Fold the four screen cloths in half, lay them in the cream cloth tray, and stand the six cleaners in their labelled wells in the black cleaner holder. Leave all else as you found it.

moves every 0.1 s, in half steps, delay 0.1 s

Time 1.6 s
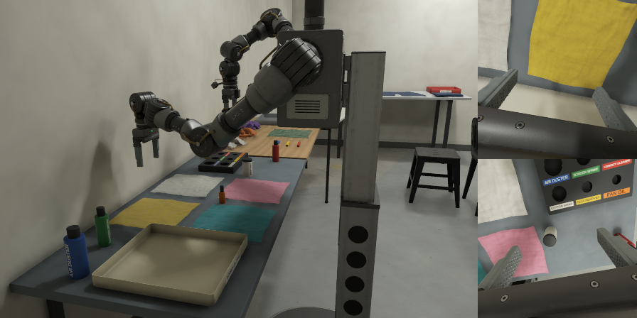C516 R486571693500600500527500596110e537468705 L412594585500600500473500404110e473564544

hold
R500494500 L500494500
R500482500e500482500 L500482500e500482500
R500464500e500464500 L500464500e500464500
R501448497e502450499 L500448500e500452500
R501442497e504448499 L501444497e498452501
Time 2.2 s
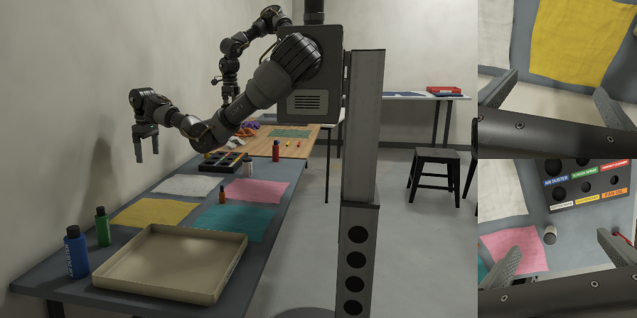C516 R486567693500600500527500596110e537464705 L412589586500600500473500404110e473561544

R502446499e502452499 L501446497e498454501
R500456500e500456500 L500456500e500456500
R500460500e498458501 L500458500e500456500
R500466500e496462501 L500466500e502458499
R500478500e494472502 L500478500e504470499
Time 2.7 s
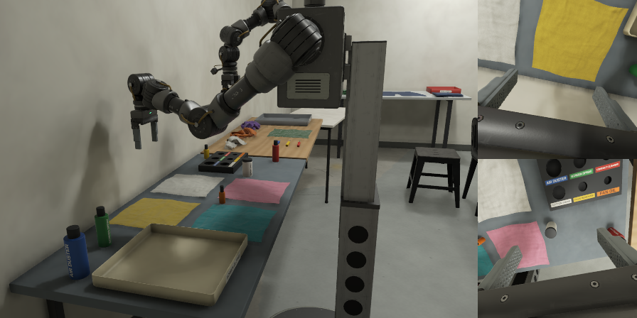C516 R486554693500600500527500596110e537452705 L412577585500600500473500404110e472550544

hold
hold
hold
hold
hold
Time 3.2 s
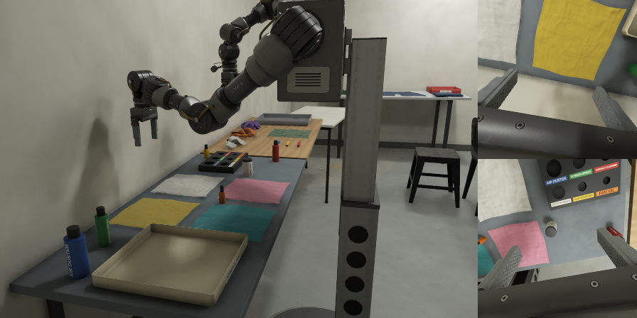C516 R486553693500600500527500596110e537449705 L412575585500600500473500404110e473546544

B500500502
B500500513
B500500531
R497500497 L498500494 B500500549
R493498492 B500500560
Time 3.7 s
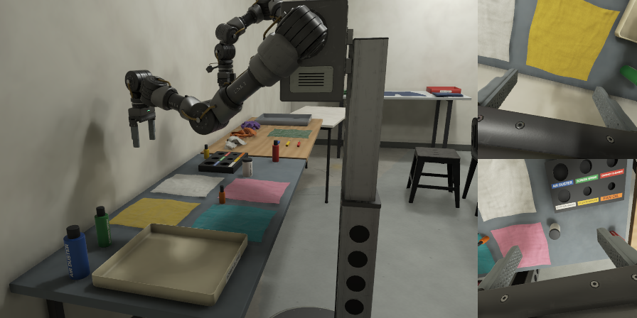C516 R481553690500600500524500597110e531449704 L412575580500600500476500403110e473546540

L497502491 B500500563
B500500557
B500500545
B500500526
R504502507 L503498508
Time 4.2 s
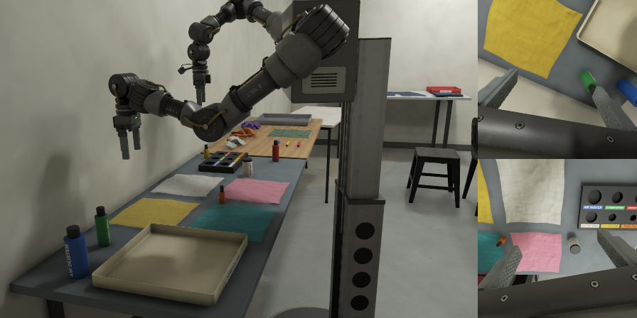C516 R454552667500600500502500600110e501449693 L410575544500600500498500400110e479546521

R505502509 L501498510
hold
hold
R499498496
hold
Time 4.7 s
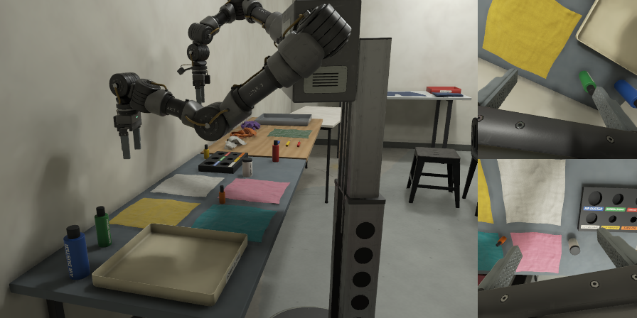C516 R454553668500600500502500600110e500449692 L410575545500600500498500400110e479546520

hold
hold
hold
hold
L496496499499502504500
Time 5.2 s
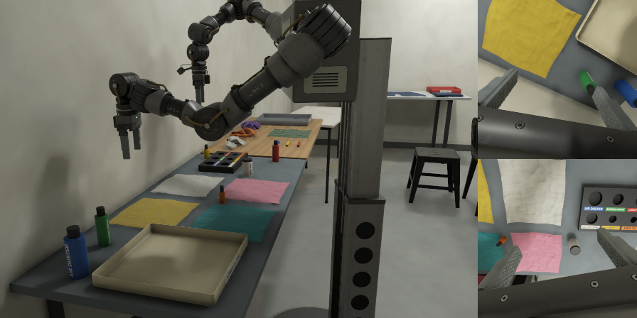C516 R454553668500600500502500600110e500449692 L410575545500600500498500400110e479546520

L485490501495504510500
L473480503492506520500
L463470508488510527500
L453460516487514536500
L447450524485520543500
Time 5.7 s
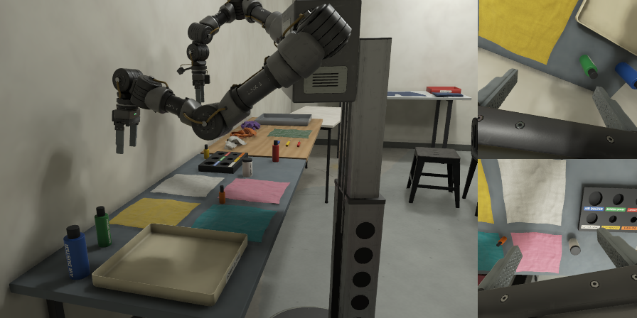C516 R454553667500600500502500600110e500449692 L404571546485599494493493400110e478545518

L448444533485526549500
L453440548484532552500
L462440563484538554500
L477446582484544554500
L496458594486552551500e484486465
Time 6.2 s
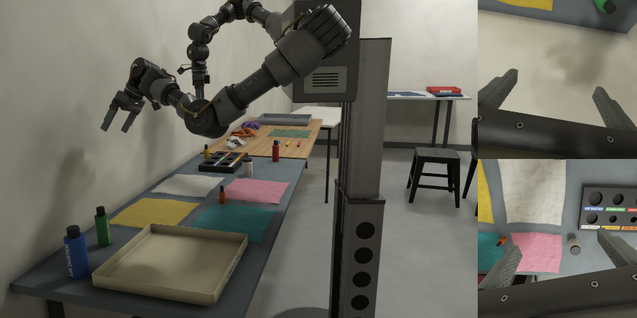C516 R454553667500600500502500600110e500449692 L394558555447584491478476406110e475543512

L518476604486558545500e481482462
L544502605486564534500e480482460
L570534601485568524500e483484457
L595566586482572515500e486484452
L618602561478572503500e487484449
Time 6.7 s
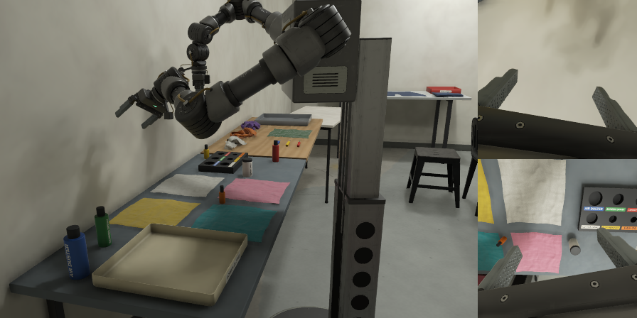C516 R454553667500600500502500600110e500449692 L400555580422561516448452429110e470538503

L635630530473568490500e487484449
L645648491470562481500e490484451
L652658455467558471500e492484450
L651658417462550464500e493484449
L647648387459542461500e495482453
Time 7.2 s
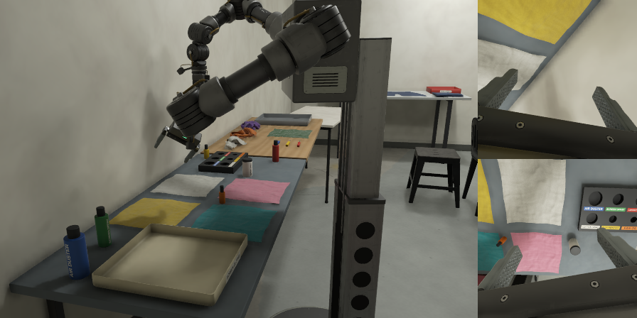C516 R454553667500600500502500600110e500449692 L437590583447575540415449485110e467534490

L642634365459534459500e493480456
L631614352459526459500e495482460
L618590350462520462500e496482463
L603568355463514466500e498484469
L587548371467510471500e498488475
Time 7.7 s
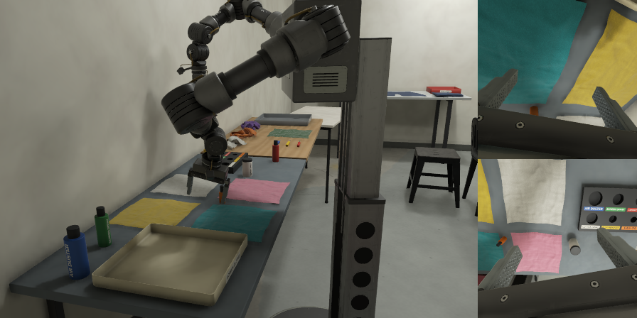C516 R454553667500600500502500600110e500449692 L469619548483597519404479520110e466530479

L568532390473506475500e498488482
L551522415479504482500e497490486
L532510445485502488500
L516504473492502494500
hold
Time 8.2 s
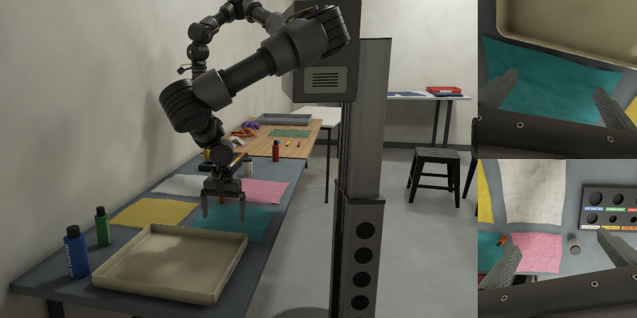C516 R454553667500600500502500600110e500449692 L483626526499600501404499527110e466528474

hold
hold
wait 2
R501500502
R503498509500502500500
R507498521501506502500
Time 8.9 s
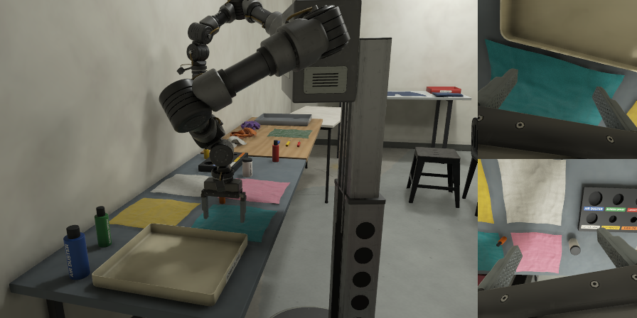C516 R454553667500600500502500600110e500449692 L483626526500600500404500527110e466528474

R513496532501508504500
R519496542501510504500e533498523
R524498551501512502500e541498526
R530500557499514504500e548502528
R536504562499516504500e559510537
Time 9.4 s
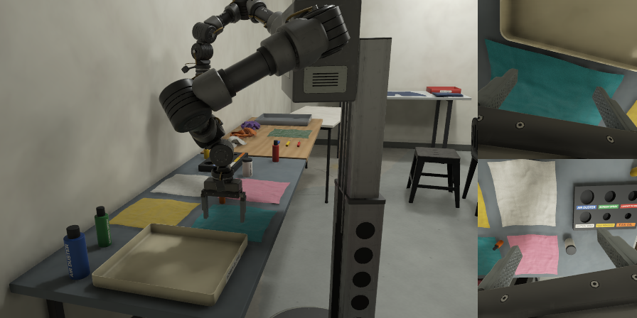C516 R457552676498600501509499600110e507449697 L483626526500600500404500527110e466528474

R545510563499518504500e564516539
R553518562497520503500e569524542
R557526557494520502500e574532543
R560534547492520503500e575542542
R564546533490518501500e577556541
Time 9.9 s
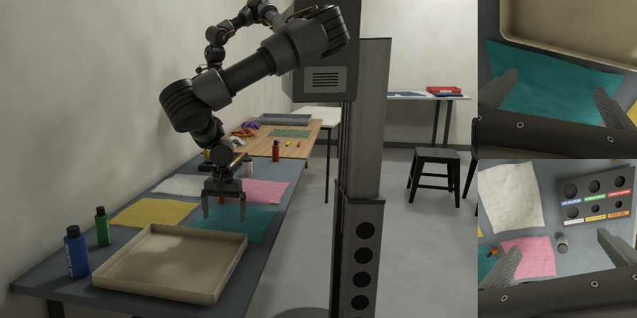C516 R469555691495600499524503597110e523454707 L483626526500600500404500527110e466528474

R567560517485518501500e576564538
R564572497483514499500e568580534
R557578476480512498500e558592529
R549586452478508499500e550606523
R541590427475502500500e538610512
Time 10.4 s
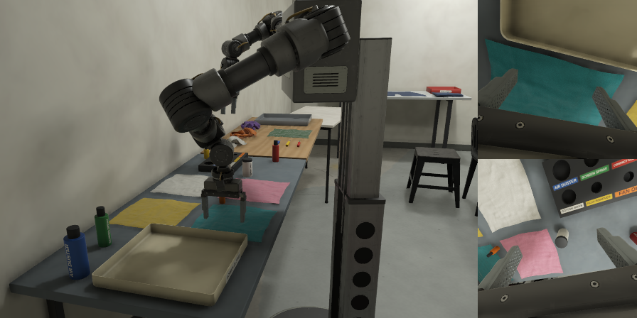C516 R485571693493599486537515592110e541472716 L483626526500600500404500527110e466528474

R530592401472496499500
R518586380472492499500e499626496
R508578362472486499500e483624487
R497568343473478503500e460622476
R493556329473472503500e442620465 L501502497
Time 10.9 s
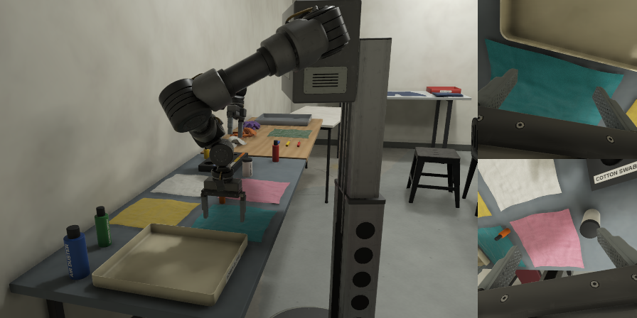C516 R491590672494594466536533587110e545501716 L483625526500600500404500527110e466528474

R490538322476466504500e424606456
R490526322479460505500e408592447
R492514327482456508500e395574439
R497502334487452511500e386558431
R502494349492450513500e382538426
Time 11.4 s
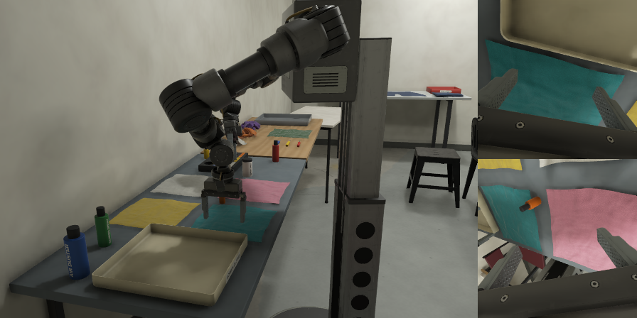C516 R488602625505584446506554584110e525527705 L483626526500600500404500527110e466528474

R509488364494446515500e377520419
R511488382499446517500e377502417
R512488405505446520500e380484414
R510488425509448520500e386470412
R507490447512448521500e396456411
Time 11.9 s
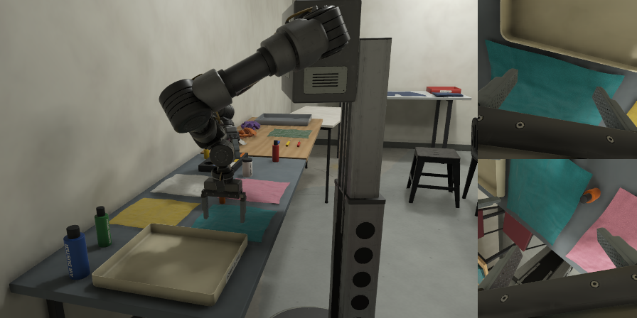C516 R490600593518584449461553575110e495531685 L483626526500600500404500527110e466528474

R505494465515450520500e405448412
R500494481518454521500e416440414
R494496494518456523500e426432418
R487496505520460523500e437432420
R482496515522464520500e448434427
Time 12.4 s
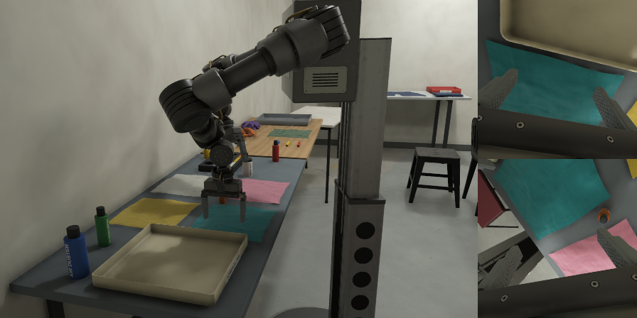C516 R490598584519593469425534557110e472518664 L483626526500600500404500527110e466528474

R477496520522466520500e457436434
R474494524519470519500e465436440
R475492525518476517500e473444446
R475492525516480516500e480450454
R477492520515482512500e484456459
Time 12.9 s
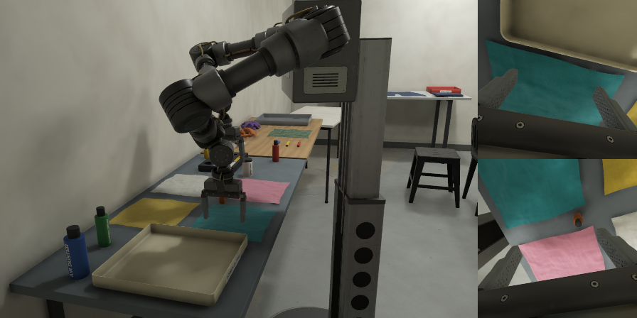C516 R484597589508599490408511537110e461502649 L483626526500600500404500527110e466528474

R479494518512486511500e488464466
R484494514509490508500e492474477
R491496510506494504500e495484487
R496498506e499494492
Re499498498
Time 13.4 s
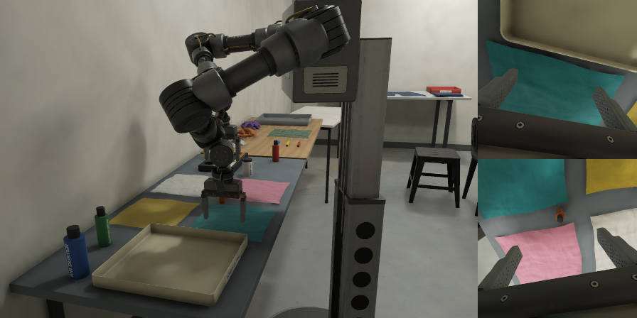C516 R480596594501600500404501527110e459494641 L483626526500600500404500527110e466528474

hold
hold
R501500497500500500493 L500500500500500500493
R509506490
R519512481500500500482 L500500500500500500482
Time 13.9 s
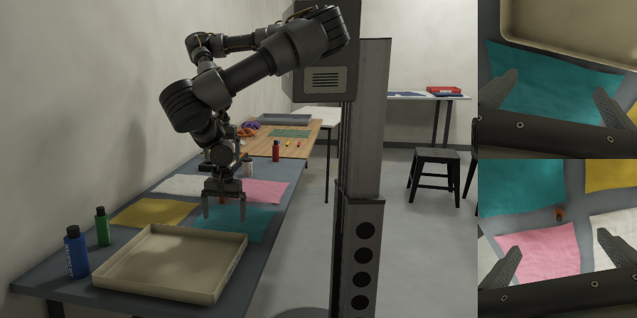C516 R480596594500600500404500527110e459494641 L483626526500600500404500527110e466528474

R529522473
R535530467501500502487 L501500502500500500486
R542540461 L501502502
R545546457500500500487 L501504502500500500488
R543552458 L500504500
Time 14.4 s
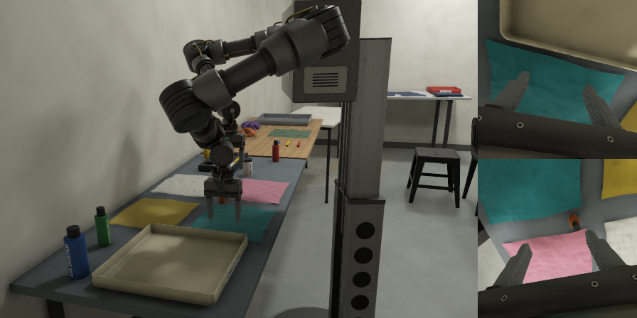C516 R488603586500600500404500527072e458502631 L483626526500600500404500527071e466528474

R540558461498500501490 L501506502500500500490
R533562468e517560456 L501508502
R529568473500500500494 L501510504500500500494
R521572480 L501514504
R516576486500500500497e532582506 L501522502500500500496
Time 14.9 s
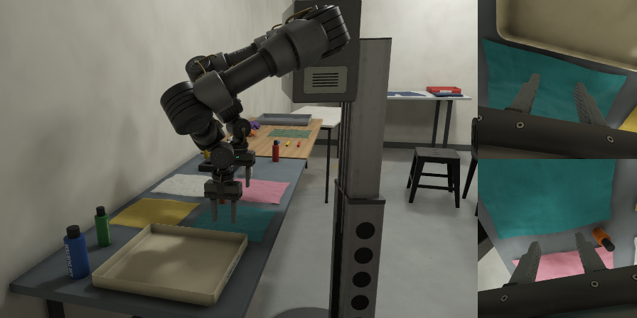C516 R495617578500600500404500527050e461517619 L483628526500600500404500527051e466529475

R509570490e533578516 L501530502
R507564496e528562514 L501534502
R503552497e523548513 L499530504
R502540499e524544519 L500526500
R500522500e517530518 L500514500
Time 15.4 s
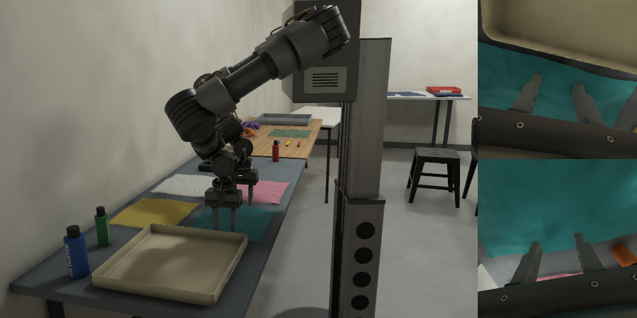C516 R498633575500600500404500527047e468533620 L483635527500600500404500527047e468534476

R500508500
hold
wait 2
R500502500 L500502500
R500504500 L500504500
R501506502 L500506500
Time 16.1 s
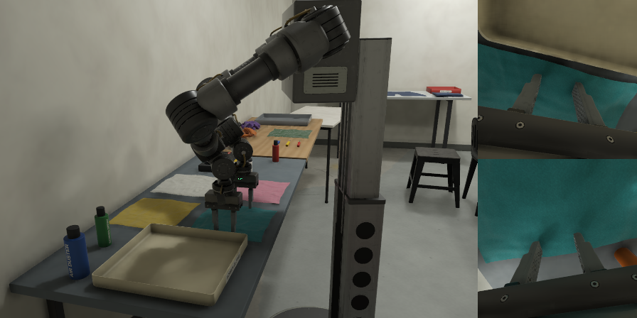C516 R498636575500600500404500527047e470537622 L483636527500600500404500527047e469535476

hold
R500504500 L500504500
R501504497 L500504500
hold
R500500500
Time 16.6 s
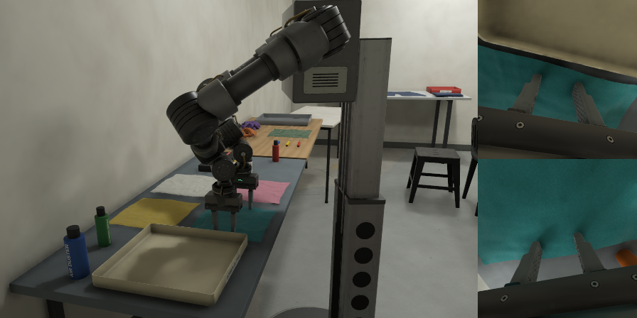C516 R498638575500600500404500527047e471538622 L483638527500600500404500527047e469536476

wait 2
R500502500 L501502502
R500504500 L500504500
R500504500 L502504499
R500504500 L500504500
R500506500 L500506500
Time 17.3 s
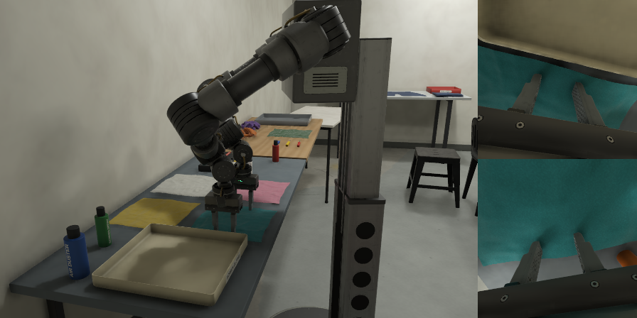C516 R498638575500600500404500527047e471538622 L483638527500600500404500527047e470536476

R500506500 L500506500
R500506500 L502504499
R500504500500500500497 L500506500500500500497
hold
L500504500
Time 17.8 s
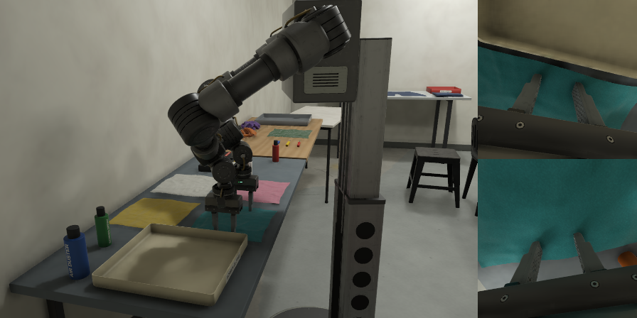C516 R498639575500600500404500527047e472539622 L483639527500600500404500527047e470537476

R500504500500500500496
L500504500
R498504501500500500503
hold
L500504500500500500503
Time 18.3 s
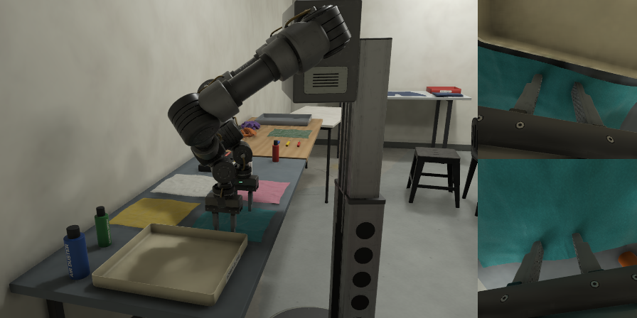C516 R498639575500600500404500527045e472539622 L483639527500600500404500527044e470537476

hold
hold
L500504500500500500497
hold
hold
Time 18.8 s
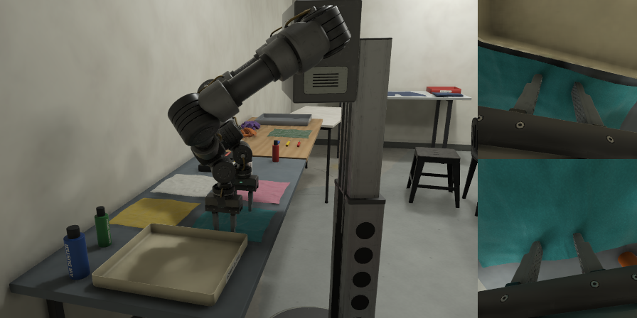C516 R498639575500600500404500527046e472539622 L483639527500600500404500527044e470537476

R501504502500500500490 L500504500502500499494
R501504502500500500490
R500504500500500500490
R500506500501500502497
R500504500501500502497 L500504500500500500494
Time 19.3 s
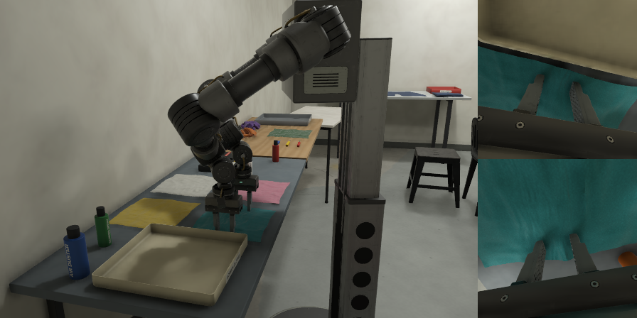C516 R498639575500600500404500527036e472539622 L483639527500600500404500527039e470537476

hold
hold
hold
R498504501500500500494 L500504500500500500495
hold
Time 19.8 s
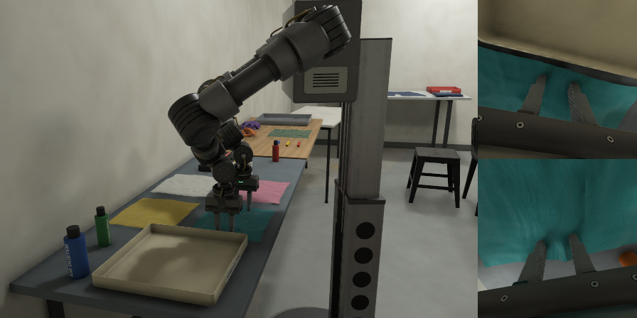C516 R498639575500600500404500527029e472539622 L483639527500600500404500527029e470537476

R497504503500500500494 L500504500500500500494
hold
R501504502500500500495 L499504498500500500495
hold
R501506502500500500494 L497504499500500500493
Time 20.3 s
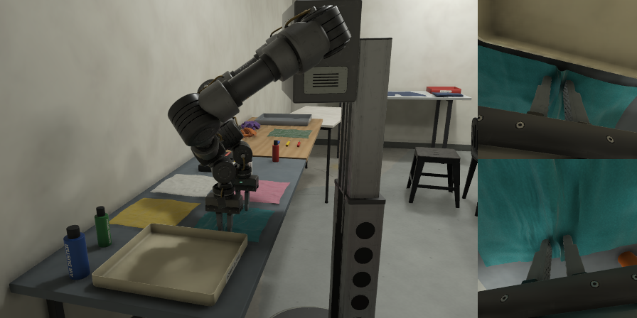C516 R498639575500600500404500527018e472539622 L483639527500600500404500527019e470537476

hold
R501504502500500500496 L500504500500500500496
hold
R500504500500500500497 L500504500499500498497
hold
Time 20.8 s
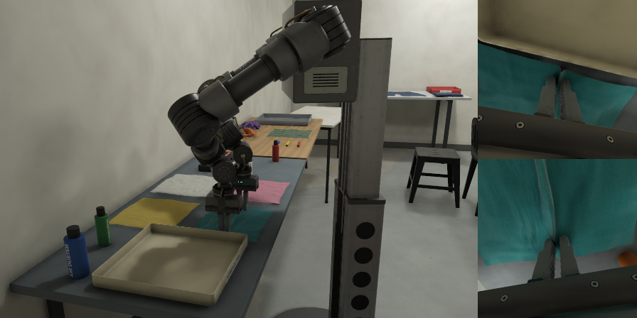C516 R498639575499600500404499527004e472539623 L483639527500600500404500527003e470537476

hold
hold
hold
hold
hold
hold
hold
R503506501
hold
R502504499
L501506497
hold
L501504497
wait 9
L502506499
hold
L501504497
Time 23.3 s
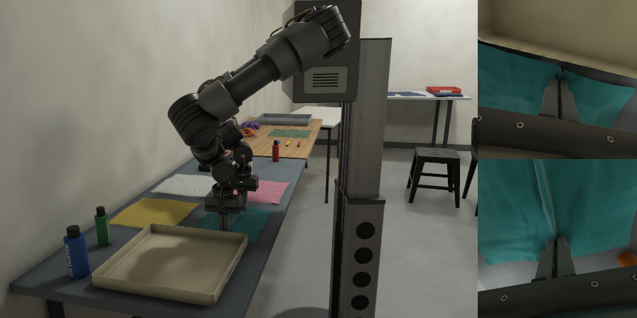C516 R498639575499600500404499527003e472539622 L483639527500600500404500527002e470537476

R501504502500500500495
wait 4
R503506501
L501506497
R503504501
hold
L501504497
hold
hold
hold
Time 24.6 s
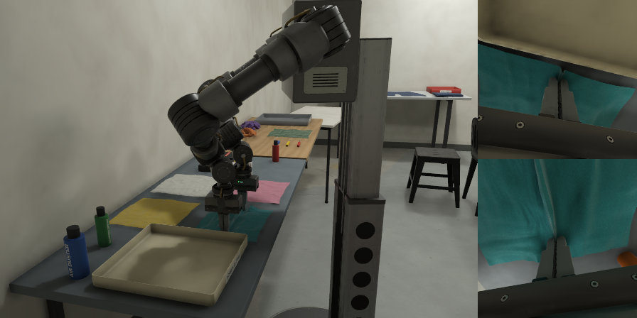C516 R498639575499600500404499527002e472539622 L483639527500600500404500527002e470537476

hold
hold
R503506501
hold
hold
R503504501 L501506497
hold
hold
L501504497
hold
R503506501
hold
R503504501
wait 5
R503498501 L501498497500502500500
R503488501499502498500 L501488497
R500476500 L499474498
R500466500 L498464501500502500500
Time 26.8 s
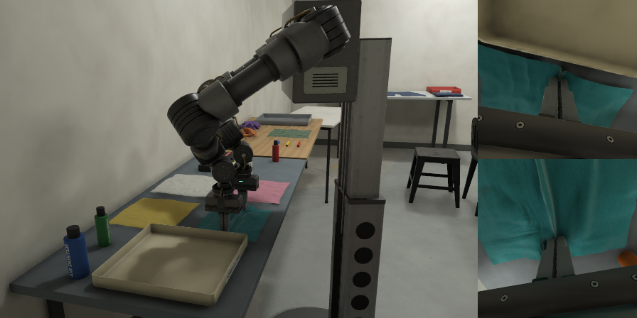C516 R498638575499600500404500527002e471539623 L483638527500600500404500527002e470536476

R501458502502502499500 L500460500
R501454502502504499500 L500456500498504501500
R500454500 L499454498
R500454500 L500454500
R500454500e483466493 L499454498500500500500
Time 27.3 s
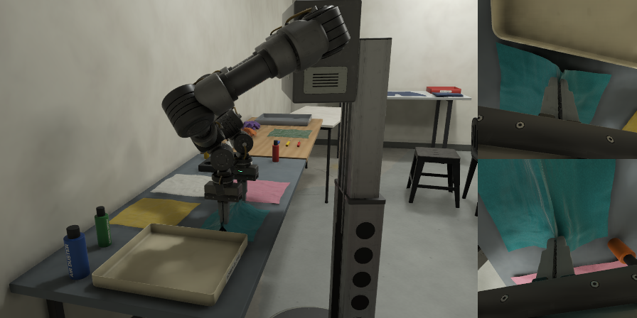C516 R498628575500600500404500529002e468533623 L483628527500600500404500530002e467531475

R498454501e481462494 L498454501
R498454501 L496454499
R498456501 L497454499
R496454499 L496452499
R494454500e481450487 L496454499e483462506
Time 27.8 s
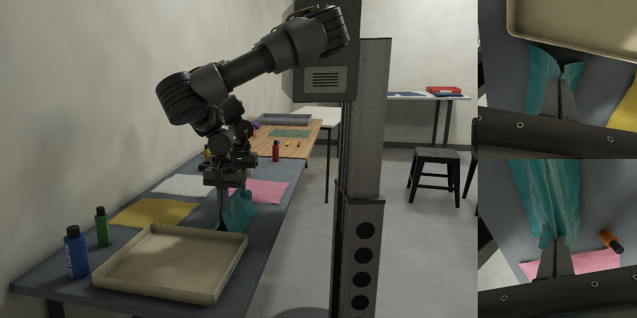C516 R498616575500600500404500529002e464525621 L483616527500600500404500530002e463523475

R494456500e479440482 L494458500e483460506
R496462499e482446485 L495462497e484456508
R498470501e489464493 L496470499e484458510
R498476501 L497476499e487460511
hold
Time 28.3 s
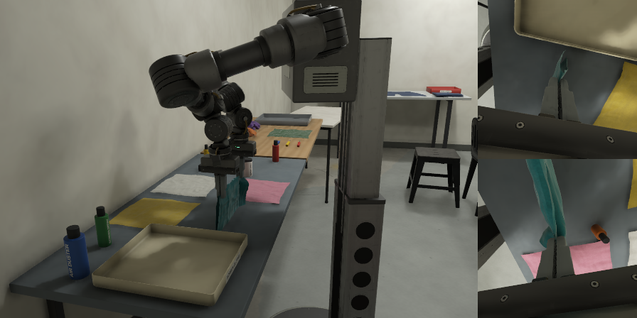C516 R496606575500600500404500529002e460513618 L481606527500600500405500530002e460513476

R498496501
L500500500
hold
hold
hold
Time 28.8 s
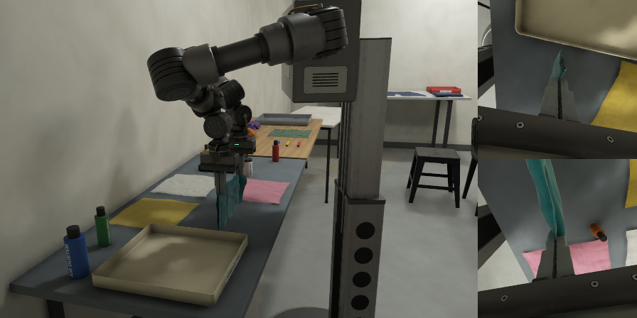C516 R496605575500600500404500529002e460512617 L481605527500600500404500530002e459510477

hold
hold
hold
hold
hold
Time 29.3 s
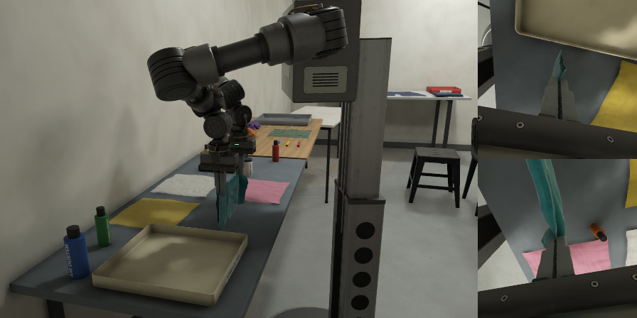C516 R496605575500600500404500529002e460512617 L481605527500600500404500530002e459510477

hold
hold
hold
hold
R492492501500502500500 L489494499501502502500
R482484502501504502500 L475486502
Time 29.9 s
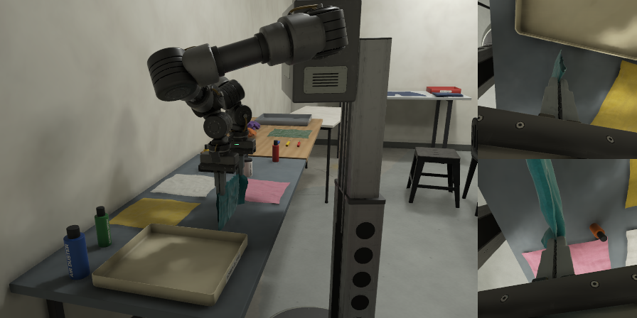C516 R496605575500600500404500529002e460512617 L481605527500600500404500530002e459510477

R470476504501506502500 L461476505501504504500
R463474504501506504500 L452472508501506504500
R453472505501508504500 L442470509501508504500
R449474507502508506500 L434474512501508504500
R444480509502508506500 L431480513502508506500
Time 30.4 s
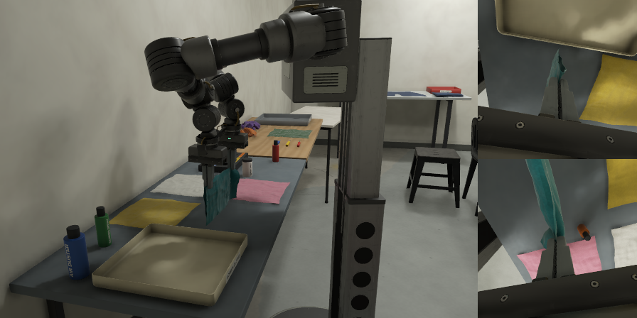C516 R487599576497600501406497534002e458506620 L470599529497600501406497534002e458504475

R444488509502508506500 L429488514502508506500
R439492508502510506500 L427492516502508506500
R440496510502510506500 L427496516502510506500
R440496510503510503500e499482515 L427496516502510506500e494486515
R442498509501508504500e498482511 L427496516502508506500e497488516
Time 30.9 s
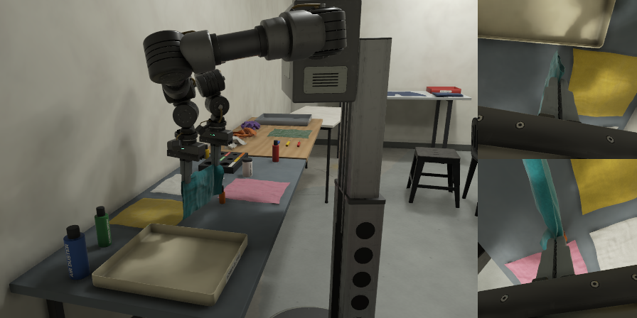C516 R474596578494600503409493541002e458501626 L454596532494600503409493540002e457500476

R443496511502508506500 L426496519502508506500e496490518
R441498512502508506500 L428498518502508506500e496496520
R439498512502510506500 L428498518502508506500e496494525
R441498512502510506500 L430498517502508506500e495494529
R447498512501508504500 L432498517502508506500
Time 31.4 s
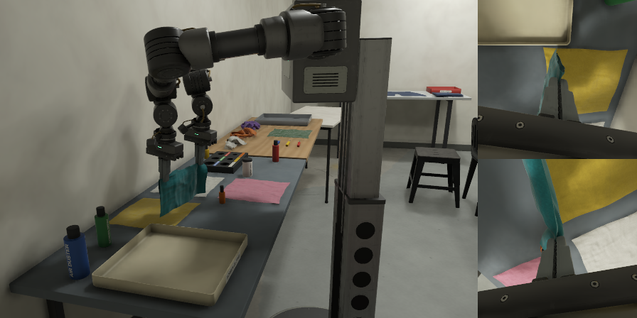C516 R458596581490599505413489548002e457497629 L434596537490599506413488547002e456498481

R453498510503506503500 L439498514501508504500
R461500509503506503500 L453500512503506503500
R470500506 L463500510
R484500503501502502500 L480500505501502502500
hold
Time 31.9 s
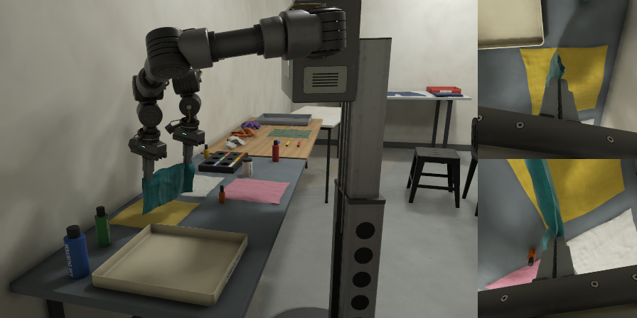C516 R448596583488599508416486552002e457496630 L421596541488599508416485551002e455498487

hold
hold
hold
L500500500
B500500505
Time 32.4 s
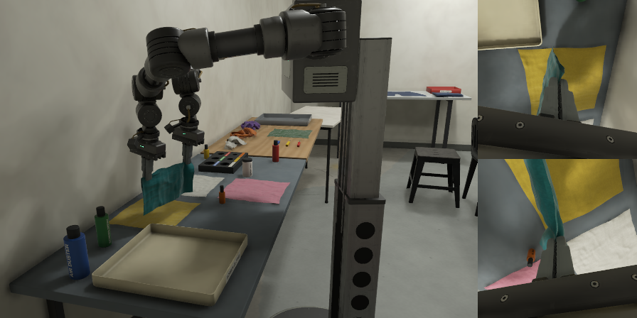C516 R447596583488599508416485552002e457496630 L421596541487599508416485552002e455498488

B500500517
B500500533
L500500494 B500500548
R500498494 B500500560
B500500569
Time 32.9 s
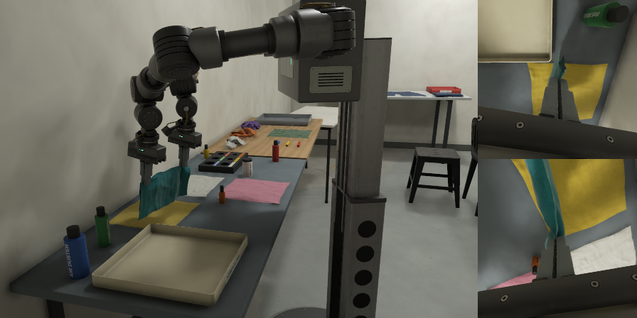C516 R445596571487599506411486543002e452496621 L424596526487599506411485543002e461498479

R501500496 L503498495 B500500573
R502500499 B500500574
B500500570
L501500502 B500500562
B500500553
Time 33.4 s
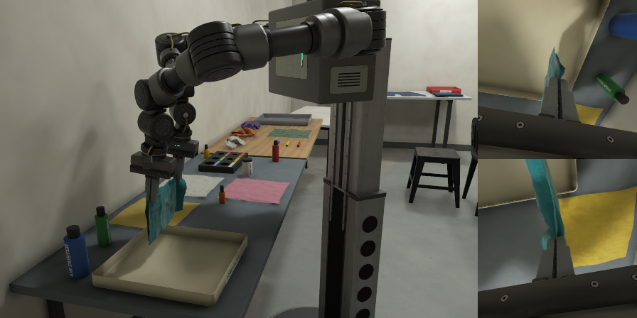C516 R446596538486599503403485518002e439496588 L437595488485599503403485518002e486498453

B500500541
R499500504 L499500503 B500500526
L497498505
R498500507
L497498505
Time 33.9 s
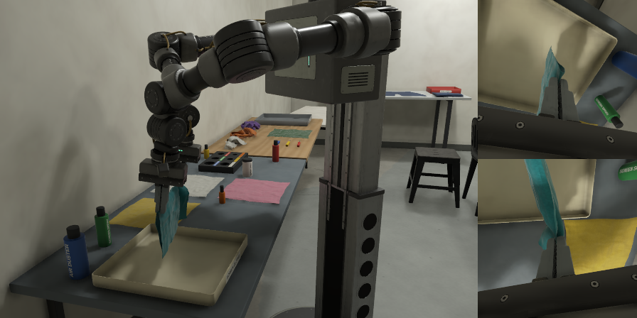C516 R449596525485599501401485508002e437496571 L445596475485599501401485508002e500498444

hold
hold
hold
hold
hold
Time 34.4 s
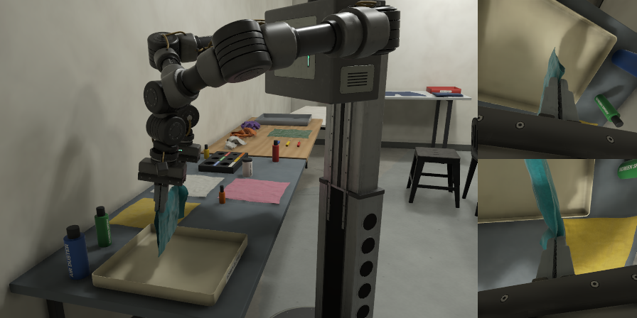C516 R449596526485599501401485508002e436496572 L445596476485599501401485508002e499498444

hold
hold
hold
hold
hold
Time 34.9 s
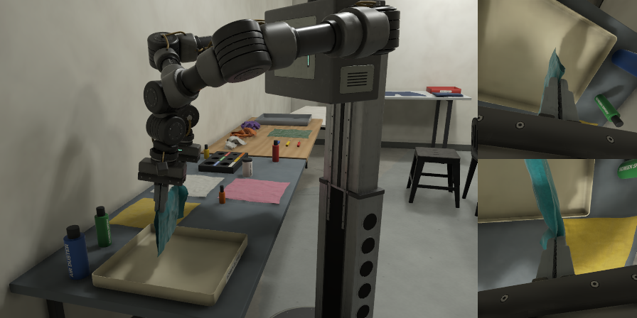C516 R449596526485599501401485508002e436496572 L445595476485599501401485508002e499498444

hold
hold
hold
hold
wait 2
R495500497501500502500 L493500498
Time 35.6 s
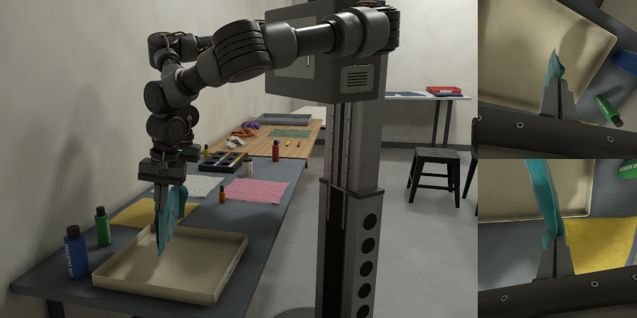C516 R449596526485599501401485508002e436496572 L445595476485599501401485508002e499498444

R492500494501502502500 L486500496501502502500
R486500490501504504500 L478500493499504504500
R482500489500504506500 L475500487500504506500
R478502486501504508500 L468502488501504508500
R476502485501504508500 L464502487503504508500
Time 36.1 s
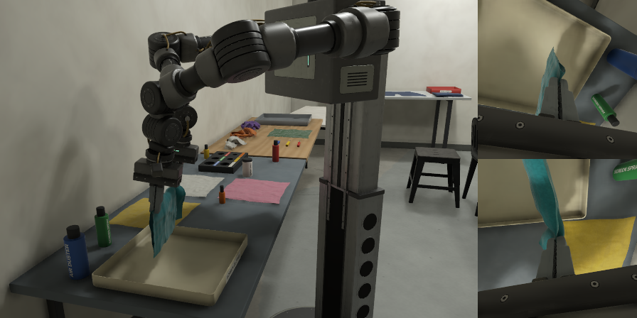C516 R447596524484599502402484510002e437496570 L442596475484599501402483510002e499498445

R476502485503506508500 L462504488501506508500
R475504487501506508500 L462504488501506508500
R475506487501506508500 L463506489501506508500
R473506488501506508500 L463506489501506508500
R473508488501506510500 L463508489501506510500
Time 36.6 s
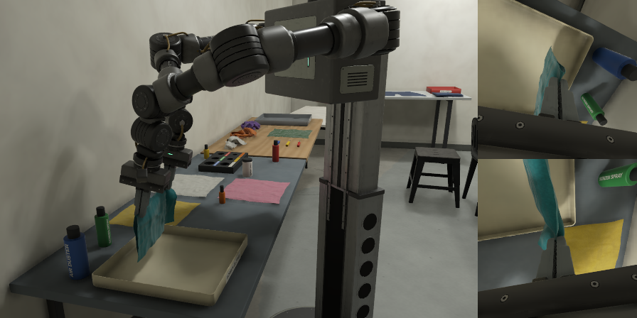C516 R440597521477597504404476514002e439497566 L432597471477597504404476514002e498500447

R473508490501506510500 L463508491501508510500
R473510490501508510500 L464510493501508510500
R472510493501508510500 L464512493501508510500
R473514494502508512500 L463514496501506510500
R473514496502506512500 L461514498502506512500
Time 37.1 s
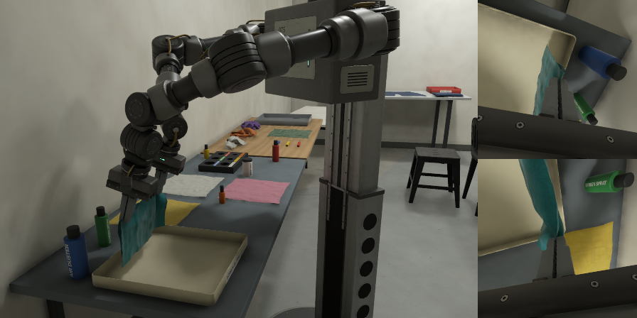C516 R434599518470595506407470519002e442499562 L423599470470595507407470519002e497504451

R475518500502506512500 L465518501502506512500
R475522500502504512500 L468522500502504512500
R479526501504504511500 L473526503502502512500
R481528500504502511500e518520479 L477528501502502512500
R489530499504502511500e520520478 L485530501502502512500
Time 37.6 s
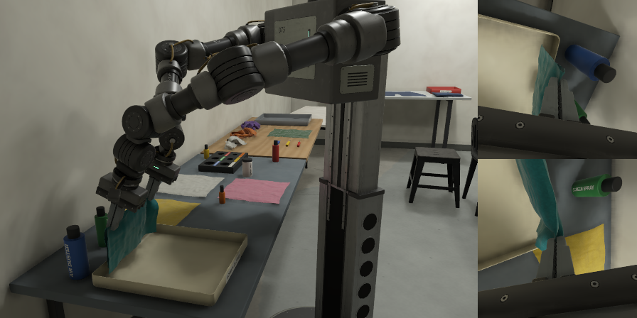C516 R427604518461591510412459523002e445504558 L414604470461592510411460523002e496511456

R497530499501502510500 L496530499504502511500
R514528497501502508500 L511528496
R523522494502500506500 L523522492502500506500
R531520492501500504500 L529520492
R531520492 L531520492
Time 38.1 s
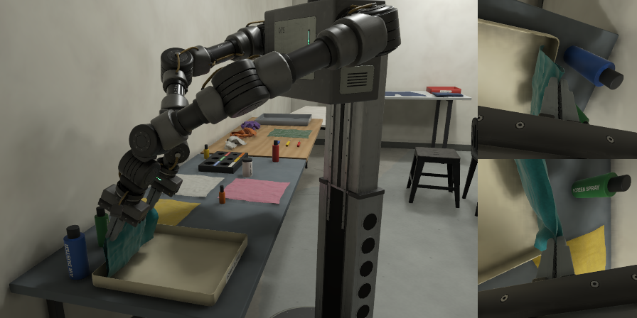C516 R427611517455588512415453523002e450510553 L413611469455588513415453523002e499517453

R531522492501500502500 L529522492501500502500
R530522494501500502500 L529522492
R528522495 L530524494501500502500e516506478
R529522492501500502500 L529522492e514506480
R530524494501500502500 L529524492501500502500
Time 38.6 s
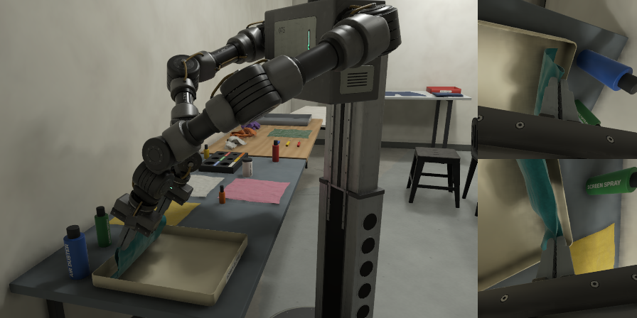C516 R434616515453587513416451523002e455515549 L421616467453587513416451523002e504519446

R529524492 L529524492
R527526493501500502500 L527526493501500504500
R525526494501500504500e525536494 L527526493
R528526495e526538495 L527526493
R526526495 L527526493499500503500
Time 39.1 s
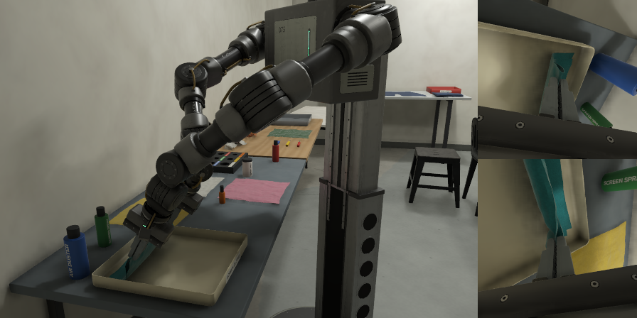C516 R441623513451586514417449523002e461522546 L428623465451586514417449522002e509523441

R525526494499500503500 L525526494
R527526493501500504500e528536497 L527528493501500504500
R527526493 L525526494
R525526494 L525526494
R523524492e523528501 L523522494
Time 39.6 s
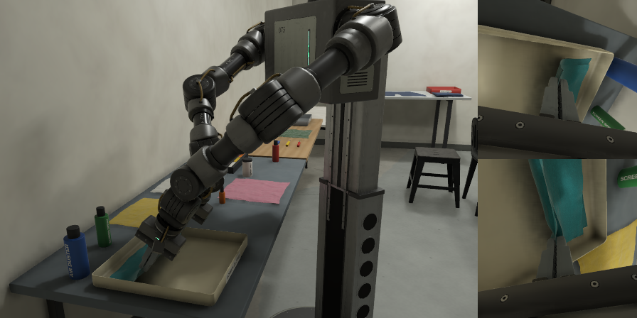C516 R447629512450585514418448522002e468531545 L434629463450585514418448522002e513527438

R523522494e522528503 L523522494
R518518498e515522506 L518516496
R514512497e511514502 L512514498
R506508500 L508508499
hold
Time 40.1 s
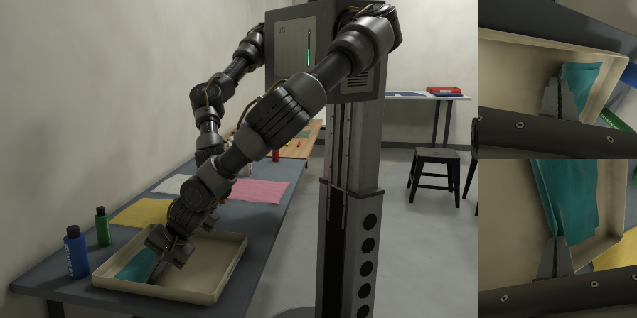C516 R453634510449585514418447522002e473536545 L440634462449585514418447522002e516530436

L500500500
hold
hold
R500498500498500501520 L500498500497500499520
R501496502 L500496500
hold
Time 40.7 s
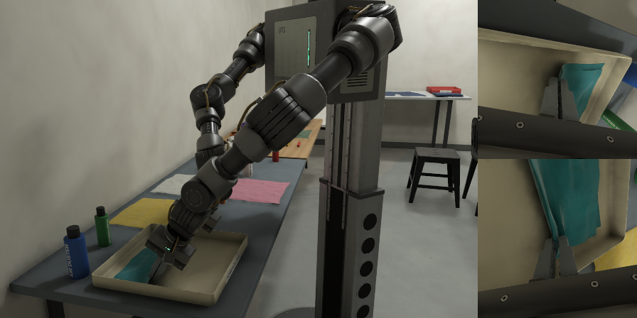C516 R453635510449585514418447523014e473537545 L440635462450585513418448523002e516531436

R503498501 L503498501500502500517
R508494497 L506492500
R515486495499500498505 L514486497500500500503
R519476494 L519476494
R520468495499500498505 L521470495499500498506
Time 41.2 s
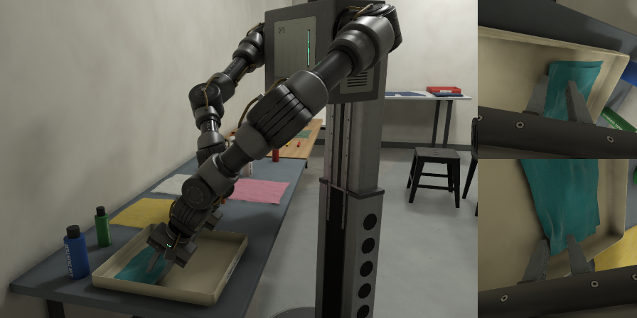C516 R455633510450585513418448523027e472536545 L442633462450585513418448523026e517529435

R518462498497498492500 L521460495499498492500
R513456500497496486506 L522454497497496486506e488452483
R509450501496496482500e450456515 L519450500496496482500
R508450504496496482505e451448512 L518450502496496482505
R506454506497496484500e456446508 L516454503496496482500
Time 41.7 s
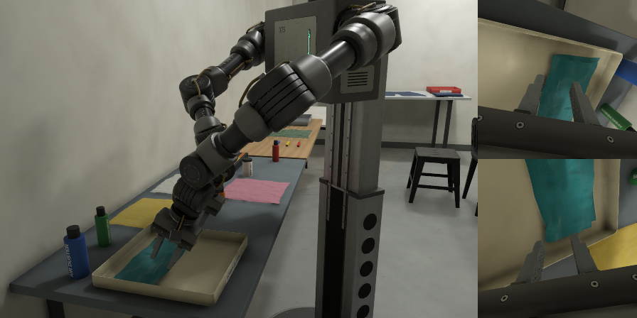C516 R459622509458590510413456522042e465530547 L447622461457590511413456522043e517519429

R506458506497496486503e463450508 L511456502497496486503
R506466504499498490500e472456505 L508466506498498488500
R504472505499498492500e480464503 L506474504497498492500
L501484504
R501494502 L501494502499500498500
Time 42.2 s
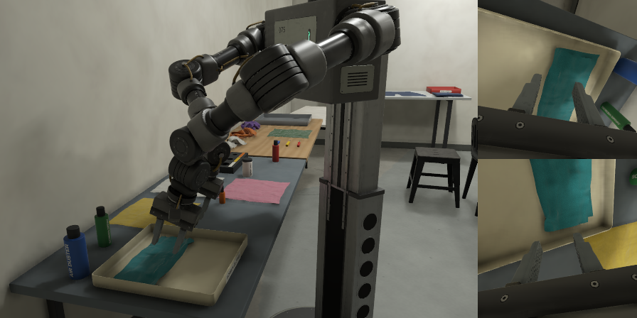C516 R460613510466594507408465520046e456518549 L449613462466594507409465521046e514510428

L500500500
hold
hold
R498498507499496498500 L508498506501494497500
R497496516500490494500e479478513 L517494511500488494500
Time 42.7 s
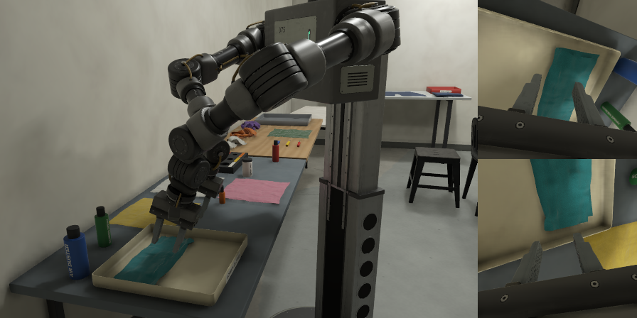C516 R460613510466594507408466520046e456517549 L449613462467594507408466521046e513510429

R493492523501482491500e469466521 L525490519499482492500
R493488530501478489500e462466532 L532488525501478489500
R491488535500474487500 L539488529501474489500
R491488535500470487500 L543488534502472487500
R491488537501470485500 L546488537501470485500
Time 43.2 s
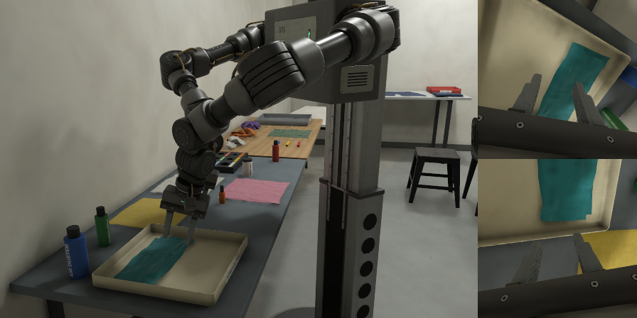C516 R458611517473596502404473504046e448511555 L457611467473596502404473504046e512509429

R495488535501470485500 L547488539501468485500
R496492533501470485500 L549492538501468485500
R500494532501470485500e472496554 L550494542501470485500
R501496529502470487500 L551496544501470485500
R505496528502470487500 L551498546502470487500
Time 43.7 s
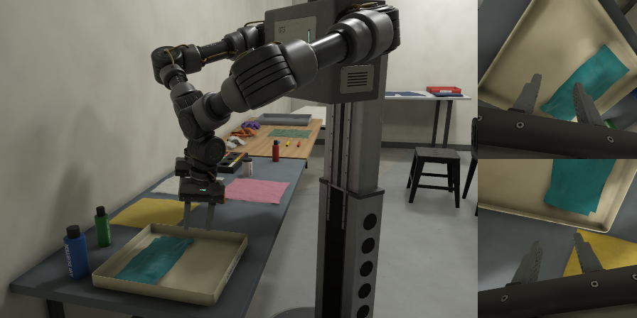C516 R457608525486599497404486478046e440508569 L469608477486599498404485477046e509510433

R507500527503468490500 L550500547502468489500e485510524
R507500527504468492500 L552500548502468493500e486508522
R508500525503466495500 L551500550503466495500
R508500525503468495500 L552500552503466495500
R508500525503466497500 L552500554504466494500e486516528
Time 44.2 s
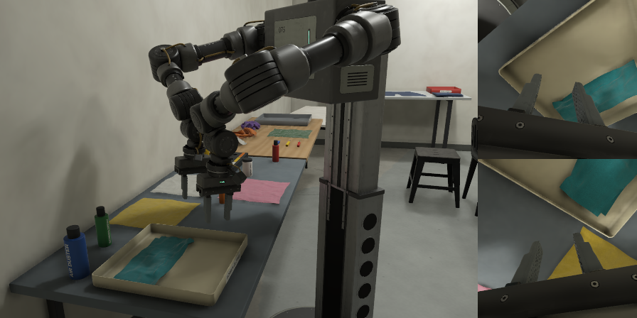C516 R459608532494600497413493452046e436506577 L482608488493600497413493451046e506512439

R508502525504466494500 L553502558504468494500e478502535
R508502523504466494500 L553502558503466495500e477504537
R507502521503468495500 L552502560503466495500e475504544
R506504519503470497500 L551504557503468495500e475500544
R506504517503474497500 L547504552503472497500e480504541
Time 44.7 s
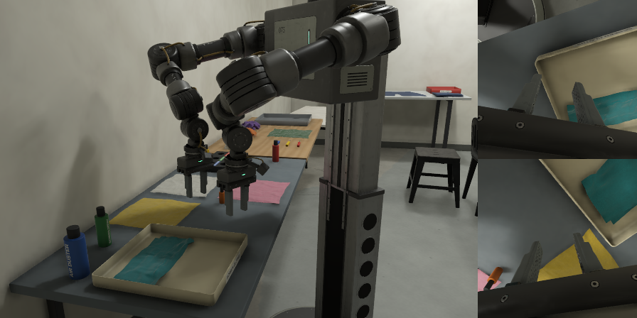C516 R461609537498600498428498431046e435505580 L494609501497600498428497430046e501515447

R505504513503478497500 L538504542503478497500e488510532
R503502509501484497500 L528504533503484497500
R501500504500490500500 L515502518501490497500
R501500502500496500500 L507500508
hold
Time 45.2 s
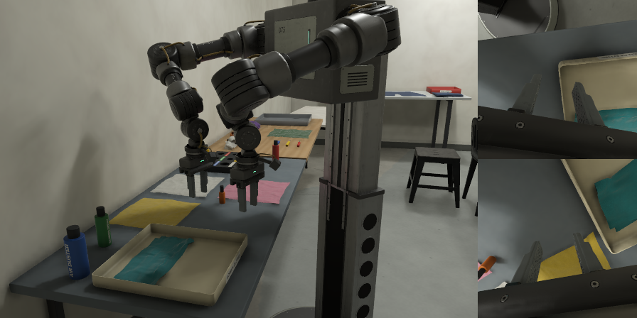C516 R462610540500600500441500419046e434505582 L502610511500600500441500419046e498517455

hold
hold
B500500498
B500500493
B500500484
B500500475
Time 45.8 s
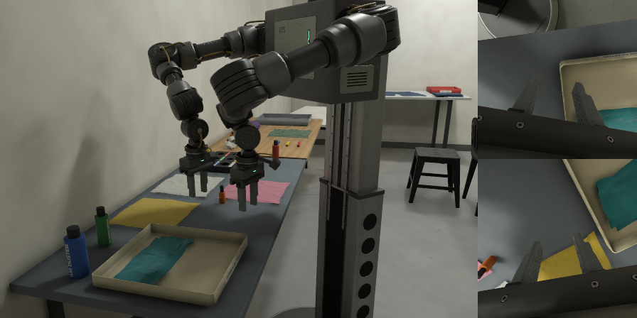C516 R462610541500600500440500420046e434505582 L502610511500600500441500419046e497517456

B500500467
R499500504 L499500503 B500500459
B500500451
B500500445
B500500439
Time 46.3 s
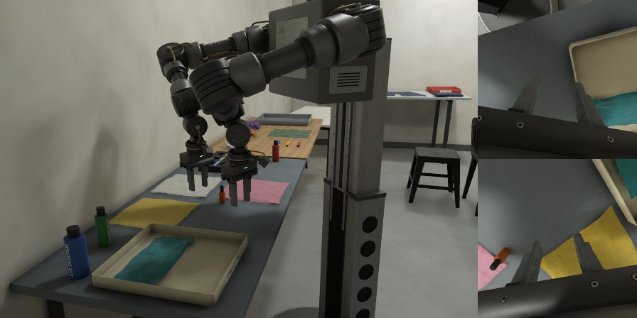C516 R461610557500600500429500429046e439505600 L496610522500600500430500429046e485517466

B500500433
B500500427
R501500502 B500500424
L501500502500502500500 B500500420
R501500502500502500500 B500500418
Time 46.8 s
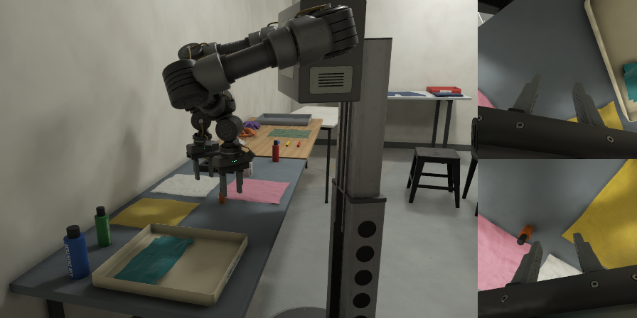C516 R463610582500600500415500447046e453505631 L489610539500600500415500447046e465517489

B500500416
B500500414
B500500415
B500500415
B500500417
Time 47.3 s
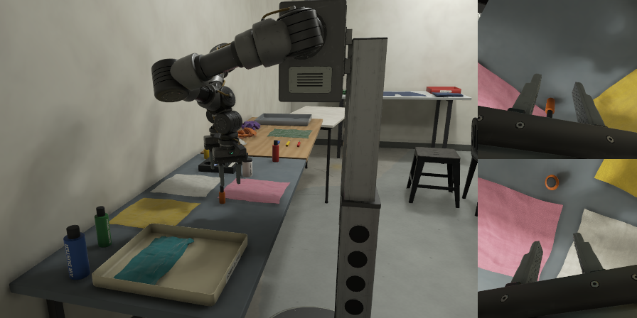C516 R477610616500600500402500480046e481505662 L488610567501600500402500479046e449517524

B500500420
B500500423
B500500428
B500500433
B500500439
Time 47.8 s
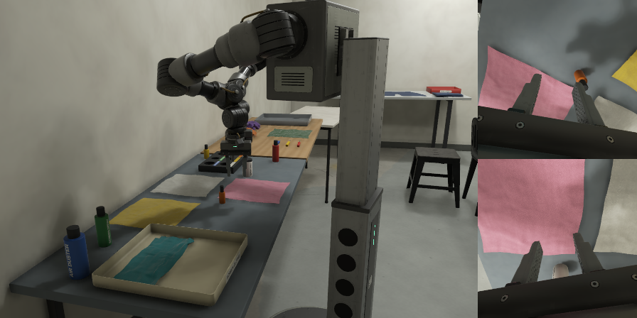C516 R496610637500600500400500505046e515505683 L493610587500600500400500505046e444517560

B500500445
B500500451
R499500498 B500500459
B500500467
B500500475
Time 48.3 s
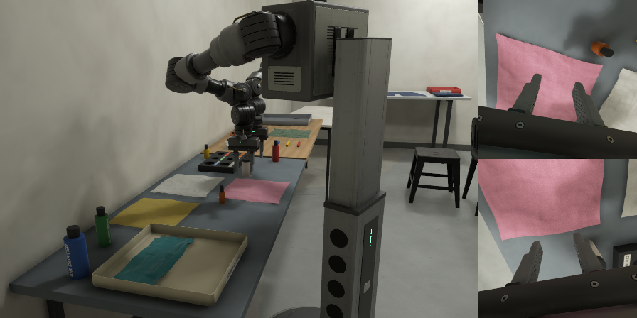C516 R512610650500600500403500525046e540505691 L500610601500600500403500524046e447517584

R497498499500498500500 B500500483
R497498497 L497500497500498500500 B500500492
hold
hold
hold
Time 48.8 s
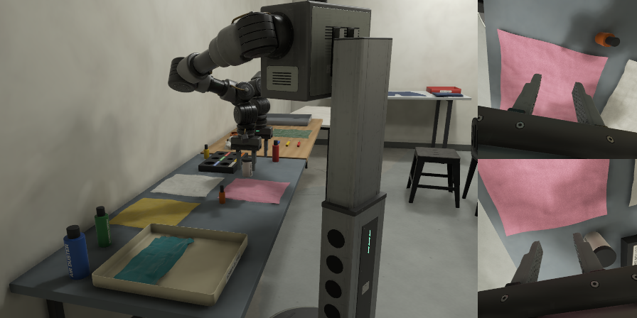C516 R517609652500600500404500529046e547505692 L502610604500600500404500529046e449517590

hold
hold
R504510499 L501510497
R505522496 L504522494
R508538493 L505536490
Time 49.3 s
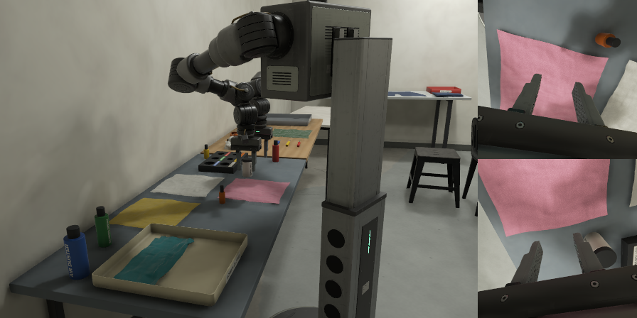C516 R517611652500600500404500529046e547505692 L502611604500600500404500529046e448517590

R508546493 L505544490500502500500
R508554493500502500500 L505554490
R506560494 L506560492
R506564494 L504564494
R503562497 L503562497502502499500
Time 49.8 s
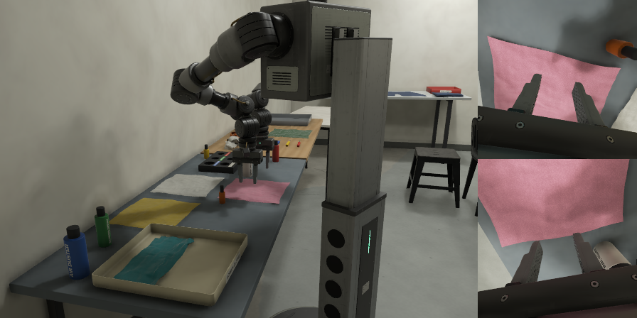C516 R519624650500600499405501530046e548515690 L504624602500600499404500530046e451527587

R501558497 L502558499e513534487
R500552500 L501552497
R500542500e511538488 L500542500
R501532502e514534491 L500532500
R500518500 L500518500501500502500
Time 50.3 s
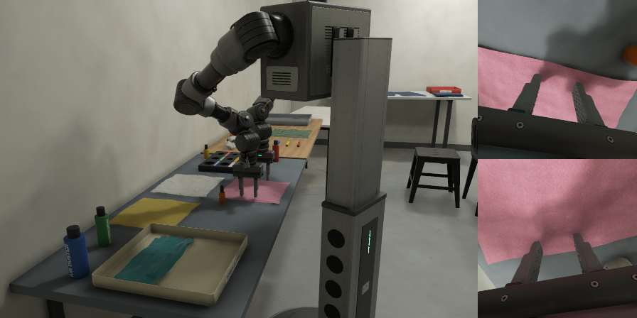C516 R519637650500600499405501530046e549525686 L504637602501600500405501530046e453535583

hold
hold
hold
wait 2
R500502500 L500502500
R500504500 L500504500
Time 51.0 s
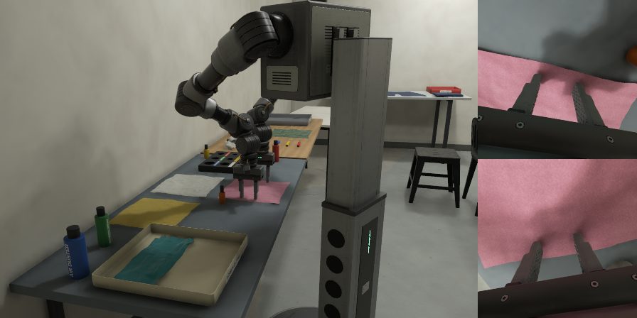C516 R519638650500600500405500530046e551528685 L504638602500600500405500530046e454537583

R502506499 L500504500
L500504500
R500504500 L500504500
R500506500 L500506500
R500506500 L500506500
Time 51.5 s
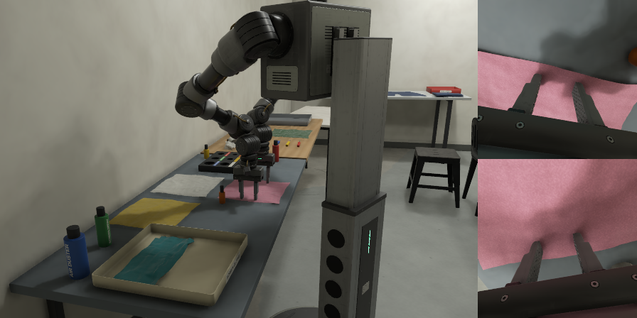C516 R519639650500600500405500530046e551529685 L504639602500600500405500530046e455537583

R500506500
hold
L500504500
hold
R500504500
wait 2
R500504500500502500490 L500504500500500500490
R500504500500502500490 L500504500500500500490
R500504500500500500490 L500504500500500500490
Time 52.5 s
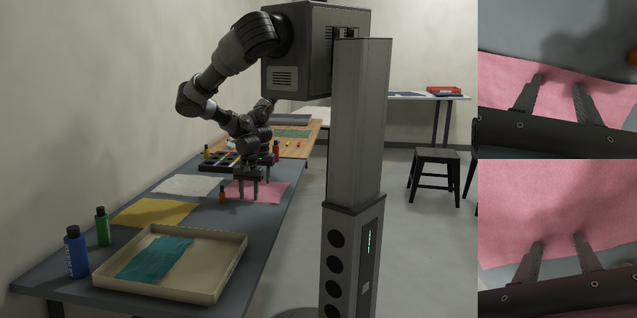C516 R519639650500600500405500530045e551529685 L504639602500600500405500530046e455537583

R500504500500500500503
hold
hold
R500506500500500500490 L498504501500500500493
R500506500500500500490
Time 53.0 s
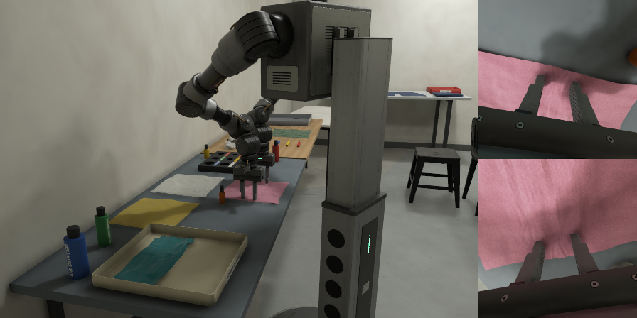C516 R519639650500600500405500531039e551529684 L504639602500600500405500530037e455537583

R500504500500500500490
hold
R498504501498500501493 L498504501500500500492
hold
R500506500
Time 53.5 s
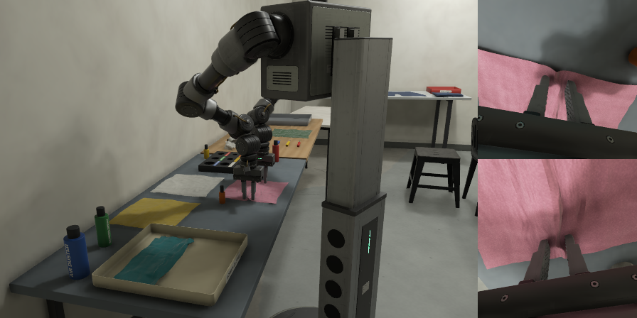C516 R519639650500600500405500531023e551529684 L504639602500600500405500530023e455537583

R500504500
R500504500500500500492 L500504500500500500492
hold
L498506501
hold
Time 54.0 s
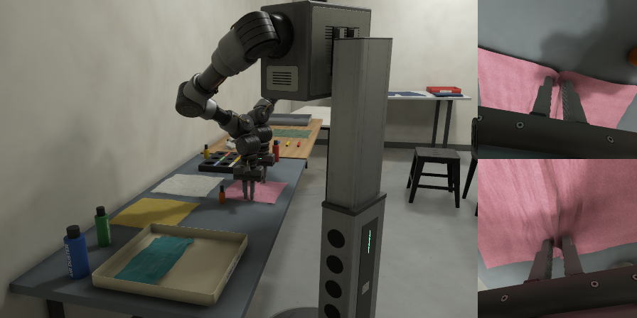C516 R519639650500600500405500531015e551529685 L504639602500600500405500530015e455537583

R500506500500500500494 L498504501500500500494
hold
hold
R500504500
R500504500500500500495 L498504501500500500495
R501504502500500500495 L498504501500500500495
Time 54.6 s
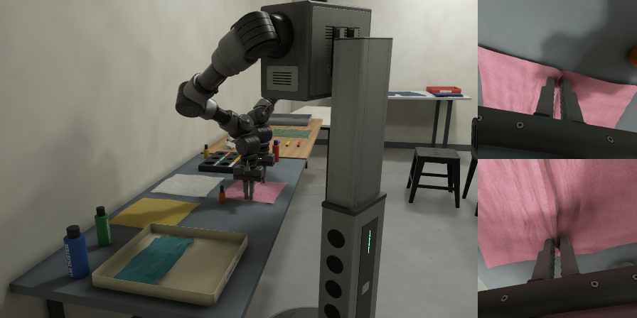C516 R519639650500600500405500531010e551529684 L504639602500600500405500530010e455537583

R501506502
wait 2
R501504502
L499506498
hold
L499504498
hold
R501506502
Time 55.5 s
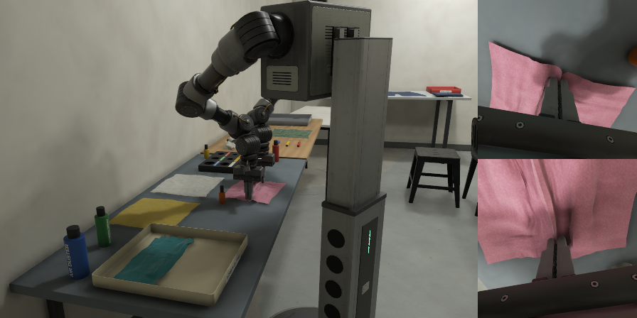C516 R519639650500600500405500530002e551529684 L504639602500600500405500530002e455537583

hold
R501504502
hold
L499506498
hold
L499504498
hold
hold
hold
hold
hold
R501506502 L499506498
hold
R501504502 L499504498
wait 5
L499506498
R501506502
hold
L499504498
R501504502
hold
hold
hold
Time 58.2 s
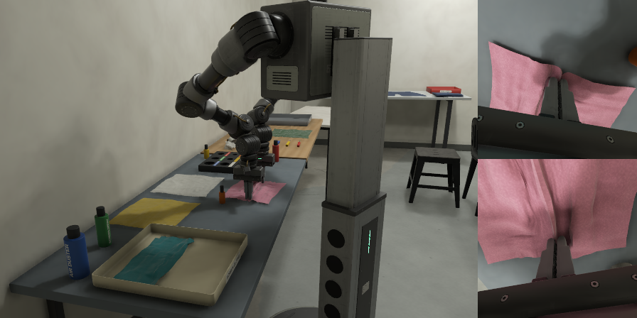C516 R519639650500600500405500530002e551529684 L504639602500600500405500530002e455537583

hold
hold
L499506498
hold
R501506502
L499504498
hold
R501504502
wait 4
L499506498
hold
hold
hold
R501496502 L499496498
R501488502 L499488498
R501474502 L498474501
R501464502 L500466500
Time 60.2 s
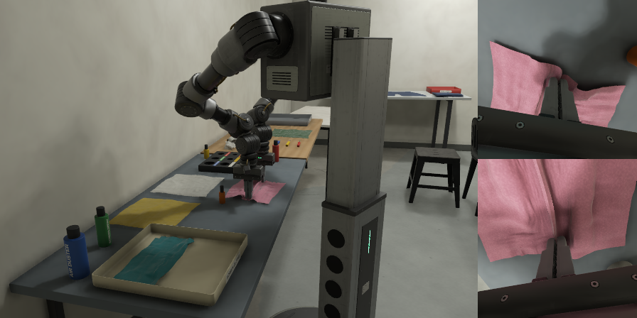C516 R519638650500600500405500531002e551529685 L504638602500600500405500530002e454537583

R500458500 L502458499
R500456500500498500500 L499456498
R500454500 L498452501
R501452502 L500454500
R500452500 L501452502e491464518
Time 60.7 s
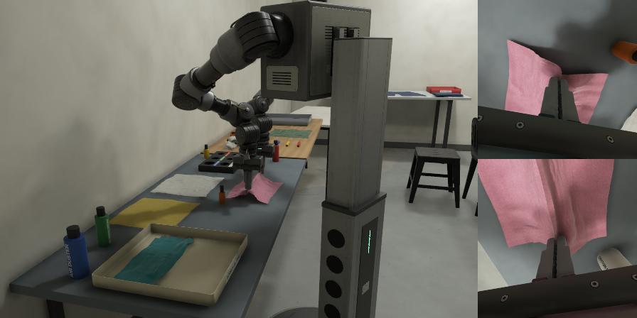C516 R519627650500600500405500530002e551522688 L504627602500600500405500530002e452531585

R499452503 L500454500
R498454501e491460510 L496452501
R497454503e492460509 L497454503
R497454503 L497454503
R495454504 L497454503e494452519
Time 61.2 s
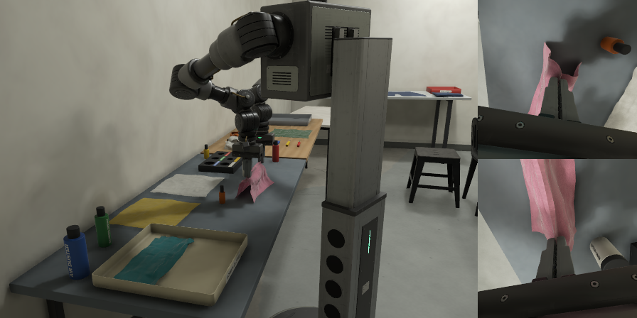C516 R519615650500600500405500530002e550513691 L503615602500600500405500530002e450523588

R497456503 L495456504e498442524
R497462503 L495462504e498450520
R497468503 L497468503e495464510
R497476503 L498476501
R499486503 L498486501
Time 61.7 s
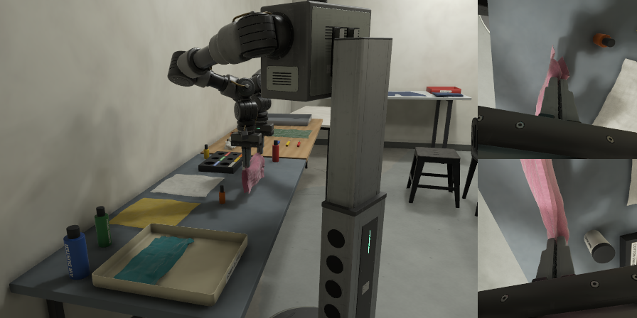C516 R518606651500600500405500530002e549506693 L503606603500600500405500530002e449512592

hold
R500500500
hold
hold
L499500498
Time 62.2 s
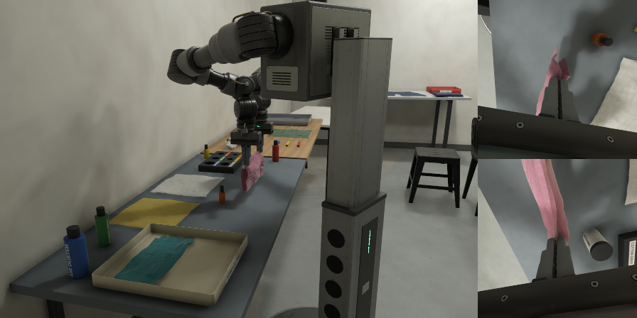C516 R518604651500600500405500530002e549504693 L502604603500600500405500530002e448510593

hold
hold
hold
hold
hold
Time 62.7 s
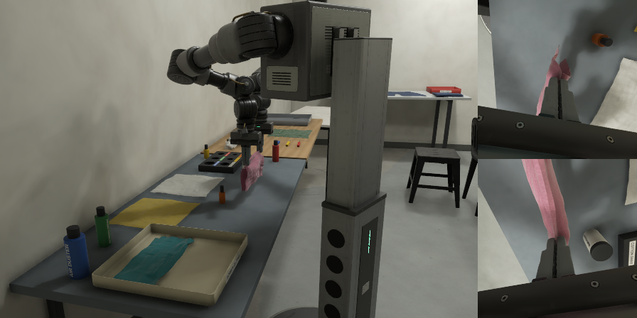C516 R518604651500600500405500530002e549505693 L502604603500600500405500530002e448510593

hold
hold
hold
hold
hold
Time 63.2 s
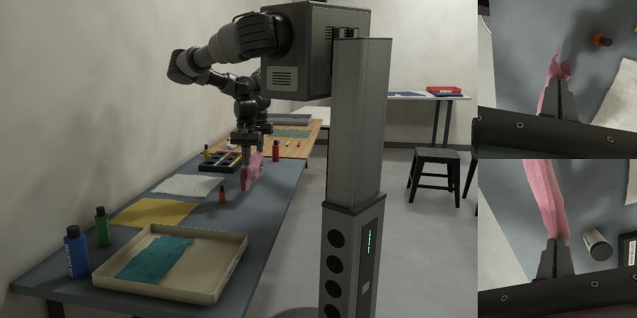C516 R518604651500600500405500530002e549505693 L502604603500600500405500530002e448510593

hold
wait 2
R499492503500504500500 L493492504500504500500
R497484505500508500500 L484484510500508500500
R494474508500514500500 L474474515501512502500
R493470511501516502500 L466470518501516502500
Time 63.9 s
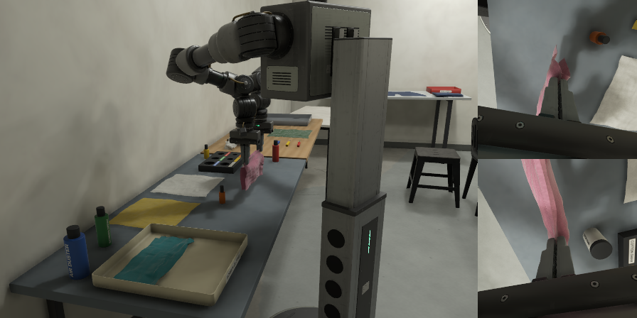C516 R518603652500600500405500532002e550504694 L501603604500600500406500533002e447508592

R491464511503520501500 L459464522501520502500
R492462513503522501500 L457462527501522502500
R489462512501524502500 L453462531501522502500
R489466512501526502500 L452468533501524502500
R489474510503528501500 L451474536501526502500
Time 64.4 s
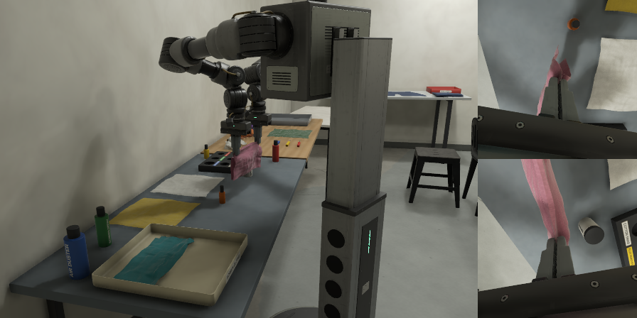C516 R515594655498600501412498548002e551498696 L491594610499600501412498548002e442499589

R490482508503528501500 L453482537503530503500e485468488
R491490503503530501500 L455490536503530503500e488478489
R491494503503530501500 L458494538503530503500e494482494
R490496501503530503500 L462496538503530501500e494486494
R491496503505530503500 L462494538505530503500
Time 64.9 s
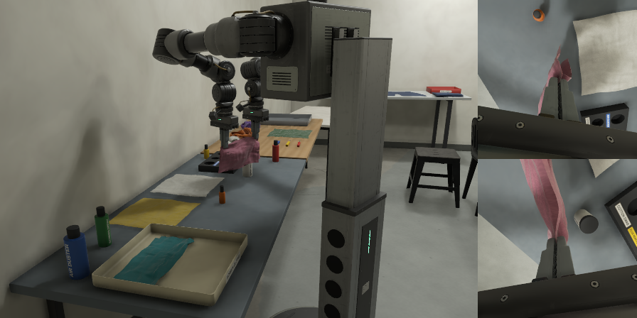C516 R513590656498600503427496568002e550495695 L480590619497600503427496568002e438492586

R492496501505530503500e482482489 L463496540505530503500
R490494501505530503500e480468490 L463494540505530503500
R492496501503530501500e484478491 L465496541504530501500
R494498500503530501500e489494493 L465496541503530501500
R492496501503530501500 L467496545503530503500
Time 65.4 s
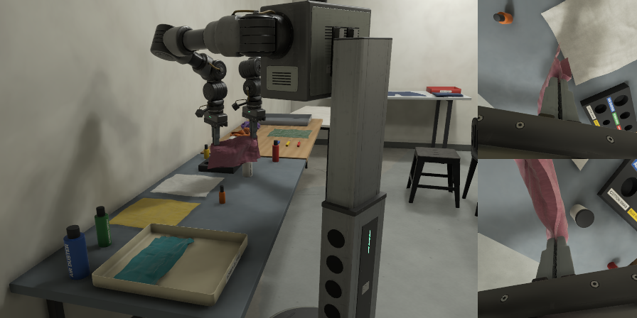C516 R511589657497600507447492584002e546491693 L471589629497600507447492584002e438489585

R492496501505530503500 L469498544505530503500
R493496498505530503500 L471498546505530503500
R494498496505530503500e480486486 L471498546505530503500
R492498494503530501500e476480481 L474496547505530503500
R492498496503530501500e479484482 L474498547505530503500
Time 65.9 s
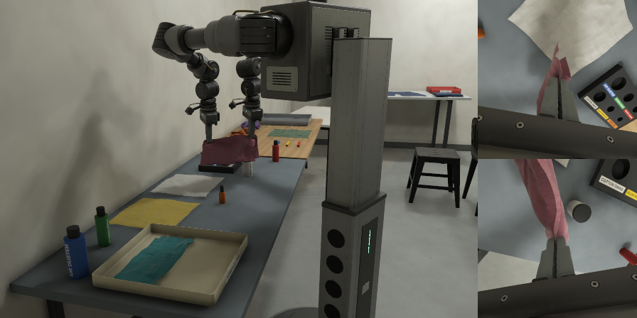C516 R509588657498599511471488595002e543491690 L463589641498599511470489595002e439488587

R494500494503528501500 L477498544503528501500
R496500495503524503500 L480500541503526501500
R496500495503520501500 L486498534503520501500
R499498496503514501500 L489500525503514503500
R499498496500508500500 L494498515503508501500
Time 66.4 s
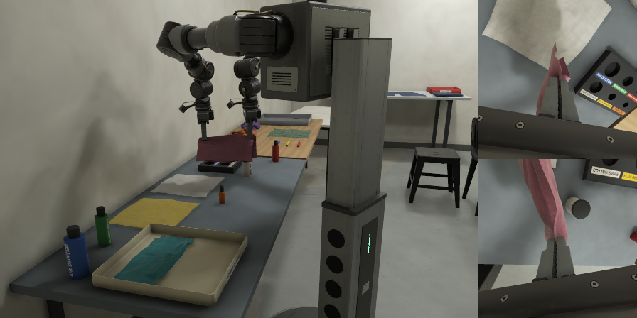C516 R507588656499599514491486599002e539489687 L458588651500599514491486599002e443488591

hold
R499500498500502500500
hold
hold
hold
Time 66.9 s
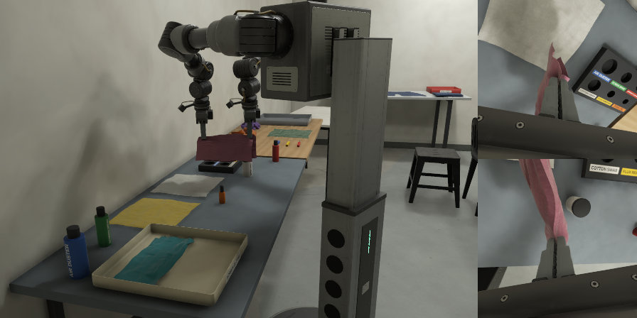C516 R507588655500599515497485599002e538490687 L457588653500599515496485599002e443488592

hold
B500500504
B500500512
R500500500 B500500521
L497500497 B500500528
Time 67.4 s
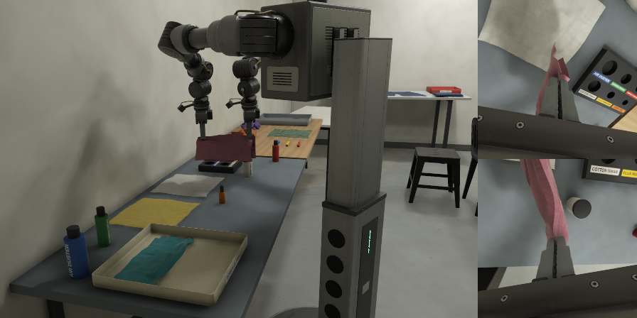C516 R506588654499599514496486599002e537490686 L456588652500599515495485599002e443488590

B500500535
B500500542
R499500498 L499500498 B500500548
B500500555
B500500560
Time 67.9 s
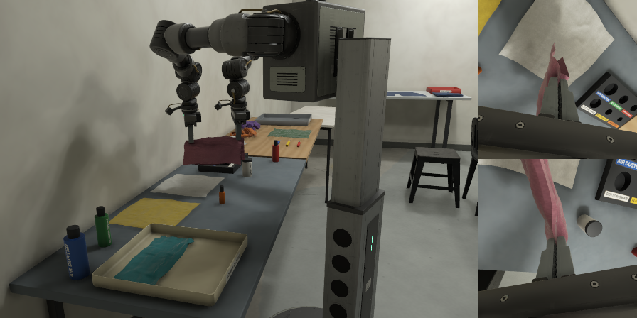C516 R493588645497599514482485597002e519490681 L444588636498599515482485597002e440488573

B500500566
R499498496 L499500496 B500500571
R499498498500498500500 B500500575
R499498498 B500500579
B500500581
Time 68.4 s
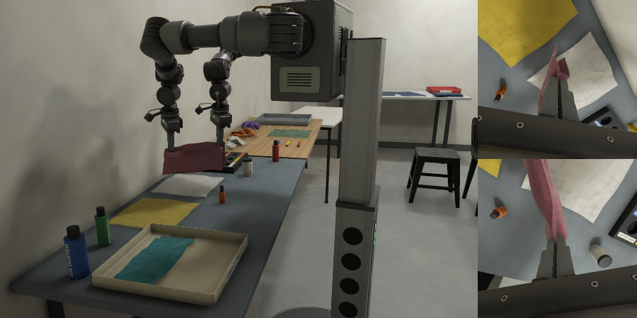C516 R474588624494599513459486590002e491490665 L428588603494599514458485590002e440488541

B500500584
B500500585
B500500586
B500500586
R502500499 L502498499 B500500587
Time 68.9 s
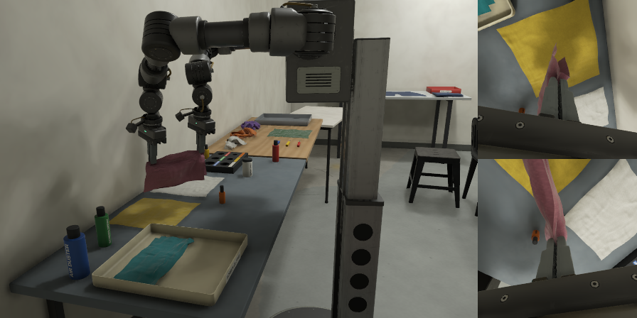C516 R458588592490599511433486573002e462490637 L421588558490599511433485573002e451488502

B500500586
B500500584
B500500580
B500500578
B500500574
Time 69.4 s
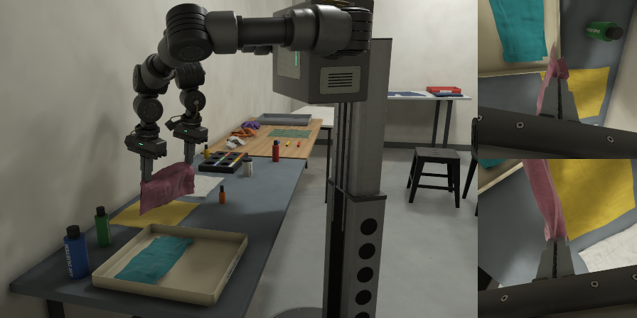C516 R453588557488599507414486549002e443490600 L428588513487599508414485549002e473488469

B500500570
B500500564
L501500502 B500500559
B500500553
B500500546
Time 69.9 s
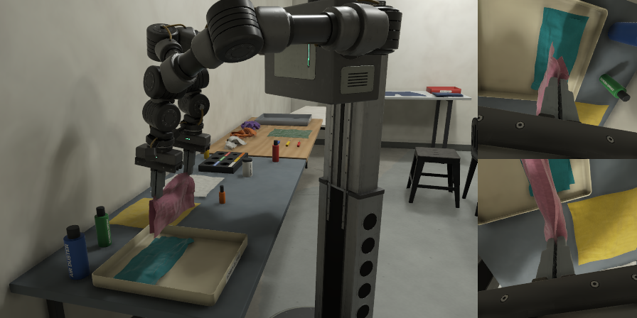C516 R456588530486599504405486528002e436490568 L442588482486599505405485528002e498488448

R499500503 B500500540
L499500503 B500500533
R499500503 B500500525
B500500518
R499500504500502500500 L497498503 B500500510
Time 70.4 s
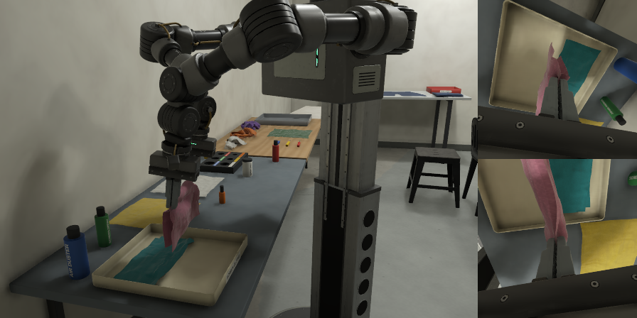C516 R462588513486599502402485513002e436490549 L455588463485599502402485513002e514488440

hold
hold
hold
L502500499
hold
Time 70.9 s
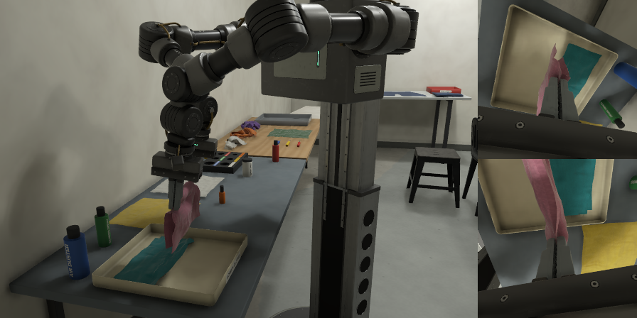C516 R462588512486599502402485512002e436490547 L457588462485599502402485511002e516488439

hold
L500500500
hold
hold
hold
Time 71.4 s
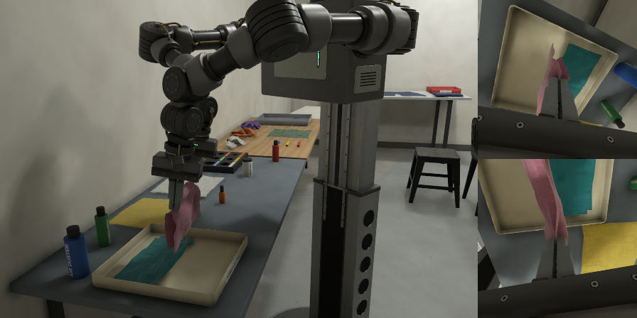C516 R462588512486599502402485512002e436490547 L457588462485599502402485511002e516488439

hold
hold
hold
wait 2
R499504498501502502500 L496504499501502502500
R499510496 L493510498
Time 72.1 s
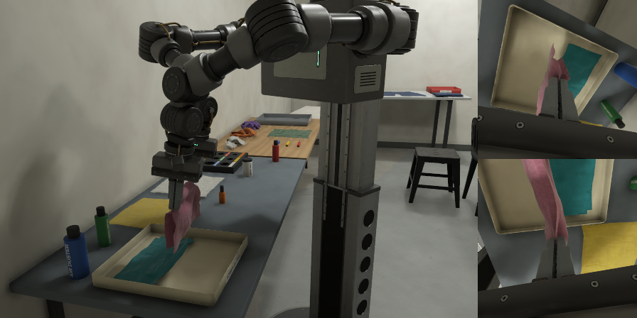C516 R462588512486599502402485512002e436490547 L457588462485599502402485511002e516488439

R499518496501504504500 L488518496499504504500
R498524494500506506500 L485524494499506504500
R498528494500508506500 L482528496500508506500
R497530492500508506500 L482530496503510508500
R496532495503508508500 L482532498503510508500
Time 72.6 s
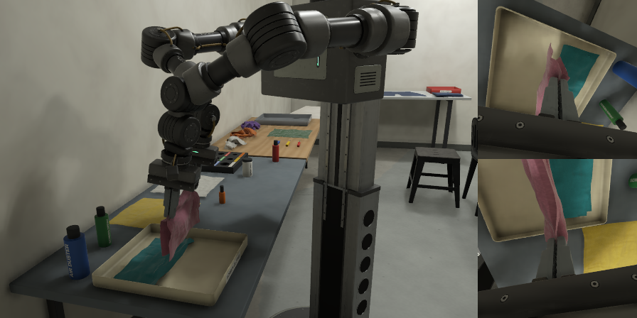C516 R462594510482598503403481517002e438493544 L453594461482598503403481516002e515492440

R498534494503508508500 L484534495501508508500
R498534494501508508500 L484536497500508506500
R498534494501508508500 L484534497501508508500
R497534497501508508500 L485534501501508508500
R497534497500506506500 L487534498501506508500
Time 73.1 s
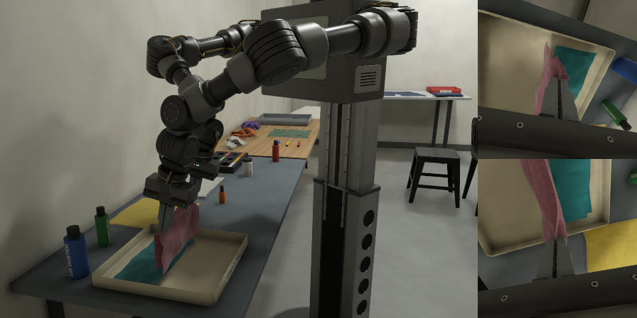C516 R461602509476597506406475523002e442500540 L449602460476597506406475523002e515499441

R497534497500504506500 L489536499503504508500
R501536497503504508500 L493534498503504508500
R511532496503502508500 L508530497
R523526492 L520524495500502506500
R529520492501500504500e530516475 L529522492
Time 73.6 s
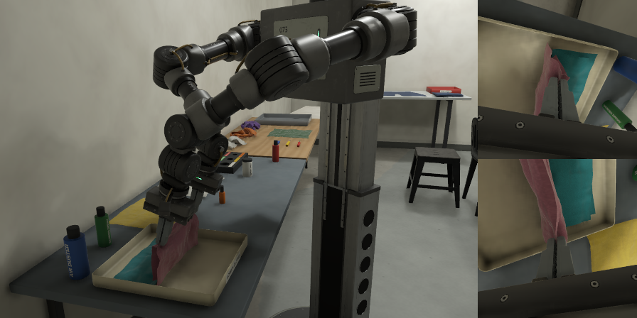C516 R462611508470595508408469526002e447508536 L448610460471595508408470526002e516506442

R530520494501500504500e531516475 L531522492502500506500e531522468
R530520494501500504500 L529520492e532522470
R529522492499500504500 L529522492501500504500
R527524493 L527522493
R528524495501500502500 L528524495501500502500
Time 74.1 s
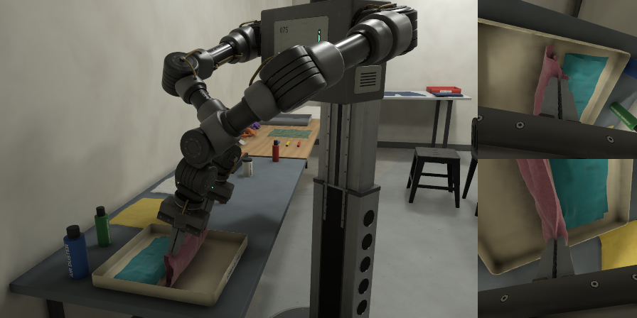C516 R469616506467594509409466525002e455513530 L455616458467594509409466526002e523511435

R527522493501500502500 L530524494501500502500
R530524494501500504500 L530526494501500502500
R527524493 L527524491501500502500
R527526493 L525526494501500502500
R525526494 L525526494501500502500
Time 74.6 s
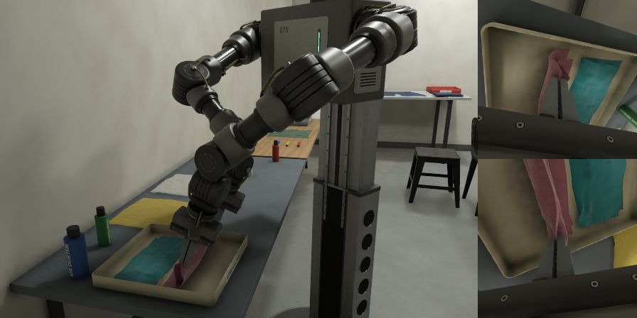C516 R476622504465593510410464525002e463519527 L462622456466594510410465526002e528515431

R526526495501500502500 L525526494
R525526494 L525526494501500502500e532530487
R527526493 L528526495
R527526493e528534501 L527526493501500502500
R525526494e527538504 L525526494
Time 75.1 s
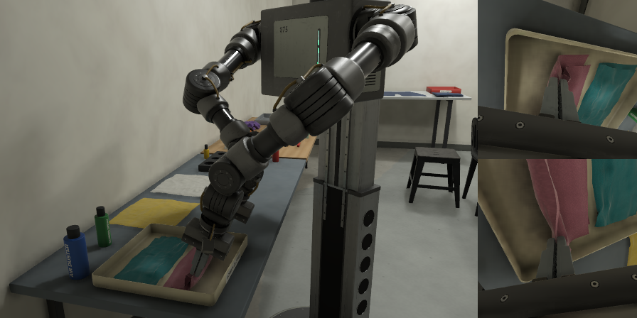C516 R482629502465593510410463525002e470525524 L469629454465593510410463525002e534521428

R521524495e525534504 L523526494
R520522495e524528502 L520522497
R518518496e520524504 L518516496
R514514497e514520504 L516514497
R508506499e509512501
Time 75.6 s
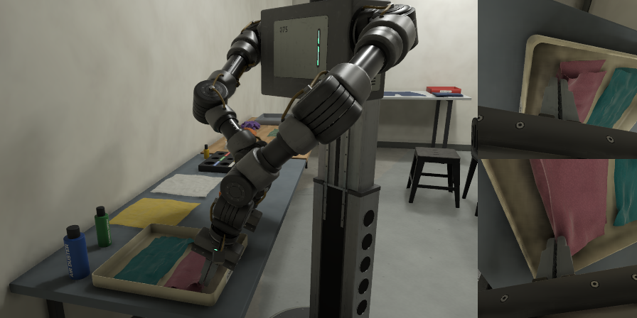C516 R487634501465593510411463525002e476533525 L474634453465593510411463525002e538525426

Re503506501
hold
hold
R500500500 L500500500
R500500500500500500514 L500500500500500500514
R500498500 L500498500
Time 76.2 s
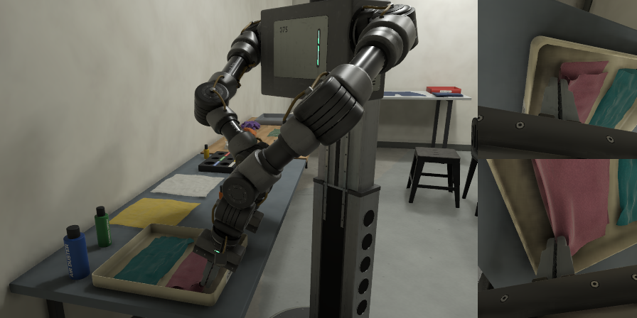C516 R488635501465593510410463525002e477534526 L474635453465593510411463525002e539525426

R500496500
L498496501
hold
R503492501 L502492499
R506484500 L506484500500498500500
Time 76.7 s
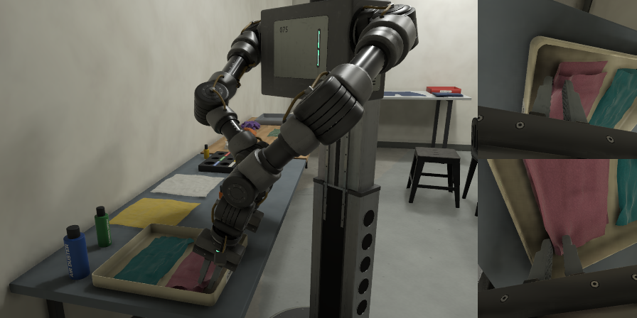C516 R488634501465593510410463525016e477534526 L474634453465593510411463525016e539525426

R508474497 L508474497
R508466497 L508466499
R504460499499496496500 L506460498499496496500
R497456503497492492505 L503456501497492492505
R491456505497492491500e454458503 L497454503497492491500
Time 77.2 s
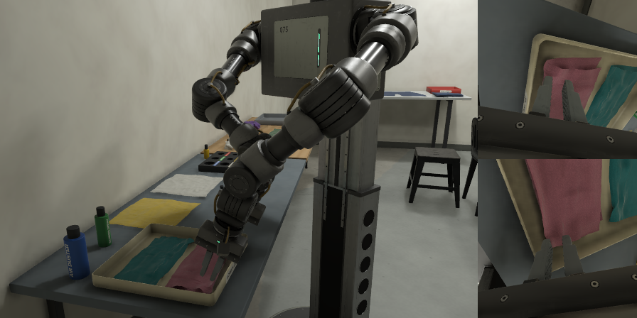C516 R489629500465593510410463525016e475530525 L476629452465593510410463524016e540521423

R484456510499492490511e456448500 L494456508499492490511
R480458511499492492500e455448505 L492460509499492490500
R477462512499492492505e453452510 L491462510499492490505
R475466515499492492500e451458517 L487464511499492490500
R470468517499492492506e450460521 L486468513499492492506
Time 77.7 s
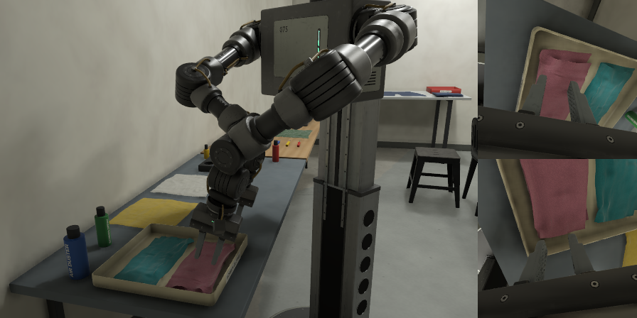C516 R486617502472596505406471518032e463519526 L475617454472596505406471518032e536513423

R468472517499494492500e453458522 L482470515497492492500
R465474516499494492505e456454521 L482474515497494492505
R467478515500494494500e461460522 L482478515498496494500
R469482515500496494503e464472525 L485482511501496496503
R475488513499496496500 L487488511501496496500
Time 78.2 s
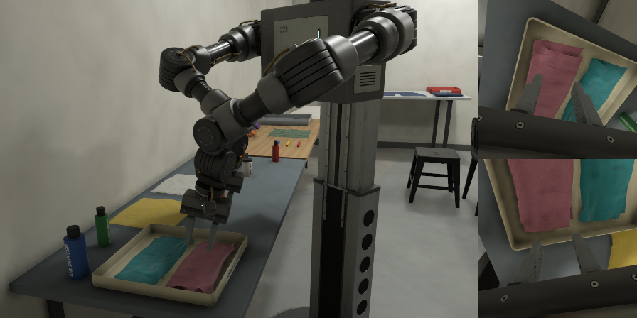C516 R479611506478597503404477513043e452508532 L471611457477597503403477513043e529508428

R478490510 L487490506499496496500
R489494506499498498500 L491494505
hold
R500498500
hold
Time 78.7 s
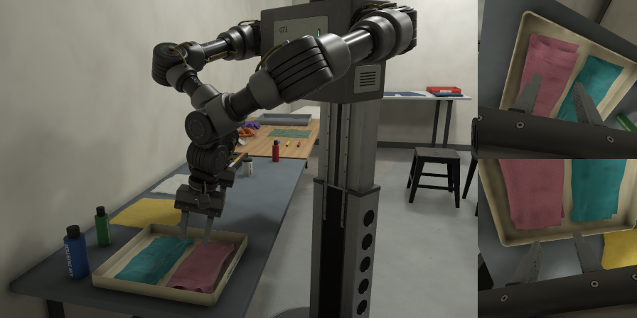C516 R474608509480598502403480511046e447506536 L468608459480598502403480511046e526507430

hold
R490500497500496500500 L500498500502494499500
R480498492501490497500 L497496499501488497500
R468496486501482497500 L495496497501482497500
R460494482503476495500 L495496497501478496500
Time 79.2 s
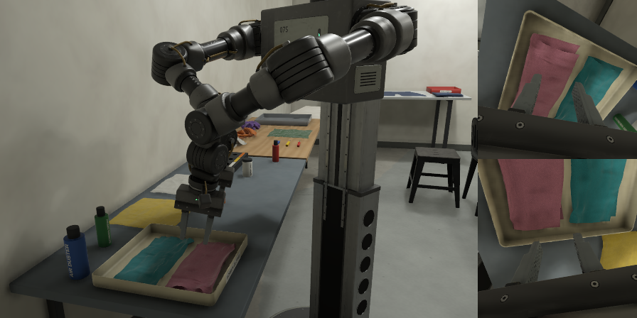C516 R472608508481598502402481508046e446505537 L468608459481598502402481507046e526507430

R452492478503474495500 L495494497503474495500
R448492478503472495500 L495492497503472495500
R448492478503470495500 L494492496503470495500
R447492476503468495500e486478513 L494492496502470493500
R447490476502468493500e486476513 L492492496504470492500
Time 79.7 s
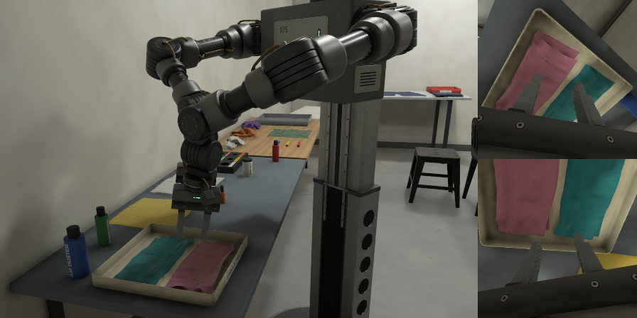C516 R460606503485599500402485485046e441501541 L466606458484599499402485485046e524507433

R445492476502470493500e489478510 L494492496503470495500e487494513
R445492476503470495500e492482509 L494492496503470495500
R447492476501470496500e494494506 L495490497503470495500
R448492478501470496500e491506511 L495492497503470495500
R445490476503470495500 L493492498503470495500
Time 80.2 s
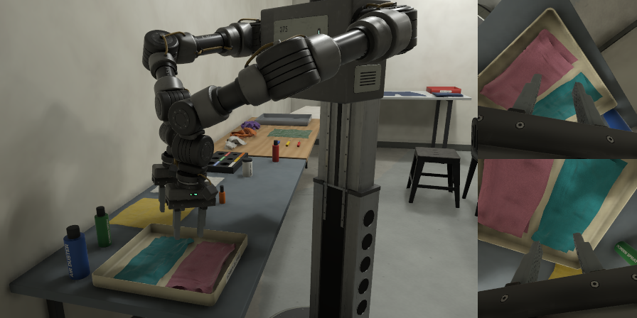C516 R447604497490599498409490460046e439497543 L465604457490599499409490460046e521507436

R446492478503468495500 L492492496502470493500
R447492476503468495500 L495492497504468492500
R448492478503470495500 L495492497503468495500
R447490476503470495500 L495492497503470495500
R451492479503472495500e516512480 L495492497503472495500
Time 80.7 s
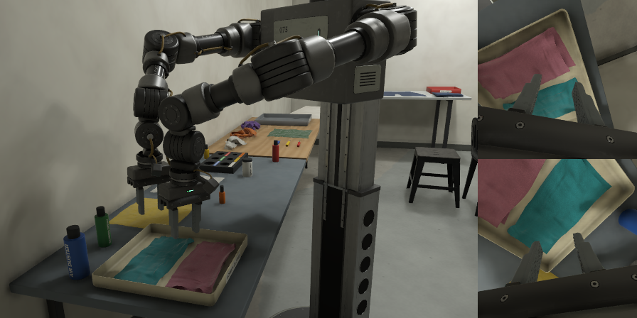C516 R434602491495600499422496437046e440497542 L463602456495600499423496437046e518507439

R458494481501474496500e515520482 L495494497503476495500
R466496486501480497500e516522484 L495496497501480496500
R473496488501484497500e518516485 L496496499501486497500
R485496492 L498496501501492497500
hold
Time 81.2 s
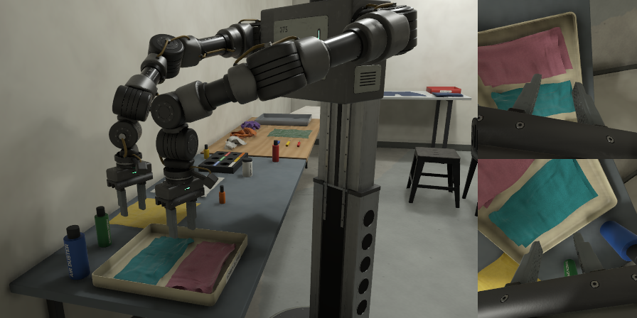C516 R423601487499600500436499423046e444500538 L462601456499600500436500423046e516508442

hold
hold
L500500500
B500500498
B500500492
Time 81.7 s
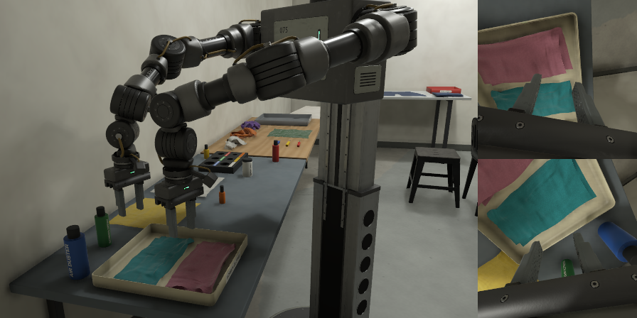C516 R423601487500600500438500422046e445501537 L462601456500600500437500422046e516508443

B500500483
B500500474
R497500505 L497500505 B500500465
B500500457
B500500449
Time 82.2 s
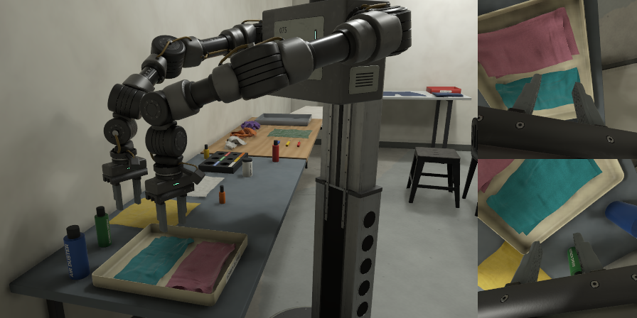C516 R417601500500600500431500428046e443501546 L453601465500600501431500428046e508508447

R499500503 B500500442
L501498502 B500500436
B500500431
B500500426
R501500504 L499500503 B500500422
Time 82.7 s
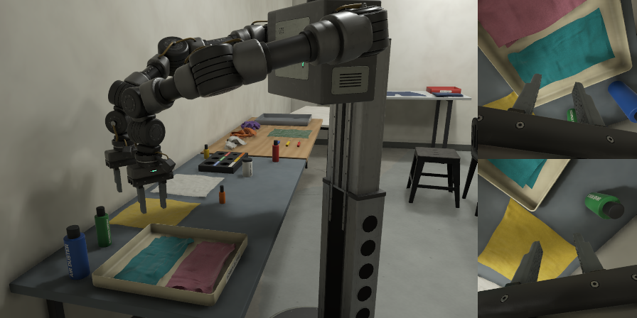C516 R408601536500600500416500445046e444501573 L435601494500600501416500445046e485508462

B500500418
B500500416
B500500415
B500500415
B500500417
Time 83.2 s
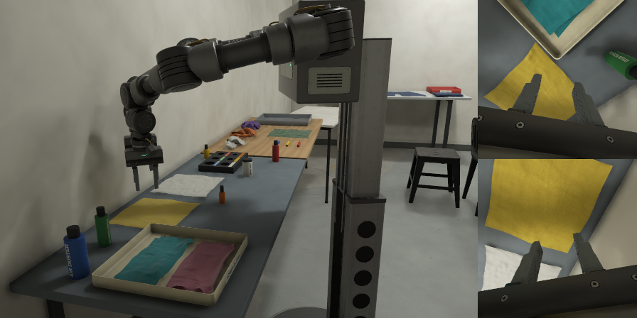C516 R409601585500600500404500473046e454501610 L422601537500600500404500473046e461508492

B500500419
B500500421
B500500425
B500500431
B500500436
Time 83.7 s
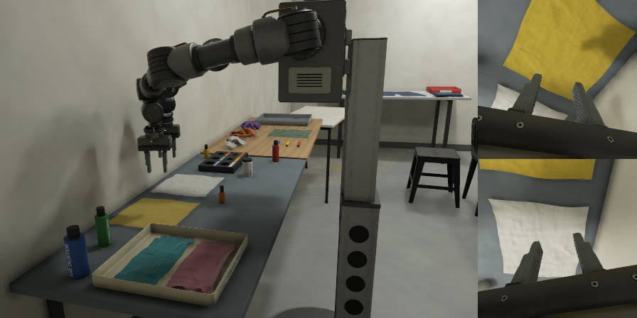C516 R423601630500600500400500502046e474501641 L422601580500600500400500502046e446508526

L501498497 B500500443
R499498496 B500500450
B500500457
L499500498 B500500464
R499500498 L499500498 B500500473
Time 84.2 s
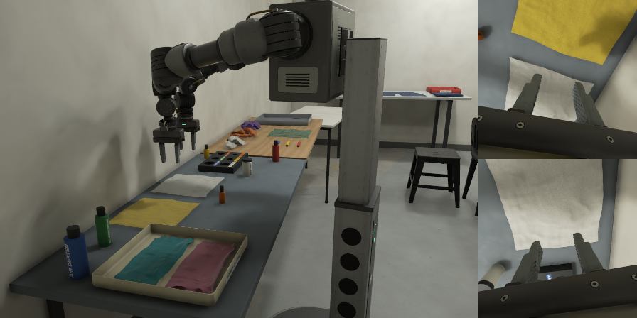C516 R440601656500600500402500521046e493501658 L429601607500600500402500521046e442508551

B500500482
R499500496 L498500494 B500500492
L498500494
hold
hold
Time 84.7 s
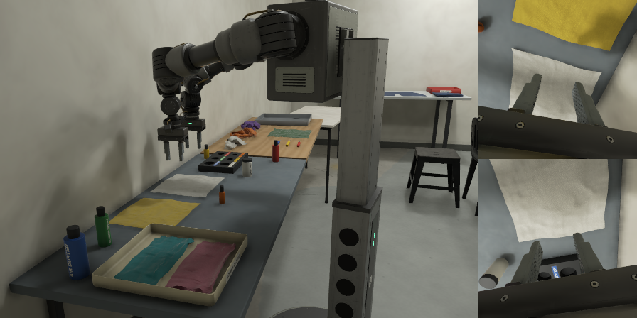C516 R444601661500600500403500525046e499501662 L431601612500600500403500525046e442508558

hold
hold
R500502500 L500502500
R500510500e500510500 L500510500e500510500
R499526498e500526500 L499526498e500526500
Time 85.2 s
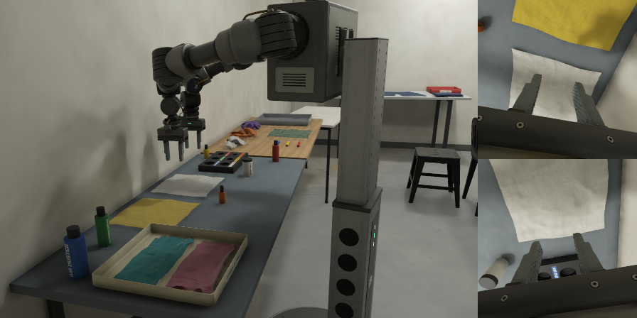C516 R444601661500600500403500525046e499501662 L431601612500600500403500525046e442508558

R500542500e500542500 L500542500e500542500
R500554500e499552498 L500554500e503552501
R501558502e501556496 L501558502e503554501
R500550500e499550498 L500550500e503548501
R500542500e500544500 L500542500e500542500
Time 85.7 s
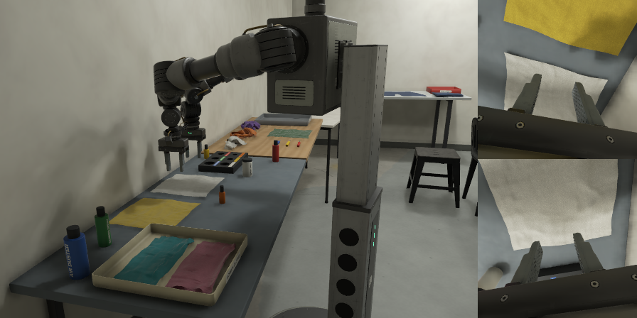C516 R444613661500600500403500525046e499511661 L431613612500600500403500525046e442518558

R501540497e500542500 L500540500e500542500
R502540499e501542502 L500540500e500542500
R500542500e500542500 L500542500e500542500
R500542500e500542500 L500542500e499542498
R500536500e501536502 L500534500e497538499
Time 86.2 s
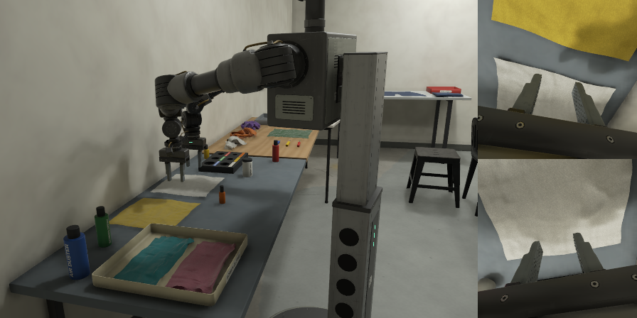C516 R444623661500600500403500525046e499522661 L431623612500600500403500525046e442528558

R500520500e500524506 L500520500e495526497
R500506500e499508504
hold
hold
hold
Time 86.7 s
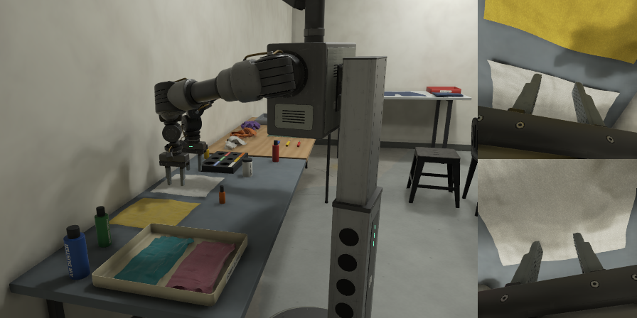C516 R444627661500600500403500525046e499527662 L431627612500600500403500525046e442533558

hold
R503502509500502500500 L501502508500502500500
R509500520500504500500 L501502521500504500500
R515502533500506500500 L501502534500506500500
R519504538500508500500 L501504542500508500500
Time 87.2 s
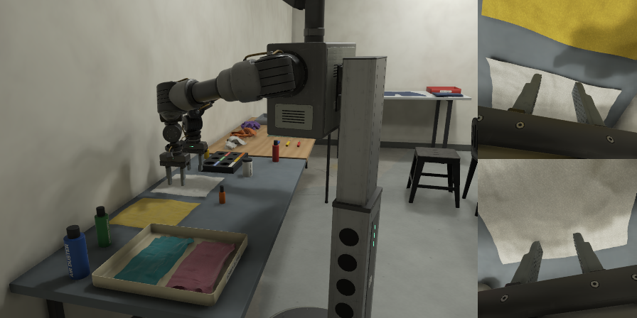C516 R445627663500600500404500527046e499527663 L431627615501600500404500527046e443534560

R516516535500510500500 L500516538498510501500
R512528528500510500500 L500530530498510501500
R507540515 L497540516501506502500
R502542506 L498542507
R499538498 L500538500
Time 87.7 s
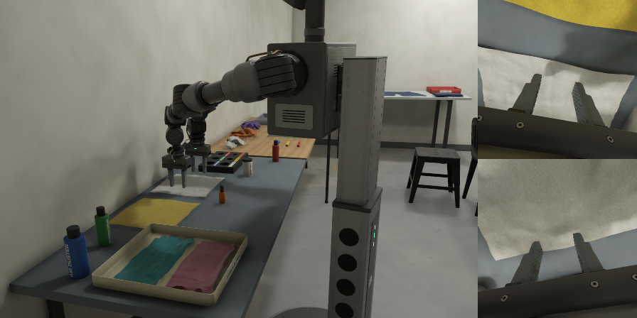C516 R448633670500600500406500533046e502530667 L431633622500600500406500533046e453537571

R499528498500500500500 L500528500
R502516499 L499516498
hold
hold
L500500500
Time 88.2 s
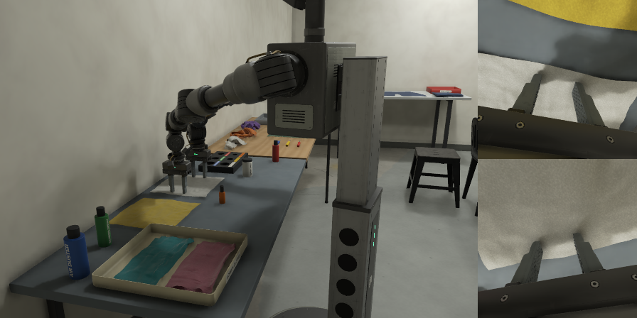C516 R448638670500600500406500533046e501536663 L431638622500600500406500533046e457542573

hold
hold
R500502500
R500504500 L500504500
R502506499 L500506500
R500506500 L502506499
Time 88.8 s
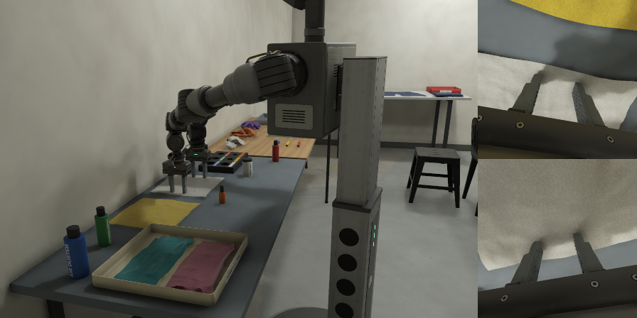C516 R448638670500600500406500533046e501536663 L431638622500600500406500533046e457542574

R500506500 L502506499
R500506500 L500506500
R500508500
L500508500
R500506500
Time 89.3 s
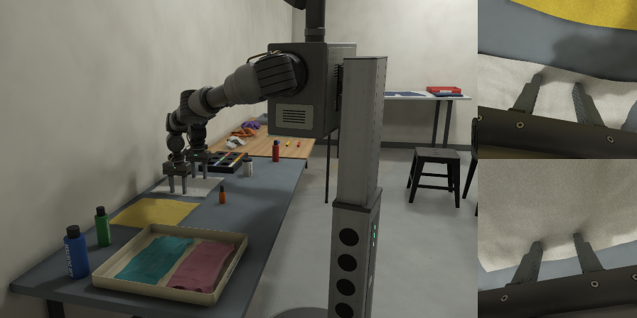C516 R448639670500600500406500533046e501537662 L431639622500600500406500533046e458543574

L502506499
hold
hold
hold
hold
R500508500500500500490 L500506500499500498490
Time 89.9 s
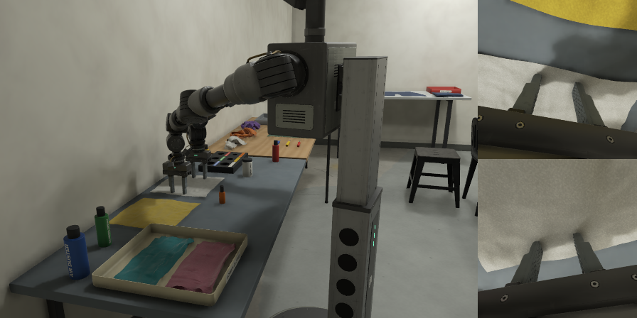C516 R448639670500600500406500533046e501537662 L431639622500600500406500533046e458543574

R500506500500500500490 L500506500499500498490
R500506500500500500490 L500506500500500500490
hold
L500508500500500500503
L500506500
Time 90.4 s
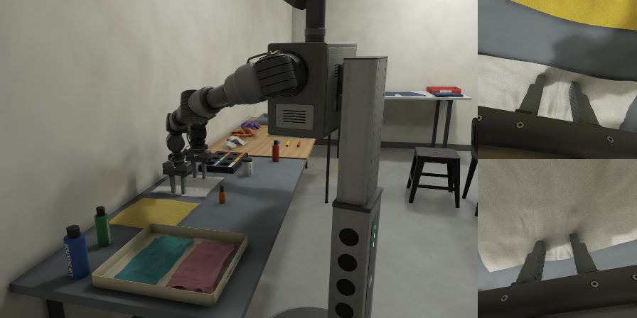C516 R448639670500600500406500533036e501537662 L431639622500600500406500533039e458543575

R500506500500500500493 L502506499500500500490
L502506499500500500490
L502506499499500498490
hold
L498506501500500500503
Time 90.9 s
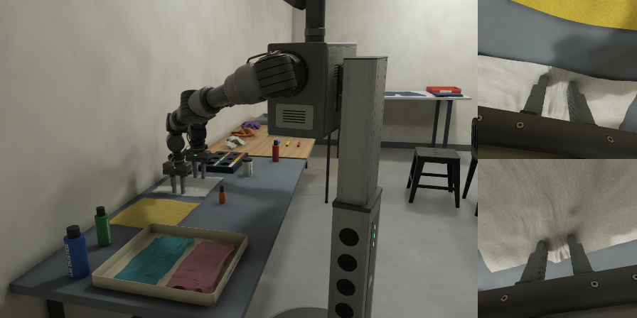C516 R448639670500600501406500533030e501537662 L431639622500600500406500533029e458543575

hold
R497508499500500500492 L499506498500500500494
L499506498500500500490
R499506498 L500506500500500500490
R500506500 L498506501
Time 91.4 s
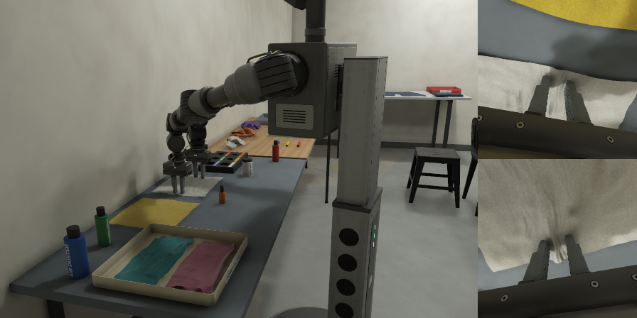C516 R448639670500600501406500533024e501537662 L432639622500600500406500533023e458543574

R498506501498500501493 L498506501500500500493
hold
hold
hold
R498508501500500500493 L498506501500500500493
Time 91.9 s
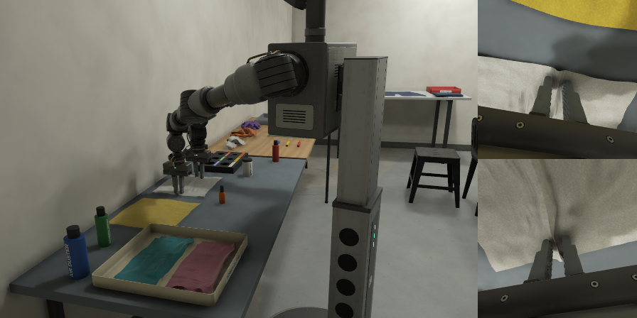C516 R448639670500600500406500533016e501537663 L432639622500600500406500533016e458543574

hold
R498506501
hold
R498506501500500500495 L498508501499500498495
hold
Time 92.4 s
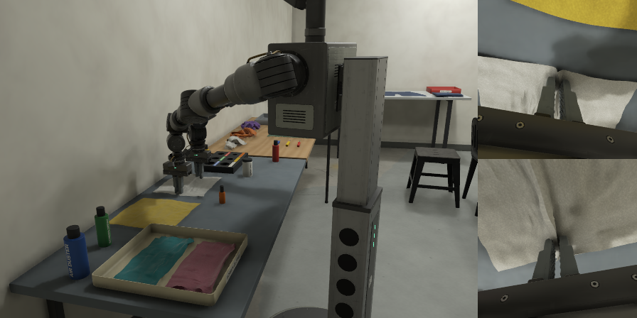C516 R448639670500600500406500534003e501537663 L432639622500600500406500533002e458543574

L497506499500500500500
hold
R498508501
hold
R498506501
hold
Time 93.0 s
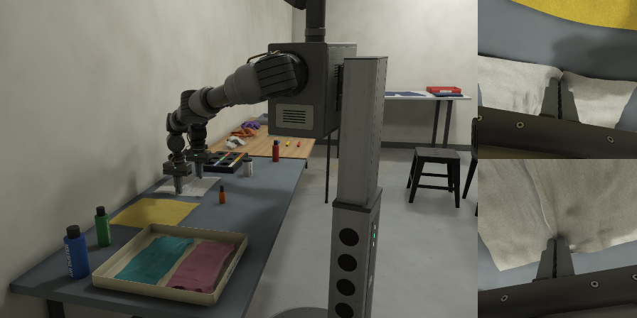C516 R448639670500600500406500534002e501537663 L432639622500600500406500533002e458543575

L498508501
hold
L498506501
R496508501
hold
hold
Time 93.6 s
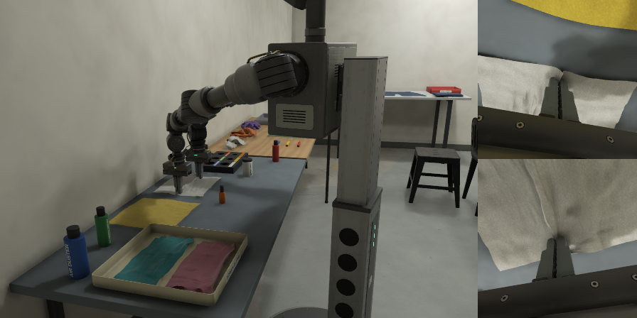C516 R448639670500600500406500534002e501537663 L432639622500600500406500533002e459543575

R498506501
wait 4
R498508501
hold
hold
R498506501
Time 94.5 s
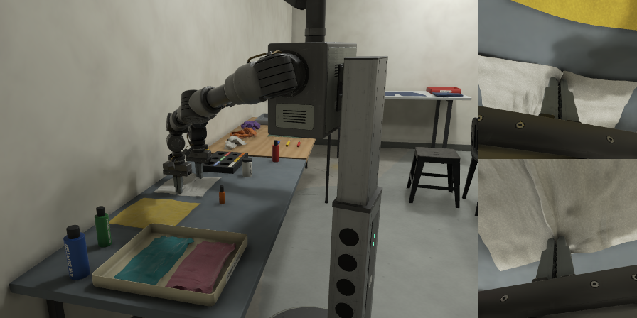C516 R448639670500600500406500534002e501537663 L432639622500600500406500533002e459543575

hold
L497508499
R498508501
L497506499
hold
R498506501
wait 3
R498508501
hold
R498506501
hold
L498508501
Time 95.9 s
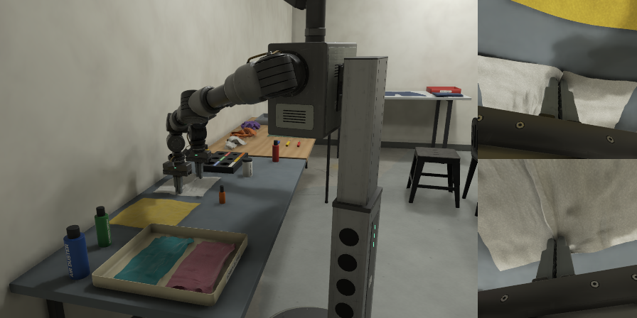C516 R448639670500600500406500534002e501537663 L432639622500600500406500533002e458543575

R498508501
L497506499
hold
R498506501
hold
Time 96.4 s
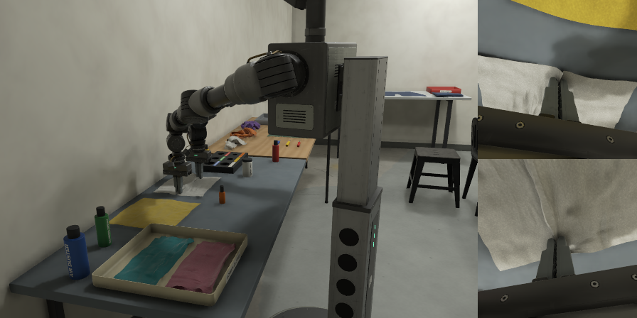C516 R448639670500600500406500534002e501537663 L432639622500600500406500533002e458543575

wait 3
R498508501
hold
hold
R498506501 L498508501
hold
hold
R498508501 L497506499
hold
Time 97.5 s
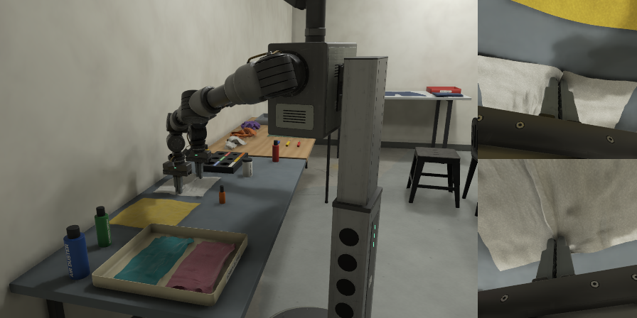C516 R448639670500600500406500534002e501537663 L432639622500600500406500533002e459543575

hold
hold
R498504501 L498502501
R498492501e499490496 L498492501e500488500
R498476501e499474496 L498474501e500472500
R498456501e499456498 L497454499e497454497
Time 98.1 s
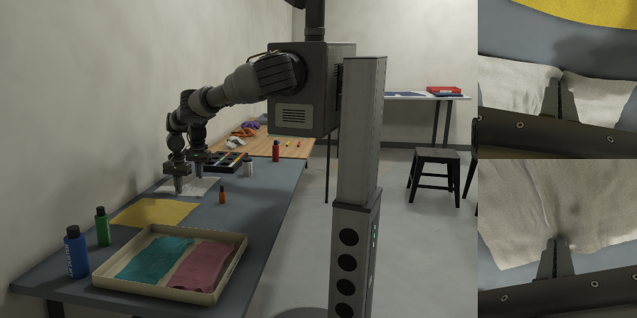C516 R448638670500600500406500534002e501537663 L431638622500600500406500533002e458542575

R501442497e499446504 L501442497e489446493
R502444499e499446504 L501444497e492448494
R502450499e501452502 L502450499e497452497
R501456502e500454500 L500456500e500454500
R500454500e500454500 L500456500e500454500
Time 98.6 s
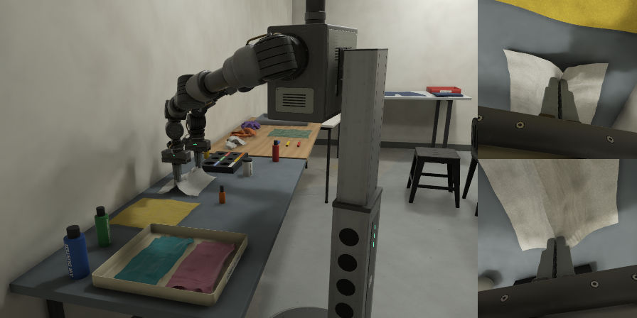C516 R448625670500600500406500533002e501525663 L431625622500600500406500533002e457530574

R500454500e499454498 L500454500e500454500
R502454499e499456498 L500454500e502456499
R502460499e499460496 L500458500e505460503
R500472500e499470490 L500472500e513468508
R500488500 L502488499e511484507
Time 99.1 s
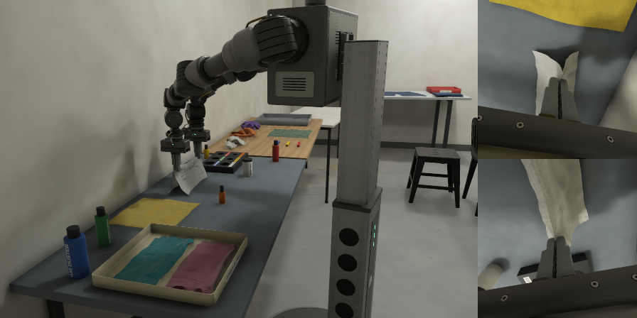C516 R448615670500600500406500534002e501513663 L431615622500600500406500533002e457519574

hold
L500500500
hold
hold
hold
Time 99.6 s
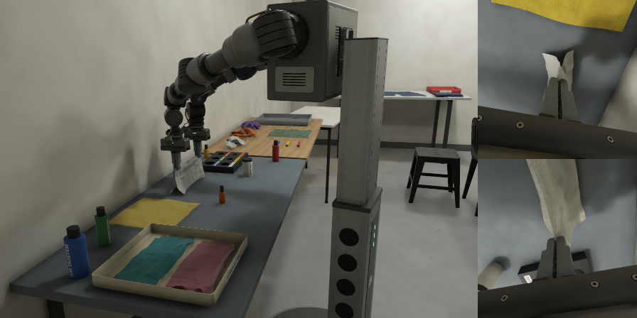C516 R448614670500600500406500534002e501511662 L431614622500600500406500533002e459517575

hold
hold
hold
hold
hold
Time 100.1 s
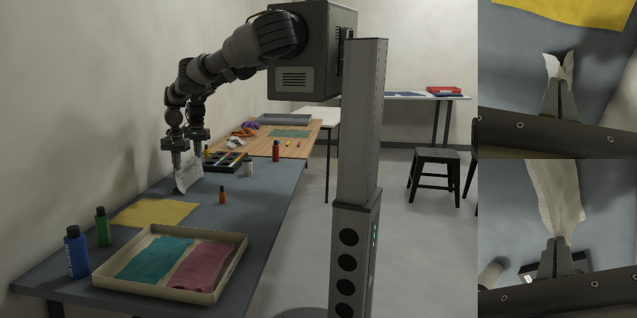C516 R448614670500600500406500534002e501511662 L431613622500600500406500533002e459517575

hold
R502488499 L502488499
R504476499 L501476497500502500500
R505460496500502500500 L503462497
R511454494 L505456496502502499500
R512446492500504500500 L507448496502504499500
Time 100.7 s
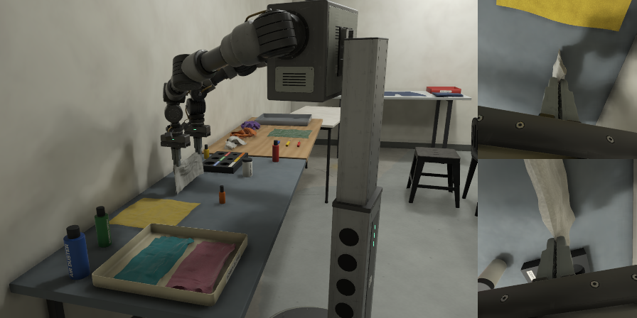C516 R449608669500600500406500534002e502507666 L432608622500600500406500534002e455514572

R518446490500508500500 L507448496502508499500
R521456487501516502500 L508456497501516502500
R523470486503524501500 L506470498503524503500
R522478484503528501500 L506478500503530503500
R523480482503530503500 L504480499503530503500
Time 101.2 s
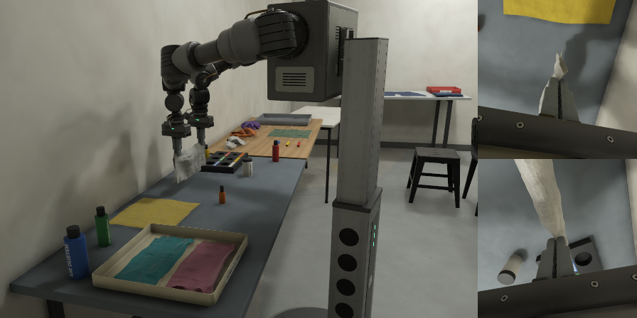C516 R453598667499600501410498543002e506498675 L433598621499600502410498544002e447506566

R526480476503528503500 L504480499503528503500
R530482475503528503500 L504482499503528503500
R531482473503528503500 L506482500503530503500
R534486469503530503500 L504484501503530503500
R537486466503530503500 L504486501503528503500
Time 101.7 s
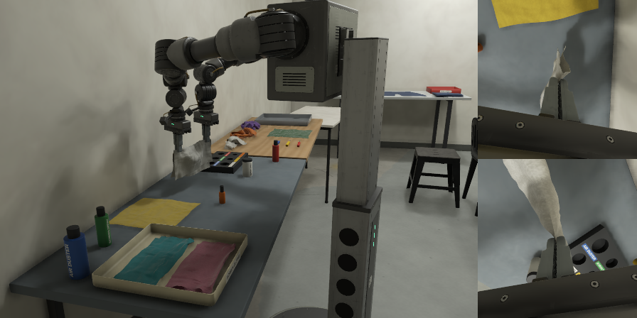C516 R459594661496600505424494564002e510496681 L434594621497600505424494565002e443502562

R538488464503530503500 L504488501503528503500
R540488463503528503500e504496505 L504488501505528503500
R542490461503528501500e497496497 L504488501505528503500
R543492458503528501500e490482491 L504490501503530503500
R546494455503528503500e487480486 L504492501503530503500
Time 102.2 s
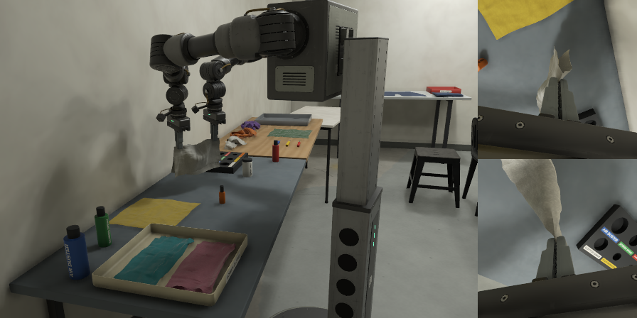C516 R469590651495599509444490582002e511495683 L435590621496599510444489583002e441498559

R547494457503528503500e483472480 L503494501503528503500
R547494457503528501500e482480477 L501494502503526503500
R543496458503524501500e481486475 L503498503503522503500
R538498462503520501500e480490473 L503498501503520501500
R532500470503516501500e484490478 L503500501503516501500e497490499
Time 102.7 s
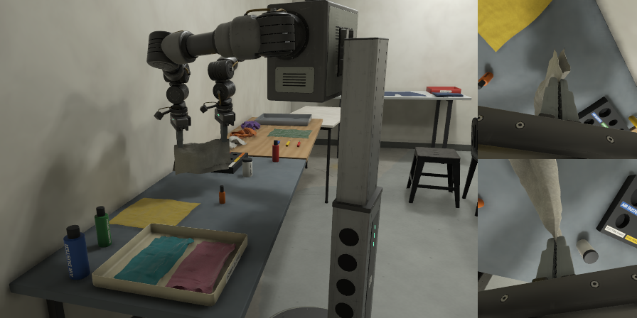C516 R480589640495599513464486592002e508490678 L436589622496599513465486592002e439496557

R522498478501512502500e488486483 L501498502503512501500
R513498487500508500500
R507502496 L502502499500502500500
hold
R500500500
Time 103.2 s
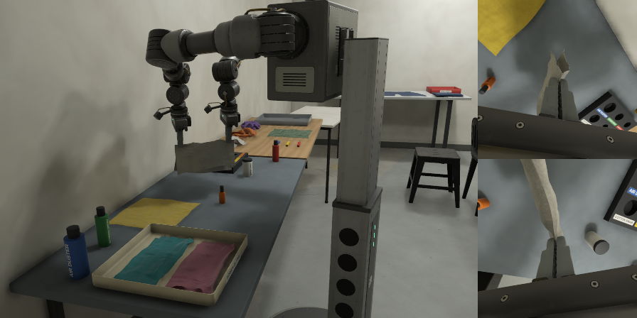C516 R484589636496599514471485595002e505488674 L436589622496599515471485595002e439495556

hold
B500500501
B500500506
B500500515
B500500525
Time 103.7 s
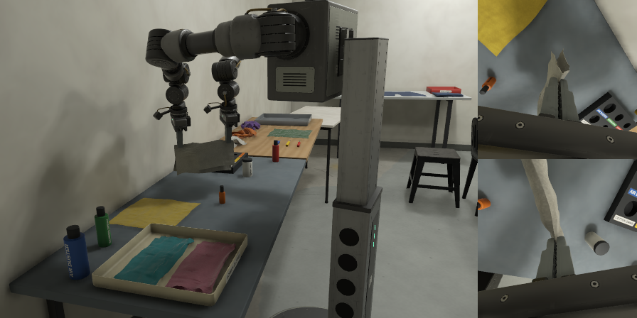C516 R484589636496599514470485594002e504488674 L436589621496599514470485594002e439495556

L497500497 B500500533
B500500541
R499500496 L499500496 B500500549
B500500556
B500500563
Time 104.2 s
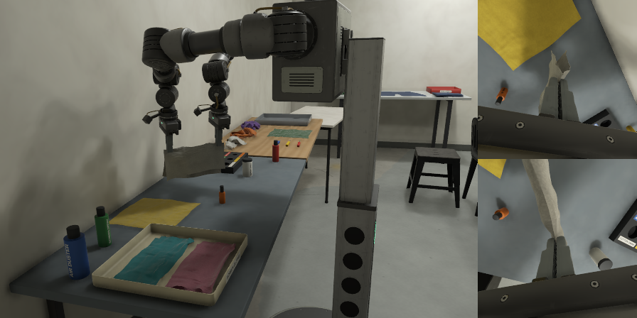C516 R473589623494599513457485589002e490488665 L428589601494599514457485589002e440495539

R499498498 L501498497 B500500569
B500500574
L499500496 B500500577
B500500580
L502500499 B500500583
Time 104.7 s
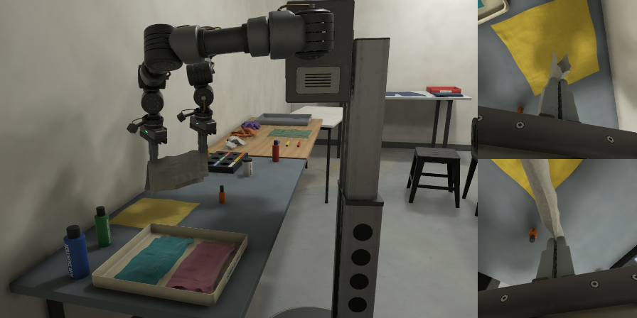C516 R459589595491599511435485575002e465488641 L421589562491599512435485575002e449495507

R502500499500498500500 B500500584
L502498499 B500500586
B500500585
B500500582
B500500579
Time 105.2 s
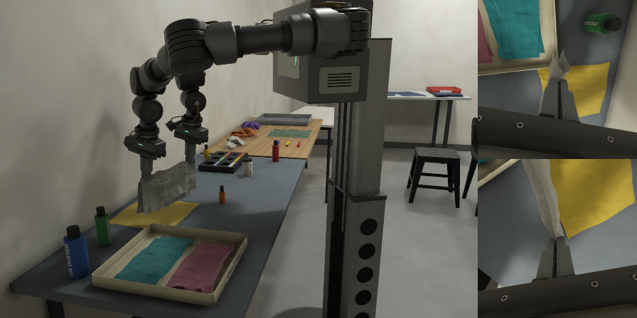C516 R453589560488599508415485551002e444489606 L427589517487599508415485551002e470495473

B500500576
B500500572
B500500566
L501500502 B500500561
B500500554
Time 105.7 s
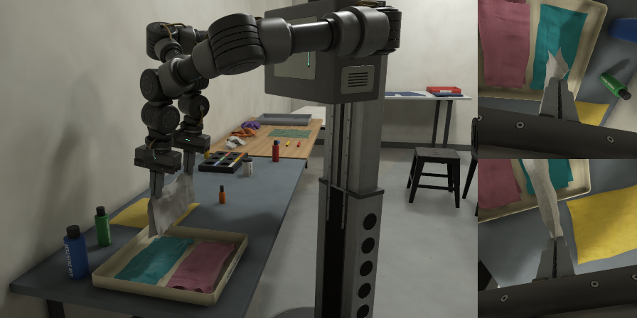C516 R456589532486599505405485529002e436489570 L441589484486599505406485529002e497495449

L499500503 B500500546
B500500537
B500500530
R499500503 L499498503 B500500521
R499500503 L499498503 B500500512
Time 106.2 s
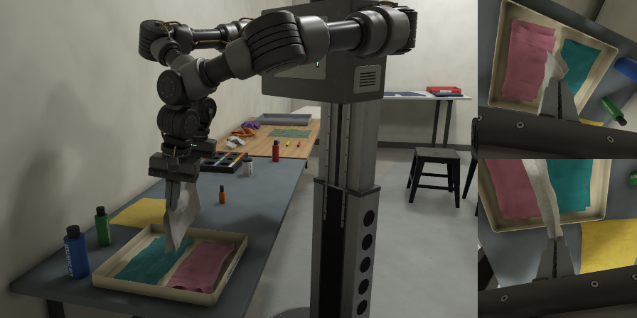C516 R461589514486599502402485513002e435489549 L454589465485599503402485514002e515495440

R497500505498502501500 L497500503
hold
R499500503 L499500503
hold
hold
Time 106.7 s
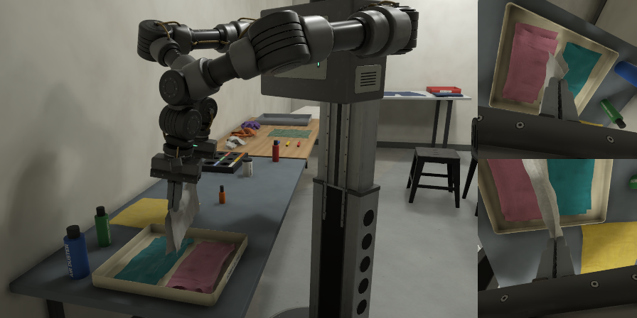C516 R462589513485599501402485512002e435489547 L456589463485599502402485512002e517495439

hold
hold
hold
hold
hold
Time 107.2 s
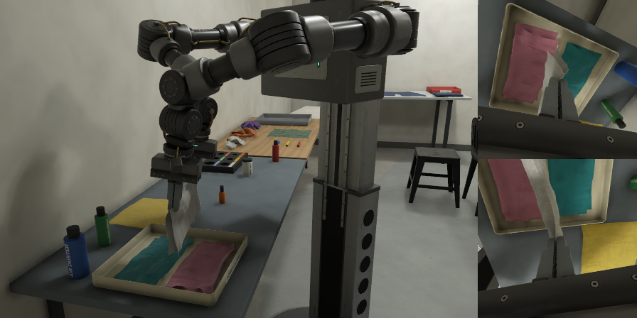C516 R462589512485599501402485512002e435489547 L456589463485599502402485512002e517495439

hold
hold
hold
hold
hold
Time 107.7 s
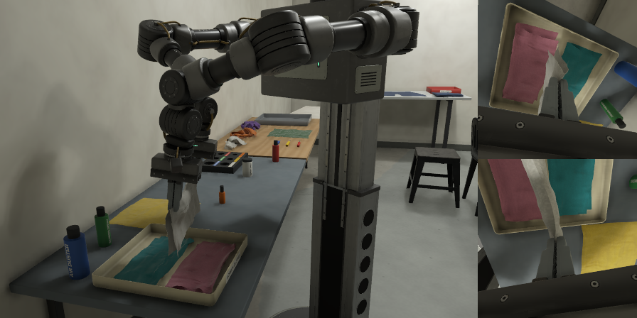C516 R462589512485599501402485512002e435489547 L456589463485599502402485512002e517495439

hold
hold
hold
hold
hold
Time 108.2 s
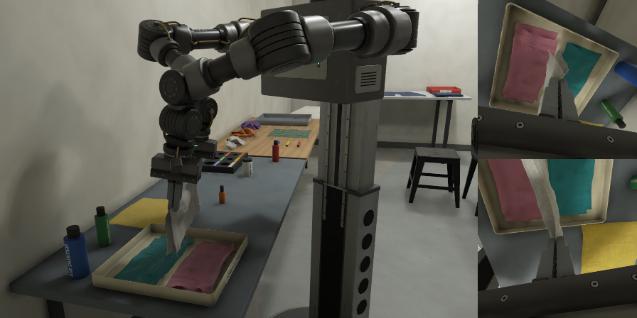C516 R462589513485599501402485512002e435489547 L456589463485599502402485512002e517495439

hold
hold
R499504498501502502500 L497504499501502502500
R500510494501504504500 L492510496501504504500
R501518491501506504500 L489518491499506504500
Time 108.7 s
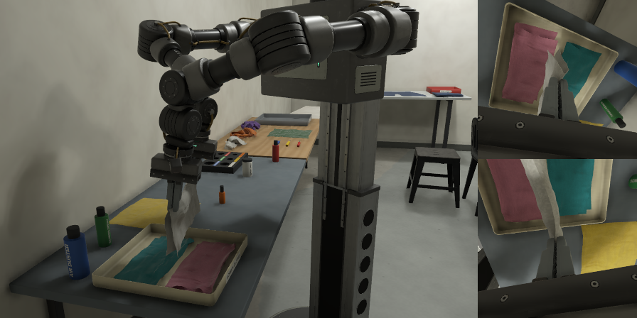C516 R462590512485599502402484513002e435489546 L456590463484599503402484512002e517495439

R500522487500506506500 L486522490500506506500
R498526488501508508500 L484528491501508508500
R498530488501510508500 L482530491501510508500
R501532489503510508500 L482532491501510508500
R501534491503510509500 L485534494501510508500
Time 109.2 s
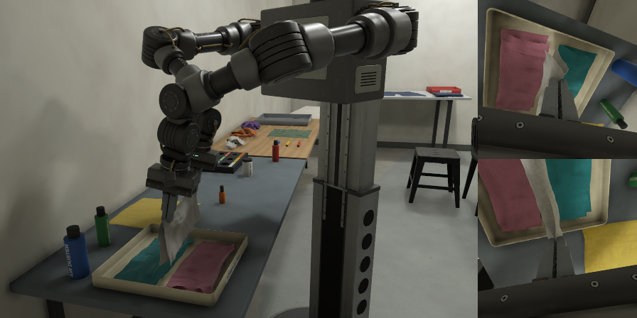C516 R462596509479598504404479519002e439494541 L452596460479598504404479519002e518499439

R502534493501508510500 L486534496501508510500
R500534494501508508500 L486534496503508509500
R501534496503506508500 L490534497503506509500
R503534495503506508500 L493534498503506508500
R511532496501504508500 L506532498500504506500
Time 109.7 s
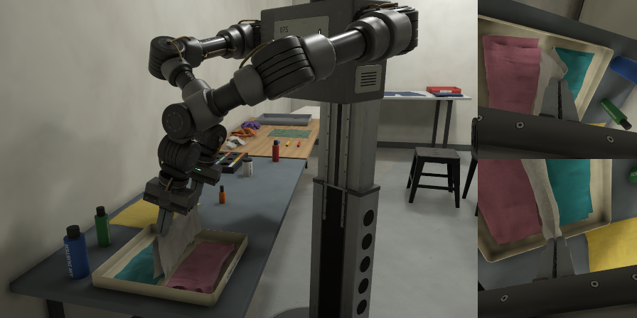C516 R462605508473596508407472525002e445501536 L449605459473596508407471525002e519506439

R520528495500502506500 L517528494500502506500
R526526495501500504500 L526526495502500506500
R527524493501500504500e530518477 L529524492
R527524493501500504500 L527524493501500504500
R527524493 L527526493501500504500
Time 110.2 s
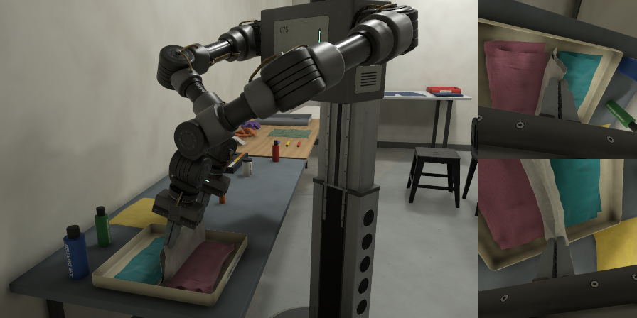C516 R467612506469595509409467526002e452508531 L453612458469595509409468526002e523511435

R527526493501500502500 L525526494
R525526494501500504500 L526524495501500502500
R525524494 L528524495501500504500
R528524495 L527524493
R528524495499498503500 L527526493
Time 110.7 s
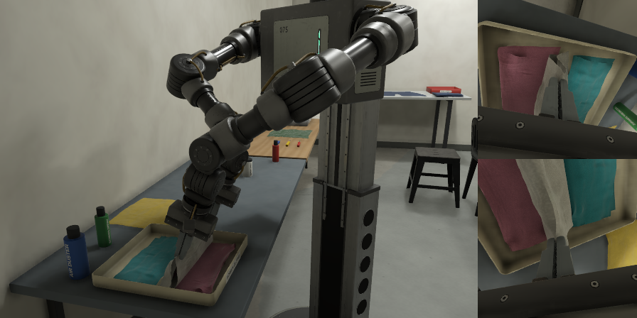C516 R473618505467594510410465526002e459514526 L460618456466594510410465525002e529516431

R526526495 L525526494501500502500e516512490
R525526494501500502500 L526526495
R525526494 L525526494499500503500
R527526493501500502500 L525526494
R525526494e526538502 L527526493501500502500
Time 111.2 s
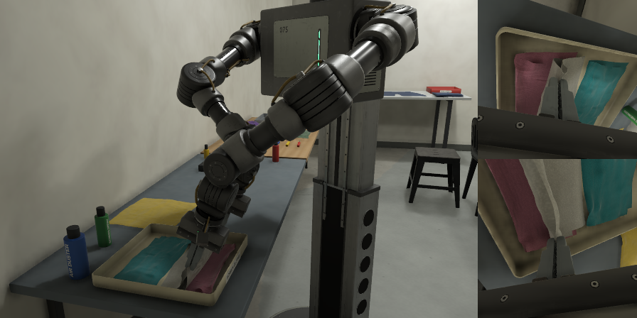C516 R480625503465593510410464526002e467520523 L466625454465593510410463525002e534519428

R527526493 L527526493
R526526495 L525526494
R525524494 L522524497
R521520495e523526501 L522522497
R518516496e518528504 L520516495
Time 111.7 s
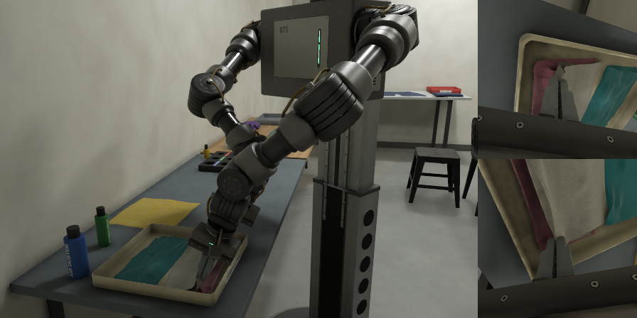C516 R486631501465593510410463525002e474528523 L472631453464593510411463525002e539524426

R512514498e513524506 L516512497
R506508500e510514503 L508506497
L502504499
hold
hold
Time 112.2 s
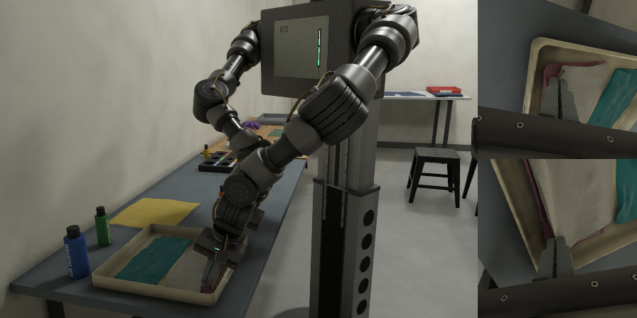C516 R488633501465593510410463525002e477532524 L475633452464593510411463525002e541525426

hold
R500498500501500502514 L499498503500500500514
L499496503
R500498500
R500498500 L500496500
R502490499 L504492499
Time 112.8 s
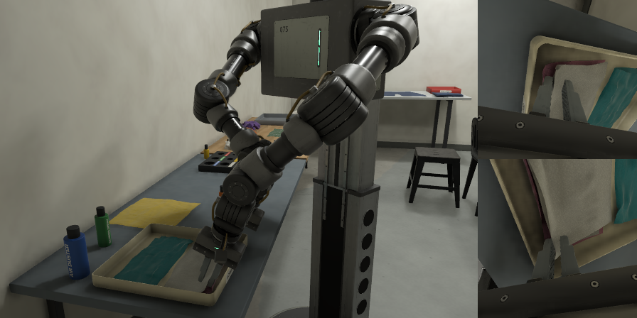C516 R488633501464593510411463525016e477532524 L474633452464593510411463525016e541525426

R506480498 L506482498
R508470497 L508470497
R508462499499498498503 L508460499499498498503
R501454502498494494500 L504454501498494494500
R493450504497490491508e452454502 L499450504497490491508
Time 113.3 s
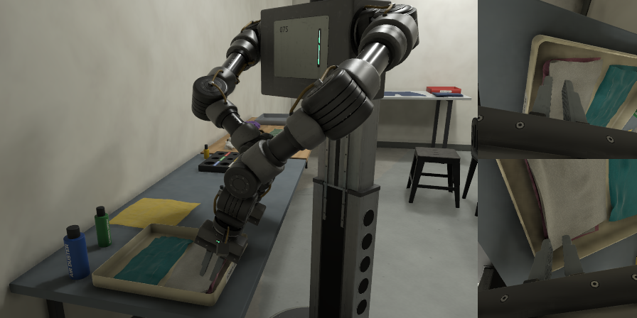C516 R490628500464593510410463525016e475529523 L476627452465593510410463525016e542521423

R484452510498490488500e445448506 L494450506498490488500
R477454512498490488507e443446511 L491454510498490488515
R471456514499490490500e443450517 L487456513498490488500
R470462517499490490506e445448519 L486462515499490490517
R466466518499492492500 L484466516499492490500
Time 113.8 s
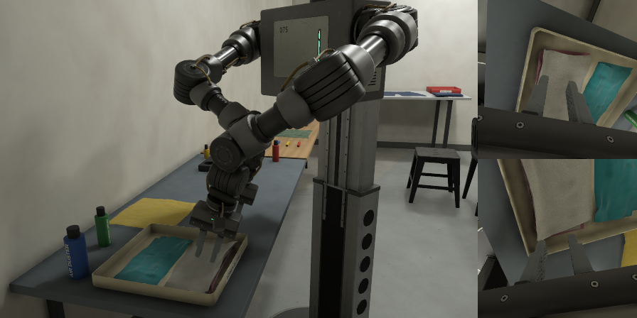C516 R486616502472596505406472518031e462517525 L475616454472596505406472518031e537513423

R462470519499494492506 L480470515499492492506
R462476517499494492500 L480474515497494492500
R462480519500494494503 L479480513498494494503e468480524
R469484515501496496500 L483484512498496494500
R479490512499496496500 L488490508
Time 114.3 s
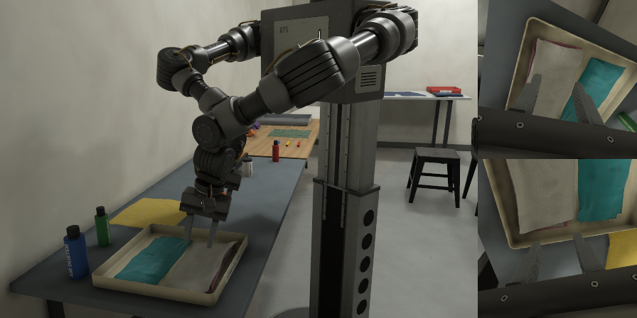C516 R477609507478598503403478512046e450508533 L470609457478598503403478512046e529508428

R489494504499498498500 L493494504499498498500
L498498501
hold
hold
hold
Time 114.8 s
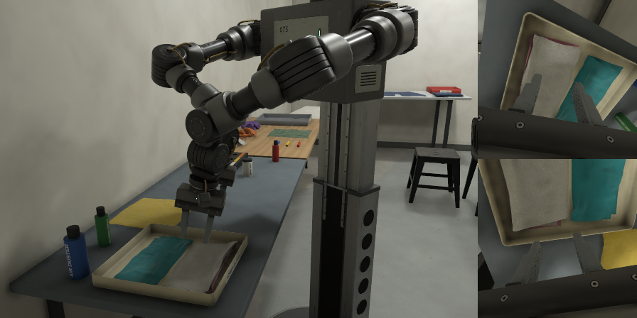C516 R474607508480598502403480511046e446507536 L468607458480598502403480510046e527506430

R490500495499494498500 L499498496501496497500
R477498487501490496500 L497496491501490496500
R463494477502484493500 L494494483503482495500
R456492471502478493500 L492492477502478493500
R450492466501474491500e482476515 L493492473501474491500
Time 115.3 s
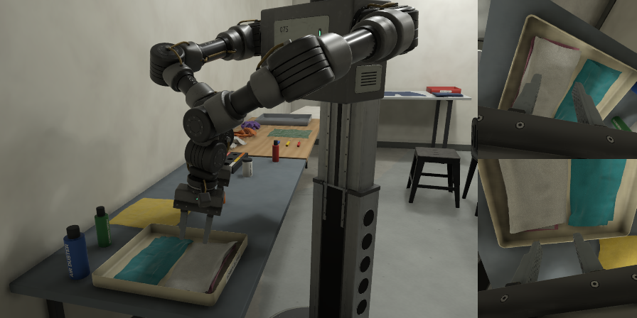C516 R470607506482598502402482504046e444505538 L468607457482598501402482504046e526506431

R444490464501472489500 L492490471501472489500
R440488461502470489500 L492490471502470489500
R440488461502470489500 L492488471503470490500
R440490461501470489500 L490490472503470490500
R441492463501470491500 L492490469501472489500
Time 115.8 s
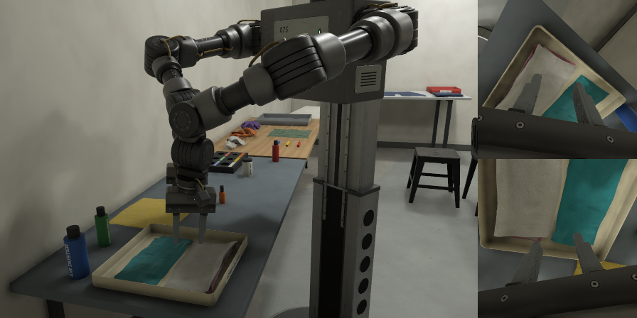C516 R456604497491600500402491480046e440500541 L466604450490600500402491480046e523506434

R446490466501472491500 L493490473501474489500
R451490468501474491500 L494490477501476491500
R461492473500480494500 L495494480502478493500
R472494480501484496500 L495496487501484496500
R484498491
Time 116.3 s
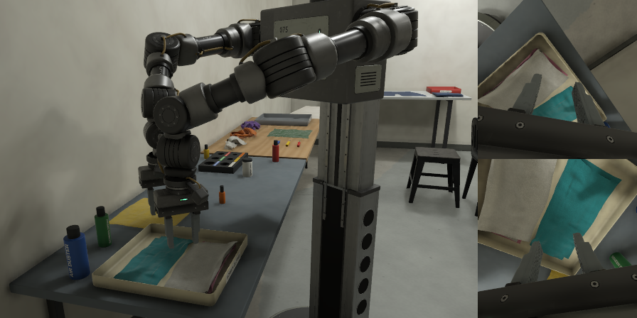C516 R443602489499600500409499459046e441498540 L464602443498600500409499459046e519506438

L499498498
R500500500 L500498500500500500500
hold
hold
B500500497
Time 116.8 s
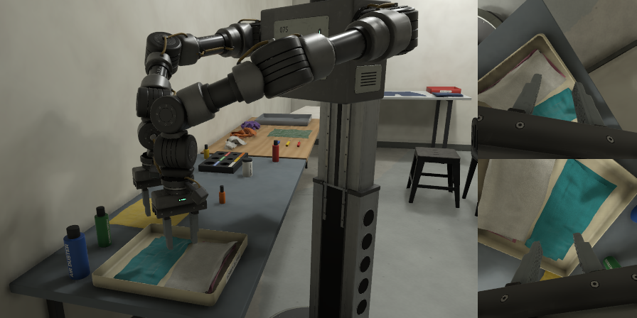C516 R441602487500600500410500455046e442498539 L464602442500600500410500456046e518506439

B500500489
B500500477
B500500465
R497500505 L497498505 B500500454
B500500444
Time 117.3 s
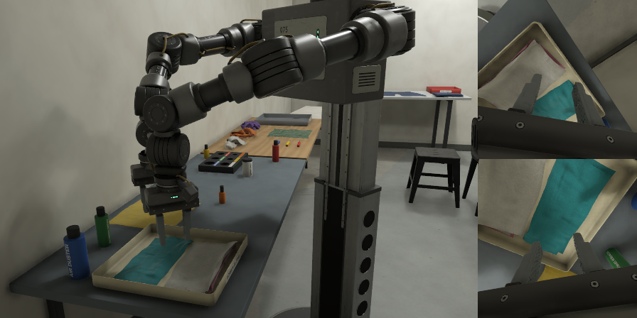C516 R437602495500600500408500461046e441498546 L457602448499600501408500461046e512506443

R499500504 L497500505 B500500434
B500500428
B500500424
L501498502 B500500421
R501498502 B500500419
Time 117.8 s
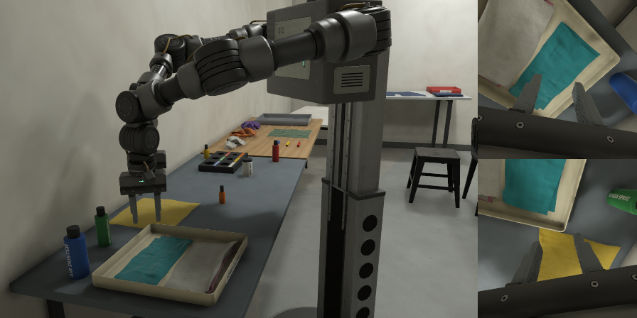C516 R426602528500600500401500484046e442498577 L434602479500600501401500484046e486506460

Re499494498 B500500421
B500500424
R502500499 B500500429
B500500436
B500500444
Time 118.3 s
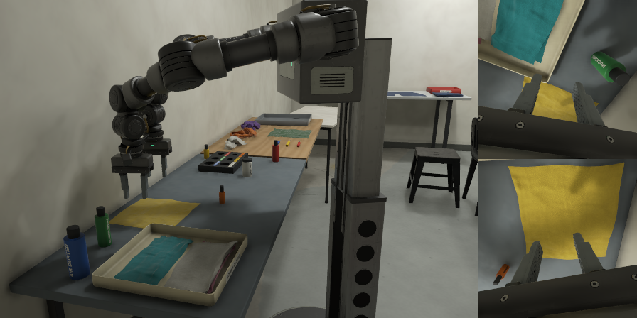C516 R423602570500600500401500513046e452497612 L417602520500600500401500513046e461506487

R501500497 L501500497 B500500454
L501500496 B500500465
R501498496 B500500478
B500500489
R498498494 L500500494
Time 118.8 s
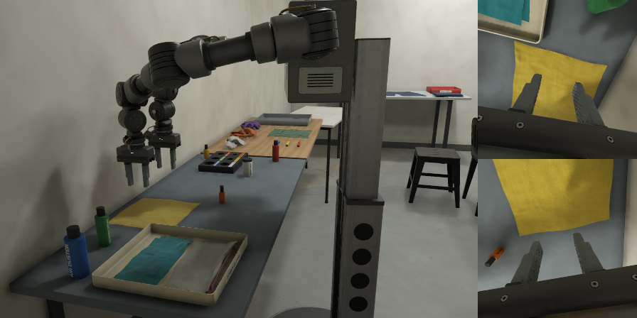C516 R427602591500600500404500527046e462498629 L413602543500600500404500527046e452506504

R499500496 L501500496
hold
hold
hold
R500502500 L500502500
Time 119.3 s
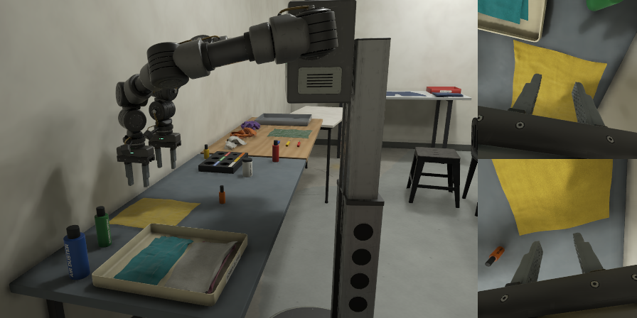C516 R427602592500600500404500528046e462498629 L413602544500600501404500528046e451506504

R500512500e500512500 L500512500e500512500
R501528497e500528500 L499528498e500528500
R500544500e500544500 L500544500e500544500
R498554501e500554500 L500554500e501552502
R501558502e502556499 L501558502e501556504
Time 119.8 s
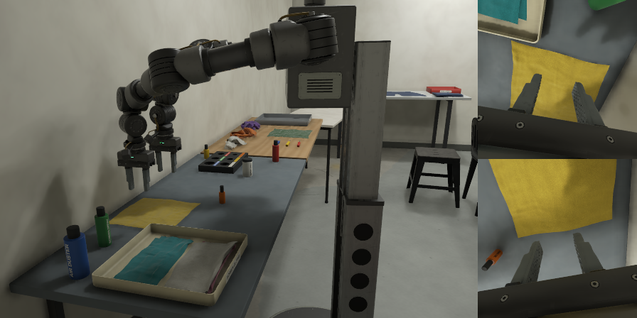C516 R427607592500600500404500528046e462502629 L413607543500600501404500528046e452511504

R502552499e501552497 L500552500e501550504
R502542499e500542500 L500542500e501542502
R500536500e500538500 L502538499e499538498
R500536500e498536501 L502538499e499540498
R500540500e500540500 L500540500e499542498
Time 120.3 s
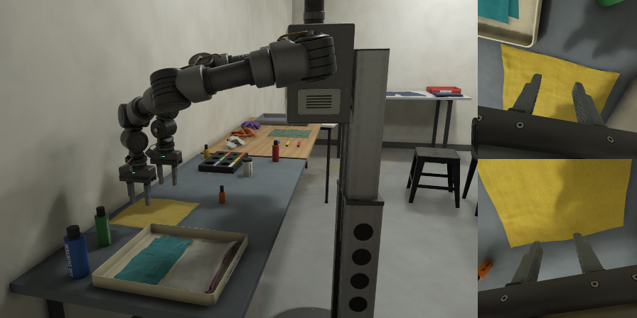C516 R427619592500600500404500528046e463515628 L413618544500600501404500528046e452523505

R500538500e499540503 L500538500e499540498
R500528500e499530504 L500526500e499530496
L500510500e497514497
hold
hold
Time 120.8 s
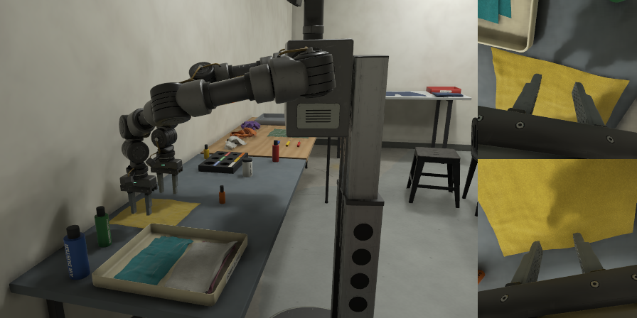C516 R427627592500600500404500528046e462523629 L413627544500600501404500528046e452531504

hold
hold
R497502510 L494504508
R495506516500502500500 L489506517500502500500
R494516521500504500500 L488516521500504500500
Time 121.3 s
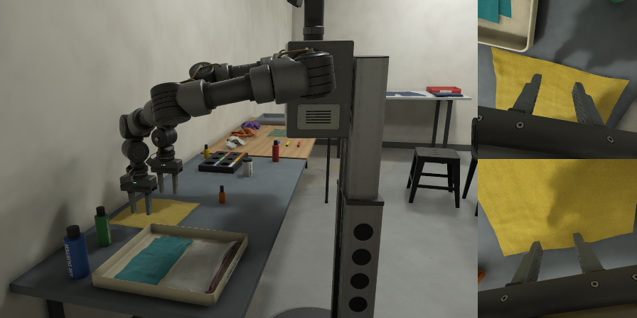C516 R427627592500600500404500528046e462523629 L413627544500600501404500528046e452531505

R495528516 L489528518
R497540510 L493540511500502500500
R499544503 L497546503
R502540499 L499540498
R499530498 L501530497
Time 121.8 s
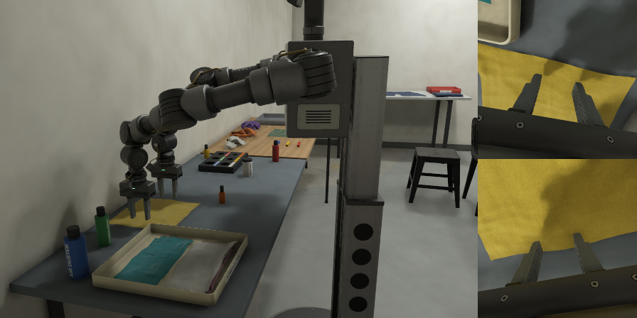C516 R426634596500600500405500530046e463528629 L411634548500600501405500530046e455537515

R500516500 L500514500
L501506502
hold
hold
hold
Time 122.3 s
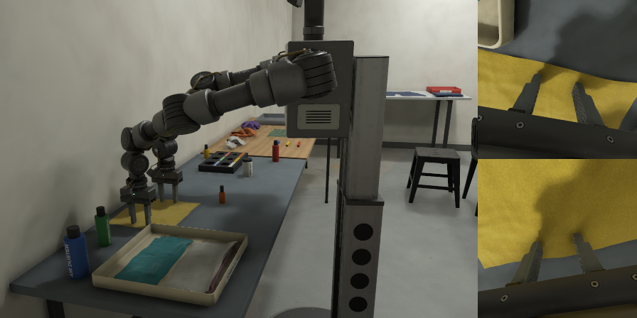C516 R426638596500600500405500530046e464532628 L411638548500600501405500530046e456540517

R500502500
R500504500 L500504500
R502506499 L500506500
R502506499 L502506499
R500506500 L500504500
R500506500 L500506500
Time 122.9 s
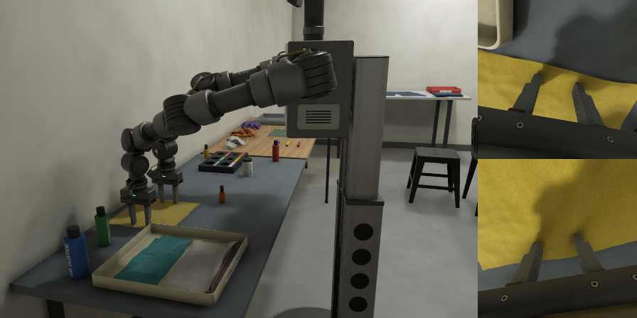C516 R426639596500600500405500530046e464532628 L411639547500600501405500530046e456541518

R500508500
hold
R500506500
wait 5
R500506500500502500490 L500508500500500500490
R500506500500502500490 L500506500500500500490
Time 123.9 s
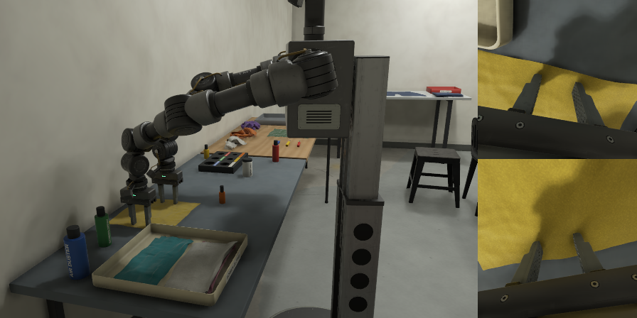C516 R426639596500600500405500530046e464533627 L411639547500600500405500530046e457541519

R500508500500500500490 L500506500500500500490
L500506500
R500506500
hold
L500506500500500500503
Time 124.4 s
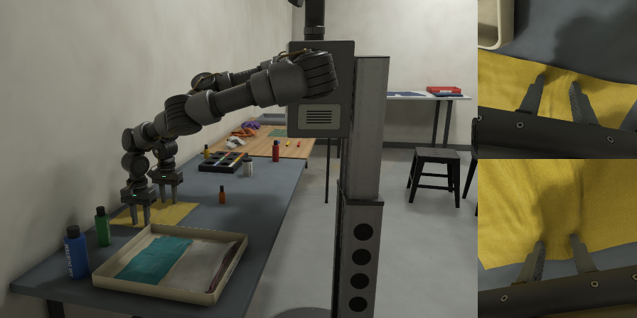C516 R426639595500600500405500530036e464533627 L411639547500600500405500530036e457541518

hold
R498506501500500500493 L500506500500500500490
L500508500500500500490
L500506500500500500490
hold
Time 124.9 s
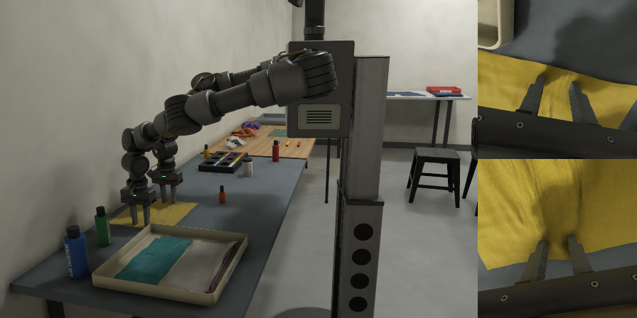C516 R426639596500600500405500530030e464533627 L411639547500600500405500530030e457541519

hold
hold
R498508501500500500492 L498506501500500500493
hold
R500506500
hold
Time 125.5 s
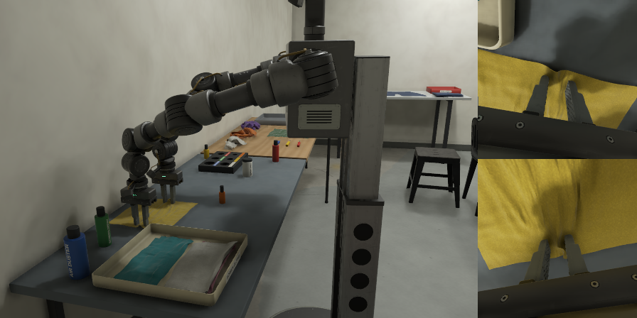C516 R426639595500600500405500530023e464533627 L411639547500600500405500530023e457541519

L498508501
hold
R498508501500500500493 L500506500502500499492
hold
L498506501
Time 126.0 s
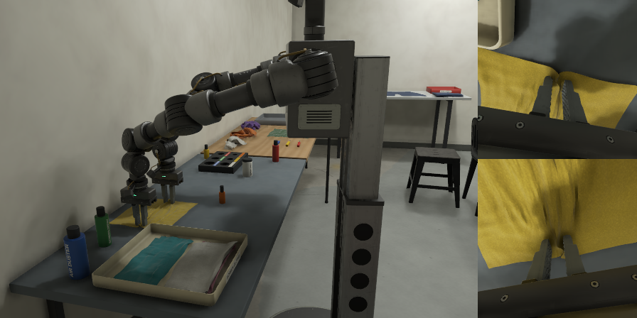C516 R426639595500600500405500530016e464533627 L411639547500600500405500530016e457541519

R498506501
R499506503500500500493 L498506501500502500494
hold
L500508500
L500506500500500500500
R498508501500500500495 L500506500500500500495
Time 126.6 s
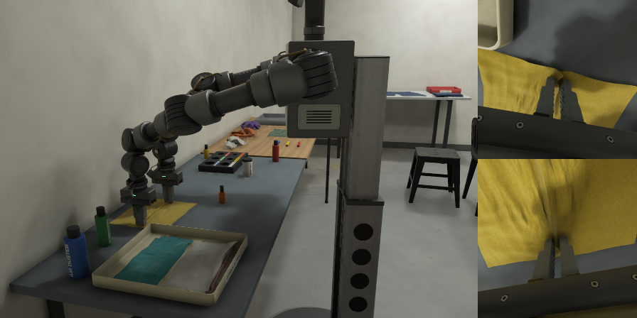C516 R426639595500600500405500530009e464533627 L411639547500600500405500531010e457541518

R498508501500500500495 L500506500500500500495
hold
R499506503
L498508501
hold
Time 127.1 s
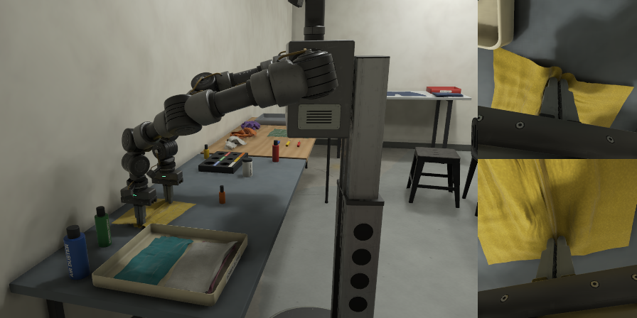C516 R426639595500600500405500530002e464533627 L411639547500600500405500530002e457541518

L498506501
hold
R499508503
hold
hold
R499506503
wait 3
R499508503
hold
hold
R499506503
L498508501
hold
R499508503 L498506501
hold
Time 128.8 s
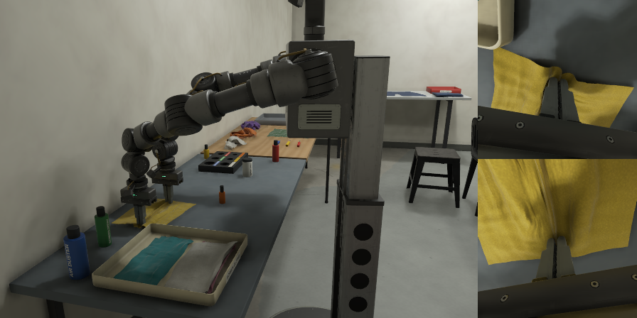C516 R426639595500600500405500530002e464533627 L411639547500600500405500530002e457541519

hold
R499506503
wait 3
R499508503
hold
hold
R499506503
L498508501
hold
L500506500
R499508503
hold
hold
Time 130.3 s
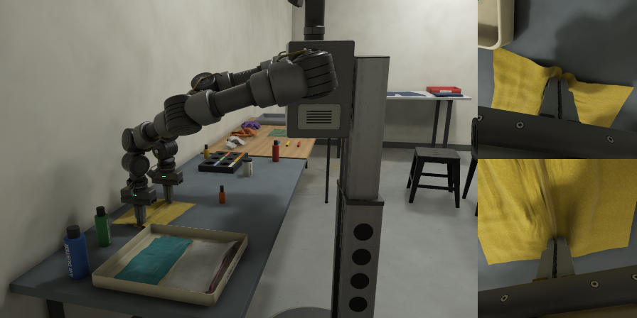C516 R426639595500600500405500530002e464533627 L411639547500600500405500530002e457541518

R499506503
hold
L498508501
hold
L498506501
hold
R499508503
hold
hold
R499506503
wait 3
R499508503
hold
hold
R499504503 L498504501
R499492503e502490499 L498492501e503488503
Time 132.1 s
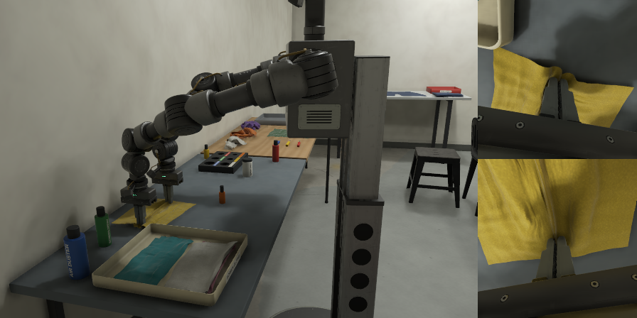C516 R426639595500600500405500530002e464533627 L411639547500600500405500530002e457541519

R499474503e502472499 L498474501e503472503
R500454500e500454500 L499454498e500454500
R503442501e499444503 L504442499e496446493
R502440499e499442503 L503440497e495442491
R500446500e499446503 L499446498e497446497
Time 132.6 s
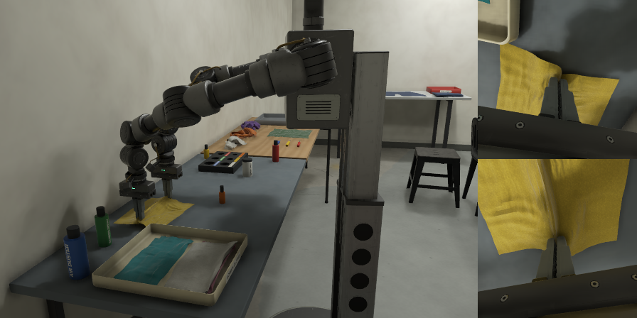C516 R426631596500600500405500530002e464525628 L411631548500600500405500530002e457533518

R500454500e500454500 L499454498e500452500
R501454502e500454500 L500454500e501454502
R501452502e500452500 L500452500e501452502
R503458501e501456497 L502456499e502456506
R502470499e502468493 L502468499e506468513
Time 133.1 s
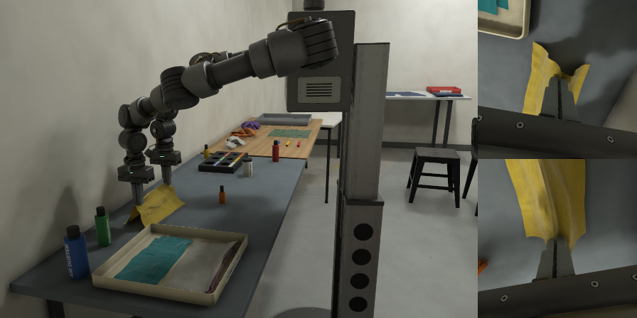C516 R426619596500600500405500530002e464512628 L411619548500600500405500530002e456520517

Le503486509
hold
hold
hold
hold
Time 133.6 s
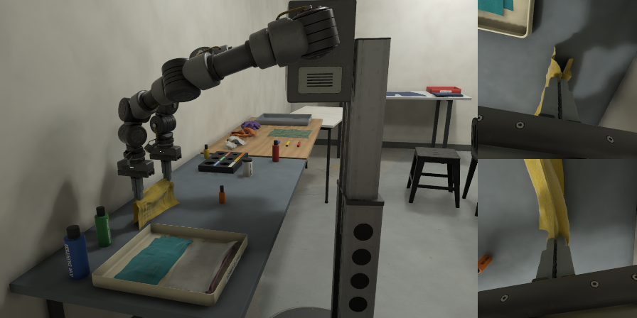C516 R426615595500600500405500530002e464508627 L411615548500600500405500530002e457516519

hold
R501498502
R501494502 L499496498
R501484502 L499486498
R500470500500502500500 L500472500
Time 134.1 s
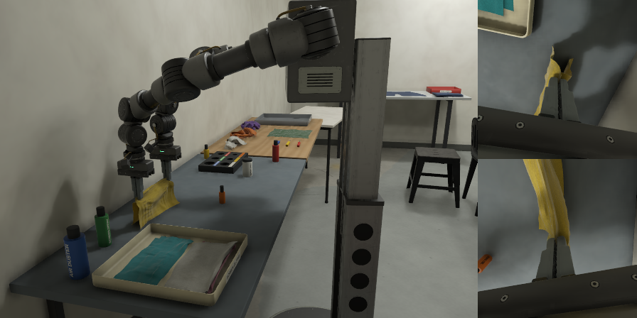C516 R426615596500600500405500530002e464508628 L411615548500600500405500530002e457516518

R503458501 L502458499
R509450501500502500500 L504448499500502500500
R513442500500502500500 L508442499
R517446501503508501500 L509444501499506503500
R523456499504514505500 L510456503502514506500
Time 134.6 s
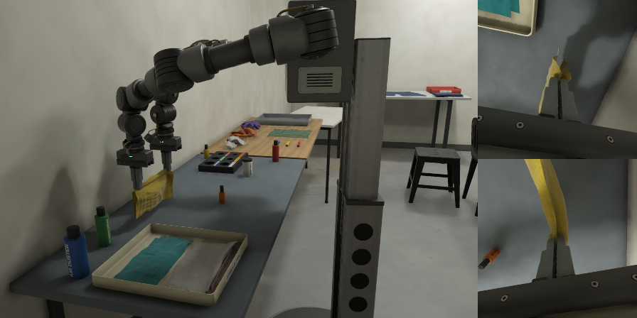C516 R427604596500600500405500531002e463501633 L411605548500600501405499531002e453509511

R531468498505520509500e498472520 L513468506503520509500
R543474496506522511500 L517474507506524511500
R552478497506524513500 L521478512506524513500
R558482495506522511500 L521482512506522511500
R558488495505518509500 L523488513505518509500
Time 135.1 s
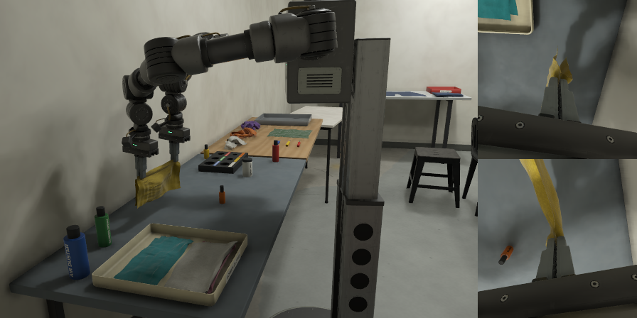C516 R436596595492600504412491546002e463494638 L415596549492600504412491546002e451502500

R553492495505516509500 L521492512505516509500e498488475
R547496495504514507500 L517496511504514507500
R539498495504510505500 L513498508504510505500
R527500497503506501500 L508498506501506504500
R515500499 L505498503501504502500
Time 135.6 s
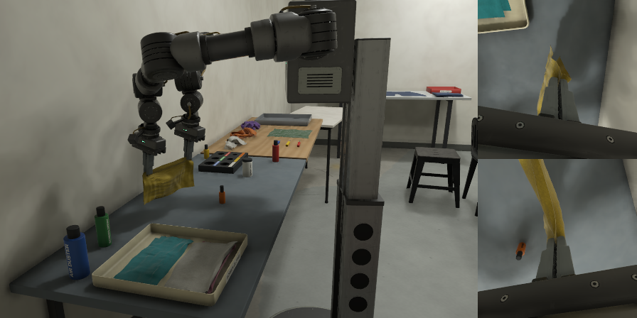C516 R448594594486599510420483557002e463494638 L420594552486599510419483557002e450500494

R504500501500502500500
hold
hold
hold
B500500504
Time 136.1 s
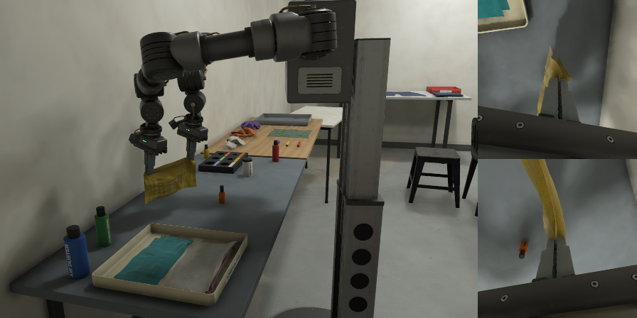C516 R450594593485598510421482558002e463494638 L420594553486598510421482558002e450500494

B500500515
B500500530
R501500496 L500500494 B500500545
B500500556
B500500566
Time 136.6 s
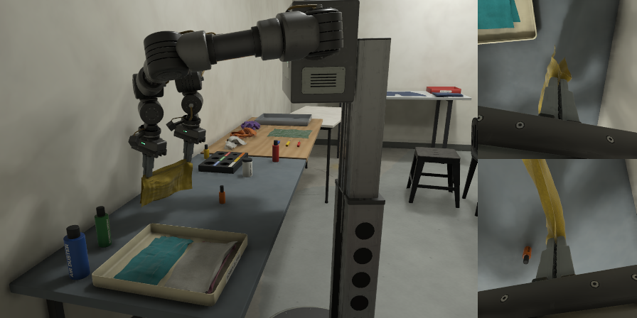C516 R447594585485598509416482552002e457494630 L421594542485598509416482552002e455500485

R501498497 L501500496 B500500572
L501500497500498500500 B500500575
B500500576
B500500574
B500500567
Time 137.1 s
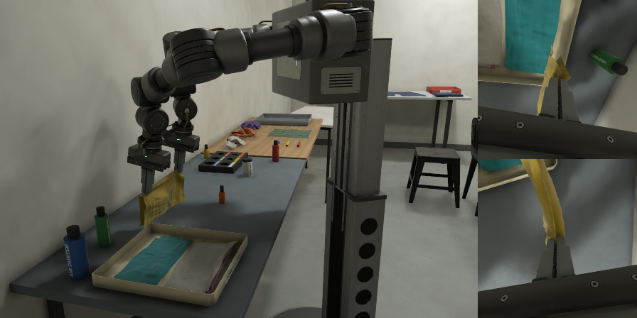C516 R444594551483598505406482528002e442494598 L430594503483598505405483528002e478500458

B500500560
R501500502 B500500549
L499498504 B500500537
R499500504 L497498505 B500500523
hold
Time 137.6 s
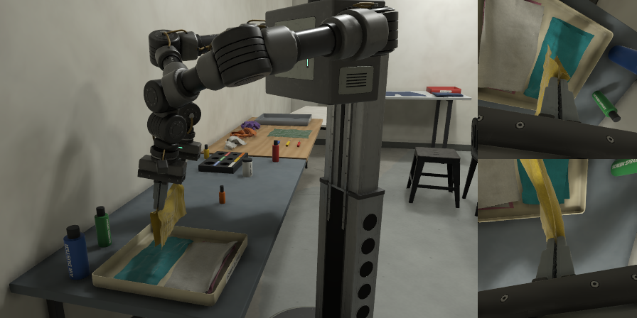C516 R448594526482598501402482509002e437494571 L445594476482598502402482508002e500500441

R497500505 L497500505
hold
hold
hold
hold
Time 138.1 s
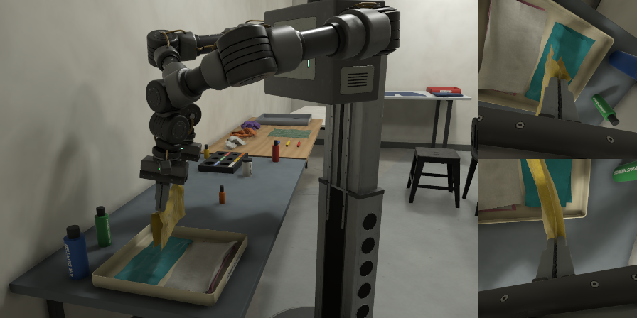C516 R448594525482598501402482507002e436494570 L445594475483598501402482506002e502500441

hold
hold
hold
R496500499 L493500498
R490500495501502502500 L485500494501502502500
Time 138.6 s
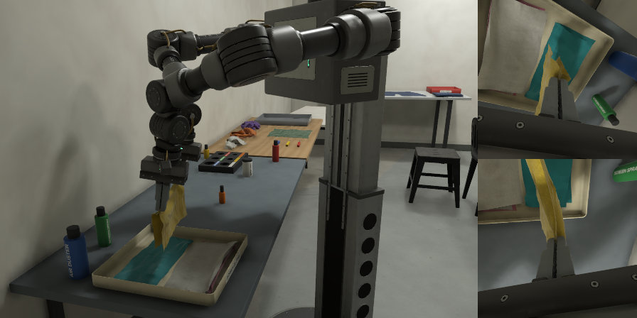C516 R449594525482598501402482507002e436494570 L445594475482598501402482506002e502500441

R484500491501504504500 L478500493501504504500
R480500490502504506500 L471500491500504506500
R477502489502504506500 L466502488500504506500
R475502487500506506500 L462502488500506506500
R473504488500506506500 L460502488501508508500
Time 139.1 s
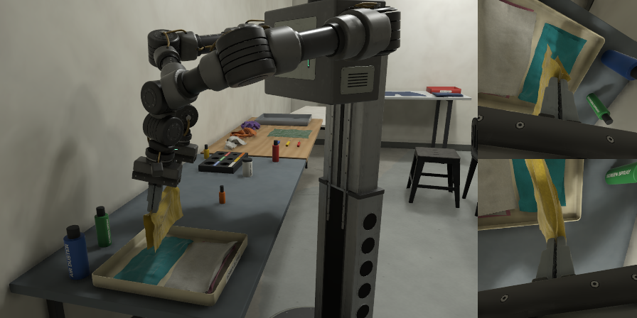C516 R445594523479598502403479509002e437494568 L440594473479598502403479509002e501501442

R473504488501506508500 L461504490501506508500
R473506488501506508500 L463506489501506508500
R473506488501506508500 L463506489501506508500
R473508488501506508500 L461508490501508508500
R473508490503508509500 L459510493501508508500
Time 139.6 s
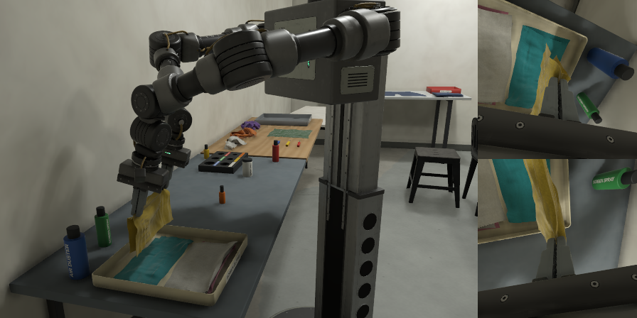C516 R438595520474596504405473515002e439496565 L430596470474596504405473514002e500502445

R474510492503508509500 L460510495501508508500
R475512494501508510500 L461510496501508510500
R475514496501506510500 L461514498502508512500
R476516498502508512500 L464518500502506512500
R478520499502506512500 L466520501502506512500
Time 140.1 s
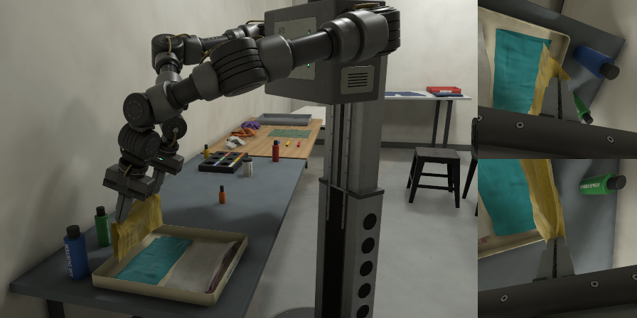C516 R431598518467594508408466520002e442499560 L420598469467594508408466520002e498506451

R481526500502506512500 L469524502502506512500
R484530501502506512500 L475530502502506512500
R487532500502506512500e521526476 L480532503503504514500
R499532498503504509500 L494532500502502512500
R509530497503502508500 L507530496503502508500
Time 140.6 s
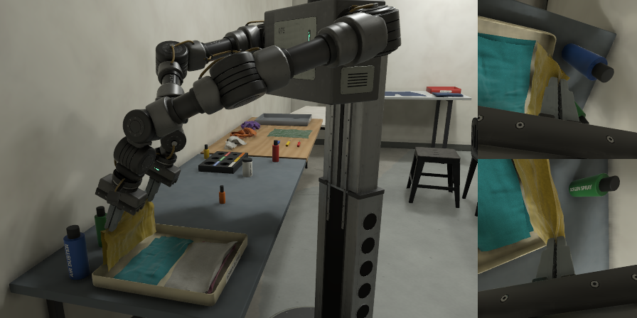C516 R427604518459590511413457524002e446505556 L413604470459591511413458524002e497514455

R521526495502500506500 L521526493502502506500
R528524495 L528524495
R530524494501500504500 L532524494501500504500
R530526494 L530526494
R531526492 L529526492501500502500
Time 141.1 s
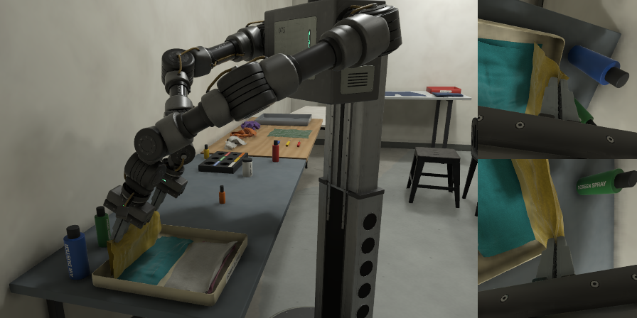C516 R431612517454588514416452524002e451511551 L417612469454588513416452524002e502518449

R529526492501500502500 L529526492501500502500
R529526492 L529526492
R530526494499500503500 L529526492501500502500
R530526494499500503500 L528526495501500502500e517510482
R529526492501500504500 L529526492501500502500
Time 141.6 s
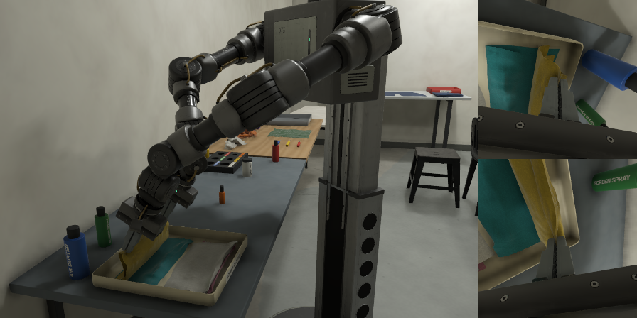C516 R438618515453587514416451524002e456517547 L424618467452587514417450524002e507522443

R527526493 L527526493501500504500
R527526493501500502500e525534494 L527528493
R528528495501500502500 L527528493501500504500
R528528495 L527526493
R527526493501500502500e529532492 L529528492
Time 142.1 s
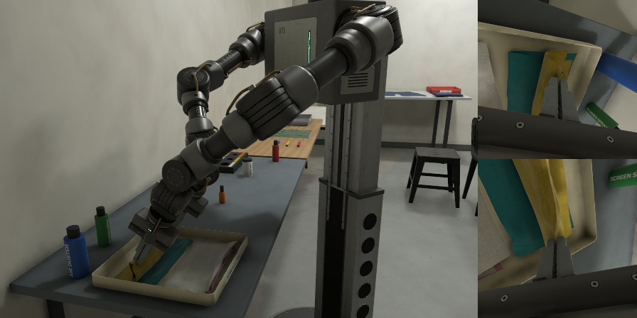C516 R444624513451586514417449524002e463525544 L431624465451586515418449524002e512526439

R527526493e527536499 L528526495
R525526494e525532500 L527526493
R523522494e522528501 L521522495
R520518495e518524502 L518518496
R514514497e513518502 L514514497
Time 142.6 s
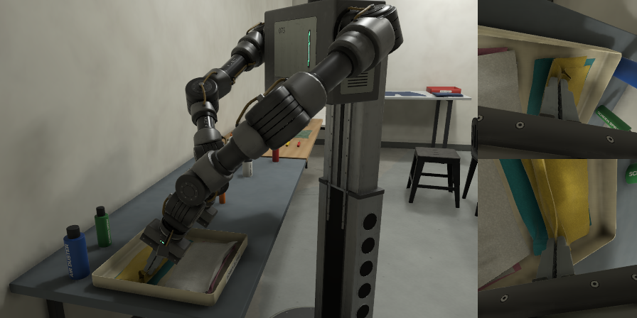C516 R451631511450585515418448524002e469533543 L437631463450585515418448523002e516530436

R506508500e507510502
hold
hold
L500500500
R500498500
R500498500501500502520 L500498500498500501520
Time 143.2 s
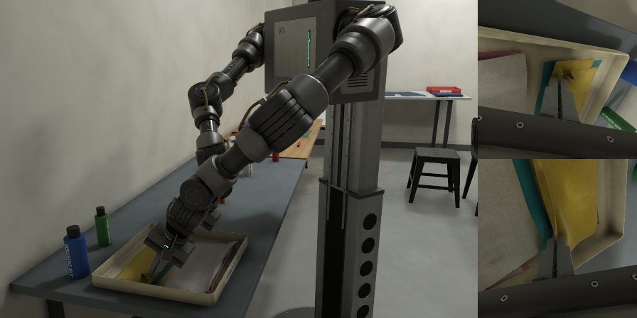C516 R453634511450585515418448524002e471535544 L440633463450585515418448523002e518531436

R500496500 L500496500
R500496500498498501500
hold
R503496501500500500500 L504496501
R510490499 L510490499
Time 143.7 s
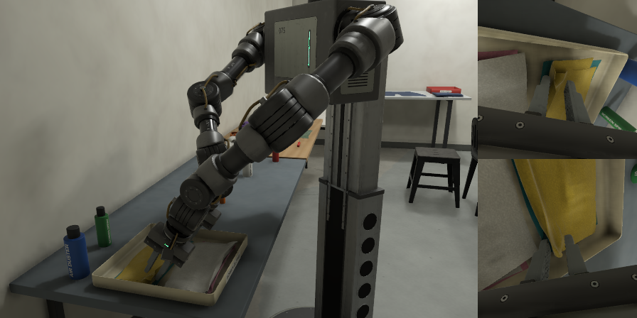C516 R453633511449585514418448523022e470535544 L440633462450585514418448524022e518531436

R516482497 L516480497
R519472494 L520472495
R518464496499498496503 L518462496501498496503
R512456498496496489500 L509456497498496488500
R503452501497496484511e449450513 L504450501497496484511
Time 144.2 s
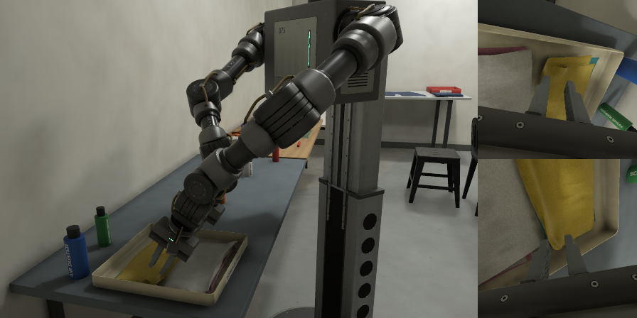C516 R456629510450585514418448523022e469532543 L443629462450585514418448524022e520527430

R499450503496496482500e448438509 L501450504494496483500
R497450503496496482511e450432508 L504450505496494482511
R497450505496496482500e452434514 L505450503496494482500
R496452506497496484510e458436514 L505452503497496484510
R492456509497496486500e463438515 L502456506497498484500
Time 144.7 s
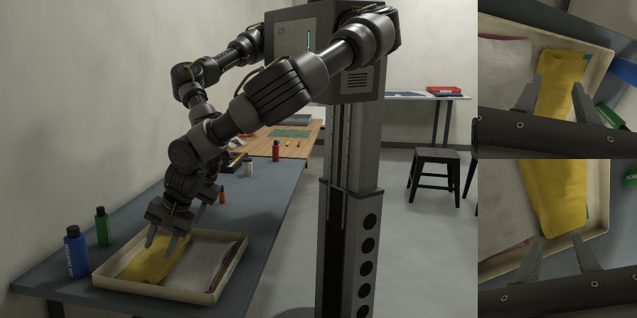C516 R457617510461592509411460522044e457518547 L444617462461592509411460521044e515516430

R490464508498496488506e469448515 L502464506498498488506
R492472507499498490500e479462512 L501472504497496491500
R495482504e484480514 L501482502498498494500
R498490501499500498500 L501490502
hold
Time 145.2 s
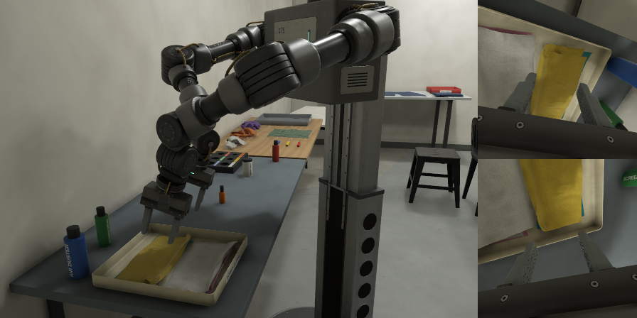C516 R455607512470595506407470520060e450507550 L445607463471595506407470520060e511509432

hold
hold
B500500501
B500500511
B500500529
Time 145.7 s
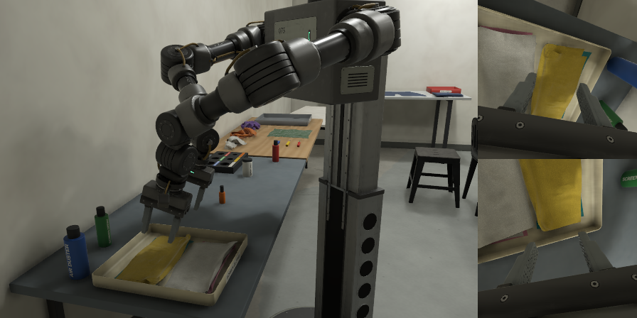C516 R455607512470595506407470520060e450507550 L445607463471595506407470520060e511509431

R503500497 L503500497 B500500546
B500500554
L504500494 B500500549
B500500535
hold
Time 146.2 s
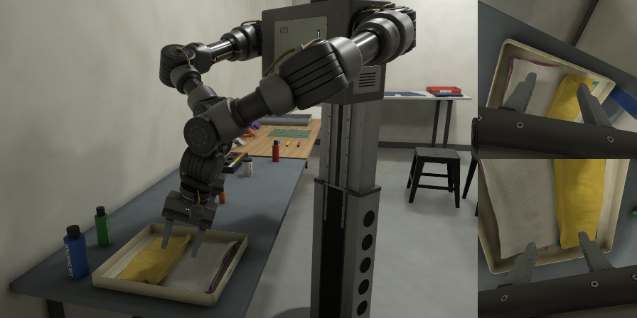C516 R464607495470595501405470506060e453507533 L461607445470595502405470506060e530509424

R492500509 L492498509
hold
hold
hold
hold
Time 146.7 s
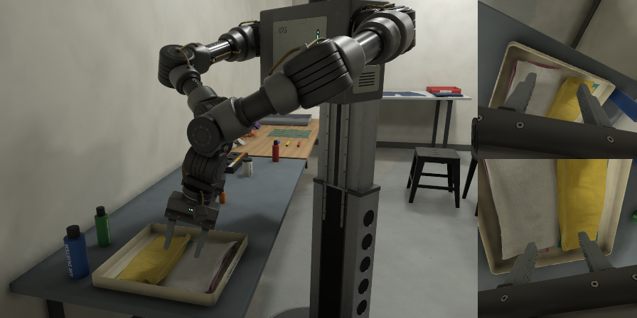C516 R464607493470595500405470503060e453507530 L463607443470596501405470503060e533509424

hold
hold
hold
R500500500
hold
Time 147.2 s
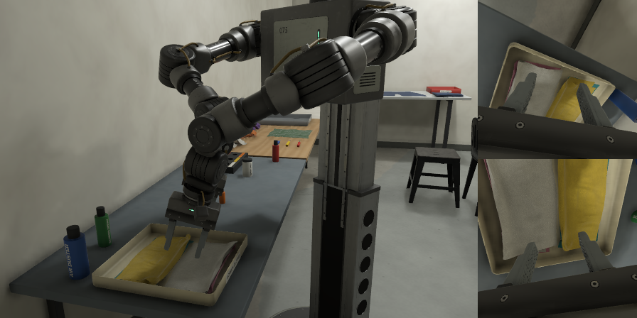C516 R465607493470595501405470503060e453507530 L463607443470595501405470503060e533509424

R500498500 L503498497
R489488506499502498500 L505488490501496497500
R476476510499506496500 L509476478501492496504
R463464515500510494500e468454519 L514464468501486491500
R455458517499512492503e465442522 L522458459501484489506
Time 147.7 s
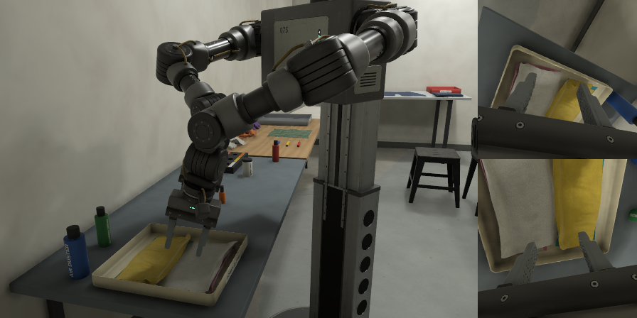C516 R463605494471596501404471505060e451505532 L464605441471596500404471501060e534507423

R448450520499514490500 L526450451502480487500
R442450522499514490500 L530450445502478487503
R434450523500516487500 L532448445503478484500
R430456524500516487500 L536452445503478484500
R425466523498516488500 L539458447501476485500
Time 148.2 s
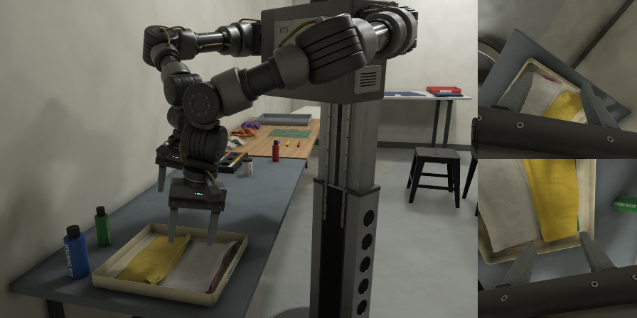C516 R449593499479598503404479516063e440493542 L470593429482598498403482484069e537498419

R423474522499512490500 L543462447502476487503
R420480521499508490500 L546466449503478490500
R419482521499504492500 L547468450504480492500
R419486521497500492500 L547472452503480495500
R419488521497500492500e484486533 L548472454503480495500e537476479
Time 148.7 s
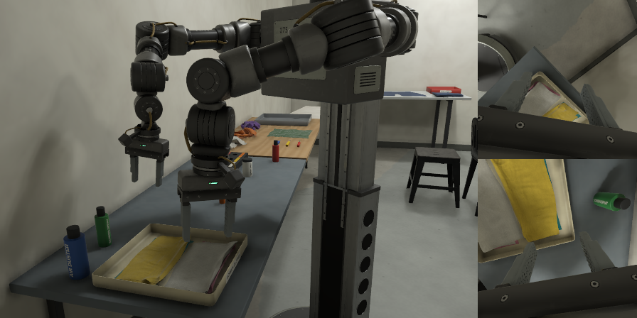C516 R428586505489599503404489525063e431489555 L482583414493600498407493464072e543492414

R417490522497500492500 L550474455503482495500
R416488520498500494500 L550476455503482495503
R416490520498500494500 L552482459503482495500
R420492519498500494500 L550484462503482495500e535482484
R424496519498500494500 L548490467503484495500e530478488
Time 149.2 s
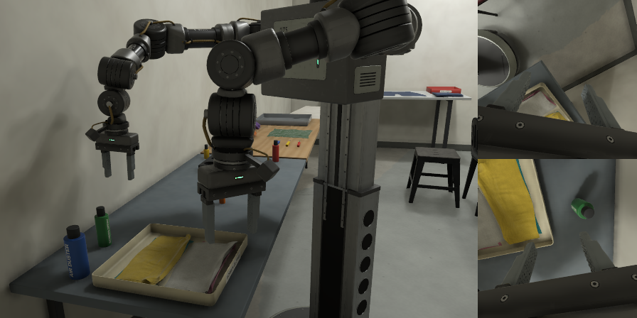C516 R410584510495600501403495525063e428487561 L493577404496600499413496450075e552487409

R432498517498500494500 L543492471501486496500e528482488
R445498512499500496500 L535494480501488496500e524490490
R458498508499500498500 L528496484501492497500e519496494
R479500505 L516498490e509494497
Le504500499
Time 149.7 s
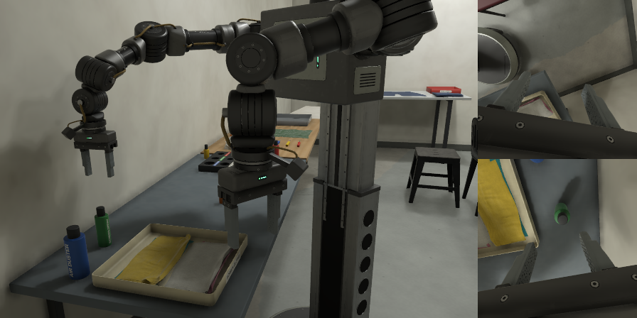C516 R393583513500600500403500525063e429489559 L503576397500600500419500441075e559484406

R500500500500500500500
hold
hold
hold
R500504500 L500506500
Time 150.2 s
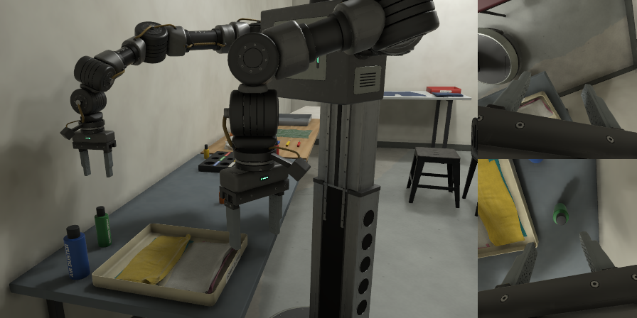C516 R393583514500600500403500525063e429490558 L503576397500600500419500441075e559484406

R501518502e500516500 L500518500e501516502
R501536502e500534500 L500536500e498534501
R500550500e500546500 L500548500e498544501
R499550498e499550498 L498550501e500546500
R499550498e500548500 L500550500e500548500
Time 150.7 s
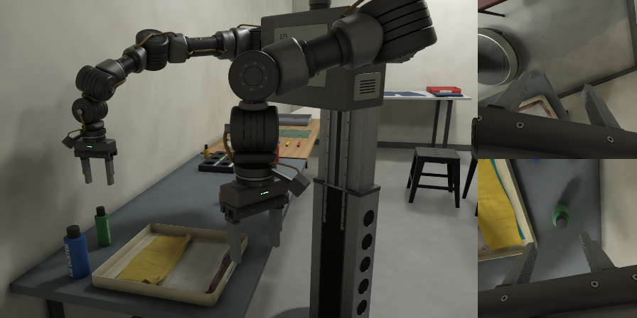C516 R393591514500600500403500525063e430495558 L503583397500600500419500441075e559490406

R500546500e500546500 L500546500e500550500
R501542502e500542500 L502542499e500546500
R502532499e498534501 L500532500e500534500
Re499520503 L500518500e502522499
R500504500
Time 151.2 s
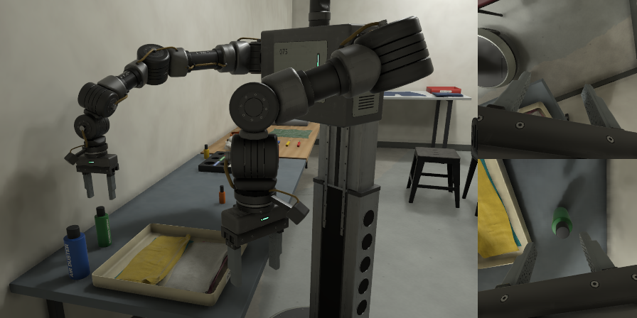C516 R393601514500600500403500525063e430506558 L503594397500600500419500441075e559501406

hold
hold
hold
hold
R498510501
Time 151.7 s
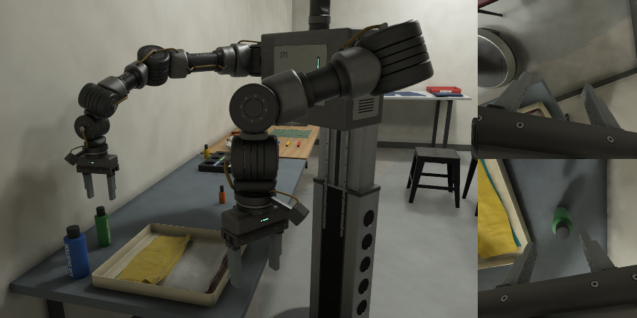C516 R393601514500600500403500525063e429507558 L503594397500600500419500441075e559502406

R494522502500500500496
R492534501
R490540501500500500494
R492548501
R494554502
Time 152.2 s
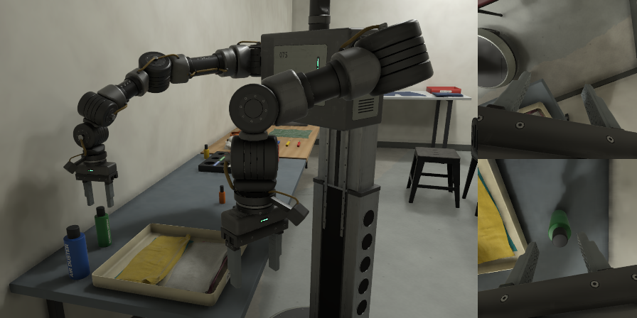C516 R391608514500600500403500525057e431512556 L503594397500600500419500441075e559502406

R500558500
R499558503500500500497
R500554500
R500548500
R499538498
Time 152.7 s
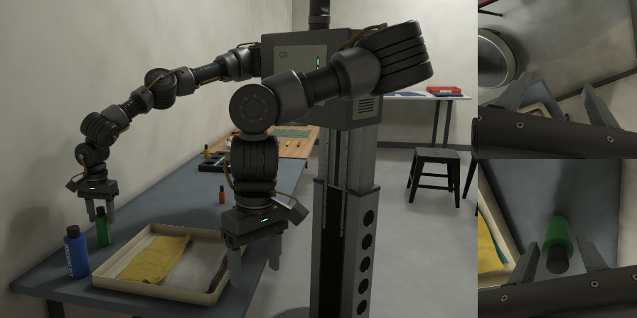C516 R391622514501600500403501525054e436525551 L503594397500600500419500441075e559502406

R500528500
R499516498
hold
hold
hold
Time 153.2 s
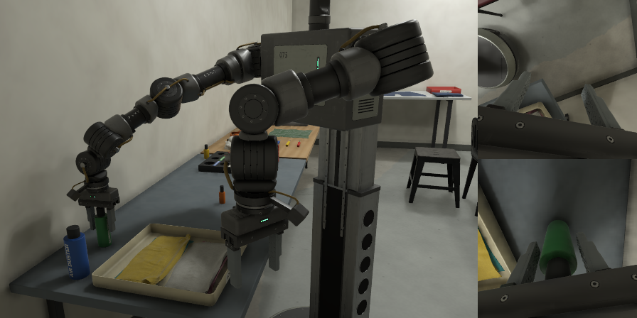C516 R391627514500600500403500525054e440532547 L503594397500600500419500441075e559502406

R501500502500500500495
hold
R500500500500500500495
R500500500500500500495
hold
R500500500500500500495
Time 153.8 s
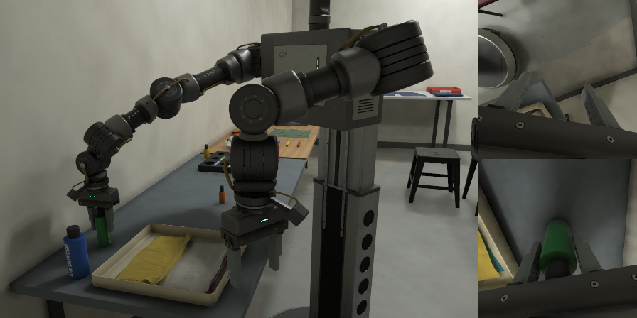C516 R391627514500600500403500525044e440532547 L503594397500600500419500441075e559502406

hold
R500500500500500500495
hold
R500500500500500500495
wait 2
R503486501
R503470501
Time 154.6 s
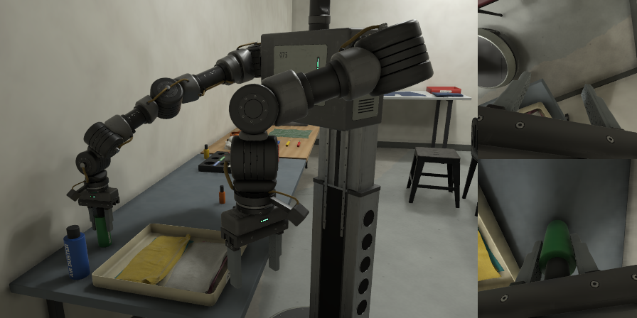C516 R391627514500600500403500525038e440532547 L503594397500600500419500441075e559502406

R504448505498500501500
R510438509
R511440515498488501500e455428560
R516452522500476500500
R517462530500468500500
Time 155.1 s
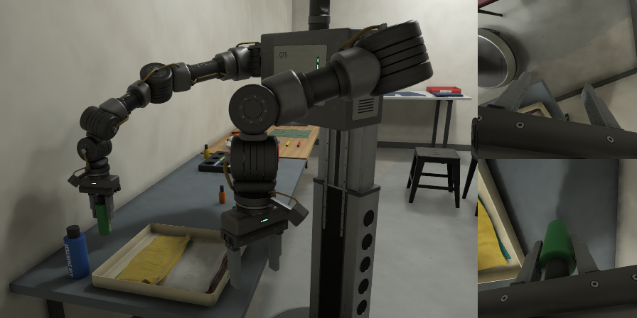C516 R392617515500600499403500525038e431519557 L503594397500600500419500441075e559502406

R519468536499468498500
R522470547499466498500
R526474557500466500500
R526476565500466500500
R526480571502466499500
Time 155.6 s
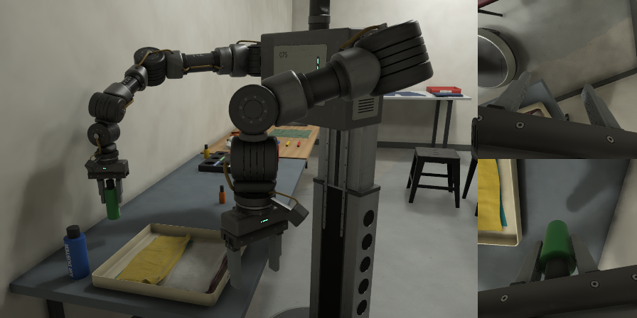C516 R398608525499600499400499495038e424507573 L503594397500600500419500441075e559502406

R528482575501468497500e486468577
R530486576501470497500e488480582
R529488579500472500500e492492587
R527490580500474500500e495490584
R525496574500476500500
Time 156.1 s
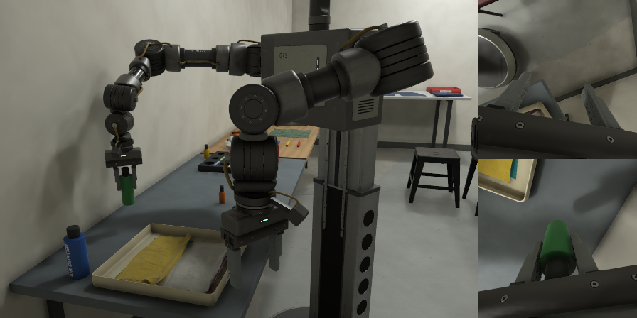C516 R405604543500600499405500468038e420501594 L503594397500600500419500441075e559502406

R524496566500480500500
R520500552500484500500e503506558
R514498540502488499500e502512550
R508498523
hold
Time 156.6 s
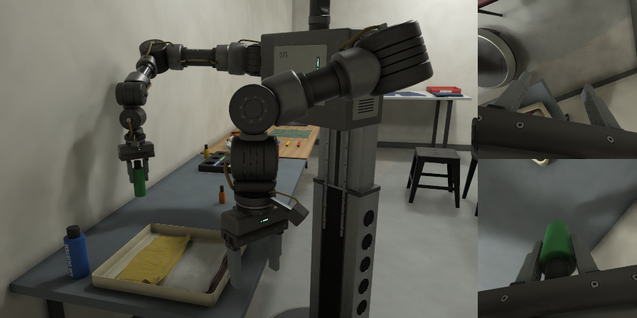C516 R410603558500600499411499454038e421501610 L503594397500600500419500441075e559502406

R501500502500500500500
hold
hold
B500500497
B500500489
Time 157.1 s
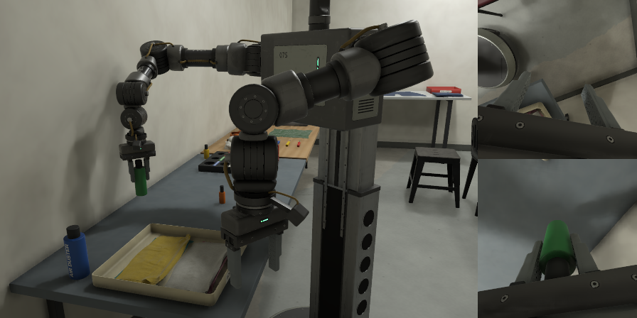C516 R410603560500600500412500452038e421502611 L503594397500600500419500441075e559502406

B500500477
L499500503 B500500465
R499500504 L497498505 B500500454
B500500444
L497498503 B500500435
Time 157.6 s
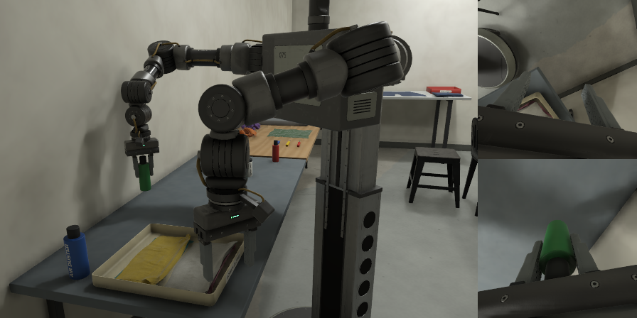C516 R411603574500600500408500461038e427502624 L488594404500600501414500449075e545502408

R501498504 B500500430
B500500425
B500500421
B500500420
L501498502 B500500420
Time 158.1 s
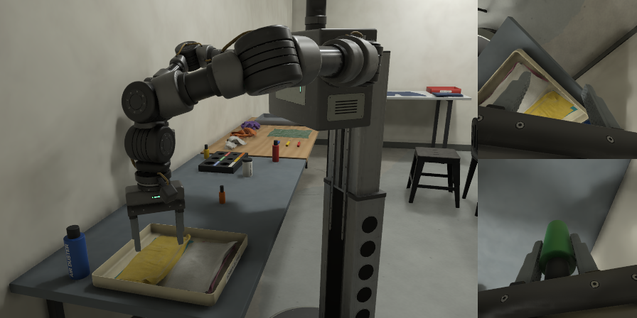C516 R420603611500600500401500483038e449502659 L455594427500600501405500470075e506502419

B500500423
B500500428
B500500434
L501500497 B500500443
B500500452
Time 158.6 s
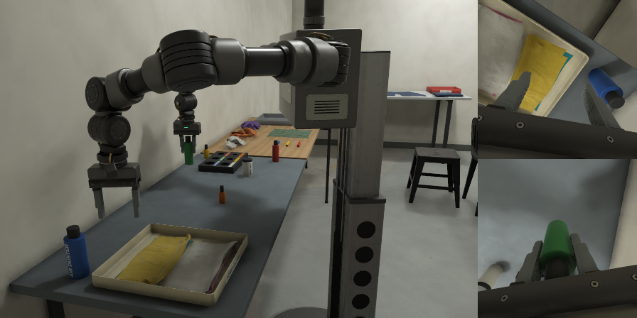C516 R442603653500600500401500514038e481502688 L421594467500600500400500500075e471502441

B500500462
R499498496 L503500495 B500500473
B500500486
R498498494 L503500495
R499498496
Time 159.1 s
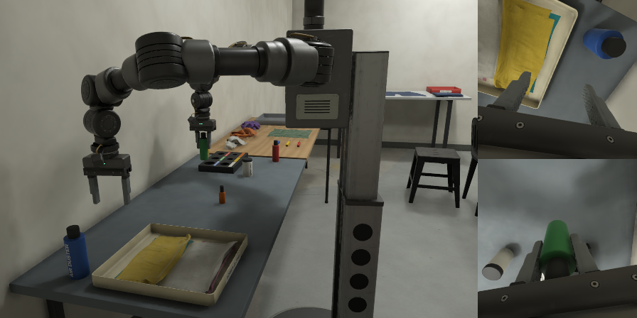C516 R455603668500600500403500526038e498502698 L411594486500600500401500512075e457502454

hold
hold
hold
R501500516
R503498528
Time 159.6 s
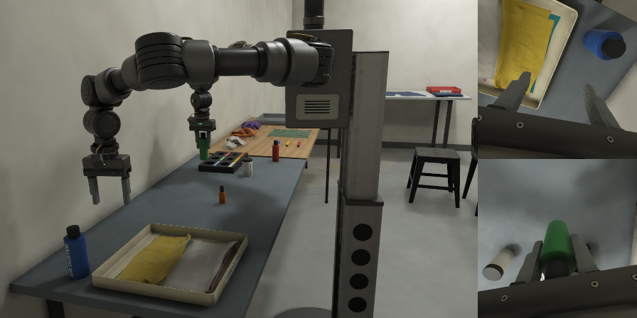C516 R455603667500600500403500526038e498502697 L411594485500600500401500512075e458502453

R505498547
R505500559
R507504571
R507504578
R507506582
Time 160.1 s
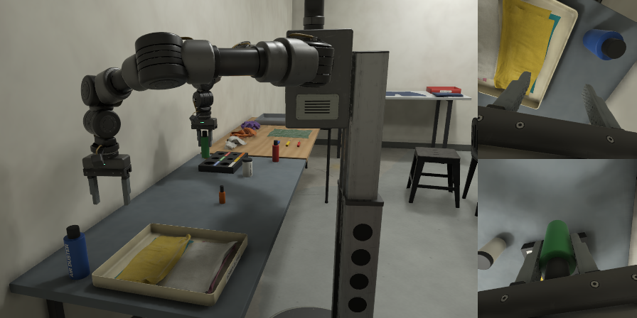C516 R456603679500600500403500526038e504502702 L411594485500600500401500512075e458502453

R506506580
R508510580
R509510582
R508512580
R508512580
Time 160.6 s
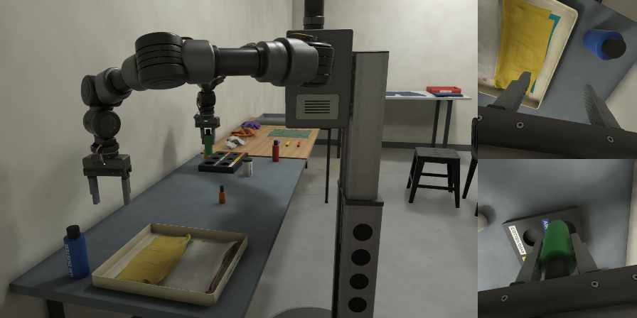C516 R458606700500600499403500526038e510504706 L411594485500600500401500512075e458502453

R509516577
R509518577e506522504
R507524570e501534502
R508526561e499532498
R505526547e492522494
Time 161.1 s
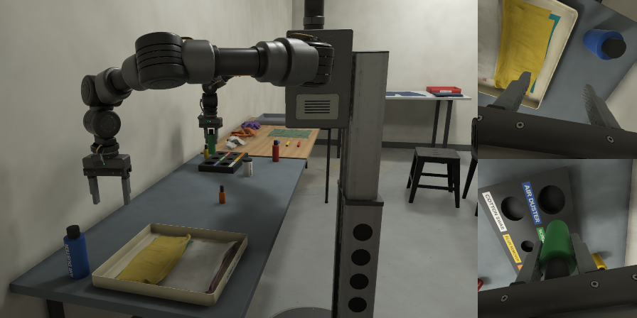C516 R460610719500600499403500526038e512509707 L411594485500600500401500512075e458502453

R504518537
R502510518
R502502506
hold
hold
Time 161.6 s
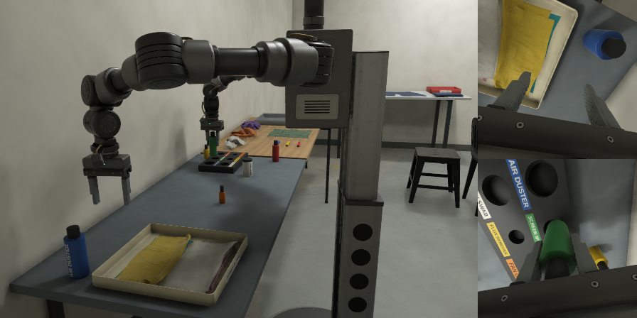C516 R461615726500600500403500526038e511513706 L411594486500600500401500512075e458502453

hold
R503502501
R504508501
R507510502
R507510502
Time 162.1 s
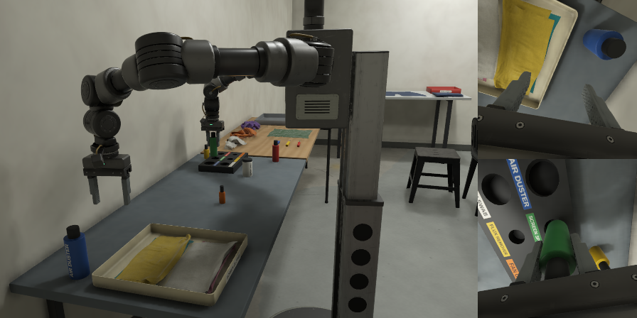C516 R462616726500600500403500526038e511513706 L411594485500600500401500512075e458502453

R509510501
R506510500
R504506499
hold
hold
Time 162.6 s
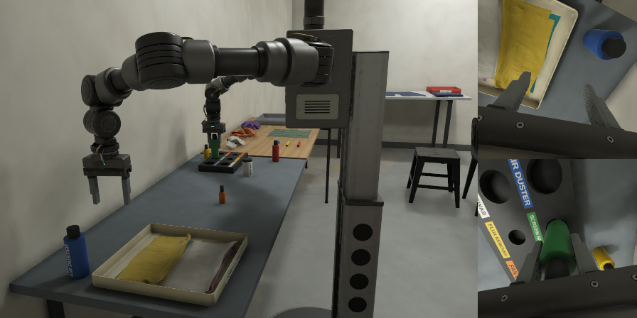C516 R463618727500600500403500526038e512515706 L411594486500600500401500512075e458502453

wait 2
R500500500
R500504500
R502508499
R502512499
R500512500
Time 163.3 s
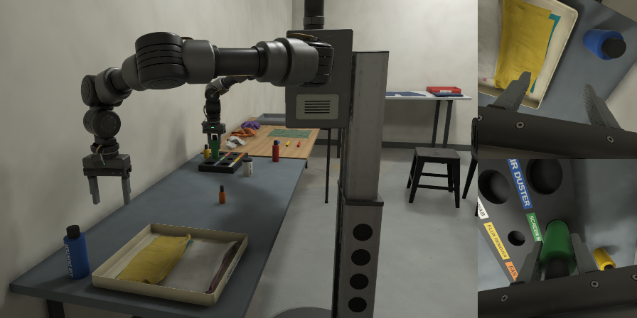C516 R463619727500600500403500526038e512515706 L411594486500600500401500512075e458502453

R500512500
R500510500
R500510500
R500510500
R502512499
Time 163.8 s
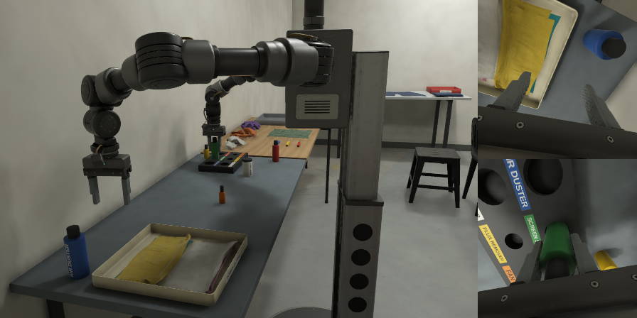C516 R463622727500600500403500526038e511517705 L411594486500600500401500512075e458502453

R502512499
R500512500
R498510501
R500510500
R500498500
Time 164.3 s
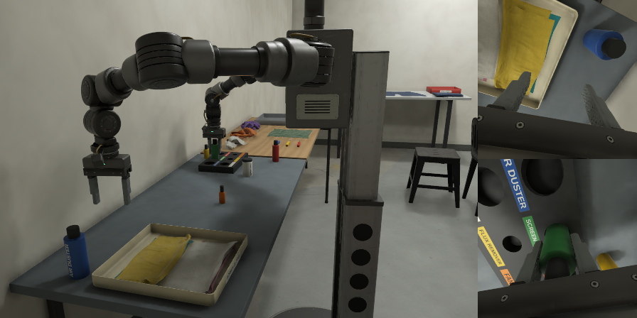C516 R463625727500600500403500526038e510519705 L411594485500600500401500512075e458502453

hold
hold
hold
hold
hold
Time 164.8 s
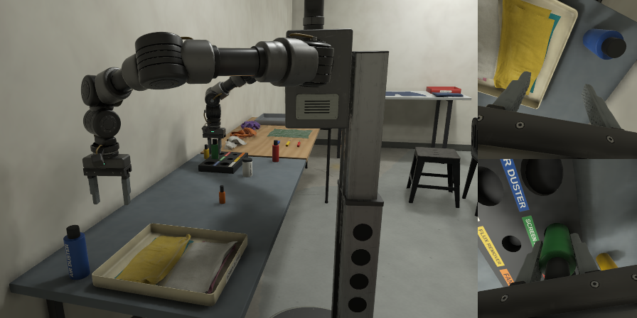C516 R463625727500600500403500526038e510519705 L411594486500600500401500512075e458502453

R500500500500500500514
hold
hold
hold
hold
hold
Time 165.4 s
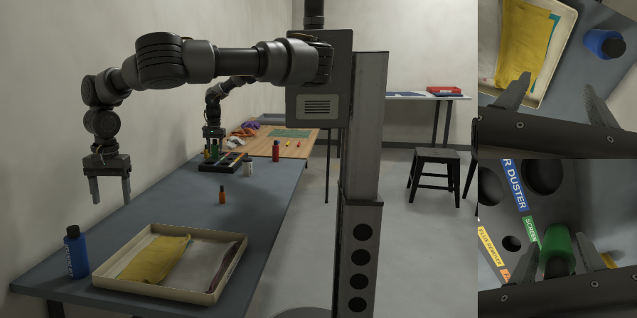C516 R463625727500600500403500526052e510519705 L411594486500600500401500512075e458502453

hold
R500486500
R502472499
R500454500
R502444499502502499500
R501434502502506499500
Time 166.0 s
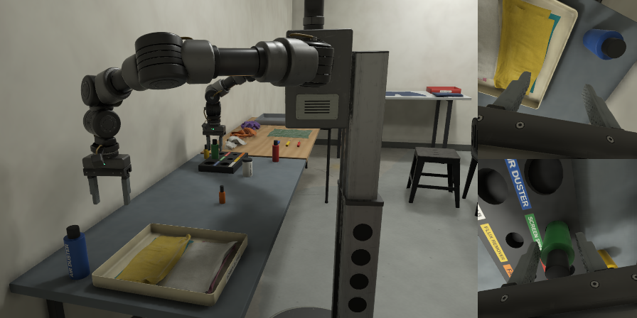C516 R463620727500600500403500526052e512516706 L411594486500600500401500512075e458502453

R499430504500508500500
R499436509499514498500
R498448513499520498500
R499468515500528500500
R498488518500534500500
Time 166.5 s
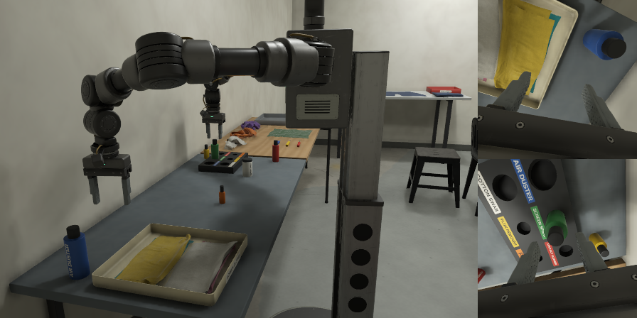C516 R463604728500600500406500535052e515508708 L411594485500600500401500512075e458502453

R498500520500536500500
R497502522500536500500
R495500523500534500500
R493500523500534500497
R493500523500534500500
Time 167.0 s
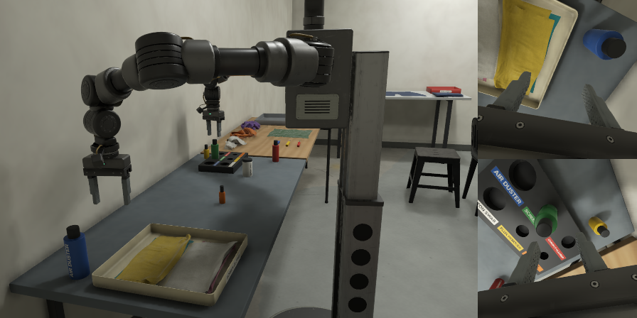C516 R463603734500600500421500561052e513509707 L411594486500600500401500512075e458502453

R494500525500536500500
R494500525500536500500
R494500525500536500500
R493500523500534500500
R493500523500534500500e463518470
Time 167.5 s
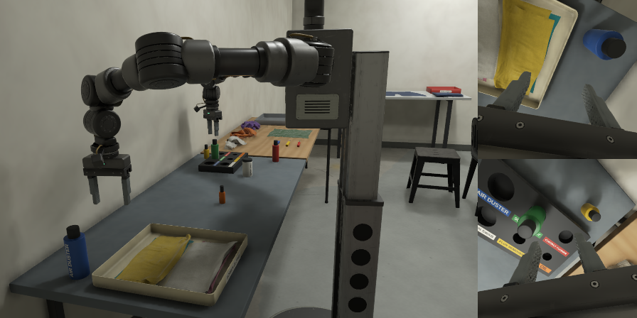C516 R461603739500600500440500580049e506513703 L411594485500600500401500512075e458502453

R494502521502536499500e459526465
R492500520500534500500e461526465
R491502516500532506500e481522481
R489502517500530513497e508510504
R491510516500530519500e541500533
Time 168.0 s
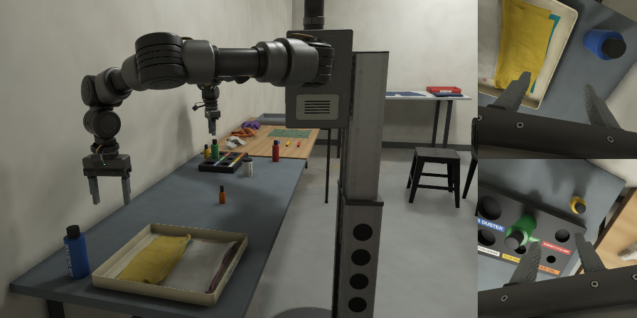C516 R459603745499600500469500595049e498518696 L411594485500600500401500512075e458502453

R491514516499526522500e563494548
R489516517499526523500e572498550
R486520515499526523500e569508540
R486524513500526525500e565520535
R485526511500526525500e561526530
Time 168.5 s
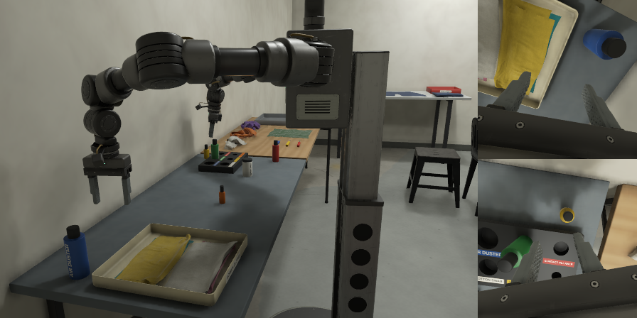C516 R457606748484599502491497600046e511519705 L411594486500600500401500512075e458502453

R488528515498528524500e554522522
R489532512498526524500e545526521
R489532510499524522500
R489528510501522521500
R492524507499518517500
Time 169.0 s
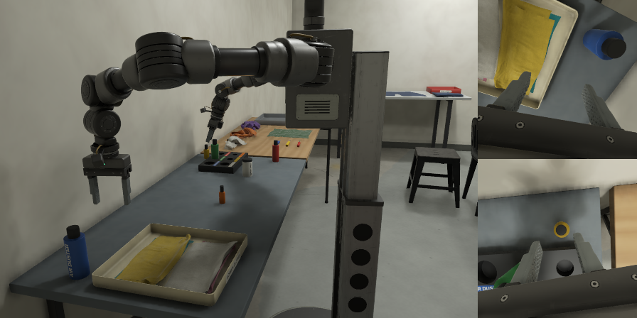C516 R453614752465593507514498599046e523525710 L411594485500600500401500512075e458502453

R496516506500514513500
R496510501
hold
hold
hold
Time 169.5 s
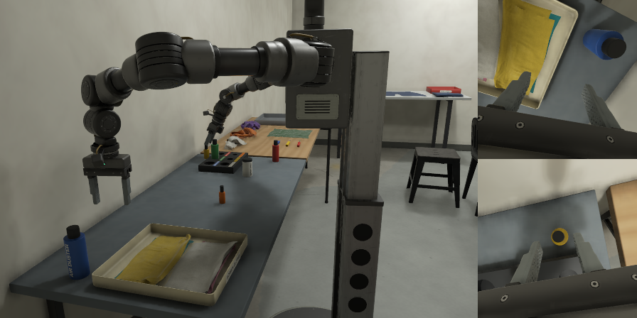C516 R452618753457589512526500597046e527529711 L411594485500600500401500512075e458502453

R500506500
R499512503500500500497
R496522501500500500497
R492526503
R493532504
R491534505
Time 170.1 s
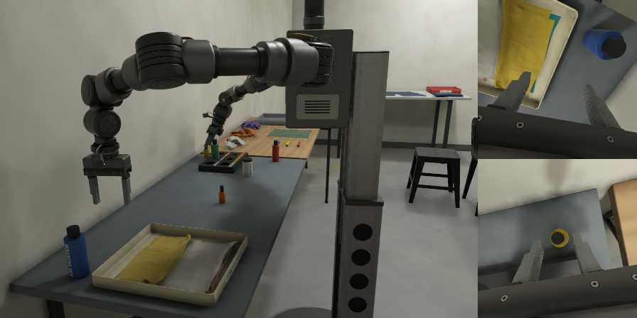C516 R451622753457589512526500597043e524531709 L411594486500600500401500512075e458502453

R493534504
R492530503
R494524502
R496518501
R498510501
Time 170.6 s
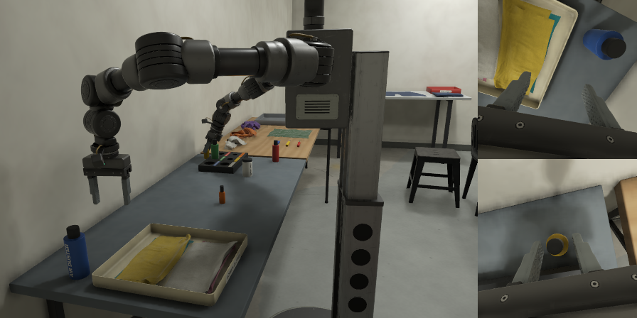C516 R449630754457589512526500597043e516538703 L411594485500600500401500512075e458502453

hold
hold
hold
R500500500501500502495
hold
hold
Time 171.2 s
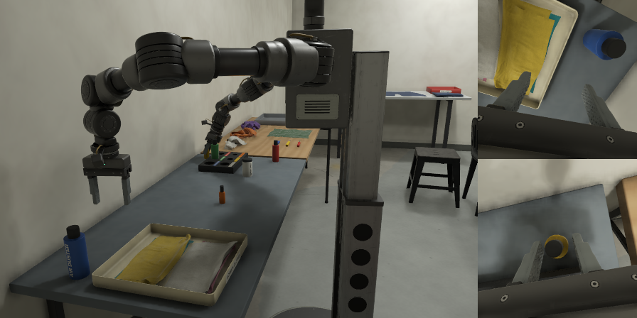C516 R449631754456589512526500597043e514540701 L411594485500600500401500512075e458502453

R500498500500500500495
hold
R500498500500500500495
hold
R500500500500500500495
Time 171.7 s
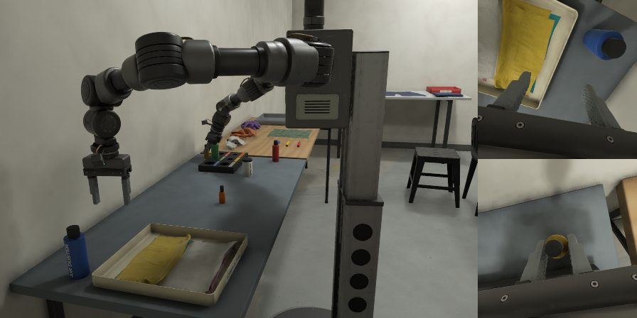C516 R449631754456589512526500597029e515540702 L411594485500600500401500512075e458502453

hold
R500500500500500500495
hold
hold
R500488500
R500474500
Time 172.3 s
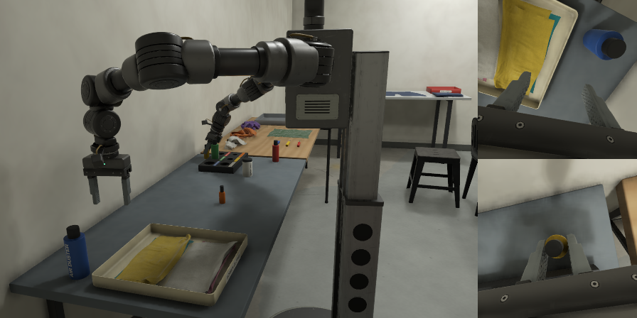C516 R449631754456589512526500597028e515540701 L411594485500600500401500512075e458502453

R501458502
R506450498
R519448494
R535454490
R551466487
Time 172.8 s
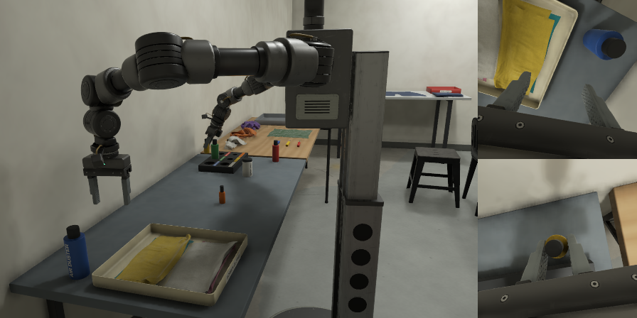C516 R450622754456589512526500597028e523532708 L411594485500600500401500512075e458502453

R560480484
R565490480
R564494478
R565498474
R564500470
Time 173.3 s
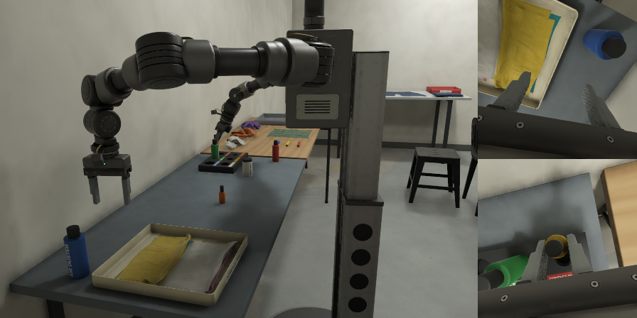C516 R462617751456589512526500596028e543524716 L411594486500600500401500512075e458502453

R560500465
R554500460
R547502452
R541504446
R530508439
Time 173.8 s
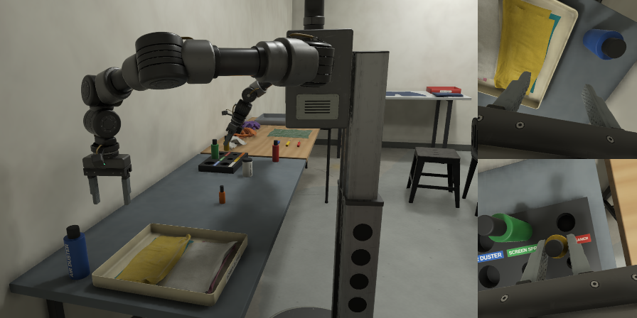C516 R477617742456589512526500597028e557517718 L411594486500600500401500512075e458502453

R519512439
R507514439
R503514446
R497512454
R497508465
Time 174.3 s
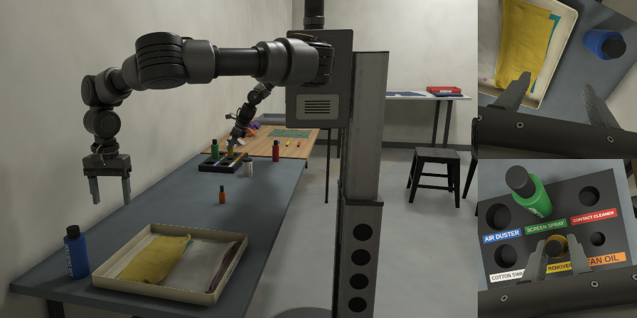C516 R482619726456589512526500597028e560516719 L411594485500600500401500512075e458502453

R497504480
hold
hold
hold
R500502500
R502508499
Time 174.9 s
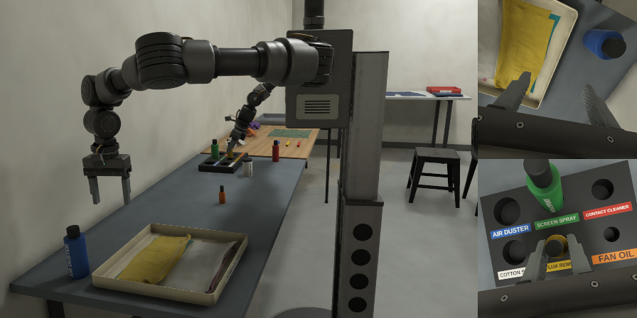C516 R482621722456589512526500597028e559517718 L411594486500600500401500512075e458502453

R503512501
R503512501
R501512502
R500512500
R499512498
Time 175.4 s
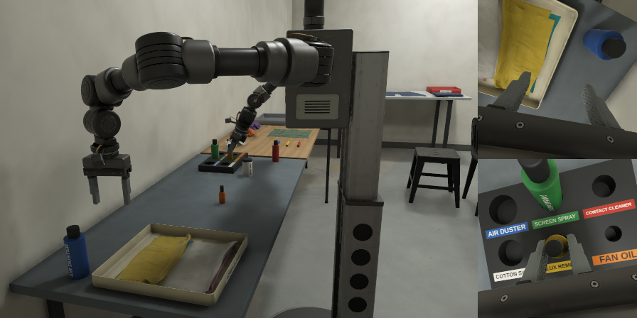C516 R482624722456589512526500597028e558518718 L411594486500600500401500512075e458502453

R499512498
R500512500
R500512500
R500512500
R500512500
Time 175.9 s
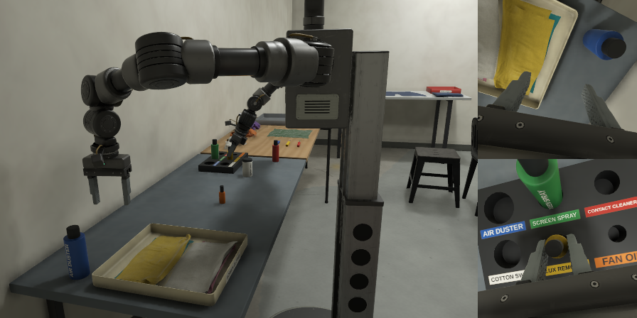C516 R482627722456589512526500597028e557520718 L411594485500600500401500512075e458502453

R500510500
R500510500
R500512500e489502499
R500512500
R500500500e502502499
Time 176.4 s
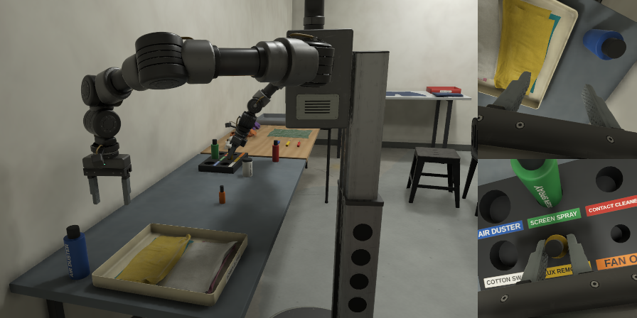C516 R482629722456589512526500597028e556521718 L411594485500600500401500512075e458502453

hold
R501500502
hold
hold
hold
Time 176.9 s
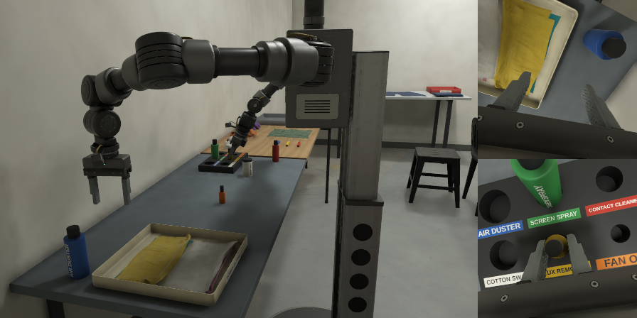C516 R482629722456589512526500597028e556522718 L411594485500600500401500512075e458502453

R500500500500500500513
hold
hold
hold
hold
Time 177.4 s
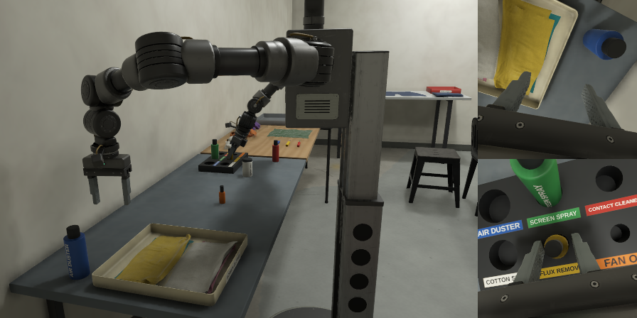C516 R482629722456589512526500597041e556522718 L411594485500600500401500512075e458502453

hold
R504488499
R509474497
R516458497500500500503
R522452490499498498509
R532448481497494492500
R536450469495488487506
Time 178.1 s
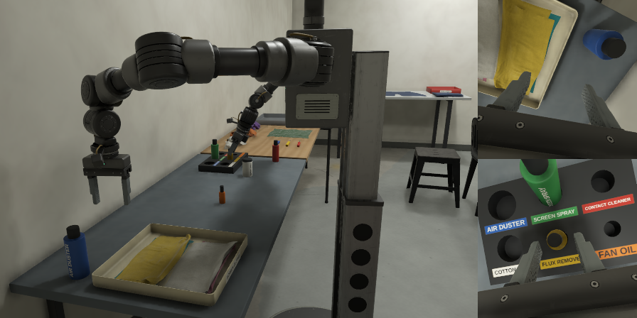C516 R485622721456589512526500597050e560516718 L411594486500600500401500512075e458502453

R538462457496482482500
R537476447497478480503
R535490442499476479500
R531496441501474478500
R530502439501474478500
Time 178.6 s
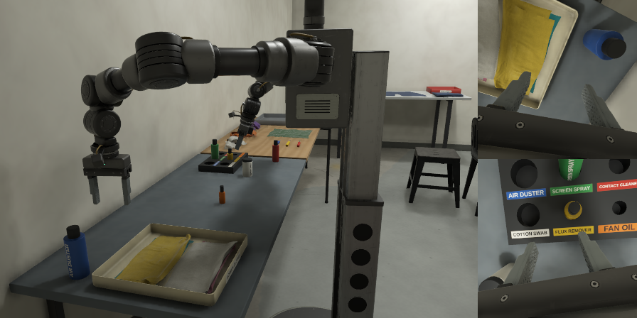C516 R494614710468595504511499599059e564510719 L411594485500600500401500512075e458502453

R527502436501474478503
R526504432502474480500
R522504429502472480500
R522506427502472480500
R518506428502474480500
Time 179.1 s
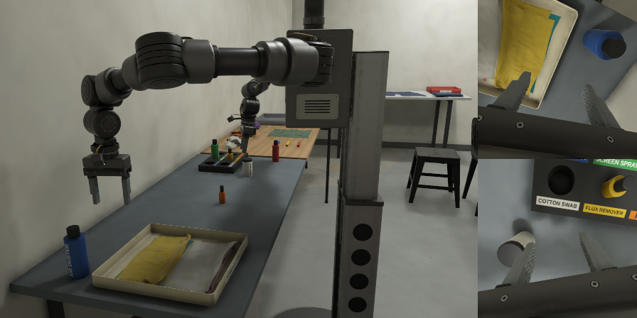C516 R500614694484599500488498599062e558515719 L411594485500600500401500512075e458502453

R515506432501478483500
R511506439501482485500
R509506451502486487500
R505504465501488491500
R502502480
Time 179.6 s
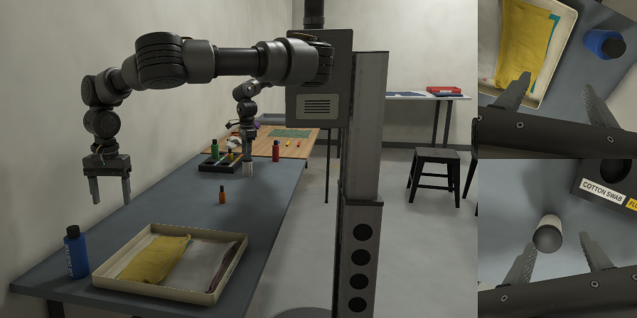C516 R504616678498600500470500595062e546525716 L411594485500600500401500512075e458502453

hold
hold
hold
hold
R500508500
R502516499
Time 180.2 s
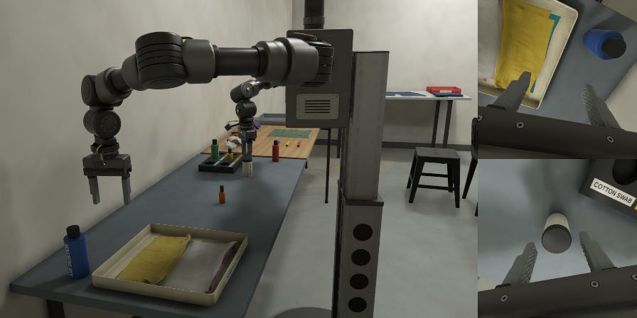C516 R504616676500600500467500594062e544526716 L411594486500600500401500512075e458502453

R502526499
R501530497500500500497
R501536497
R502538499
R503538501e494512496
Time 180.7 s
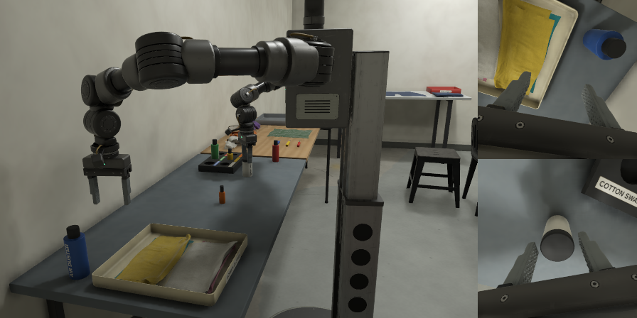C516 R504622675500600500467500594059e543530715 L411594485500600500401500512075e458502453

R502534499
R499526498500500500500
R502520499
R502512499
hold
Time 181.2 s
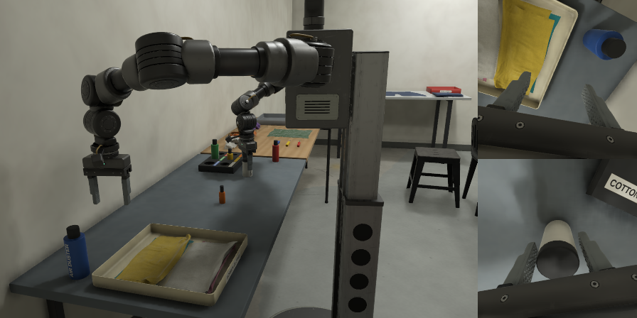C516 R504630675500600500467500594059e542533714 L411594485500600500401500512075e458502453

hold
hold
R500498500500500500495
hold
R500500500
R500500500500500500495
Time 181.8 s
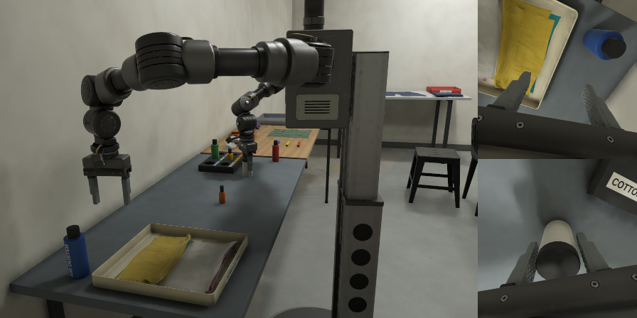C516 R504631675501600500467500594054e542533714 L411594485500600500401500512075e458502453

hold
R500500500500500500495
hold
R500500500500500500495
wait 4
R500490500
R499478503
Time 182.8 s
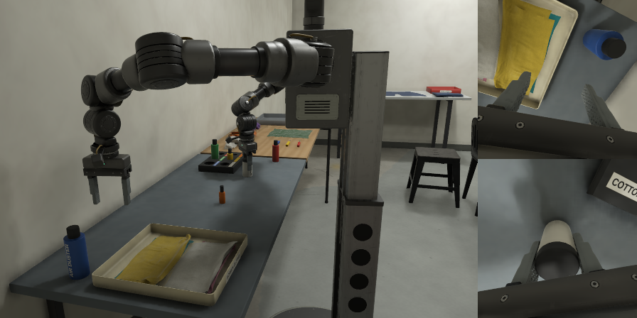C516 R504631675501600500467500594045e542533714 L411594485500600500401500512075e458502453

R496464506
R492458509
R482458517
R472462524
R462470532
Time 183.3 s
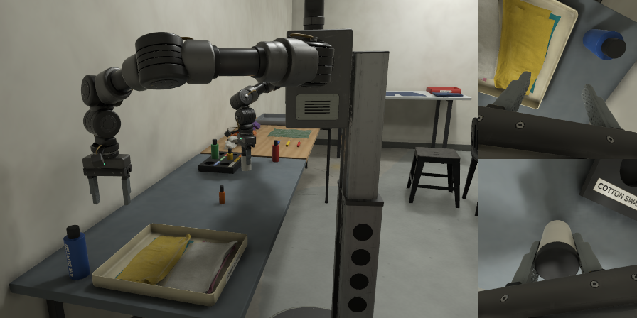C516 R503624676500600500467500594045e543529715 L411594485500600500401500512075e458502453

R459478535
R456486538
R454494539
R454498539
R454500539
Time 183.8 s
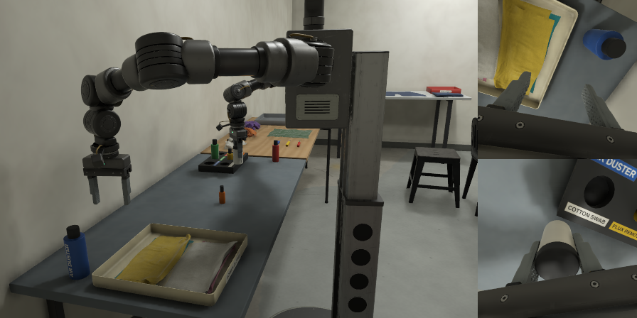C516 R493618686501600500467501594045e540527715 L411594485500600500401500512075e458502453

R455502541
R457506540
R460510537
R464510531
R470510525
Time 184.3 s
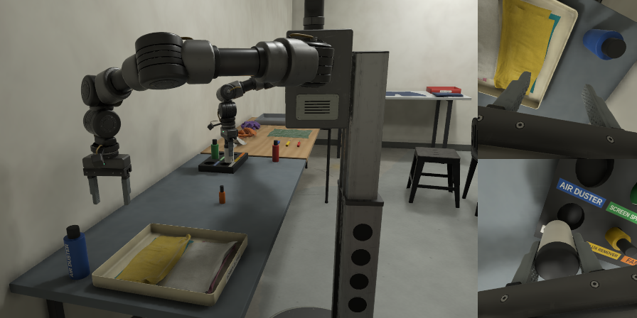C516 R482619696501600499467501594045e534529713 L411594485500600500401500512075e458502453

R479508518
R489504510
hold
R500500500
hold
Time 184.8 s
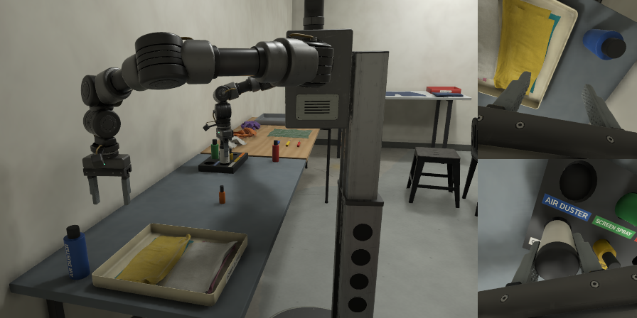C516 R477621700501600500467500594045e531530712 L411594485500600500401500512075e458502453

hold
R500502500
R500506500
R500510500
R500512500
R500512500
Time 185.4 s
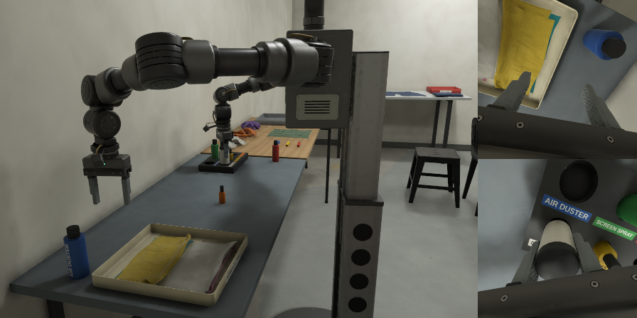C516 R477622700501600500467500594045e531530712 L411594485500600500401500512075e458502453

R499512498
R499512498
R500512500
R501512502
R500512500
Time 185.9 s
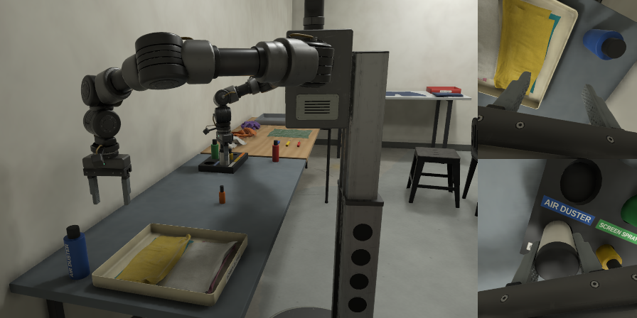C516 R477625700501600500467500594045e530532711 L411594485500600500401500512075e458502453

R500512500
R500512500
R500512500
R500512500
R500510500
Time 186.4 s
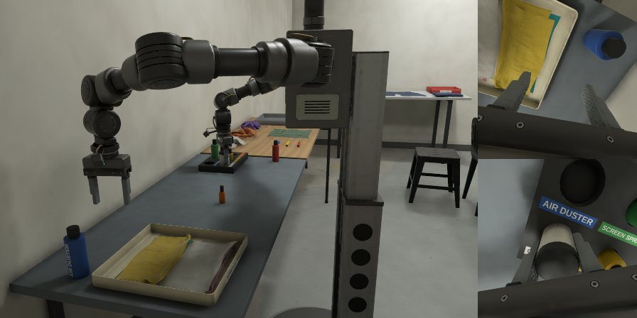C516 R477628700501600500467500594045e530534711 L411594485500600500401500512075e458502453

R500500500
hold
hold
hold
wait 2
R500500500500500500512
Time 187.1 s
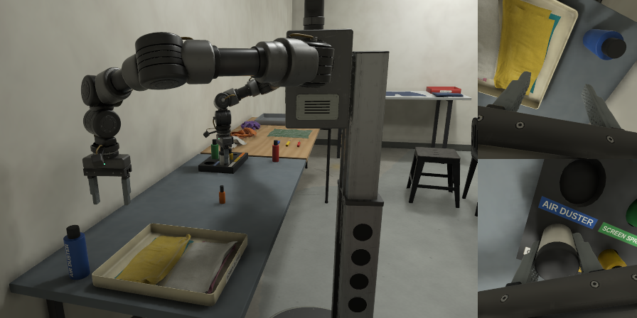C516 R477629700501600500467500594045e530534710 L411594485500600500401500512075e458502453

hold
hold
hold
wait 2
R499484498
R499466498500498500500
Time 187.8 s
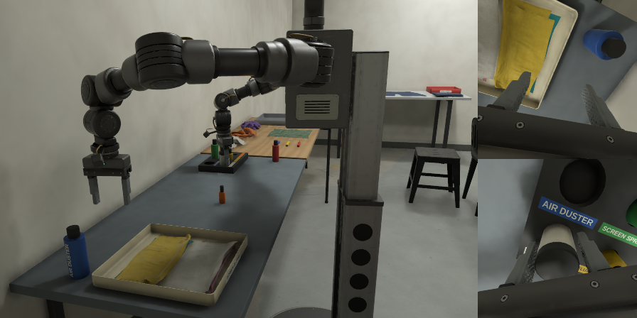C516 R477629700501600500467500594057e530534710 L411594485500600500401500512075e458502453

R501446497500496500500
R504438492500494500500e508466512
R506436473501486502500e502456512
R508448449500478500500e496462508
R509468427500474500500e481470500
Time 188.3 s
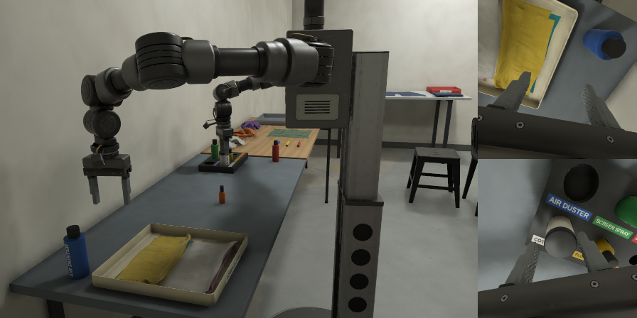C516 R477617698500600500462500593057e531527713 L411594486500600500401500512075e458502453

R510488416500474500500e470482493
R508500411500474500500e460486488
R505502410499476498497e452490484
R503502410499476498500e447494480
R506502411499478498496e443496475
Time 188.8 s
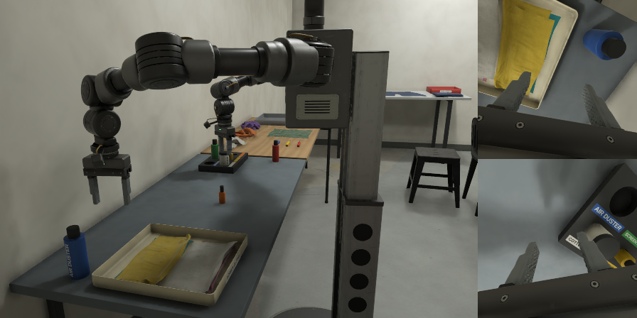C516 R479613678500600501443499582056e524522711 L411594485500600500401500512075e458502453

R504504412500478500500e440494472
R503504410500478500500e433494466
R501504411498478501500e431496458
R503502408500478500497e424494452
R501504411500480500500e424496445
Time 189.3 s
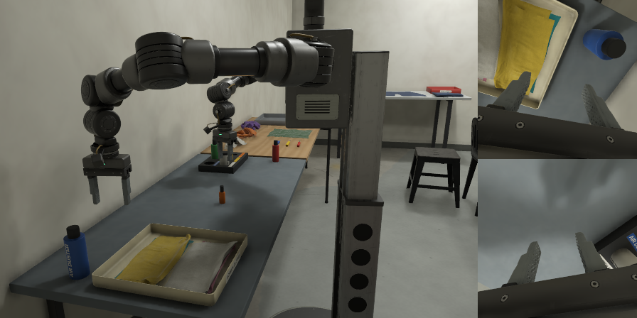C516 R480614658500600501430499571052e508521703 L411594485500600500401500512075e458502453

R501504411499478498500e424498437
R501504411499478498500e429504433
R501504411500478500497e429502427
R501506411500480500500e432502424
R501506411500480500500
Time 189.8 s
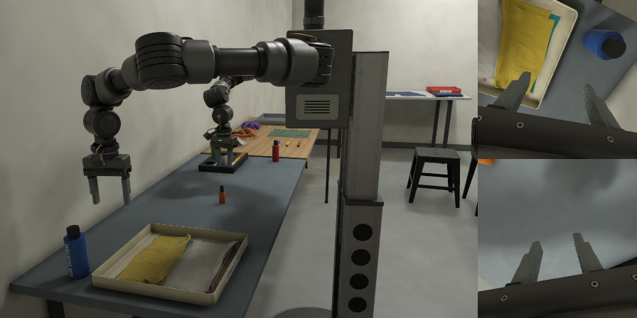C516 R480615633500600500417500555046e489521687 L411594485500600500401500512075e458502453

R501508409500478500500e442510416
R500510411500478500500e444500409
R500512411500480500500e449500405
R498512414500480500497e458506409
R500510418498480501500e470512417
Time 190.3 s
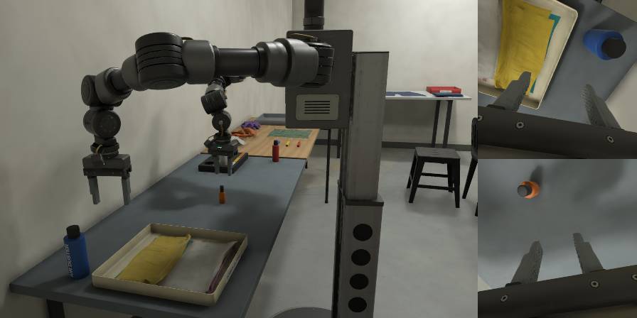C516 R479617611500600501408500539046e474522665 L411594485500600500401500512075e458502453

R498510427498482501500
R499508441500486500500
R500508456500490500500
R500504475
hold
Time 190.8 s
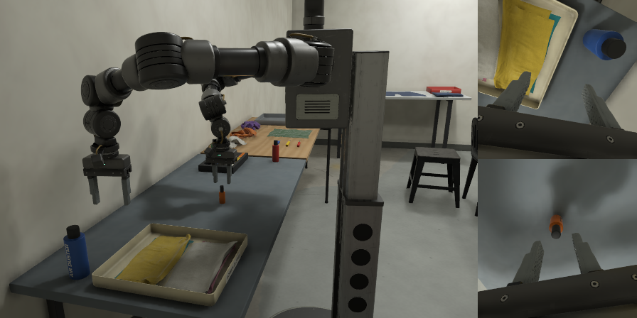C516 R479620595500600501404500526043e468525648 L411594485500600500401500512075e458502453

hold
hold
hold
R500508500
R500518500500500500497
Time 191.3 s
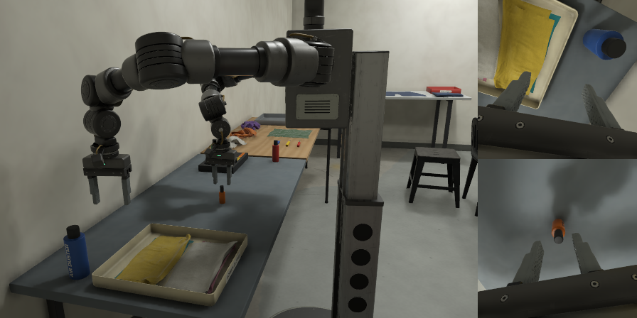C516 R479620593500600500403500526043e468525647 L411594486500600500401500512075e458502453

R500530500
R498536501
R497540499
R497540499
R499534498
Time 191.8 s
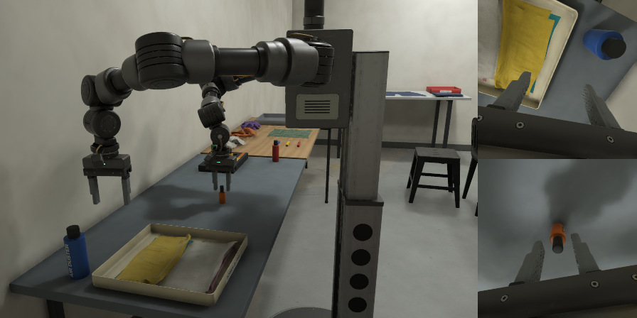C516 R478627593500600500403500526040e469531647 L411594485500600500401500512075e458502453

R500526500500500500497
R500514500500500500497
hold
hold
hold
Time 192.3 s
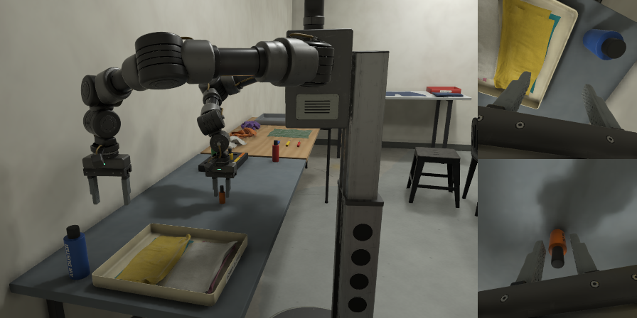C516 R478632593500600500403500526037e471535646 L411594485500600500401500512075e458502453

hold
hold
R500500500500500500495
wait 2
R500500500500500500495
hold
R500500500500500500495
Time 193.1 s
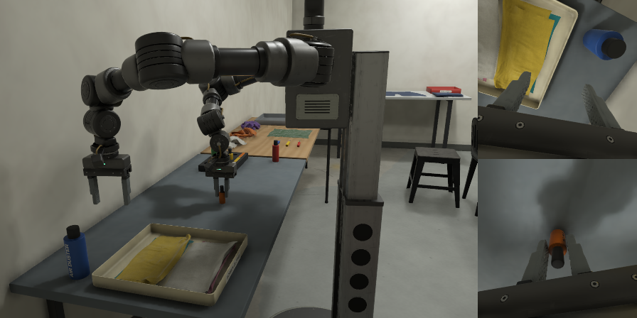C516 R478633593500600500403500526027e471535646 L411594485500600500401500512075e458502453

hold
R500500500500500500495
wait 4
R502484506
R501468515e493468517
R503456533
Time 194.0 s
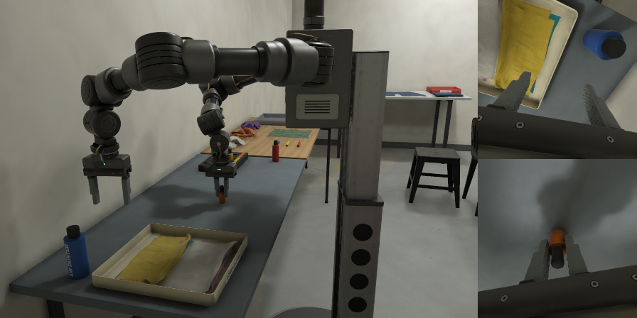C516 R478632593500600500403500526022e470534647 L411594485500600500401500512075e458502453

R505458551
R508466573
R509476590
R512484597
R514490597
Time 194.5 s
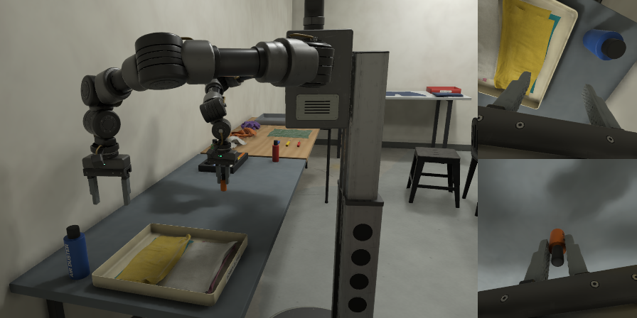C516 R480623607500600500403500526022e473526661 L411594485500600501401500512075e458502453

R516492598e549476595
R516492598e557478595
R516492598e565480592
R516494598e573484589
R516496598e574480582
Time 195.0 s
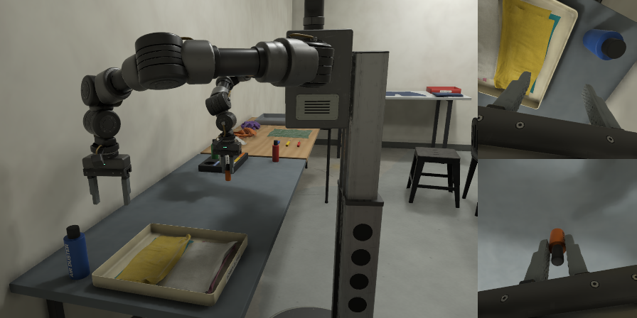C516 R483621629500600500403500526022e487521685 L411594485500600500401500512075e458502453

R516498598500502500500
R516498596
R518498595
R518496597
R519496599
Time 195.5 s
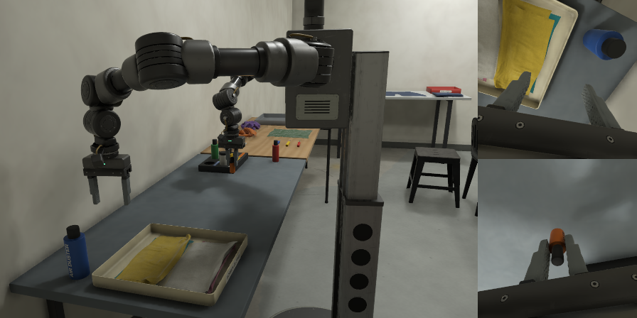C516 R488620655500600500404500526022e507517703 L411594485500600500401500512075e458502453

R518498597
R519498595e577482535
R519498595
R519498595
R520498597
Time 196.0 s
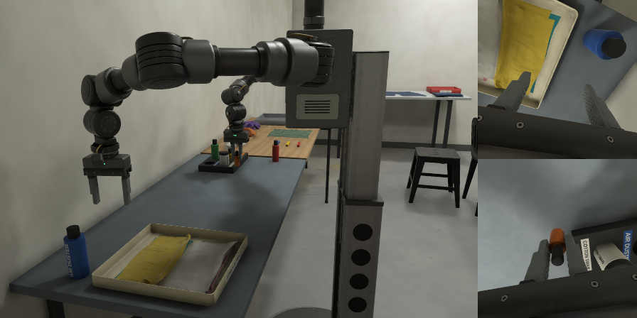C516 R492619677500600500404500526022e528513714 L411594486500600500401500512075e458502453

R521498599
R520498597
R518500597
R516500596
R512500597
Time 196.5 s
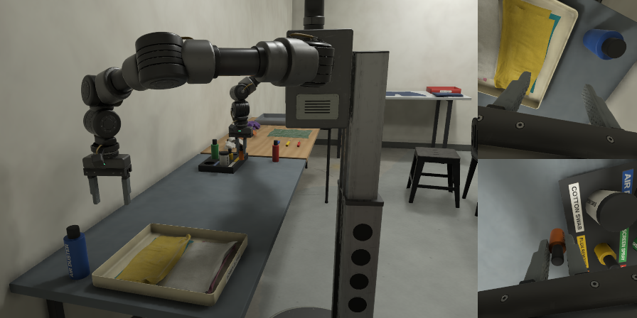C516 R497619701500600500404500526022e544512718 L411594486500600500401500512075e458502453

R506500597
R500500599
R491502598e478500499
R481504593e460500495
R466508579e444508490
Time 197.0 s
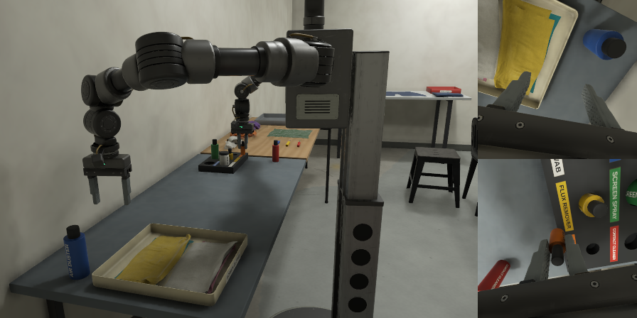C516 R499619728500600499404500526022e547512718 L411594486500600500401500512075e458502453

R454512562e434524486
R453514541
R461512528
R477506514
R493502504
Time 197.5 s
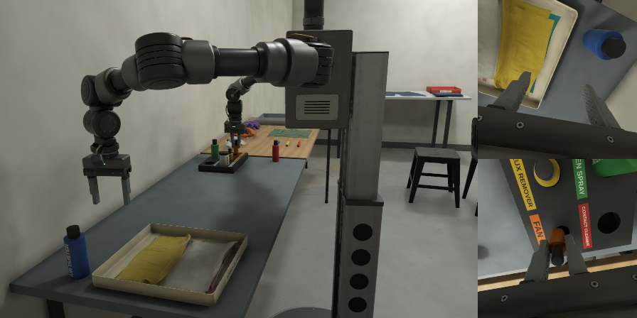C516 R490622743500600500404500526022e532516715 L411594486500600500401500512075e458502453

hold
hold
hold
hold
R501502497
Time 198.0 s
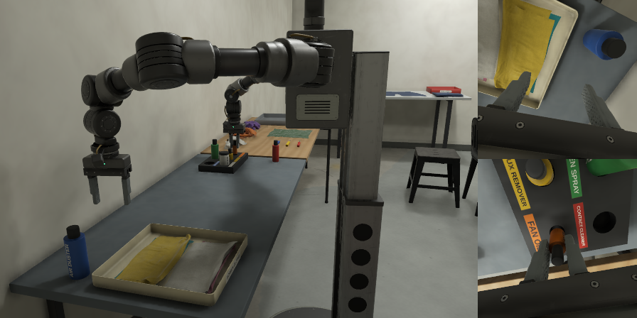C516 R489622743500600500404500526022e531517714 L411594485500600500401500512075e458502453

hold
R502504499
R502506499
R500510500
R500510500
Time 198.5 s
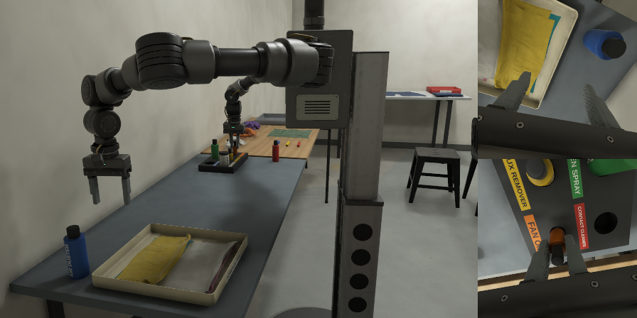C516 R489623743500600500404500526022e531517714 L411594485500600500401500512075e458502453

R500512500
R502512499
R500512500
R500512500
R499512498
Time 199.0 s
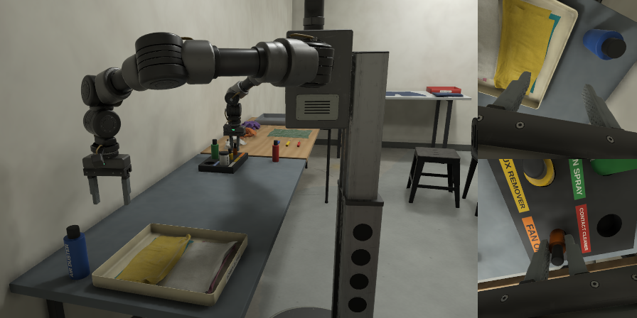C516 R489626743500600500404500526022e530519714 L411594485500600500401500512075e458502453

R499512498
R500512500
R500512500
R502512499
R500500500
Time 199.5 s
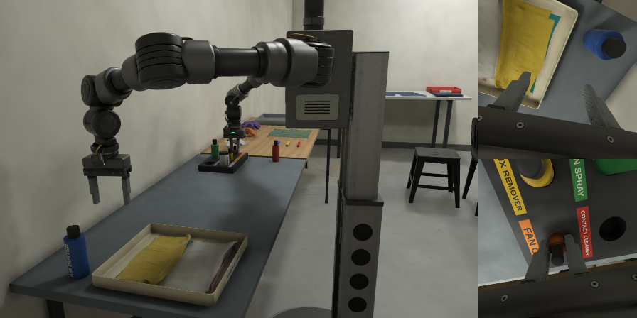C516 R489629743500600500404500526022e528521713 L411594485500600500401500512075e458502453

hold
hold
hold
hold
hold
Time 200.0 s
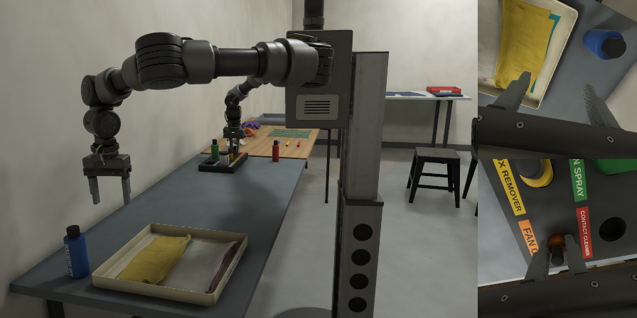C516 R489629743500600500404500526022e528521713 L411594486500600500401500512075e458502453

R502500499500500500513
hold
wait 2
R500498500
hold
hold
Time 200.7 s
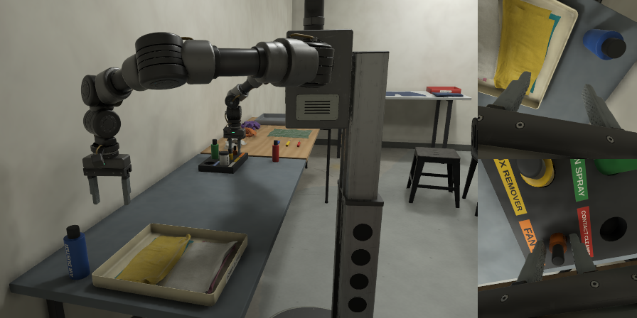C516 R489629743500600500404500526035e529521713 L411594485500600500401500512075e458502453

R500498500
R500486500
R500470500500498500500
R500452500
R504442499499498498506
R520438497
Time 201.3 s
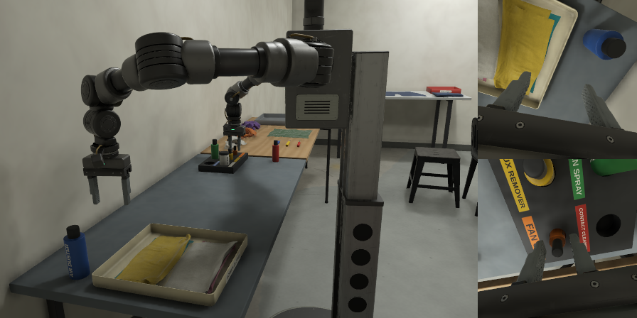C516 R489624743500600500403500526035e531518714 L411594486500600500401500512075e458502453

R540442493500500500509
R560454490
R572466488500500500503
R576476487
R578482486
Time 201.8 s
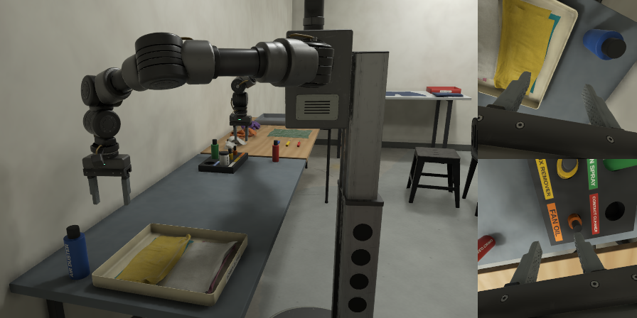C516 R499612741500600501403500525047e547511718 L411594485500600500401500512075e458502453

R578486486
R578488488498500501504
R580490488
R582492487
R580494486e578508488
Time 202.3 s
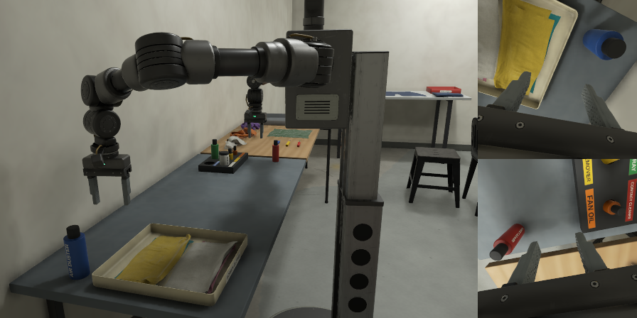C516 R519608738500600500403500525051e569510718 L411594485500600500401500512075e458502453

R578496486e579510484
R571502486
R567508486
R551510489
R539510491
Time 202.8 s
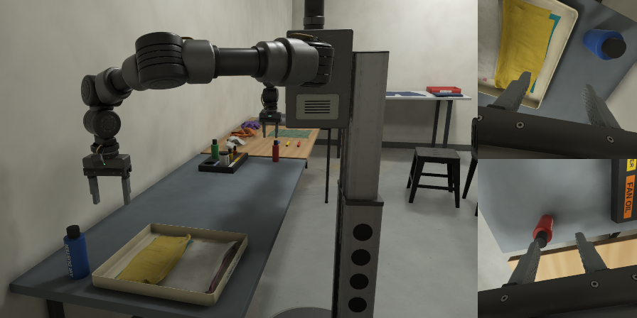C516 R536607735500600500403500525051e587511714 L411594485500600500401500512075e458502453

R521506495
hold
hold
hold
R500508500
R500520500
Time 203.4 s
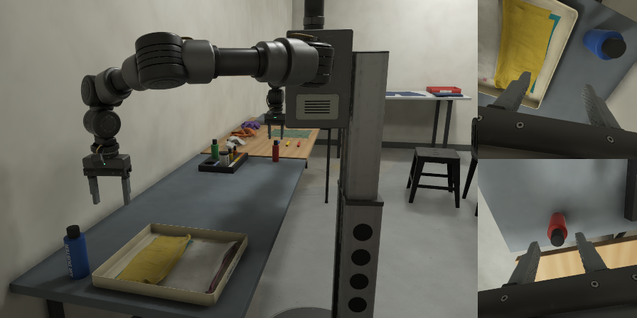C516 R543609733500600500403500525051e592511713 L411594485500600500401500512075e458502453

R500532500
R500540500502500499497
R500546500
R500550500
R500548500500502500500
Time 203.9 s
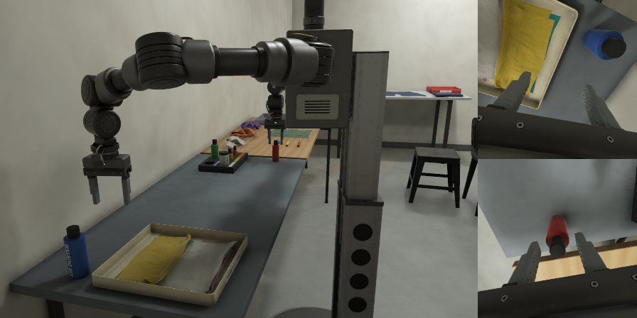C516 R543617733500600500403500525048e588511714 L411594486500600500401500512075e458502453

R502544499e463494510
R502536499e465494510
R501528497e471496508
R499516498
R500504500
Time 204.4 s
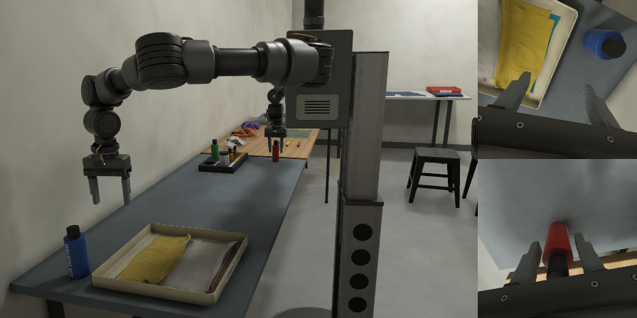C516 R543628733501600500403501526048e579511717 L411594485500600500401500512075e458502453

hold
hold
hold
R500500500500500500495
hold
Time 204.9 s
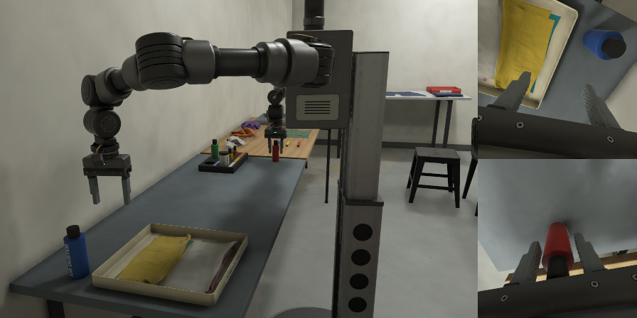C516 R543628733500600500403500526048e579511717 L411594485500600500401500512075e458502453

hold
R500500500500500500495
hold
R499500498500500500495
hold
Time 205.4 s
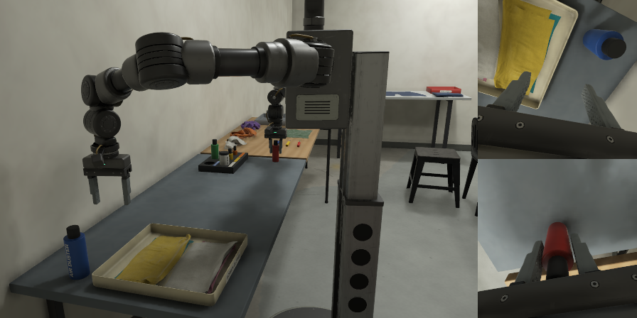C516 R543628733500600500403500526034e579511717 L411594485500600500401500512075e458502453

R500498500500500500495
hold
R500500500
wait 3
R498486501
R496470501e513488500
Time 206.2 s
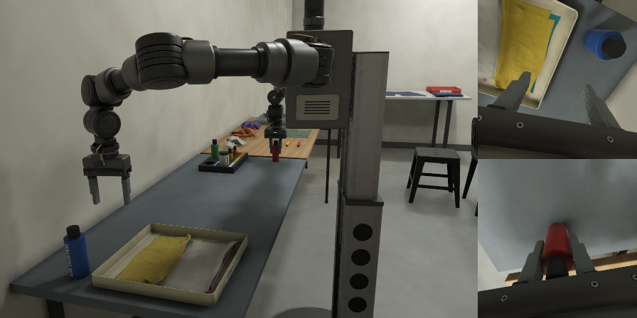C516 R543628733500600500403500526034e578511717 L411594485500600500401500512075e458502453

R488452502e521484495
R482442504
R464438506
R451440510
R437448513
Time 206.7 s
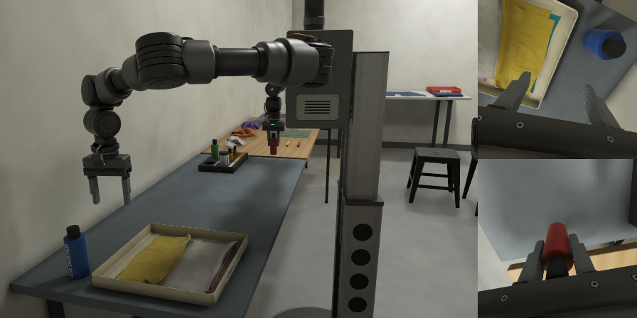C516 R539617734500600500403500526034e582508716 L411594485500600500401500512075e458502453

R431456513
R427464514
R426468512
R422476514
R420484514
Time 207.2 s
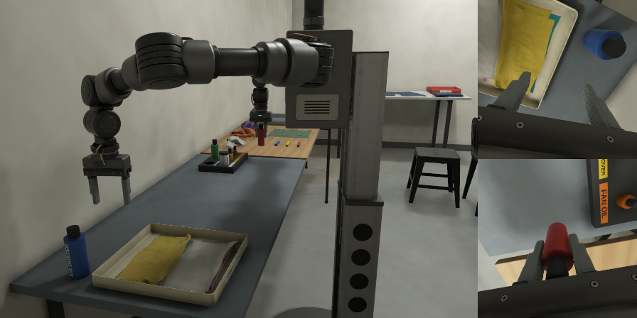C516 R522606737500600500403500526034e572508718 L411594486500600500401500512075e458502453

R419492517
R419496517
R419498517
R418498515e411502494
R418498515e406500490
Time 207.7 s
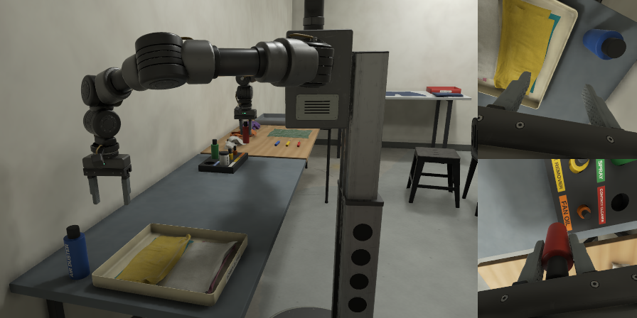C516 R504604741501600500404501526034e552510719 L411594486500600500401500512075e458502453

R417496516
R418500515
R419504517
R423516516
R431530513
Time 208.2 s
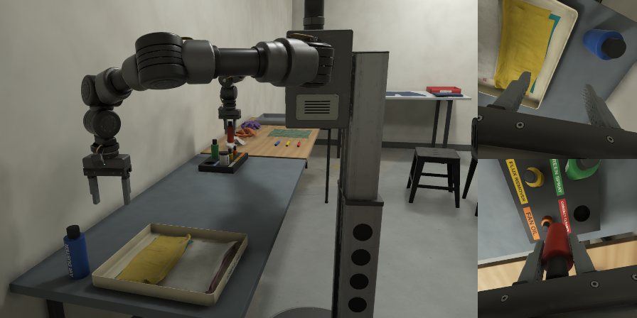C516 R483604745500600500403500526034e528512714 L411594485500600500401500512075e458502453

R448544509
R465552510
R484548508
R493538504
R499522503
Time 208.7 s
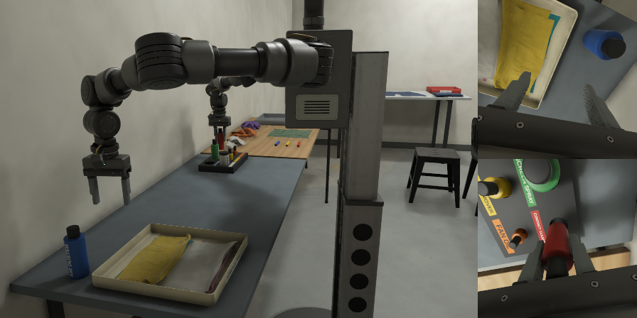C516 R470615748501600500403501526034e505524701 L411594485500600500401500512075e458502453

hold
hold
hold
R502500499
R502506499
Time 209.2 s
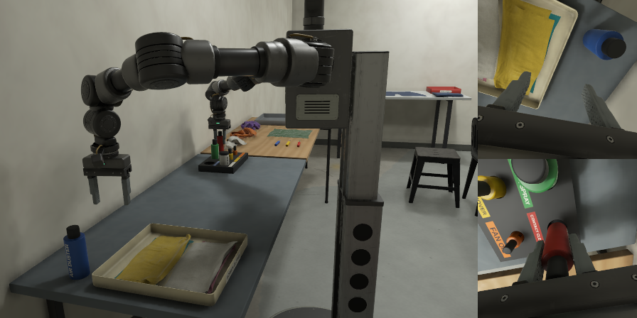C516 R469618748500600500403500526034e504527699 L411594485500600500401500512075e458502453

R502510499
R500512500
R500512500
R500512500
R500512500
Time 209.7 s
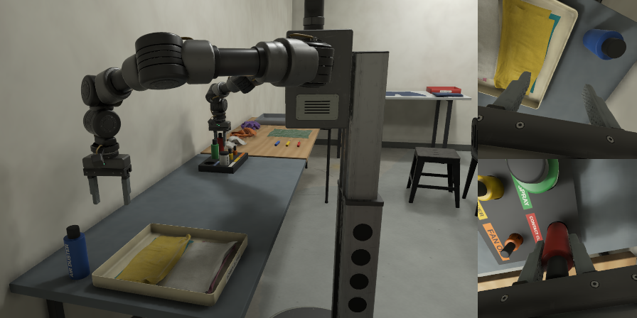C516 R470620748500600500404500526034e503529698 L411594485500600500401500512075e458502453

R500510500
R502510499
R500512500
R500512500
R500512500
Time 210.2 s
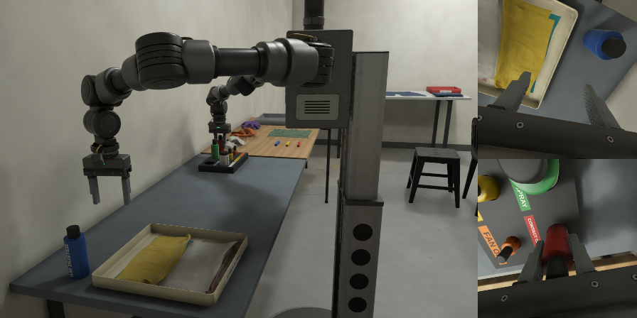C516 R470624748500600500404500526034e502532696 L411594486500600500401500512075e458502453

R500512500
R500512500
R500510500
R500510500
R500498500
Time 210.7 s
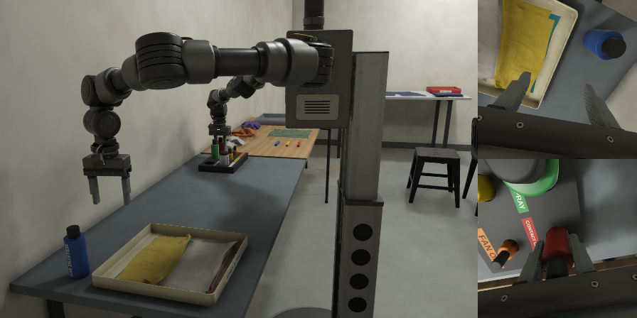C516 R470626748500600500403500526034e502535695 L411594485500600500401500512075e458502453

hold
hold
hold
hold
hold
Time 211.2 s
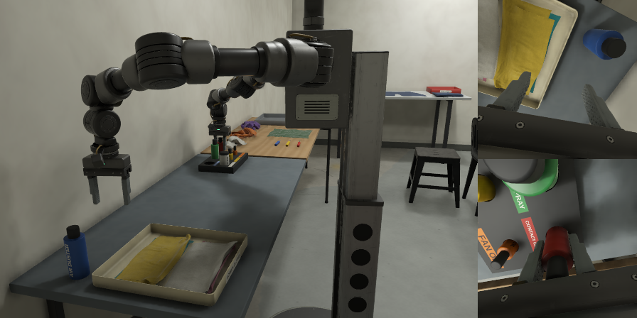C516 R470626748500600500403500526034e502535695 L411594486500600500401500512075e458502453

R500500500500500500513
hold
hold
hold
hold
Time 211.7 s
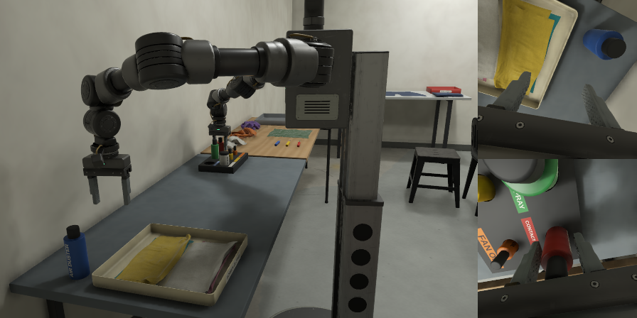C516 R469626748500600500403500526047e502535695 L411594486500600500401500512075e458502453

hold
hold
R500486500 L492500496
R500470500 L487502492
R500454500 L477504487
R501444497500500500503 L471504482
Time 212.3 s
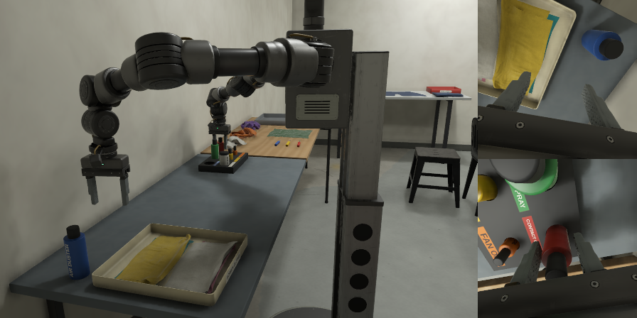C516 R469624749500600500404500526047e502533696 L409594485500600500401500512075e457502454

R505432496 L463504479
R510426492498498501510 L461504477500500500497
R521428487 L457506474
R526434478499500504505 L456508475
R530444463502500506500 L456510477
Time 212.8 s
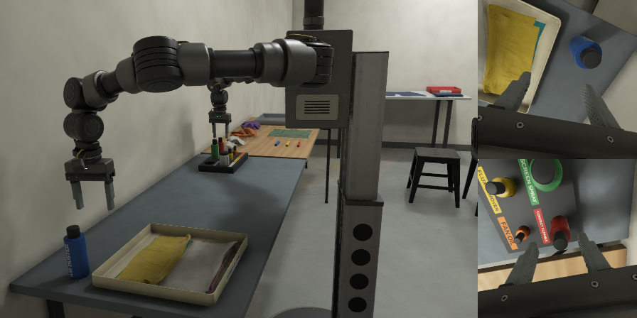C516 R471608747500600500403500525057e512518706 L401595480501600501401501512072e454504461

R531454447503500509503 L461510477
R529468437501500510500 L468508481
R527476432501500508500 L475508483
R524482427500500506500 L481506487498500501497
R523488425500500506504 L482506491498500501497
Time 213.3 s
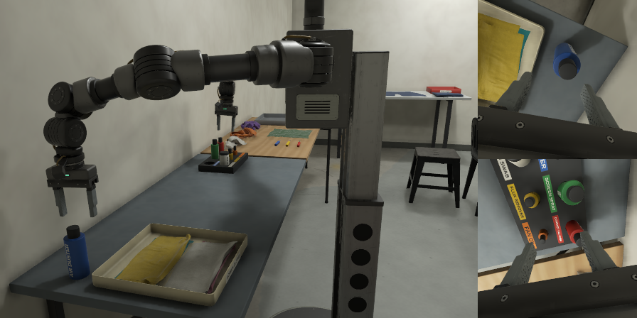C516 R478597735493600503404492526065e539510717 L392597475501600501401500512072e451509473

R523492425498500507500 L485508494500500500497
R524494427497500505500 L490506495
R522496429499500504500 L494504496
R521498436 L497504497
R516500448499498503500 L497504497
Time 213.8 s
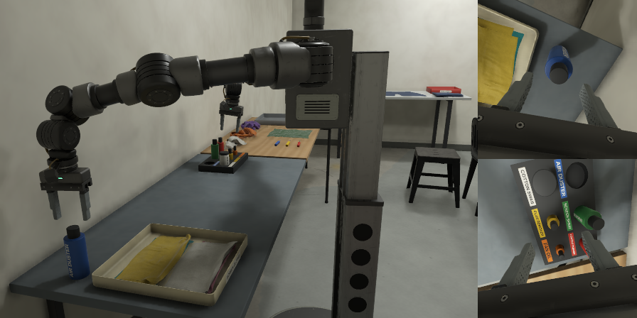C516 R484594717488599504404487526069e550509719 L389599473501600501401501512069e449513480

R511500463499500503500 L497504499
R506500479
R501500491
R501500497
hold
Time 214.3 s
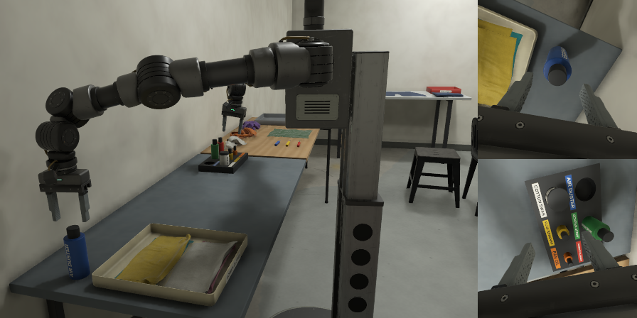C516 R486594709486599504405485526069e552509719 L388599473501600500401501512069e449515481

hold
R500504500 L502504499
R500518500e500514500 L502518499e501512489
R500534500e500532500 L500534500e501530491
R500546500e502548499 L499546498e501546496
R500546500e502550499 L497546499e499548498
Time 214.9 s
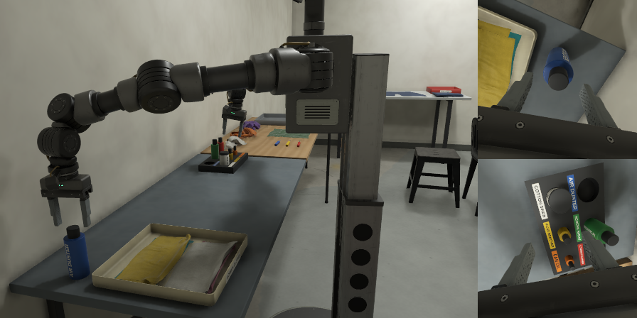C516 R486598709486599504404485526069e552512719 L389603473501600500401500512069e449517480

R500540500e502540499 L500540500e499540498
R500522500e502524499 L500522500e500520500
Le501506502
hold
hold
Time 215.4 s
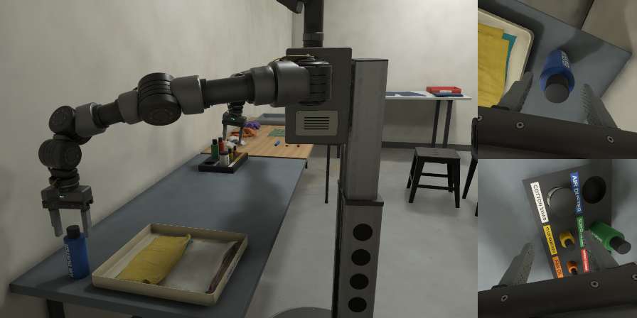C516 R486605709486599504404486526069e552520719 L388610473501600500401500512069e449525480

hold
L500510500
L502518499
L502528499499500503500e502526506
L499534498499500503497e501530508
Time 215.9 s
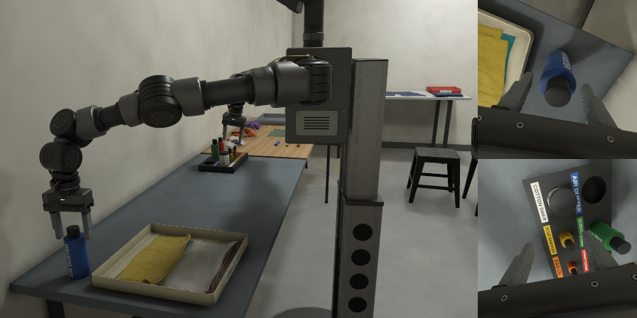C516 R486606709486599504404485526069e552520719 L388613473500600500401500512069e449526481

L499538498
L500538500
L498530501
L500524500
L499512498
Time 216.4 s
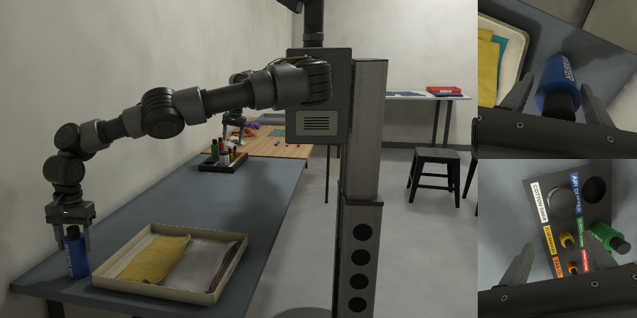C516 R486606709486599504404486526069e552520719 L388621473500600500401500512066e450534483

hold
hold
L500500500500500500494
hold
hold
L500500500500500500494
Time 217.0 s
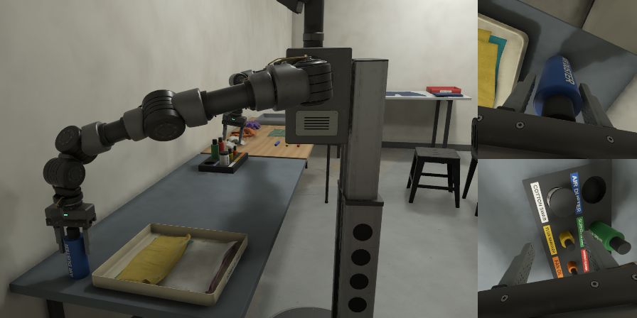C516 R486606709486599504404485526069e552520719 L388623473500600500401500512060e450535484

hold
L500500500500500500494
hold
L500500500500500500494
hold
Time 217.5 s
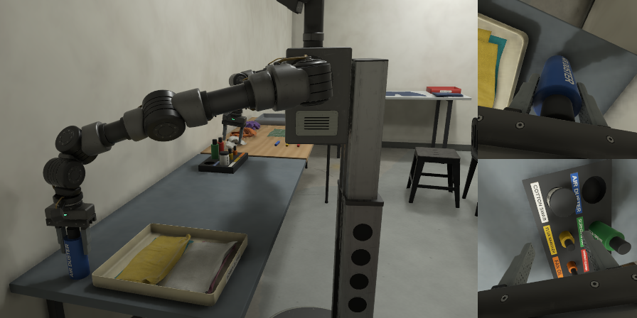C516 R486606709486599504404485526069e552520719 L388623473500600500401500512051e450535484

hold
L502486499
L502470499
L504450501
L516444503
L531442511
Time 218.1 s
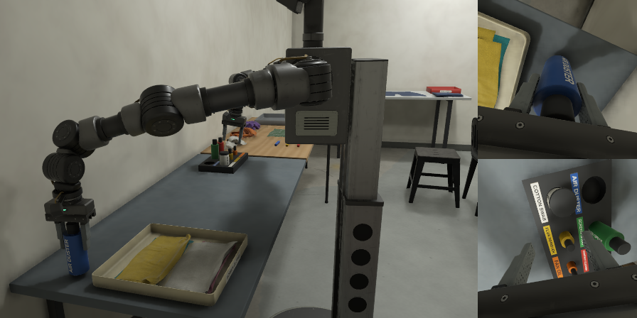C516 R486606709486599504404486526069e552520719 L388619473500600500401500512051e450530481

L549446519
L560454528
L566466533e528456421
L569476536e526462439
L574484536e524472447
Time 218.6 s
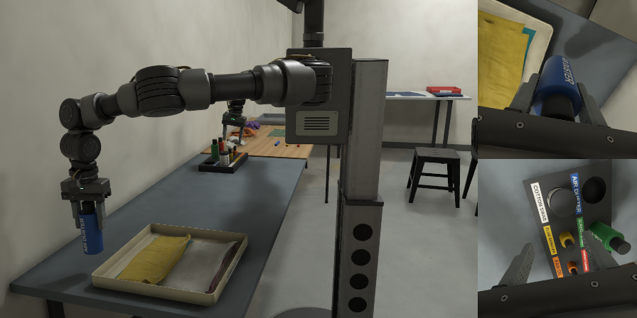C516 R486605709486599504404485526069e552520719 L400606478499600500401499512051e455517459

L574490538e521480461
L572494537e517480469
L568494534e514478478
L563496529
L550498523
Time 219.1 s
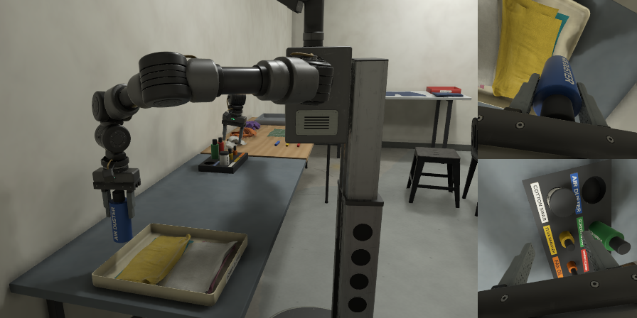C516 R486605709486599504404485526069e552520719 L417603486499600500401499512051e460511449

L536500519
L520500510
hold
hold
hold
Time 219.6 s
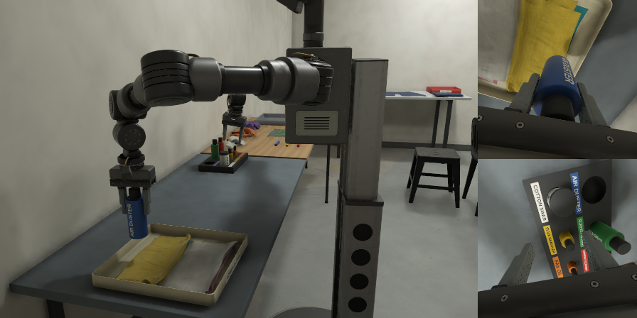C516 R486606709486599504404485526069e552520719 L425603490500600500401500512051e461510447

B500500498
B500500493
B500500484
B500500475
R503500503 L501498504 B500500467
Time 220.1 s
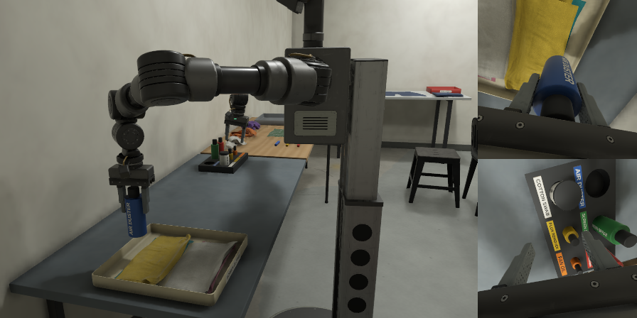C516 R490605711486599504405486529069e555520719 L423603494500600500401500515051e459510449

B500500459
L501498504 B500500452
B500500445
R502500499 B500500439
R503500501 L501498502 B500500434
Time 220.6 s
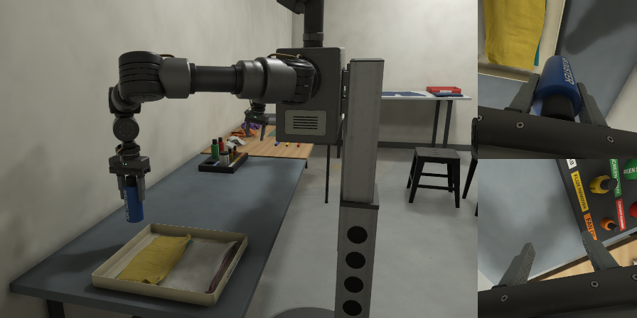C516 R518605722487599506411486544069e581520719 L415603520500600500405500532051e443510468

B500500428
R503500501 B500500424
L500498500 B500500420
B500500418
B500500415
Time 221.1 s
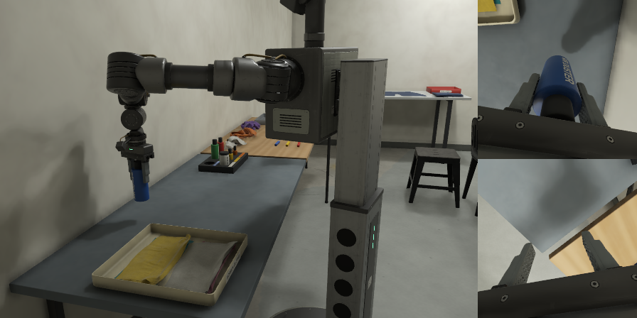C516 R560606730489599509425486564069e624520710 L410603559500600500416500554051e424510505

B500500415
B500500414
B500500416
R501498497 B500500416
B500500418
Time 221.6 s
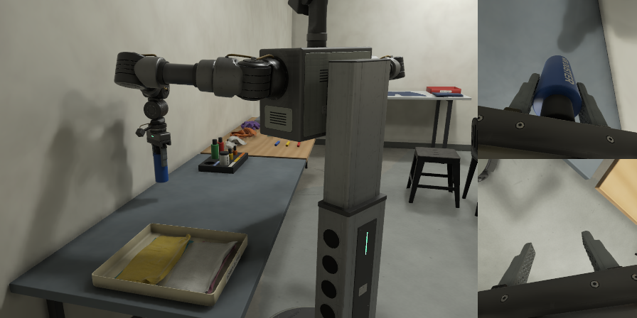C516 R613606724492599512448486584069e668520685 L418603607500600500436500577051e415511551

B500500423
R500500500 B500500427
B500500431
B500500437
B500500443
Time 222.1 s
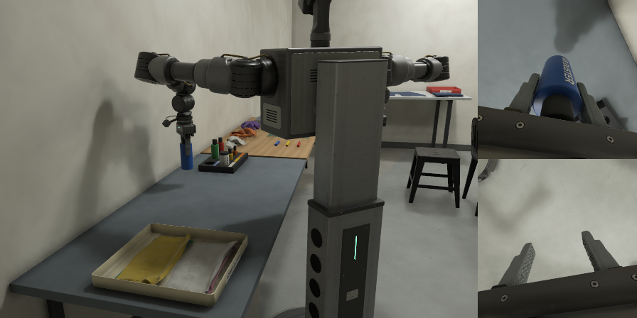C516 R661606702496599514476485596069e699520652 L440603650500600500462500593051e419511594

L499498498 B500500450
R498498501 B500500457
B500500465
R496498501 B500500472
L497500499 B500500481
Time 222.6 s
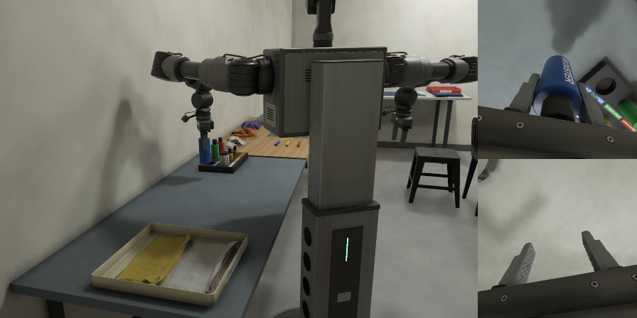C516 R683605685499599514492485599069e714520628 L457603670500600500478500598051e428510620

B500500490
R498500501 L497498497
hold
hold
hold
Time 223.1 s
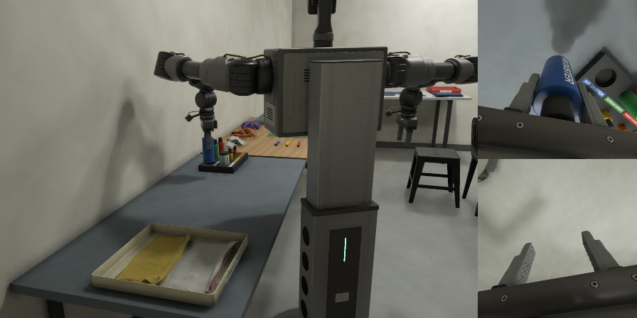C516 R686605683499599515495485599069e716520623 L459603672500600500481500598051e430510625

hold
L499498509
L494498519
L491500530
L490500539
L491502547
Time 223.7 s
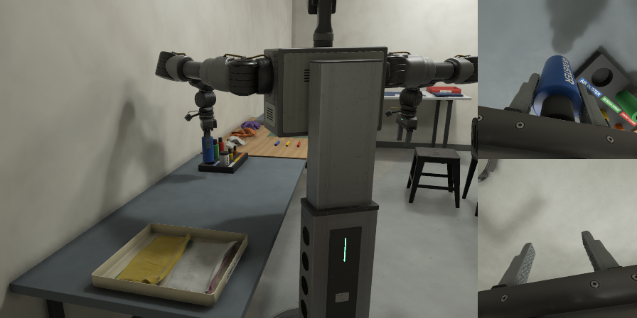C516 R686605683499599515495485599069e716520623 L459603675500600500481500598051e431511626

L488502553
L489504554
L491504554
L495506553
L497508554
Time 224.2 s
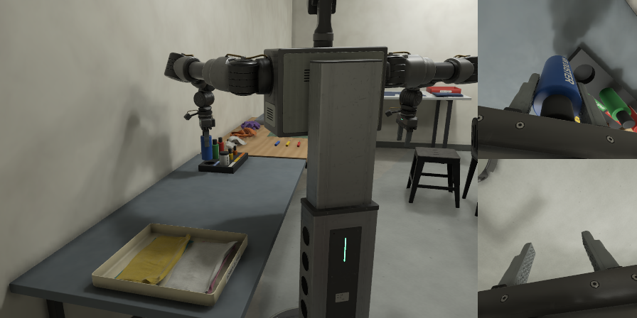C516 R686606683499599514495485599069e716520623 L456604688500600500481500598051e439512634

L501512552
L503516552
L505520545
L506524536
L505524526
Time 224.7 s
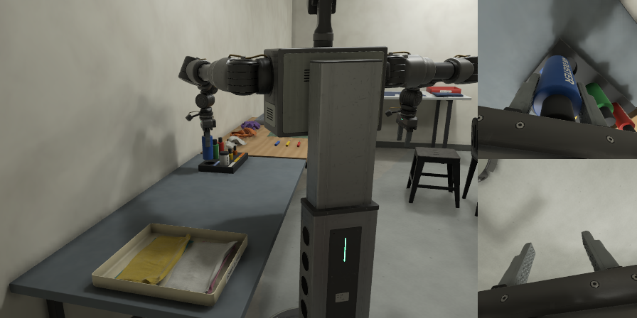C516 R686606683499599514495485599069e716520623 L456607700500600500481500598051e452517643

L504520518
L501510510
hold
hold
L499498498
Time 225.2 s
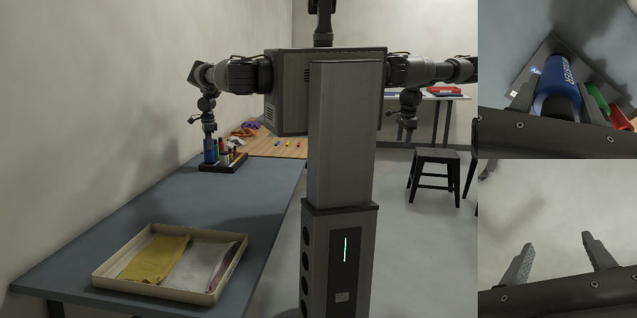C516 R686606683499599514495485599069e716520623 L457612705500600500481500598051e459521647

hold
L499500498
L500506500
L498510501
L498512501
L499510498
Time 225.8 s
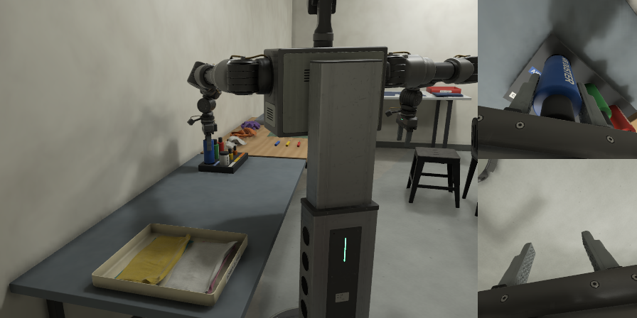C516 R686606683499599514495485599069e716520623 L457613705500600500481500598051e459522647

L501510497
L500510500
L500512500
L500512500
L500512500
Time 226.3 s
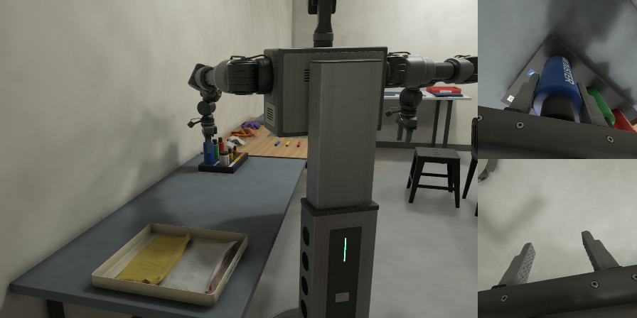C516 R686606683499599514495485599069e716520623 L457617705500600500481500598051e460524647

L500510500
L500510500
L500510500
L499510498
L499510498
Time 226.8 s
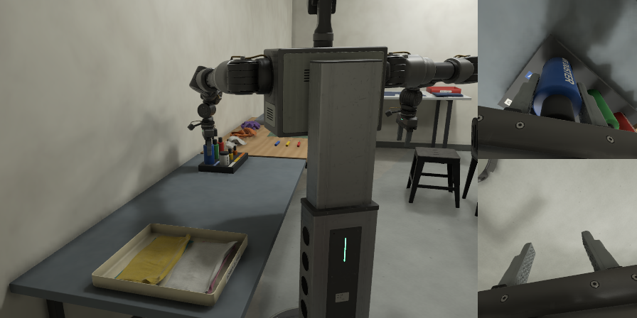C516 R686606683499599514495485599069e716520623 L457620705500600500481500598051e461526648

L499512498
L500498500
hold
hold
hold
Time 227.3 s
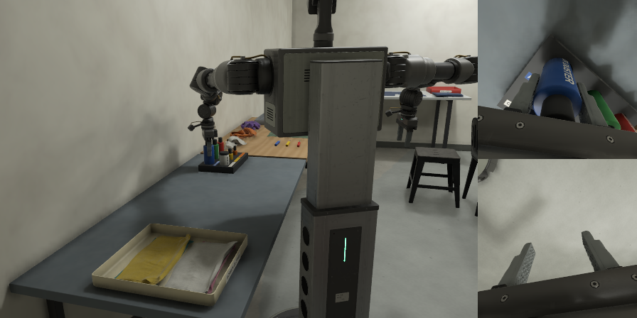C516 R686606683499599514495486599069e716520623 L457621705500600500481500598051e461527648

hold
hold
L500500500500500500513
L500500500
hold
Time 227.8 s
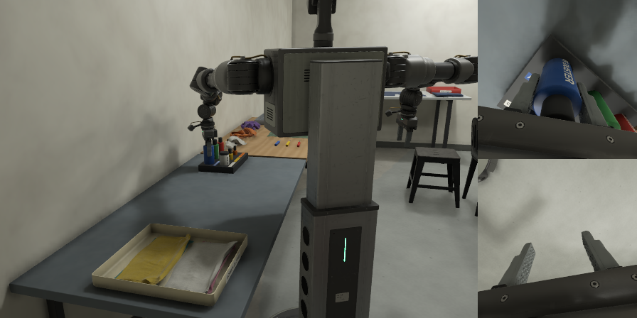C516 R686606683499599514495485599069e716520623 L457621705500600500481500598055e461527648

hold
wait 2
L500486500
L500468500
L500450500
L499438498
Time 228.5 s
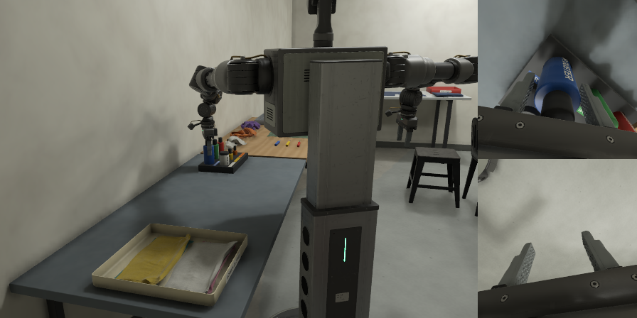C516 R686606683499599514495486599069e716520623 L457619705500600500481500598064e460525647

L501426497
L499420492500500500509
L503424478
L504432463500500500517e454444469
L510450444e441446457
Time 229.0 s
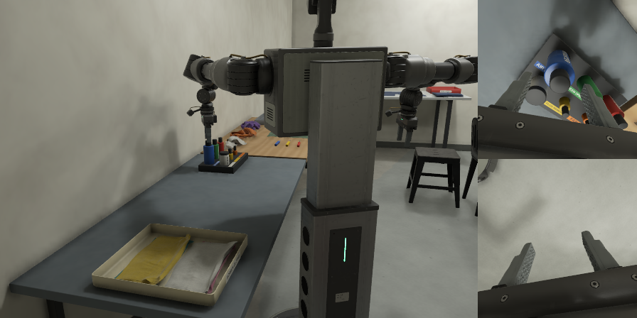C516 R686606683499599514495486599069e716520623 L457601703500600501480499598073e454513644

L514468428500500500508e439450451
L517484418497500499500e440468448
L517486418497500499506e445476449
L517494425e456486458
L515496434499500498504e466478463
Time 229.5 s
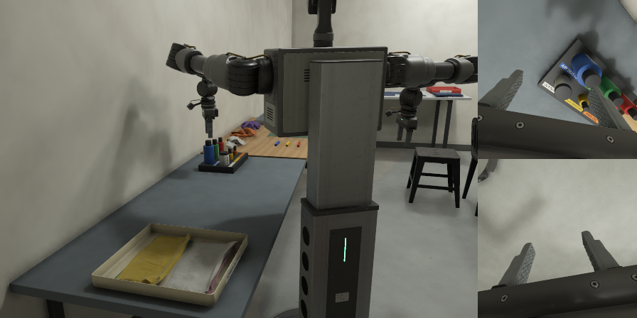C516 R686606682499599514495486599069e716520623 L460592686499600500481499598096e439503633

L513500445e475480470
L509498457
L504500475
L501500491
hold
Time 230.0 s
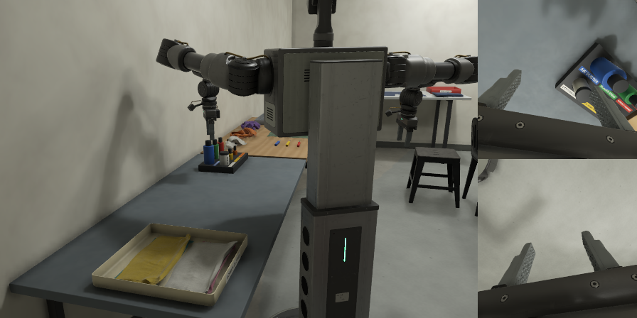C516 R686605682499599515495485599069e716520623 L463592674500600501480499598100e433499626

hold
hold
hold
hold
hold
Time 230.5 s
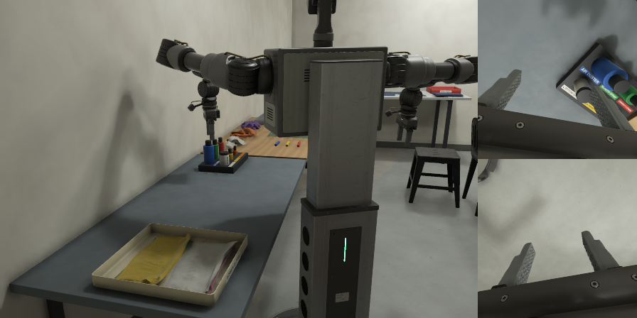C516 R686606683499599514495485599069e716520623 L463592674500600500481500598100e433499626

hold
hold
hold
hold
hold
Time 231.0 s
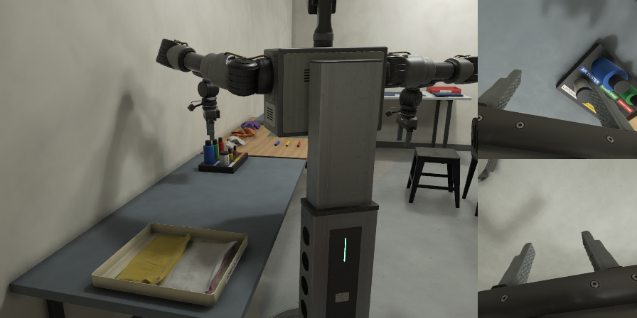C516 R686606683499599514495485599069e716520623 L463592674500600500481500598100e433499626

done
